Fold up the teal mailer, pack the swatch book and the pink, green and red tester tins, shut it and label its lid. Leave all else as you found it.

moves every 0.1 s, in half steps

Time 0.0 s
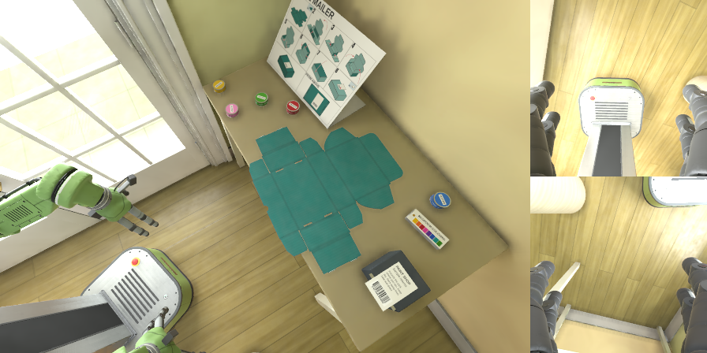C568 R434674211500600500425500566126t518426647i518574647m482574647r482426647e363637196 L389674292500600500575500434126t518574647i518426647m482426647r482574647e317626270

R497498500 L497498500
hold
Re504510501 Le500498500
R499498499499498499500 L497500500501500499500t500498500i500502500m500502500r500498500
R506498497491490494500 L496500513513504496500t500492500i500508500m500508500r500492500
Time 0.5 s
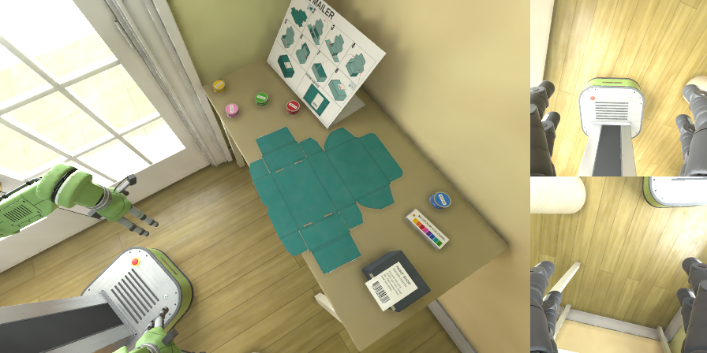C568 R434674211500600500424500565126t518426647i518574647m482574647r482426647e363638196 L389674292500600500576500434126t518574647i518426647m482426647r482574647e317626270

R513498493481478488500 L499496530527510492500t500488500i500512500m500512500r500488500
R527498492467462479500 L502492552546518489500t500489500i500511500m500511500r500489500
R542494494456450471500 L507486573562524485500t500492500i500511500m500511500r500489500
R557486499447440466500 L510476596576528482500t500494500i500511500m500511500r500489500
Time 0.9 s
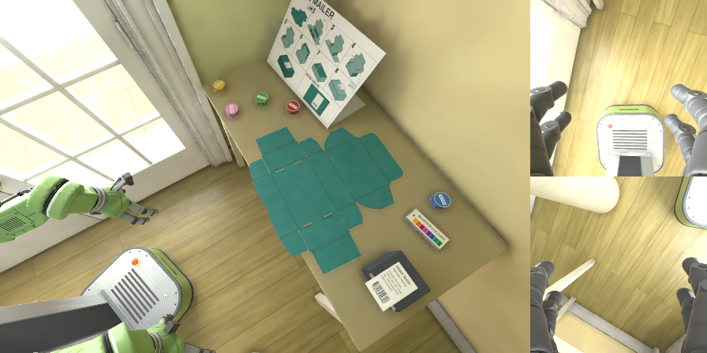C568 R441674209515597480412523543126t518426647i518574647m482574647r482426647e363640197 L391673303509595529568515428104t518560647i518440647m482440647r482560647e312630267

R565480505440432461500 L512468614587532479500t500495500i500511500m500511500r500489500
R570476517433428460500 L510468610594540480500t500495500i500511500m500511500r500489500
R568474530431428459500 L506472592594546483500t500493500i500511500m500511500r500489500
R560478544430426460500 L507472571590548487500t500492500i500511500m500511500r500489500
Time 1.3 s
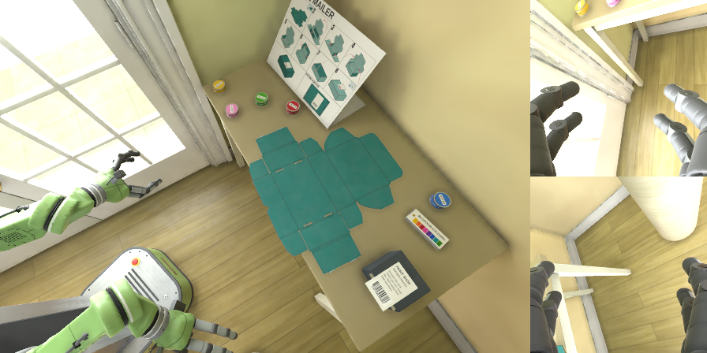C568 R456669211554573458416551481126t518426647i518574647m482574647r482426647e360646197 L394666326534560572553551433084t518553647i518453647m482453647r482547647e298640263

R550484554429426464500 L508472558586552489500t500491500i500512500m500512500r500488500
R536488560427426466500 L506476542582556496500t500491500i500512500m500512500r500488500
R526490562427428466500 L501484531579560502500t500491500i500512500m500512500r500488500
R511492566429430467500 L498488520572564512500t500492500i500512500m500512500r500488500
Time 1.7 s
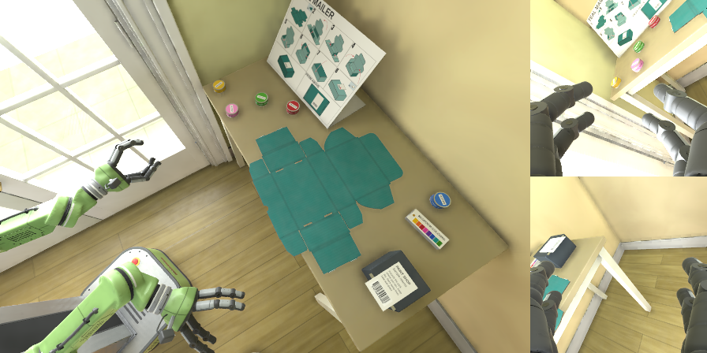C568 R466665223588535467454540421126t518426647i518574647m482574647r482426647e354650192 L397659336565514574533583455059t518542647i518467647m482467647r482533647e285648261

R498494574433432469500 L497490514567566520500t500490500i500506500m500506500r500494500
R487492585433432469500e476506476 L496494513561566529500t500488500i500505500m500505500r500495500e507452507
R480490592434432467500 L493512510552566539500t500488500
R472490598434430467500 L489524514546564550500t500493498i500513496m500513496r500487496
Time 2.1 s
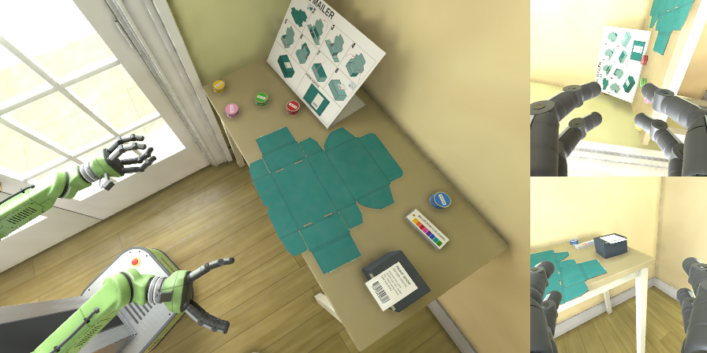C568 R465661241600506502502500400126t518426647i518574647m482574647r482426647e348651186 L398658337591504540501599487039t518529647i518474647m482474647r482526647e284641261

R461498598432428467500 L486520529542560557500t500498500i500501500m500501500r500499500
R454500603429428464500 L477514539539558563500t500499500
R449502607427428463500 L463522542538556573500
R448504606426428462500 L447526543535552581500
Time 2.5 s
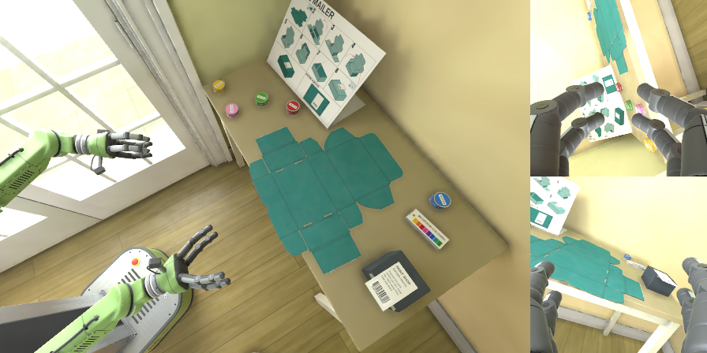C568 R456661264587497550541448425126t518426647i518574647m482574647r482426647e344652184 L394664343592538507462589523034t518526647i518476647m482476647r482524647e293632275

R447506601426430462500 L433520549534546589500t500499500e544452581
R448502597427430460500 L424516549530538587500r500501500e545458571
R449490598429428459500e522508521 L423518545523532580500e543456562
R453498583429430459500 L433516535517524569500
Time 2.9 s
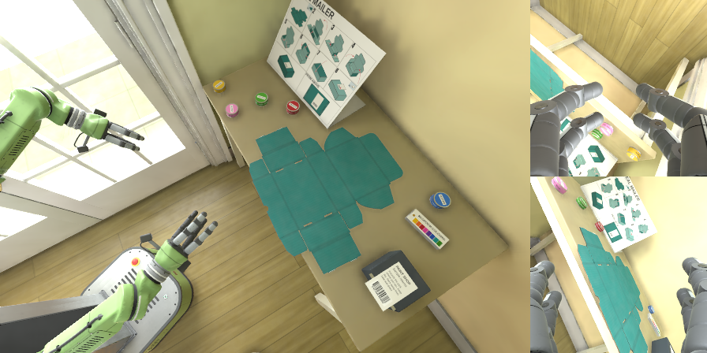C568 R445662287554513583543411485126t518426647i518574647m482574647r482426647e349655189 L378670352557582497432549555033t518525647i518476647m482476647r482525647e301623289

R456526557424432463500 L450508526512518554500
R457546536422434466500 L469502515508510535500
R458548526422434466500 L486498506
R468532527423434462500 L496498499501502504500
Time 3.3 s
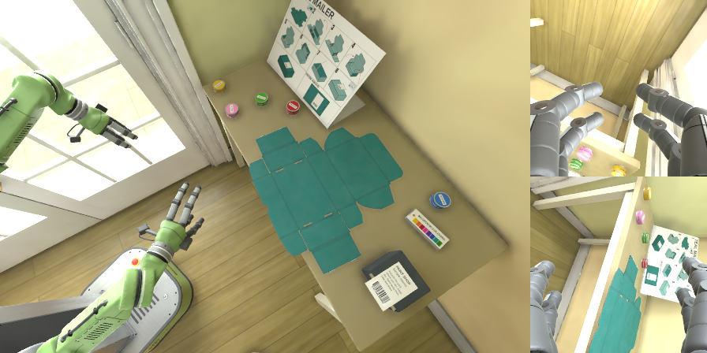C568 R435671297522550584511413548126t518426647i518574647m482574647r482426647e361654198 L370672356533594499427526563033t518525647i518476647m482476647r482525647e306618294

R482506533426434459500
R491496530426436459500
R495506520423438462500
R493518510423442467500
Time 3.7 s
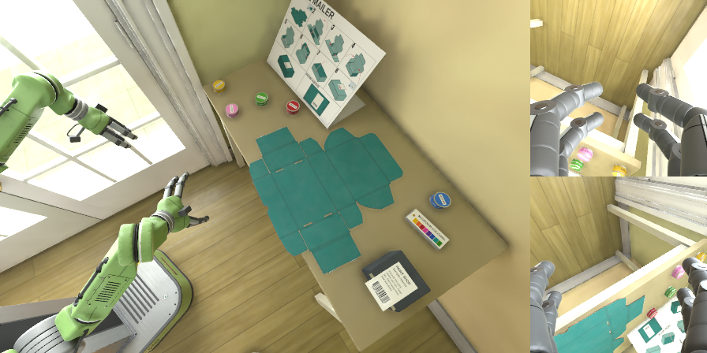C568 R432674302509584554461453579126t518426647i518574647m482574647r482426647e376646215 L370672356533595499427526564033t518525647i518476647m482476647r482525647e306618294

R489518506427450474500
R489510503440460481500
R492502503457470487500
R493496502473480491500
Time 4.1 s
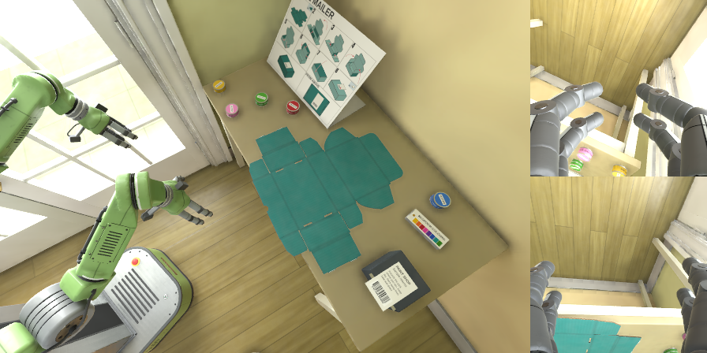C568 R430677302511598517433495574126t518426647i518574647m482574647r482426647e381638230 L370672357533595499427526563033t518525647i518476647m482476647r482525647e306618293

R496498499487492496500
hold
Re501482501
R501498499
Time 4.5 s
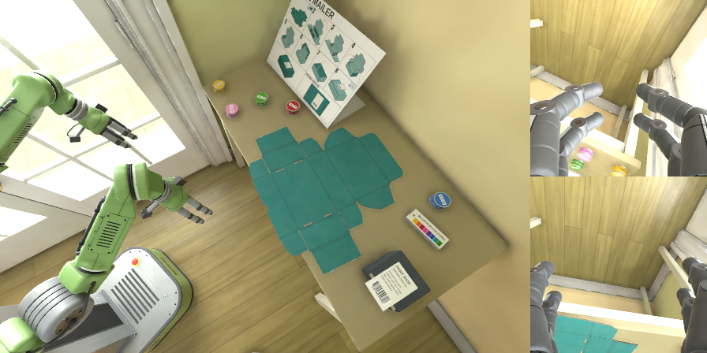C568 R430677302513598512430500571126t518426647i518574647m482574647r482426647e382636232 L370672356533595499427526563033t518525647i518476647m482476647r482525647e306618293

hold
hold
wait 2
R499498496 L497498497
hold
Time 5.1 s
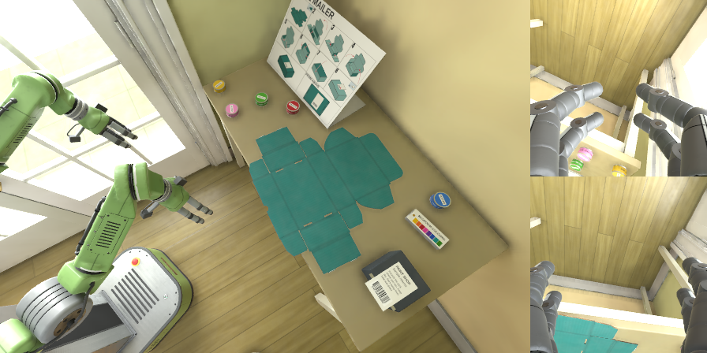C568 R430677302512598512430500572126t518426647i518574647m482574647r482426647e382636232 L370672356533595499427526563033t518525647i518476647m482476647r482525647e306618293

R497498497
hold
L500498497
R500498497
B505499496
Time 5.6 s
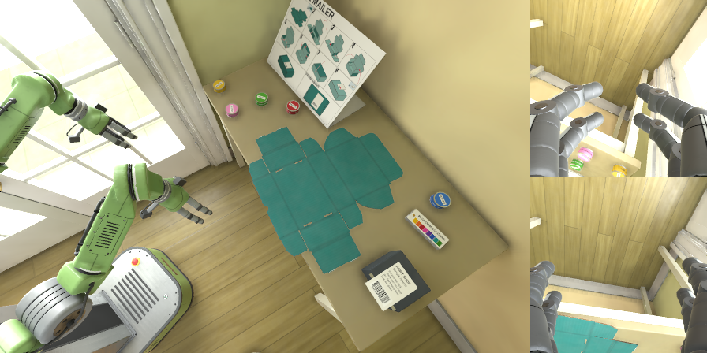C568 R430677302512598512430500572126t518426647i518574647m482574647r482426647e381636232 L370672356533594499427526563033t518525647i518476647m482476647r482525647e306618293

B513496490
B522493482
B531491475
B539489469
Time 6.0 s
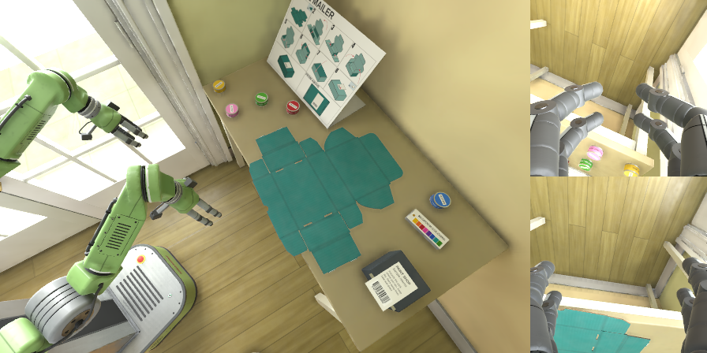C568 R440676301513598512434500575126t518426647i518574647m482574647r482426647e389635233 L383671357533594497430526567033t518525647i518476647m482476647r482525647e317618298

B545486464
B550484460
B552483458
B554483456
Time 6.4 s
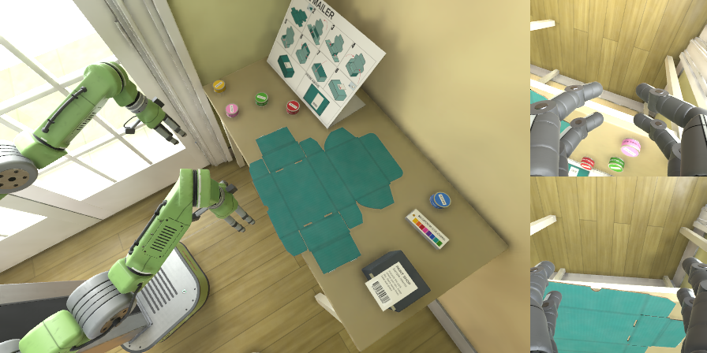C568 R468677296514598510442500582126t518426647i518574647m482574647r482426647e409636235 L418672359532594494438526574033t518525647i518476647m482476647r482525647e344618307

B553483457
B551484458
B547485462
B541487466
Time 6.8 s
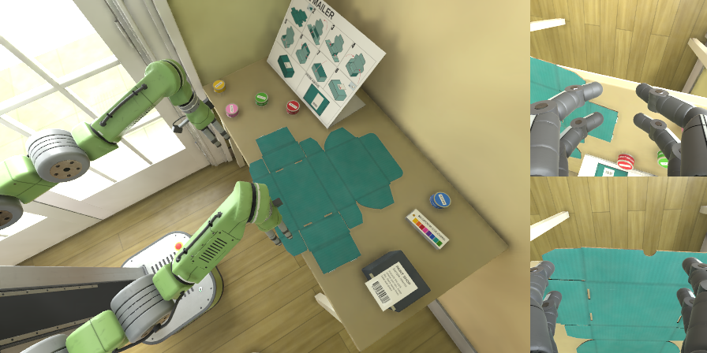C568 R497677287515599508453500588126t518426647i518574647m482574647r482426647e430636233 L454672356531595490447526581033t518525647i518476647m482476647r482525647e374618313

L494496497 B535490472
B527493478
B518495486
B508497493
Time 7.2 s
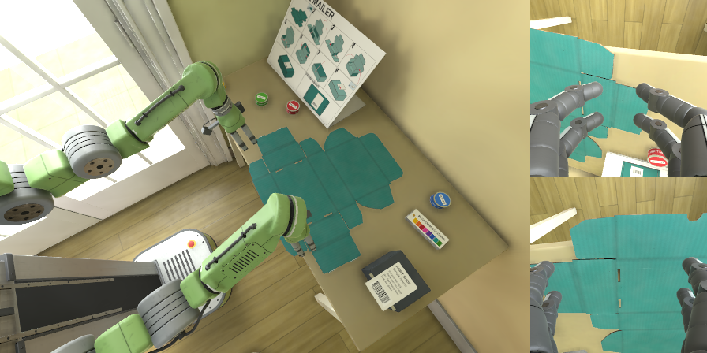C568 R512677281515599507458500591126t518426647i518574647m482574647r482426647e442636231 L474672352530595488453526584033t518525647i518476647m482476647r482525647e391618314

hold
hold
hold
hold
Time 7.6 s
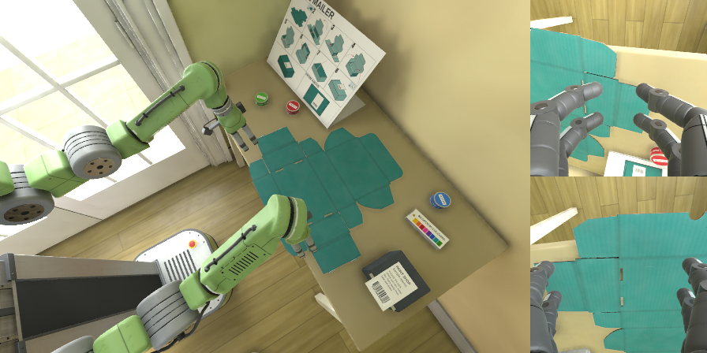C568 R511676280516598507459500591126t518426647i518574647m482574647r482426647e442636231 L473671352531594488453526585033t518525647i518476647m482476647r482525647e392618314

hold
hold
Re503490500
hold
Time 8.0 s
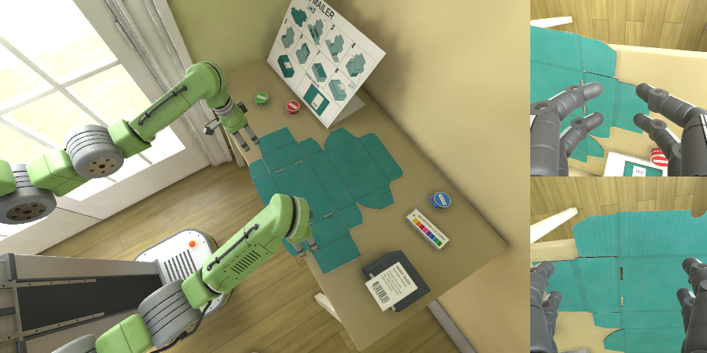C568 R512677281516599507459500591126t518426647i518574647m482574647r482426647e442635231 L474672352530595488453526584033t518525647i518476647m482476647r482525647e392618315

hold
hold
R516516510497500506500
R536536521495500511500
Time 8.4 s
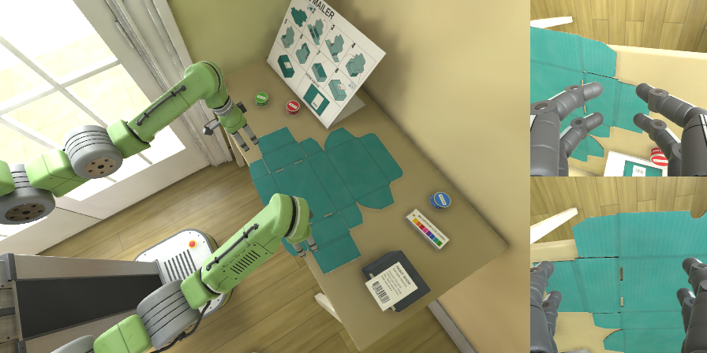C568 R513678281514599506459500591126t518426647i518574647m482574647r482426647e444634232 L474671352530594488453526585033t518525647i518476647m482476647r482525647e392618315

R547554529493500516500
R546564530493500516500
R529562519495500514500
R511552505496498510500 L499498499
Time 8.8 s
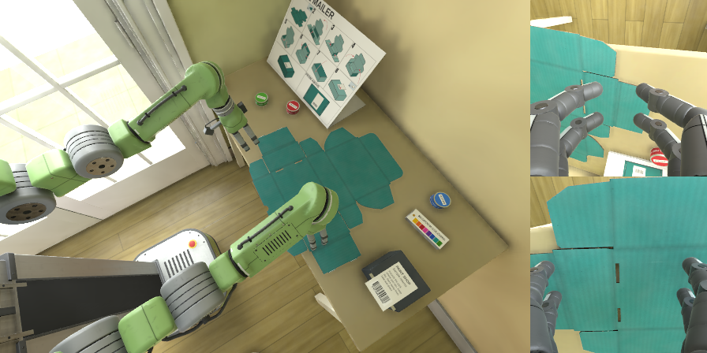C568 R522690287503600501459500591126t518426647i518574647m482574647r482426647e457627240 L474672352530595488453526584033t518525647i518476647m482476647r482525647e392618315

R497542497497498506500 L506498503497500497500
R489532495 L517500508494500494500
R480522489 L530502515493498493500
R470522482 L540506519491498492500
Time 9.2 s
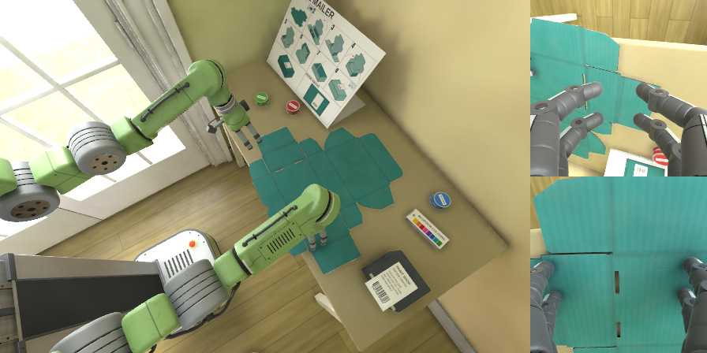C568 R521695286501600501458500591126t518425646i518574646m482574647r482425646e458627241 L478672353533593485454530583033t518525647i518476647m482476647r482525647e395618317

R456522474 L549508525488498489500
R443522467 L557508527486498486500
R434520464500496503500 L560506530486496486500
R433520471500494503500t501502501i500498501r500501501e469528478 L558506529487496485500e542498546
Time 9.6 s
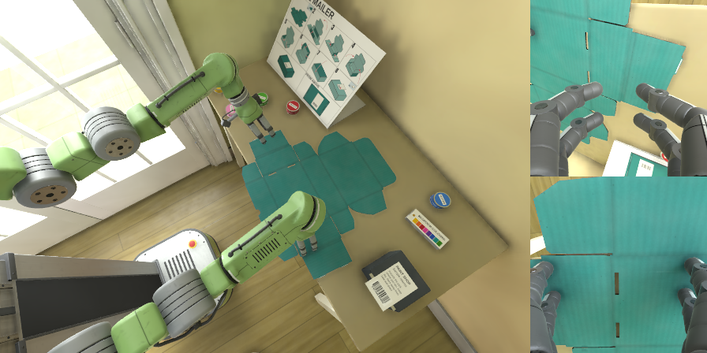C568 R512695282502600501458500591126t518425646i518575646m482575646r482425646e449634235 L489674359541588476455542579033t518525647i518476647m482476647r482525647e403615326

R438520490499490504500r500502501 L551506525488496486500e536500540
R445520508499486504500 L544506520491498489500
R458520518499486501500t501504501i500498501 L536504518493498490500
R472520520499490501500i500498501r500504501 L527502515494498492500
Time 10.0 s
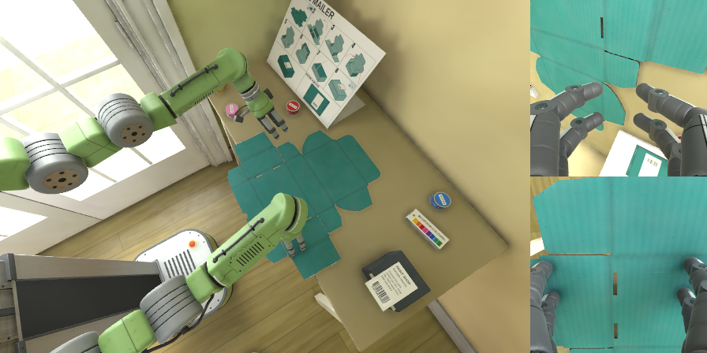C568 R503695283501600501451500587126t518424646i518574646m482574647r482423646e443636234 L499675363548583470458551575033t518525647i518476647m482476647r482525647e410614333

R482520513497494503500t501504502r500505502 L514502508
Rt501505502
Rr500506503
Rt500506502r500507502
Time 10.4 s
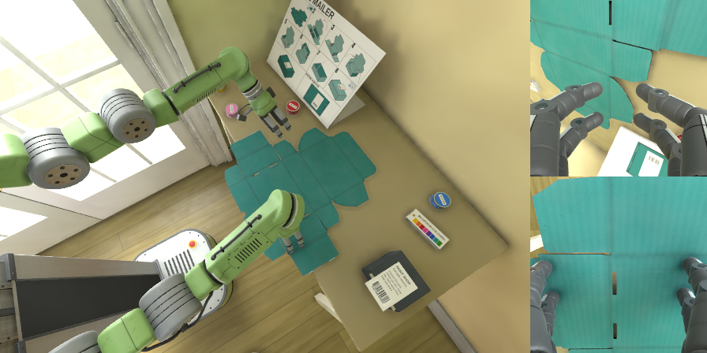C568 R502695285501600501449499586126t519424646i518574647m482573647r482423646e443636234 L501675364549581469458553574033t518525647i518476647m482476647r482525647e411613335

Rt500506503r500507503
Rt500506503r500508503
Rt500507503 L499500501
Rr500508503 L500502503
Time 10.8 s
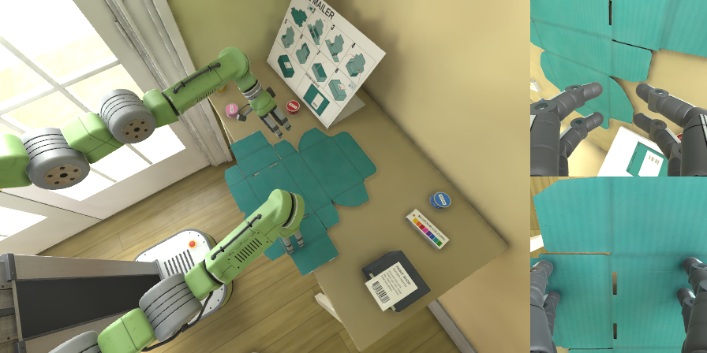C568 R502695284501600501449500586126t519424646i518574647m482574647r482424646e443636235 L501675364549581470458553574033t518525647i518476647m482476647r482525647e411613335

Rt499507502r500508503
Rr500509503 L500500500
Rt499507502
Rt500508502r500509503
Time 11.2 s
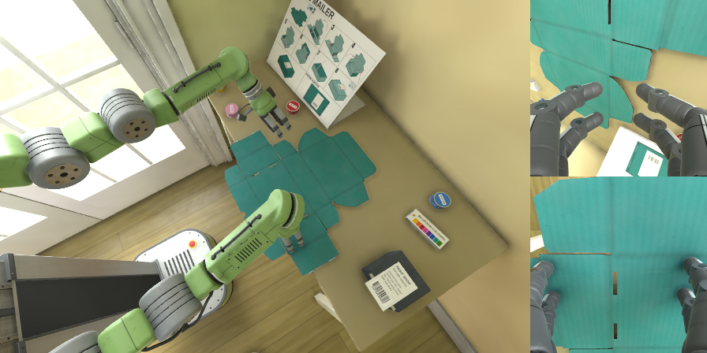C568 R502695284501600501449500586126t518425646i518574647m482574646r482425646e443636235 L501676365549581470458553574033t518525647i518476647m482476647r482525647e412613335

R490520502500498497500r500509503 L500506500
R489520500504498490500 L500516500
R487522499508498486500t500507503r500509504 L501526499
R490522499510498484500 L501536499
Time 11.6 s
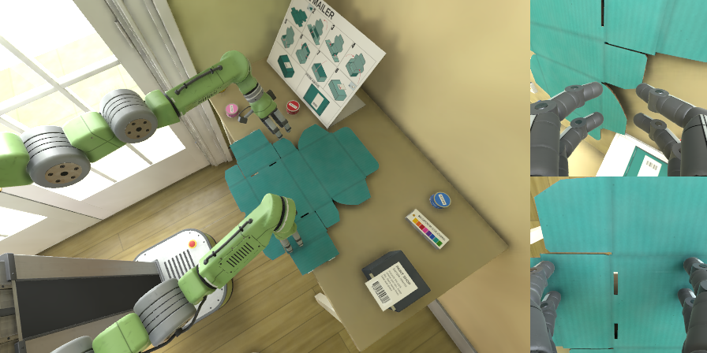C568 R502695284509599506449500586126t519426646i518575646m482574646r482425646e439639232 L501679364549581469458553574033t518525647i518476647m482476647r482525647e412614335

R490522499508498483500i500497501 L503542497500502500500
R490522499508498483500t499507503m500500501r500510503 L501546499
R492522500507498487500 L501542499
Rt499506502m500499501 L501534499
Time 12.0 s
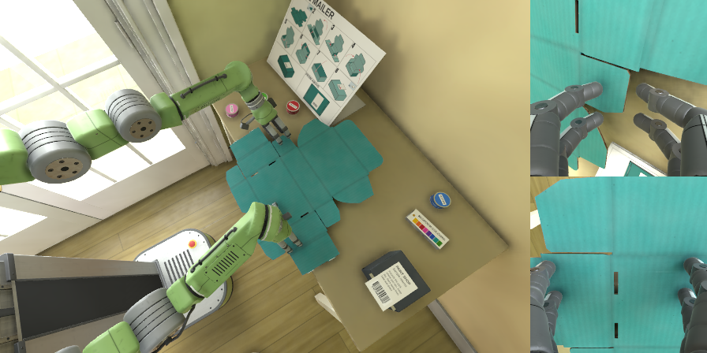C568 R502695284521597512449501586126t518427647i518575646m482575647r482427647e432644227 L502688364549581469459553574033t518525647i518476647m482476647r482525647e414615336

L506520491500500500500
Ri500496502 L512502476
L515480464501500501500
Rr500507503 L511458463506500503500
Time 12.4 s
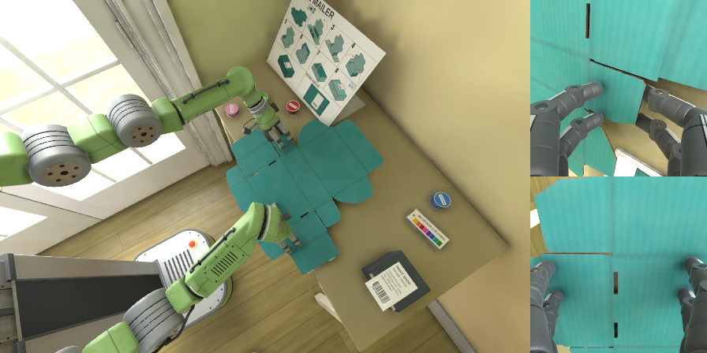C568 R502695284521597512449501586126t518427647i518575647m482574647r482427647e431644226 L504687359549582469459552575034t518525647i518476647m482476647r482525647e414616334

R496520501496500507500m500499500 L511446463509500506500
R496520501492500514500i500496501 L515446456513500507500
R499520501488498519500m500499500r500507502 L526460447516500510500
R499518501489498520500t500505501 L539482437517500511500
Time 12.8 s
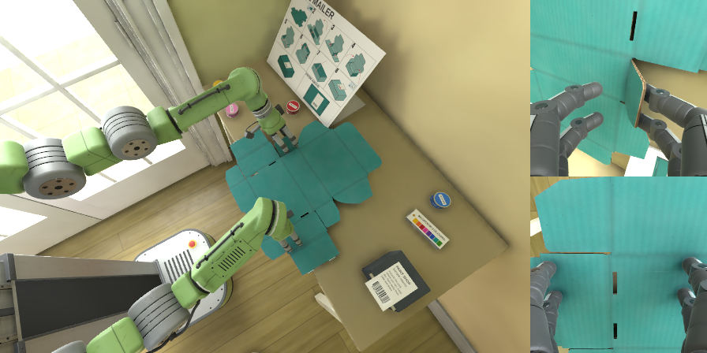C568 R502695285513599507449500586126t518428647i518574647m482574647r482426647e435642229 L507678350544587478456542579035t518526647i518476647m482476647r482525647e413616325

R497520500488500521500t500504501 L548506433516500510500
R497520500488500521500 L551530433516500510500
R496520499490498519500t501504501 L543546441514500508500t500497500
L532550456513500507500t500497499
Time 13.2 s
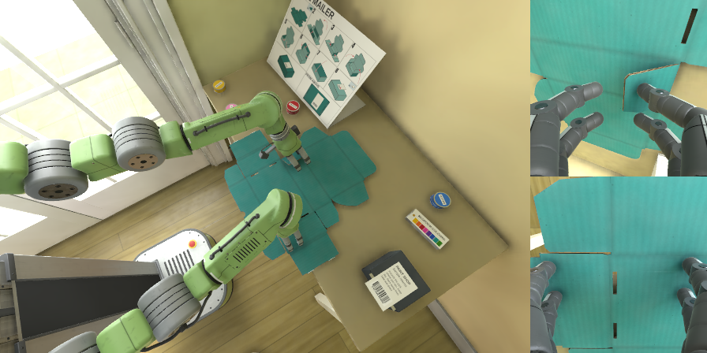C568 R502695285502600501449500586126t518427647i518574646m482574647r482426646e442636234 L516684337538592488454530583034t518525647i518476647m482476647r482525647e421615317

Rt501503501 L516542471507500504500
R491520497 L507524484
Rt500503502 L497498503499500499500
Rr500506503e500514500 L489466520496500496500e497496506
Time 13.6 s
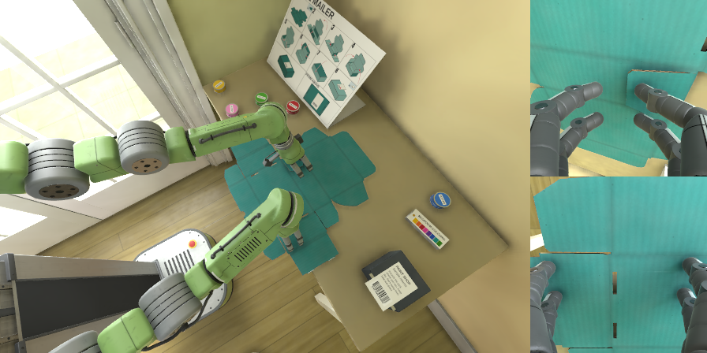C568 R502695285501600501449500586126t518427647i518574646m482574647r482427647e443636235 L517687336537592489454529584032t518523646i518476647m482476647r482525647e423615315

L478450540491500494500e475498523
Rt500503501 L467452557486500492500t500501501e471500536
Ri500498501 L453466560484500493500e464504537
Rt500502501 L441482546489502497500
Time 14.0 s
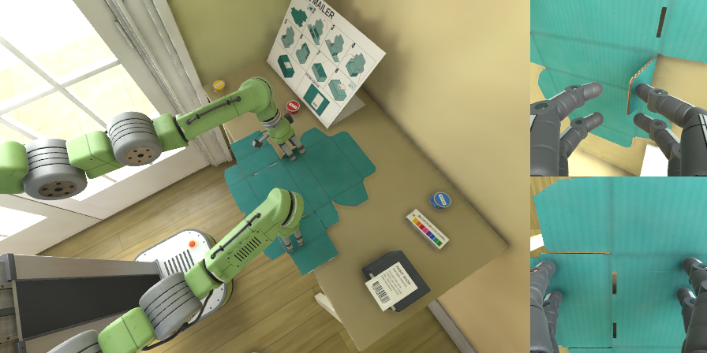C568 R502695285501600501449500586126t518427647i518574647m482574647r482426647e443636235 L510678346542589481455538581033t518524647i518476647m482476647r482525647e417616321

L424496524492502500500t500501500
Rr500506502 L407502502492502500500
L397508486490504502500
L391512478489504503500
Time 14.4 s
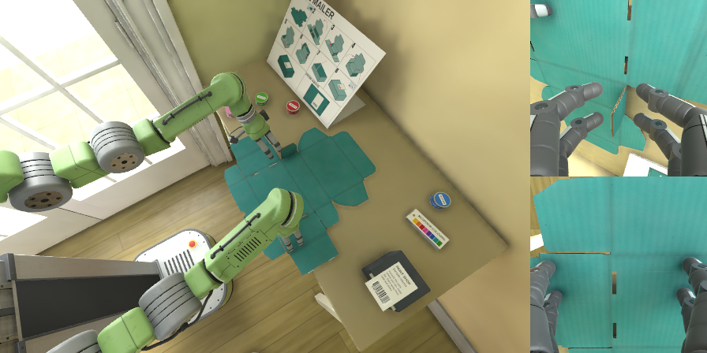C568 R502695285501600501449500586126t518426647i518573647m482573647r482426647e443636235 L491679346541588475457543579034t518525647i518476647m482476647r482525647e403622320

Rm500501500 L392516476489504503500
L393518475489504503500
Rt501502500i500499501r500506502 L393520472490504502500
L393522472490504502500
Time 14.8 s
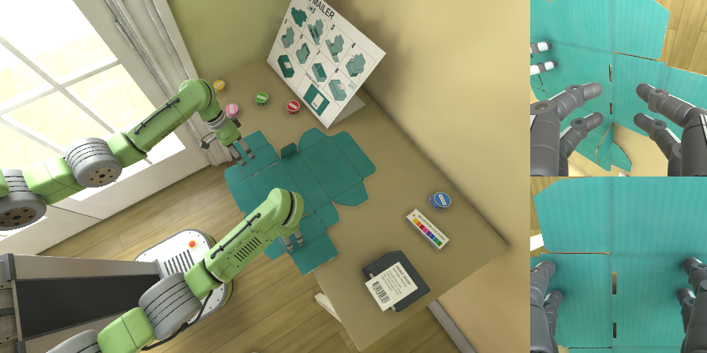C568 R502695285501600501449500586126t519426647i518574647m482574647r482426647e443636235 L468682341540586469458548577034t518525647i518476647m482476647r482525647e386628313

L403536476489504503500
L422556480489504503500
L450568485492504503500
Rt500501501 L479564493493502502500
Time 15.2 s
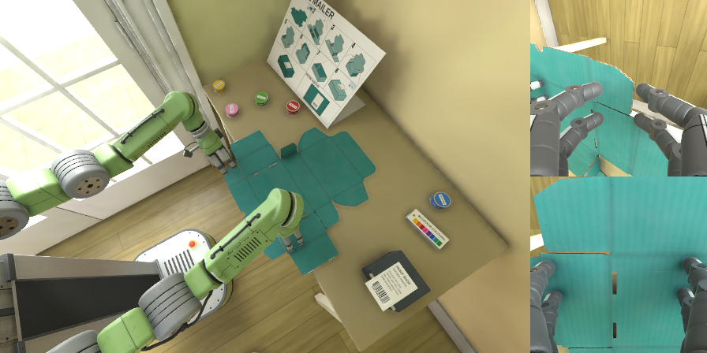C568 R502695285501600501449500586126t519426646i518574647m482574647r482426647e443636235 L454693338538584462459552575034t518525647i518476647m482476647r482525647e376633307

L501540490
Rr500506502 L514512474
L519480466501500501500
Rm500501499 L518456467504500504500
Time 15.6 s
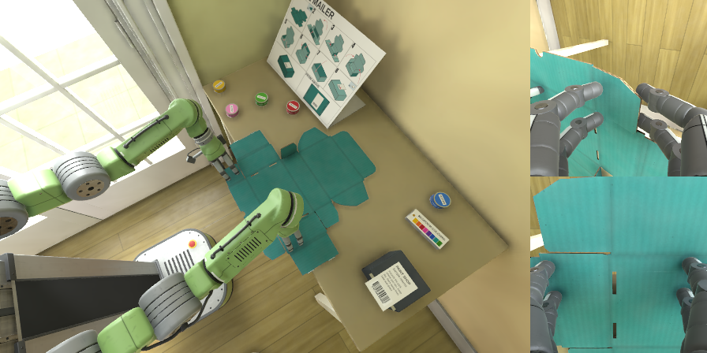C568 R502695285501600501449500586126t519426647i518574647m482573647r482426647e443636235 L457694333538584462459552575034t518525647i518476647m482476647r482526647e376634306

Ri500499500 L518444467509500506500
L522442460513500507500
L530450449516500510500
Rm500502500r500506502 L536462437516502510500
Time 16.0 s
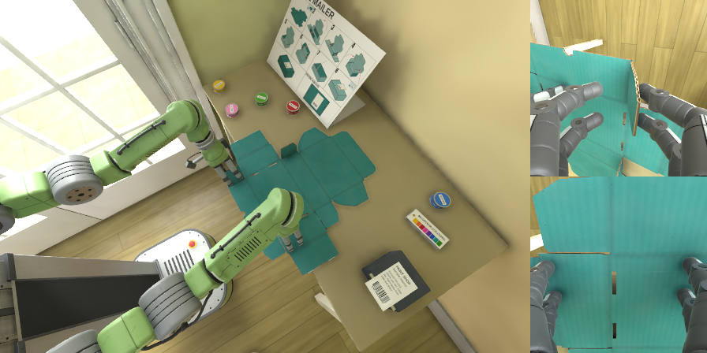C568 R502695285501600501449500586126t519426647i518574647m482574646r482426647e443636235 L461683324533590471456542579035t518526647i518476647m482476647r482526647e376630302

Rt499502500 L540484430516502510500r500498499
L541506429516500510500t500498500
L536526437514500508500
L526538453511500505500t500497499
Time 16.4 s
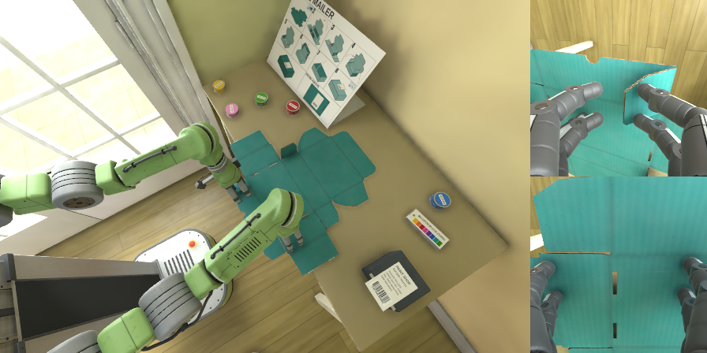C568 R502695285501600501449500586126t518426646i518574646m482574647r482426646e443636235 L469685311527594481454530584034t518526647i518476647m482476647r482524646e379629298

Rt500501501 L515536470507500504500
L507524484
L497498503499500499500r500501501
Rr500505502 L489466520496500496500
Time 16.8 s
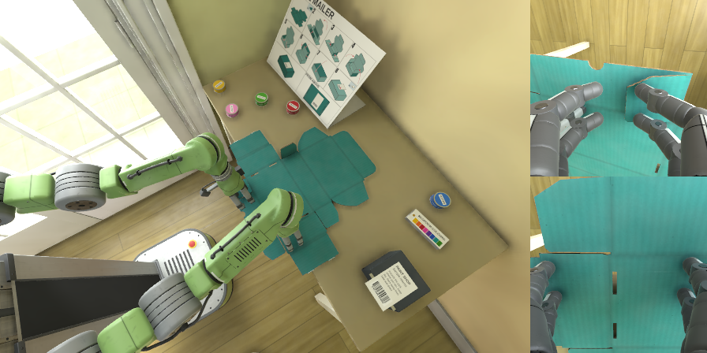C568 R502695285501600501449500586126t518426647i518574646m482574647r482426646e443636235 L470688309526595482454528584032t518524646i518476647m482476647r482525647e380631297

L478448540490500493500
Ri500499501 L467452557486500492500t500501500
L470466554487500493500e488496516
L484484529e496502510
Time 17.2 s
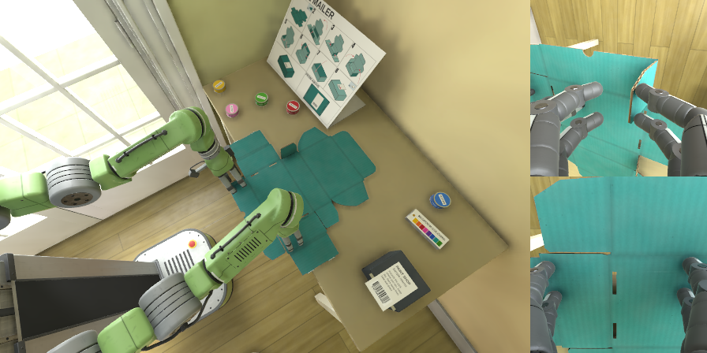C568 R502695285501600501449500586126t518426647i518574647m482574647r482426646e443636235 L464679319531592475455537581033t518525646i518476647m482476647r482526647e377629300

Rt500501500 L496496507e501502504
Le501500501
L501500499500500500500
Ri500499500
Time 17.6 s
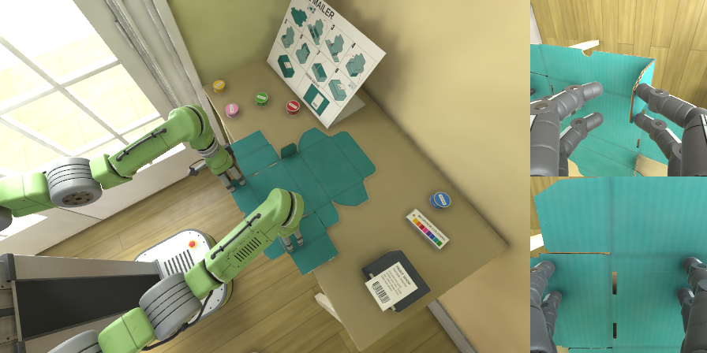C568 R502695285501600501449500586126t518426646i518574647m482574647r482426646e443637235 L464679319531592474455538581033t518525646i518476647m482476647r482526647e377629300

Rm500501499
Le506522503
L494490503503500500500
L483468512510498496500
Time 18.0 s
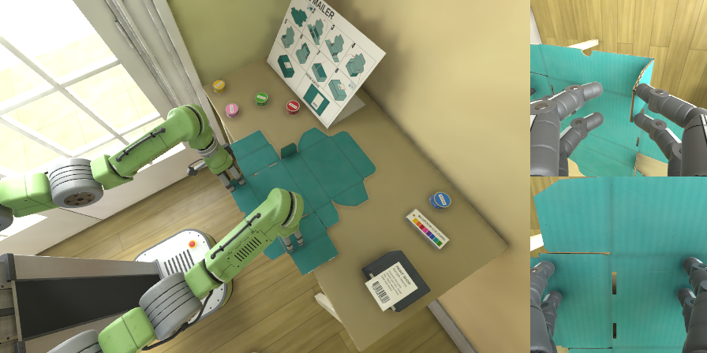C568 R502695285501600501449500586126t518426646i518574647m482574646r482426646e443637235 L464677319531592476455536582033t518525646i518476647m482476647r482526647e377630300

Rt501501501 L468460530517496491500
L450474557522496488500
L440498576525496488500
L441526582527494487500
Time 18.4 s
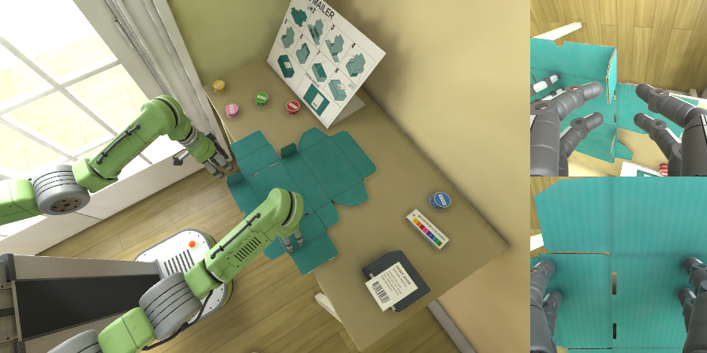C568 R502695285501600501449500586126t519426647i518574647m482574646r482426646e443637235 L454673332540591491456527585033t518525646i518476647m482476647r482525647e368631297

R500500500500500500500 L500500500500500500500
hold
Rt500501500
Rt499500500m500500501r500501501
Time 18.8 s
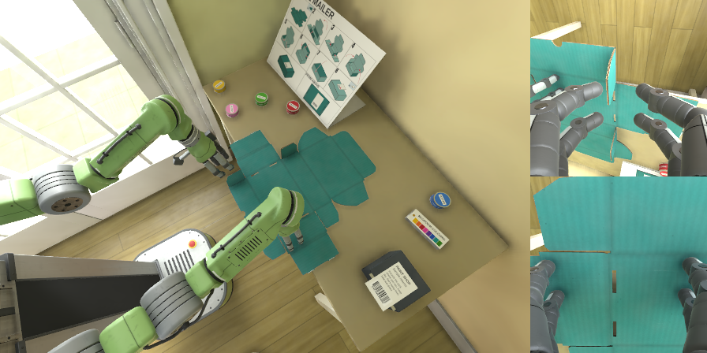C568 R503695285501600501449500586126t519427647i518574647m482575646r482429648e443636235 L455673330538592489456528585033t518525646i518476647m482476647r482525647e368631297

hold
Rr500500501
Rm500499500r500499500e500498500 Le503510503
Rm500499500e500496500 Le507526504
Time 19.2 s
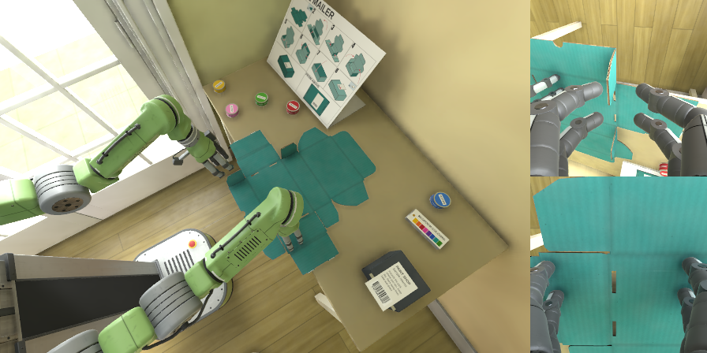C568 R502695285502600501449500586126t518426647i518573647m482575647r482428648e443636235 L455673330538592489456529585033t518525646i518476647m482476647r482525647e368632297

Ri500501500m500499500r500499499
hold
Rr500498499
Rr500498499
hold
Rr500498499
Rr500498499
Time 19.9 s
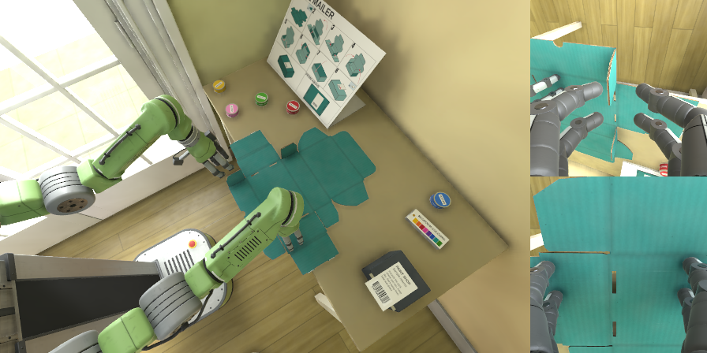C568 R502695285501600501449500586126t518426647i518574647m482574646r482426647e443636235 L455673330538592489456529585033t518525646i518476647m482476647r482525647e368635297

Rm500498501r500498499
Rm500498500
Ri500500499
Rt500500499
Rr500501500
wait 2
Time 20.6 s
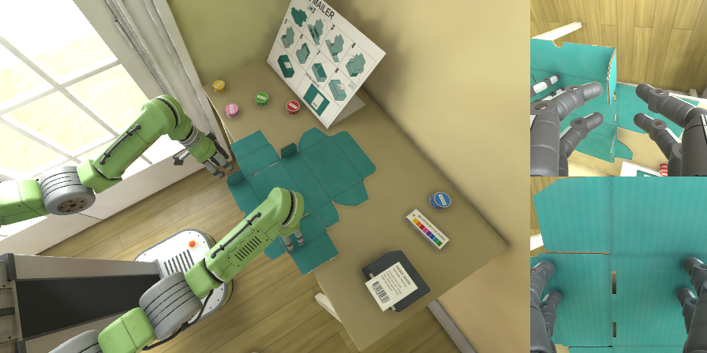C568 R502695285501600501449500586126t518426646i518574646m482574646r482425646e443636235 L455673330538592489456529585033t518525646i518476647m482476647r482525647e368635297

Rt500500501r500501501
Ri500500501m500499501
hold
Rm500500501
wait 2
Ri500499500
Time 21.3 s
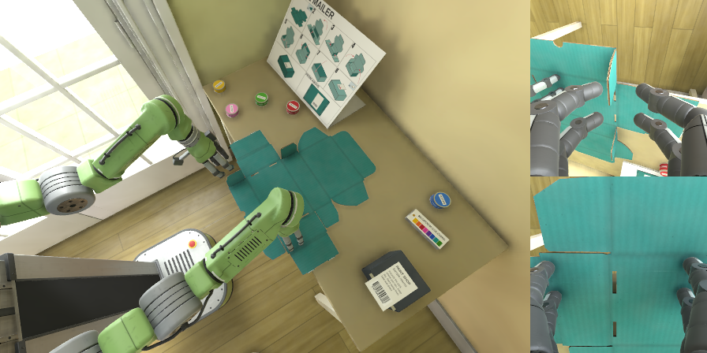C568 R502695285501600501449500586126t518426647i518574646m482574647r482426647e443636235 L455673330538592489456529585033t518525646i518476647m482476647r482525647e368635297

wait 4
Rt501500500
Rr500501501
hold
Ri500499501
Rr500502500
hold
Rt500500499m500500499
hold
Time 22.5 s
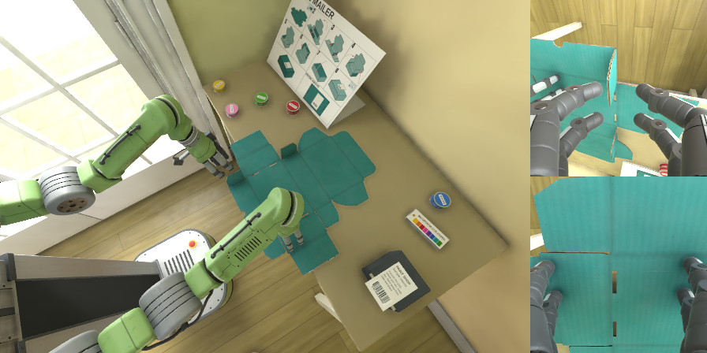C568 R502695285501600501448500586126t519426647i518574647m482574647r482426647e443636235 L455673330538592489456529585033t518525646i518476647m482476647r482525647e368635297

Rr500501500
Rt499500500
R497504497 L497500503
R497508497 L490502513
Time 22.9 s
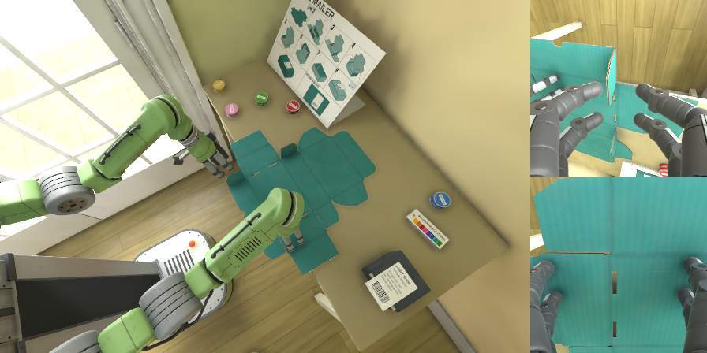C568 R502695285501600501449500586126t518426646i518575647m482574646r482426646e443636235 L455673331538592489456529585033t518525646i518476647m482476647r482525647e368635297

R496514496i500498500 L485506524
R493518496t500500501m500500501 L479512539504500499500
R493520496 L478520546508498497500
R494520494r500502501 L478530546513496496500
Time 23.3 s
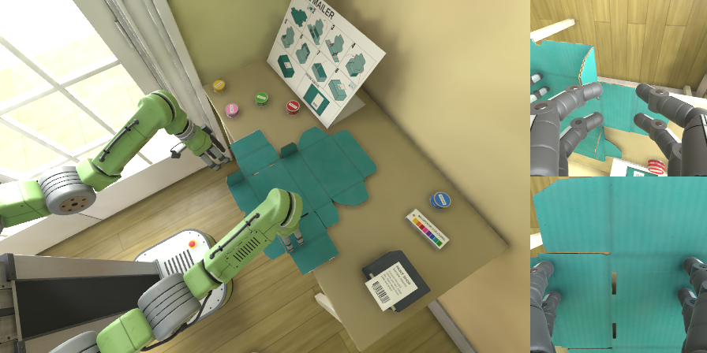C568 R502695285502600502449500586126t518425646i518574646m482574647r482425646e442636235 L451676339540591493456526586033t518525646i518476647m482476647r482525647e367636297

L479536541515496493500
Rt500501501 L479542539515496493500
Ri500498501m500499501r500502502 L481542537518496493500
Rt501502500 L484542537518496493500
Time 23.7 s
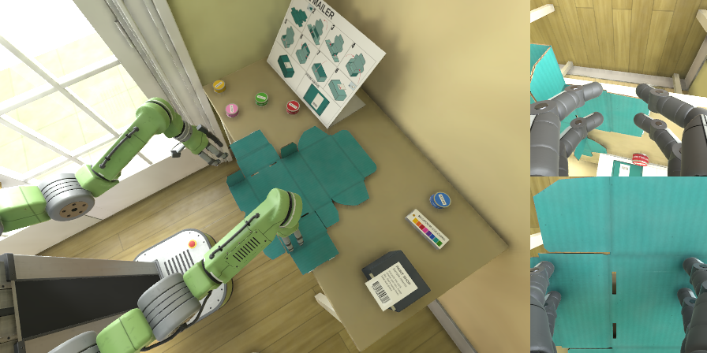C568 R502695285502600501449500586126t518425647i518574646m482574647r482425646e442636235 L447685348545589504455519587033t518525646i518476647m482476647r482525647e363641295

L484544537518496493500
Rm500499500 L484546534518496493500
L486548531518496493500
L491552527518496493500
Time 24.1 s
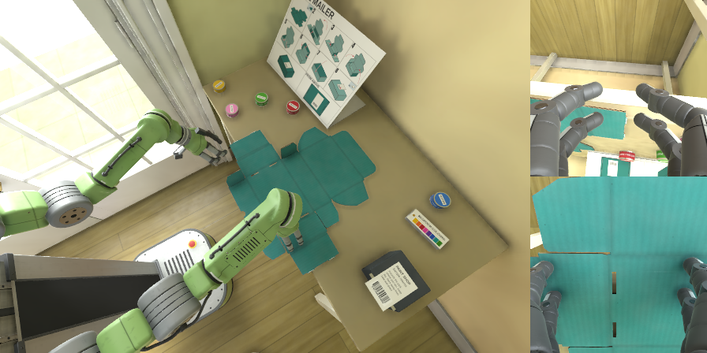C568 R502695285502600501449500586126t519425646i518574646m482574647r482425647e442636235 L444695355549586516453511588033t518525646i518476647m482476647r482525647e359645291

Rt500502501r500503500 L496554521518496493500
L502558513518496493500
Ri500497502 L516554510517496488500
Rr500503501 L538542518517496477500
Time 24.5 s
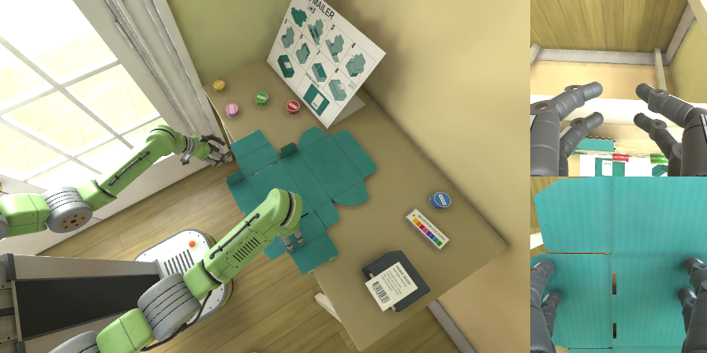C568 R502695285502600502449500586126t518426646i518575646m482575646r482426646e442636235 L446706359555579527452504588033t518525646i518476647m482476647r482525647e357650289

Rt500503502m500498501 L543516522514498474500
L529482514507500481500
Rr500503502 L511448503498500490500
L506424497491500494500
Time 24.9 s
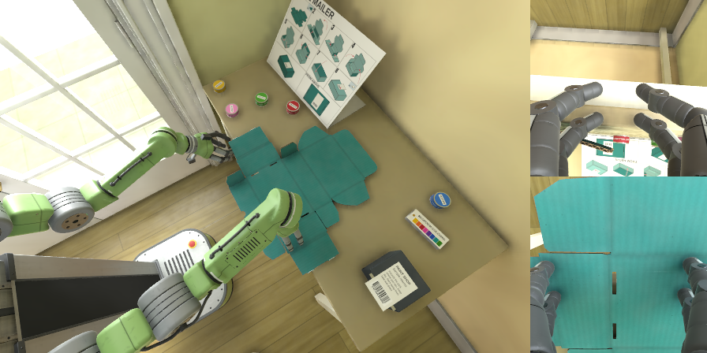C568 R502695285502600501449500586126t518426647i518574647m482574646r482425646e442636235 L451701361564572529452507588033t518525646i518476647m482475647r482525647e357651289

L508416491489500495500m500499500
Ri500497501m500498501r500504502 L512418484489500495500
Rt500503501 L519420471486500495500
L526422459484500496500
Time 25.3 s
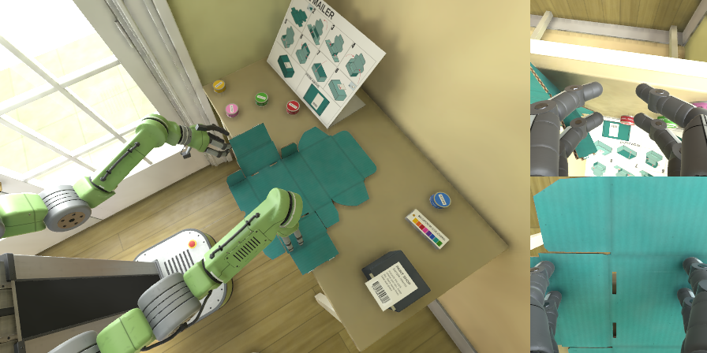C568 R502695285502600501449500586126t518426647i518574647m482574647r482426647e442636235 L453684357566571523452516586033t518525646i518476647m482475647r482525647e357648289

L532430450484500496500
Rr500504501 L534444444484500496500
Ri500496501e497506497 L537458439484502496500e506500506
Rm500497501 L538474431484502496500e504504504
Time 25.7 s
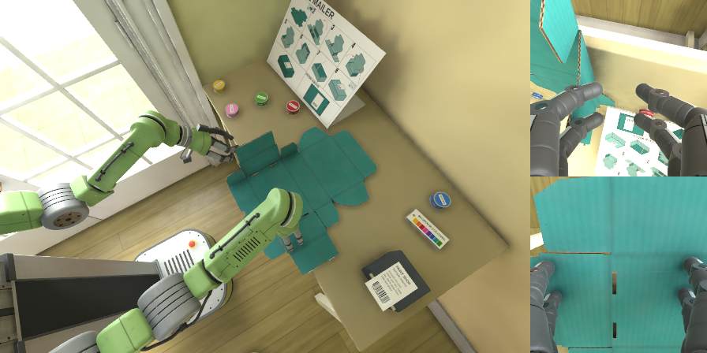C568 R502695285502600501449500586126t518426647i518574646m482575647r482426647e442636235 L460674345568571516453526584033t518525646i518476647m482475647r482525647e358645290

Rt500502500 L543484424484502496500m500499500
L545490421484502496500
L541494426487502496500m500499500
Rm500497501 L533496443489502497500m500498500
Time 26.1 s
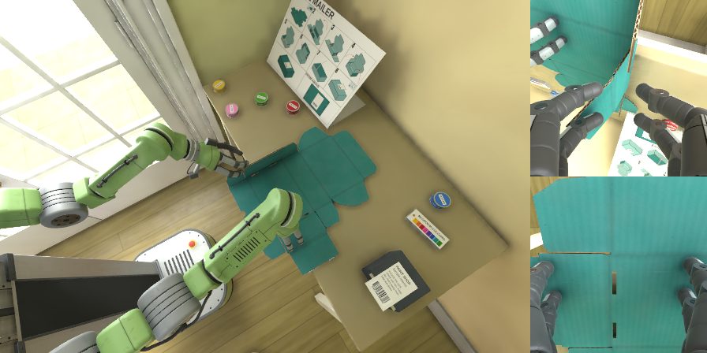C568 R502695285502600501449500586126t518425646i518574646m482574646r482426646e442636235 L469672330570571509454535582033t518525646i518476647m482476647r482525647e358645291

L516496471493502502500
L497498506496504504500
Rt500503502i500496502 L475498543500504508500
L457500579504504513500
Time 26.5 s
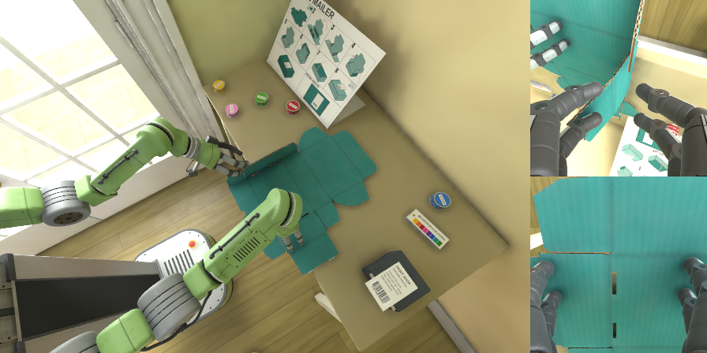C568 R502695285502600501449500586126t518426646i518574646m482574646r482426646e442636235 L467671333567574506455535582033t518525646i518476647m482474647r482525647e360644292

L443496576506504520500
L434492531505506527500m500500499
L450484480505508532500
L486472448505508535500
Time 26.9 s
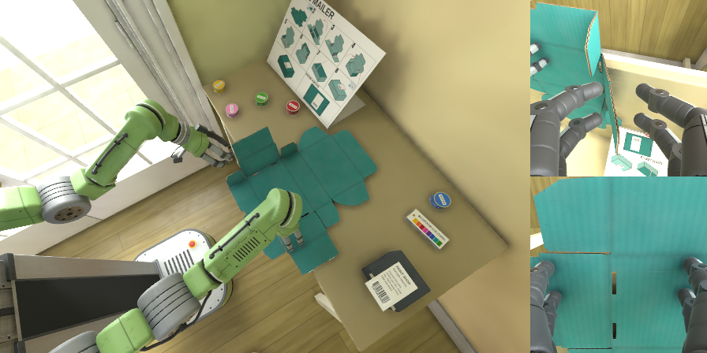C568 R502695285502600501449500586126t518426647i518574647m482574646r482426646e442636235 L455669338553585506453524585033t518525646i518476647m482474646r482525647e362641293

Ri500496502m500496502 L520470444503506534500m500500501
L539480460500504528500
L553494474496502524500
Rr500504502 L573498473496502527500m500501500
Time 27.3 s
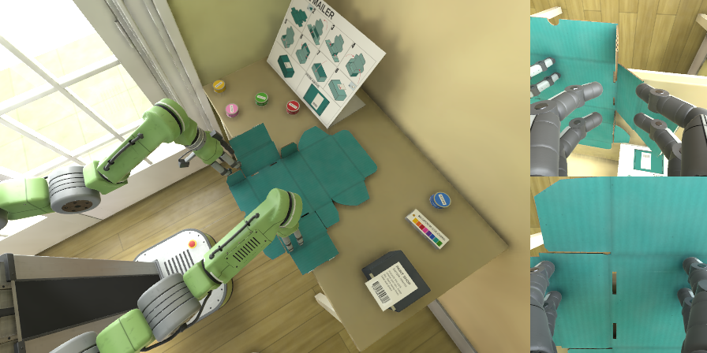C568 R502695285503600501449500586126t518426647i518574647m482574647r482426646e442636235 L463666330535594504451514586033t518525646i518476647m482474647r482525647e373635297

Ri500495501 L586502469496502530500
Rt501502500 L591510466496502533500
Rr500505502 L577534469496502535500
L556568479495504537500
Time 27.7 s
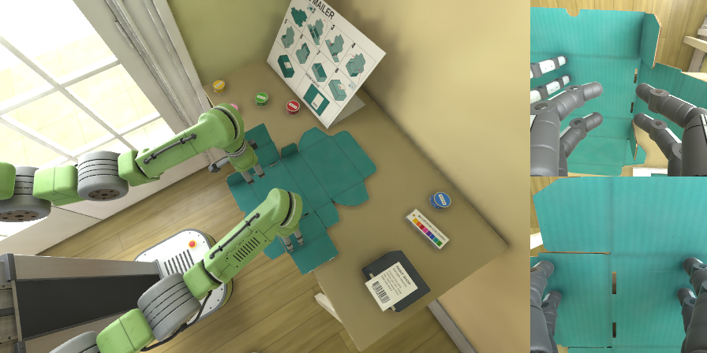C568 R502695285502600502449500586126t519425646i518574646m482574647r482426647e442636235 L479671323511599502451504587033t518525646i518476647m482475647r482525647e397625302

Rt500503501 L531594488495504531500
L513600496
L501590499500500503500
Ri500495502 L497572500
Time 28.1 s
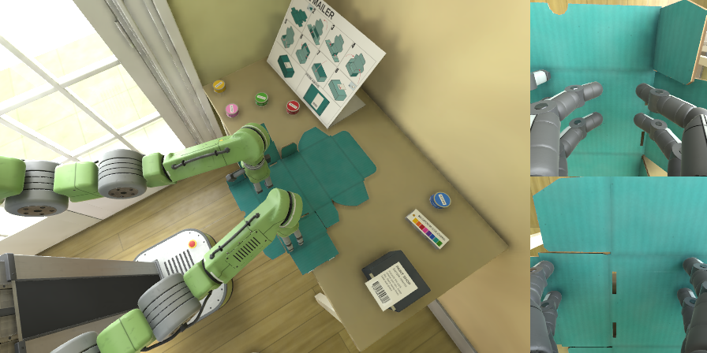C568 R502695285502600501449500586126t519425646i518574646m482574647r482426647e442636235 L482689322500600500452500588033t518525646i518476647m482475647r482525647e408626303

L496554499
L494542497
R496510496t500503502i500495503 L494530497
R499486499m500496501r500505502 L494522497i500499500
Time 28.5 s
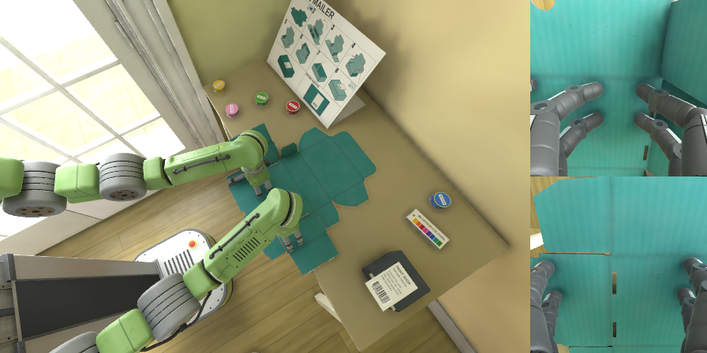C568 R502695285502600501449500586126t518426647i518574647m482573647r482427647e442636235 L482694322501600501452500587033t518525646i518476646m482475646r482526646e407629303

R501474499 L493522499r500499500
R504476501t500501500i500498501m500499500r500501500 L493522499
Rt500498499i500503499m500503499r500497499 Lt500500501i500498501
Ri500504498r500496498 Li500499501
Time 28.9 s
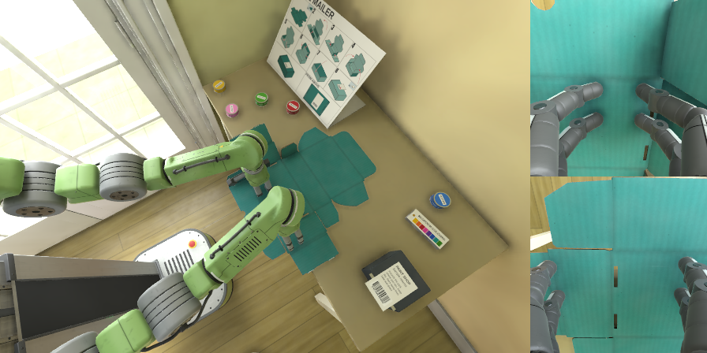C568 R502691285501600501449500586126t519427647i518571648m482572647r482429648e443634235 L482694322501600501452500588033t518524646i518476646m482475646r482526646e406629303

Rm500503499 Lt500497499i500505499m500505499r500494499
Lt500493498i500510497m500511497r500489497
Lt500494498i500510498m500510498r500490498
R500500503 Li500506499r500494499
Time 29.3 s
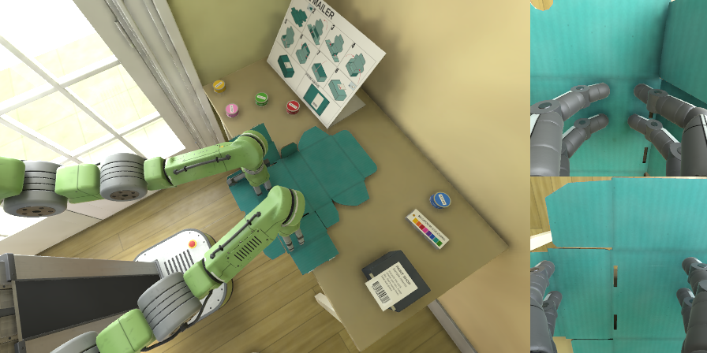C568 R503691285501600501449500586126t519426647i518574647m482574647r482426646e443634235 L482695323501600501452499588022t518522645i518484644m482483644r482518644e406629303

Lt500497500i500500501m500501501r500499501
Lt500499500i500496501m500498501r500502501
Lt500500501i500495502m500496502r500503502
Li500494502m500495502r500504502
Rt500502500i500498500m500498500r500503500 Lt500501501i500494502m500494502r500505502
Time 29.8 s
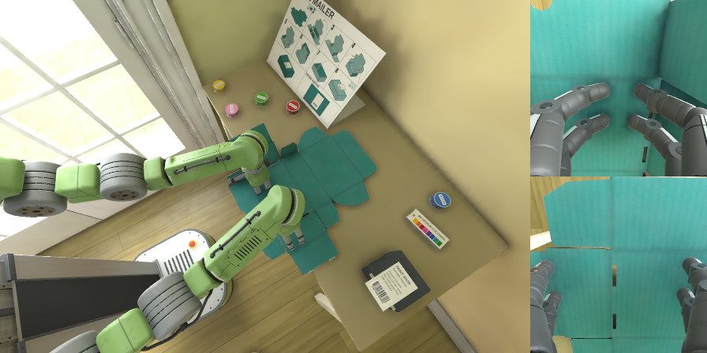C568 R502691285501600501449500586126t519426647i518574647m482574647r482426646e443634235 L482695323501600501452499588023t518522645i518483645m482483644r482517644e406629303

R503486500t500508500i500492500m500492500r500508500 Lt500501501
R508470500t500512500i500489500m500488500r500512500 Li500494502m500494502r500506502
R521454501503500500500t500511500i500489500m500489500r500512500 Lt500501501m500494502
R534448502507502501500t500508500i500490500m500489500r500511500
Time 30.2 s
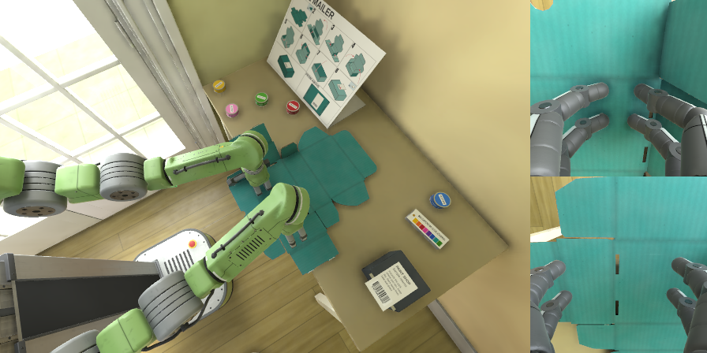C568 R505684286501600502449499586107t519439647i518561647m482561647r482440647e445632236 L482695322501600501452499588025t518523645i518482645m482482644r482518645e406629303

R552454503517504503500t500506500i500490500m500489500r500512500 Lt500501501
R565468502527504504500t500505500i500490500m500489500r500512500 Lm500494502
R572482500533506504500t500505500i500490500m500489500r500512500 Li500494501
R575488500534506502500t500507500i500490500m500489500r500512500
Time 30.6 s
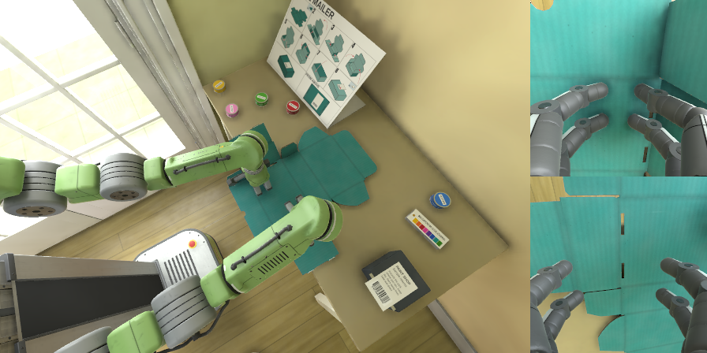C568 R519678286499598521452481586088t519446647i518550647m482548647r482454647e453627234 L482695322501600501452499588026t518523646i518481645m482482644r482518645e406629303

R575492500534506502500t500508500i500490500m500489500r500512500
R575492500534506502500t500509500i500489500m500489500r500512500 Lt500501501
R575494500537508502500t500509500i500489500m500488500r500512500
R575494500537508502500t500509500i500488500m500488500r500512500
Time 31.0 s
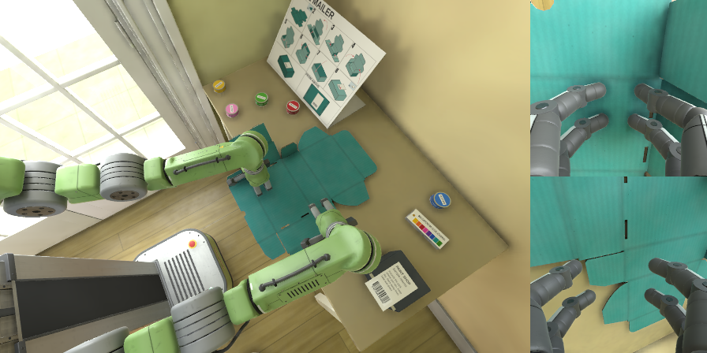C568 R534677287499590544457460581065t518457647i518537647m482535647r482467647e463625230 L482695322501600501452499588028t518523646i518479645m482482644r482518645e406629303

R568496499531506502500t500508500i500488500m500488500r500505500
R558496500527504501500t500510500i500493500m500494500r500505500
R535508501517504500500t500512500i500494500m500495500r500503500 L493520496500500494500
R514520500i500498499m500498499r500501499 L491520497504500487500
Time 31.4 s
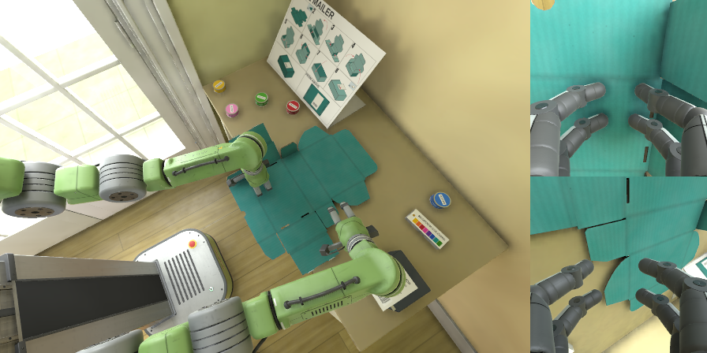C568 R545677287499582558459447574043t518469647i518528647m482526647r482474647e472620227 L482695322504600503452499587030t518524646i518478645m482481645r482519645e405630302

R501532499t500507498i500485497m500487497r500513497 L490520496508500483500
R497542500t500503500i500498500m500499500r500501500 L491520497508500483500
R499546501t500507499i500493499m500494499r500506499 L491520497508500483500
R497546503t500501500i500505501m500505501r500495501 L493520499508500483500
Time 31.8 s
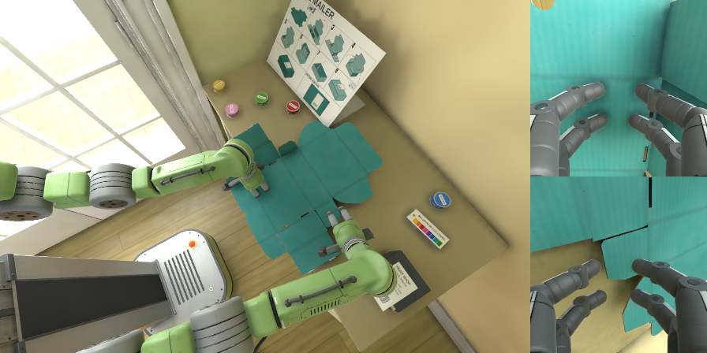C568 R545685287499582558459447574029t518476646i518521646m482520646r482479646e473622227 L481695322516598510451499587030t518523646i518478645m482481645r482519645e397635300

R499538501 L494520497505500489500
R496530504r500496501
R490512516i500502500 L497518500
R482494530
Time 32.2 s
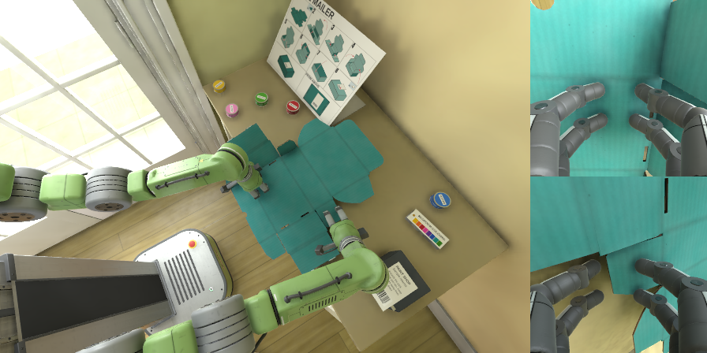C568 R543690289499582558459447574034t518475646i518525646m482524646r482475646e473622227 L481695322520597512451499587030t518524646i518478645m482481645r482520645e393637298

R475470532497500497500
R472452529493500496500m500501500
R471446530489500495500 L497518500493500507500
R468450542486500492500t500502500 L499518501489500514500
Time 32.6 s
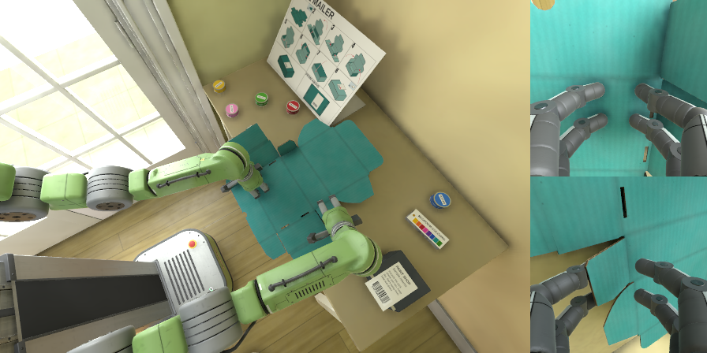C568 R538680295503585553458453577036t518473646i518525646m482525646r482475647e467625230 L481695322517598510451499587030t518524646i518478645m482481645r482520645e394637299

R467468557483500492500 L499518501488500519500
R467490568483500492500t500501500i500499500m500499500r500501500 L499518501488502519500
R469516575483500492500t500504499i500494499m500494499r500507499 L499518501486502520500
R469538575484500490500t500502500i500500501m500500501r500501500 L497518500486500520500
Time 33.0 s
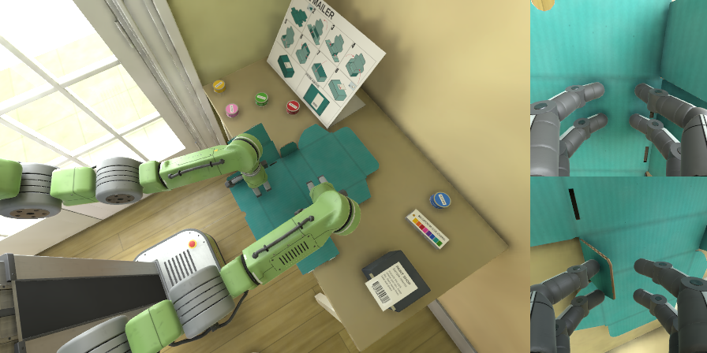C568 R532680309508590542455465582032t518474647i518523646m482522646r482478646e462624239 L482695322504600503452499588030t518524646i518477645m482480645r482520645e403632302

R473550563486500492500i500501500m500501500r500499500
R480550544490500493500 L493518499494500506500
R488534521
Rm500501500
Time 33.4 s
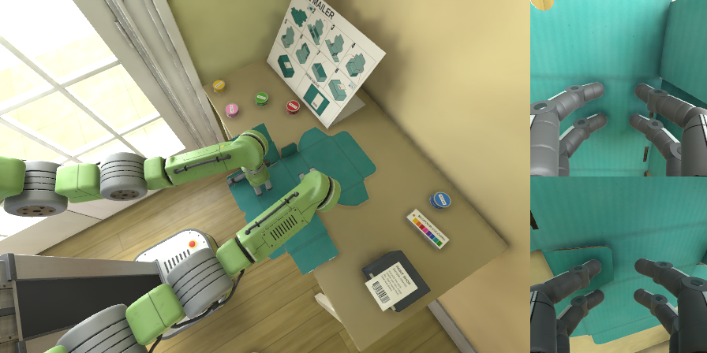C568 R529688316511592536454472584034t518475647i518525646m482524646r482476646e461623246 L482695322501600501452500587030t518523646i518477645m482480645r482520645e407629303

R504484490503500503500
R514460474507500504500
R526448453511500505500
R533456434514500508500 L494518497
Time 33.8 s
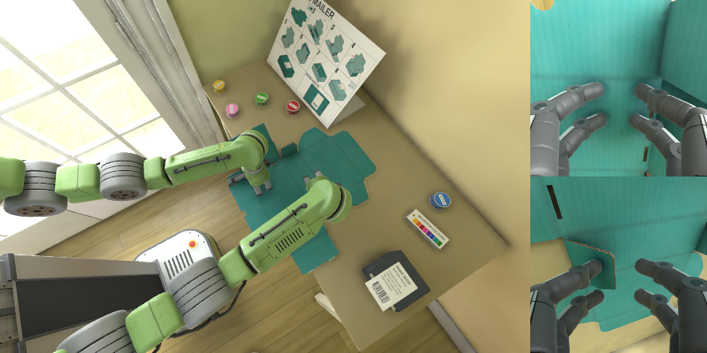C568 R532681310509590542455466583033t518476647i518525646m482525646r482475647e462623242 L482695322501600501452500587030t518523646i518477645m482480645r482520645e406629303

R521472426511498508500 L496502499499500501500
R500488425506498508500 L501484501
R469498423503498508500e471540450 L510470507i500499501
R442500419503498508500t500499500e452552446 L521460512t500501501i500499501m500498501r500503501
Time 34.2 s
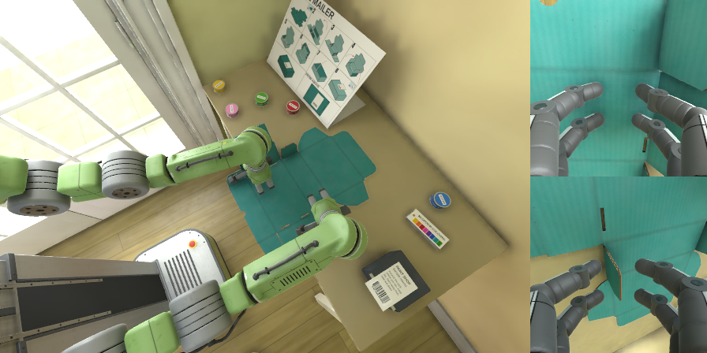C568 R530679294503589546456460580033t518476647i518525646m482525646r482475647e460628232 L484691323500600500452500587032t518524647i518476646m482477646r482523646e408627303

R424508415503496508500 L541468518t500501500r500502500e550470518
R421512418504496510500 L564478523e573462523
R422518419504496510500 L565500524m500499500
R424520423503496511500 L556516520
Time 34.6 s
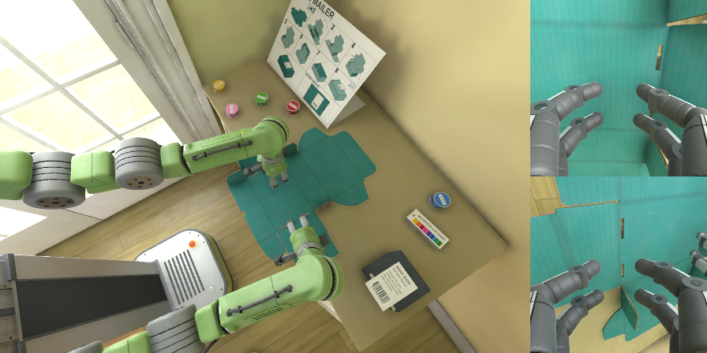C568 R514681277498587549457455578034t518475647i518525646m482525646r482475647e446638220 L496689327499600500452500587034t518525647i518475647m482475647r482525646e420620307

R422522422503496511500 L530530512
R421522424503496511500 L510532504
R430540435504496510500 L493534499
R444560451504496510500 L490530496
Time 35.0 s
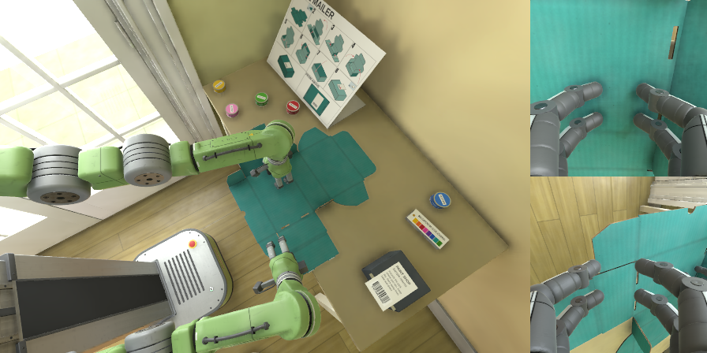C568 R499688263491585552458450575034t518475647i518525646m482525646r482475647e432644212 L498694328500600500452500587034t518525647i518476646m482475647r482525646e425619309

R468568472503496508500 L491522497
R487560493502498507500 L491522497i500499500
R490532516
R484500531499500501500 Li500499501
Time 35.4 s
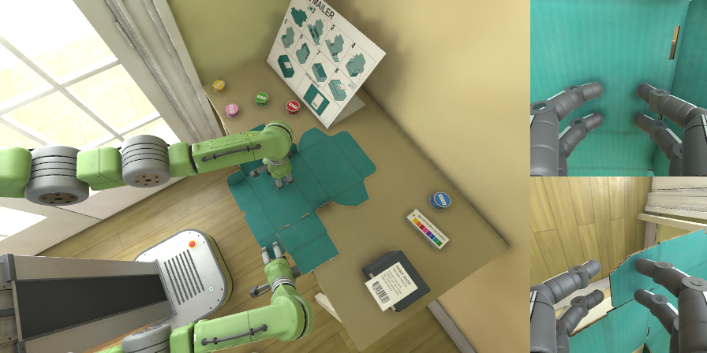C568 R496697263487584553459447574034t518475647i518525646m482525646r482475647e429647210 L498694328501600500452500587034t518525646i518476646m482475646r482525646e424619309

R481468534496500499500 Lr500500501
R482448533493500496500
R479442536489500495500 Li500498501
R477442544486500492500 Lt500499501
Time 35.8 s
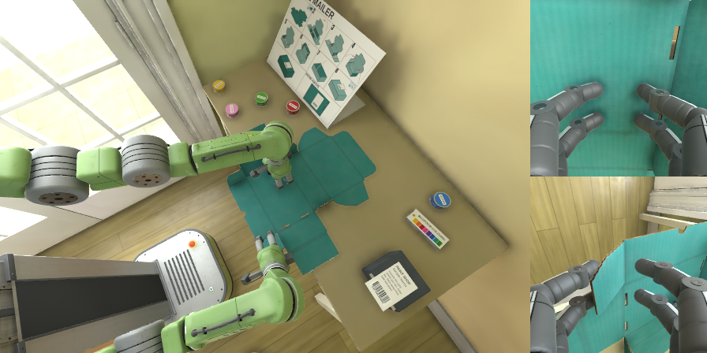C568 R492687270490587547458453578035t518474647i518525646m482525646r482473647e427645212 L498694328501600500452500587034t518525646i518476646m482475646r482525646e425619308

R470454557484500490500 Lm500499501
R463470567483498492500t500501500r500502500 Li500498502
R459494571483498492500 Lr500500501
R462514571484500490500
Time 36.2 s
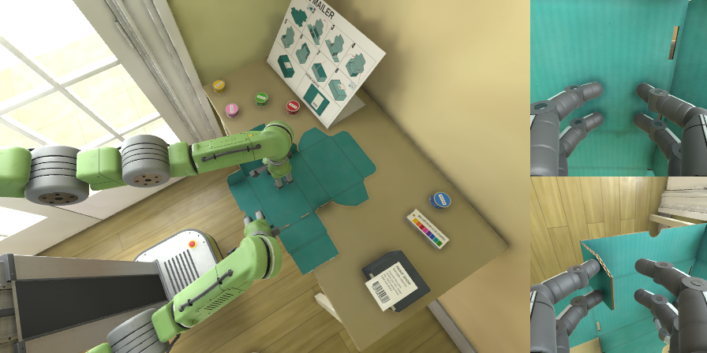C568 R484683283496593536455466582036t518473647i518525646m482525646r482475647e426642217 L498694328501600500452500587033t518525647i518476646m482475647r482525647e425619308

R467534557487500493500
R477540541491500494500t500503499 Li500497501
R486532523494500497500 Lm500499500
hold
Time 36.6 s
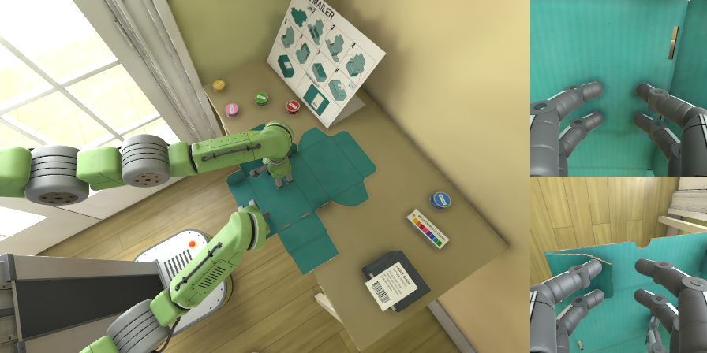C568 R480689290499595530453473584033t518476646i518525646m482525646r482475647e425644221 L498694328501600500452500587033t518525647i518475646m482475647r482524647e425619309

R507482490504500501500
R516458471507500504500 Lr500501500
R528448454513500507500
R534456441514500508500t500499500 Lt500501500
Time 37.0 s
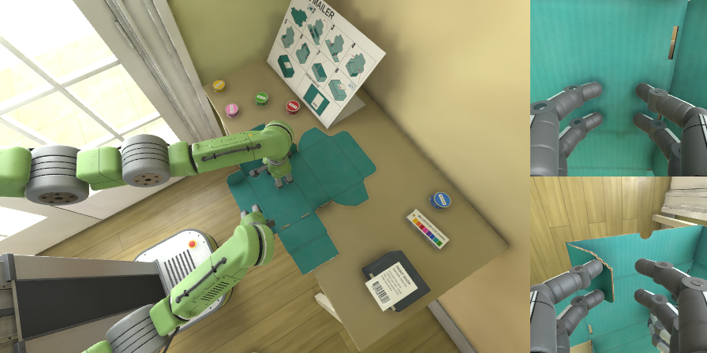C568 R484681284496593536455466582033t518476646i518525646m482525646r482475647e426642219 L498694328500600500452500587034t518524647i518475646m482475647r482524647e425619309

R526474456511500505500
R510490481 Li500497502r500502501
hold
hold
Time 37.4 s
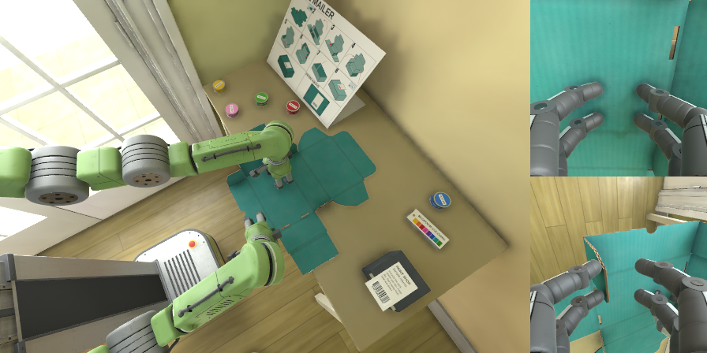C568 R486679279495592540455462581034t518475646i518525646m482525646r482475647e426641216 L498694328501600500452500587034t518525647i518476646m482475646r482525646e425619309

hold
Li500496502
R500490494500500497500 Lm500499501
R502468480498502490500
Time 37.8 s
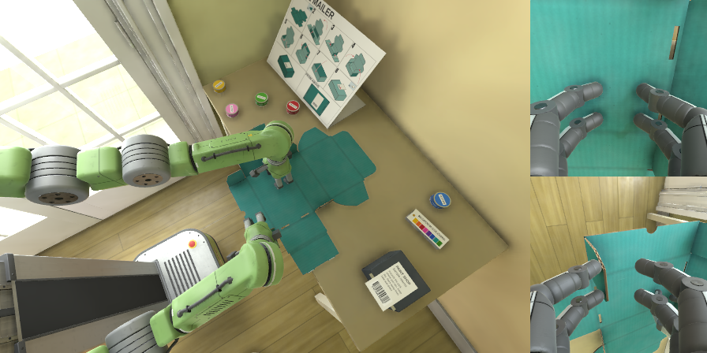C568 R486678279496592539455463581034t518475646i518525646m482525646r482475647e426641216 L498694328501600500452500587034t518525647i518476646m482475647r482525646e425619309

R511460457498504482500
R524472429497506475500 Li500495502
R534500410497506472500
R541528406497504472500
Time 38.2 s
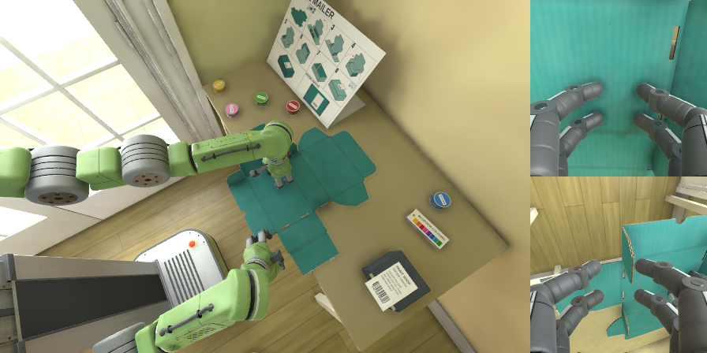C568 R492674263514592538452473583034t518475646i518525646m482525646r482475647e419643211 L498694328501600500452500587034t518525647i518476646m482475647r482525647e425619309

R544552414498504470500
R543568424497506469500 Lt501500501
R541578431495506468500
R541584437497506469500 Li500494502
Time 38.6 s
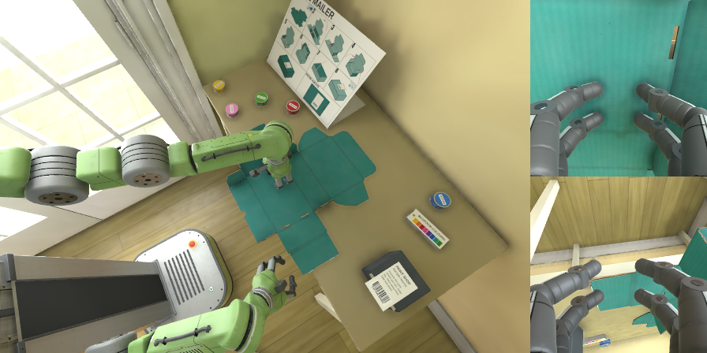C568 R501688248534587535450485585034t518475646i518525646m482525646r482475647e409650205 L498694328501600500452500588033t519525647i518476647m482475647r482525647e425619309

R540590450498506468500 Lm500498500
R536598474498506468500
R538592498499506469500
R550564520507506470500
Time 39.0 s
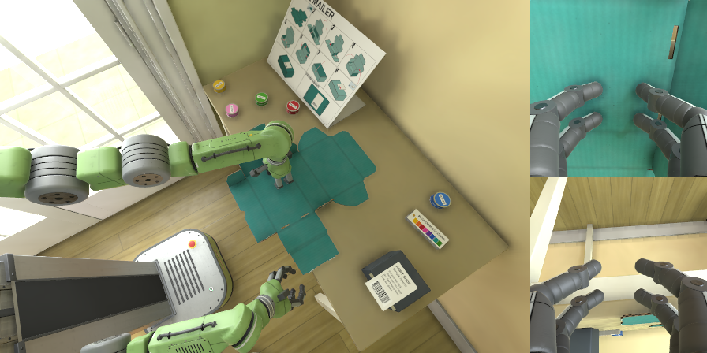C568 R510706243553578533451495587034t518475646i518525646m482525646r482475647e402656204 L498694328501600500452500588033t519525647i518475647m482474647r482525647e425619309

R547522526509504476500
R526482519508502489500 Lt500501500
R507450510507500498500 Li500494502m500500501
R500426506510500504500 Lm500500501r500502500
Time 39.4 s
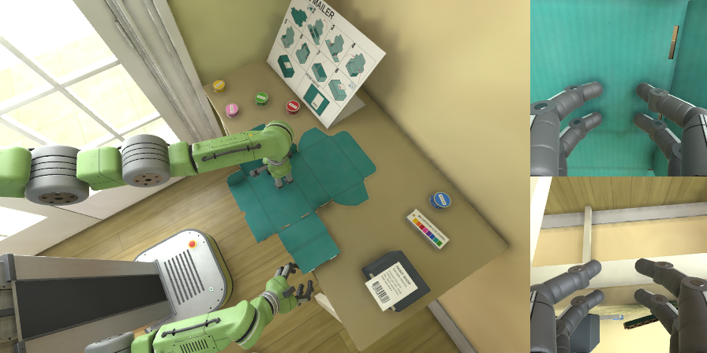C568 R515703246559572537452494588034t518475646i518525646m482525646r482475647e404657204 L498694328501600500452500588034t519525647i518476647m482474647r482525647e425619309

R496418510511500505500 Lm500500501
R493418519513500507500 Li500493502m500500499
R486422531511500508500 Lm500500499
R480422544512498511500 Lm500500499
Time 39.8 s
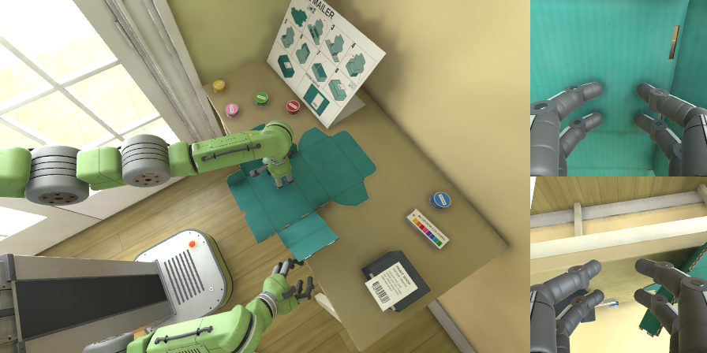C568 R513684250555572543453484587034t518475646i518525646m482525646r482475647e405654204 L498694328501600500452500588034t519525647i518476646m482475646r482525646e425619309

R471430553513498513500 Lm500500501
R468444559513498513500 Lm500500501r500501501
R466460564512498511500 Li500492502
R463474570512498511500
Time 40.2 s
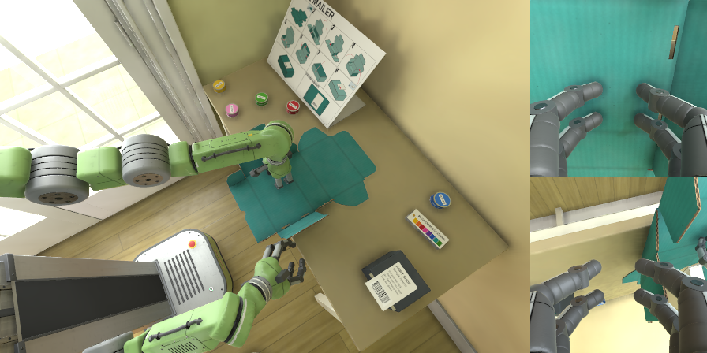C568 R506674263549572550454473584034t518475646i518525646m482524646r482475647e407652205 L498694328501600500452500588034t519525647i518476646m482474647r482525646e425619309

R459486574512500511500
R456490577511500508500 Lm500501500
R457492573509498508500m500502501
R467494557507496507500 Li500492502
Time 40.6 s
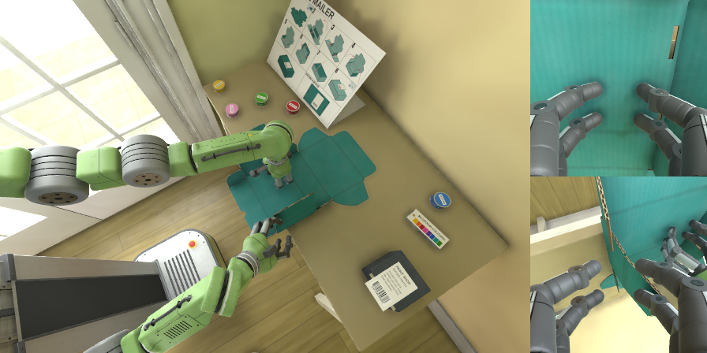C568 R498672278544571555455465582034t518475646i518525646m482525647r482475647e408651205 L498694328501600500452500588034t519525646i518475646m482474647r482525646e425619309

R485498530504498507500
R504500493497498506500
R525500457492496506500
R544500423486496503500
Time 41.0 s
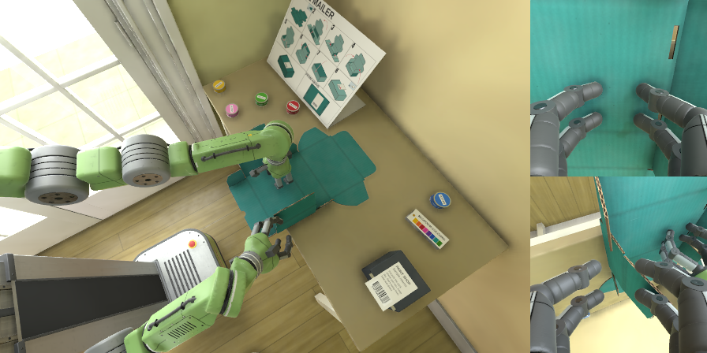C568 R500672274540574554455465582034t518475646i518525646m482526647r482475647e410650206 L498694328501600500452500588034t519525646i518475646m482474647r482525646e425619309

R540496413482496505500 Li500491502m500502500
R503484431476494507500m500500499e518488504 Lt499500500
R475478454473494510500e510486504
R470480471478496509500e507488504
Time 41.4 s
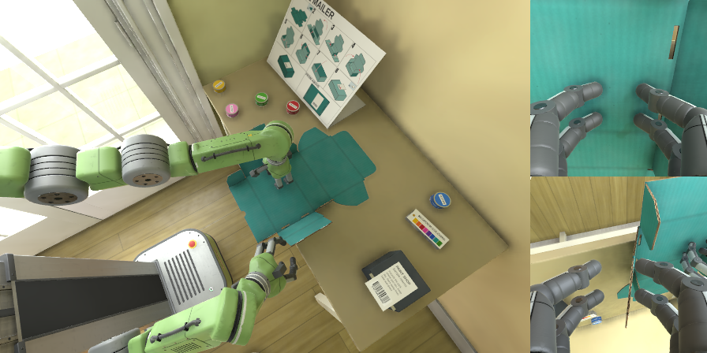C568 R500669261534584543453476585034t518475646i518525646m482525646r482475647e413648207 L498694328501600500452500588034t518525646i518475646m482474647r482525646e425619309

R478488482483496506500
hold
Lt500501501
hold
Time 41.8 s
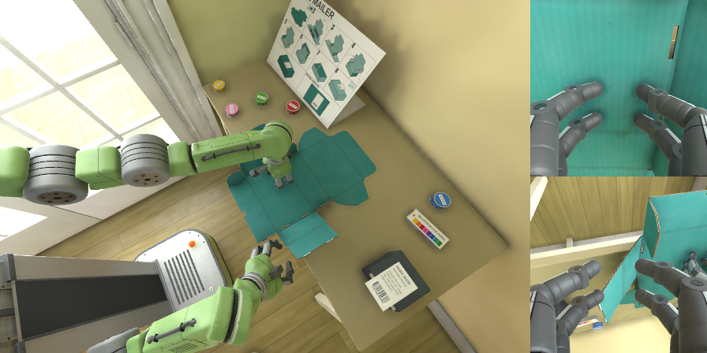C568 R498668259532586539453479586034t518475646i518525646m482526646r482475647e414647207 L498694328501600500452500588034t518525646i518475646m482474647r482525646e425619309

Lm500503500r500502501
L500500500500500500500
hold
Lt501501500m500501500
Li500497501m500499500r500499500
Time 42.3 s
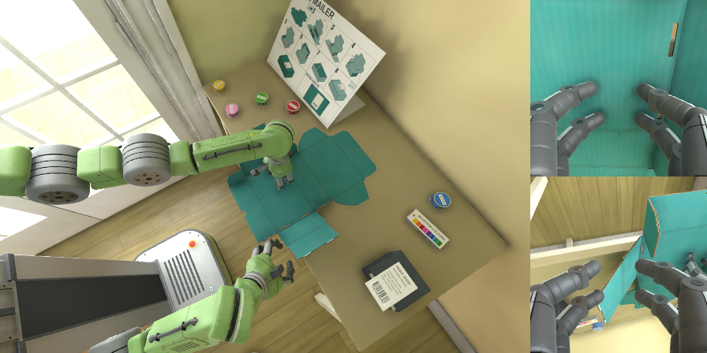C568 R498668259532586539453479586034t518475646i518525646m482526646r482475647e414647207 L499694329501600500452501588040t518526647i518470648m482477647r482526647e425618309

Lt500500499i500498501m500498500r500499499
L497498500500500500500i500499501
Li500501501
Li500502500
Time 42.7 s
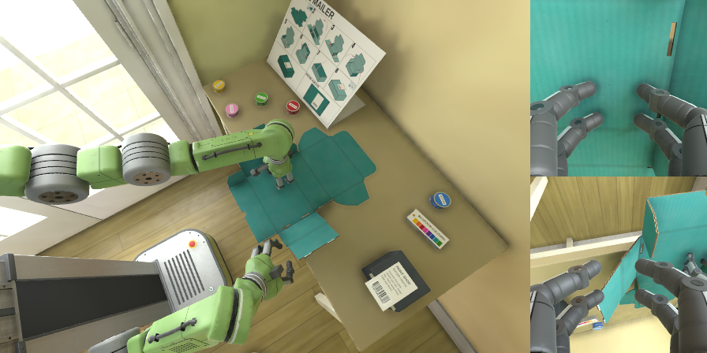C568 R498668259532586539453479586034t518475646i518525646m482526646r482475647e413647207 L499694329501600500452501588041t518525646i518469648m482475647r482525646e425618309

Li500505498
R497498500t500497500i500502500m500502500r500497500 Lt500502500i500503498m500497500r500502500
R494496509493488493500t500492500i500508500m500507500r500492500 Lt500505500i500498498m500494500r500506500
R492494517483472483500t500487500i500513500m500513500r500487500
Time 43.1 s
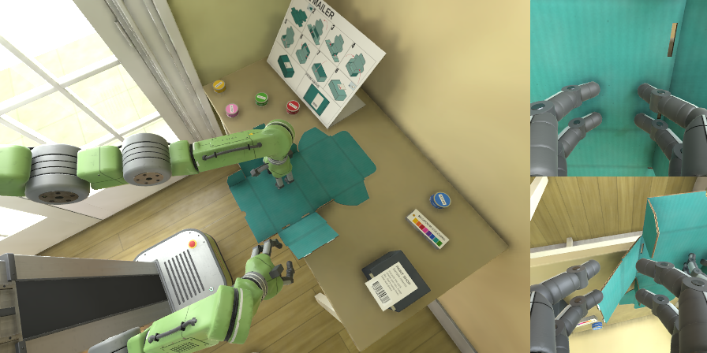C568 R498668259533587538450482585039t518472646i518527646m482527646r482473647e414647208 L499694329501600500452501588039t518527646i518472647m482473647r482527646e425618309

R488492530474456475500t500484500i500517500m500517500r500483500 Li500497500
R485492538468446469500t500482500i500519500m500518500r500481499
R482490544465440467500m500513500
R478488546467440465500m500508500r500492500
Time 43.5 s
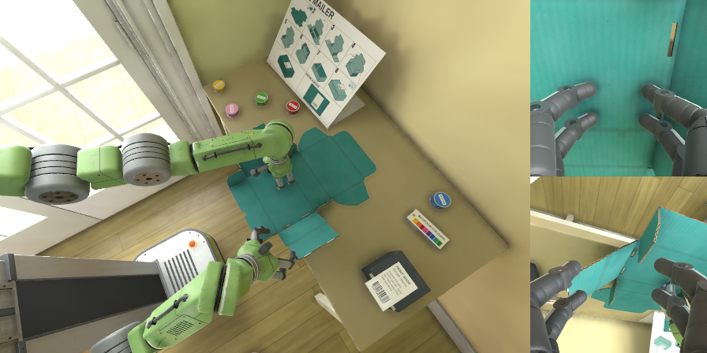C568 R496666267538587532422511562079t518452646i518547647m482546647r482453646e415648210 L499694329501600500452501588045t518530646i518469646m482469647r482531646e425618309

R473492549465440467500 L491512497
R470494549465440467500 L486528495
R467500549465440467500 L486530495500500503500
R464506549467440465500 L486530495t500501501
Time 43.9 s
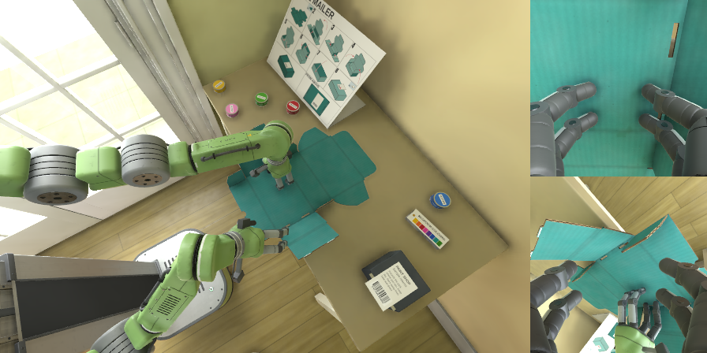C568 R490665276545585528411542518084t518450646i518550647m482550647r482450647e414650212 L499694328502600500452500588046t518531646i518469646m482469646r482531646e424619309

R464512546465440467500
R463520542465440467500
R464536532471450472500 Lr500499501
R468552519480464481500 Lt501501501i500499502
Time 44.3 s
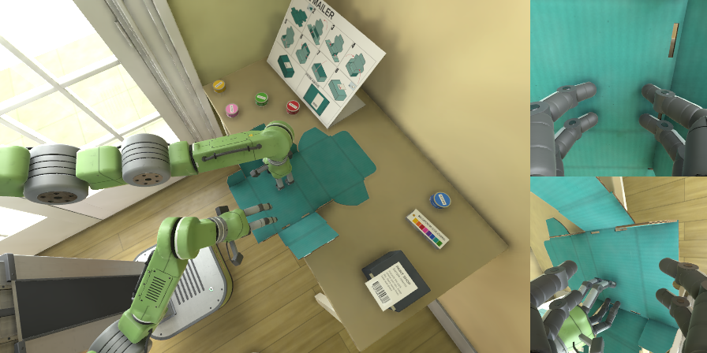C568 R483669285553580528425560471084t518450646i518550647m482550647r482450647e411653210 L499694328501600501452500588046t518531646i518469646m482469646r482531646e425618309

R475558506490480490500 Lm500499501
R482554499
R489536497501498499500
hold
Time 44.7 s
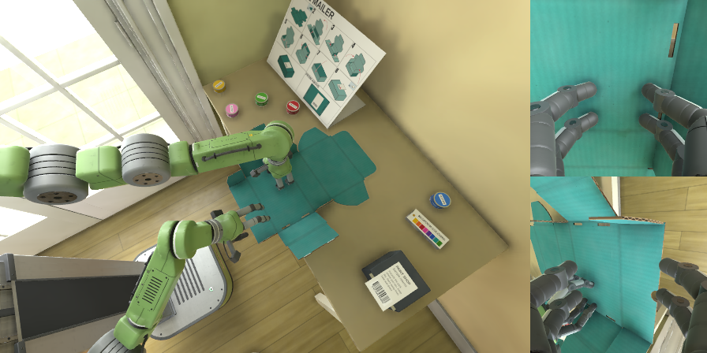C568 R479680285554579530431562462084t518450646i518550647m482550647r482450647e407655205 L499694328501600500452500588046t519531647i518469646m482470647r482531646e425618309

R499502499500500500500
R500500500
R500502500
R500530500501500496500 Lr500499501
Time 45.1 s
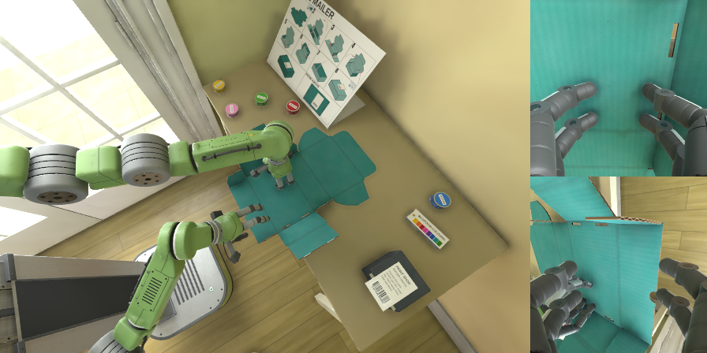C568 R479681285554578530431562462084t518450646i518550647m482550647r482450647e407655204 L499694328501600500452500588046t519531647i518469646m482470647r482531646e425618309

R501564499506500491500 Lm500498501
R501570499507498487500 Li500498502
R503552500507498487500 Lm500498500
R514526508508500489500
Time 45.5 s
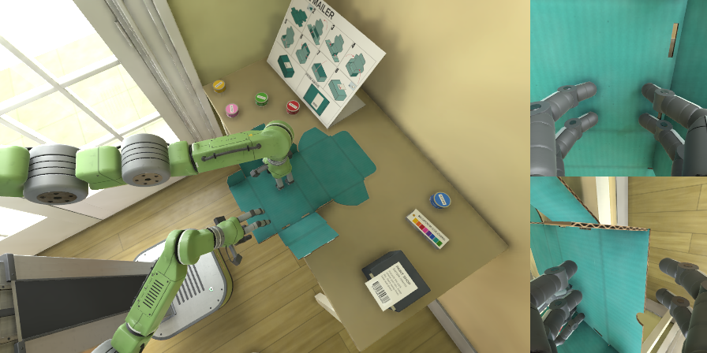C568 R480693285560573533437569464084t518450646i518550647m482550647r482450647e404657199 L499694328501600500452500588045t519531647i518469646m482469647r482531647e425618309

R530506518506500491500
R533480521
R524464515497500506500 Lm500501500
R519454512492500514500 Lt500501501
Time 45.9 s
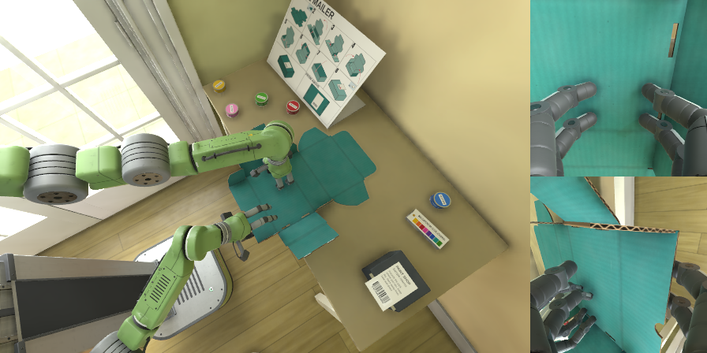C568 R485689288560573534436569465086t518450646i518552646m482552646r482450647e406657203 L499694328501600500452500588045t519531647i518469646m482468647r482531647e425618309

R520450514489500520500
R530456521484500529500m500497500
R541468526478500540500i500496501
R549476530473500549500i500495501m500495501 Li500497502
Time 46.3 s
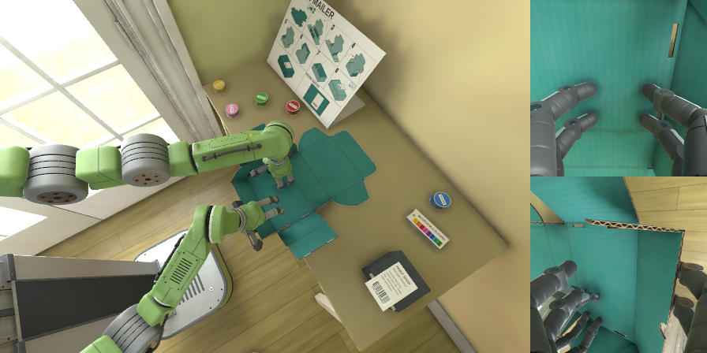C568 R491683292541588523423548457088t518450646i518555646m482555646r482450647e417653218 L499694328501600501452500588045t519531647i518469647m482469647r482531647e425618309

R551482530470500554500i500493501m500493501 Lt500502500r500499500
R547492529468500559500m500492501
R541502523468498561500i500491501m500491501
R530512515473498554500i500491500m500491500
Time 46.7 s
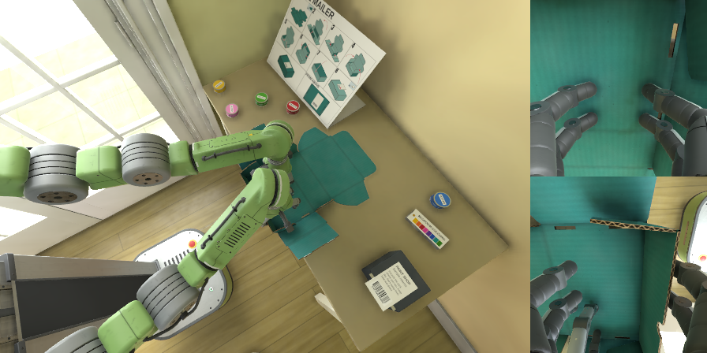C568 R499683296502600503413503451086t518450646i518552647m482552647r482450647e441636239 L499694328501600500452500588046t519531647i518469647m482469647r482531647e425618309

R521518510480500544500m500491500
R511528505489500528500i500493500
R504536501496500513500
R500540500i500494500
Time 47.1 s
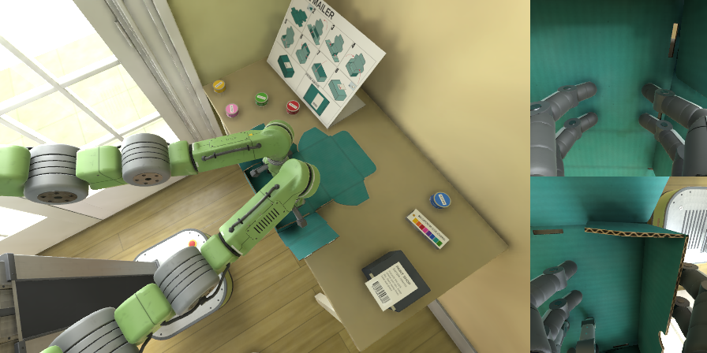C568 R500689297484599495414484451084t518450646i518549647m482549646r482450647e453626247 L499694328501600500452501588046t519531647i518469647m482469647r482531646e425618309

R499534499 L486528495t499502500i500496502
R496534499 L490508499
R491538494 L496480501
R489536495t500499501 L500442506t501500500
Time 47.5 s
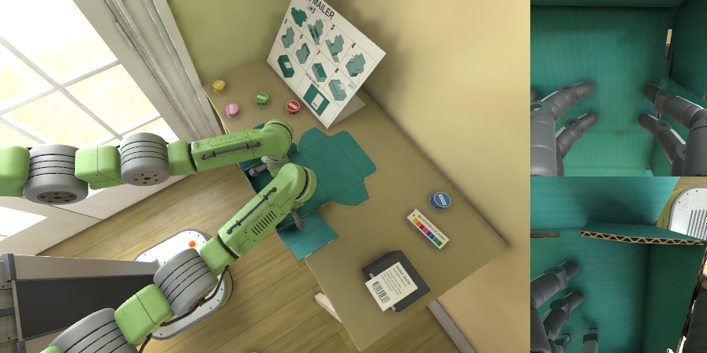C568 R500693297486599497414487451082t519452646i518549646m482549646r482452646e452628247 L498693328500600500452500588050t518532647i518467648m482469647r482530647e425618309

Rt500498501r500498500 L503408508501500499500t501499500i500501499
R490534493i500495500 L506410525503500497500i500503498r500501500
Rm500495501 L515428551506500494500t500499500
Ri500496501r500497501 L527456576513500487500
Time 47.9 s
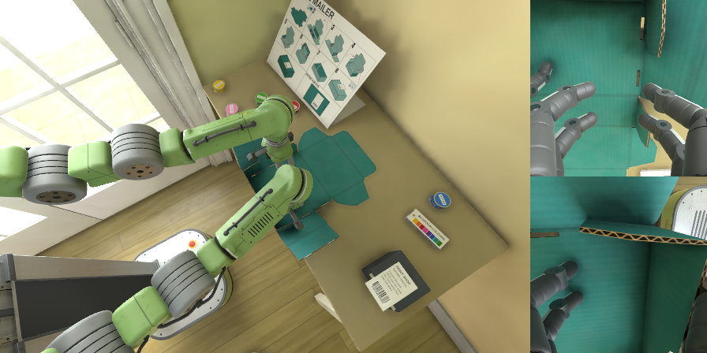C568 R500693297489599497413489451082t519451646i518549646m482549646r482451646e451630246 L500674336504600503452499588047t519532647i518469647m482469647r482531647e424612310

Rt500497502m500496501 L530484587519500480500
Ri500496501 L530522573522500477500
L523554551521500478500
Rr500496500 L517562525517500483500
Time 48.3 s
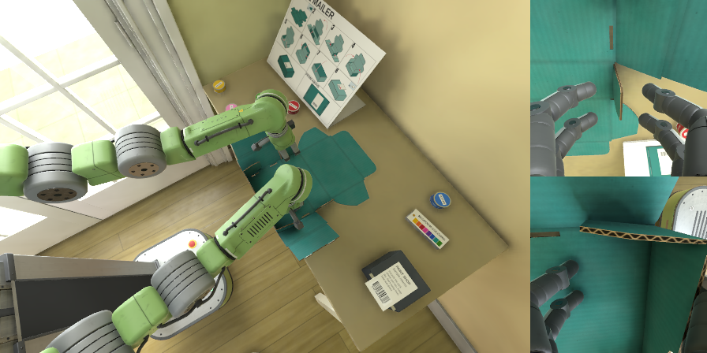C568 R500693297490599497413490451082t519452647i518549647m482549647r482452647e451630246 L505680349518597516451494587046t519531647i518469646m482469647r482531647e422617313

Rt499496501 L512554511514500486500
Rt499495501i500496501r500495500 L509532503
L503516500504502496500
Ri500497501m500496500r500495500 L504504501
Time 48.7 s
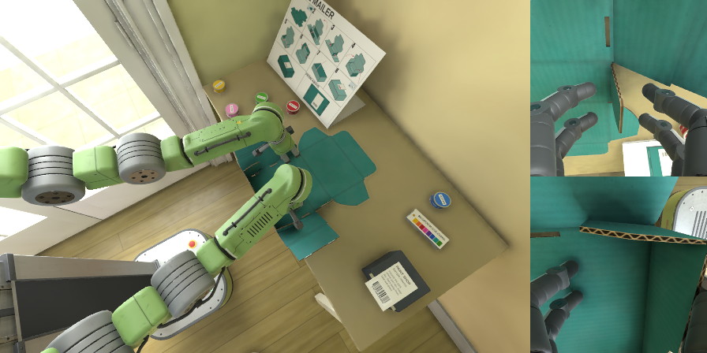C568 R500693297490599497413490451082t519452647i518549647m482549647r482451647e451630246 L506685350524595521452493587046t519531647i518469646m482469647r482531647e420623312

Rt499494500i500497500
Rm500497500 Lm500505500r500495500
Lm500509501r500491501
Rr500495500 Lm500517496r500483496
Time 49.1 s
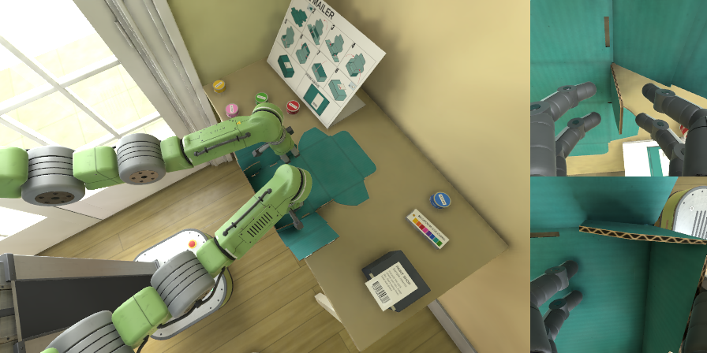C568 R500693297490599498413490451082t518451647i518549647m482549647r482450647e451630246 L507685350524595521452493587046t519531647i518469646m482474647r482526647e419623312

Lm500517495r500483495
Rt499494501 Lm500516494r500484494
Ri500498500m500498500 Lm500516493r500484493
Rt499493501 Lm500515493r500485493
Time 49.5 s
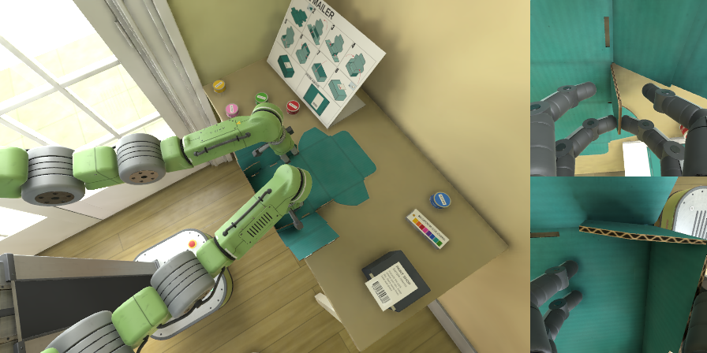C568 R500693297490599497413490451082t518451647i518549647m482549647r482450647e451630246 L507685350524595521452493587046t519531647i518469646m482492641r482508641e419623312

Lm500514492r500485492
Lm500514492r500485492
Rt499492500 Lm500514492
Lr500486492
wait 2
Ri500499501
Rt499492500m500498501
L504502501
Ri500498500
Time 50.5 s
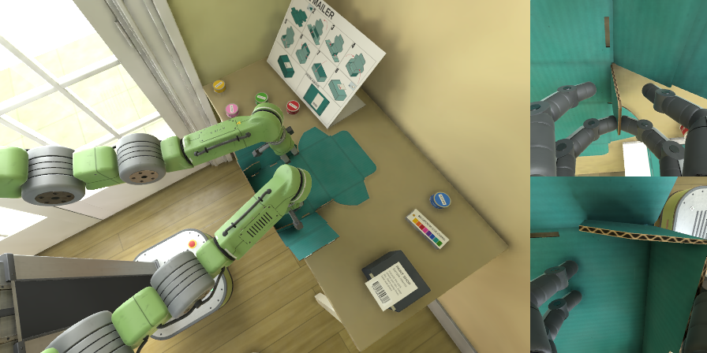C568 R500693297490599498413490451084t518451647i518550647m482550647r482449647e451630246 L507685350524595521452493587046t519531647i518469646m482493640r482507641e420623312

Rt499491500m500498500 L504504501
Rr500497500
Rm500499500 L504502501
hold
L497498497497498503500
Rm500499500 L491490492496498504500
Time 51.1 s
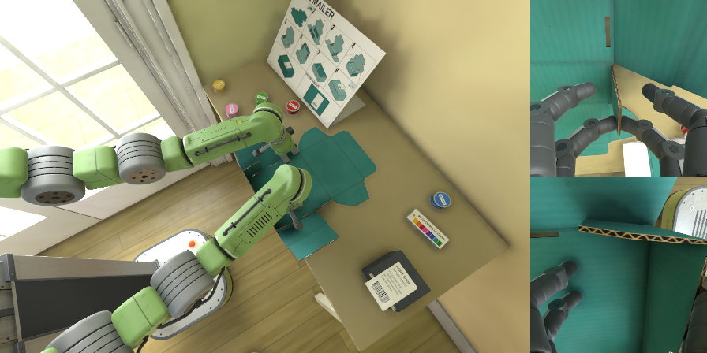C568 R500693297490599498413490451083t518451646i518550647m482550647r482449646e451630246 L507685350523595521451493587046t519531647i518469646m482493640r482507641e420623312

L479486485493500507500
L471482478490500510500
Rr500498500 L464484474489500512500
Rt500490500 L461490471490500513500
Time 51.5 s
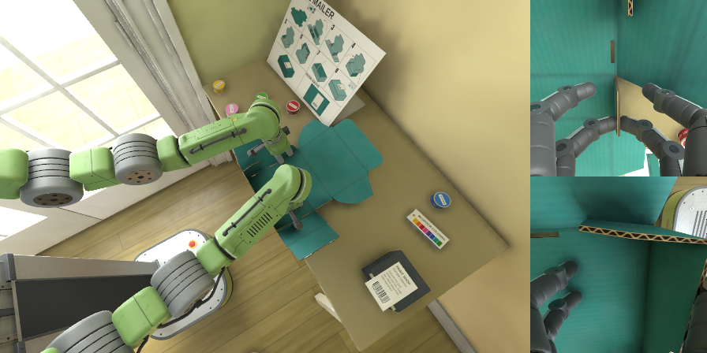C568 R500693297490599497413490451083t518451646i518550647m482550647r482450646e450630246 L501682345518597515451495587046t519531647i518469646m482493640r482507641e417622311

L460496472490500513500
L460502472487500513500
L460510472487500513500
L463518472489500514500
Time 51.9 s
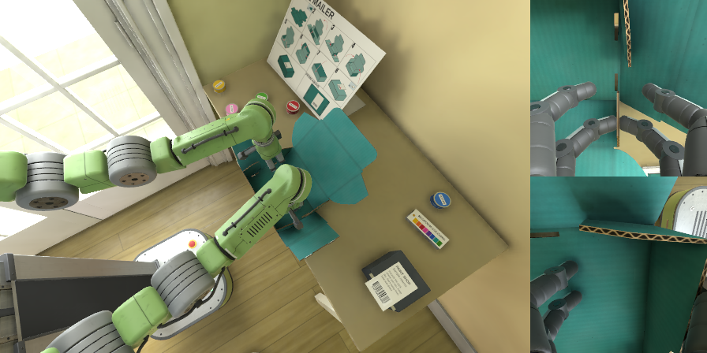C568 R500693297490599497413490451083t518451646i518550647m482550647r482450646e450630246 L492682340510599508452498587046t519531647i518469646m482493640r482507641e414623310

Rt499489500 L467524474490500513500
L470528476489500512500
L477528481490498510500
L484524488493500507500
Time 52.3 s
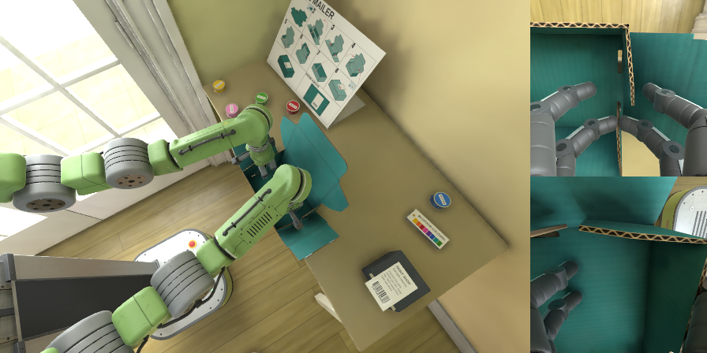C568 R500693297490599497413490451083t518451646i518550647m482550647r482450646e450630246 L486686335502600502451500587046t519531647i518469646m482493640r482507640e412623309

L493516493496500504500
Rm500498500r500498501
Rt500488501
hold
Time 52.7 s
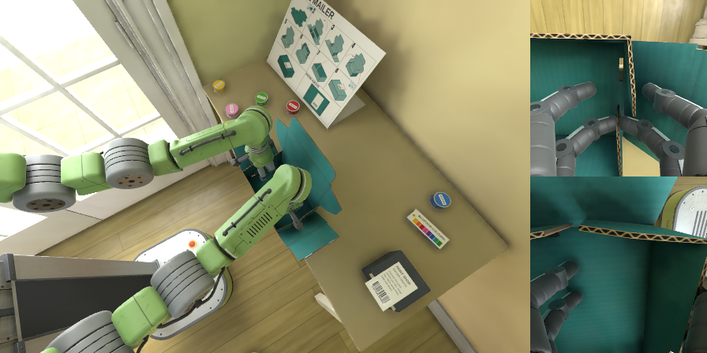C568 R500693297490599498413490451083t518451647i518550647m482550647r482450647e450630246 L485687334501600500451500587046t519531647i518469646m482493640r482507640e412623309

Rt500488500
L499506499
Rr500498500 L499508499
L497510497
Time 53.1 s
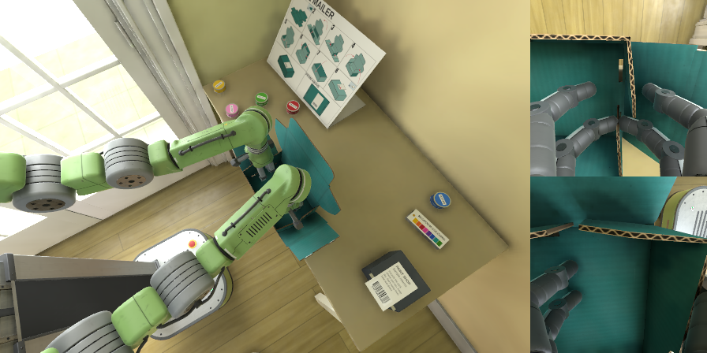C568 R500693297490600498413490451083t519451647i518550647m482550646r482450647e450630246 L485688334501600500451500587046t519531647i518469646m482493640r482507640e412624309

Rt499487499 L497512497
hold
Rr500499500
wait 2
Lt500485500i500510501m500513493
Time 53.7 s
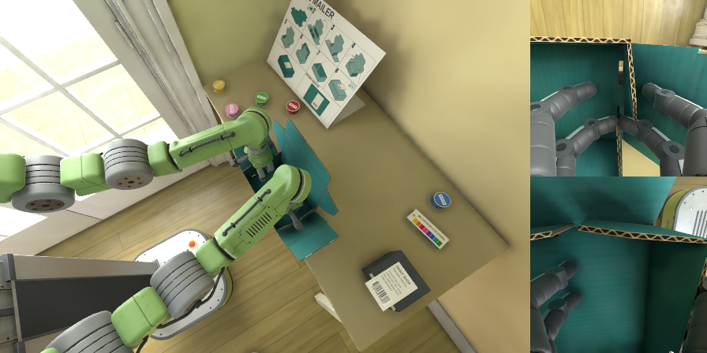C568 R500693297490599498413490451084t518450647i518550647m482550646r482449647e450630246 L484688334501600500451500587046t519531647i518469646m482493640r482507640e412624309

Lt500479498i500516497m500514493r500486492
Lt500476494i500517496
Lt500475491i500516495
Rr500501500 Lt500477489i500516493
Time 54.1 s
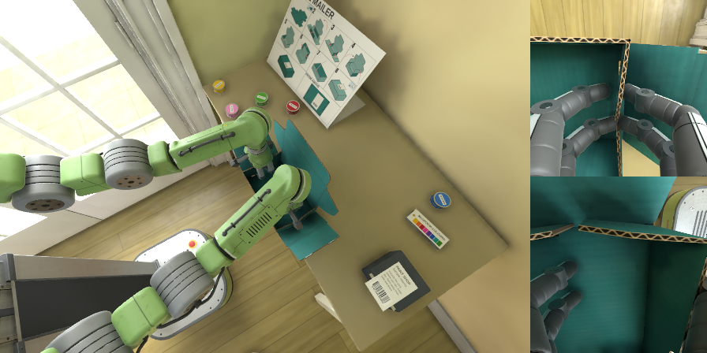C568 R500693297490599498413490451084t518450647i518550647m482550646r482449647e450630246 L484688334501600500451500587003t519505642i518486643m482493640r482507640e412624309

Lt500480490i500515493
Rt499488499 Lt500481490
Rm500499501 Lt500481490i500516492
hold
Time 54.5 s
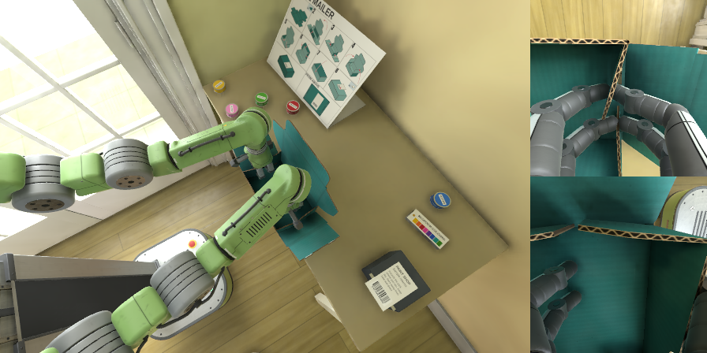C568 R500693297490599497413490451084t518450646i518550647m482550647r482449646e450630246 L484688334501600500451500587000t518498641i518484643m482493640r482507640e412624309

hold
hold
hold
R496522496m500498500
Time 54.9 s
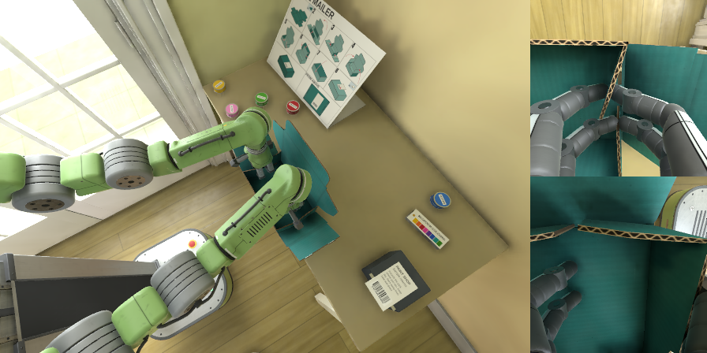C568 R500693297490599497413490451083t518450646i518550647m482550647r482449646e451630246 L484688334501600500451500587000t518496641i518483644m482493640r482507640e412624309

R499512499t499488500e517488511 L501506499
R499510507i500499501e517484517 L502506507
R497512517t499491500r500502501 L500504517
R493512530t500495500i500501500r500501500 L499504530
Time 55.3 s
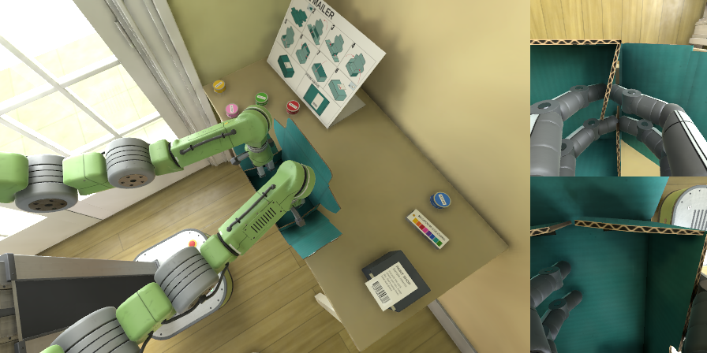C568 R501693299488599496413488452090t518443646i518549647m482550647r482450647e452628248 L485688336501600500451500587000t518496641i518483644m482493640r482507640e412624310

R492514540t500500501i500499500r500502500 L498506542
R492514548t500510501i500493500m500493500r500508500 L498506548
R492514548t499516500i500486499m500486499r500514499 L498506548
R491514538t499518500i500483499m500482499r500517499 L498506540
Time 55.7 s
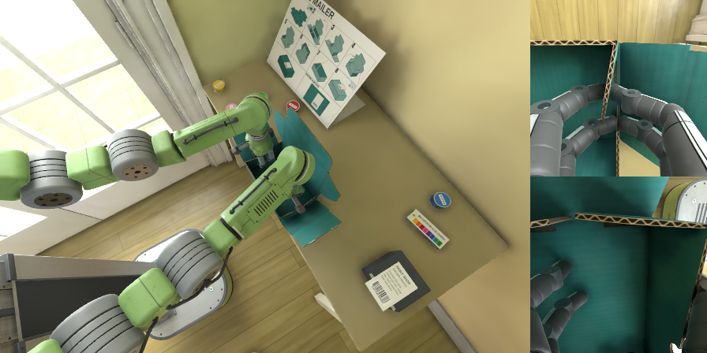C568 R501693309488599496414488451085t519446646i518547647m482548646r482460646e455622255 L485688346501600500451501587000t518496641i518482644m482493640r482507640e414623314

R491510524t499514501i500488500m500487500r500508500 L498506528
R490496510t500508501i500493500m500492501r500499501 L497506514
R490478502t500504501i500497500m500496500r500492501 L496506504
R493450499t500499500i500501500m500499500r500491500
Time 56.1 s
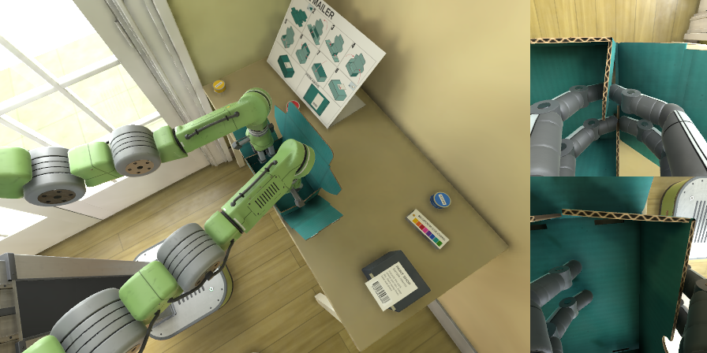C568 R500690311486599496414486451072t519455647i518542647m482543647r482461647e456618258 L485688349501600500451501587000t518495641i518482644m482493640r482507640e414622316

R494430497t500499500i500505500m500503500r500492500
R493422496t500496500i500507500m500507500r500491500
R496422493500506503500m500507500r500493500
R511418483507530504500e512480481
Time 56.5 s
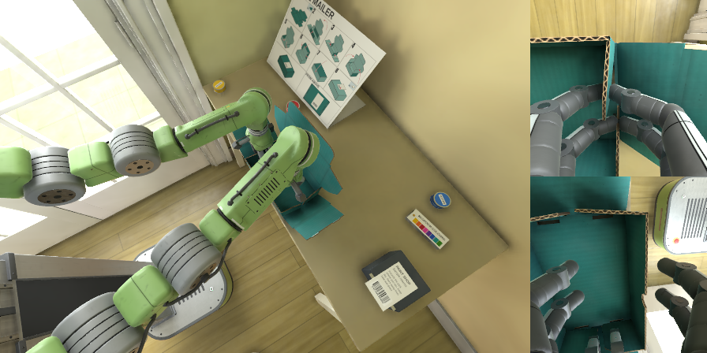C568 R500674311485599497412485454082t519451647i518549647m482550647r482451647e456614257 L485688349501600500451501587000t519495641i518482644m482493640r482507640e414622316

R529420467514556508500m500501500
R547430448521572510500
R560448433523576511500
R568468421523576511500
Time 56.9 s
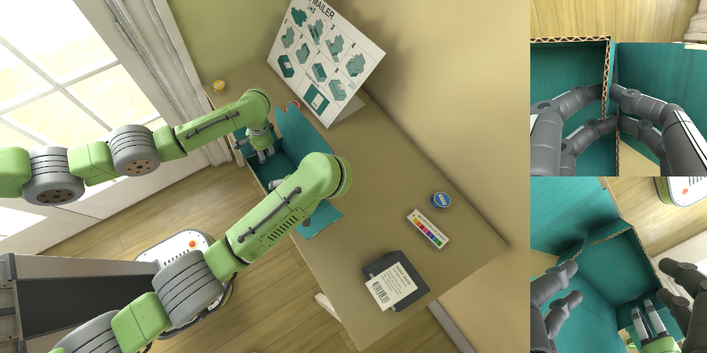C568 R510661300483596520401483500083t519450647i518549647m482551647r482450647e458613244 L485688349501600500451501587000t519495641i518482644m482493640r482507640e414621316

R569484417520574511500
R566492414521574510500
R559494416521574510500
R555502417521574510500
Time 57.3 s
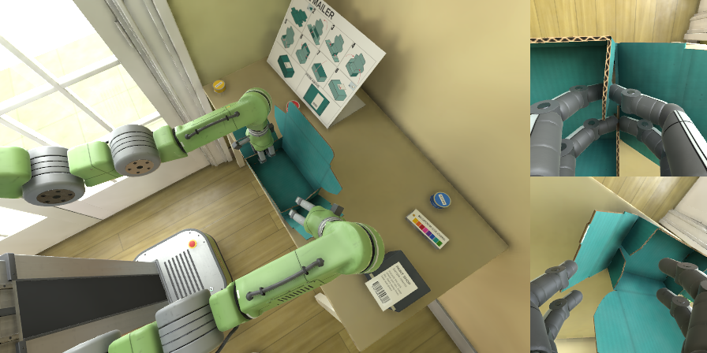C568 R524659283494591542416473547083t519450647i518549647m482550647r482450647e459618229 L485688349501600500451501587000t519495641i518482644m482493640r482507640e414621316

R555510423520574508500
R553522431521574507500
R550534443521570507500
R556552454514548505500
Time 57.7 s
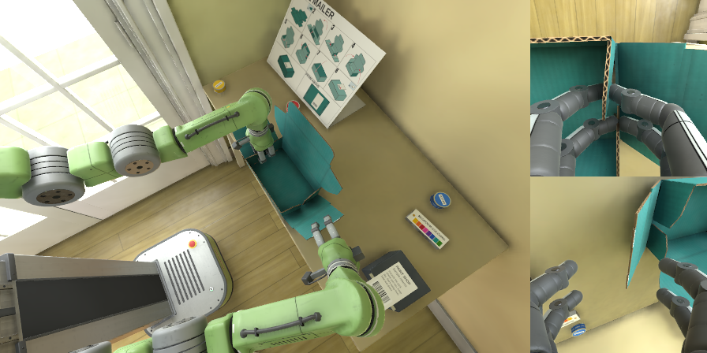C568 R536665270513584553450459576083t519450647i518549647m482550647r482450647e454626218 L485688349501600500451501587000t519495641i518482644m482493640r482507640e414621316

R560564464506526503500
R543570478
R518564490
R501540499500500497500
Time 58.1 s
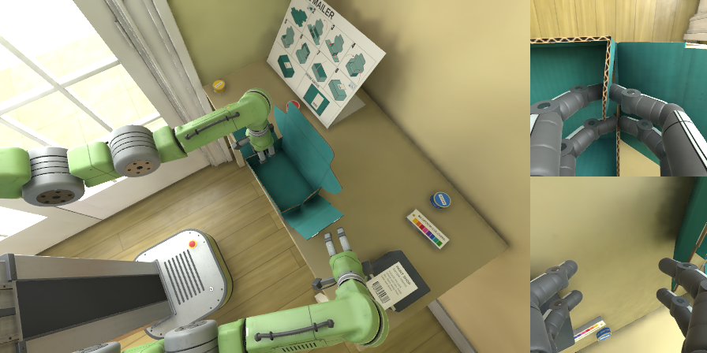C568 R544678266516583554456457579083t519450647i518549647m482550647r482450647e458629216 L485688348501600500451501587000t519495641i518482644m482493640r482507640e414622316

hold
hold
hold
hold
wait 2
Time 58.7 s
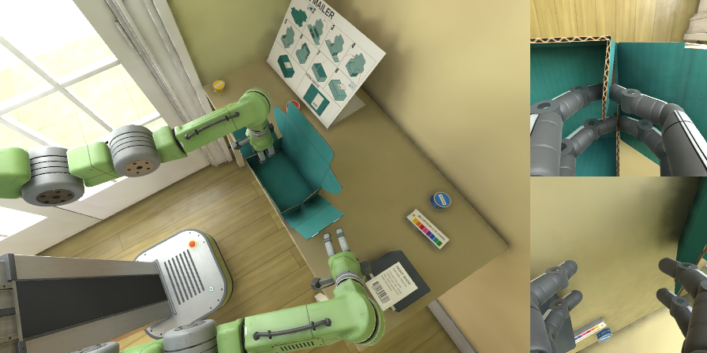C568 R543679266517583554456458579083t519450647i518549647m482550647r482450647e457630216 L485688348501600500451501587000t519495641i518482644m482493640r482507640e414622316

R496498501
hold
hold
hold
R499500518500494500500t500506500i500495500m500495500r500505500
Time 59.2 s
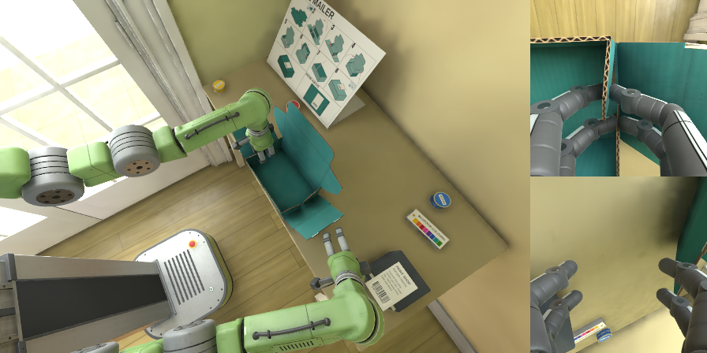C568 R543679266517583554455458579083t519450647i518549647m482550647r482450647e457630216 L485688348501600500451501587000t519495641i518482644m482493640r482507640e414622316

R496500538500490500500t500512500i500489500m500490500r500511500
R487482565503492497500t500512500i500489500m500489500r500512500
R476460580503500494500i500489500m500489500r500512500
R460448584503504489500t500504500i500495500m500495500r500505500
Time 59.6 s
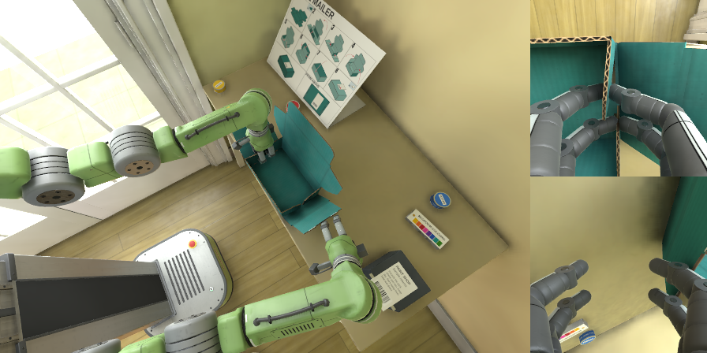C568 R541675278516582555452458577060t519462647i518538647m482540647r482462647e457629220 L485688348501600500451501587000t519495641i518482644m482493640r482507640e414622316

R452450579503506483500t500504500i500496500m500495500r500504500
R449458573500506480500t500504499i500495499m500495499r500505499
R452468570497506480500t500511498i500485497m500485497r500515497
R456482566491504480500t500501500i500501500m500498500r500501500
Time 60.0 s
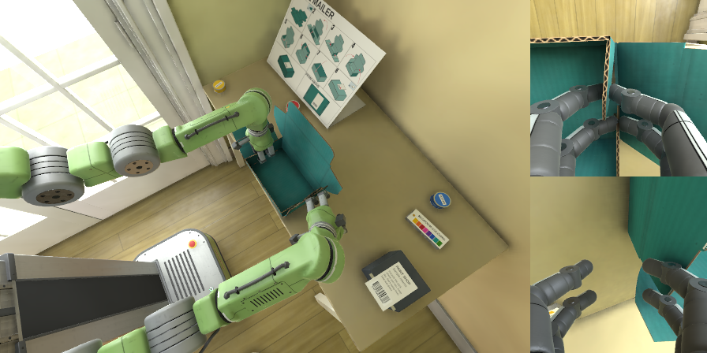C568 R532666293529579554450465579046t519468646i518530646m482532646r482469646e447632225 L485688349501600500451501587000t519495641i518482644m482493640r482507640e414621316

R460496561488502480500r500497501
R464502557486502480500i500510501m500506501
R466508553484502479500i500507501
R468522547487502479500t500499500i500506501
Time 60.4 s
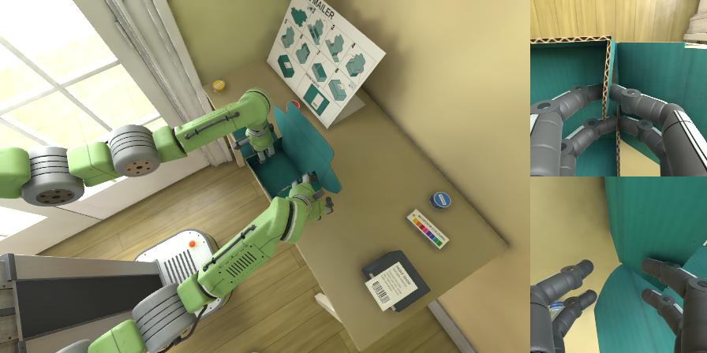C568 R525666305541580545447480583048t519467647i518531646m482533647r482467647e440634231 L485688348501600500451501587000t519495641i518482644m482493640r482507640e414621316

R472542540490502479500i500508501
R482552527491502478500
R490552516491502478500i500508501
R497548503495500479500
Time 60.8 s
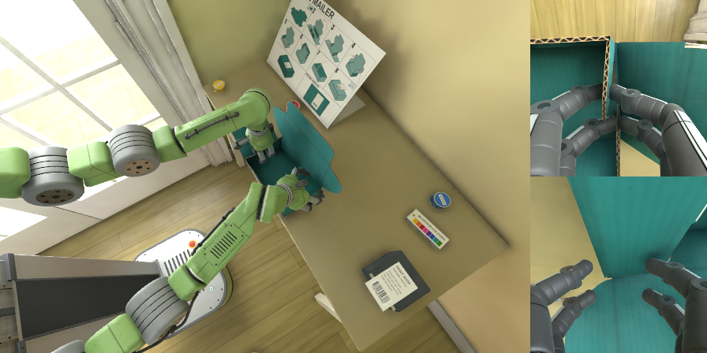C568 R522675311553575539447495584054t519466647i518536647m482534646r482467647e435639232 L485688349501600500451501587000t519495641i518482644m482493640r482507640e414621316

R501544496498500482500
R504540490498500484500i500501500
R504538490497500486500i500499500
R501526493i500497500
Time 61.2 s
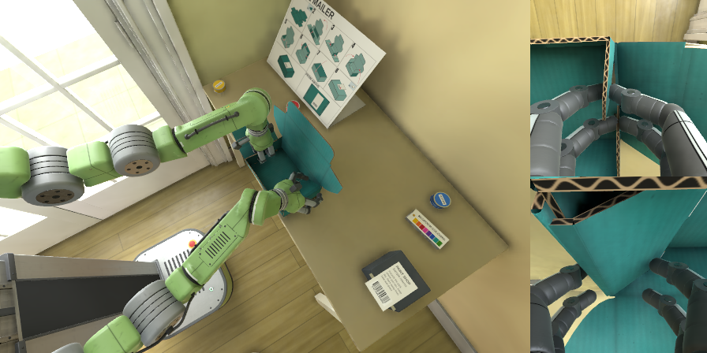C568 R523683310562569538446502584057t519466647i518539647m482534646r482467647e431643230 L485688349501600500451501587000t519495641i518482644m482493640r482507640e414621316

R500512494499500496500i500496500
Ri500495500
Ri500495500
Ri500494500
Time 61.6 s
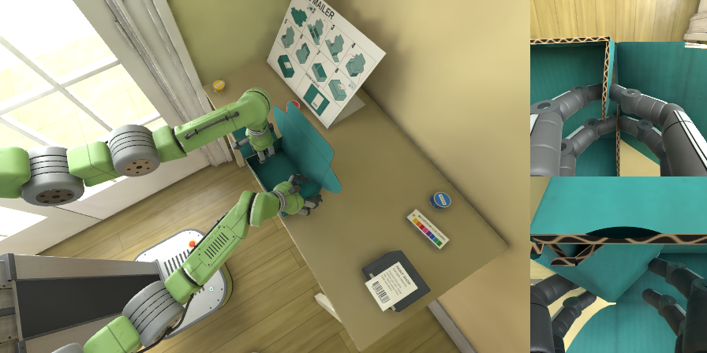C568 R523684310563568538446503584056t519466647i518538647m482534646r482467647e430644230 L485688349501600500451501587000t519495641i518482644m482493640r482507640e414621316

hold
R500502497t500503500i500498500m500497500r500503500
R500514497501500499500t500505500i500500499m500495500r500505500
R500526497501500496500t500505500r500505500
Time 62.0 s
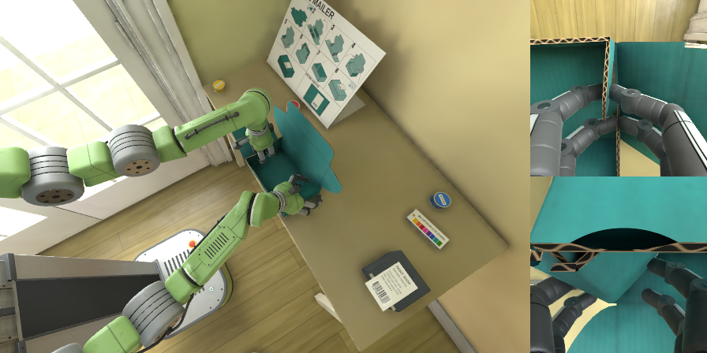C568 R523685310563568538446503584053t519469647i518537647m482532647r482468647e430644230 L485688349501600500451501587000t519495641i518482644m482493640r482507640e414622316

R500528497501500496500t500505500m500495500r500505500
R500518497501500496500t500505500m500495500r500505500
R499506499504504496500t500505500m500495500r500505500
R497500500506506494500t500505500i500500501m500495500r500505500
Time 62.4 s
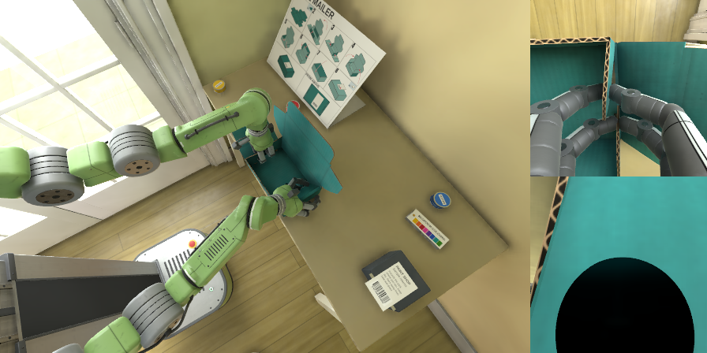C568 R523689309565565538447503585048t519475647i518538646m482526647r482474647e429646229 L485688349501600500451501587000t519495641i518482644m482493640r482507640e414622316

R497498500t500505500m500495500r500505500
R500498497501502499500t500505500m500495500r500505500
Rt500505500m500495500r500505500
R503500497t500500499i500499500m500495500r500506500
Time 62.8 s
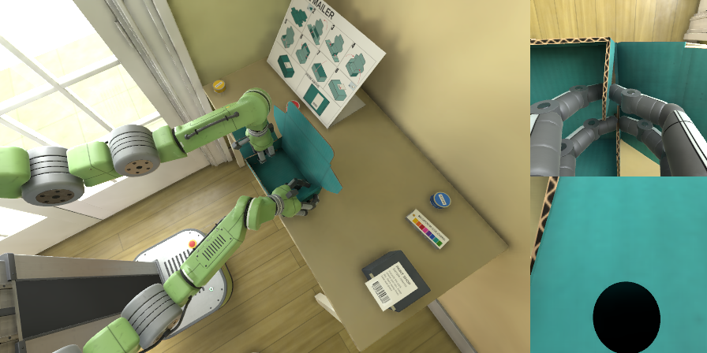C568 R523688309567564538449502586044t519480647i518540647m482521647r482480647e429647228 L485688349501600500451501587000t518495641i518482644m482493640r482507640e414622316

R503500494i500500499m500499500r500503500
R503498494t500511496i500484497m500486495r500514495
R504498493t500521492i500469492m500472487r500527486
R504498493t500527488i500459487m500462479r500536479
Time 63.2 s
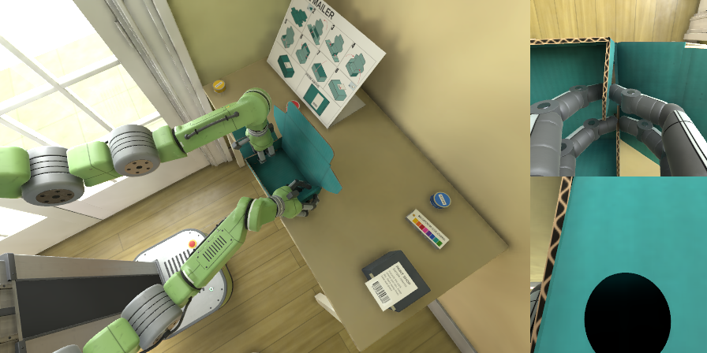C568 R523689308567564538449503586025t519487644i518528645m482516645r482487645e429647228 L485688349501600500451501587000t518495641i518482644m482493640r482507640e414622316

Rt500521489i500471489m500467481r500531481
Ri500479492r500528483
Rt500514492i500491497m500472485r500524485
Rm500471484r500524486
Rt500511494i500496500m500476488r500520489
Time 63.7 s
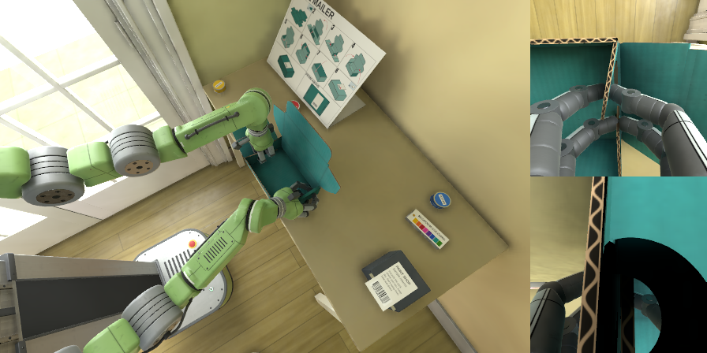C568 R524689307567564538449503586004t519493642i518513641m482512643r482493642e429647228 L485688349501600500451501587000t518495641i518482644m482493640r482507640e414622316

R497498503500504497500t500507497i500502502m500481492r500514493
R497498503499506496500t500505498i500506502m500485494r500511495
R497502503t500503499i500508502m500487495r500508496
R497506503501502499500t500501499i500504501m500489496r500506497
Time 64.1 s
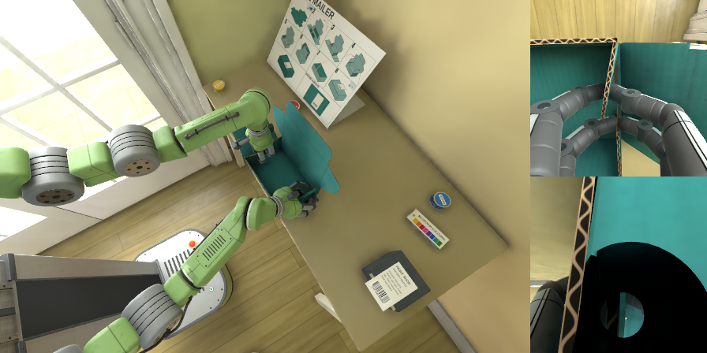C568 R524689307569563535451505587010t519492643i518518643m482513644r482492643e428647228 L485688349501600500451501587000t518495641i518482644m482493640r482507640e414622316

R497512500503500497500t500501500i500503501m500491497r500505498
R494520497504500496500t500501500i500503501r500504498
R494530494504502493500t500501500m500493497
R494540492504502493500t500501500i500503501m500494498r500504499
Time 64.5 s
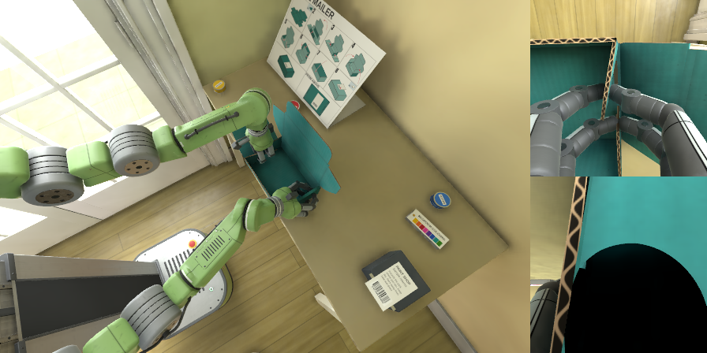C568 R524689308570561537451504587015t519490644i518522644m482512644r482491644e428647228 L485688349501600500451501587000t518495641i518482644m482493640r482507640e414621316

R493542490504500493500i500503500r500505498
Rr500504498
Rt500501499
Rm500495498
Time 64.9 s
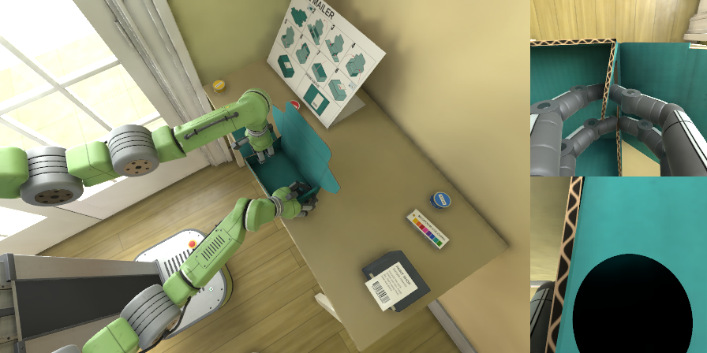C568 R523690308569562537451504587019t519489644i518524644m482512644r482490644e428647228 L484688348501600500451501587000t518495641i518482644m482493640r482507640e414621317

hold
R497536489t500504499i500497500m500492497r500508497 Lt500496496i500515494m500511495r500489495
R496528493503502491500t500510495i500488496m500484492r500516492 L500502500t500499499i500505499m500504499r500496499
R494520494t500512494i500485495m500481490r500519490 L500500500t500501500i500499500m500499500r500501500
R493510499504502493500t500516493i500483494m500476489r500523489 Li500498500m500499500r500501500
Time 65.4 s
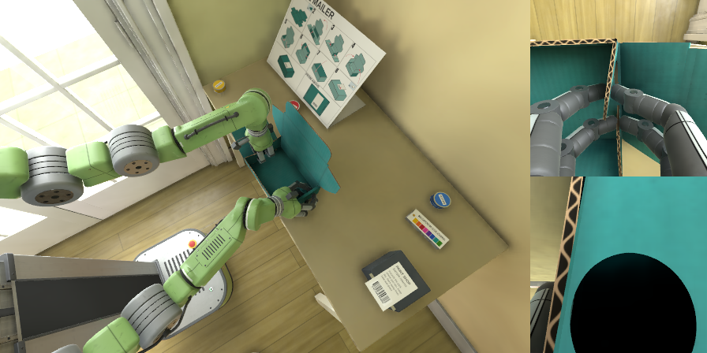C568 R523690308569562536451504587012t518490643i518518643m482511644r482491643e428647228 L485688348501600500451501587000t518498641i518483644m482493640r482507641e414621316

R493504502503500494500i500490497 L499498499t500500499i500498500m500498500r500501500
R493502502i500495499 L499480499t500501500i500498500m500498500r500502500e501498499
Rm500475488 L497456497t500509501i500494500m500493501r500507501e501492499
R494502500504502496500i500493498m500474487 L494434497t500526504i500486502m500483504r500518504
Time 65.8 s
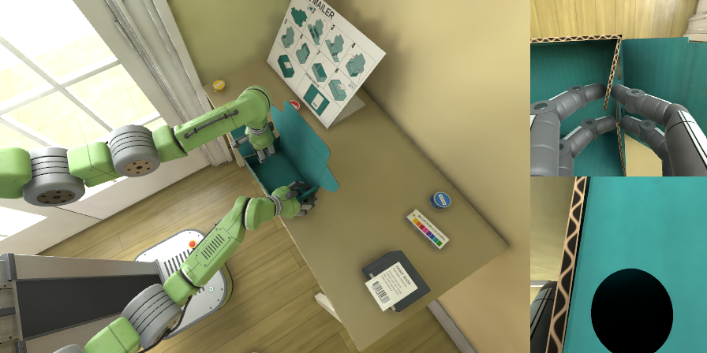C568 R523690308570562536451505587004t518492644i518513641m482512645r482492644e428647228 L485684348500600500451500587006t518500642i518479644m482489641r482511641e414621316

R494504497504504496500 L493422502500498497500t500530504i500481502m500477505r500524505
L492420531495496485500t500525503i500483502m500479504r500521504
R494504497503504497500 L486424564491494472500i500490501m500487502
R494506497 L479432585488494463500t500506501i500497501m500495501r500505501
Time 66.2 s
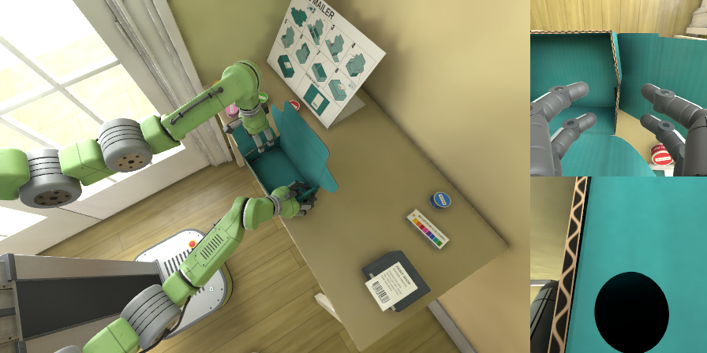C568 R523689308570561536452504588004t518492644i518513642m482512645r482492644e427647228 L483669354511599497449508586055t518531646i518460646m482466646r482534646e409617319

R494506497500504497500 L473442591488494461500i500501501m500500501r500500501
L466460593488494461500i500503500
R496504496503504497500 L461480593491494463500i500504500
R494504494503504497500 L461504593491494463500i500505500
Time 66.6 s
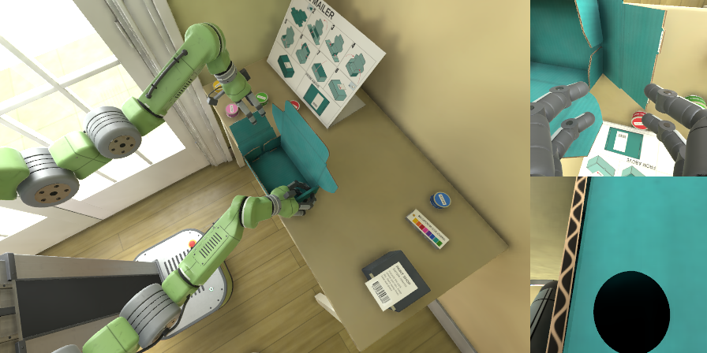C568 R522689308571561534453505588004t518492644i518513642m482512645r482492644e427647228 L478660374538592490451529582056t518534647i518462647m482466647r482534647e399619328

R494506494503504497500 L469528590491494466500i500504500
L476554582493496476500
R497506497501502499500 L484570571497498486500
L491572541
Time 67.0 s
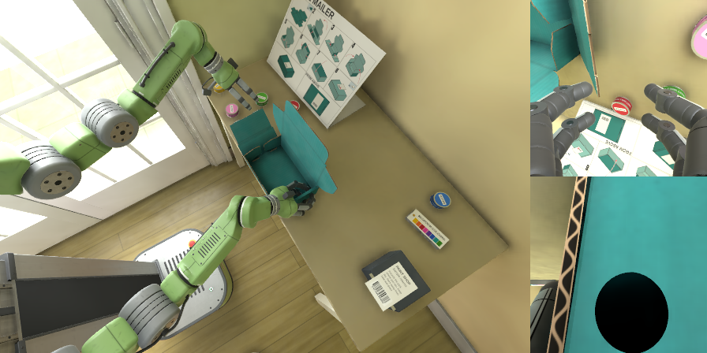C568 R522689308572561533455505589004t518492644i518513642m482512645r482492644e427647228 L473669391554583486455542579053t518534647i518465647m482466647r482534647e394623338

L496562516
L499538499
hold
hold
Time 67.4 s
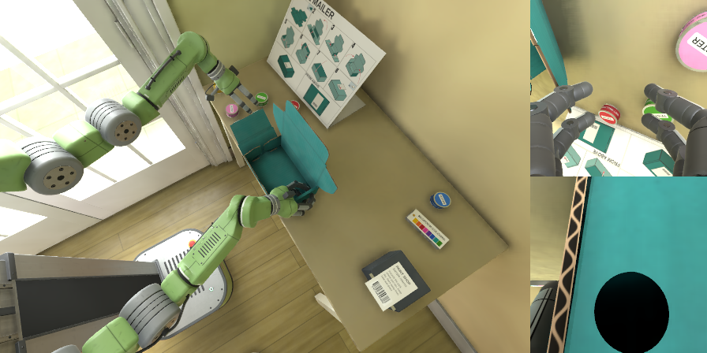C568 R522690308572562533455505589004t518492644i518513642m482512645r482492644e427647228 L473678393554583486455542579052t518534647i518465647m482466647r482534647e394625339

hold
hold
hold
L497498497
L497496494
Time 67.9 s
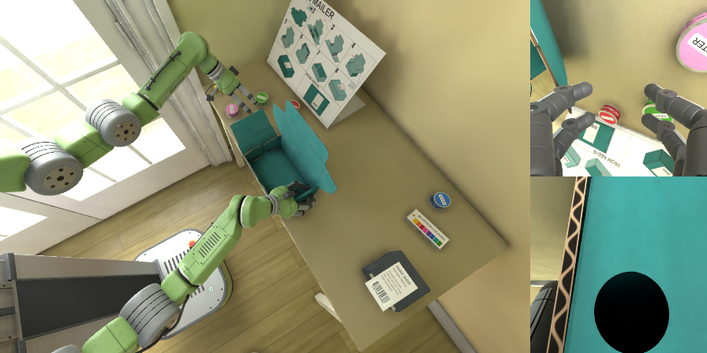C568 R522690308572562533455505589004t518492644i518513642m482512645r482492644e427647228 L473678393554583486455542579052t518534647i518465647m482466647r482534647e394625339

L497496494
hold
hold
L499498496
L500502483500498500500
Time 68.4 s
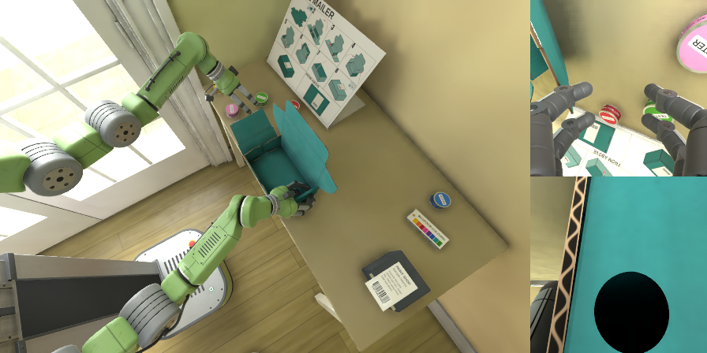C568 R522690308572562533455505589004t518492644i518513642m482512645r482492644e427647228 L473677393554583486455542579052t518534647i518465647m482466647r482534647e393626338

L504504467501496499500
L518486447501496496500
L531464433504496493500
L541458420508496494500
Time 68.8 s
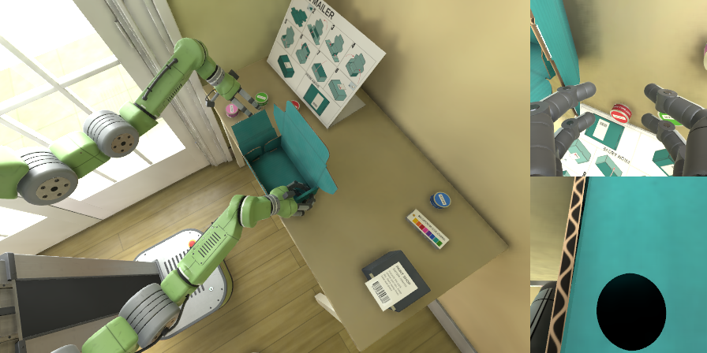C568 R522690308571562533455505589004t519492644i518512642m482512645r482492644e427647228 L476673385558581489454543578049t518534647i518469646m482466647r482534647e392629331

L544464414514494494500
L548464419518494493500i500498500
L544466426523494494500i500498500
L540482433523496500500
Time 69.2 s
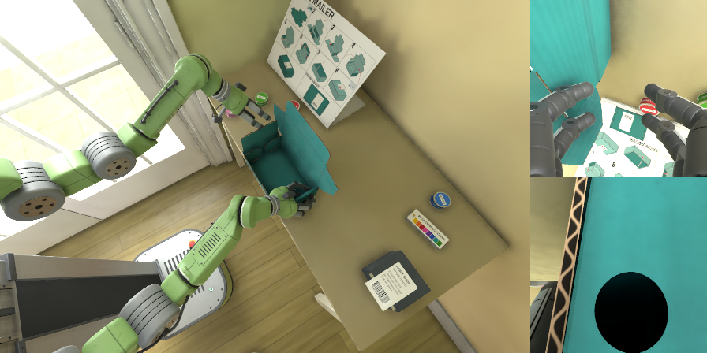C568 R522690307571562533455505589004t519492644i518513642m482512645r482492644e427647228 L485666369561579501452535581051t518534647i518466647m482466647r482534647e390634318

L534496439523498502500
L533504446523498505500
L530510449526498505500
L528524454525498502500
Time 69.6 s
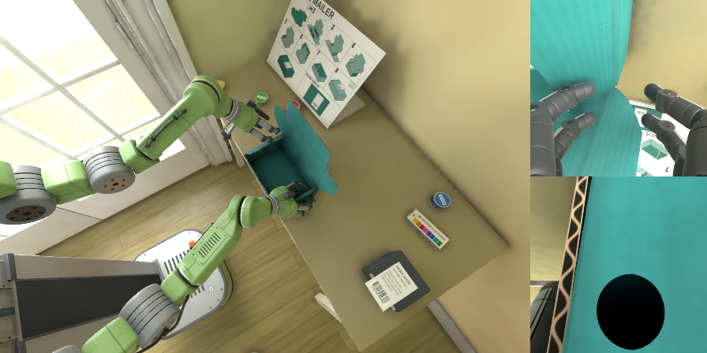C568 R522690307571562533455505589004t519492644i518512642m482512645r482492644e427647228 L492666358558580516450520584049t518534647i518469646m482466647r482534647e391636310

L525540460525498500500i500495501
L518548473524498498500
L510552484523500497500i500494501
L501550496521500495500i500494501
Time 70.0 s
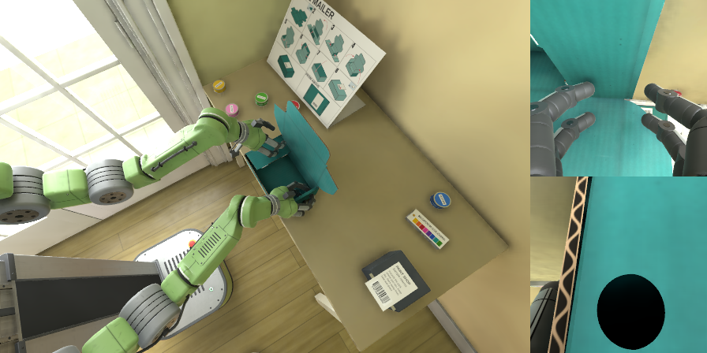C568 R522690307571562532455505589004t519492644i518512642m482512645r482492644e427647228 L496674352559575530449506586051t518534647i518467646m482466647r482534647e389641304

L497544503517500494500
L494540506515500495500
L493536507514500497500i500499500
L493526504i500501500
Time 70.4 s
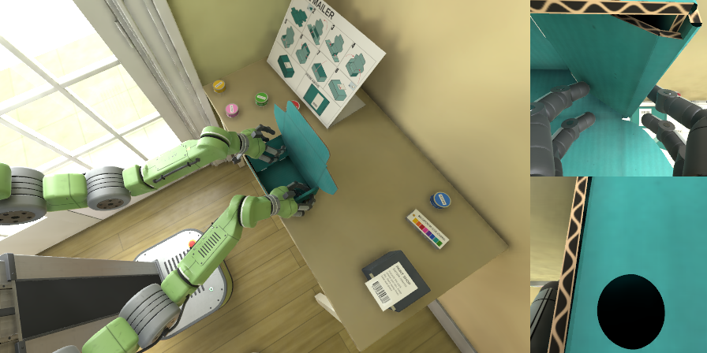C568 R522690307571562532455505589004t519492644i518512642m482512645r482492644e427647228 L496682353562569538450497586056t518534647i518462647m482466647r482534647e385646301

L494512503i500502500
L497502503501500499500i500503500
Li500504500
Li500505500
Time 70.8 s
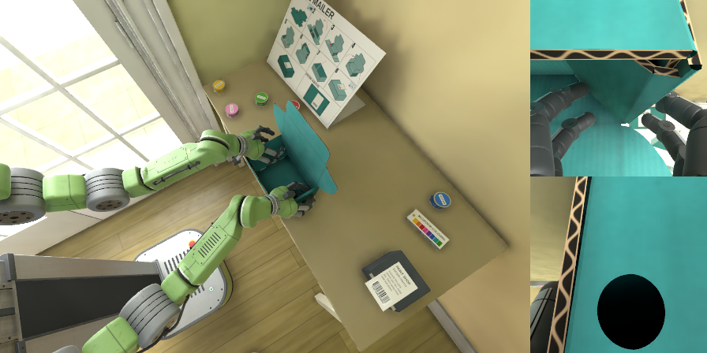C568 R522690307571562533455505589004t519492644i518512642m482512645r482492644e427647228 L495683353562568539450497586056t518534647i518462647m482466647r482534647e384646301

L499504501t500497500i500501500m500503500r500497500
L497516503t500495500i500500499m500505500r500495500
L496526501503498497500t500495500m500505500r500495500
L496526501t500495500m500505500r500495500
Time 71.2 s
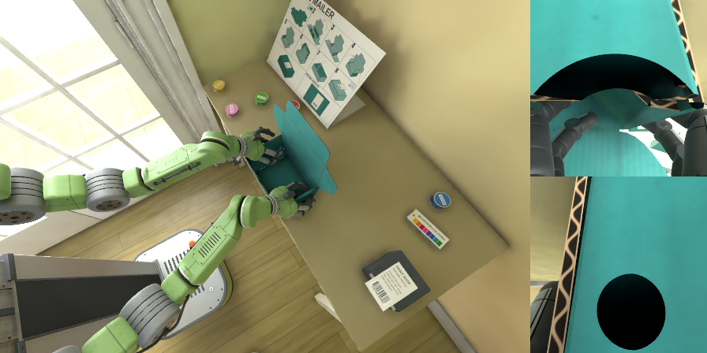C568 R522690308571562533455505589004t519492644i518512642m482512645r482492644e427647228 L495686354563567539449497586053t518530647i518461646m482470647r482531647e384647301

L497518500504500496500t500495500m500505500r500495500
L499506499503498494500t500495500i500500501m500505500r500494500
L499502496504494493500t500495500m500505500r500494500
L499498499t500495500m500505500r500494500
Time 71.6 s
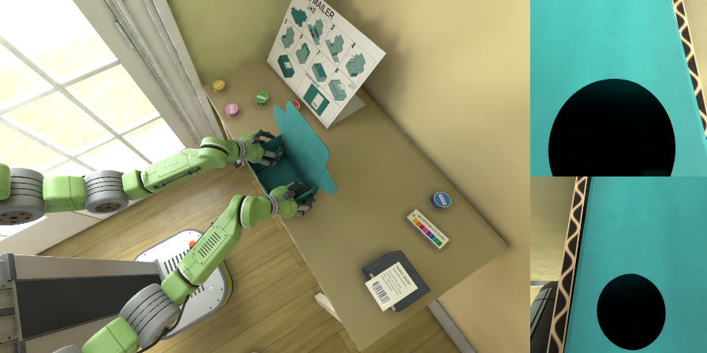C568 R522690308571562533455505589004t519492644i518512642m482512645r482492644e427647228 L495688354564564542447497585048t518524647i518460647m482475647r482524647e382648300

L497500500501498499500t500495500i500501500m500505500r500494500
Lt500495500i500501500m500505500r500494500
L497500503t500495500i500501500m500505500r500494500
Lt500499500m500501500r500494500
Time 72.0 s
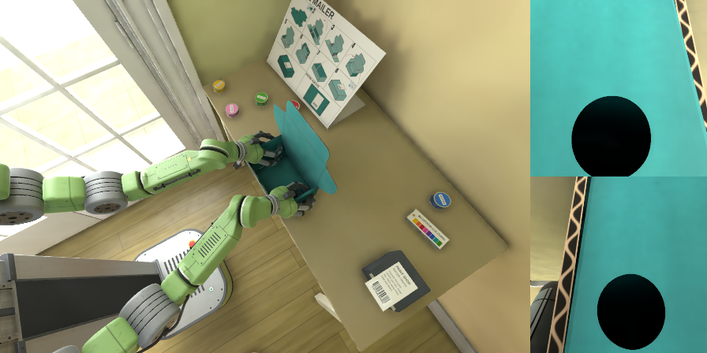C568 R522690308571562533455505589004t519492644i518512642m482512645r482492644e427647228 L494688354564564543447497584044t518518647i518459647m482479647r482518647e382649300

L497498506t500491496i500516498m500515494r500486495
L496498507t500482492i500532493m500530486r500474487
L496498507t500474486i500542486m500540477r500465478
L497498503t500479489i500530489m500535480r500469481
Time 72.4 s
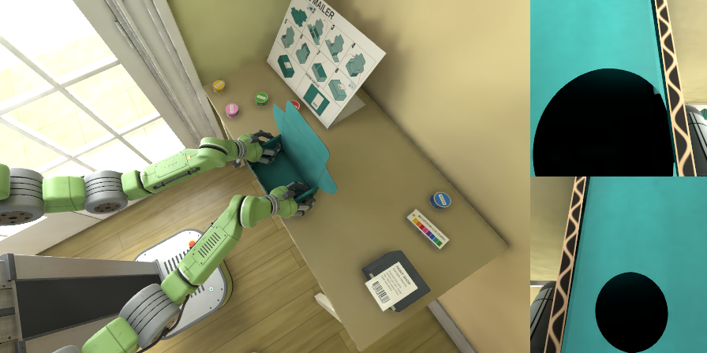C568 R522690308571562533455505589004t519492644i518512642m482512645r482492644e427647228 L494688355564564543447497584020t518511644i518476644m482485645r482512645e382649300

Lt500483492i500519494m500530484r500473485
Lt500489495i500508498m500522490r500480490
Lt500488494i500505498m500524488r500478488
Lt500486493i500504499m500527486r500476486
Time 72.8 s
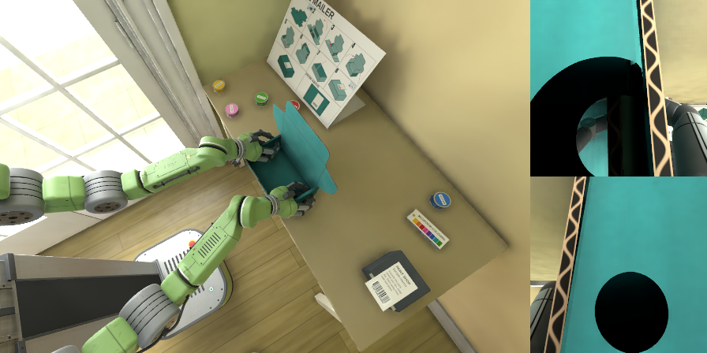C568 R522690308571562533455505589004t519492644i518512642m482512645r482492644e427647228 L493688356564564543447497585007t518508643i518485642m482488644r482509644e382649300

Ri500494498m500474486r500522488 Lt500487493i500505498m500525486r500477486
L500500494t500491496i500499501m500520491r500482491
L500500494500498500500t500494497i500494502m500516493r500487493
L500504494t500496498i500491502m500513495r500490495
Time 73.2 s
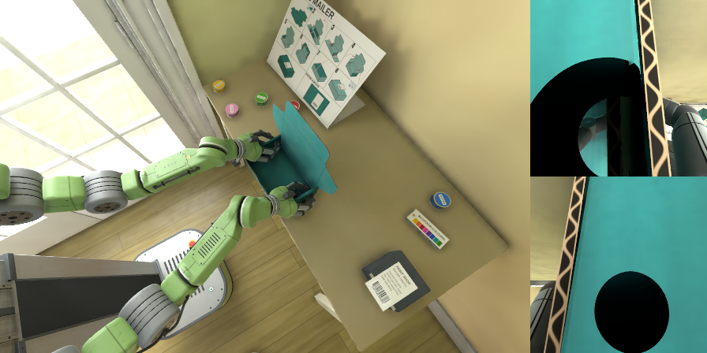C568 R522690308571562533455505589004t519492644i518512642m482512645r482492644e427647228 L493688356564564543446496584008t518508643i518484643m482488644r482508644e382649300

L500506494500498497500t500498499i500495501m500511496r500492496
L500512494501500496500t500499499i500497500m500509496r500493496
L497520494503500494500i500498500m500509497r500493497
L493530496503500494500i500497500m500508497r500494497
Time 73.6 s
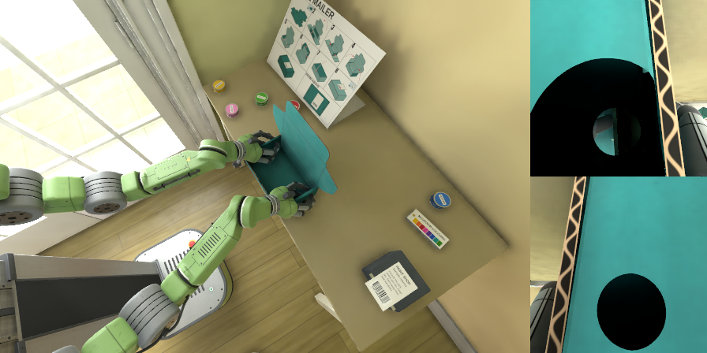C568 R522690307571562533455505589004t519492644i518513642m482512645r482492644e427647228 L494689356566561544446497584016t518510644i518478644m482489644r482510644e381649300

L490540496503500494500t500499500i500497501m500506498
L489542497t500498500i500497501
L489542497504500496500
hold
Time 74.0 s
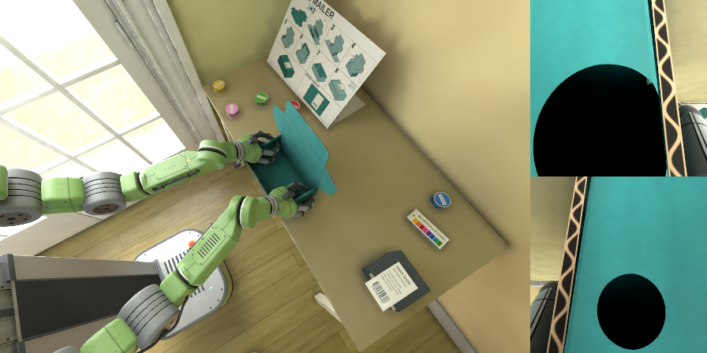C568 R522690307571562533455505589004t519492644i518513642m482512645r482492644e427647228 L494689355566561544446497584020t518511644i518475645m482489644r482510644e381649300

Lr500494498
L490538499t500495498i500503499m500509497r500491496
L493528499504498496500t500488494i500515495m500519491r500480490
L496516499501498499500t500484491i500522492m500525486r500474485
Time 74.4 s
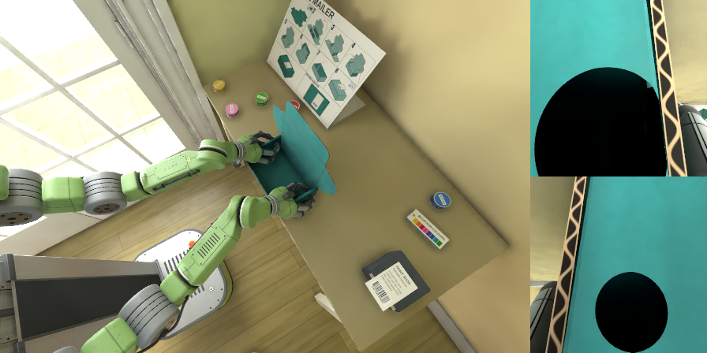C568 R522690307571562533455505589004t519492644i518513642m482512645r482492644e427647228 L494689355565562544446497584015t518510644i518479644m482489644r482510644e382649300

L499502499500500500500t500484491i500518493m500525486
L500492497499500501500i500508498m500526486
L500490497i500506498m500525486
hold
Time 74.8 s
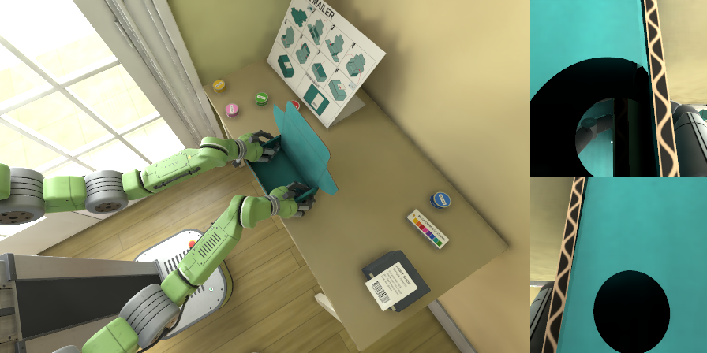C568 R522690307571562533455505589004t519492644i518513642m482512645r482492644e427648228 L494689356563564543446496584005t518509643i518488641m482489643r482508643e382649300

Li500507497
L500496497
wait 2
L500498497t500488494i500504499m500522489r500479489
L500500497t500491496i500499501m500518492r500484493
L500504497500498497500t500494497i500495502m500514494r500487495
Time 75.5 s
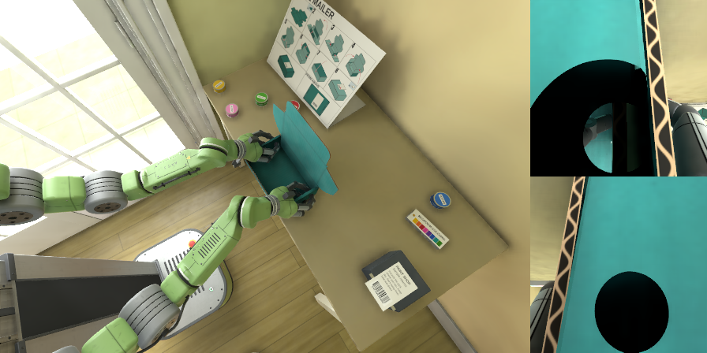C568 R522690307571562533455505589004t519492644i518513642m482512645r482492644e427647228 L493688356564564544446496584005t518509644i518488641m482489644r482509643e382649300

L500508497t500495498i500493502m500512495r500490496
L499512496501500496500t500497498i500492502m500510496r500491496
L497520497503500494500t500498499i500493502m500509497r500492497
L493532496504500493500i500494501m500508497r500493497
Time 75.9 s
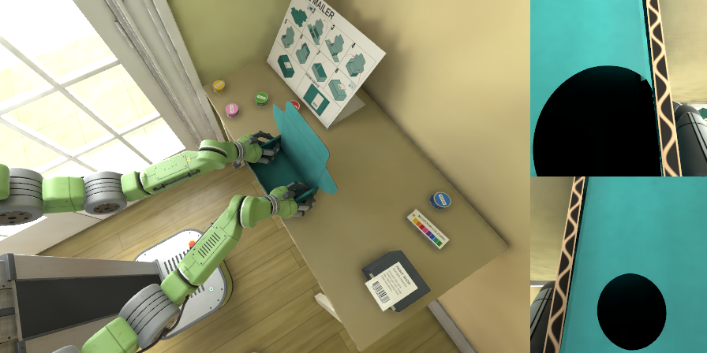C568 R522690307571562533455505589004t519492644i518512642m482512645r482492644e427647228 L494689356565561545446497584014t518510644i518480644m482488644r482509644e381649300

L490544496504500493500t500498499i500496501r500494497
L490546496m500507497
Lt500498499i500498500
L490544499i500498500
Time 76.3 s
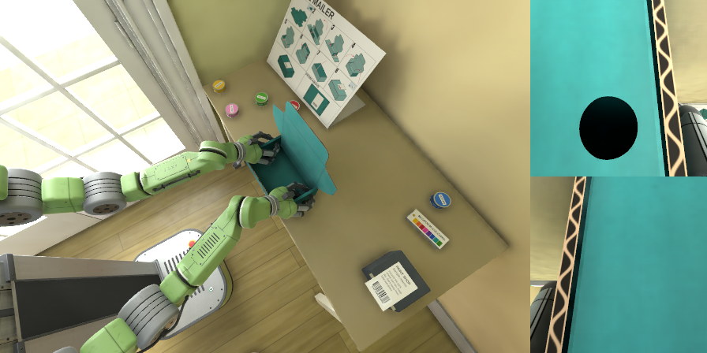C568 R522690307572562532455505589004t519492644i518513642m482512645r482492644e427647228 L494690355565562544446497584019t518511644i518476645m482489644r482510644e381649300

Lt501498499m500506498r500494498
Rt500512494i500496499m500475487r500521488 L490540499t501496499i500501500m500508497r500492497
Rt500511495i501498500m500477489r500519490 L491530497t500494498i500505499m500511496r500489496
Rt500510495i501500500m500479489r500518490 L494520497506498494500t500494497i500506499m500511495r500488495
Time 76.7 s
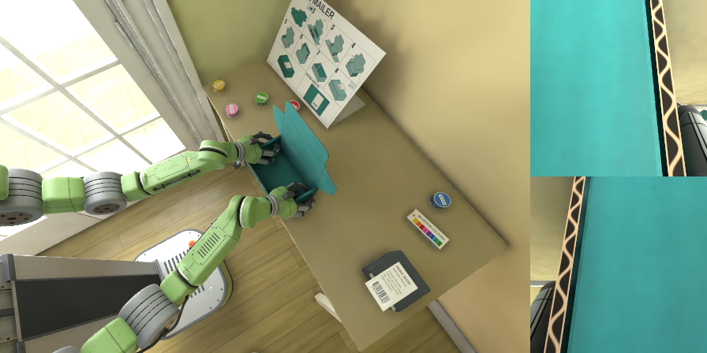C568 R522690307572562532455505589005t519492644i518513642m482512645r482492644e427647228 L494690355565562544446497584017t518510644i518477644m482489644r482510644e382649300

Rt500509495i501501500m500480490r501517491 L497510497
R503504503t500509496r501516492 L501500496503500494500
R514502508m501481491 L513498501503500494500
R530502512t500508496i501501500r501515492 L531498511
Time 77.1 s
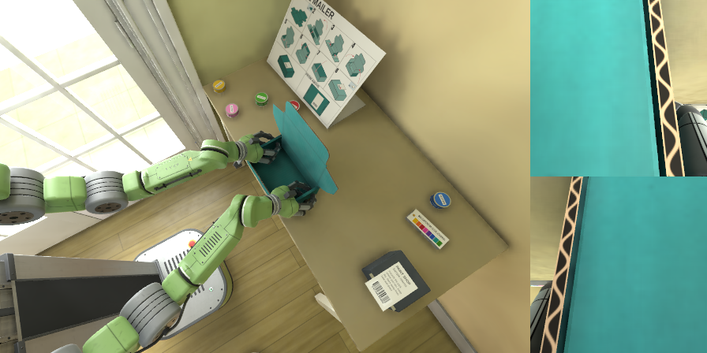C568 R524690308572562533455505589006t519492645i518514642m482512645r482492644e428647229 L495690356565562544446497584014t518510644i518481644m482489644r482510644e382649300

R551504522503502497500i501501501r501515493 L554500519
R566504530503504497500m501482491 L570500526
R573504534 L577500530501502496500
R571504533 L577500530
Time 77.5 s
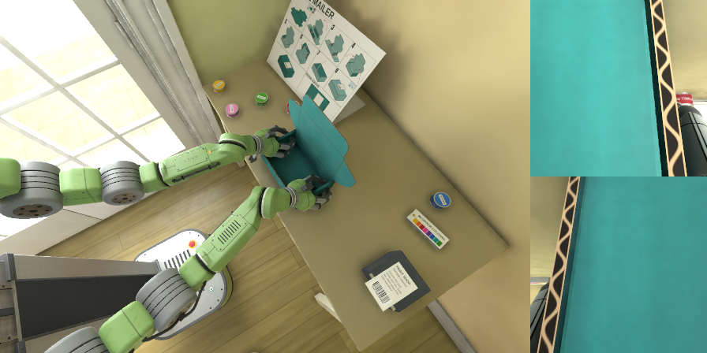C568 R537690314572561532456505590008t519492644i518515643m482512644r482492644e437642237 L509690362565562544446497584014t518510644i518481644m482489644r482510644e395645305

R558504526 L561500523503502497500
R541504518 L544500515
R520504508 L523500505
R506504503503502497500 L508500500
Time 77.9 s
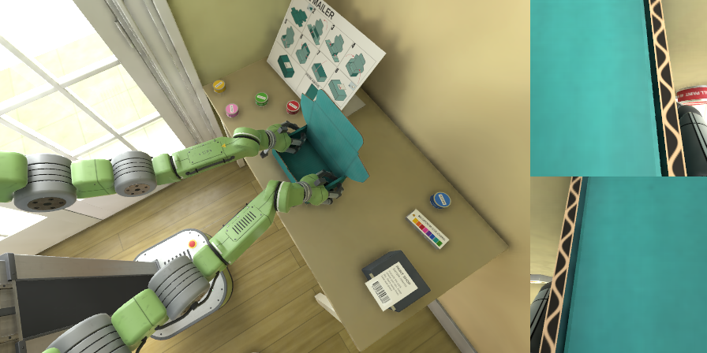C568 R545690317572561532456505590007t519492644i518515643m482512644r482492644e445637243 L517690365565562544447496584014t518510644i518481644m482489644r482510644e405640309

hold
hold
Rt500506497i500500499m501486494r501511495 Lt500496498m500508496r500491496
Rt500502500i500500499m500495499r500504499 Lt500499500m500503499r500497499
Rt500499500i500501500m500501500r500499500 Lt500501500i500499500m500499500r500501500
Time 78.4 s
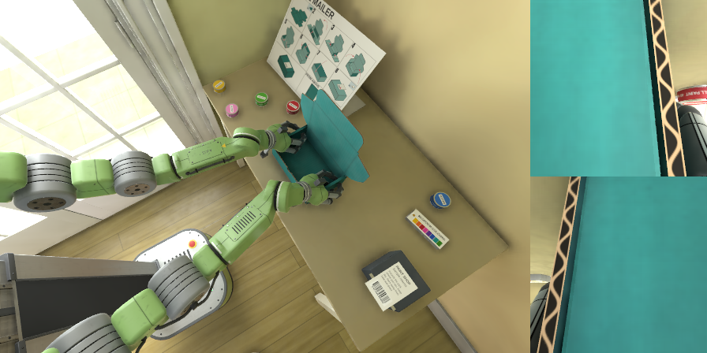C568 R545690317573561531457505590008t519491645i518515642m482513645r482491645e446637243 L517690365565561544447496585014t518511644i518481644m482489644r482511644e405640309

Rt500499500i500502501m500501500r500499500 Lt500501500i500498500m500499500r500501500
Rt500498500i500503501m500502500r500498500 Lt500502500i500497500m500498500r500502500
Rt500498500i500503501m500502500r500498500 Lt500502500i500497500m500498500r500502500
Rt500492500i500507501m500506500r500492500 Lt500508501i500493501m500492501r500508501
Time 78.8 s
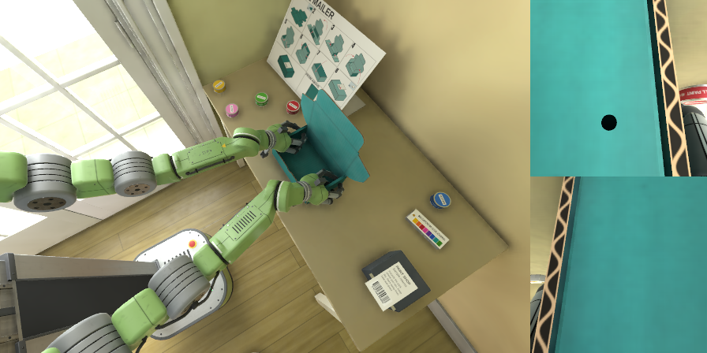C568 R545690317573561532457505590014t519488645i518518643m482515645r482489645e446636243 L517689365566561544447496585020t518514644i518478644m482487644r482514644e405640309

Rt500487501i500512502m500510501r500487501 Lt500510502i500492502m500490502r500511502
Rt500488501i500510502r500487501 L499502499t500510502i500494502m500490502
Ri500506502m500506501r500491501 Lm500493501r500507501
Rt500497501m500503501r500495501 Lt500504501i500501501m500496501
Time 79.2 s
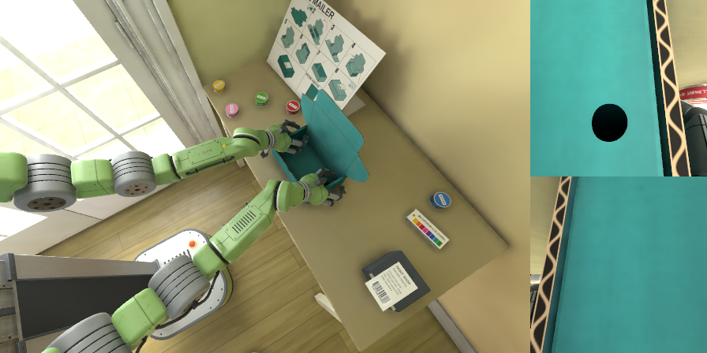C568 R545690317573561532457505590037t519476646i518528646m482524646r482476646e446637243 L517689365566561544447496585037t518524646i518471646m482476646r482524646e405640309

Rt500498501i500499501m500502501 Lt500502500i500503500
R497498497i500498501 Li500503500
R490464493 Li500502500m500499500r500501500
R480426489501502501500 L497496497i500501501
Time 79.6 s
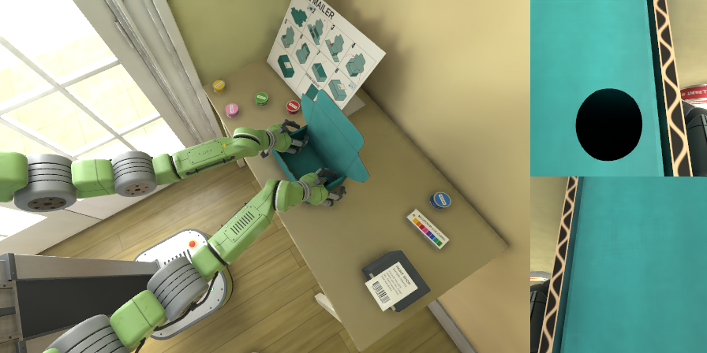C568 R544685316573561532457504590037t519474647i518527647m482526647r482474646e445637243 L518689365566561544447497585036t518526646i518474646m482475647r482525646e405640309

R471404484506516511500 L490464493
R463406475510534521500 L480426489500502500500
R448414458516552532500 L473404488503516508500
R434424442518562539500 L467410488506532523500
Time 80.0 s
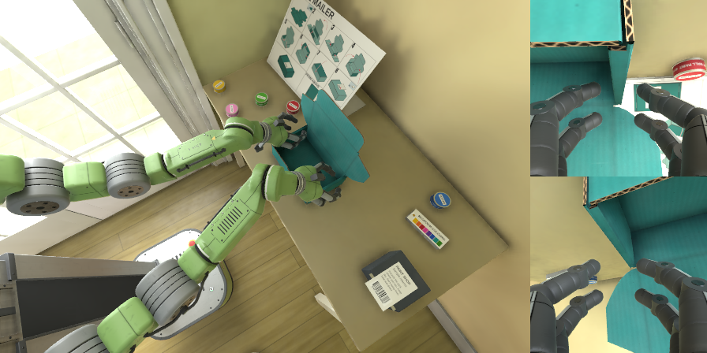C568 R535667310568571519483490598036t519474647i518526647m482526647r482474646e441634241 L513675363566563540453493588036t518526646i518474647m482474647r482526646e401639308

R425430425518566545500 L457430487508548535500
R425432414518566545500 L447452485511560544500
R432434404518566545500 L437474484511566546500
R440440398518568545500e505466489 L430482486511568549500e505476527
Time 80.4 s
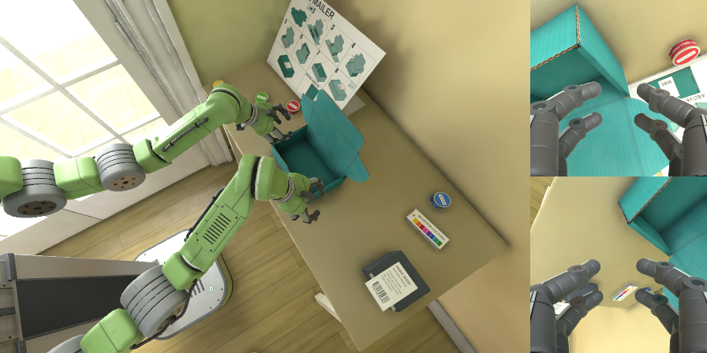C568 R520655292549587503532479592036t519474647i518526647m482526647r482474646e438627238 L502667360558579520497478598036t518526646i518474647m482474647r482526646e399634311

R457448395518568548500e513480493 L422492486511568549500e509474525
R478456396518568548500 L422498489511568549500
R505468402518566548500 L423502490511566549500
R525484408518564545500 L428504491511566549500
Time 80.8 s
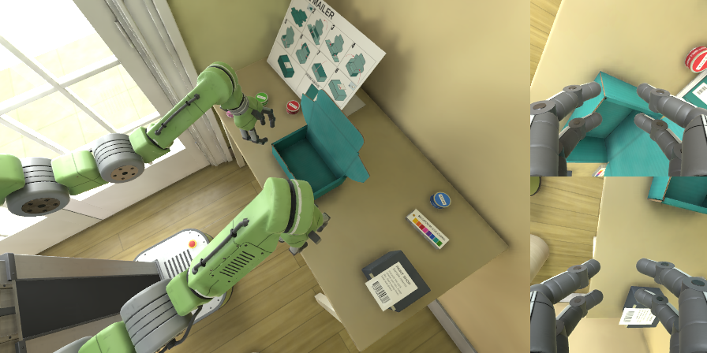C568 R516647272519598500576485564036t519474647i518526647m482526647r482474646e444619232 L486667357534594505548478585036t518526646i518474647m482474647r482526646e400629315

R552502417512548534500 L438504493509562548500
R579518427507530521500 L449504492508558544500
R601536445504514510500e576466487 L462502494506546534500e520482505
R614548460e583476497 L473502496505532524500e516488501
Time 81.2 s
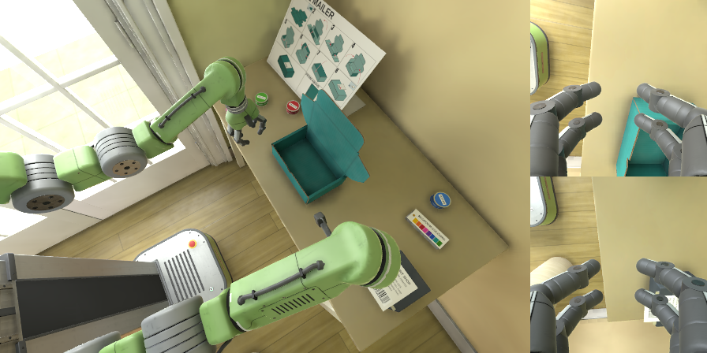C568 R533652258504600504588494547036t519474647i518526647m482526647r482474646e458609227 L476668356509600503580491560036t518526646i518474647m482474647r482526646e404624317

R613552475 L484500499
R603552488
R583542497
R558532500
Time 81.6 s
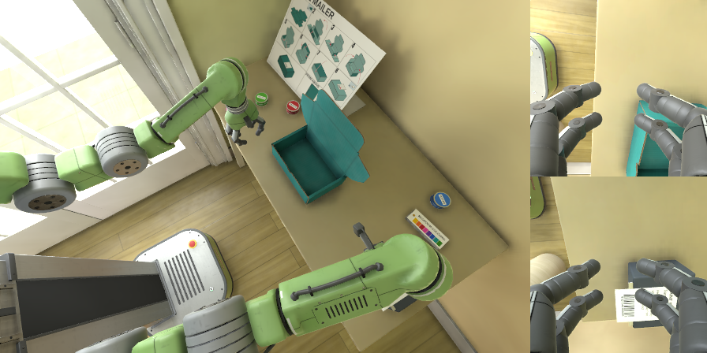C568 R552663256504600504588495547036t519474647i518526647m482526647r482474646e475604228 L475669356506600504582493557036t518526646i518474647m482474647r482526646e405623317

R530516501
L496498499
hold
hold
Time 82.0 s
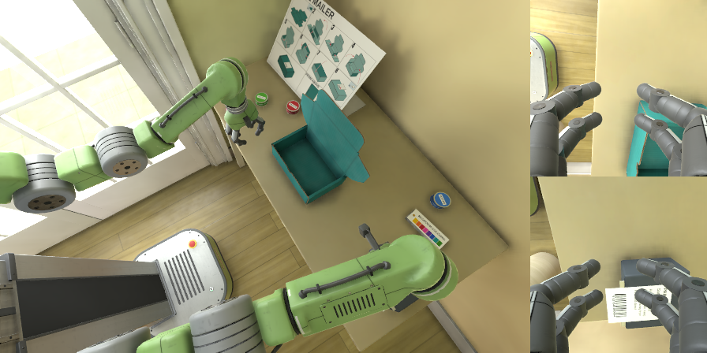C568 R555664256505600504588494547036t519474647i518526647m482526647r482474646e478603229 L474668356506600504582493557036t518526646i518474647m482474647r482526646e405623317

hold
hold
L497500500
L496500501
hold
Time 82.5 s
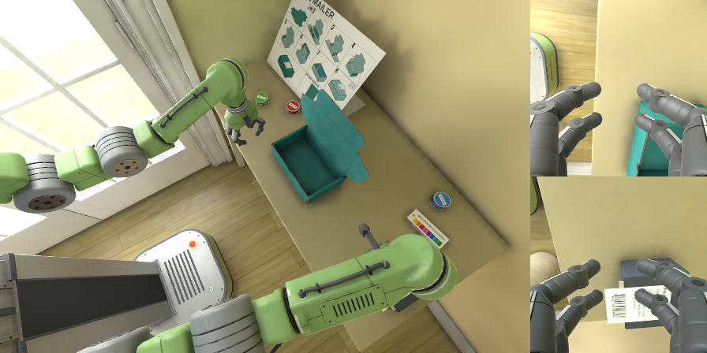C568 R555664256506600504588493547036t519474647i518526647m482526647r482474646e478603229 L474669356506600504582493557036t518526646i518474647m482474647r482526646e405623317

hold
L499498499500502500500
hold
B502500501
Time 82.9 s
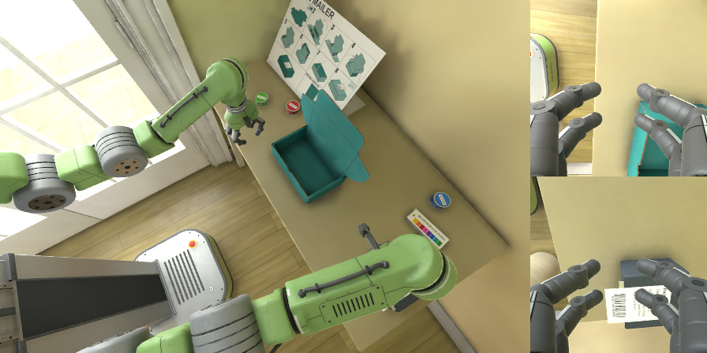C568 R555664256506600504588493547036t519474647i518526647m482526647r482474646e478603229 L474669356506600503582493556036t518526646i518474647m482474647r482526646e405623317

L497500500 B507500503
L497500500 B516499507
B524499510
B532499513
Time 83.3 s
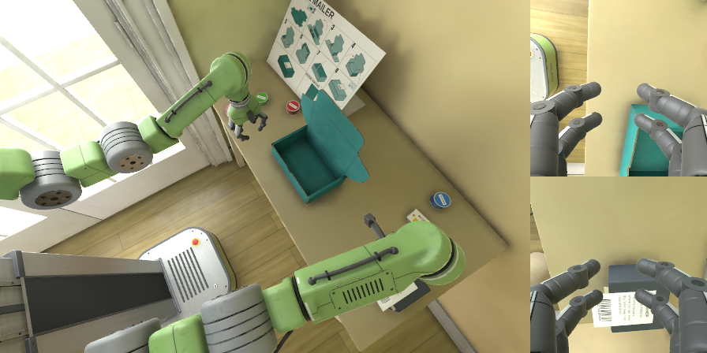C568 R561664263506600504587493549036t519474647i518526647m482526647r482474646e483603233 L477669361506600504581493558036t518526646i518474647m482474647r482526646e408623320

B539499516
B544499519
B548499521
B550498521
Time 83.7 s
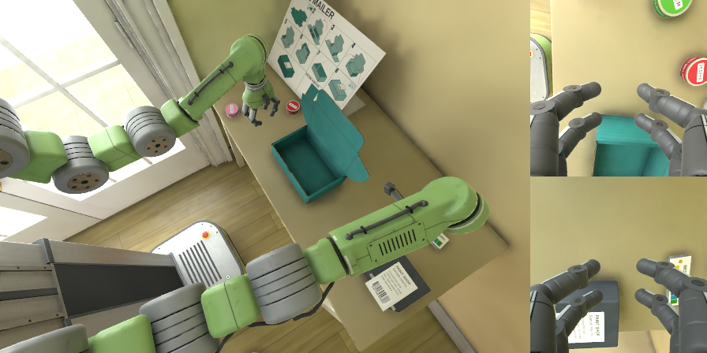C568 R576664283505600504584493554036t519474647i518526647m482526647r482474646e499603248 L487669377505600504578493562036t518526646i518474647m482474647r482526646e420623330

B551498521
B550499521
B549499521
B545499520
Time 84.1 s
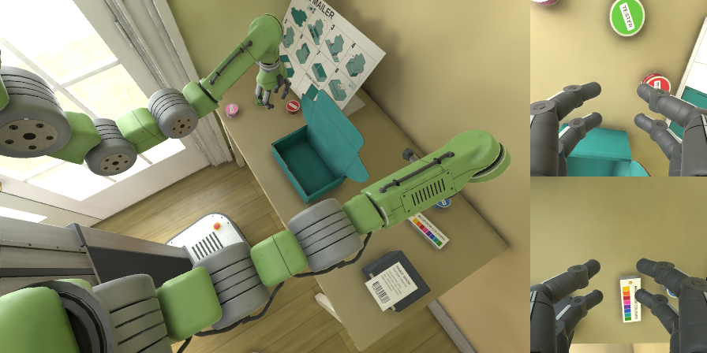C568 R591664305505600504581493559036t519474647i518526647m482526647r482474646e516603265 L497669393505600504574493567036t518526646i518474647m482474647r482526646e432623343

B540499518
B534499515
B528499511
B520499508
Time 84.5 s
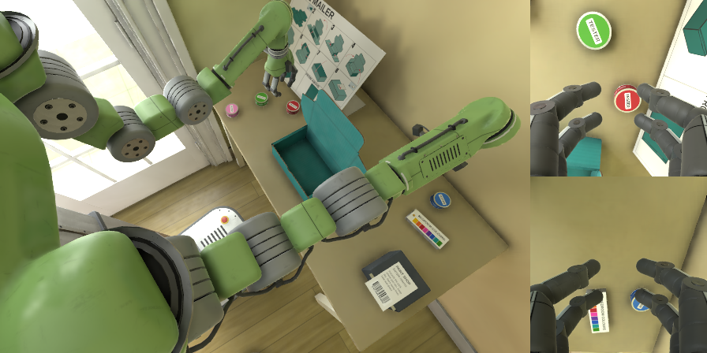C568 R600664321505600504578493562036t519474647i518526647m482526647r482474646e528603279 L503669405505600504571493570036t518526646i518474647m482474647r482526646e440623353

B511499505
hold
R493496496
hold
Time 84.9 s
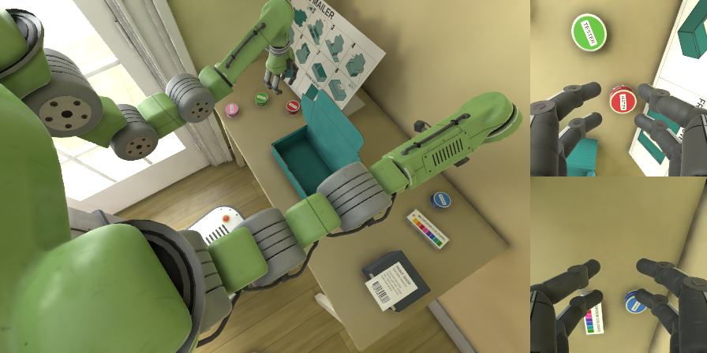C568 R601664322505600505578493562036t519474647i518526647m482526647r482474646e530603281 L503669406505600505571493570036t518526646i518474647m482474647r482526646e442623355

hold
hold
hold
hold
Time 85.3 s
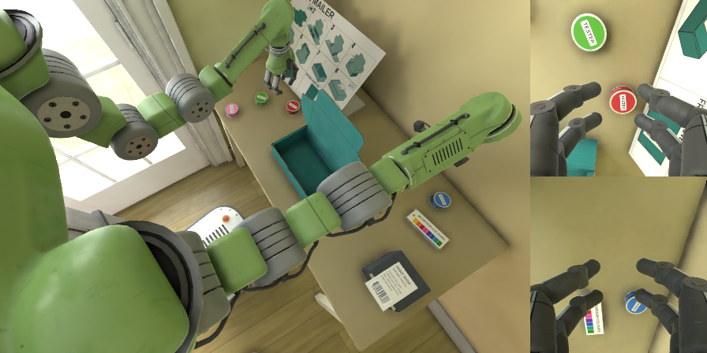C568 R601664323505600504578493563036t519474647i518526647m482526647r482474646e530603282 L503669406505600504571493570036t518526646i518474647m482474647r482526646e442623355

hold
hold
L515508490500514500500t500505500i500495500m500495500r500505500
L536522482500526500500t500511500i500489500m500489500r500511500
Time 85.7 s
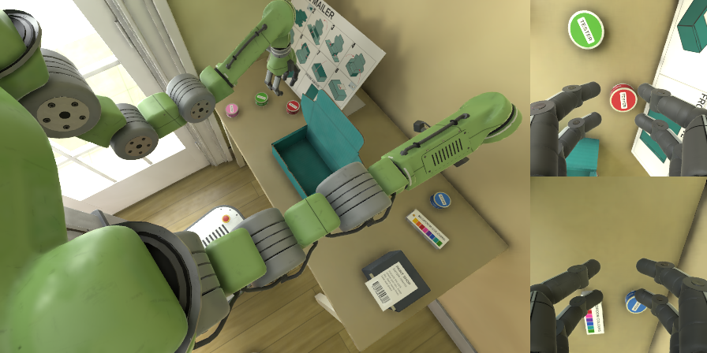C568 R601664322505600505578493563036t519474647i518526647m482526647r482474646e530603282 L505670405505600504575494566040t518528646i518472647m482472647r482528646e443624355

L551534477500532500500t500516500i500484500m500484500r500516500
L552540475501528499500t500515500i500485500m500484500r500515500
L535540481501520499500
L514534488501514499500
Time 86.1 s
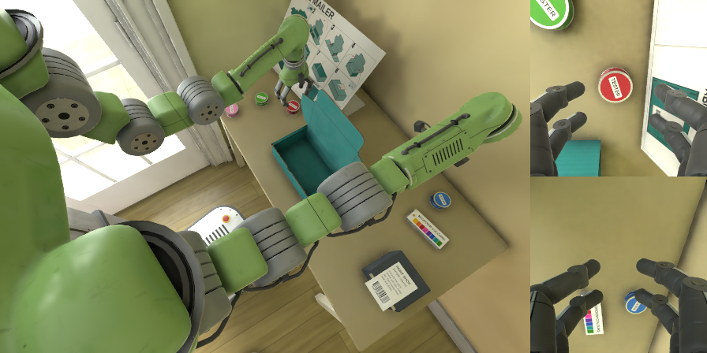C568 R601664323505600505578493563036t519474647i518526647m482526647r482474646e530603282 L515678401505600503585494552072t518545646i518456647m482456647r482544647e448625354

L500520497m500498500
L497506500
Lr500501500
hold
L497502497t500497500i500502500m500503500r500497500
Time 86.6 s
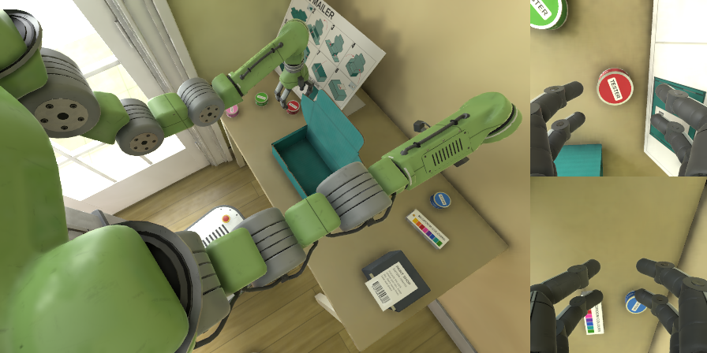C568 R601664323505600505578493563036t519474647i518526647m482526647r482474646e530603282 L515680401506600503586493550074t518545646i518455647m482455647r482545646e448627354

L494520497t500495500i500505500m500505500r500495500
L494538497t500495500r500495500
L493544499t500495500i500505500m500505500r500495500
L496538499t500495500i500505500m500505500r500495500
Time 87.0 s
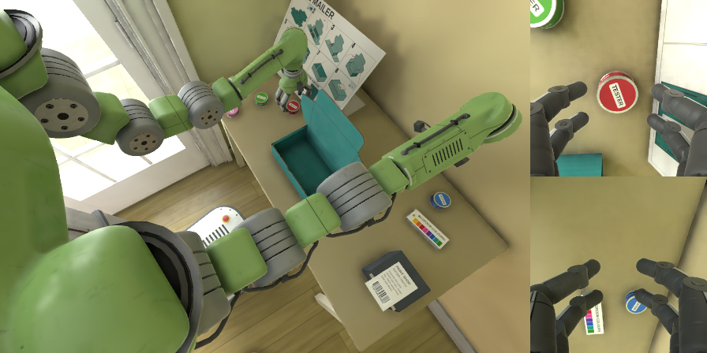C568 R601664322505600505578493563036t519474647i518526647m482526647r482474646e530603282 L514687401506600503586493550064t518540646i518460647m482459647r482540646e447629354

L496532499t500495500i500505500m500505500r500495500
L497528497t500495500i500505500m500505500r500495500
L497522497t500495500i500505500m500505500r500495500
L497516500t500495500i500505500m500505500r500495500
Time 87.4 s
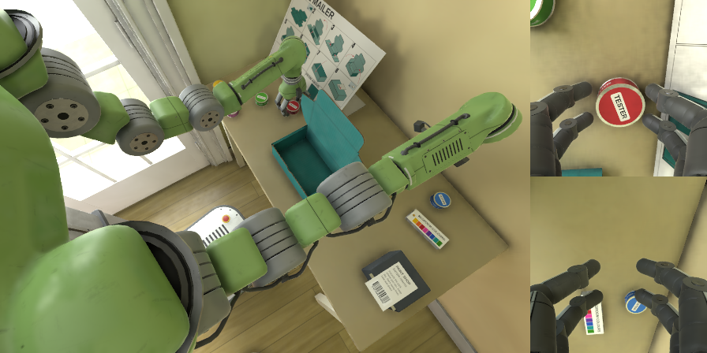C568 R601664323505600505578493563036t519474647i518526647m482526647r482474646e530603282 L514693400506600503586493550053t518534646i518465647m482465647r482534647e447631353

L497508500t500495500i500506500m500505500r500495500
Lt500495500i500506500m500505500r500495500
Lt500495500i500506500m500505500r500495500
Lt500495500i500506500m500505500r500495500
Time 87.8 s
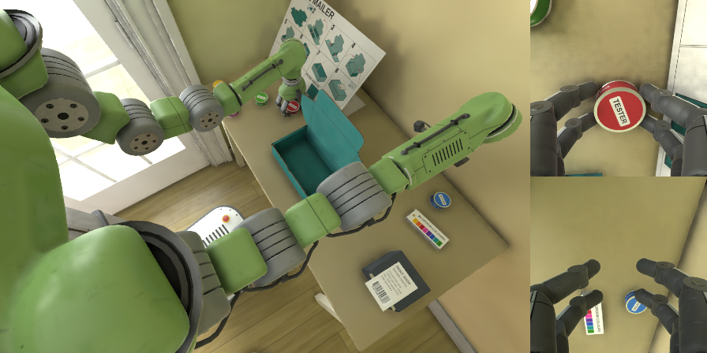C568 R601664323505600505578493563036t519474647i518526647m482526647r482474646e530603282 L514694401506600503586493550040t518528647i518472647m482470647r482529647e447632353

Lt500495500i500506500m500505500r500495500
L499496499t500501500i500501500m500502500r500499500
L499490499t500494499i500510497m500509498r500491498
L499480499t500488496i500519493m500518494r500482494
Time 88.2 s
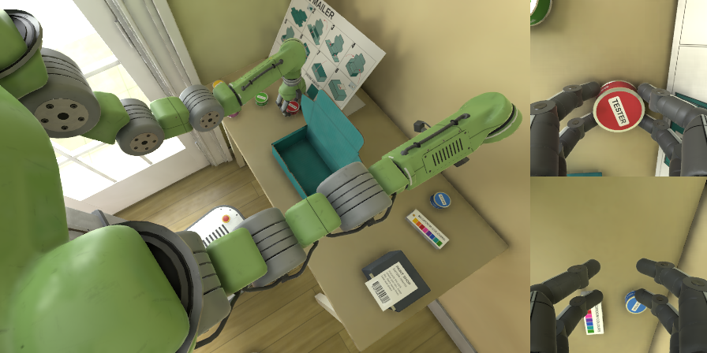C568 R601664323505600505578493563036t519474647i518526647m482526647r482474646e530603282 L514694400506600503586493550037t519526647i518474647m482473647r482527647e447632353

L497464500t500485495i500522492m500521493r500479493
L497454500t500489496i500517495m500516495r500483495
L497466500t500489497i500517495m500516495r500483495
Lt499487496i500520494m500519494r500480494
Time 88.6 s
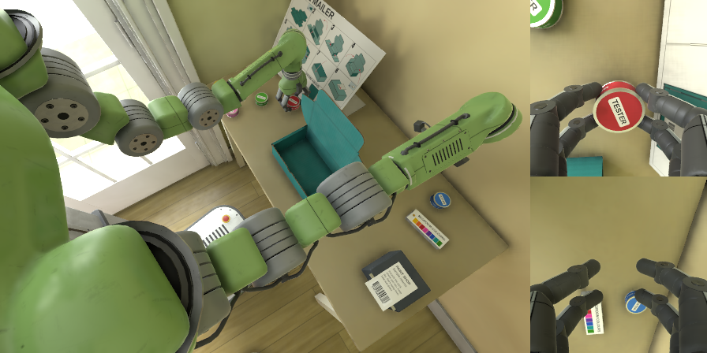C568 R601664322505600505578493563036t519474647i518526647m482526647r482474646e530603282 L514687401506600504586493550033t519524646i518475646m482474646r482526646e447630353

Lt499486495i500522492m500521493r500478493
Lt499485495i500523492m500522492r500477492
L494494497
L476470493
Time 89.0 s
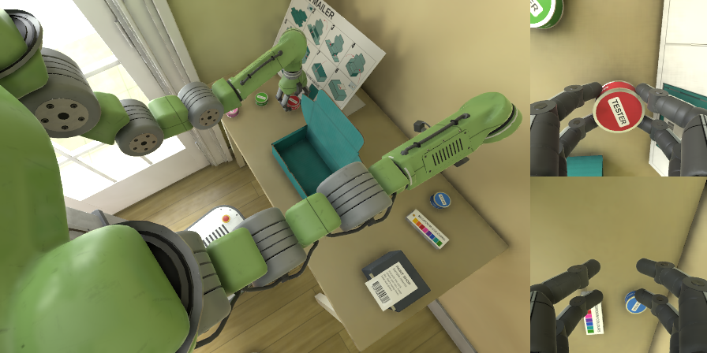C568 R601664323505600505578493563036t519474647i518526647m482526647r482474646e530603282 L514686401506600503586493550033t519524646i518476646m482474646r482526646e447629353

L456448482
L436446452
L429458415
L456468385
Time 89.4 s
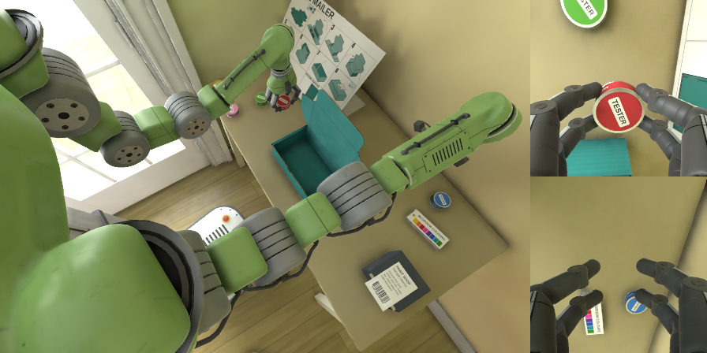C568 R601664323505600504578493563036t519474647i518526647m482526647r482474646e530603282 L503677391507600504586492550033t519524646i518476646m482474646r482526646e436632345

L492472370
L526474367
L546476369
L559476373
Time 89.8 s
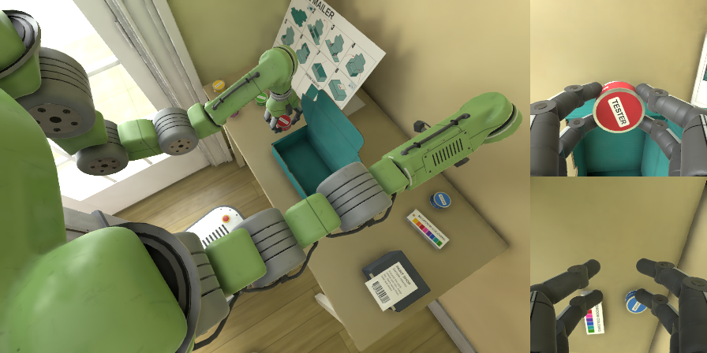C568 R601664322505600505578493563036t519474647i518526647m482526647r482474646e530603282 L506671365507600505586492550033t519524646i518476646m482474646r482526646e433630334

L564476376
L570476379
L573480384
L576490393
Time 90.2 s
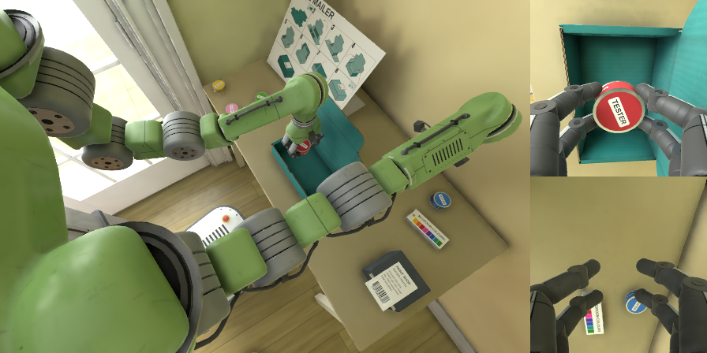C568 R601664322505600505578493563036t519474647i518526647m482526647r482474646e530603282 L520667340506600504586493550033t519524646i518476646m482474646r482526646e442625327

L572502405
L554520433
L530530463
L511524486
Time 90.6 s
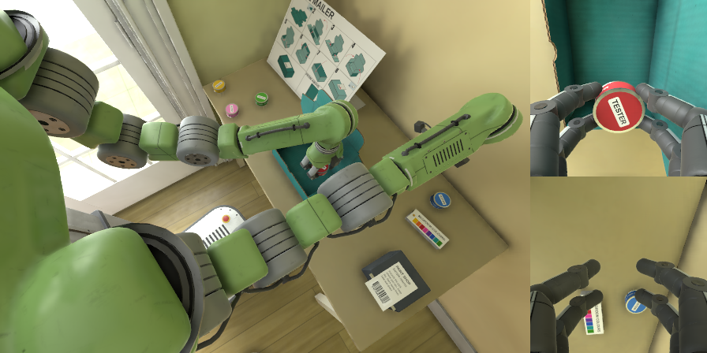C568 R601664322505600505578493563036t519474647i518526647m482526647r482474646e530603282 L532671326505600504586493550033t519524646i518476646m482475646r482526646e452622322

hold
Lt500487496i500519494m500519494r500481494
Lt500490497i500516495m500515496r500484495
hold
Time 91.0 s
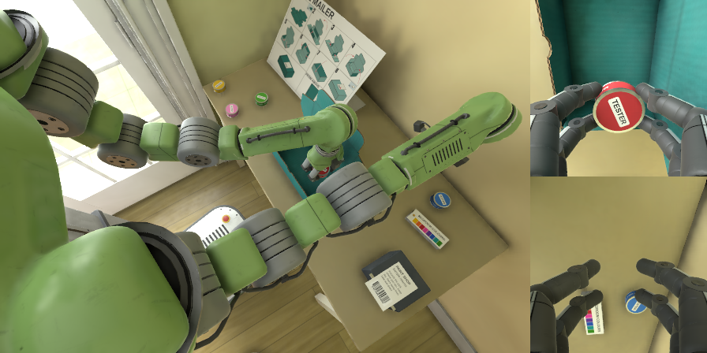C568 R601664322505600505578493563036t519474647i518526647m482526647r482474646e530603282 L532672325506600504586493550033t519524646i518476646m482474646r482526646e452623322

hold
L494518500
L493538499
L493558499
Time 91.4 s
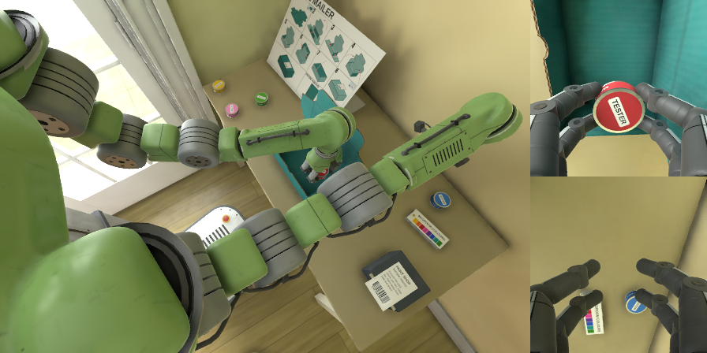C568 R601664322505600505578493563036t519474647i518526647m482526647r482474646e530603282 L532676325506600504586493550033t519524646i518475646m482474646r482526646e451625322

L494564500t499489497i500517495m500517495r500483495
L494560500t499487496i500519494m500519494r500481494
L497552500t499486495i500522493m500521493r500478493
Re503496503 L497542500t500485495i500523492m500522492r500477492e500524500
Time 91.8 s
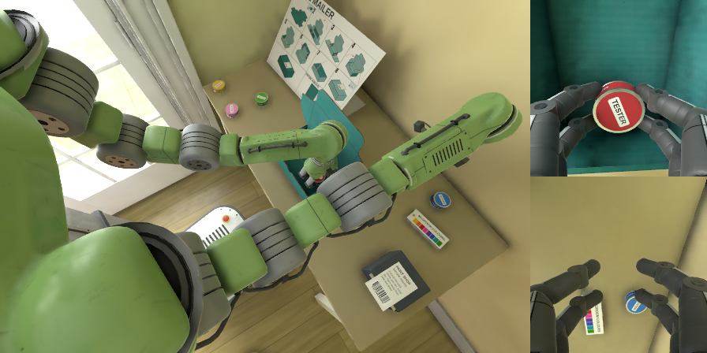C568 R601664322505600505578493563036t519474647i518526647m482526647r482474646e530603282 L531688325506600504586493550033t519524646i518476646m482474646r482526646e450630322

L497534500t500486495i500521493m500520493r500480493
L497518500t500488496i500518494m500518494r500482494
Lt499490497i500516495m500515495r500484495
L497498500
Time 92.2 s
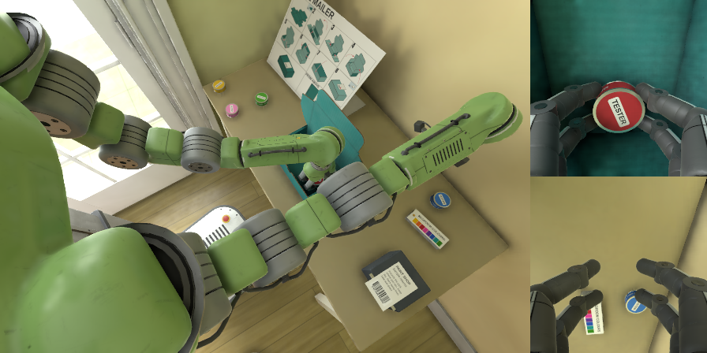C568 R601664322505600505578493563036t519474647i518526647m482526647r482474646e530603282 L531693325506600504586493550033t519524646i518475646m482474646r482526646e450633322

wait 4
L497496500
hold
hold
hold
Lt500495499i500508498m500508498r500492498
Lt500501500i500501500m500501500r500499500
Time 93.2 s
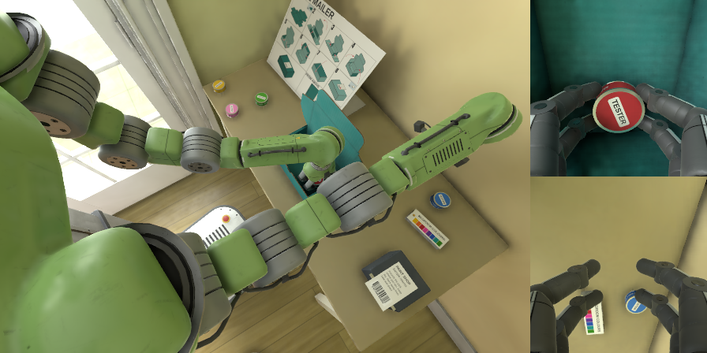C568 R601664322505600505578493563036t519474647i518526647m482526647r482474646e530603282 L531693325506600504586493550034t519525646i518475647m482474646r482526646e450633322

Li500499500m500499500r500501500
Lt500501500i500499500m500498500r500501500
Lt500502500i500498500m500498500r500502500
Lt500503500i500498500m500498500r500502500
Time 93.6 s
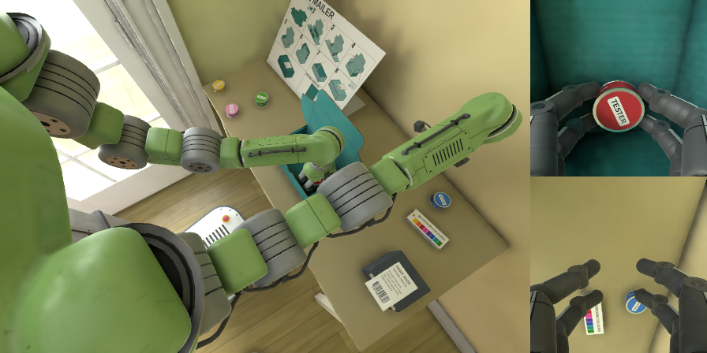C568 R601664322505600505578493563036t519474647i518526647m482526647r482474646e530603282 L531693325506600504586493550039t519527646i518473647m482471646r482529647e450633322

Lt500509500i500490500m500492500r500509500
Lt500513500i500486500m500487500r500513500
Lt500515500i500484500m500485500r500515500
hold
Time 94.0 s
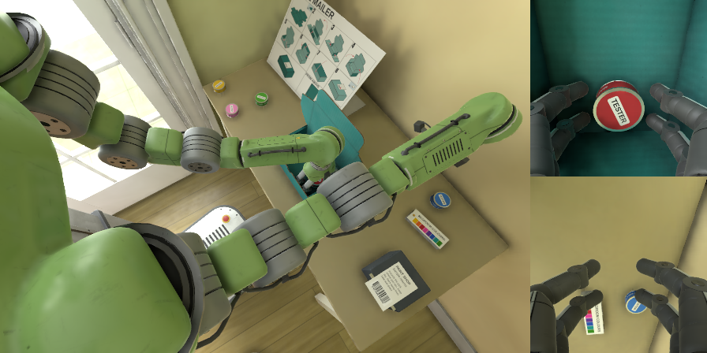C568 R601664322505600505578493563036t519474647i518526647m482526647r482474646e530603282 L531693325506600504586493550067t519542647i518459647m482459647r482542647e450633322

hold
hold
hold
hold
L496476501
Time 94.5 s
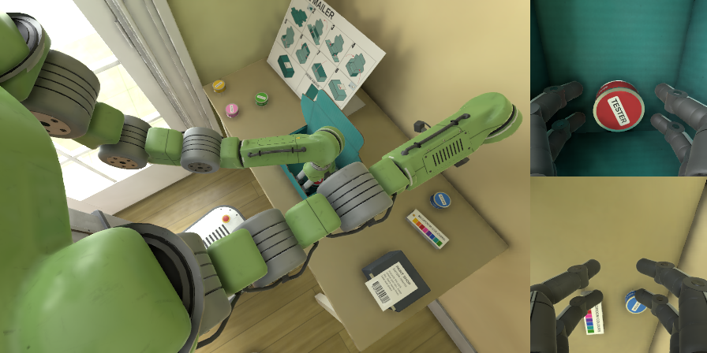C568 R601664322505600505578493563036t519474647i518526647m482526647r482474646e530603282 L531693325506600504586493550074t519545646i518455647m482455646r482545647e450633322

L496436501
L492400503
L480382509
L455398529
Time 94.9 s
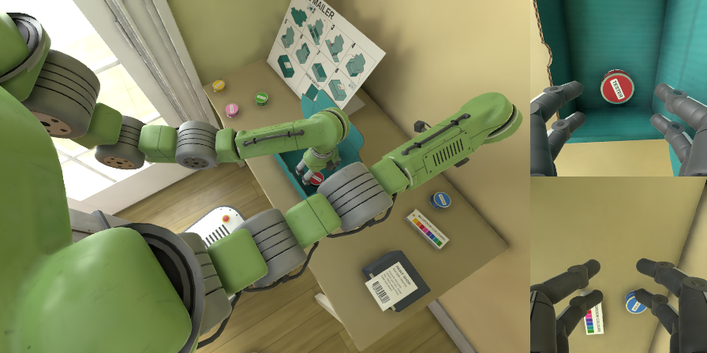C568 R601664322505600505578493563036t519474647i518526647m482526647r482474646e530603282 L529673326507600504586492550074t519545646i518455647m482455646r482545647e449627322

L420442559
L400482584
L397500598
L406506606
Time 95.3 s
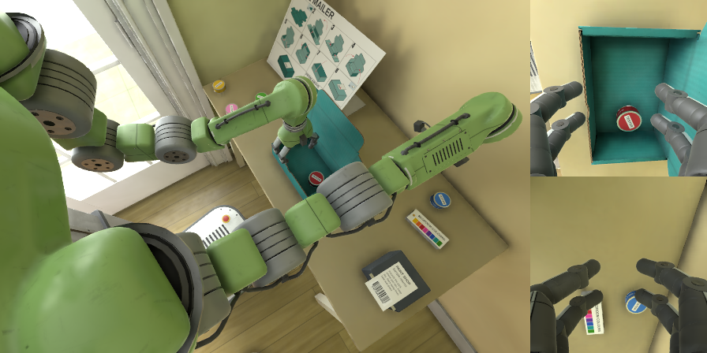C568 R601664323505600505578493563036t519474647i518526647m482526647r482474646e530603282 L510669344507600503586492550074t519545646i518455647m482455646r482545647e435628327

L413508613
L421508619
L430506621
L437504626
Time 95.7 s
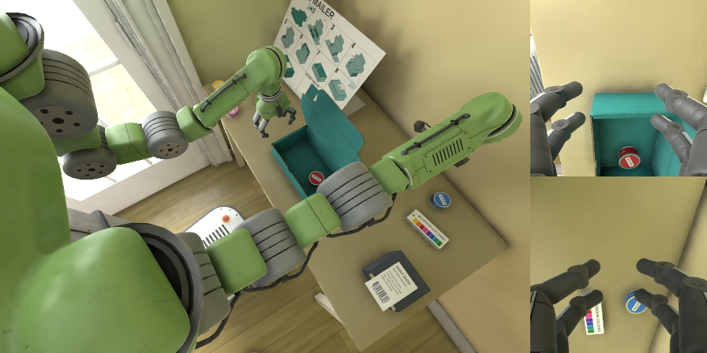C568 R601664322505600505578493563036t519474647i518526647m482526647r482474646e530603282 L496670368507600503586493550074t519545646i518455647m482455646r482545647e426631332

L441500630
L447498632
L454500634
L463510631
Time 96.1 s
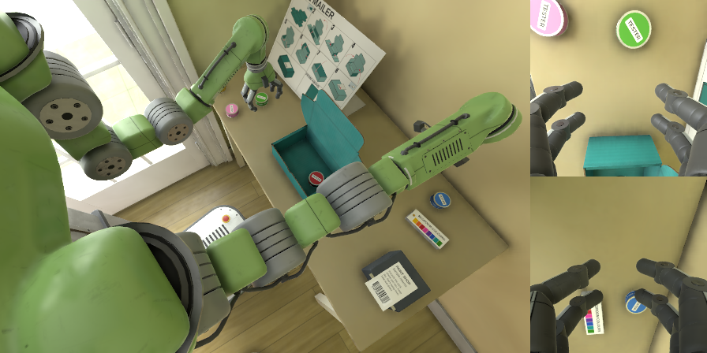C568 R601664322505600505578493563036t519474647i518526647m482526647r482474646e530603282 L486670395506600503586493550074t519545646i518455647m482455646r482545647e427630342

L469524621
L478538595
L487548554
L493542521
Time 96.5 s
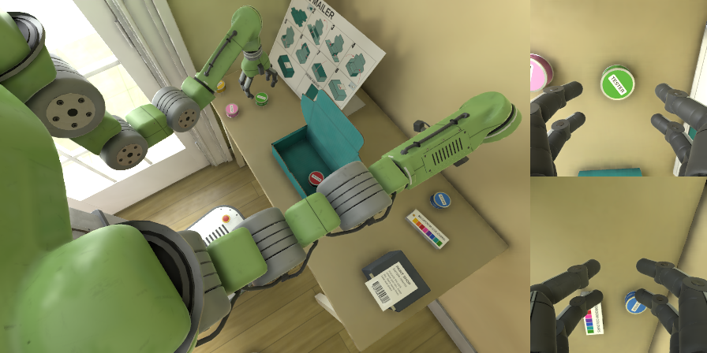C568 R601664323505600504578493563036t519474647i518526647m482526647r482474646e530603282 L483679412506600502586494550074t519545646i518455647m482455646r482545647e429632353

L496522504
hold
hold
hold
hold
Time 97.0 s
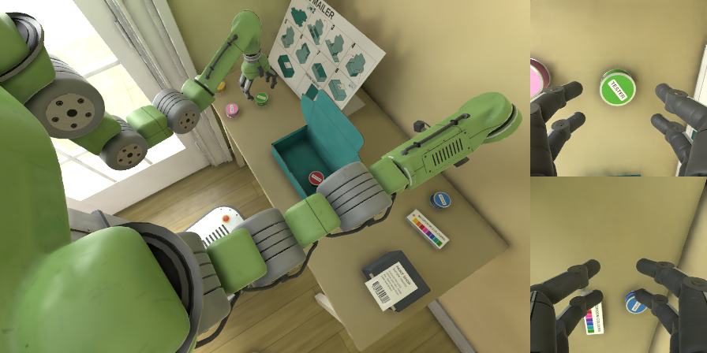C568 R601664323505600505578493563036t519474647i518526647m482526647r482474646e530603282 L483680412506600503586493550074t519545646i518455647m482455646r482545647e429634353

hold
L500500497
hold
hold
hold
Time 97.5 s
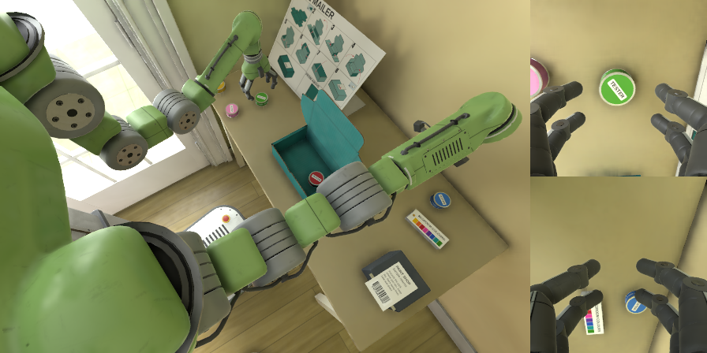C568 R601664323505600505578493563036t519474647i518526647m482526647r482474646e530603282 L483680412506600503586493550074t519545646i518455647m482455646r482545647e429634353

Re503488503 L499518499t500495500i500505500m500505500r500495500e499498499
L500538497
L497546497t500495500m500505500r500495500
L497540497t500495500i500505500m500505500r500495500
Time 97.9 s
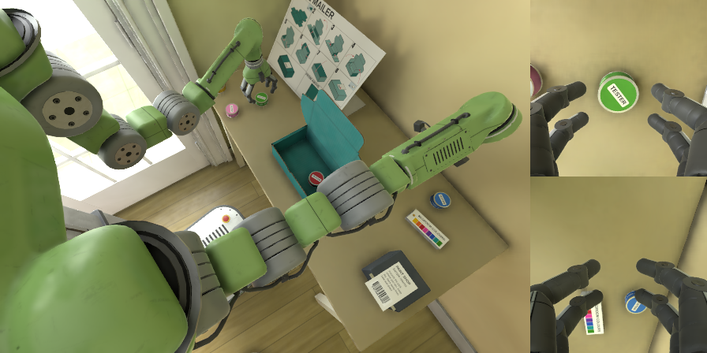C568 R601664323505600505578493563036t519474647i518526647m482526647r482474646e530602282 L483687412506600503586493550065t519540647i518459647m482459646r482541647e429635352

L499532499t500495500i500505500m500505500r500495500
L499528499t500495500i500505500m500505500r500495500
L499522499t500495500i500505500m500505500r500495500
L499516499t500495500i500505500m500505500r500495500
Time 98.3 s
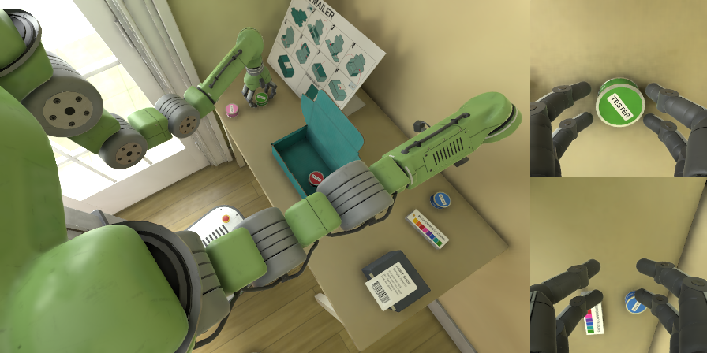C568 R601664323505600505578493563036t519474647i518526647m482526647r482474646e530602282 L483693412506600503586493550054t519534647i518464647m482464647r482536647e428637351

L499508499t500495500i500505500m500505500r500495500
Lt500495500i500506500m500505500r500495500
Lt500495500i500506500m500505500r500495500
Lt500495500i500506500m500505500r500495500
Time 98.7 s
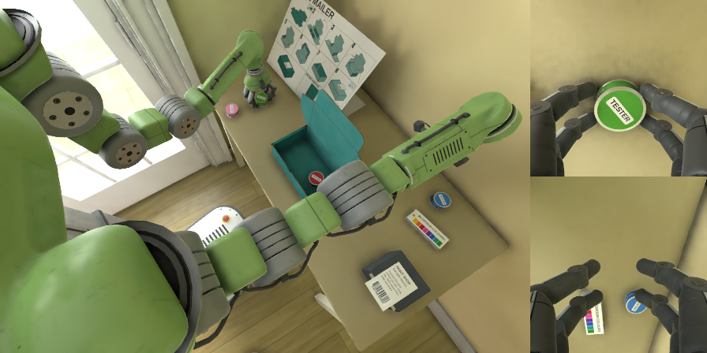C568 R601664323505600505578493563036t519474647i518526647m482526647r482474646e530602282 L483694412506600503586493550042t519528647i518470647m482470647r482530647e428638351

Lt500495500i500506500m500505500r500495500
Lt500498500i500506500m500505500r500495500
L499490499i500503499m500502500r500498500
L499480499t500493497i500511496m500510497r500490497
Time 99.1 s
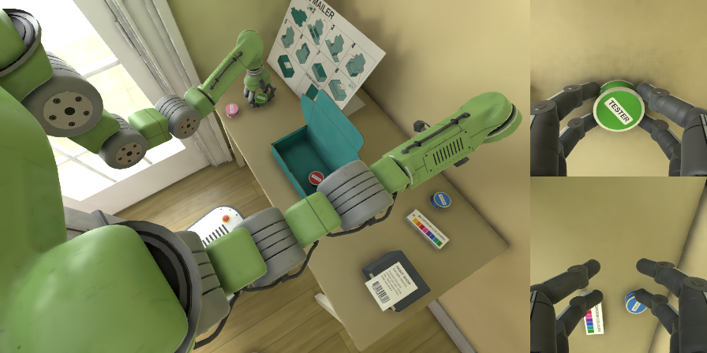C568 R601664323505600505578493563036t519474647i518526647m482526647r482474646e530602282 L483694412506600503586493550037t519526647i518474647m482473647r482527647e428638351

L499464499t500486496i500519493m500519494r500481494
L499456499t500483494i500524491m500524491r500476491
L497466500m500523492
L499486499
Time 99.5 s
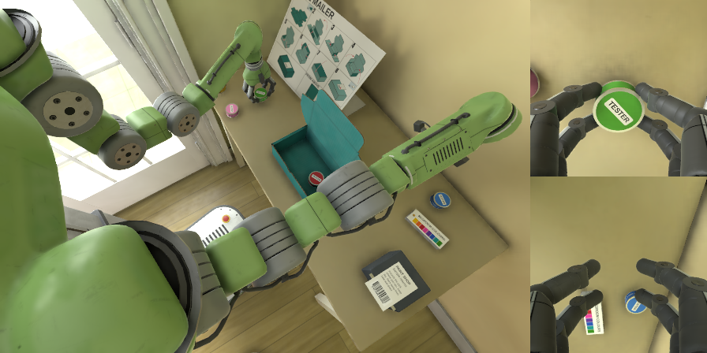C568 R601664323505600505578493563036t519474647i518526647m482526647r482474646e530602282 L483687412506600504586493550033t519524646i518475646m482475646r482525646e428635352

Lt499485495
hold
L499494496
L504468482
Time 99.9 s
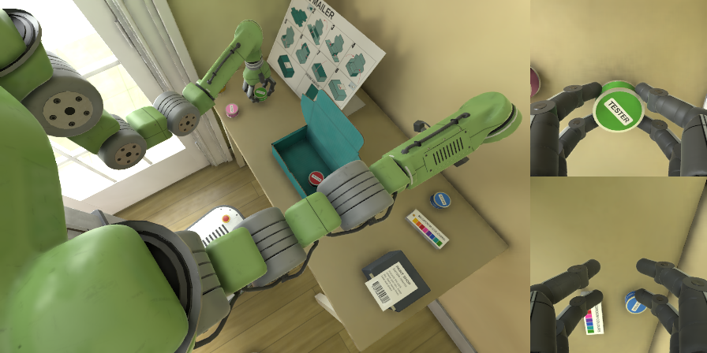C568 R601664323505600504578493563036t519474647i518526647m482526647r482474646e530602282 L483686412506600503586493550033t519524646i518475646m482475646r482525646e429635352

L512444462
L527442426
L542456393
L553468376
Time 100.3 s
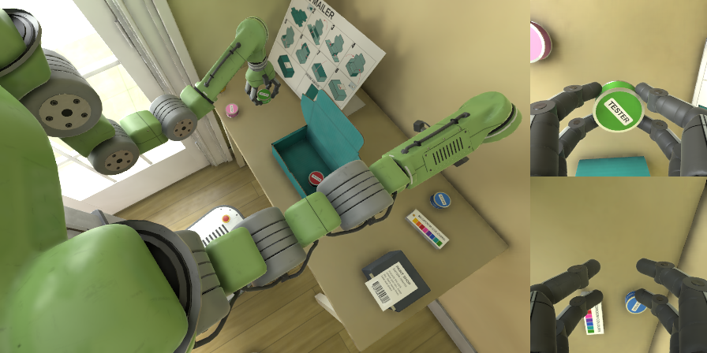C568 R601664323505600504578493563036t519474647i518526647m482526647r482474646e530602282 L488676398506600504586492550033t519524646i518475646m482475646r482525646e428632345

L557476375
L559480376
L563482377
L566482380
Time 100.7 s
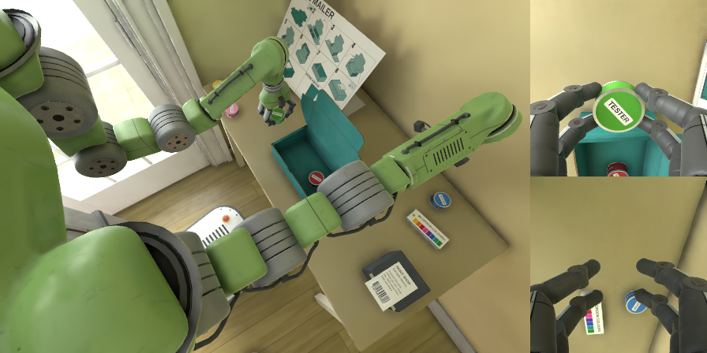C568 R601664322505600504578493563036t519474647i518526647m482526647r482474646e530602282 L501672373506600504586493550033t519524646i518475646m482475646r482525646e430630336

L570480381
L573478384
L575482388
L570502398
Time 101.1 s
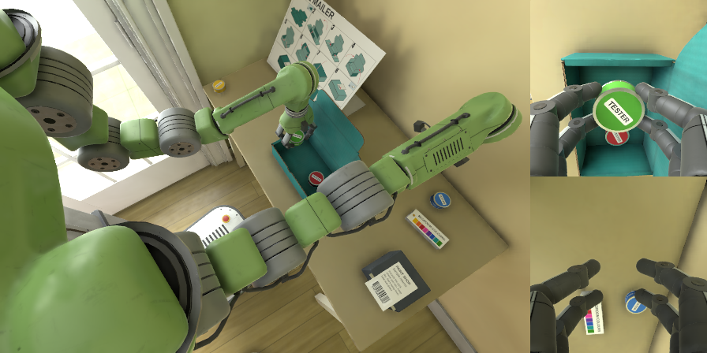C568 R601664322505600505578493563036t519474647i518526647m482526647r482474646e530602282 L516668349506600504586493550033t519524646i518475646m482475646r482525646e439625329

L561530417
L536560451
L511582483
L497584500
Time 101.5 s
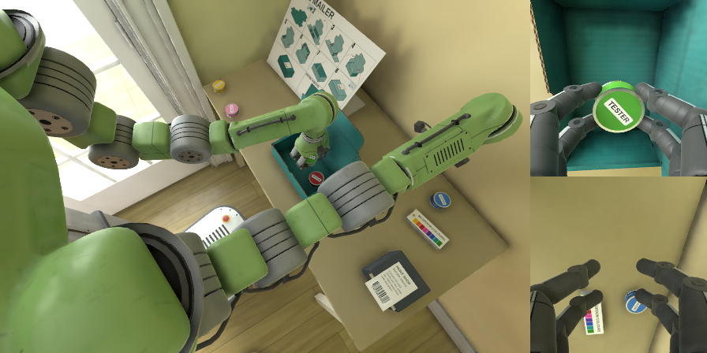C568 R601664322505600505578493563036t519474647i518526647m482526647r482474646e530602282 L524677337505600504586493550033t519524646i518475646m482475646r482525646e445628326

L494572503
L496558501
L497548500
L499526501
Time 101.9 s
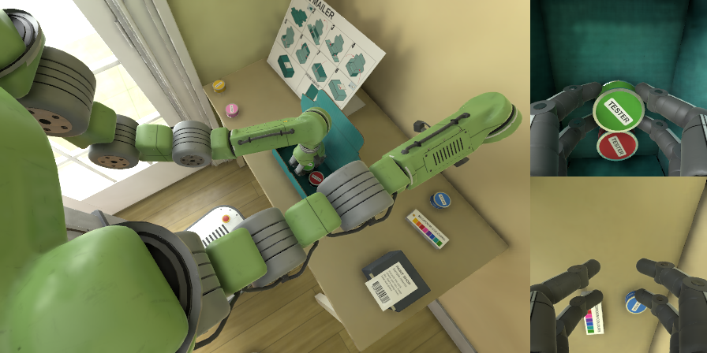C568 R601664322505600505578493563036t519474647i518526647m482526647r482474646e530602282 L524692337506600504586493550033t519524646i518475646m482475646r482525646e444633326

hold
L497500500
hold
R493500496t500498500i500502500m500503500r500497500 Lt499488497i500517495m500517495r500483495
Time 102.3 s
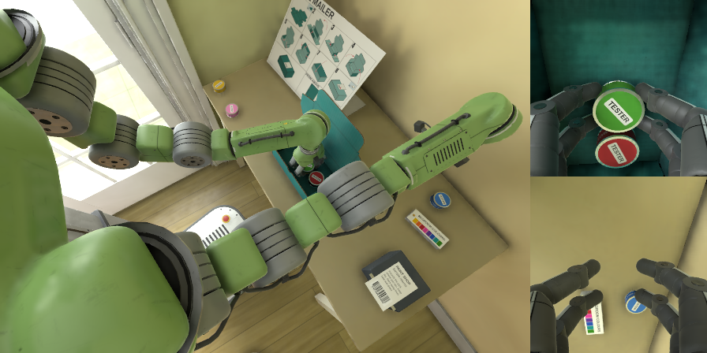C568 R601664322505600505578493563036t519474647i518526647m482526647r482474646e530602282 L524694337506600504586493550033t519524646i518475646m482475646r482525646e443634326

R485512472t500492500i500508500m500508500r500492500 Lt500496499i500506499m500506499r500494499
R476526441t500487500i500513500m500513500r500487500 Lt500501500i500499500m500499500r500501500
R473538413t500483500i500517500m500517500r500483500 Lt500501500i500499500m500499500r500501500
R477540397t500484500i500516500m500516500r500484500 Lt500502500i500499500m500498500r500501500
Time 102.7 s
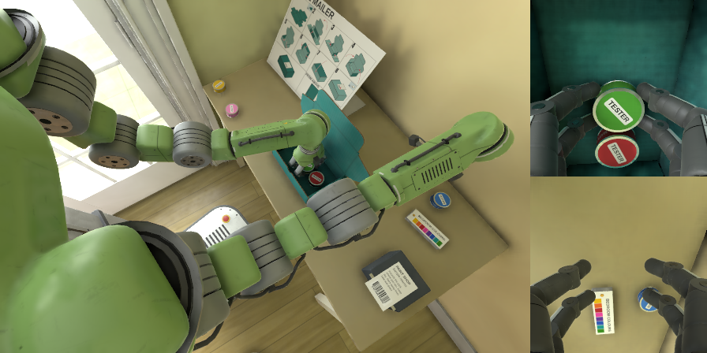C568 R598669312505600505578493562060t519462647i518537647m482537647r482463647e525610275 L524693337506600503586493550037t519526646i518473647m482473646r482527646e443634326

R494536388 L497498500t500502500i500498500m500498500r500502500
R514526388r500494500 L497492500t500506500i500494500m500495500r500505500
R544512397 L499456501t499512500i500487500m500489500r500513500
R566502411 L496414501t499516500i500484500m500485500r500516500
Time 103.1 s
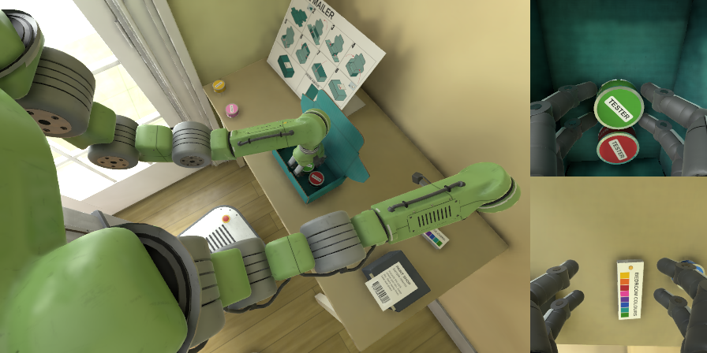C568 R601675289505600505578493563081t519451647i518548647m482547647r482452647e524616263 L524690337506600504586493550048t519532646i518468647m482468646r482532647e443632326

R579498432499500499500m500501500 L490382502t499513500i500487500m500487500
R577504452 L476376505
R552518472e542470496 L440392519499498501500t500503500e468466505
R524528490 L403420537499494501500
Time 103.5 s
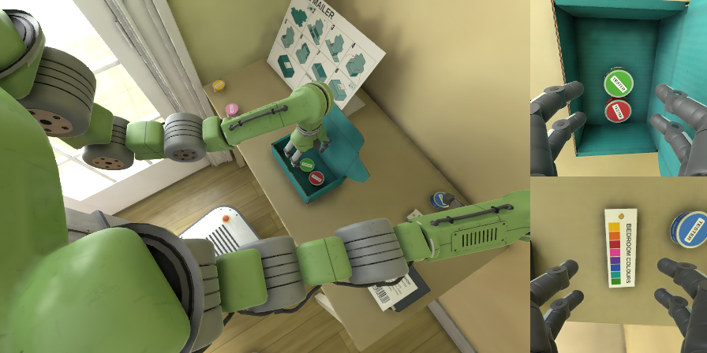C568 R616677278505600505578493563081t519451647i518548647m482548647r482452647e536608260 L519667339507600504586492550073t518545646i518456647m482456647r482545646e440624326

R503522497 L384448560500492503500
L384468577500490503500
R496498501 L391484592500490503500
L401492602500490503500
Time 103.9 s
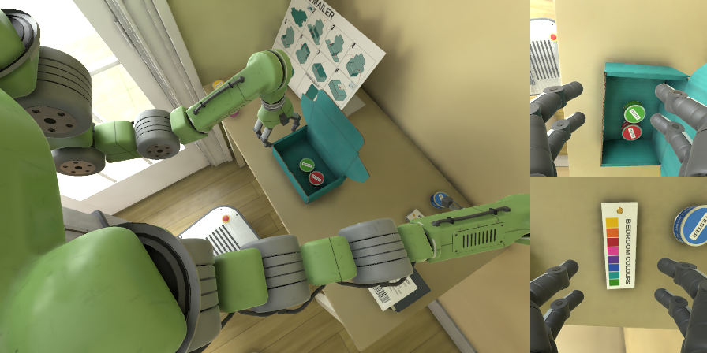C568 R616680278505600505578493563081t519451647i518548647m482548647r482452647e538608260 L497659354507600504583492556074t518545647i518455647m482455646r482545646e424623328

L410500610500490503500
L414506615500492503500
L416510616501492501500
L413516613501490501500
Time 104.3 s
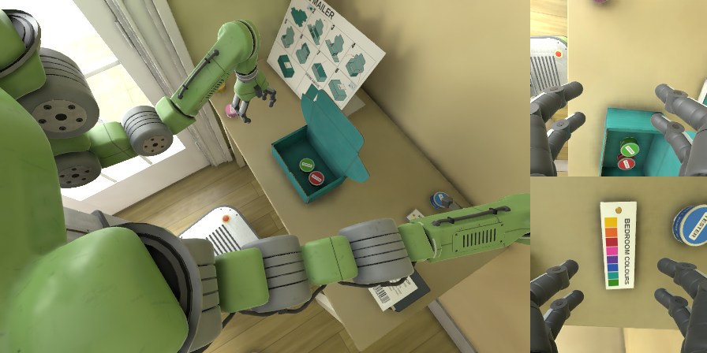C568 R617680278505600505578493563081t519451647i518548647m482548647r482452647e538608260 L480660377506600504579493561074t518545647i518455647m482455646r482545646e417625332

L408528609501488501500
L405540598501488501500
L406556574501488501500
L413570547501486501500
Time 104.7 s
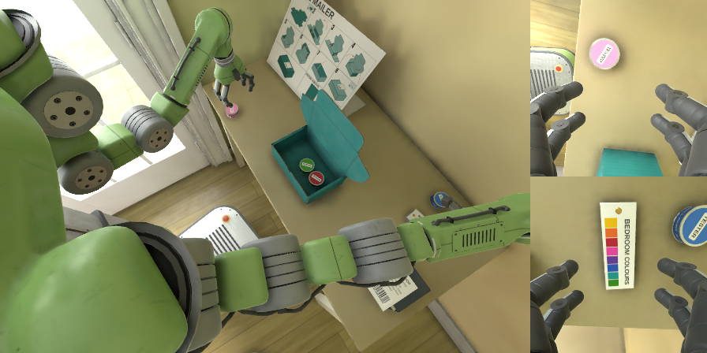C568 R617680278506600505578493563081t519451647i518548647m482548647r482452647e538609260 L462668396506600504574493567074t518545647i518455647m482455646r482545646e413630336

L440572522
L468562505503496500500
L487536499
hold
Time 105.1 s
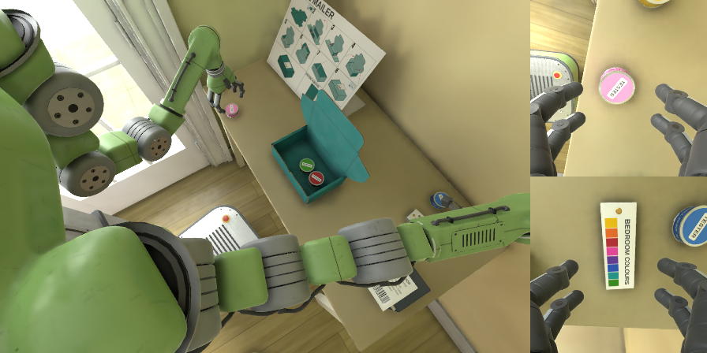C568 R617680278506600505578493563081t519451647i518548647m482548647r482452647e538609260 L454680399506600505571493570074t518545647i518455647m482455646r482545646e410637334

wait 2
L497500500
hold
R496496499
hold
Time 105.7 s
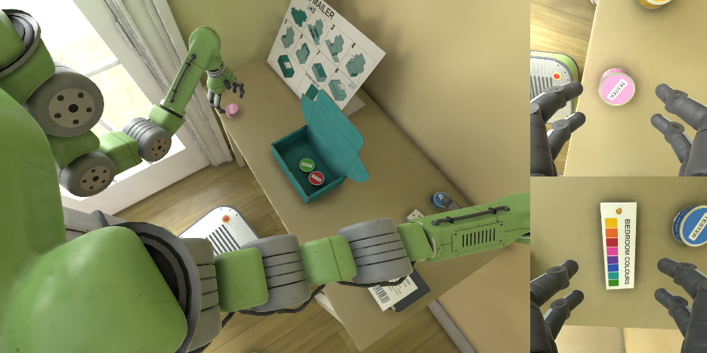C568 R617680278506600504578493563081t519451647i518548647m482548647r482452647e538609260 L454680399506600505571493570074t518545647i518455647m482455646r482545646e410638333

hold
hold
L499520499t500495500i500505500m500505500r500495500
L499540499
L499546499t500495500i500505500m500505500r500495500
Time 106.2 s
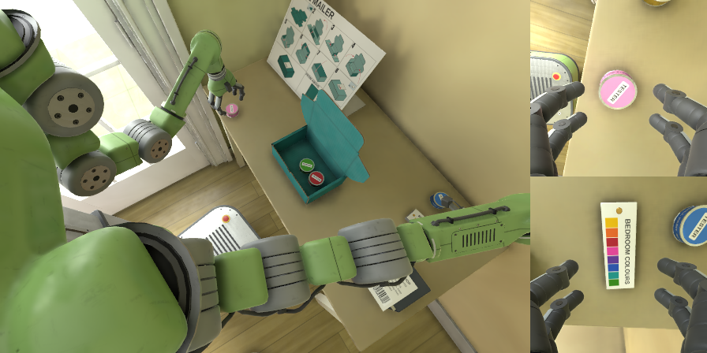C568 R617680278506600505578493563081t519451647i518548647m482548647r482452647e538609260 L454684399505600505571493570068t518542647i518458647m482458646r482542646e410639333

L500538500t500495500i500505500m500505500r500495500
L499532499t500495500i500505500m500505500r500495500
L497528500t500495500i500505500m500505500r500495500
L497522500t500495500i500505500m500505500r500495500
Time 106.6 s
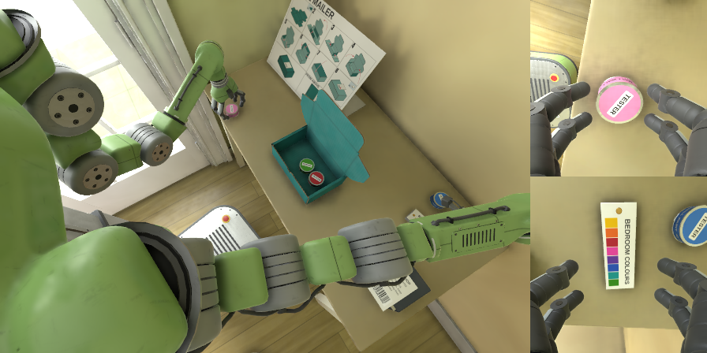C568 R617680278506600504578493563081t519451647i518548647m482548647r482452647e538609260 L454691399505600505571493570058t518537647i518463647m482463647r482537646e409642332

L497518500t500495500i500505500m500505500r500495500
L499510499t500495500i500505500m500505500r500495500
Lt500495500i500505500m500505500r500495500
Lt500495500i500505500m500505500r500495500
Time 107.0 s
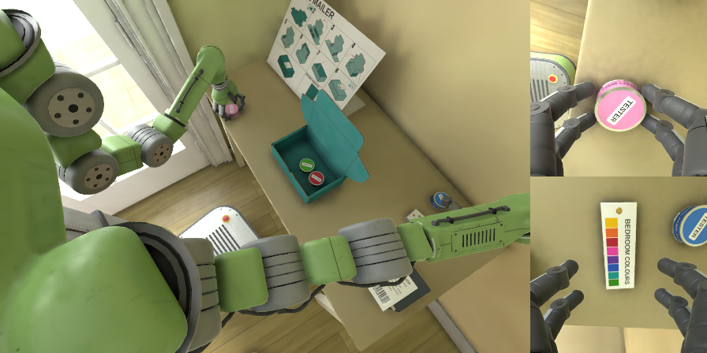C568 R617680278506600504578493563081t519451647i518548647m482548647r482452647e538609260 L454694399506600505571493570045t518530647i518469647m482469647r482531647e409643332

Lt500495500i500505500m500505500r500495500
Lt500495500i500505500m500505500r500495500
L497498500t500498500i500506500m500505500r500495500
L497490500i500502500m500502500r500498500
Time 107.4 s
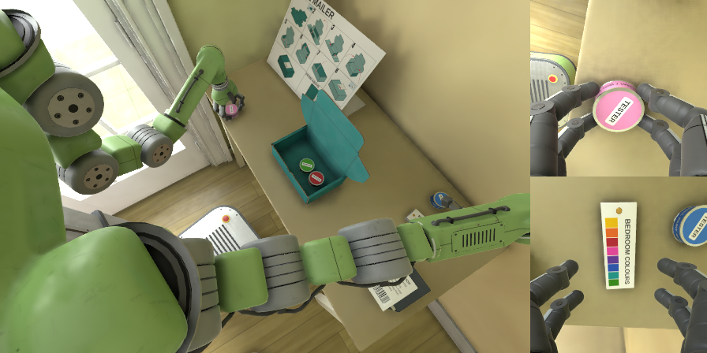C568 R617680278506600504578493563081t519451647i518548647m482548647r482452647e538609260 L454694399506600505571493570038t518526647i518473647m482472647r482527647e409643332

L497480500t500492498i500511497m500510497r500490497
L499466501t500486496i500519494m500519494r500481494
L500456500t500482494i500524491m500524491r500476491
L499468499t500484494r500477492
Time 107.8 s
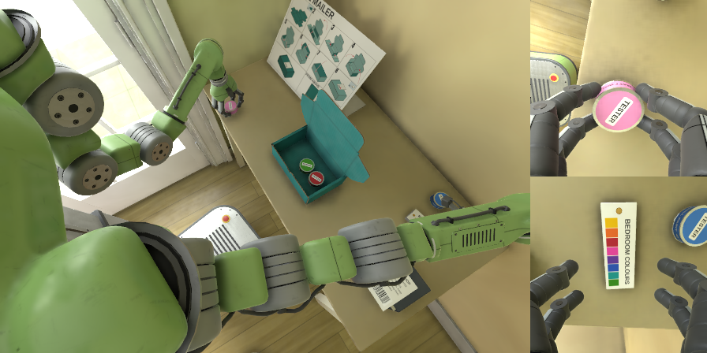C568 R617680278506600504578493563081t519451647i518548647m482548647r482452647e538609260 L454688399506600505571492570034t519524647i518475647m482474646r482525646e409641332

hold
L497498500
hold
hold
hold
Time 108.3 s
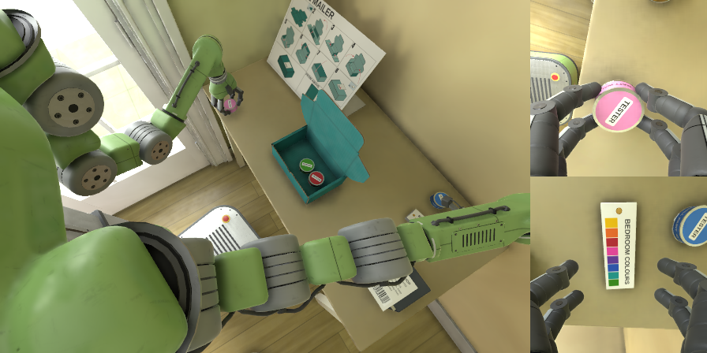C568 R617680278506600504578493563081t519451647i518548647m482548647r482452647e538609260 L454686399505600505571493570033t519524646i518475646m482474646r482525646e409640333

L518474504500504500500
L543454505500512500500
L579454493500516500500
L608470474500518500500
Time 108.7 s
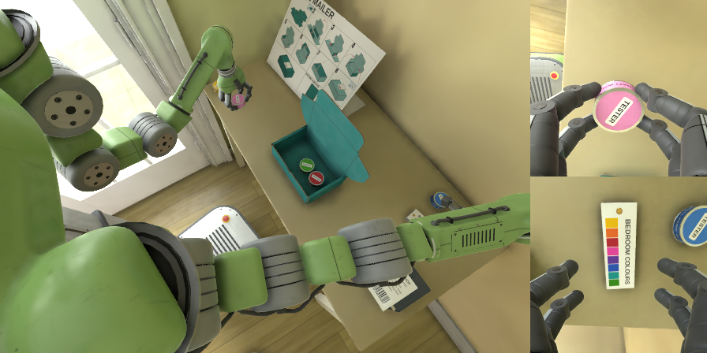C568 R616680278506600504578493563081t519451647i518548647m482548647r482452647e538609260 L466679398506600505576493564033t519524646i518475646m482474646r482525646e414637337

L618476450500516500500
L611474432500514500500
L600470416499514499500
L595468408500512497500
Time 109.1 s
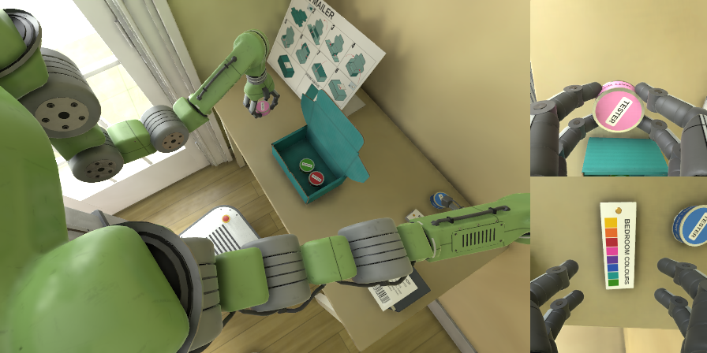C568 R617680278506600504578493563081t519451647i518548647m482548647r482452647e538609260 L489674384505600504583493556032t519523646i518475646m482475646r482525646e424632338

L588468404500512497500
L583468402499510499500
L582472398499508499500
L582482398
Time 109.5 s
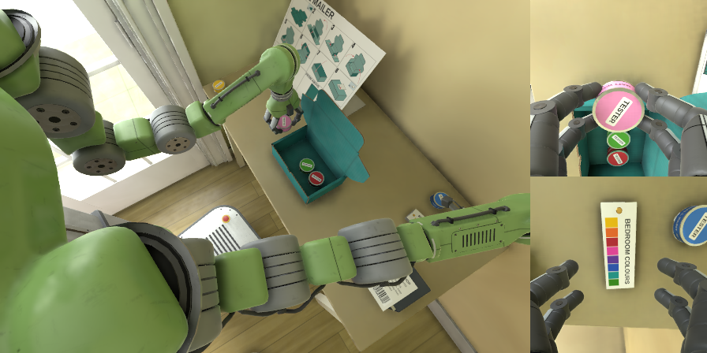C568 R617680278506600504578493563081t519451647i518548647m482548647r482452647e537609260 L504669366506600504586493551032t519523646i518475646m482475646r482525646e432627334

L573506407499502499500
L560532421
L533562454
L510582484
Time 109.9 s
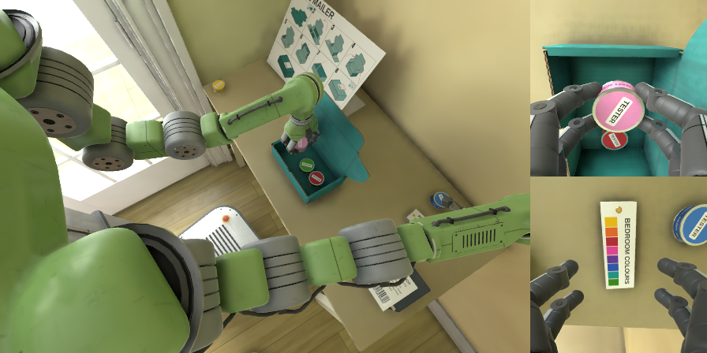C568 R617680278506600505578493563081t519451647i518548647m482548647r482452647e537609260 L517677349505600504586493550032t519523646i518475646m482475646r482525646e440628330

L496584501
L493572504
L494556503
L496546501
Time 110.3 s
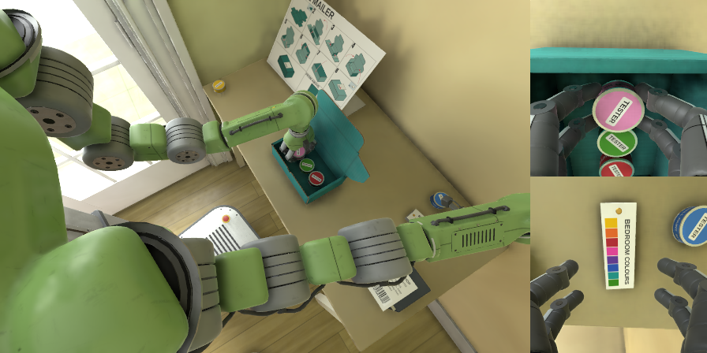C568 R617680278506600504578493563081t519451647i518548647m482548647r482452647e537609260 L517691349506600503586493550032t519523646i518475646m482475646r482525646e438634330

L497526500i501522492m501522493r501478492
Li501522492m501522493r501478492
Li501522492m501522493r501478492
Li501522493m501522493r501478493
Li501522493m501522493r501478493
Li501522492m501522493r501478492
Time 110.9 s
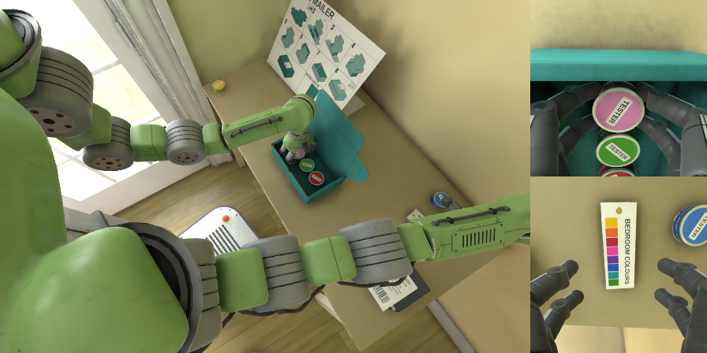C568 R617680278505600505578493563081t519451647i518548647m482548647r482452647e537609260 L517693349506600504586493550032t519523646i518475646m482475646r482525646e438636330

Li502522492m502522492r502478492
L496498501i502522492m502522492r502478492
Li502522492m502522492r502478492
Li502522492m502522493r502478492
Lt498485495i502522492m502522493r502478492
Li502522492m502522493r502478492
R494508500t500505500i500496500m500496500r500505500 Lt499493498i501511497m501511497r501489497
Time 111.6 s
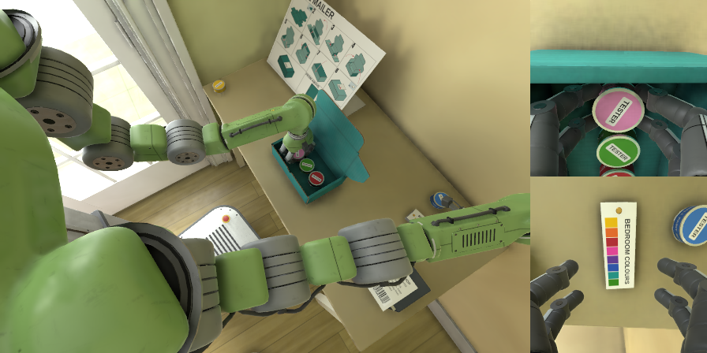C568 R617680278506600505578493563081t519451647i518548647m482548647r482452647e537609260 L517693350506600504586493550032t519524646i518475646m482474646r482525646e437636330

R494528500 Lt501500500i500501500m500501500r500500501
R496542501500502500500i500496500m500496500 Lt501501500i500499500m500499500r500501500
R496540501t500503500i500495500m500496500r500505500 Lt500501500i500499500m500499500r500501500
R497534500i500495500m500495500r500505500 Lt500502500i500498500m500498500r500501500
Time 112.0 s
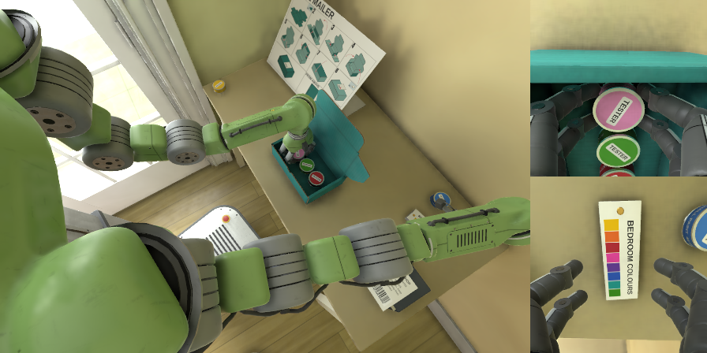C568 R617687278505600504578493562072t519456647i518544647m482544647r482457647e538610260 L517693350506600504586493550036t520526646i518473646m482473646r482527647e437636330

R494530500t500504500i500495500r500505500 Lt500502500i500498500m500498500r500502500
R496522499t500504500i500495500m500495500r500505500 L497478500t499509500i500492500m500492500r500508500
R494518500t500505500i500495500m500495500r500505500 L497444500i500491500m500492500r500509500
R497510500t500505500i500495500m500495500r500505500 L497410500i500494500m500495500r500506500
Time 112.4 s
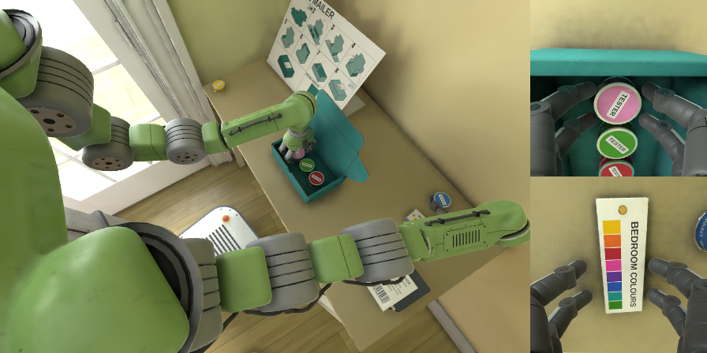C568 R617693278505600504578493562061t519461647i518538647m482539647r482463647e539611260 L517688350506600504586493550049t519533646i518467647m482467646r482533647e438634330

Rt500505500i500495500m500495500r500505500 L492390500r500502500
R496498499t500505500i500495500m500495500r500505500 L468404516500494500500
Rt500506500i500495500m500495500r500505500 L431444542501486499500
Rt500506500i500494500m500495500r500505500 L411482564501480499500
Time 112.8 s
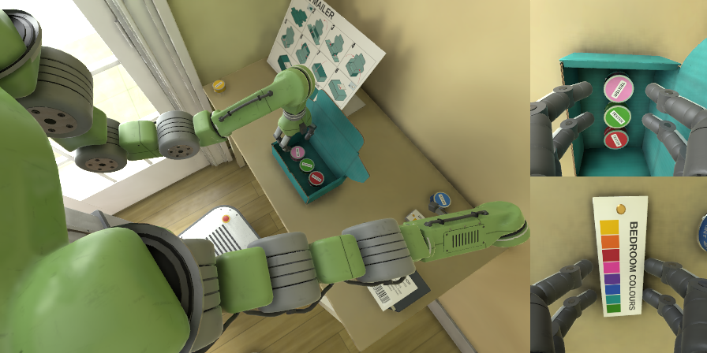C568 R617694278505600504578493562050t519467647i518533647m482533647r482468647e540611260 L511671353508600505584491554054t519535646i518465646m482465646r482535647e434628330

Rt500506500i500494500m500494500r500505500 L414498575501480499500
R496492501t500506500i500494500m500494500r500505500 L432502570501484499500
R497484500t500501500i500499500m500498500r500502500 L451502556501490501500
R497470500t500507498i500490498m500491498r500509498 L470502537
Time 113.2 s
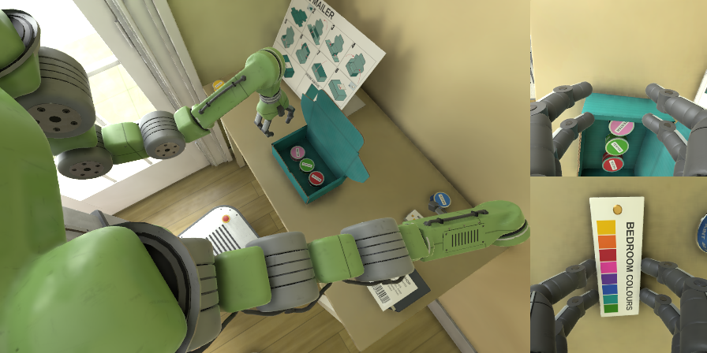C568 R616693278505600504578493562042t519471647i518530647m482530647r482471647e539611260 L497670367508599506577490563054t519535646i518465646m482465646r482535647e424630332

R499456499t500513496i500481494m500482495r500518495
R496456499t500518494i500474491m500475492r500525492
Rm500476492r500524492
R494492500
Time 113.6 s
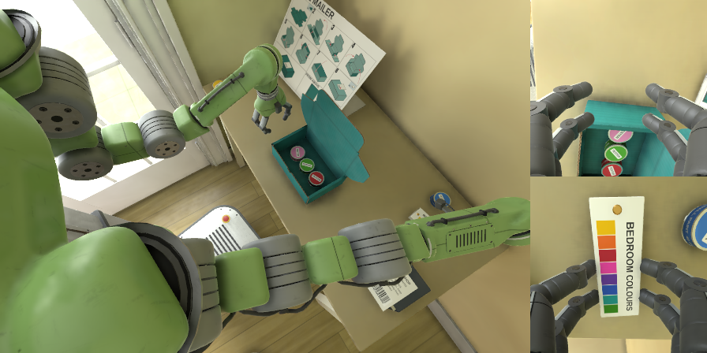C568 R616686278506600504578493562039t519473647i518528647m482528647r482473647e538610260 L495670369508600506577490563054t519535646i518465646m482465646r482535647e424630332

hold
hold
R476470502e476522499 Le507524504
R452444504500502500500e450538497
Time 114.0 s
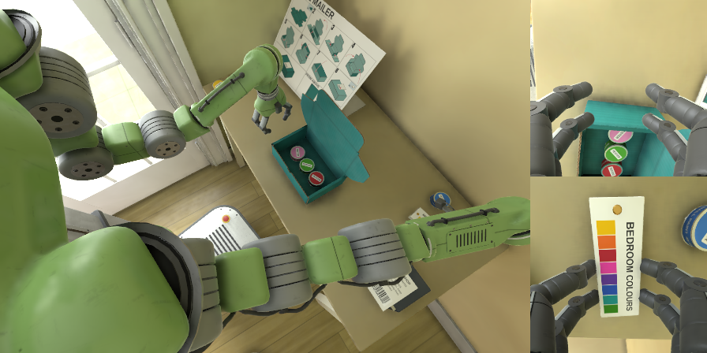C568 R615685278505600504578493562039t519473647i518528647m482528647r482473647e536612260 L496671369507600506577490563054t519535646i518465646m482465646r482535647e424631332

R418446504500504500500e425558494
R394462503500504500500
R371478504499504501500 L494500500
R364478508499506501500
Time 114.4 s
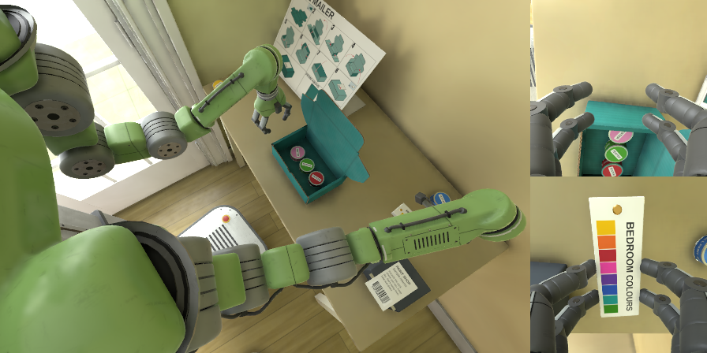C568 R596676279507600504580492560039t519473647i518528647m482528647r482473647e517624258 L495671369507600506577490563054t519535646i518465646m482465646r482535647e425632332

R360478518500506503500
R359474528500506503500
R365472542500504503500
R371470556500504503500
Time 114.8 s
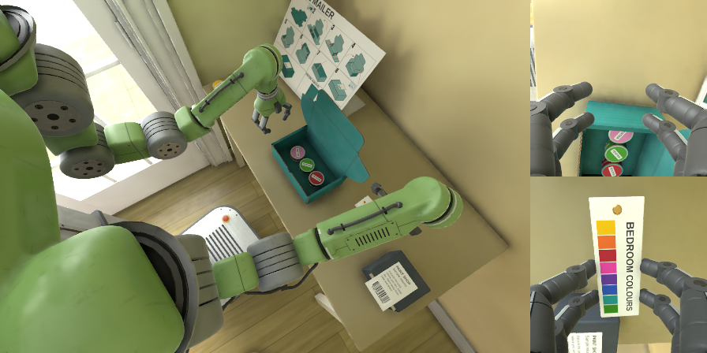C568 R568671285507600504582492557039t519473647i518528647m482528647r482473647e493628256 L495671369507600506577490563054t519535646i518465646m482465646r482535647e425632332

R377470570500504503500e431496500
R383472584500504503500e448500505
R394478595500504503500e466502515
R406482606501504504500e482496524
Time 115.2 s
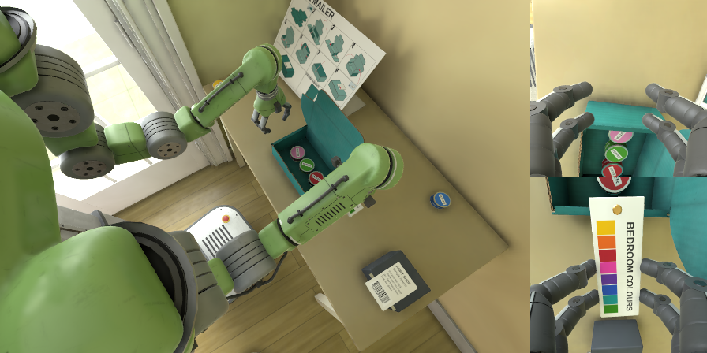C568 R545666301508600503584492554039t519473647i518528647m482528647r482473647e481628257 L495670369507600506577490563054t519535646i518465646m482465646r482535647e425632333

R416494613501504504500
R427508616501504501500
R444534599501504501500
R464560568501504501500
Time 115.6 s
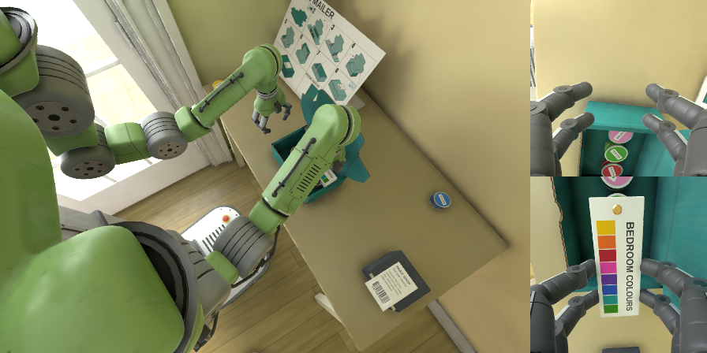C568 R531668323507600503585493552039t519473647i518528647m482528647r482473647e480628264 L495671369507600506577490563054t519535646i518465646m482465646r482535647e425632333

R481574537
R490574513
R496564501
R497554497
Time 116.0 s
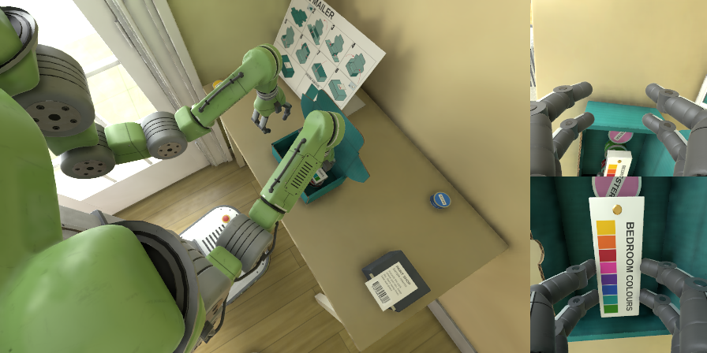C568 R528683328506600503586493551039t519473647i518528647m482528647r482473647e480634265 L495671369507600506577490563054t519535646i518465646m482465646r482535647e425632332

R499534499
R499514499
hold
hold
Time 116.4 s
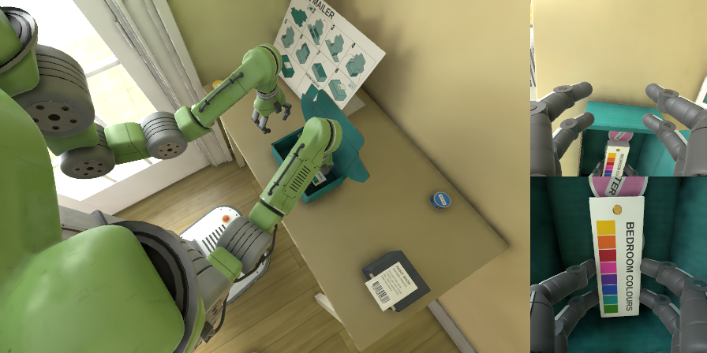C568 R528687328506600503586493551039t519473647i518528647m482528647r482473647e479636265 L495671369507600506577490563054t519535646i518465646m482465646r482535647e425632333

R499498499
hold
hold
R501500499
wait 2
Rt500516495i500477493m500478493r500523492
Rt500508498i500489497m500489497r500511497
Rt500499500i500500501m500500501r500500501
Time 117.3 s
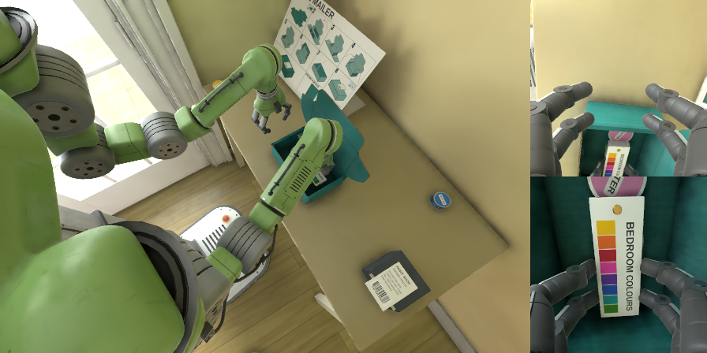C568 R529688328506600503586493551040t519472647i518529647m482529647r482472647e479636265 L495671369507600506577490563054t519535646i518465646m482465646r482535647e425632333

Ri500501500m500501500r500499500
Rt500498500i500501500m500501500r500498500
Ri500502499m500501499r500498499
Rt500497500i500503500m500503500r500497500
Rt500492500i500508500m500508500r500492500
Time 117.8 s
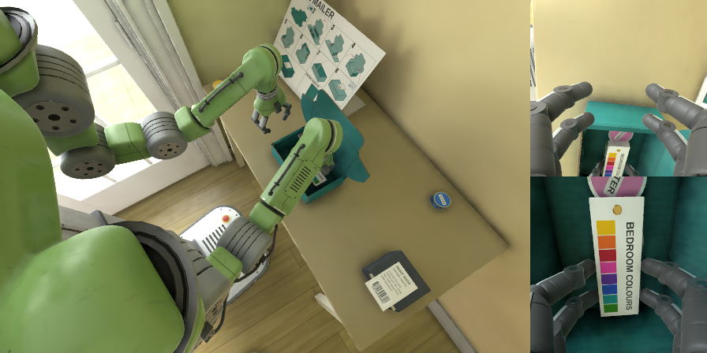C568 R529688328506600503586493551046t519470647i518531647m482531647r482469647e479636265 L495671369507600506577490563054t519535646i518465646m482465646r482535647e425632333

Ri500507500
hold
hold
hold
hold
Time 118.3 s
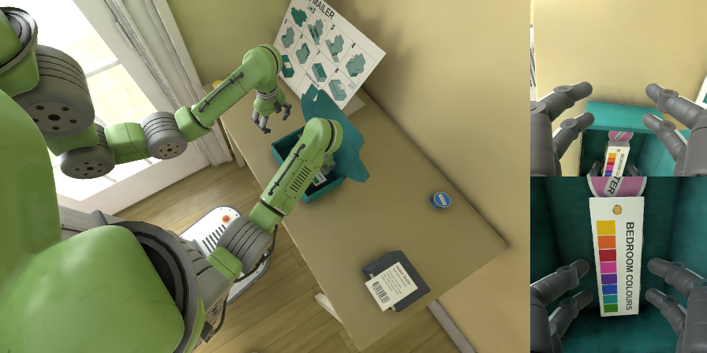C568 R529687328506600503586493551060t519462647i518538647m482538647r482462647e479636265 L495671369507600506577490563054t519535646i518465646m482465646r482535647e425632333

R499474499
R499436499
R501416484500494500500
R505420463499482499500
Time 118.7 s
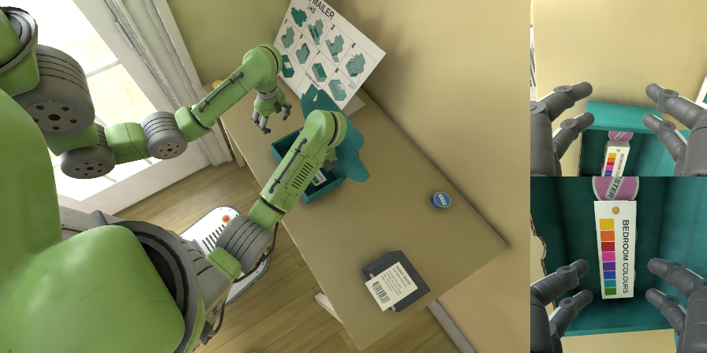C568 R529677327506600504585493552060t519462647i518538647m482538647r482462647e480631265 L495671369507600506577490563054t519535646i518465646m482465646r482535647e425632333

R512444445496460499500
R517474436494438497500
R524498432494424497500
R529512430493420496500
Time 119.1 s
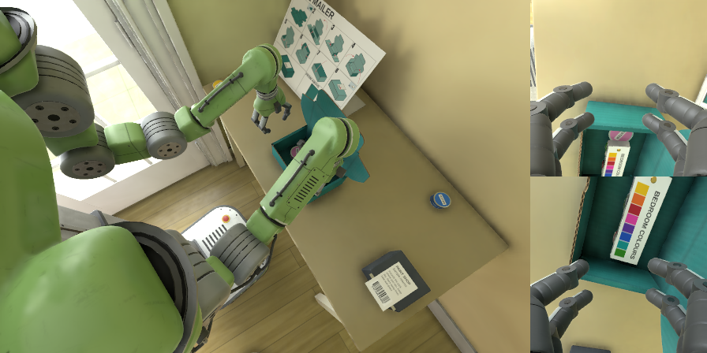C568 R532670315507600504558493581060t519462647i518538647m482538647r482462647e478631259 L495670369508600506577490563054t519535646i518465646m482465646r482535647e425632333

R533520429493420496500
R534528430493420496500
R537532433493420496500
R540536439494420494500
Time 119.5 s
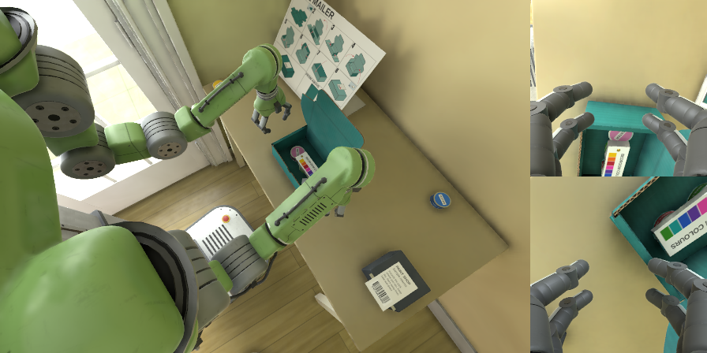C568 R540676301507600504505496600060t519462647i518538647m482538647r482462647e477638254 L495671369508600506577490563054t519535646i518465646m482465646r482535647e425632333

R539538446494420494500
R537538453494420494500
R533536460494420494500
R531532466493420493500
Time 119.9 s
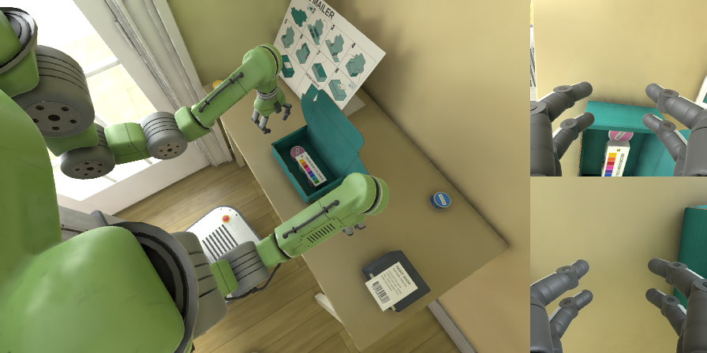C568 R548684291508600505450499587060t519462647i518538647m482538647r482462647e478645252 L495671369508600506577490563054t519535646i518465646m482465646r482535647e425632333

R524526476493420493500
R518518484493420496500
R510510493493420496500
R501502499494420494500
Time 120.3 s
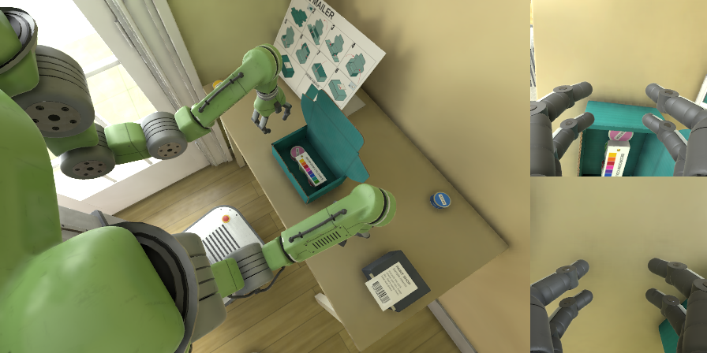C568 R552688287508600505411505546060t519462647i518538647m482538647r482462647e480648252 L495670369508600506577490563054t519535646i518465646m482465646r482535647e425632333

R493494504494418494500
R487484510494420494500
R479476513494420494500
R472468517494420497500
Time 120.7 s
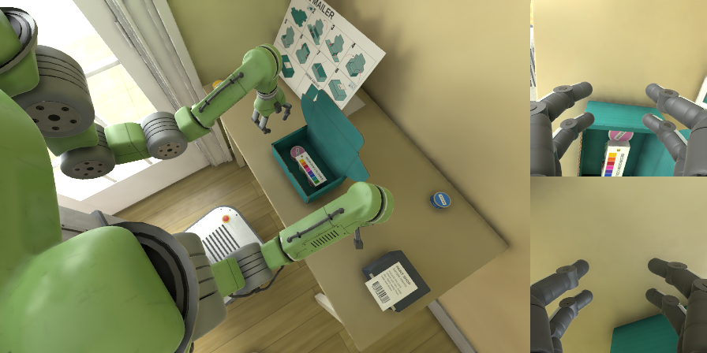C568 R550686289509599506401509490060t519462647i518538647m482538647r482462647e480649252 L495671369507600506577490563054t519535646i518465646m482465646r482535647e425632333

R469464517494424497500e499498504
R471464516494428497500e497492506
R472466515497442497500
R473466513499462499500
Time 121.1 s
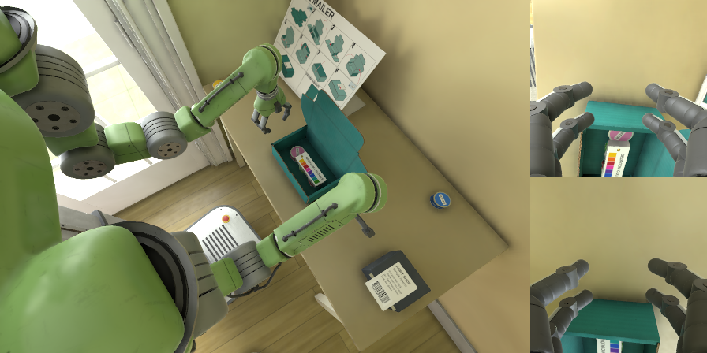C568 R544679292508599506419510443060t519462647i518538647m482538647r482462647e478648253 L495670369507600506577490563054t519535646i518465646m482465646r482535647e425632333

R480476509499482499500
R490488504
hold
hold
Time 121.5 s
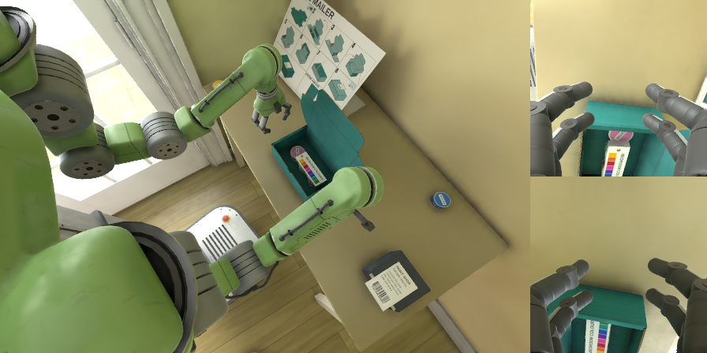C568 R542676294508599506424510436060t519462647i518538647m482538647r482462647e478646253 L495671369507600506577490563054t519535646i518465646m482465646r482535647e425632333

hold
B498501495
B492505481
B484510463
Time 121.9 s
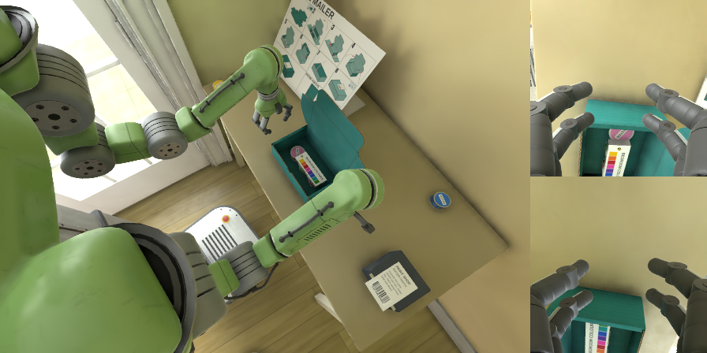C568 R542676291508600506422510438060t519462647i518538647m482538647r482462647e476646252 L496671368507600506578490562054t519535646i518465646m482465646r482535647e425632332

B477515447
B472518437
B470519433
B472518435
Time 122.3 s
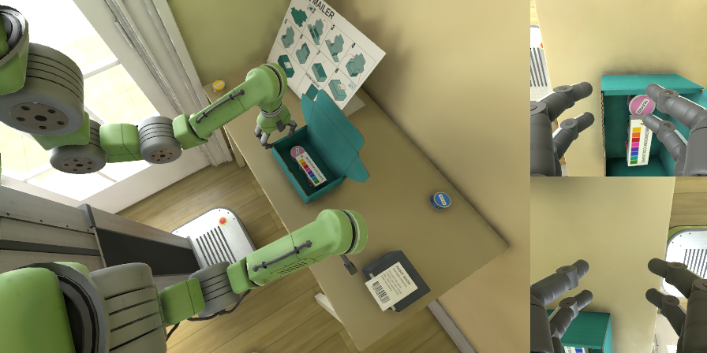C568 R530675268509599505413510452060t519462647i518538647m482538647r482462647e459646241 L498670352509599505587490548054t519535646i518465646m482465646r482535647e422632329

B476516442
B482512456
B489507474
hold
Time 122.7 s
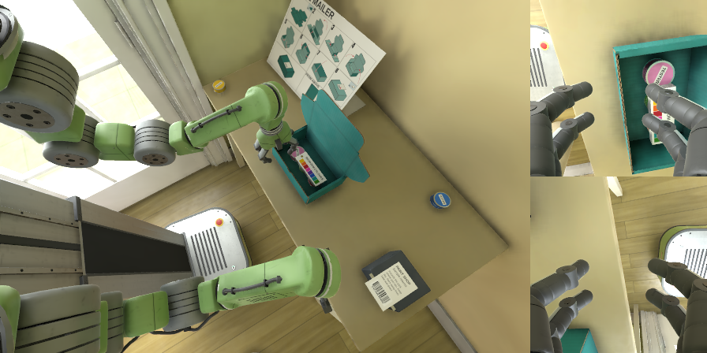C568 R519675253510599504407510464060t519462647i518538647m482538647r482462647e446646235 L498670340509599504593490535054t519535646i518465646m482465646r482535647e421632327

hold
hold
hold
hold
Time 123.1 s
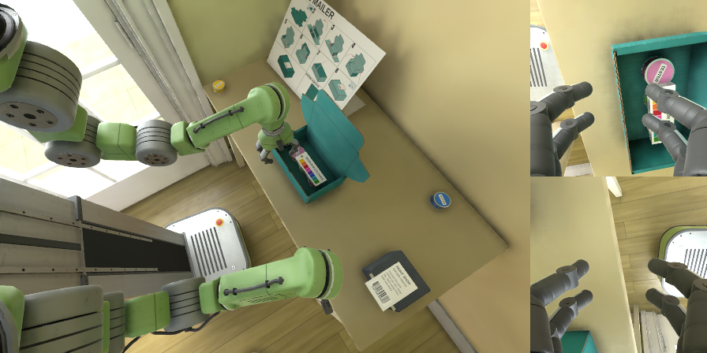C568 R520676253509600503407510464060t519462647i518538647m482538647r482462647e446646235 L500671340509600504593490535054t519535646i518465646m482465646r482535647e421632327

hold
hold
hold
hold
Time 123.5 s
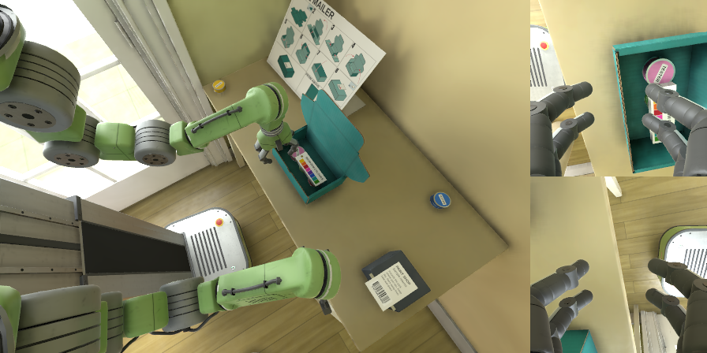C568 R519676253510599503407510464060t519462647i518538647m482538647r482462647e446646235 L499670340509600504593490535054t519535646i518465646m482465646r482535647e421632327

R502496535504496501500t500505500i500495500m500495500r500505500 L495498537496498496500t500495500i500505500m500505500r500495500
R505492572509494503500 L489494575491496494500
R509486603510494504500t500505500i500495500m500495500r500505500 L489492609487492490500t500495500i500505500r500495500
R509482617510494504500t500505500i500495500m500495500r500505500 L496492625484492488500t500495500i500505500m500505500r500495500
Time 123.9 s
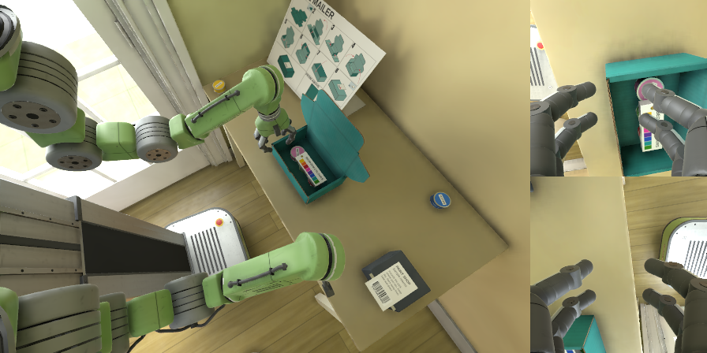C568 R521674265507599508408510462051t519467647i518534647m482534647r482466647e450644238 L498670352513599499592489539045t519530646i518469647m482469646r482531647e420632331

R509480626509494503500t500505500i500495500m500494500r500505500 L508492633484492488500t500495500i500505500m500505500r500495500
R509478626509494503500t500506500i500495500r500505500 L521488631484490488500t500495500i500505500r500495500
R509478623509494503500t500506500i500495500m500494500r500506500 L539486627483488486500t500495500i500505500m500505500r500495500
R509478623510494501500t500506500i500495500m500494500r500506500 L560486616480488483500t500495500i500505500m500504500r500495500
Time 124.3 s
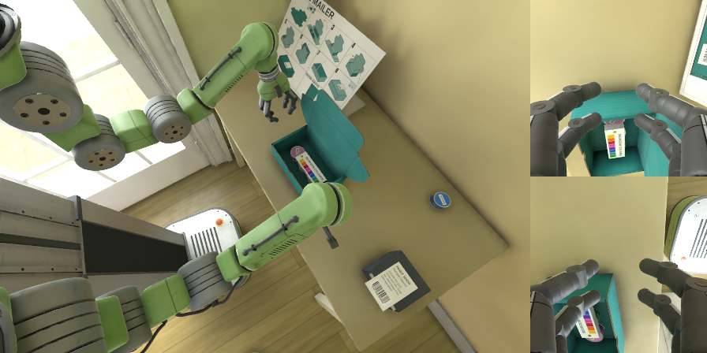C568 R523671291504599513410510458039t519474647i518529647m482528647r482472647e459639248 L503668379522597487588487547034t519524646i518475647m482474646r482525647e428628346

R506480623510494501500t500506500i500495500m500494500r500506500 L586486589480488481500t500495500i500505500m500504500r500495500
R506480623510494501500t500506500i500495500m500494500r500506500e533452557 L601486559480488481500t500495500i500505500m500504500r500495500e539480543
R506488623510494501500t500506500i500495500m500494500r500506500 L574490527487492487500t500495500i500505500m500504500r500495500e546476542
R503500617511494503500t500506500i500495500m500494500r500506500 Lt500495500i500505500m500504500r500495500e520484517
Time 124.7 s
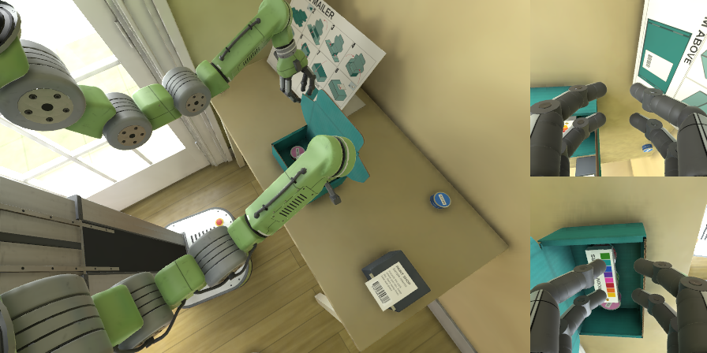C568 R525667318502598519411510455026t519481647i518523647m482521647r482479647e467631260 L521666393534591475582484555022t519518646i518480647m482479646r482520647e440621360

R500534592511494503500t500506500i500495500m500494500r500506500 Lt500495500i500505500m500504500r500495500
R501562562511494503500t500506500i500495500m500494500r500506500 L500494492t500495500i500505500m500504500r500495500
R499576530t500506500i500495500m500494500r500506500 L505496477501498499500t500496500i500505500m500504500r500495500
R500568506t500506500i500495500m500494500r500506500 L506500465t500496500i500505500m500504500r500495500
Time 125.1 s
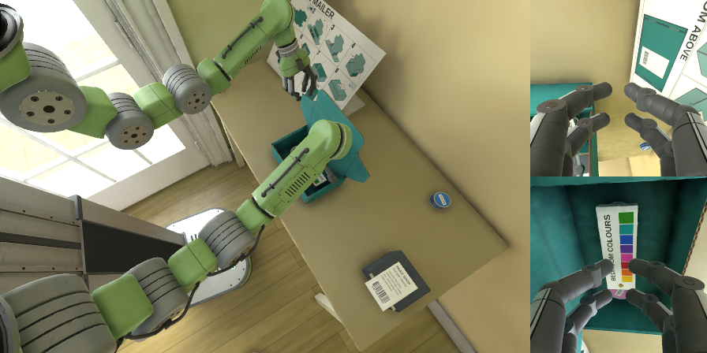C568 R525678333498597524413510452013t519488647i518517647m482514647r482486647e470632267 L522665392534591475582484555010t519512646i518486647m482484646r482514647e440621359

R496554493t500506500i500494500m500494500r500506500 L487500459501498493500t500496500i500505500m500504500r500494500
R491540489t500506500i500494500m500494500r500506500 L461500460503496489500t500496500i500505500m500504500r500494500
R488526489m500494500r500506500 L446502456504492484500t500495500i500505500m500504501r500494500
R490526490i500498501m500495499r500505499 L451504450504492482500t500496500i500505500m500503501r500495500
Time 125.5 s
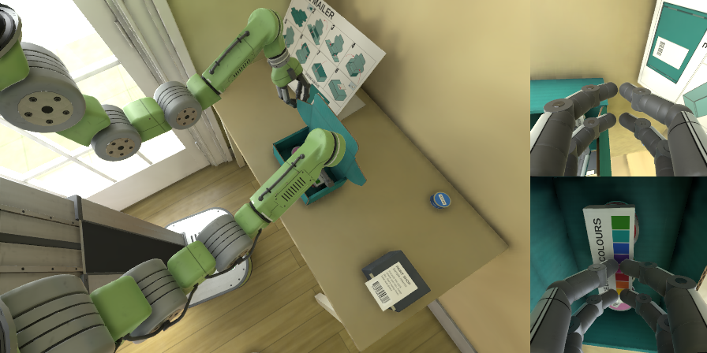C568 R525683333500597526413513452001t519492648i518509645m482508647r482492647e468636265 L516666384541588479578477558000t519507646i518492647m482491646r482508647e431629351

Ri500498501 L462506444505492480500i500504500m500502501
Ri500497501m500497499r500503499 L475506442507490479500m500503501
L493504441511488477500t500495498i500507497m500504499r500492497
Rt500503499i500499501m500498499r500502499 L507504440517486477500m500504498
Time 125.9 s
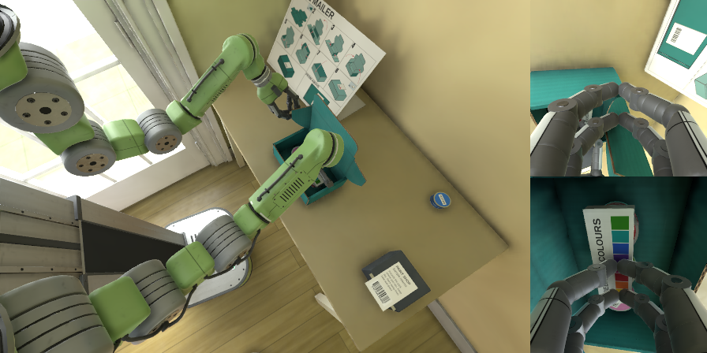C568 R525683333501597526413514452000t518492648i518506646m482507647r482493647e468636265 L510666373556582487569462562000t519506647i518493647m482494647r482507648e416639338

Rt500514493i500487493m500482491r500518491 L520502439522486477500i500507497
Rt500526485i500472482m500467479r500533479 L526502442524486478500
Rt500533478i500463471m500458467r500541467 L536500454525488480500
Rt500531480i500464473m500459468r500540468 L545500468527490481500
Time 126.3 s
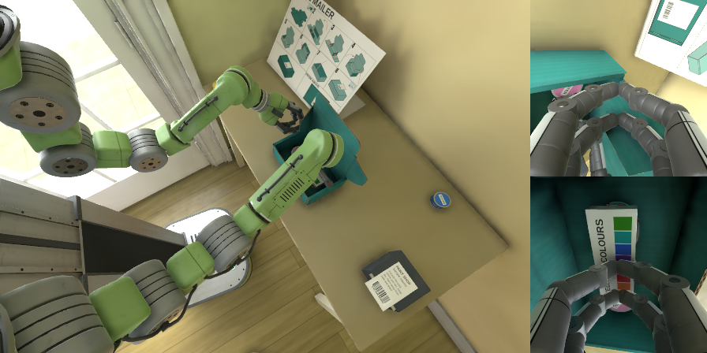C568 R525684333501597526413514452000t518494646i518504644m482505646r482495646e468636265 L515666363568573506556442560000t519506647i518493647m482493646r482505647e406645328

L552500481524492484500i500506497r500494497
Rr500540469 L554500491520492486500t500496498m500504498
L548502499514494488500
L537504502508496491500
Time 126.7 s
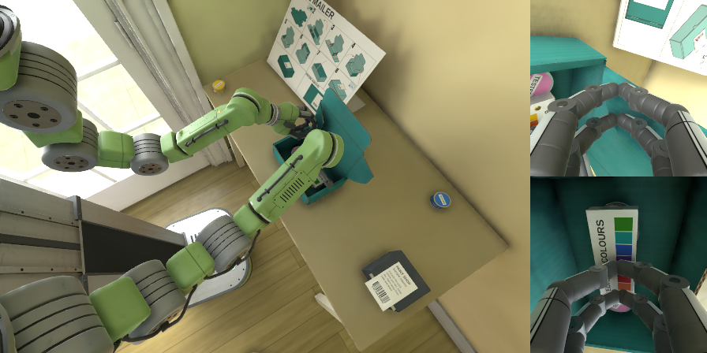C568 R525684333501597526413514452000t518495646i518504644m482505646r482496646e468636265 L526666361575564520546429553000t519505647i518493647m482492646r482504647e408648327

L521502504504498493500t500497498m500504498
Rt501527483i500468477m500463472r500536473 L503500500500500497500i500505497
Rt501521488i500476485m500471481r500529481 L470496493496502504500i500505498r500496498
Rt501514492i500485491m500480487r500520488 L439492488489504512500i500505498
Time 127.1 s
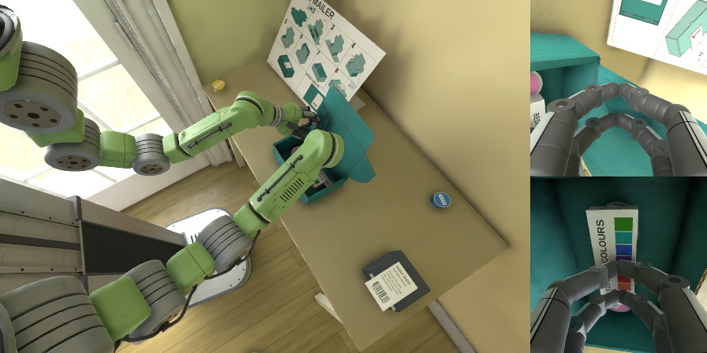C568 R525684333501597526413514452000t518495646i518504644m482505646r482495646e468636265 L526666361576562520545428553000t519506646i518493646m482492646r482504646e408648327

Rt501507496i500495497m500490494r500510494 L416494494485506516500i500505498
R493522493t501516491i500481489m500476485r500523485 L414496506483508517500r500496498
Rt501527483i500468477m500463472r500536472 L441500507489506514500i500505498
Rt500529481i500466474m500461469r500539469 Lm500504499
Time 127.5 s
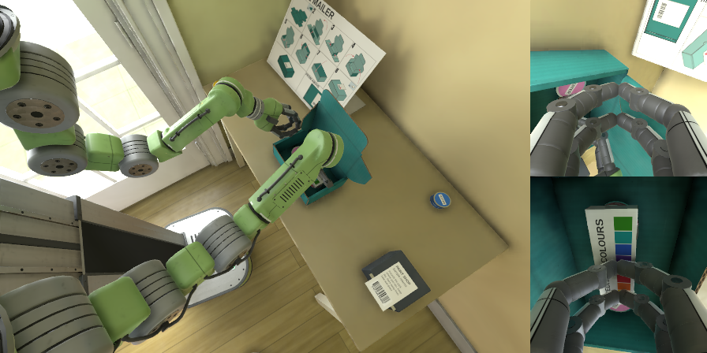C568 R525684333501597526413514452000t518494645i518504643m482505645r482495645e468636265 L511666361570571511554438557000t519506646i518493647m482492646r482505647e400646326

Ri500466475m500461470r500538471 Lt500497499
Rt500529482r500538471 L500498500r500496498
hold
R494514494i500466475m500461470r500539471 L497500494499502501500i500504498
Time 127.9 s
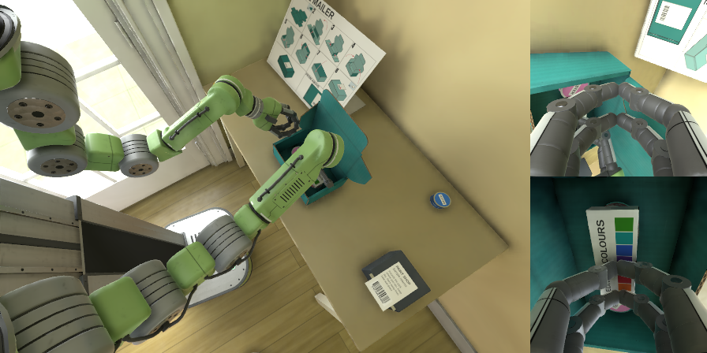C568 R525684333501597526413514452000t518495645i518504643m482505645r482496645e468636265 L510666361569572510555439558000t519506646i518493647m482492646r482505646e400646326

R500480497t501529482i500465475m500460470 L492504468495506514500t500498498m500503498
R511444494 L490506438491510530500r500496498
R529418464t501523486i500472482m500467478r500532478 L509506422488514541500
R540426422t500517491i500480489m500476486r500524486 L533506417485516547500
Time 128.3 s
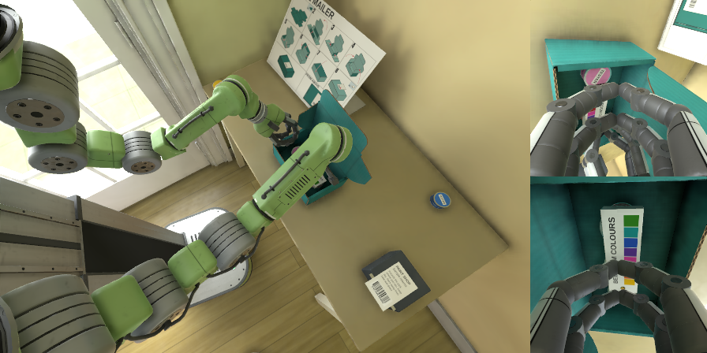C568 R527675330499597525413512452000t518495645i518504644m482505645r482495645e471632265 L509668351556583502568453557000t519506646i518493646m482492646r482505646e406643327

R552452389504502501500t500510495i500489495m500485492r500515492 L554506433485516544500
R562474376506502503500t500502499i500499500m500495498r500504498 L563512452487514540500
R574490380507502504500t500500499i500502501m500498499r500501499 L553534474489512534500
R589492394509502503500 L535554487491510527500
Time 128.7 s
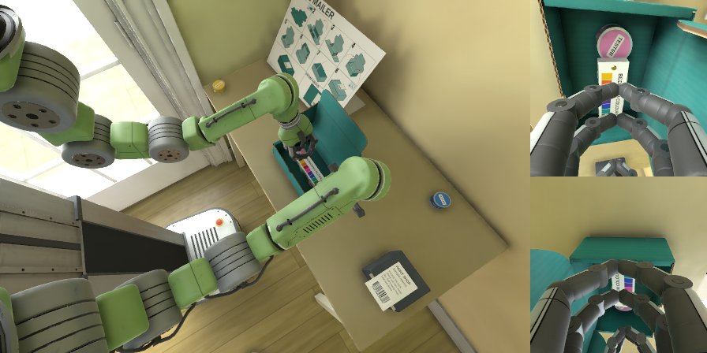C568 R540668307499596529412513454000t518494646i518507645m482506646r482494646e475631255 L520671340529595490583481552000t519506646i518494646m482492645r482505646e429633331

R606494428511502503500i500501500m500498498 L515564495493506516500
R618490464511502503500 L501560499497502506500
R615488516514504503500t500512494i500485492m500483490r500517490 L490550499
R600486558516504501500t500522486i500471480m500469478r500531478 L486538495
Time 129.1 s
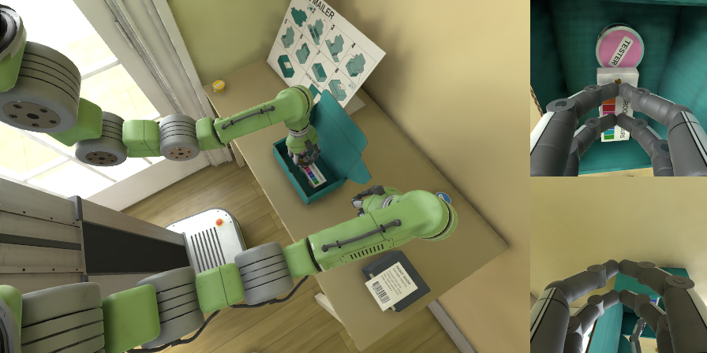C568 R563667299496592538411514456000t518494645i518507644m482506645r482494645e493621251 L522684339521597486586488550000t519507646i518494646m482492645r482505646e434634331

R549490564t500495501i500507502m500506501r500494501 L487524496r500497498
R501494548t500496502i500505503m500504502r500495502 Lt500493497i500507497m500509496r500491495
R465502516506504494500t500496501i500506503m500505502r500495502 Lt500481491i500522488m500525487r500475485
R450502491508506491500t500499501i500502502 Lt500471482i500535475m500537474r500463472
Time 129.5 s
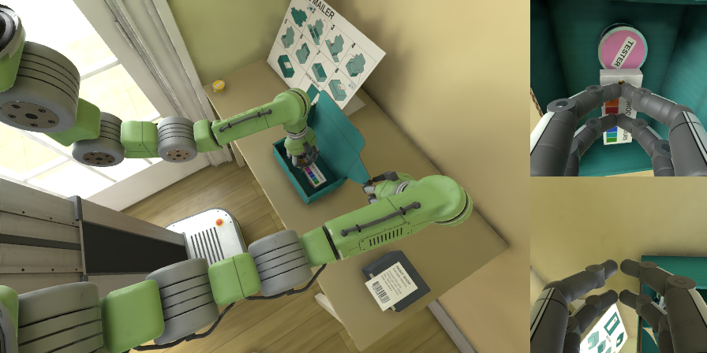C568 R568665307497590542411517458003t518492646i518510646m482508645r482491646e497617255 L522684338522597488586487550000t519507645i518496644m482493645r482504645e433635331

R435506481513508490500t500501501i500499501m500501502r500500501 Lt500469481i500537472m500538472r500461470
R429506484515508487500i500498500m500501501 Lm500538472
R429506496515510484500t500503500i500496500m500500501r500497500 Lt500473485i500534477m500534477r500465475
R435506507514510483500i500496500m500499501r500497500 Lt500477488i500529482m500530482r500470480
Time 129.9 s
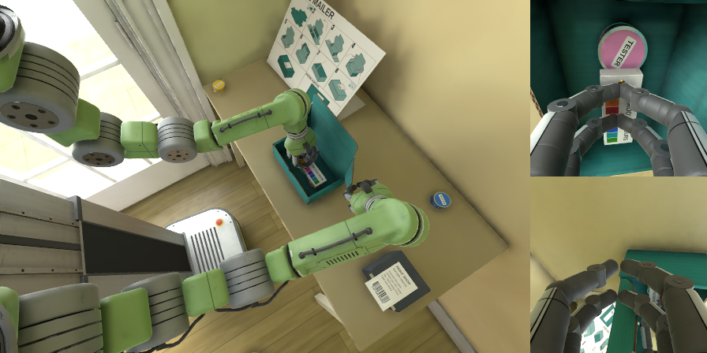C568 R555666304509586551410529466000t518493647i518509647m482506646r482490647e479633248 L522684338522597488586487550000t519506645i518496644m482494645r482503645e433635331

R442504522512512479500t500503498i500495498m500498499r500505498 Lt500481491i500524487m500524487r500475485
R450504538511514474500t500514492i500479488m500482490r500523489 Lt500484494i500519491m500519491r500480490
R454502547511514472500t500524484i500466475m500469477r500537476 Lt500489496i500513495m500513495r500486494
R458502552509514470500t500520487i500471480m500474482r500530481 Lt500493498i500507498m500507498r500491497
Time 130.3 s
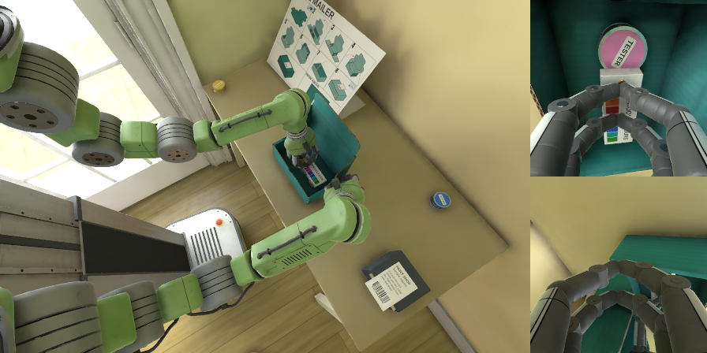C568 R545666310528578556415547478000t518496645i518506645m482503644r482493645e462644245 L521684338522597488586486550000t519506646i518496645m482493646r482504646e433635331

R475502554507512467500t500513493i500481489m500484490r500520489
R492500557504510467500t500505497i500491495m500494496r500510495 Lt500492497i500509497m500509496r500490495
R508502555501510470500t500498500i500501500m500503501r500500499 Lt500491496i500510496m500511495r500488494
R518502553502508475500 Lt500490496i500512496m500513495r500487494
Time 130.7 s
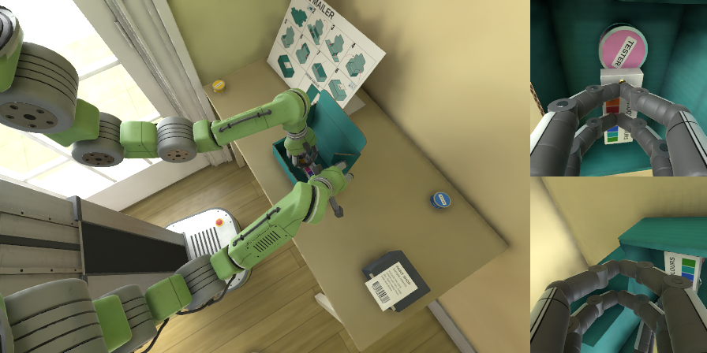C568 R543666320549568554425565486000t518494645i518507645m482505644r482493645e453649246 L521684338522597488586486550000t519506646i518496645m482493646r482504647e433635331

R522504546504506482500m500501500r500499500 Lt500489496i500513495m500514494r500486493
R522504535504504487500 Lt500492498i500508498m500509497r500491496
R514502520t500510495i500486492m500486492r500513494 Lt500492497i500508497m500509496
R504500504t500520488i500472481m500472481r500527483 Li500509497r500490495
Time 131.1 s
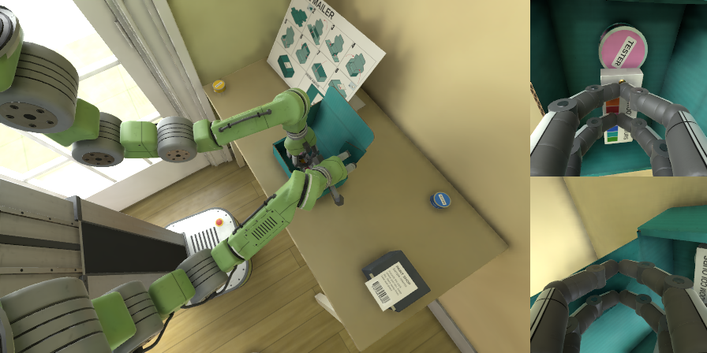C568 R548666327557562554432572489000t518494645i518507645m482506644r482494644e453650249 L521684338522597488585486550000t519506647i518496645m482493647r482504647e433635331

R481498479500498506500t500524484i500467475m500467475r500532477 Lt500491496i500510496m500511495r500488494
R461494454496496513500t500517489i500476484m500475484r500523485 Lt500490496i500511496m500512495r500487494
R455494431493494521500t500510495i500485492m500485492r500513493 Lt500489496i500513495m500513494r500486493
R462496421492492523500t500502498i500495497m500494497r500504498 Lt500488495i500514494m500515493r500485492
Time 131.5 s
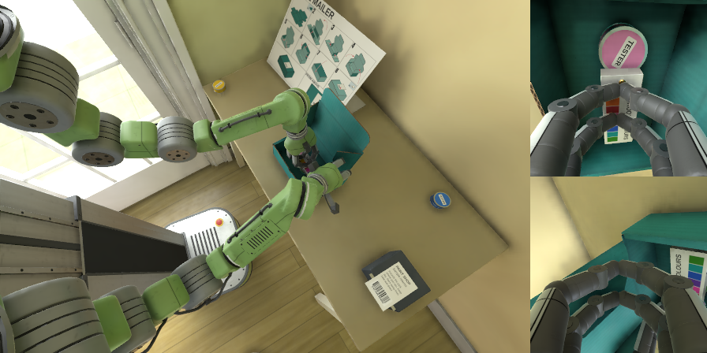C568 R541666319551567554427567486000t518496643i518506643m482505643r482495643e450650245 L521684338522597488585487550000t519506647i518496645m482493646r482504647e433635331

R478498442495492517500t500496501i500504502m500503501r500495502 Lt500492497i500509497m500510496r500490495
R491500475 Lt500493497i500508497m500508496r500491496
Rm500503501
Rt500509496i500487494m500488494r500512494 Lt500491497i500509497m500510496r500489495
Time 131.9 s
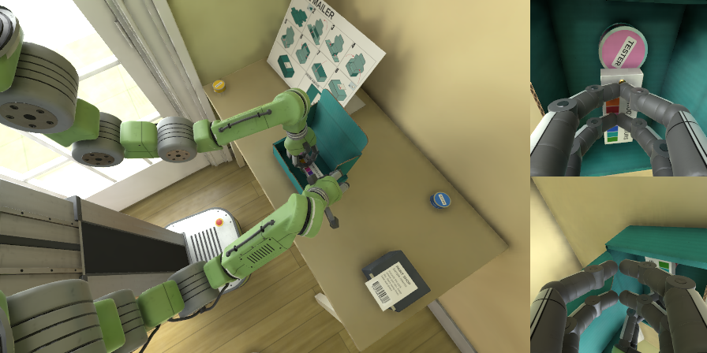C568 R538666312544572555423561482001t518492644i518509645m482508644r482491644e449650242 L521684338522597488585487550000t519506646i518496645m482493646r482504647e433635331

Rt500521488i500471481m500472482r500528482 Lt500490496i500511496m500511495r500488494
Rt500526483i500465473m500465474r500534474 Li500512495m500513494r500487493
R501500501t500519488i500473481m500473482r500527482 Lt500489495i500513494m500514493r500485492
R501502501t500512493i500481489m500482490r500518490 Lt500488495i500515494m500515493r500484492
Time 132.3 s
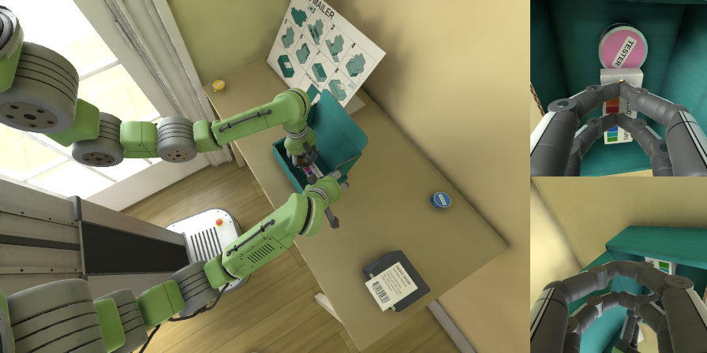C568 R538666312544572554422561482000t518496643i518505643m482504642r482495642e449650242 L521684338522597488585487550000t519506646i518496645m482493646r482504646e433635331

R501502501t500505497i500491495m500491496r500508496 Lt500489495i500513495m500513494r500486493
Rt500498501i500501501m500501501r500499501 Lt500493497i500508497m500508496r500491496
Rt500495501i500504502m500505502r500495502 Lm500508497
Rt500496501i500504502 Lt500492497
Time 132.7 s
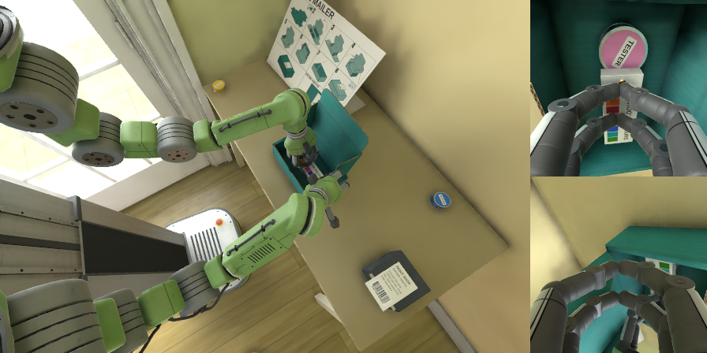C568 R538666312544572554423561482000t518493644i518507644m482507644r482493643e449650242 L521684338522597488585487550000t519506646i518496645m482493646r482504647e433635331

Rt500502498i500496498m500496498r500503498 Lt500491497i500509497m500510496r500489495
Rt500516492i500478487m500478487r500520488 Lt500490496i500511496m500512495r500488494
Rt500526484i500465474m500465475r500533476 Lt500489496i500512495m500513494r500487493
Rt500523486i500469477m500469477r500531478 Lt500489495i500513494m500514493r500486492
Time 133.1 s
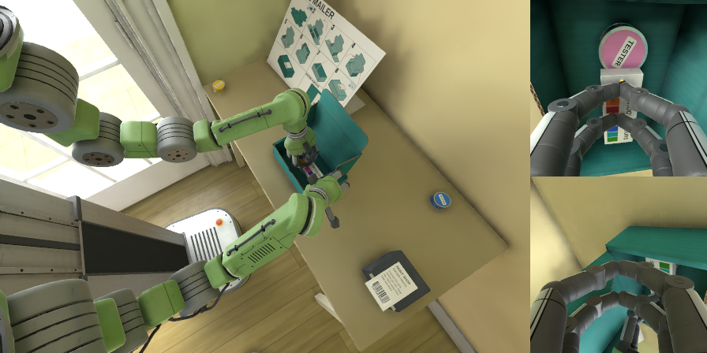C568 R538666312544572554423561482000t518495642i518505643m482504642r482495642e449650242 L521684338522597488585487550000t519506646i518496645m482493646r482504647e433635331

Rt500515491i500477485m500478486r500522487 Lt500488495i500515494m500515493r500484492
Rt500508495i500486492m500487492r500513493 Lt500490496i500511496m500512495r500488494
Rt500501499i500495498m500496498r500504499 Lt500493498i500508498m500508497r500491497
Rt500494502i500505503m500505503r500494503 Lr500491496
Lt500492497i500509497m500510496r500490495
Rm500504502 Lt500491496i500510496m500511495r500489494
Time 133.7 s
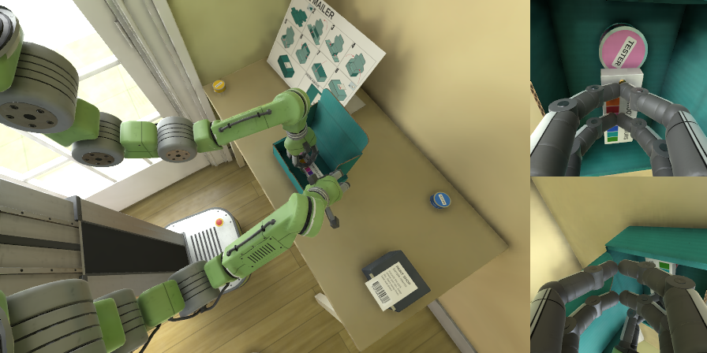C568 R538666312544572554423561482002t518491644i518509645m482508644r482492643e449650242 L521684338522597488585487550000t519506647i518496645m482493646r482504647e433635331

Rt500507497i500491495m500491495r500508496 Lt500490496i500511496m500512495r500487494
Rt500520490i500474484m500474484r500524486 Lt500489495i500513494m500514493r500486493
Rt500528483i500463472m500464473r500535475 Lt500488495i500514494m500515493r500485492
Rt500522486i500469478m500470478r500530479 Lt500487494i500515493m500516492r500484491
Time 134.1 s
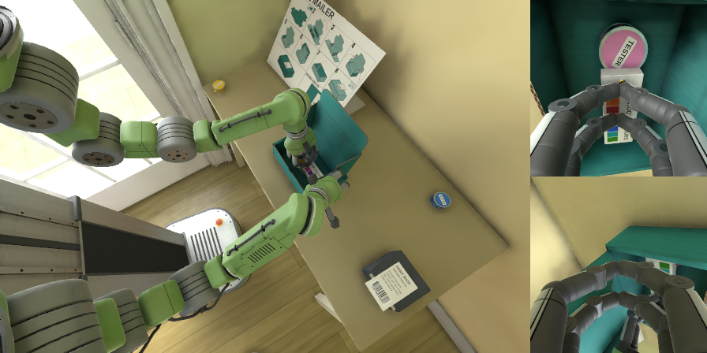C568 R538666312544572554423561482000t518496642i518506643m482505642r482495642e449650242 L521684338522597488585487550000t519506647i518496645m482493646r482504647e433635331

Rt500514491i500477486m500478486r500521487 Lt500491496i500510496m500511495r500489494
Rt500507496i500486493m500487493r500512494 Lt500492497i500508497m500508496r500491496
Rt500501499i500496498m500496498r500503499
Rt500495502i500505503m500505503r500494503 Li500509497m500510496
Ri500505502m500505502 Lt500491496i500510496m500511495r500489494
Lt500490496i500511496m500512495r500487494
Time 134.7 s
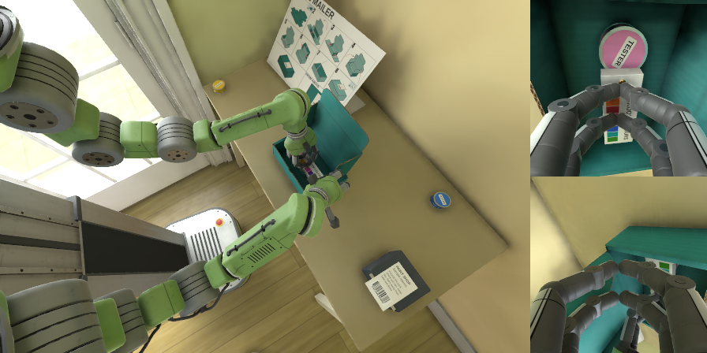C568 R538666312544572554423561482001t518492644i518509645m482508644r482492643e449650242 L521684338522597488585487550000t519506646i518496645m482493646r482504646e433635331

Rt500505498i500492496m500492496r500507497 Lt500489495i500513495m500514494r500486493
Rt500518491i500475486m500475486r500523487 Lt500488495i500514494m500515493r500485492
Rt500527483i500463473m500463473r500535474 Lt500487494i500515493m500516492r500484491
Rt500521487i500470480m500470480r500529480 Lt500492497i500509497m500509496r500490496
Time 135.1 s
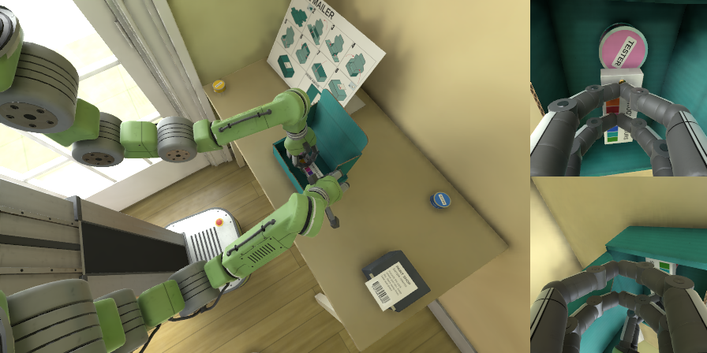C568 R538666312544572554423561482000t518496643i518505643m482504642r482495642e449650242 L521684338522597488585487550000t519506646i518496645m482493646r482504646e433635331

Rt500514492i500479488m500479488r500520488 Li500508498m500508497r500491497
Rt500507496i500488494m500489494r500511494
Rt500500499i500498500m500498500r500502500 Li500509497m500510496r500490495
Rt500495501i500504502m500505502r500495502 Lt500490496i500510496m500512495r500488494
Ri500505502r500495502 Li500511495m500513494r500487493
Ri500504501 Lt500489496i500513495m500514494r500486493
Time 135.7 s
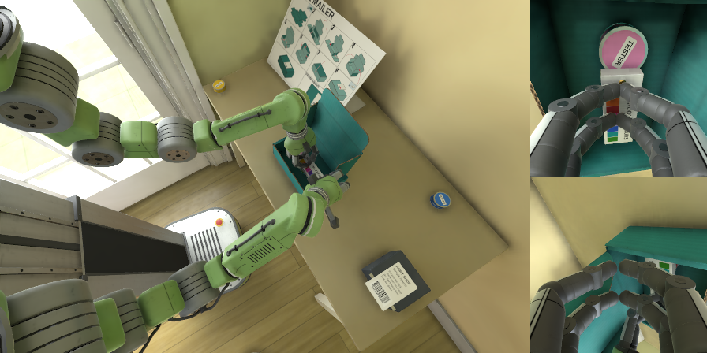C568 R538666312544572554423561482002t518491644i518509645m482508644r482492644e449650242 L521684338522597488585487550000t519506646i518496645m482492646r482504647e433635331

Rt500512495i500485492m500484492r500515493 Lt500488495i500514494m500515493r500485492
Rt500523487i500469479m500469480r500530481 Lt500487494i500515493m500517492r500484491
Rt500526484i500465474m500466474r500534475 Lt500486493i500517492m500518491r500482490
Rt500517490i500475484m500475484r500524484 Lt500490496i500512495m500513494r500487494
Rt501510495i500483491m500484491r500515491 Lt500493497i500508497m500508496r500492496
Rt501503498i500493497m500494497r500506497
Rt500496502i500503502m500503502r500496502 Lt500492497m500509496
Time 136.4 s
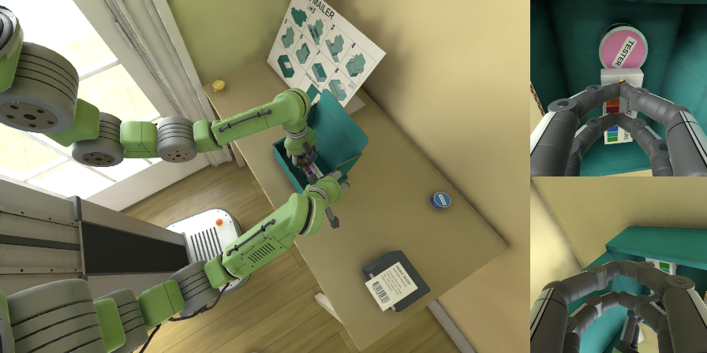C568 R538666312544572554422561482000t518495643i518506643m482505642r482494642e449650242 L521684338522597488585487550000t519506646i518496645m482492646r482504647e433635331

Rt500495501i500504502m500505502r500495502 Lt500491497i500509497m500511496r500489495
Rt500496501i500504502r500495502 Lt500490496i500511496m500512495r500488494
Rt500507497i500490495m500490495r500509496 Lt500489496i500512495m500513494r500487493
Rt500520490i500473483m500473484r500525485 Lt500488495i500513494m500515493r500486492
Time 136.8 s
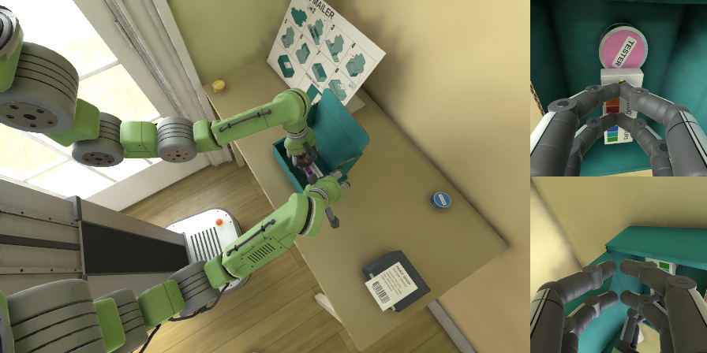C568 R538666312544572554423561482000t518492643i518508645m482508644r482492643e449650242 L521684338522597488585487550000t519506646i518496645m482493646r482504647e433635331

Rt500527484i500464473m500464474r500535475 Li500515494m500516493r500484492
Rt500521487i500470479m500470479r500530480 Lt500487494i500515493m500516492
Rt500514492i500478487m500479487r500521488 Lt500492497i500509497m500510496r500490496
Rt500507496i500487494m500488494r500512494 Li500508497m500508496r500491496
Rt500500499i500496499m500497499r500503499
Rt500495501i500504502m500505502r500495502 Li500509497m500510496r500490495
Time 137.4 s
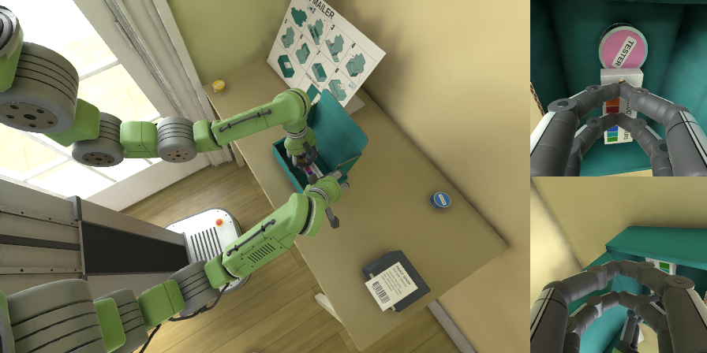C568 R538666312544572554422561482000t518495643i518506644m482505643r482494643e449650242 L521684338522597488585487550000t519506646i518496645m482492646r482504647e433635331

Rt500495501i500504502r500495502 Lt500491496i500510496m500512495r500488494
Rt500497501 Lt500490496i500512496r500487494
Rt500507498i500491496m500491496r500508497 Lt500489496i500513495m500514494r500486493
Rt500519491i500474484m500474485r500524486 Lt500488495i500514494m500515493r500485492
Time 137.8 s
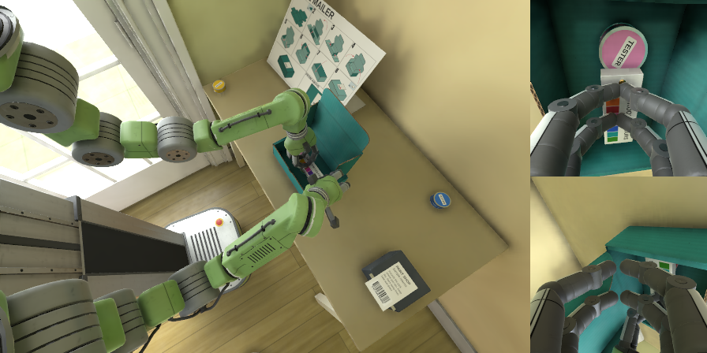C568 R538666312544572554423561482000t518492644i518508645m482508644r482492643e449650242 L521684338522597488585487550000t519506647i518496645m482493646r482504647e433635331

Rt500527484i500464473m500464474r500535475 Lt500487494i500515493m500517492r500483491
Rt500521487i500471479m500471480r500528480 Lt500486493i500517492m500518491r500482490
Rt500513492i500479487m500480488r500520488 Lt500487494i500515493m500516492r500484491
Rt500506496i500488494m500489494r500511494 Lt500492497i500509497m500509496r500491496
Rt500499500i500498500m500499500r500501500 Li500508497m500508496
Rt500495501i500504502m500505502r500495502
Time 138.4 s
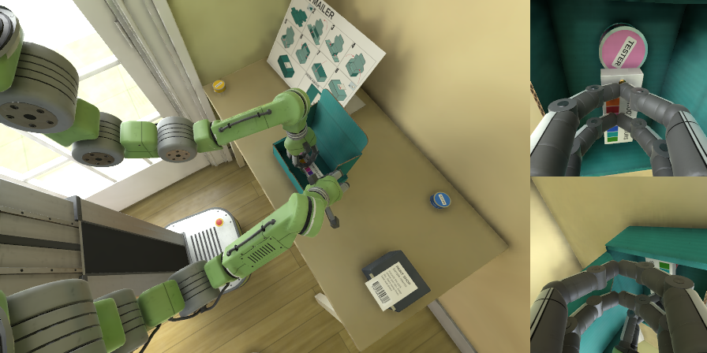C568 R538666312544572554422561482000t518494643i518506644m482505643r482494643e449650242 L521684338522597488585487550000t519506647i518496645m482493646r482504647e433635331

Rt500496501i500504502 Li500509497m500510496r500490495
Lt500491496i500510496m500512495r500489494
Rt500509496i500487493m500487493r500511494 Lt500490496i500512496r500487494
R489490495493500504500t500508497i500489494m500489495r500510496 L499502501t500493496i500508496m500510495r500491495
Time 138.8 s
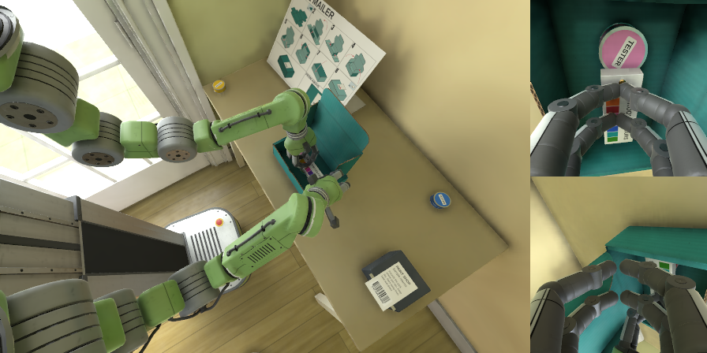C568 R538666312544572554423561482000t518492643i518507644m482507643r482493643e449650242 L521684338522597488585487550000t519506646i518496645m482493646r482504646e433635331

R467472485482498507500t500497501i500501500m500502500r500498501 L504470504t500502499i500498499m500500498r500502498
R466444489475496512500t500485503i500515503m500516504r500484504 L489446509500500503500t500511500i500488501m500490500r500513500
R477416503471494513500t500482503i500519504m500520504r500481504 L455436509506500508500t500513500i500485501m500488500r500515500
R495398520471494513500t500487502i500515503m500515503r500485503 L421454507509498511500m500489501r500513501
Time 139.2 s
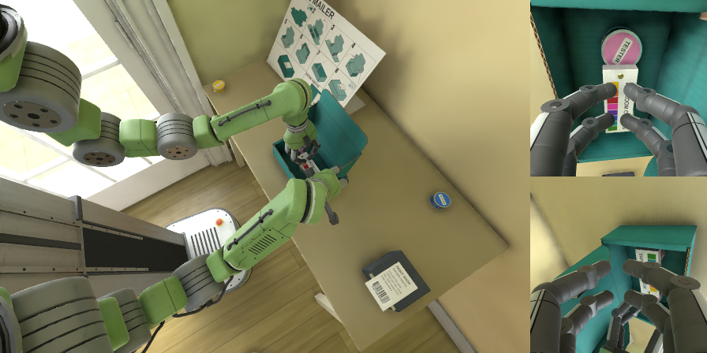C568 R533657311537582544419551472018t518482645i518516646m482517646r482483646e454644247 L518676340519598489586489550012t519515646i518487646m482486646r482513646e432631331

R509394534473494513500t500495501m500507501r500493501 L405472506510498513500
R522400543476496510500i500502500m500501500r500499500 L417496503509500511500
R531406552478496512500i500500499r500501500 L445514502507500510500
R539414557479496510500t500501500m500499500 L470520502504500507500
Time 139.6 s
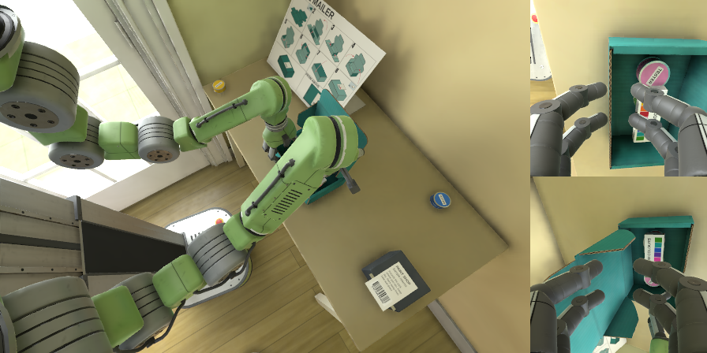C568 R537637319528591529416538461031t518477646i518523647m482524647r482476647e470623261 L502673341513599495586491550024t519520646i518480646m482480646r482520646e422632329

R545420560479496510500i500499500
R546436561478496509500t500501500m500499500r500501500 L496502499500500503500
R546450559478496509500t500501500i500499500m500499500r500501500
R536478546483496506500m500499500
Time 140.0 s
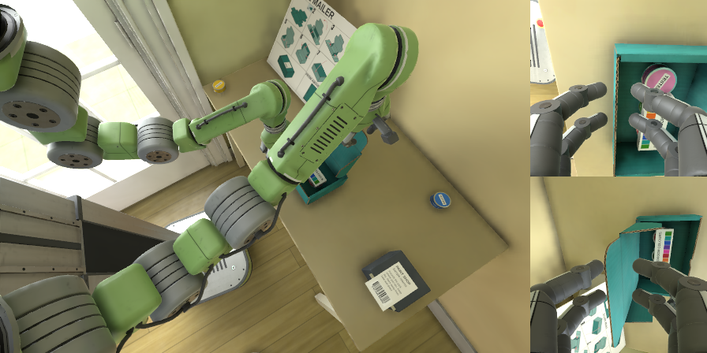C568 R547623331520597514415524453029t518478646i518522647m482523647r482478647e483598277 L501675341510599496586493550024t519520646i518480646m482480646r482520646e421632329

R525506529492498503500t500501500i500499500m500498500r500501500
R514522514496500501500i500499500m500499500r500501500
hold
hold
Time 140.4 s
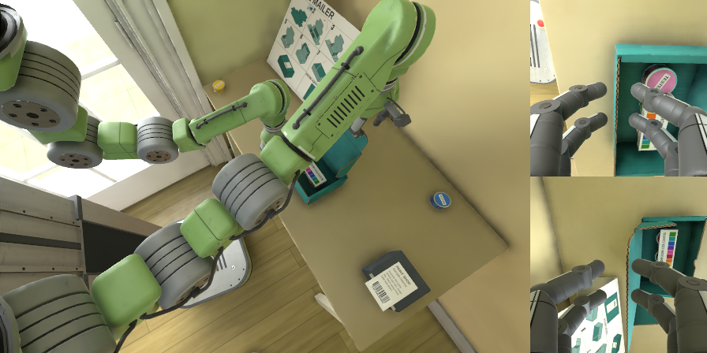C568 R551624335517598509415520452027t518479646i518521647m482521646r482478647e487593281 L501675341510599496586493550024t519520646i518480646m482480646r482520646e421632329

hold
hold
hold
hold
R496498496 L500500497
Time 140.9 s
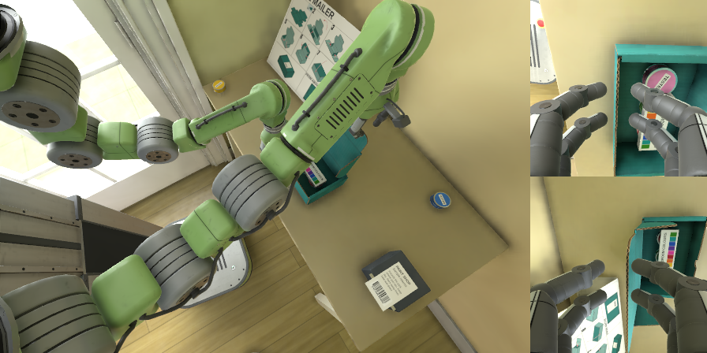C568 R551625335518598510415520452027t518479646i518521647m482521646r482479647e486593281 L501675341510599496586493550024t519520646i518480646m482480646r482520646e421632329

R496498496
hold
hold
R496514496501500499500t500502500i500497500m500497500r500503500 L499516499t500497500i500503500m500503500r500497500
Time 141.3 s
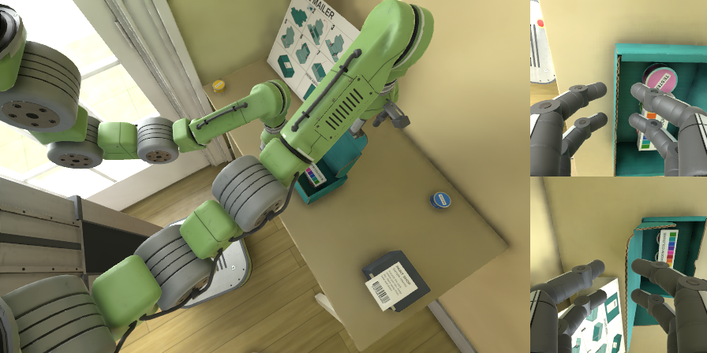C568 R551625335518598510415520452027t518479646i518521647m482521646r482479647e486594281 L501675341510599496586493550024t519520646i518480646m482480646r482520646e421632329

R493530493503500497500t500504500i500495500m500495500r500505500 L500534497t500496500i500505500m500504500r500495500
R491540492503500494500i500495500 L499544496t500496500m500504500
R491534492t500504500i500495500m500495500r500505500 L499538496t500496500i500505500m500504500r500495500
R493522493t500504500i500495500m500495500r500505500 L497524497t500496500i500505500m500504500r500495500
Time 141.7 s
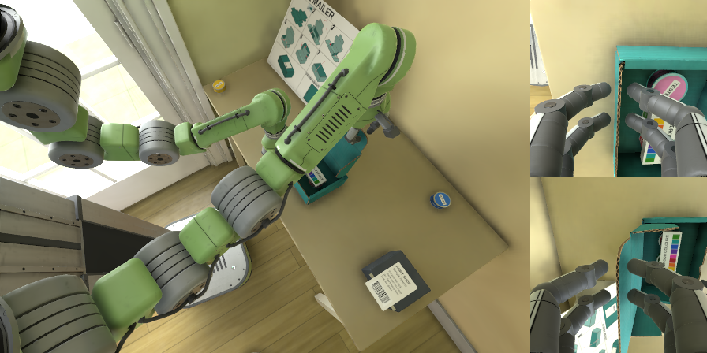C568 R550632334521597511415523452018t518483646i518516647m482516647r482483647e484602279 L501683341510599496586493550015t519515646i518485646m482484646r482515646e420635328

R494506497501500499500t500504500i500495500m500495500r500505500 Lt500496500i500505500m500504500r500495500
Rt500504500i500495500m500495500r500505500 Lt500496500i500505500m500504500r500495500
Rt500504500i500495500m500495500r500505500 L499500499500502500500t500496500i500505500m500504500r500495500
Rt500504500i500495500m500495500r500505500 Lt500496500i500505500m500504500r500495500
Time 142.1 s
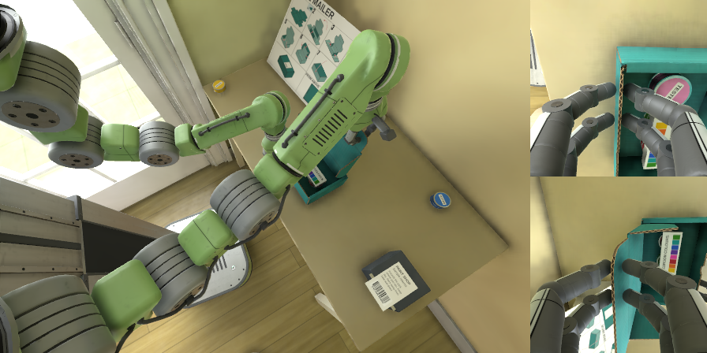C568 R549633334521597512416524452007t518488646i518511647m482511647r482489647e483603279 L501684341510599496586493550004t519510646i518490647m482489646r482509647e420636328

R497500497501500499500t500504501i500495500m500495500r500505500 Lt500496500i500505500m500504500r500495500
R493502496510500484500t500504501i500495500m500495500r500505500 L497506497t500496500i500500499m500505500r500499500
R484504490519500469500t500505500i500500499m500500499r500500499 L497512497t500501500i500500499m500502500r500500499
R474510483525500457500t500506497i500491496m500491496r500510495 Lt500495497i500511495m500509496r500490495
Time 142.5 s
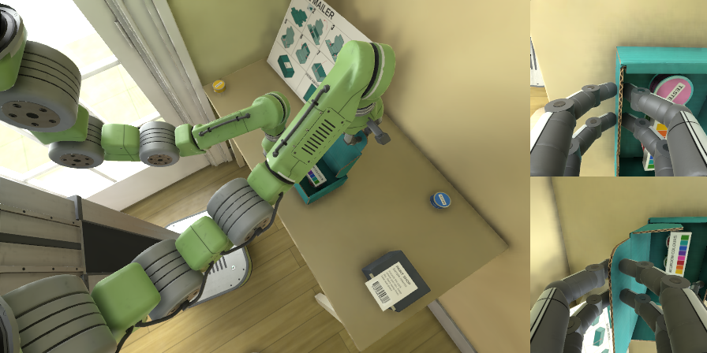C568 R548633333531593518419536454001t518491648i518508647m482508647r482491648e479611276 L501685341510599496587493549001t519508647i518491647m482492647r482508647e420636328

R469514481526500453500t500512493i500482491m500482491r500520490 Lt500488494i500520491m500517491r500480490
R467520479526500453500t500517490i500475486m500475486r500527485 Lt500483491i500525487m500522487r500474486
R464526479528500454500i500477488m500477488 Li500523488m500521488r500474486
R463536478528500454500i500478488m500479488
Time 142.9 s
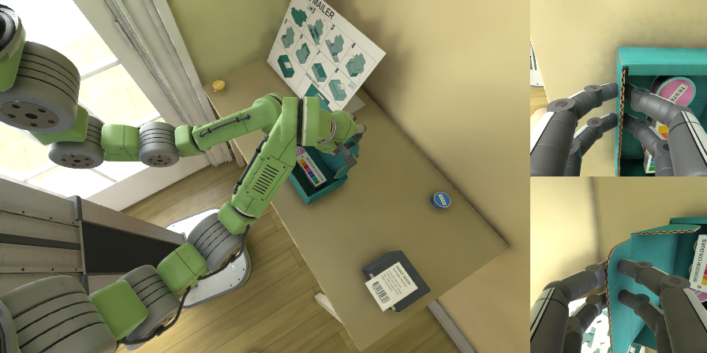C568 R542634330559573534436568464000t518491647i518505646m482506645r482491647e462635264 L501686341510599496587493550000t519507646i518494646m482494645r482507646e420636328

R463544478525500454500t500517491i500479489m500479489
R470554482523500456500i500478488m500478488r500526486
R479560485522500460500
R489560492519500466500
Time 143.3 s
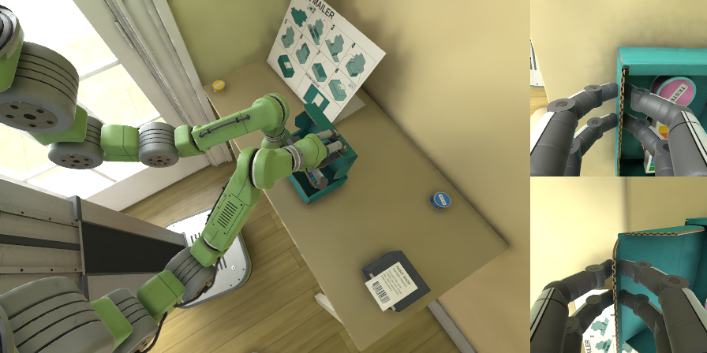C568 R536641326578544544461590479000t518492646i518505646m482505646r482492646e444651247 L501686340510599496587493550000t519507646i518494646m482494645r482507646e420636328

R497554497515500470500
R501546499511500477500t500515493i500477486m500477486r500524488
R501534499507500484500
R497510497t500514493i500475485m500475485r500523488
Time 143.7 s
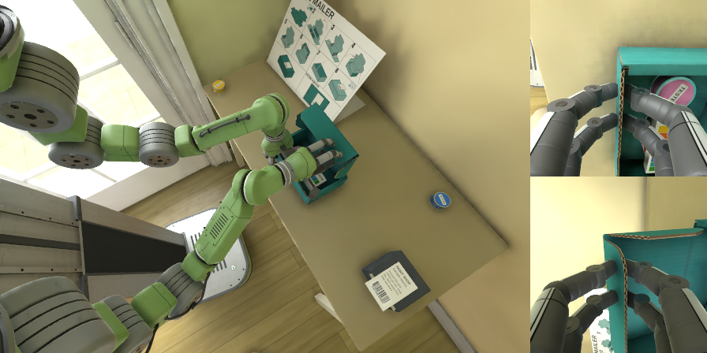C568 R536647326584525548478597488000t518493645i518506647m482506646r482492646e438656240 L501686340510599496587493550000t519507646i518494646m482494646r482507646e420636328

R494490497499500501500
R496488496
hold
R499500499
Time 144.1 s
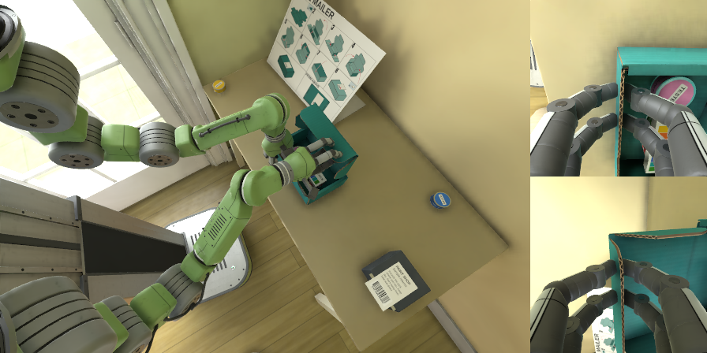C568 R536645326584525548478597488000t518493645i518506646m482506646r482493645e437656240 L501686341510599496587493550000t519507646i518494646m482494646r482507646e420636328

hold
hold
hold
Ri500475484r500522489 Lt500488494i500517492m500516492r500481490
Lt500496498i500506498m500506498r500493497
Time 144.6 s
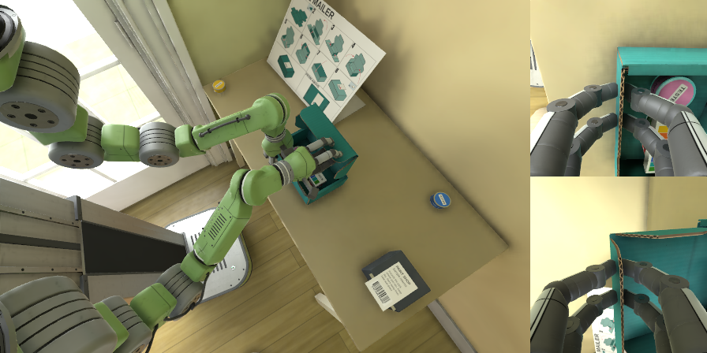C568 R536645326584525548478597488000t518493645i518506646m482506646r482493645e438656240 L501686340510599496587493550000t519507646i518494646m482494646r482507646e420636328

Lt500501500i500499500m500499500r500501500
Lt500501500i500499500m500499500r500501500
Lt500502500i500498500m500498500r500501500
Rt500513494m500475484 Lt500502500i500498500m500498500r500502500
Lt500506500i500494500m500494500r500506500
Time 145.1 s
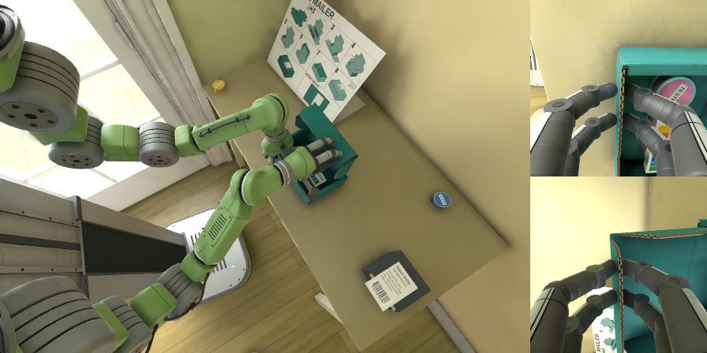C568 R536645326584525548478597488000t518492646i518505646m482506646r482492646e438656240 L501686341510599496587493549004t519510646i518491646m482491646r482510647e420636328

Lt500511500i500488500m500489500r500513500
Lt500516500i500484500m500484500r500516500
Lt500514500i500484500m500484500r500515500
hold
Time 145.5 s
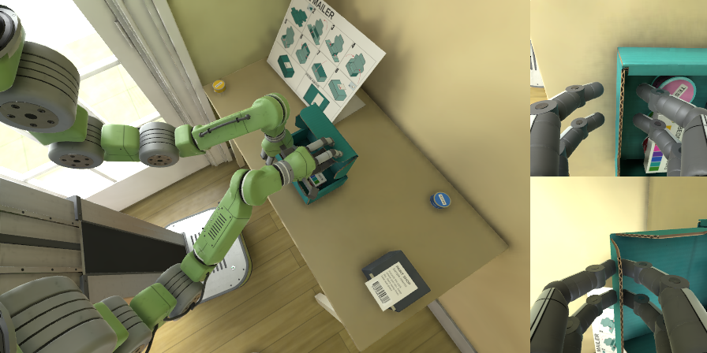C568 R536645326584525548478597488000t518492646i518505646m482505646r482492646e438656240 L501686341510599496587493549036t519527646i518475647m482475646r482526647e420636328

hold
Li500498500
hold
L499494499
Ri500474484m500475484r500522490 L499462499
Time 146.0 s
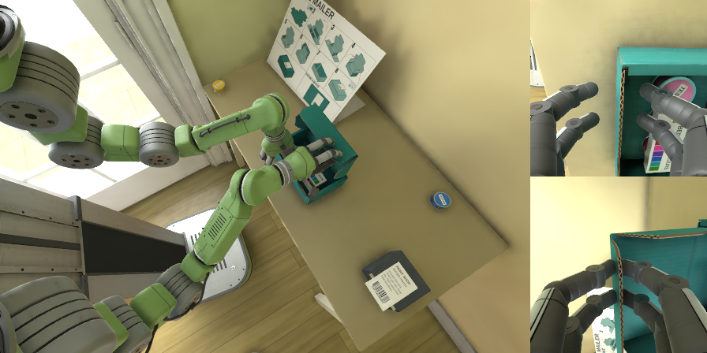C568 R536645326584525548478597488000t518492646i518505646m482505646r482492646e438656240 L501686340510599496587493549042t519529646i518471646m482471646r482529647e420636328

L496424501
L483394514504500499500
L469382529508500497500
L479374536508498497500e506450508
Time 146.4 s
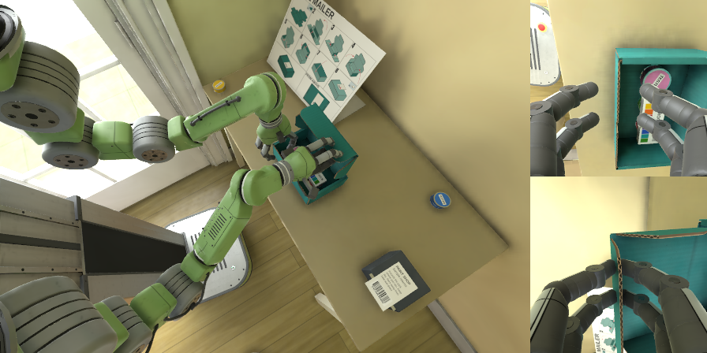C568 R536645326584525548478597488000t518492646i518505646m482505646r482492646e438656240 L498666343512599499587490549042t519529646i518471646m482471646r482529647e419629329

Re500498500 L505374535510498498500e533444512
L546382525511500497500
L577396513511500497500
L600412503508500497500
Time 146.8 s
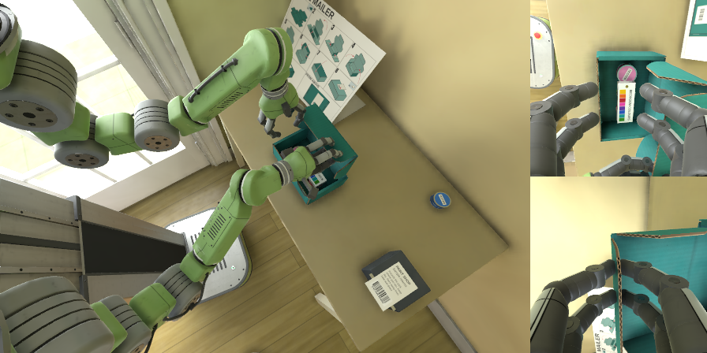C568 R535644326584525548478597488000t518492646i518505646m482505646r482492646e438655240 L506642349514599506586485549042t519529646i518471646m482471646r482529647e430616331

L612434497507500498500
Re500502500 L612468497e595444505
L600500497e576466504
L564530500
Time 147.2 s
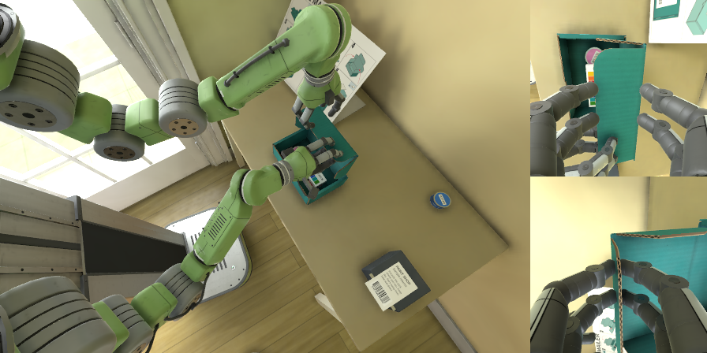C568 R536644326584525548478597488000t518492646i518505646m482505646r482492646e438656240 L528635349513599509586484549042t519529646i518471646m482471646r482529647e450604332

L525546500
L503534497
L497514497
Rt500512494i500474483r500521490 L499508499500500497500m500500501
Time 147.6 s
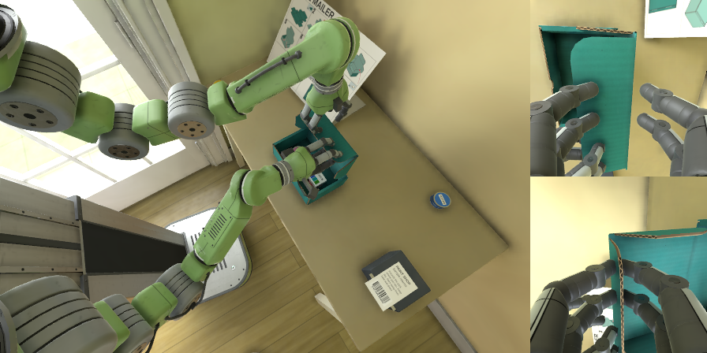C568 R536645326584525548478597488000t518492646i518505646m482505646r482492646e438656240 L531640349514599509586483548041t519529646i518472646m482471646r482529647e451607332

hold
hold
R500500500 Li500499501
hold
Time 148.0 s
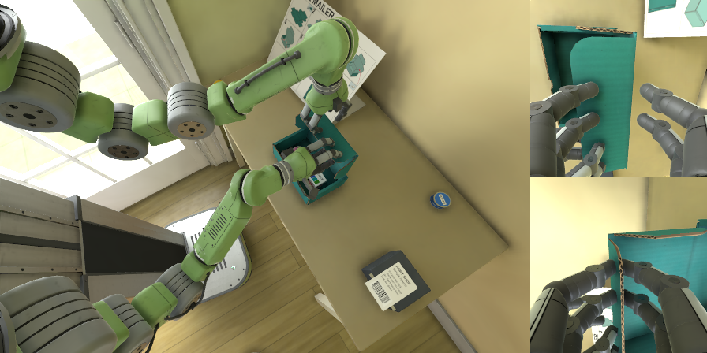C568 R536645326584525548478597488000t518492646i518505646m482505646r482492646e438656240 L531640349515598508586483548041t519529646i518472646m482471646r482529647e451607332

Rt500510496i500477486m500478486r500518492 Lm500499501
Rt500504498i500490495m500490495r500508497
Rt500499500i500501500m500501500r500500501 Lm500499501
Rr500499500
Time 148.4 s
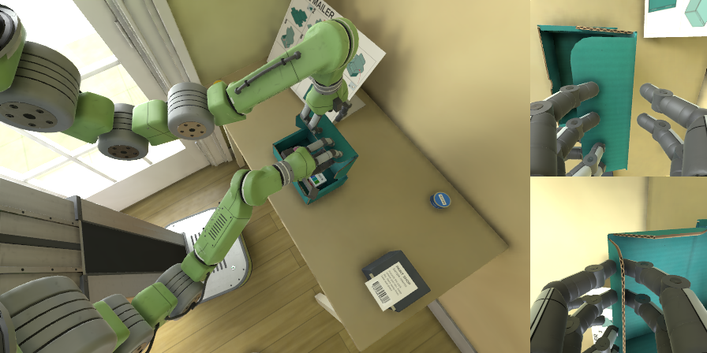C568 R536645326584526548478597488000t518491646i518508647m482508647r482492646e438656240 L531640349515598509586483548041t519529646i518472647m482471647r482529647e451607332

Rt500498500i500501500m500501500r500498500 Li500498501
Rt500497500i500501499m500501499r500497499
Rt500495500i500504499m500504499r500495500
Rt500494500i500509499m500508499r500493500
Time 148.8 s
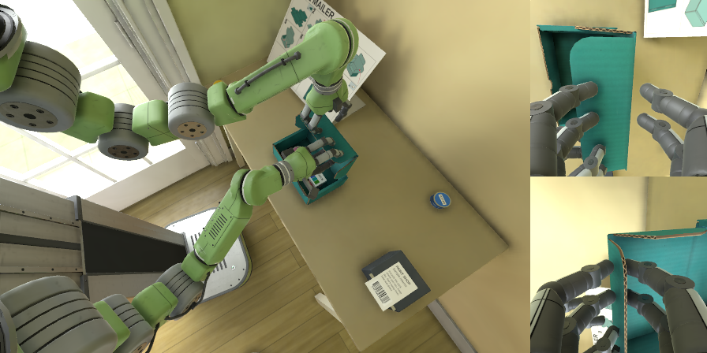C568 R536645326584526548477597487008t518487646i518511646m482511646r482488646e438656240 L531641349515598509586483548042t519529646i518471647m482471647r482529647e451607332

Rt500496501i500509500m500508500
Ri500505501m500505501
Li500499500
R497502497 L499508499
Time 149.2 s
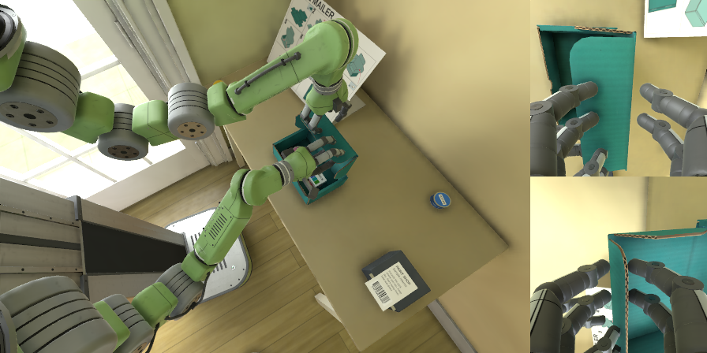C568 R536645326584526548477597487017t518484647i518517647m482517647r482483646e438656240 L531641349515598509586483548042t519529646i518471647m482470647r482529647e451607332

R493504496t500499500i500499500 L499512499499500501500
R481510482500500506500 L499514499
R470514468500500511500 L500514500499498504500
R475510440500500520500 L500516500m500501500
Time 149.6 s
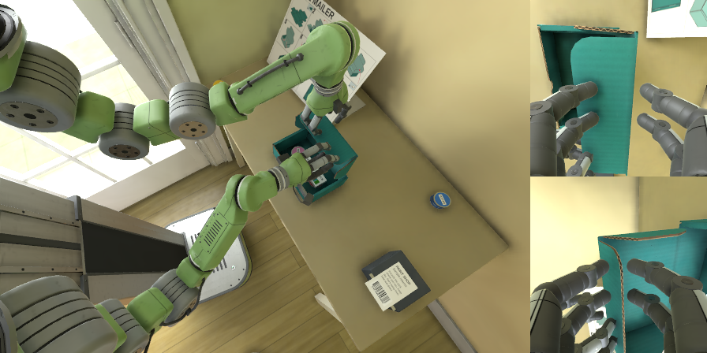C568 R531648321582530548472595487018t518483647i518517647m482517647r482483646e435656236 L532643349513599508586485549043t519529646i518470647m482470647r482529647e452607332

R491506414500498525500 L499516499499500501500i500500499
R508498399500498528500 L490520493499500501500i500501500
R522494399500498528500 L481524488m500501500
R537492416495498531500 L470530482
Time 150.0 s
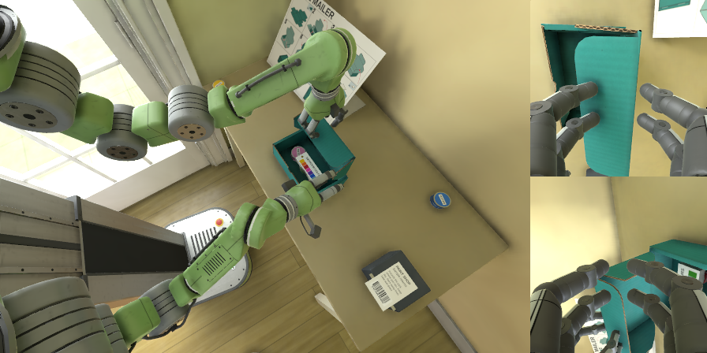C568 R534648301574546549454588487018t518483647i518517647m482517647r482483646e431655231 L529646347512599507586486549042t519529646i518471647m482472646r482529647e451609332

R546492436489496534500 L459536477
R542492454489494531500 L456542474m500499500
R532496467491496524500 L457548475
R518498481495498514500 L459552477
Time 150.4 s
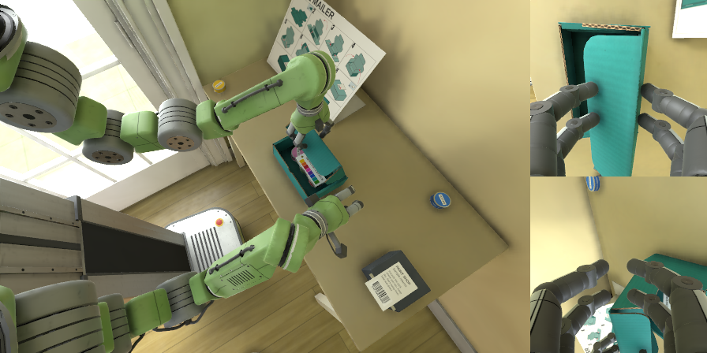C568 R541648292562563548438576480018t518483647i518517647m482517647r482483646e442651236 L521654342512599507586486549042t519529646i518471647m482471646r482530647e442616329

L460554478500500500500
L461554479507500487500r500499500
L464554479515500473500i500501499
L467556482522500463500t500498500i500505499m500504499r500496499
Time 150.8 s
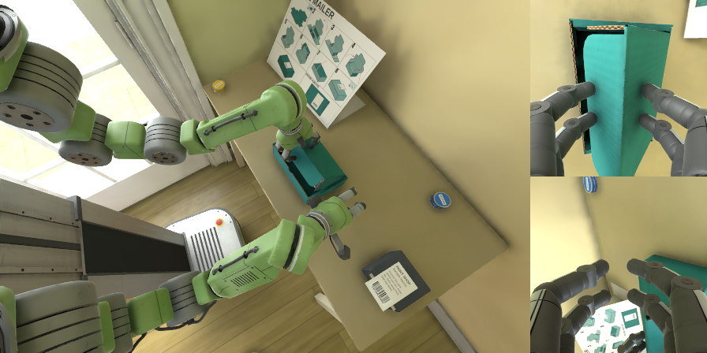C568 R542647292561563548437575480018t518483647i518517647m482517647r482483646e444650237 L514663338525596514583471548046t519530646i518468647m482468647r482530647e429628326

L470556485525500457500t500494499i500512497m500511498r500490498
L477550489523500461500r500491498
R500500500 L483542492519500469500
L490526496511500480500i500507499m500507499
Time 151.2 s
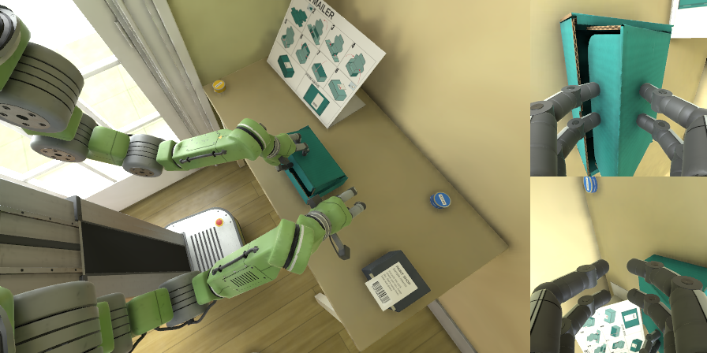C568 R542648292561563548437575480018t518483647i518517647m482517647r482483646e444650237 L511672337548584527573445542038t519528646i518474646m482473646r482528646e410641323

L493514499506502491500i500505499m500505499
Li500504500
Lt500498500i500502500m500502500r500496500
Lt500499500i500501500m500501500r500497500
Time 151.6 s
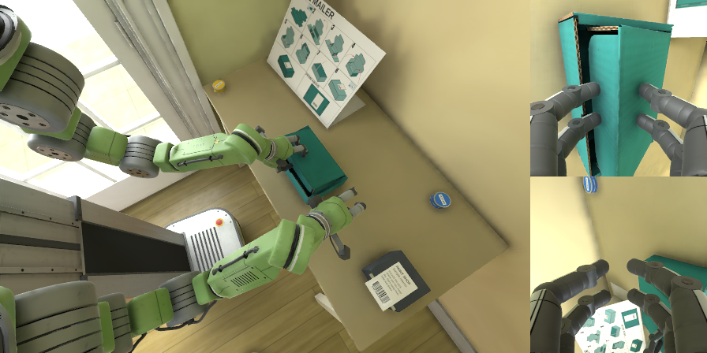C568 R542648292561563548437575480018t518483647i518517647m482517647r482483646e444650237 L511672337549582528572443540038t519528646i518473646m482473646r482528646e406643323

L494502500493500510500i500501500r500499500
L491502497488500521500t500500499i500501500m500500499r500500499
L491504497482500530500t500501500i500500499m500500499r500500499
L493506496481500534500i500500499m500500499r500500499
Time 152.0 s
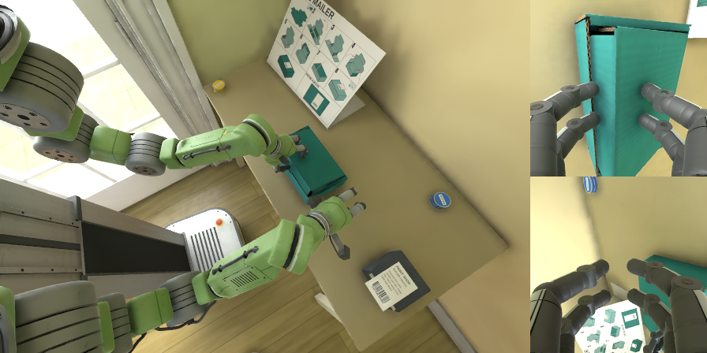C568 R542648292561563548437575480018t518483647i518517647m482517647r482483646e444650237 L509673336536591520579459545042t519531646i518472646m482472646r482531646e412640323

L491510497478500537500t500501500i500498499m500498500r500501500
L490514496477500541500t500503500i500495500m500495501r500503500
L493514499479500536500t500505500i500494501m500494501r500503501
L496514499485500527500i500495501r500503500
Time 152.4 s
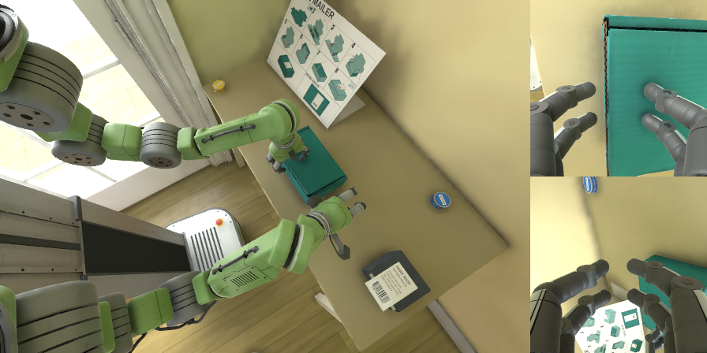C568 R542648292561563548437575480018t518483647i518517647m482517647r482483646e444650237 L508676335511599506586487549051t519534646i518468646m482468647r482535646e425632325

L497514500490500516500t500502500m500497500
L497514500494500509500i500498500m500498500r500501500
L497514500
L499512499r500500501
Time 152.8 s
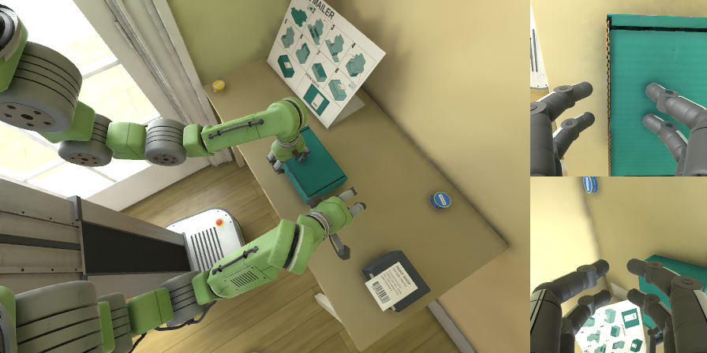C568 R542647292561563548437575480018t518483647i518517647m482517647r482483646e444650237 L507678335506600503587493549054t519535646i518465646m482466647r482536646e428630326

L499514499500500503500
hold
hold
R497512506517514511500t500498500i500502500m500501500r500498501 L496478499r500500502
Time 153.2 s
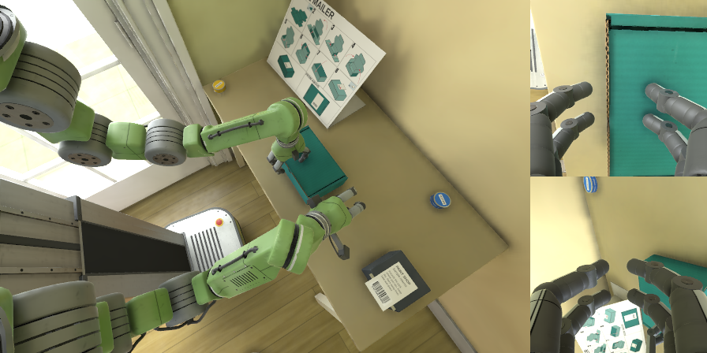C568 R542647292561563548437575481018t518483647i518517647m482517647r482483646e444650237 L508678335506600503587493549054t519535646i518465646m482465647r482536646e429630326

R493524510534526522500t500497500i500503500m500503500r500497501 L494446506r500500502
R489538512549536530500r500497500 L498434542501508499500
R486548512557542536500 L491450584501514496500r500499499
R487560507560544539500 L488474605501514496500r500499499
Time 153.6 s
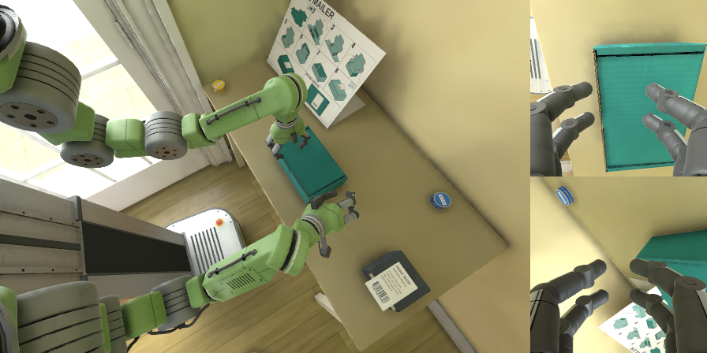C568 R540656294561559554422557525023t518480647i518519647m482520647r482480646e438652234 L507667346507600503590492544054t519535646i518465646m482465647r482535647e429626329

R490564502560544539500 L488492605501512496500
R496566490559544537500 L490502585503512497500
R498564476559544537500 L493502560503512497500
R502558458559544537500 L495500531
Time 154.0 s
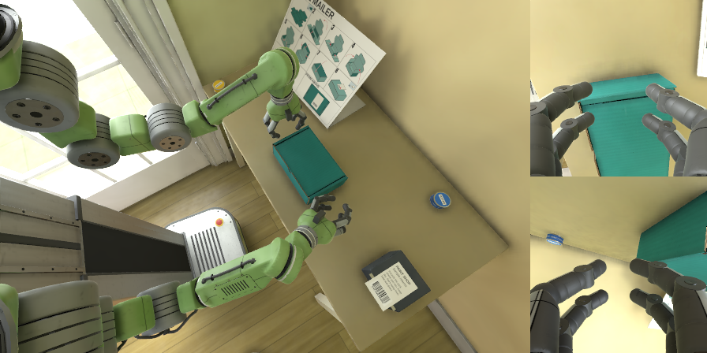C568 R540670292563552558427516566023t518480647i518519647m482520647r482480646e430654231 L505668362509600503593490536054t519535646i518465646m482465647r482535647e430627335

R506550442560544539500 L497498509503502497500
R511538425559544537500
R516528412559544537500
R518514401559544537500
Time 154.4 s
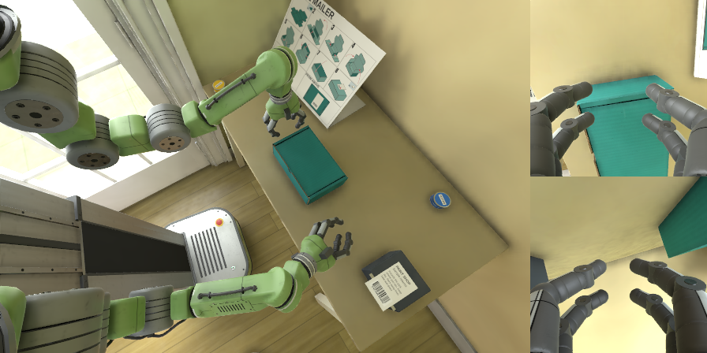C568 R542677276568544558453466582023t518480647i518520647m482520647r482480646e423655230 L505668362510599504593489536054t519535646i518465646m482465647r482535647e429628335

R521506389557544539500
R521492381557544539500
R521482378559544537500
R519474379559544537500
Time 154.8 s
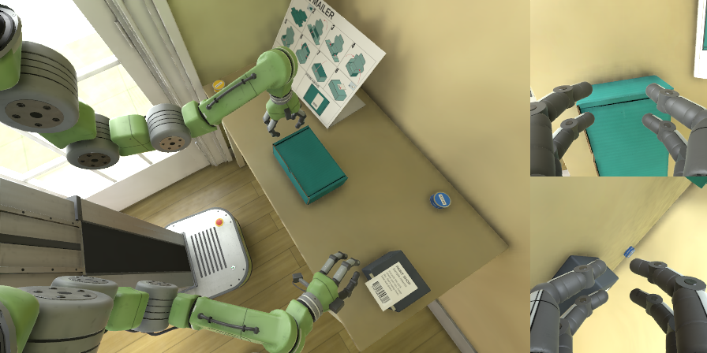C568 R547675251574540554492426566023t518480647i518520647m482520647r482480646e424654232 L505668362510599504593489536054t519535646i518465646m482465647r482535647e429628335

R519470385557544539500
R515468401553542537500
R510470421550540535500
R505478446540532528500
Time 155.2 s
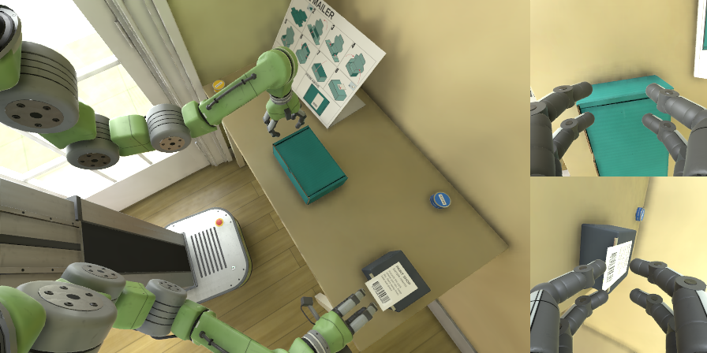C568 R550669231579540547528409531023t518480647i518520647m482520647r482480646e429652232 L505668362510599504593489536054t519535646i518465646m482465647r482535647e429628335

R502486469527522518500
R500492486514512508500
hold
hold
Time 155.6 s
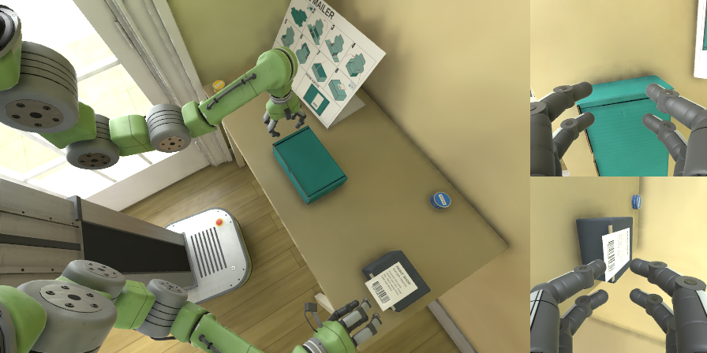C568 R550668229580540545535409520023t518480647i518520647m482520647r482480646e430651232 L505668362510599504593489536054t519535646i518465646m482465647r482535647e429628335

hold
hold
hold
R499498501
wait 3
R501518504503500497500
R507536507503500494500
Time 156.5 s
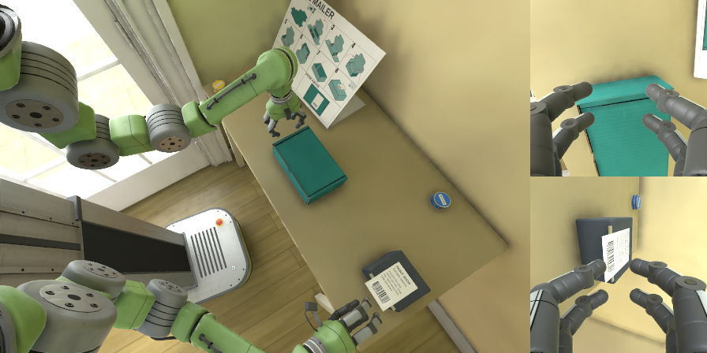C568 R550669229580540545534408519023t518480647i518520647m482520647r482480646e430652232 L505668362510599504593489536054t519535646i518465646m482465647r482535647e429628335

R512544511504500493500
R513536510504500493500
R513528510
R514520511503500497500
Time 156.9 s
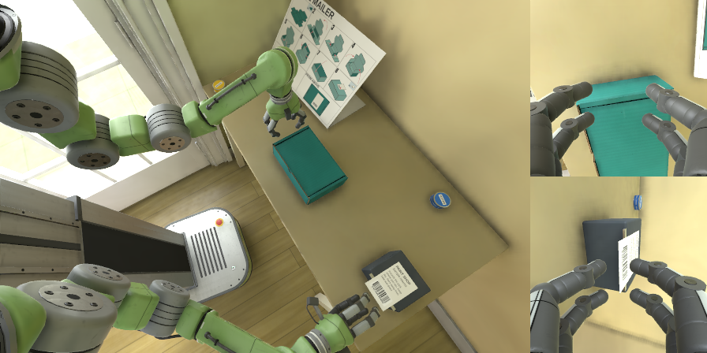C568 R553677231582535546531406517023t518480647i518520647m482520647r482480646e431654231 L505668362510599504593489536054t519535646i518465646m482465647r482535647e429628335

R517510511
R519506512
R521502512
R520502514
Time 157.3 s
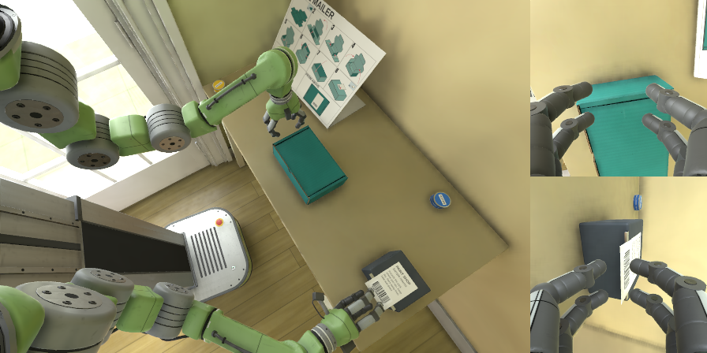C568 R557679233582534546530406516023t518480647i518520647m482520647r482480646e434654230 L505668362510599504593489536054t519535646i518465646m482465647r482535647e429628335

R523500514
R520498514
R513498510
hold
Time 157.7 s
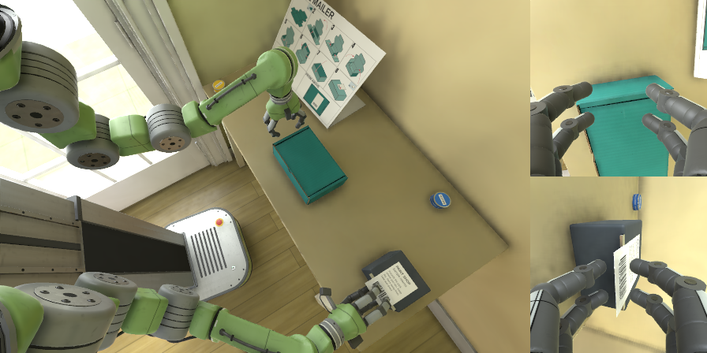C568 R562679236582534546530406516023t518480647i518520647m482520647r482480646e437654230 L505668362510599504593489536054t519535646i518465646m482465647r482535647e429628335

hold
hold
R499498499
Rt500503500i500496500m500497500r500502500
Rt500505500i500494500m500494500r500504500
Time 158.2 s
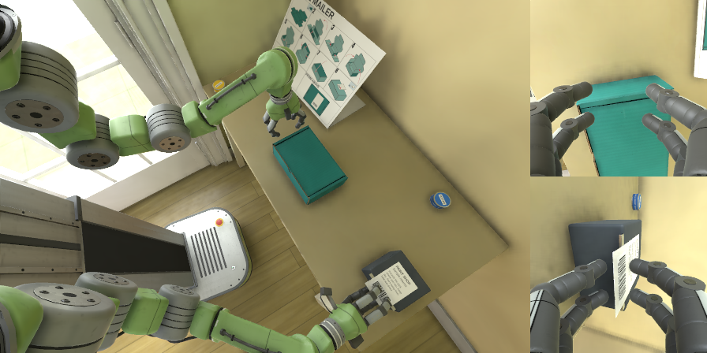C568 R562679236582534546530406516021t518482647i518518647m482519647r482481646e437654229 L505668362510599504593489536054t519535646i518465646m482465647r482535647e429628335

Rt500505500r500504500
Rt500505500i500494500m500494500r500504500
Rt500505500i500494500m500494500r500504500
Rt500505500i500494500m500494500r500504500
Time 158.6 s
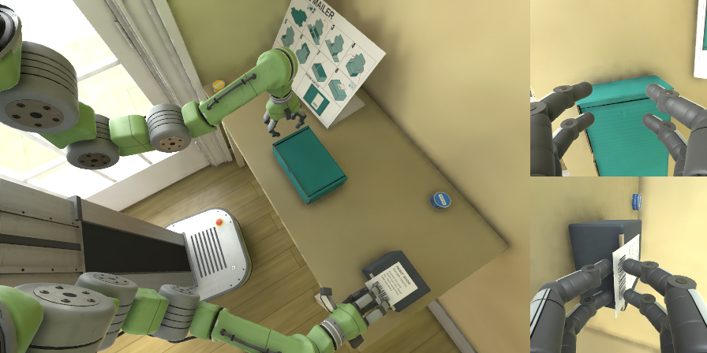C568 R562679236582534546530406516007t518488647i518511647m482512647r482486646e437654229 L505668362510599504593489536054t519535646i518465646m482465647r482535647e429628335

Rt500505500i500494500m500494500r500504501
Rt500505500i500494499m500494499r500504500
Rt500505500m500495500r500505500
Rt500504500i500499500m500499500r500506500
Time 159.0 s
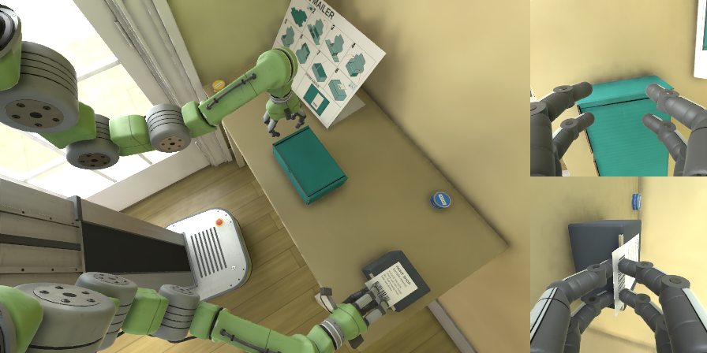C568 R562679236582534546530406516000t518493647i518507647m482507647r482490647e437654229 L505668362510599504593489536054t519535646i518465646m482465647r482535647e429628335

Rt500500499i500500499r500505500
Rt500503498i500496498m500496498r500501499
Rt500506497i500490496m500490496r500505497
Rt500510496i500486494m500485493r500510495
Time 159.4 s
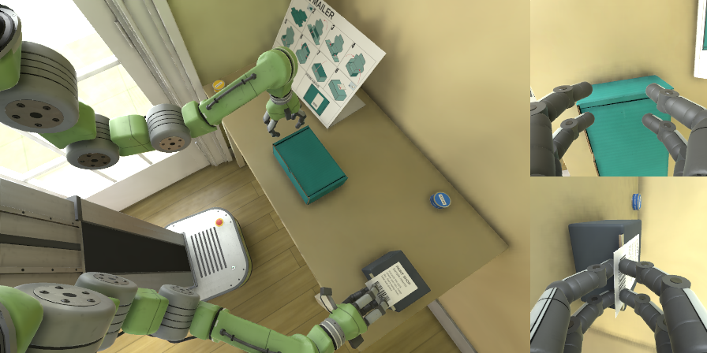C568 R562679236582534546530406516000t518493647i518507647m482507647r482492647e437654229 L505668362510599504593489536054t519535646i518465646m482465647r482535647e429628335

Rt500511496i500484493m500484493r500513494
Ri500485493
R497498500
R497490500
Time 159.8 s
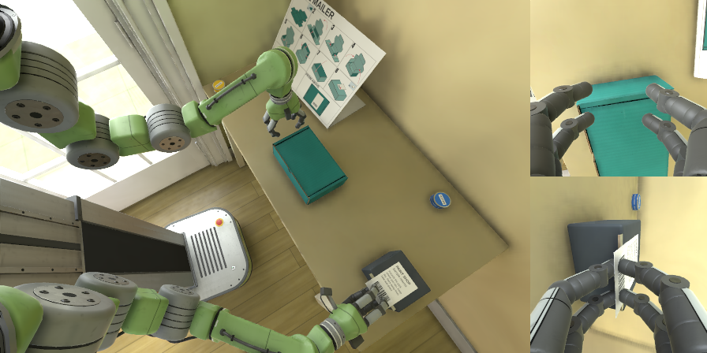C568 R562679236582534546530406516000t518494647i518506647m482506647r482493646e437654229 L505668362510599504593489536054t519535646i518465646m482465647r482535647e429628335

R499480501m500485493
R499472501
R499466501
R501460501
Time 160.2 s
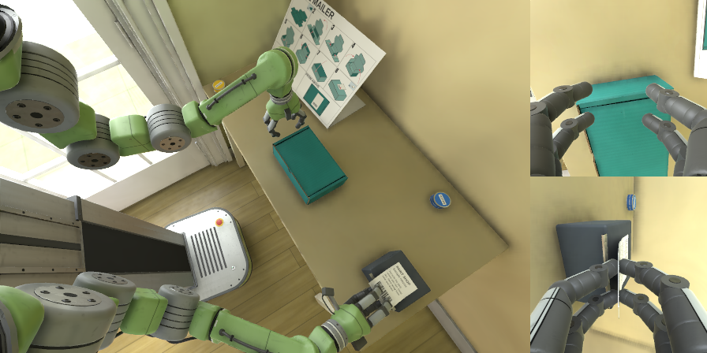C568 R562673237582534546530406516000t518495647i518506647m482506647r482494646e437653229 L505668362510599504593489536054t519535646i518465646m482465647r482535647e429628335

R503454503
R504450504
R506450503
R504466501
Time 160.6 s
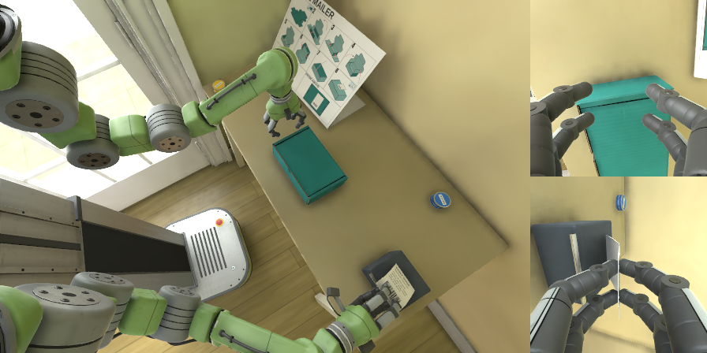C568 R564664237582534546530406516000t518495647i518506647m482506647r482494646e438652229 L505668362510599504593489536054t519535646i518465646m482465647r482535647e429628335

hold
hold
hold
R501490534 L533492507500494500500t500499500m500501500r500499500
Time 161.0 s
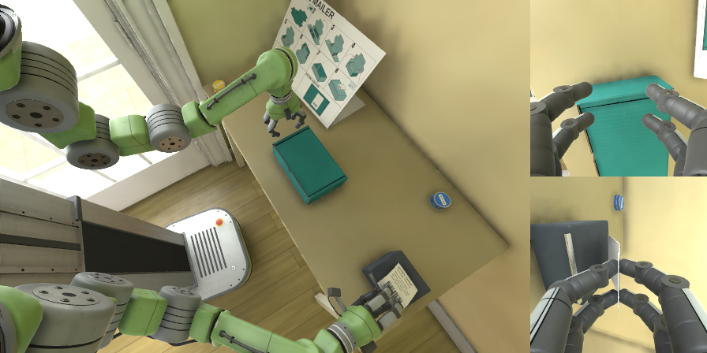C568 R564663238582534546530406516000t518495647i518506647m482506647r482494646e439651229 L506668362510599504593489536054t519535646i518465646m482465647r482535647e429628335

R503480569 L569486512500488500500t500495499i500507499m500507499r500493499
R499474605497500500500 L599478515500486500500t500498500i500502500m500502500r500498500
R489470620497500503500 L606478517500486500500t500497500i500505500m500505500r500495500
R477468628497500506500 L592478514500488497500t500491498i500513497m500513497r500487497
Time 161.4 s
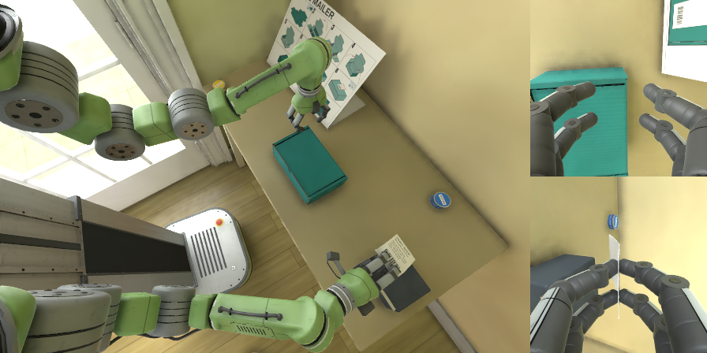C568 R564658259581536545532407518000t518495647i518506647m482506647r482494646e437650231 L526664365508600505589491545047t519532646i518469646m482470646r482531646e446619339

R467466626496500507500 L564482509500490497500t500498500i500503500m500503500r500497500
R454468625496500507500 L531490505t500501501i500498501m500497501r500503501
R445470620496498507500 L508494500501496499500i500493502
R440474617496498507500 L499498499501498499500
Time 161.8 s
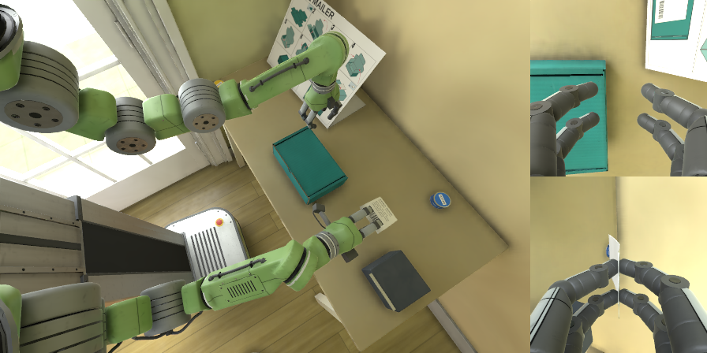C568 R554652285579542544537409521000t518495647i518506647m482506647r482494646e435647232 L532663366508600505587490549045t519531647i518470647m482470647r482530647e454614341

R435476616494500509500 Lm500498500
R431478611496500510500
R425482609497498509500
R420486606497498509500
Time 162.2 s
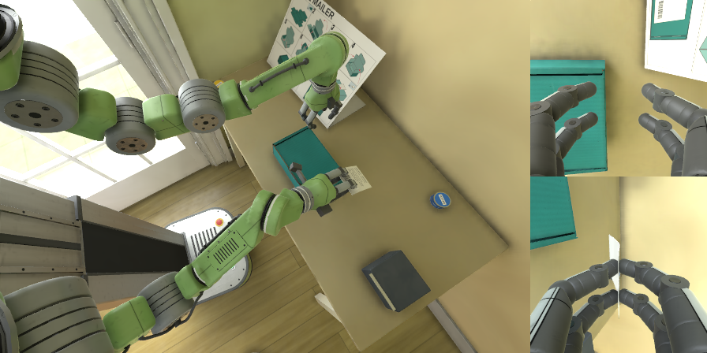C568 R540649308577548543542412524000t518495647i518506647m482506647r482494646e436645235 L532663366509599505587490549046t519531647i518469647m482469647r482531647e454614341

R415492602496500510500
R417502592495500511500
R422518581495498511500 L497498500
R447532555494498509500i500485493r500510495
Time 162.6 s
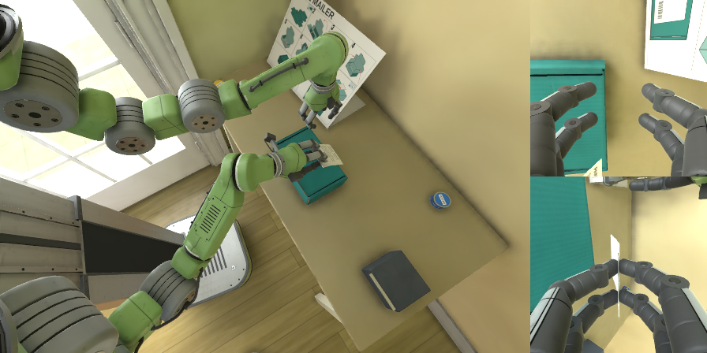C568 R524651327573555540548417527000t518495647i518506647m482506647r482494646e438643241 L532663366509599505587490549046t519531647i518469647m482469647r482531647e454614341

R469540529496498507500
R489528509
hold
hold
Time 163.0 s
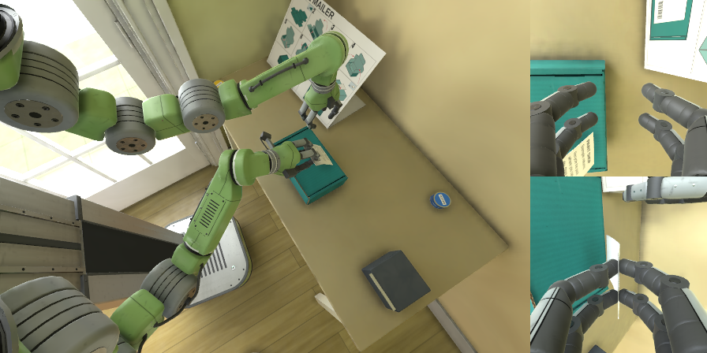C568 R522656329571557540550418528000t518495647i518506647m482505647r482493646e438643242 L532663366509599505587490549046t519531647i518469647m482469647r482531647e454614341

hold
hold
hold
hold
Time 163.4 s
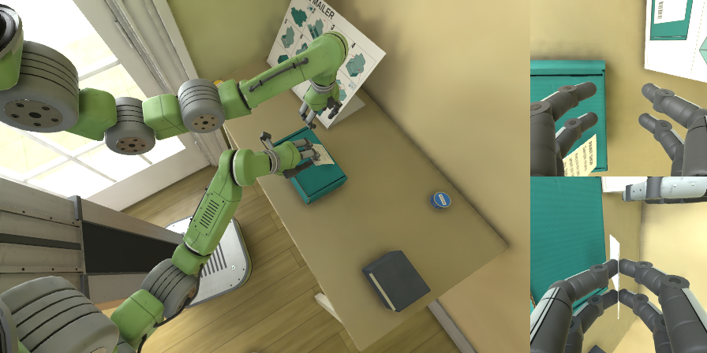C568 R522656329571557540550418528000t518495647i518506647m482505647r482493646e438643242 L532663366509599505587490549046t519531647i518469647m482469647r482531647e454614341

hold
R497498497
hold
hold
hold
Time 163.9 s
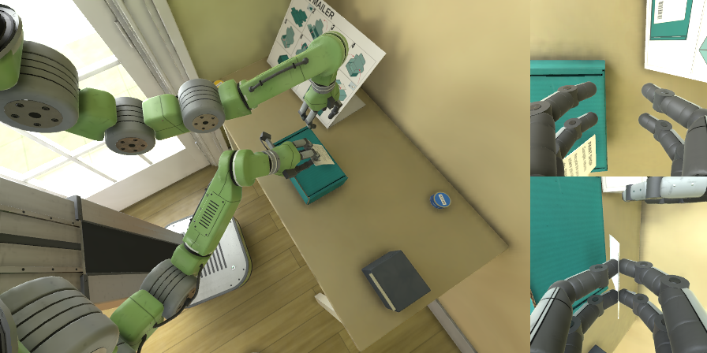C568 R522655329571557540550418528000t518495647i518506647m482505647r482493646e438643242 L532663366509599505587490549046t519531647i518469647m482469647r482531647e454614341

R500514503
R501530504
R500536503
R499534499
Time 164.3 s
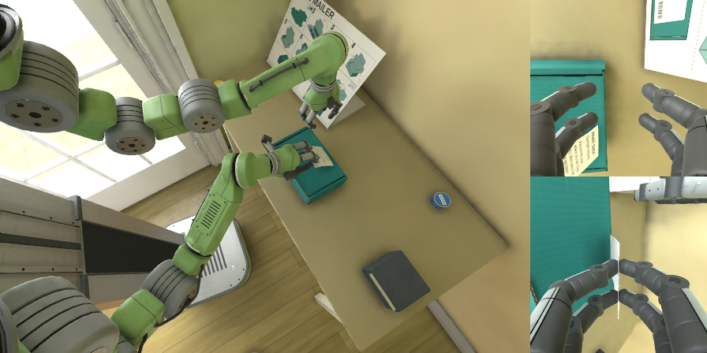C568 R522661330571557540550418528000t518495647i518506647m482505647r482493646e437644242 L532663366509599505587490549046t519531647i518469647m482469647r482531647e454614341

R493530496499500501500
R489528492499500504500 L500498494
R486528492497500506500 L509502473
R484528490496500507500 L523506447
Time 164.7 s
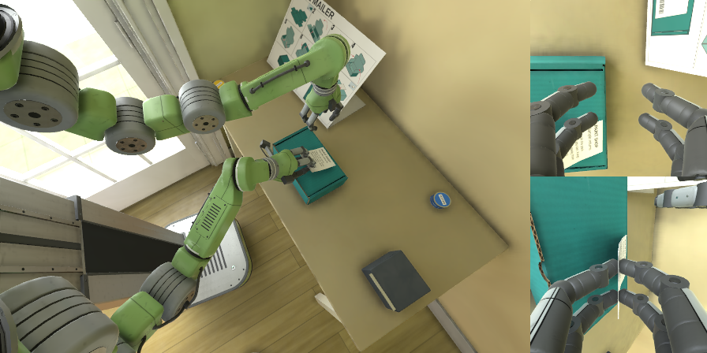C568 R520668329570560539552420530000t518495647i518506647m482505647r482493646e436645240 L534663363509599505587490549046t519531647i518469647m482469647r482531647e454614340

R486526492496500507500 L537510422
R490520493497500506500 L541514409
R491516494499500504500 L530530415
R493514496499500504500 L514548433
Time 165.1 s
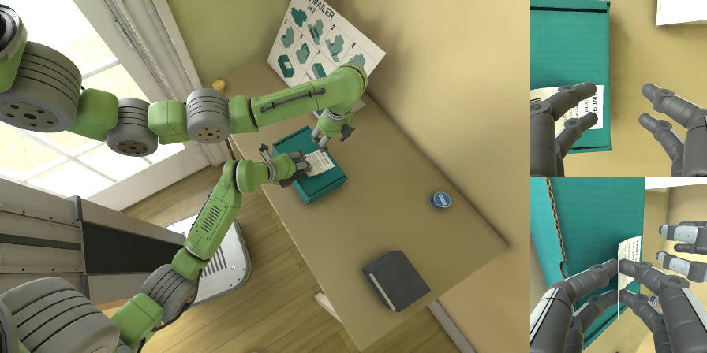C568 R518672327567564538556423531000t518495647i518506647m482505647r482493646e436646239 L541668346508599506587490549046t519531647i518469647m482469647r482531647e459613333

Ri500484492r500510496 L498554459
L488546483
L487534496
L492524500
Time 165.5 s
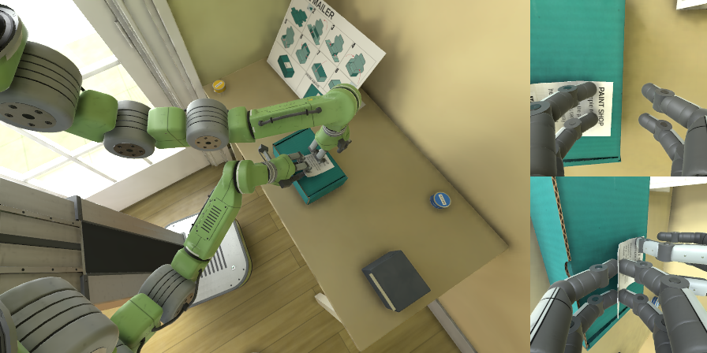C568 R518673327567564538556423531000t518495647i518506647m482505647r482493646e436646239 L540676342509599505587489549045t519531647i518470646m482470646r482531647e457618330

L492524500
L492530500
L493530502
Li500497502m500497502
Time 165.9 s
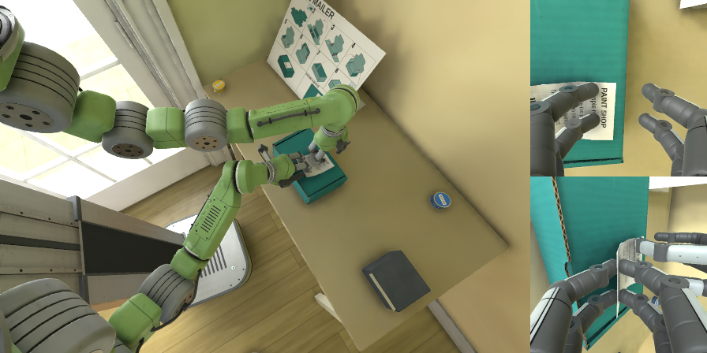C568 R518673327567564538556423531000t518495647i518506647m482505647r482493646e436646240 L539677342509599505587490548043t519531647i518472645m482472645r482531647e457618330

Li500495503m500495503
hold
Rt500507496i500488494m500490495r500507497 Li500494504m500494504
R501502501t500502499i500496498m500496498r500503499
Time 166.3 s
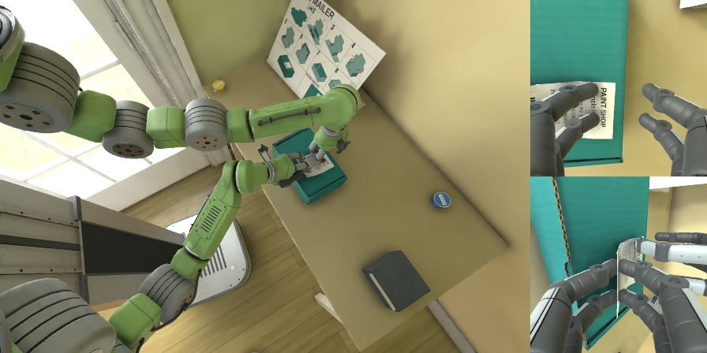C568 R518673327567564538556423531000t518494647i518506647m482505647r482493646e436646240 L539676342509600505587490549044t519531647i518471646m482471646r482531647e458618331

Rt500499500i500501500m500501500r500499500 Li500493504m500493504
Rt500499500m500501500 L493530502i500493503m500493503
Rt500498500i500502500m500502500r500498500 Li500492503m500492503
Rt500497500i500503500m500502500r500497500
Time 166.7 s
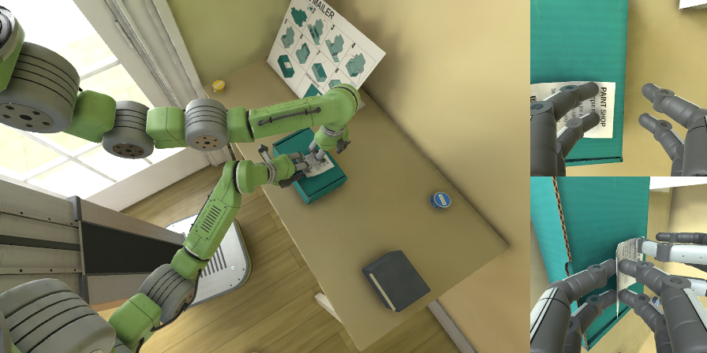C568 R518673327567564538556423531000t518492647i518508647m482507647r482492646e436646240 L539676342509600505587490549043t519531647i518472646m482472646r482531647e458618331

Rt500493500i500506500m500506500r500493500 Li500491503m500491503
R499500499500496500500t500487500i500510500m500511500r500486501
R496498496500492500500t500487499i500509500m500511500r500485500 Li500490502m500490502
R491498494500490500500t500490498r500486500 Li500490502m500490502
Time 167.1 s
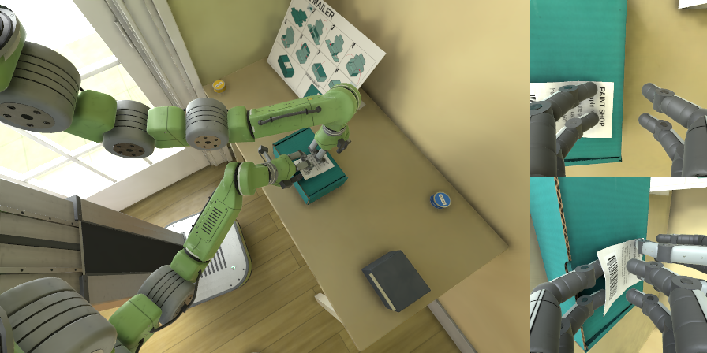C568 R518673327566564540555423533022t518479647i518517647m482517647r482480646e436646239 L540676342509600504587490549046t519531647i518469646m482469647r482531647e458618331

R489496492500490500500r500490500 Lm500490502
R484498490499490501500m500501500r500492500 Li500492502
R481498488499490501500t501502499i500495498m500495498r500501499 Lm500493502
R479498488499492501500t501507499i500489497m500489497r500509498 Li500495502
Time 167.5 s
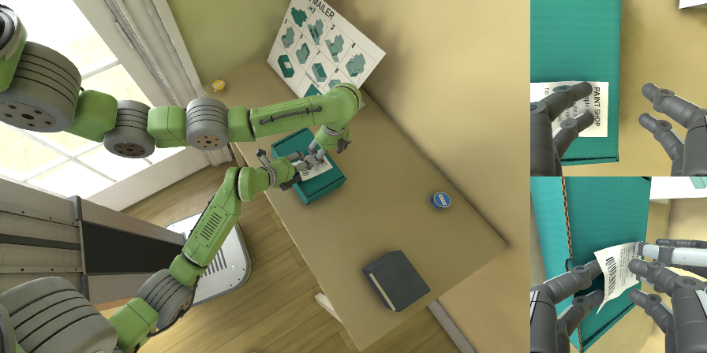C568 R517673326563564544552423536022t518478646i518517646m482517646r482478646e434646236 L539676342508600504587491549051t519531647i518464646m482465647r482531647e458618331

R476498485t500511497i500485495m500485495r500514496 Li500497502m500496502
R477496486i500489496 Li500500502m500499502
R480498486t500498501i500509502m500509502r500496501 Li500501502m500502502
R486496489t500494503r500492501 Li500503502m500504502
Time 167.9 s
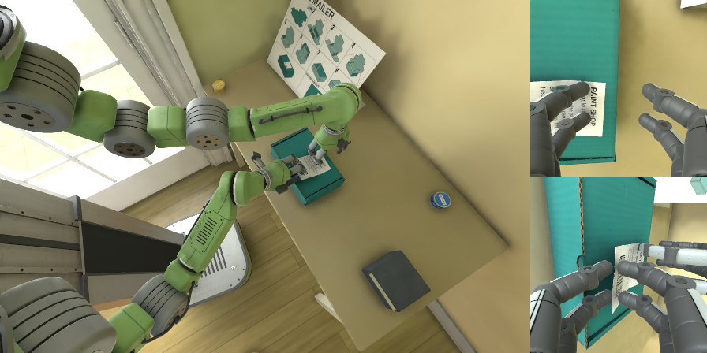C568 R513672325562564545552423537009t518485645i518510644m482510644r482485647e432646234 L539676342508600504587492549053t519531647i518462647m482461647r482531647e458617331

Rr500492501 Li500504502m500506502
Rr500494499 Li500506502m500507501
Li500506502m500508501
Li500507501m500509501
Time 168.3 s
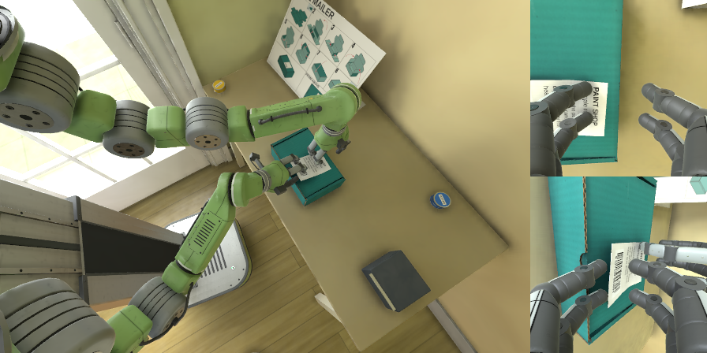C568 R512672324562564545552423537022t518481647i518518646m482519646r482479647e432646233 L539676342507600504587492549050t519531647i518465647m482464647r482531647e458617331

R494500497497502503500r500500499 Li500507501m500509500
R497502500496500504500r500502500 Lm500509500
R499502501494500506500 Li500506500m500509500
R501502501496500507500r500502500 Lm500509500
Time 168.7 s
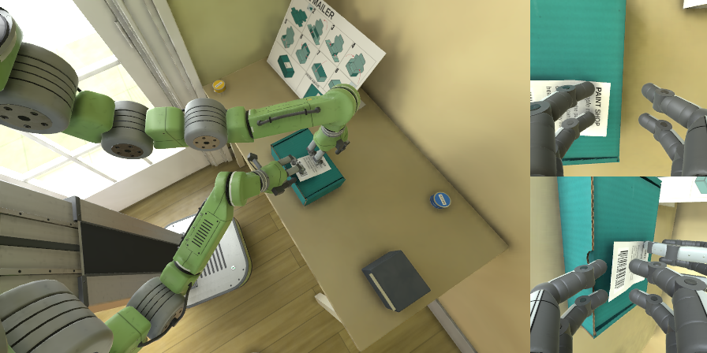C568 R510672323561567543554425539022t518481647i518519646m482519646r482480647e432645233 L538676341507600504587491548048t519531647i518467647m482466647r482531647e458617331

R501502501497500506500 Li500506500
R500504500497500506500 Lm500510500
Li500506500
R503504503 Li500506500m500510499
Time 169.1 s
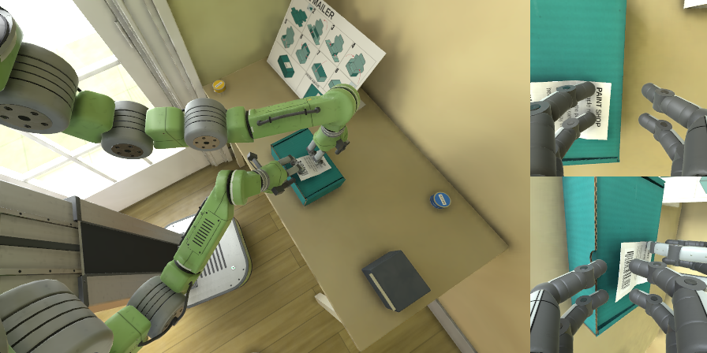C568 R510672322559569543556427539022t518481647i518519646m482519646r482481646e432645233 L538676341508600504587491548047t519531647i518468647m482467647r482531647e458618331

R504504504499500501500 Lm500510499
hold
Li500507501
hold
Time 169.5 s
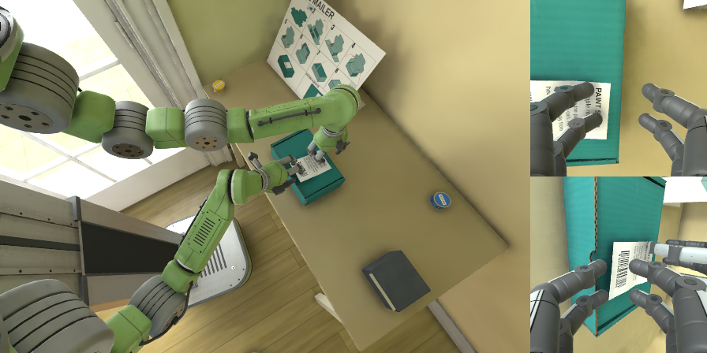C568 R510672323559569542557428540022t518481647i518519646m482519646r482481646e432645234 L538676342507600505587491549048t519531647i518467646m482475646r482531647e458618330

Lm500501501
R504504504 Li500508502m500500501
R506506506 Li500509502m500498501
R506506506 Lm500497501
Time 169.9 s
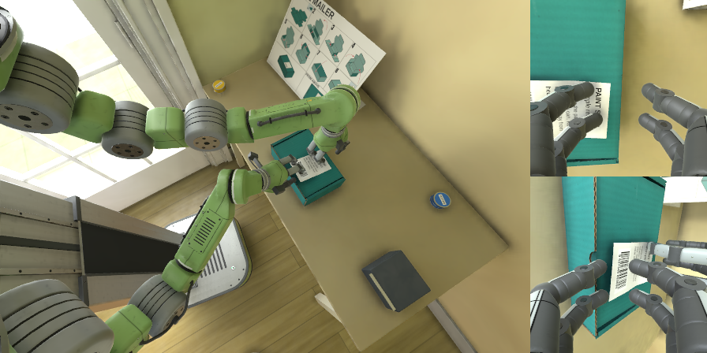C568 R510672323559569542557428540022t518481647i518519646m482519646r482481646e433645234 L538676342508600505587491549048t519531647i518467646m482475646r482531647e458618330

Lm500496501
Li500510502m500495501
Lm500494502
R503502500t500498500i500502500m500502500r500498500 Li500511502m500493502
R507492473501502501500t500493500i500508500m500508500r500493500 L494524500m500493501
R515480439506506503500t500490500i500511500m500511500r500489500 L490518493i500512501m500493501
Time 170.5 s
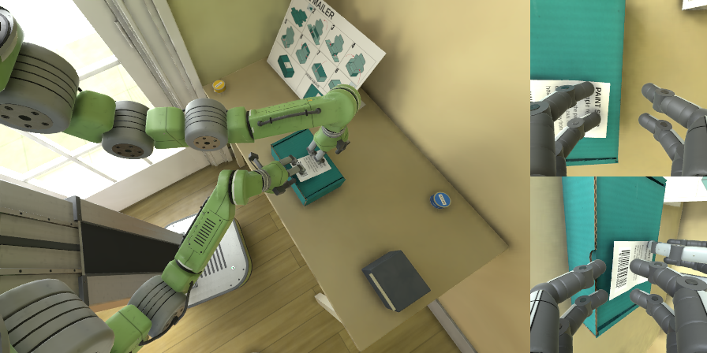C568 R511672321558569542557428539026t518478647i518521646m482521646r482479647e432645233 L538676341507600505587491549047t519531647i518468647m482472647r482531647e458618330

R537474416507510501500r500491500 L480514486m500493501e467534488
R561476408507510501500t500495500 L470514482i500508500e460540489
R572478411507510501500 L463514478i500503500m500493501
R571478415508510500500 L460512478i500496501
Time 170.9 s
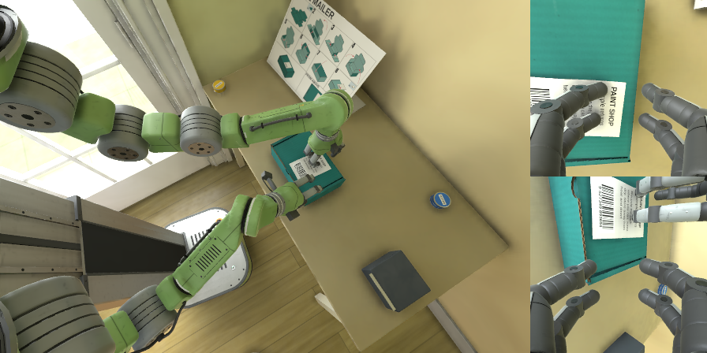C568 R522667303560568542561427531043t518470647i518529646m482530646r482470647e427644228 L534676339509599505587490549034t519531647i518481646m482473646r482531647e452623328

R558482431507510501500 L457510478i500493501m500490502
R542488448504508501500 L457510478i500490501m500488502
R524494473 L457512478i500488501m500487502
L459510479i500488501m500487502
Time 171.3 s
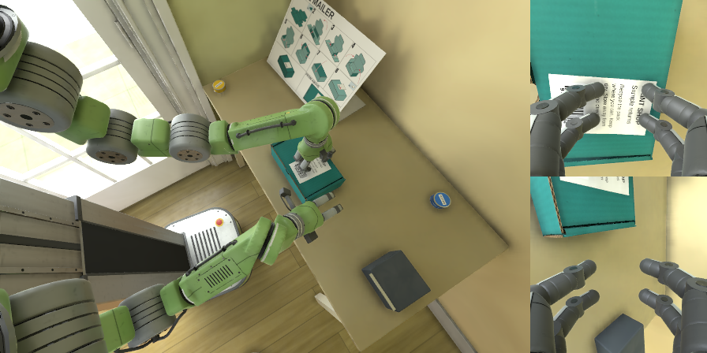C568 R531664292561567542563426526044t518470647i518530646m482530646r482470647e428643229 L526677334510599505587489549038t519531647i518477646m482471646r482531647e444626326

R501498499 L459510479i500488501
L462508482i500489501m500490502
L497490494
L544468512i500493501
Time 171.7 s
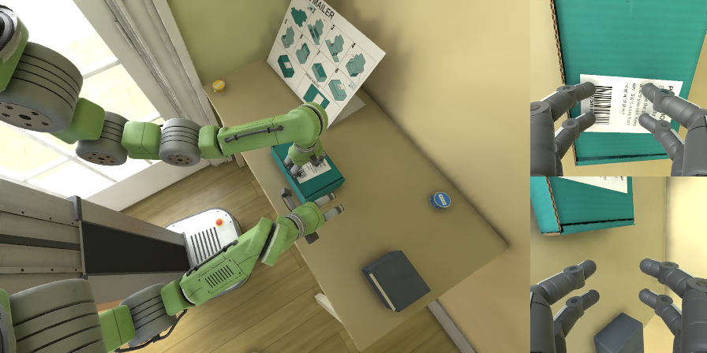C568 R531664292562567542562426526044t518470647i518530646m482530646r482470647e428643230 L521676331509599505587490549049t519531647i518466647m482464647r482531647e440628325

L588464524i500499500m500499501
L608480529i500504500m500506500
L588506524m500508499
L554522516
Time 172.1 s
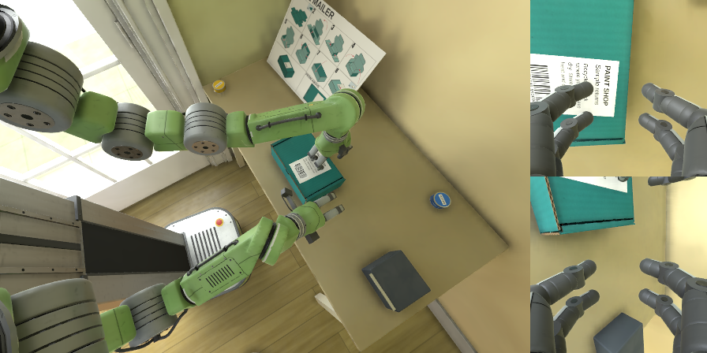C568 R532664292562567542563426526044t518470647i518530646m482530646r482470647e428643230 L540673336508600505587491549048t519531647i518467647m482465648r482531647e458617328

R494498500 L519528507m500504499
R494498500501500499500 L500522500
L481516490i500501500
L466514484i500501500
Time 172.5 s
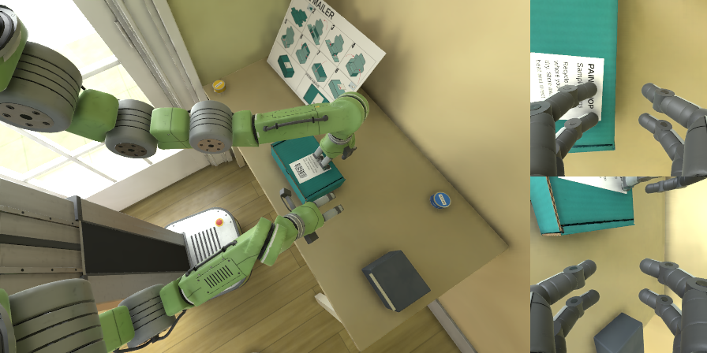C568 R531664292562566542562426525044t518470647i518530646m482530646r482470647e427643229 L542676336509599505587490549043t519531647i518472646m482471646r482531647e460617328

L457514478
L454512475i500495501m500495501
R497498500 L451510475i500493502
L451510475i500492502m500492502
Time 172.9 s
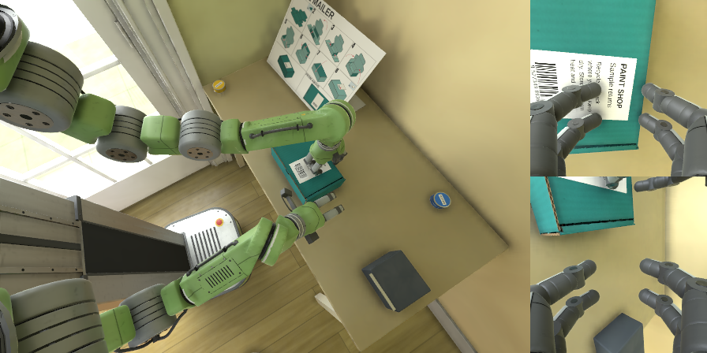C568 R531664292562566542562426525044t518470647i518530646m482530646r482470647e427643229 L534676332509599505587489549041t519531647i518474645m482474645r482531647e452622325

L453510477i500491502m500492502
L453510477i500490502m500492502
L453510477m500492502
L454510478i500491502m500492502
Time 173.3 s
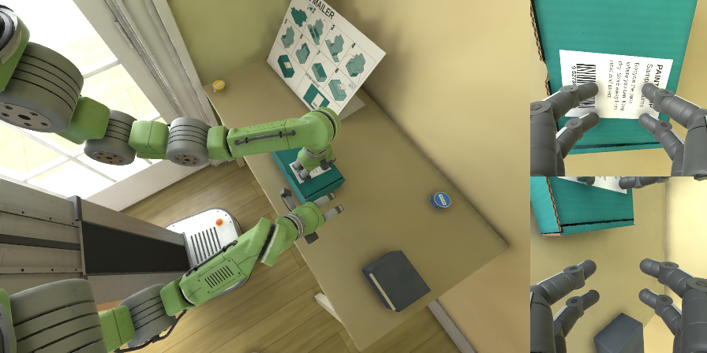C568 R531664292562566542562426525044t518470647i518530646m482530646r482470647e427643229 L526677327510599505587489549044t519531647i518471646m482471646r482531647e444626324

L466510484i500491502m500492502
Li500492501m500492501
Li500492501m500492501
hold
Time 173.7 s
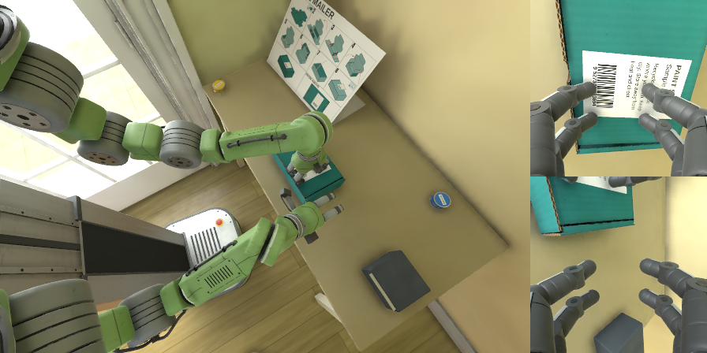C568 R531664292562566542562426525044t518470647i518530646m482530646r482470647e427643229 L522677325509599505587489549046t519531647i518469647m482469647r482531647e441627323

hold
hold
hold
R494496497
Li500494501
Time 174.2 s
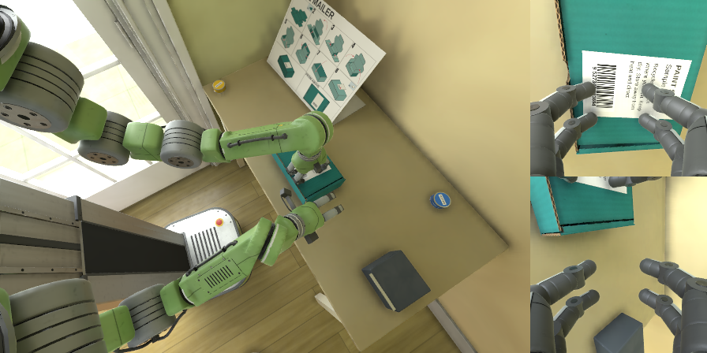C568 R531664291562566542562426525044t518470647i518530646m482530646r482470647e427643229 L522677325509599505587490549047t519531647i518468646m482469647r482531647e441627323

hold
hold
R499494499t500497500i500504500m500503500r500497500 L494472500500500497500t500503500i500491501m500490501r500503500
R500488497t500491500i500509500m500509500r500491500 L493434504501500496500t500509500i500484501m500483501r500509500
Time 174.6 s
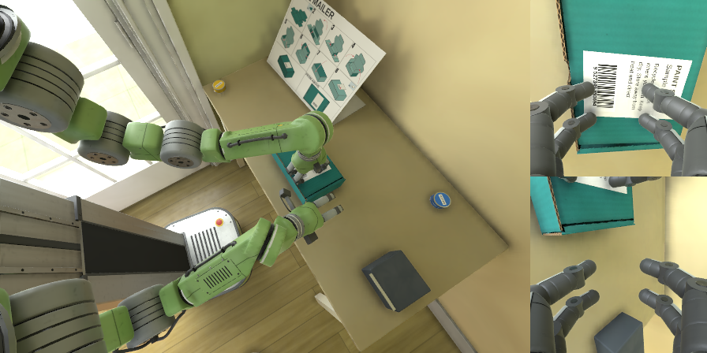C568 R531664291562566542562426525045t518469647i518530646m482531646r482470647e427643229 L522675325509599505587490549051t519531647i518465647m482465647r482531647e440627323

R500484494t500486500i500514500m500514500r500486500 L481406520501500493500t500514500i500485499m500485499r500514500
R500486494t500483500i500517500m500517500r500483500 L461412537501500493500t500517500i500488499m500488499r500517500
R500484494t500485500i500516500m500516500r500484500 L437432556501500493500t500514500i500492499m500492499r500515500
R500484494 L421454571501500496500
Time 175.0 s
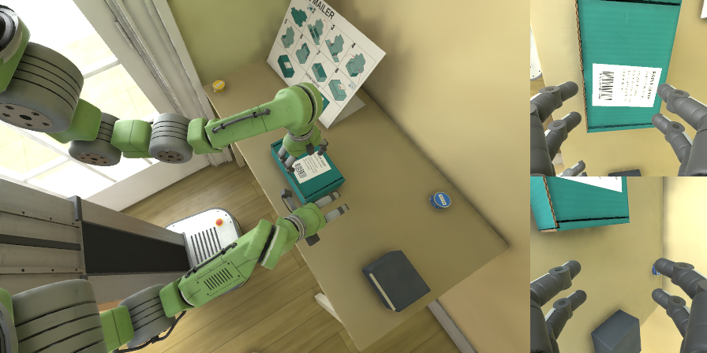C568 R531661290562566542562426525080t518451647i518547647m482547647r482453647e427642229 L516658332515599506586484549084t519549647i518449647m482449647r482548647e434622325

R500484494 L415470576501502496500
R501484496 L416474575501502496500e435512515
R503484494 L423476568503500497500
R501484493 L435480559501500499500
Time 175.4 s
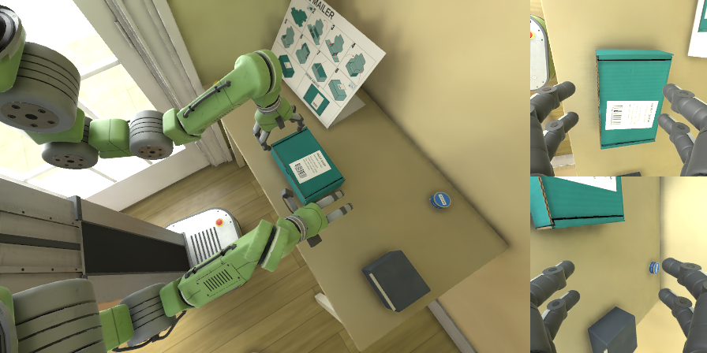C568 R532657289562566542562426525090t518447647i518553646m482553646r482447647e428642230 L499652347519598507586480548089t519553647i518447647m482447647r482553647e420625329

R501486493 L448484545501500499500
R501488496 L461488532501500499500
R500492497 L478494517
hold
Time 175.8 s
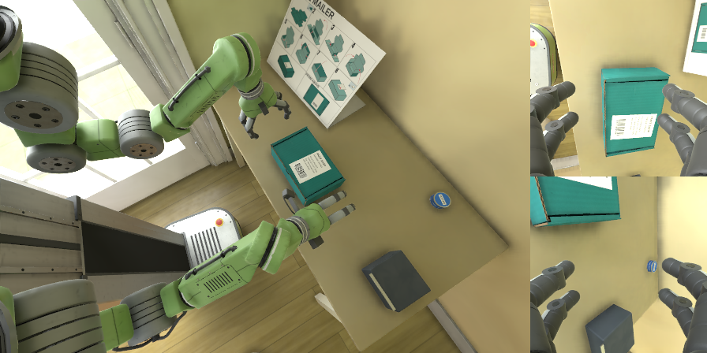C568 R532655288562566542562426525090t518447647i518553646m482553646r482447647e429641230 L492650355520598507585479548089t519553647i518447647m482447647r482553647e414625329

hold
hold
R499498499
hold
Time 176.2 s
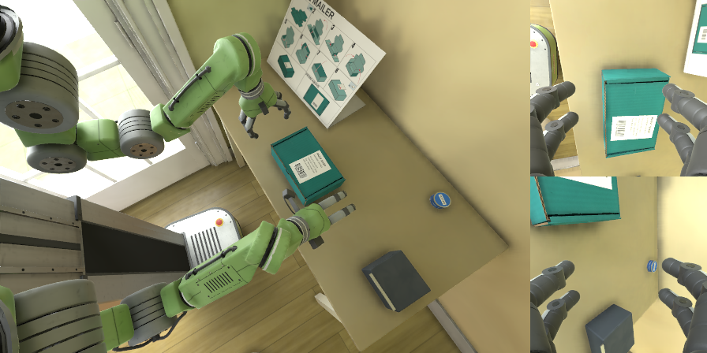C568 R532655288562566542562426525090t518447647i518553646m482553646r482447647e429641230 L492650355520598507585479548089t519553647i518447647m482447647r482553647e414625329

hold
hold
hold
hold
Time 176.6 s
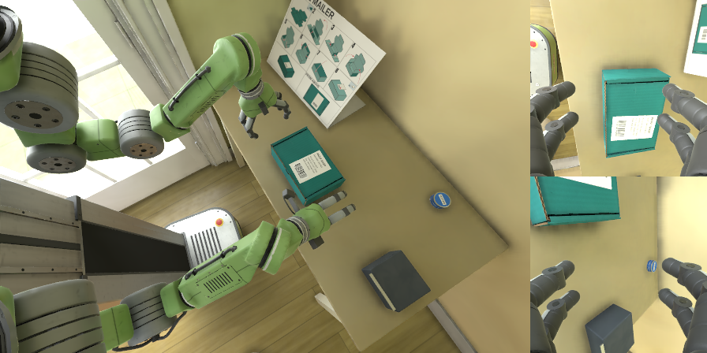C568 R532655288562566542562426525090t518447647i518553646m482553646r482447647e429641230 L492650355520598507585479548089t519553647i518447647m482447647r482553647e414625329

hold
hold
hold
hold
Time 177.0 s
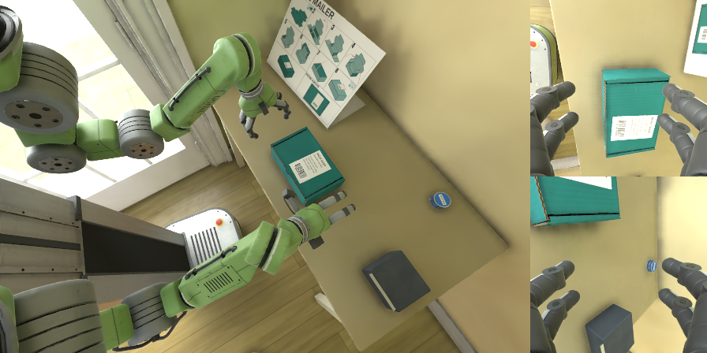C568 R532655288562566542562426525090t518447647i518553646m482553646r482447647e429641230 L492650355520598507585479548089t519553647i518447647m482447647r482553647e414625329

done
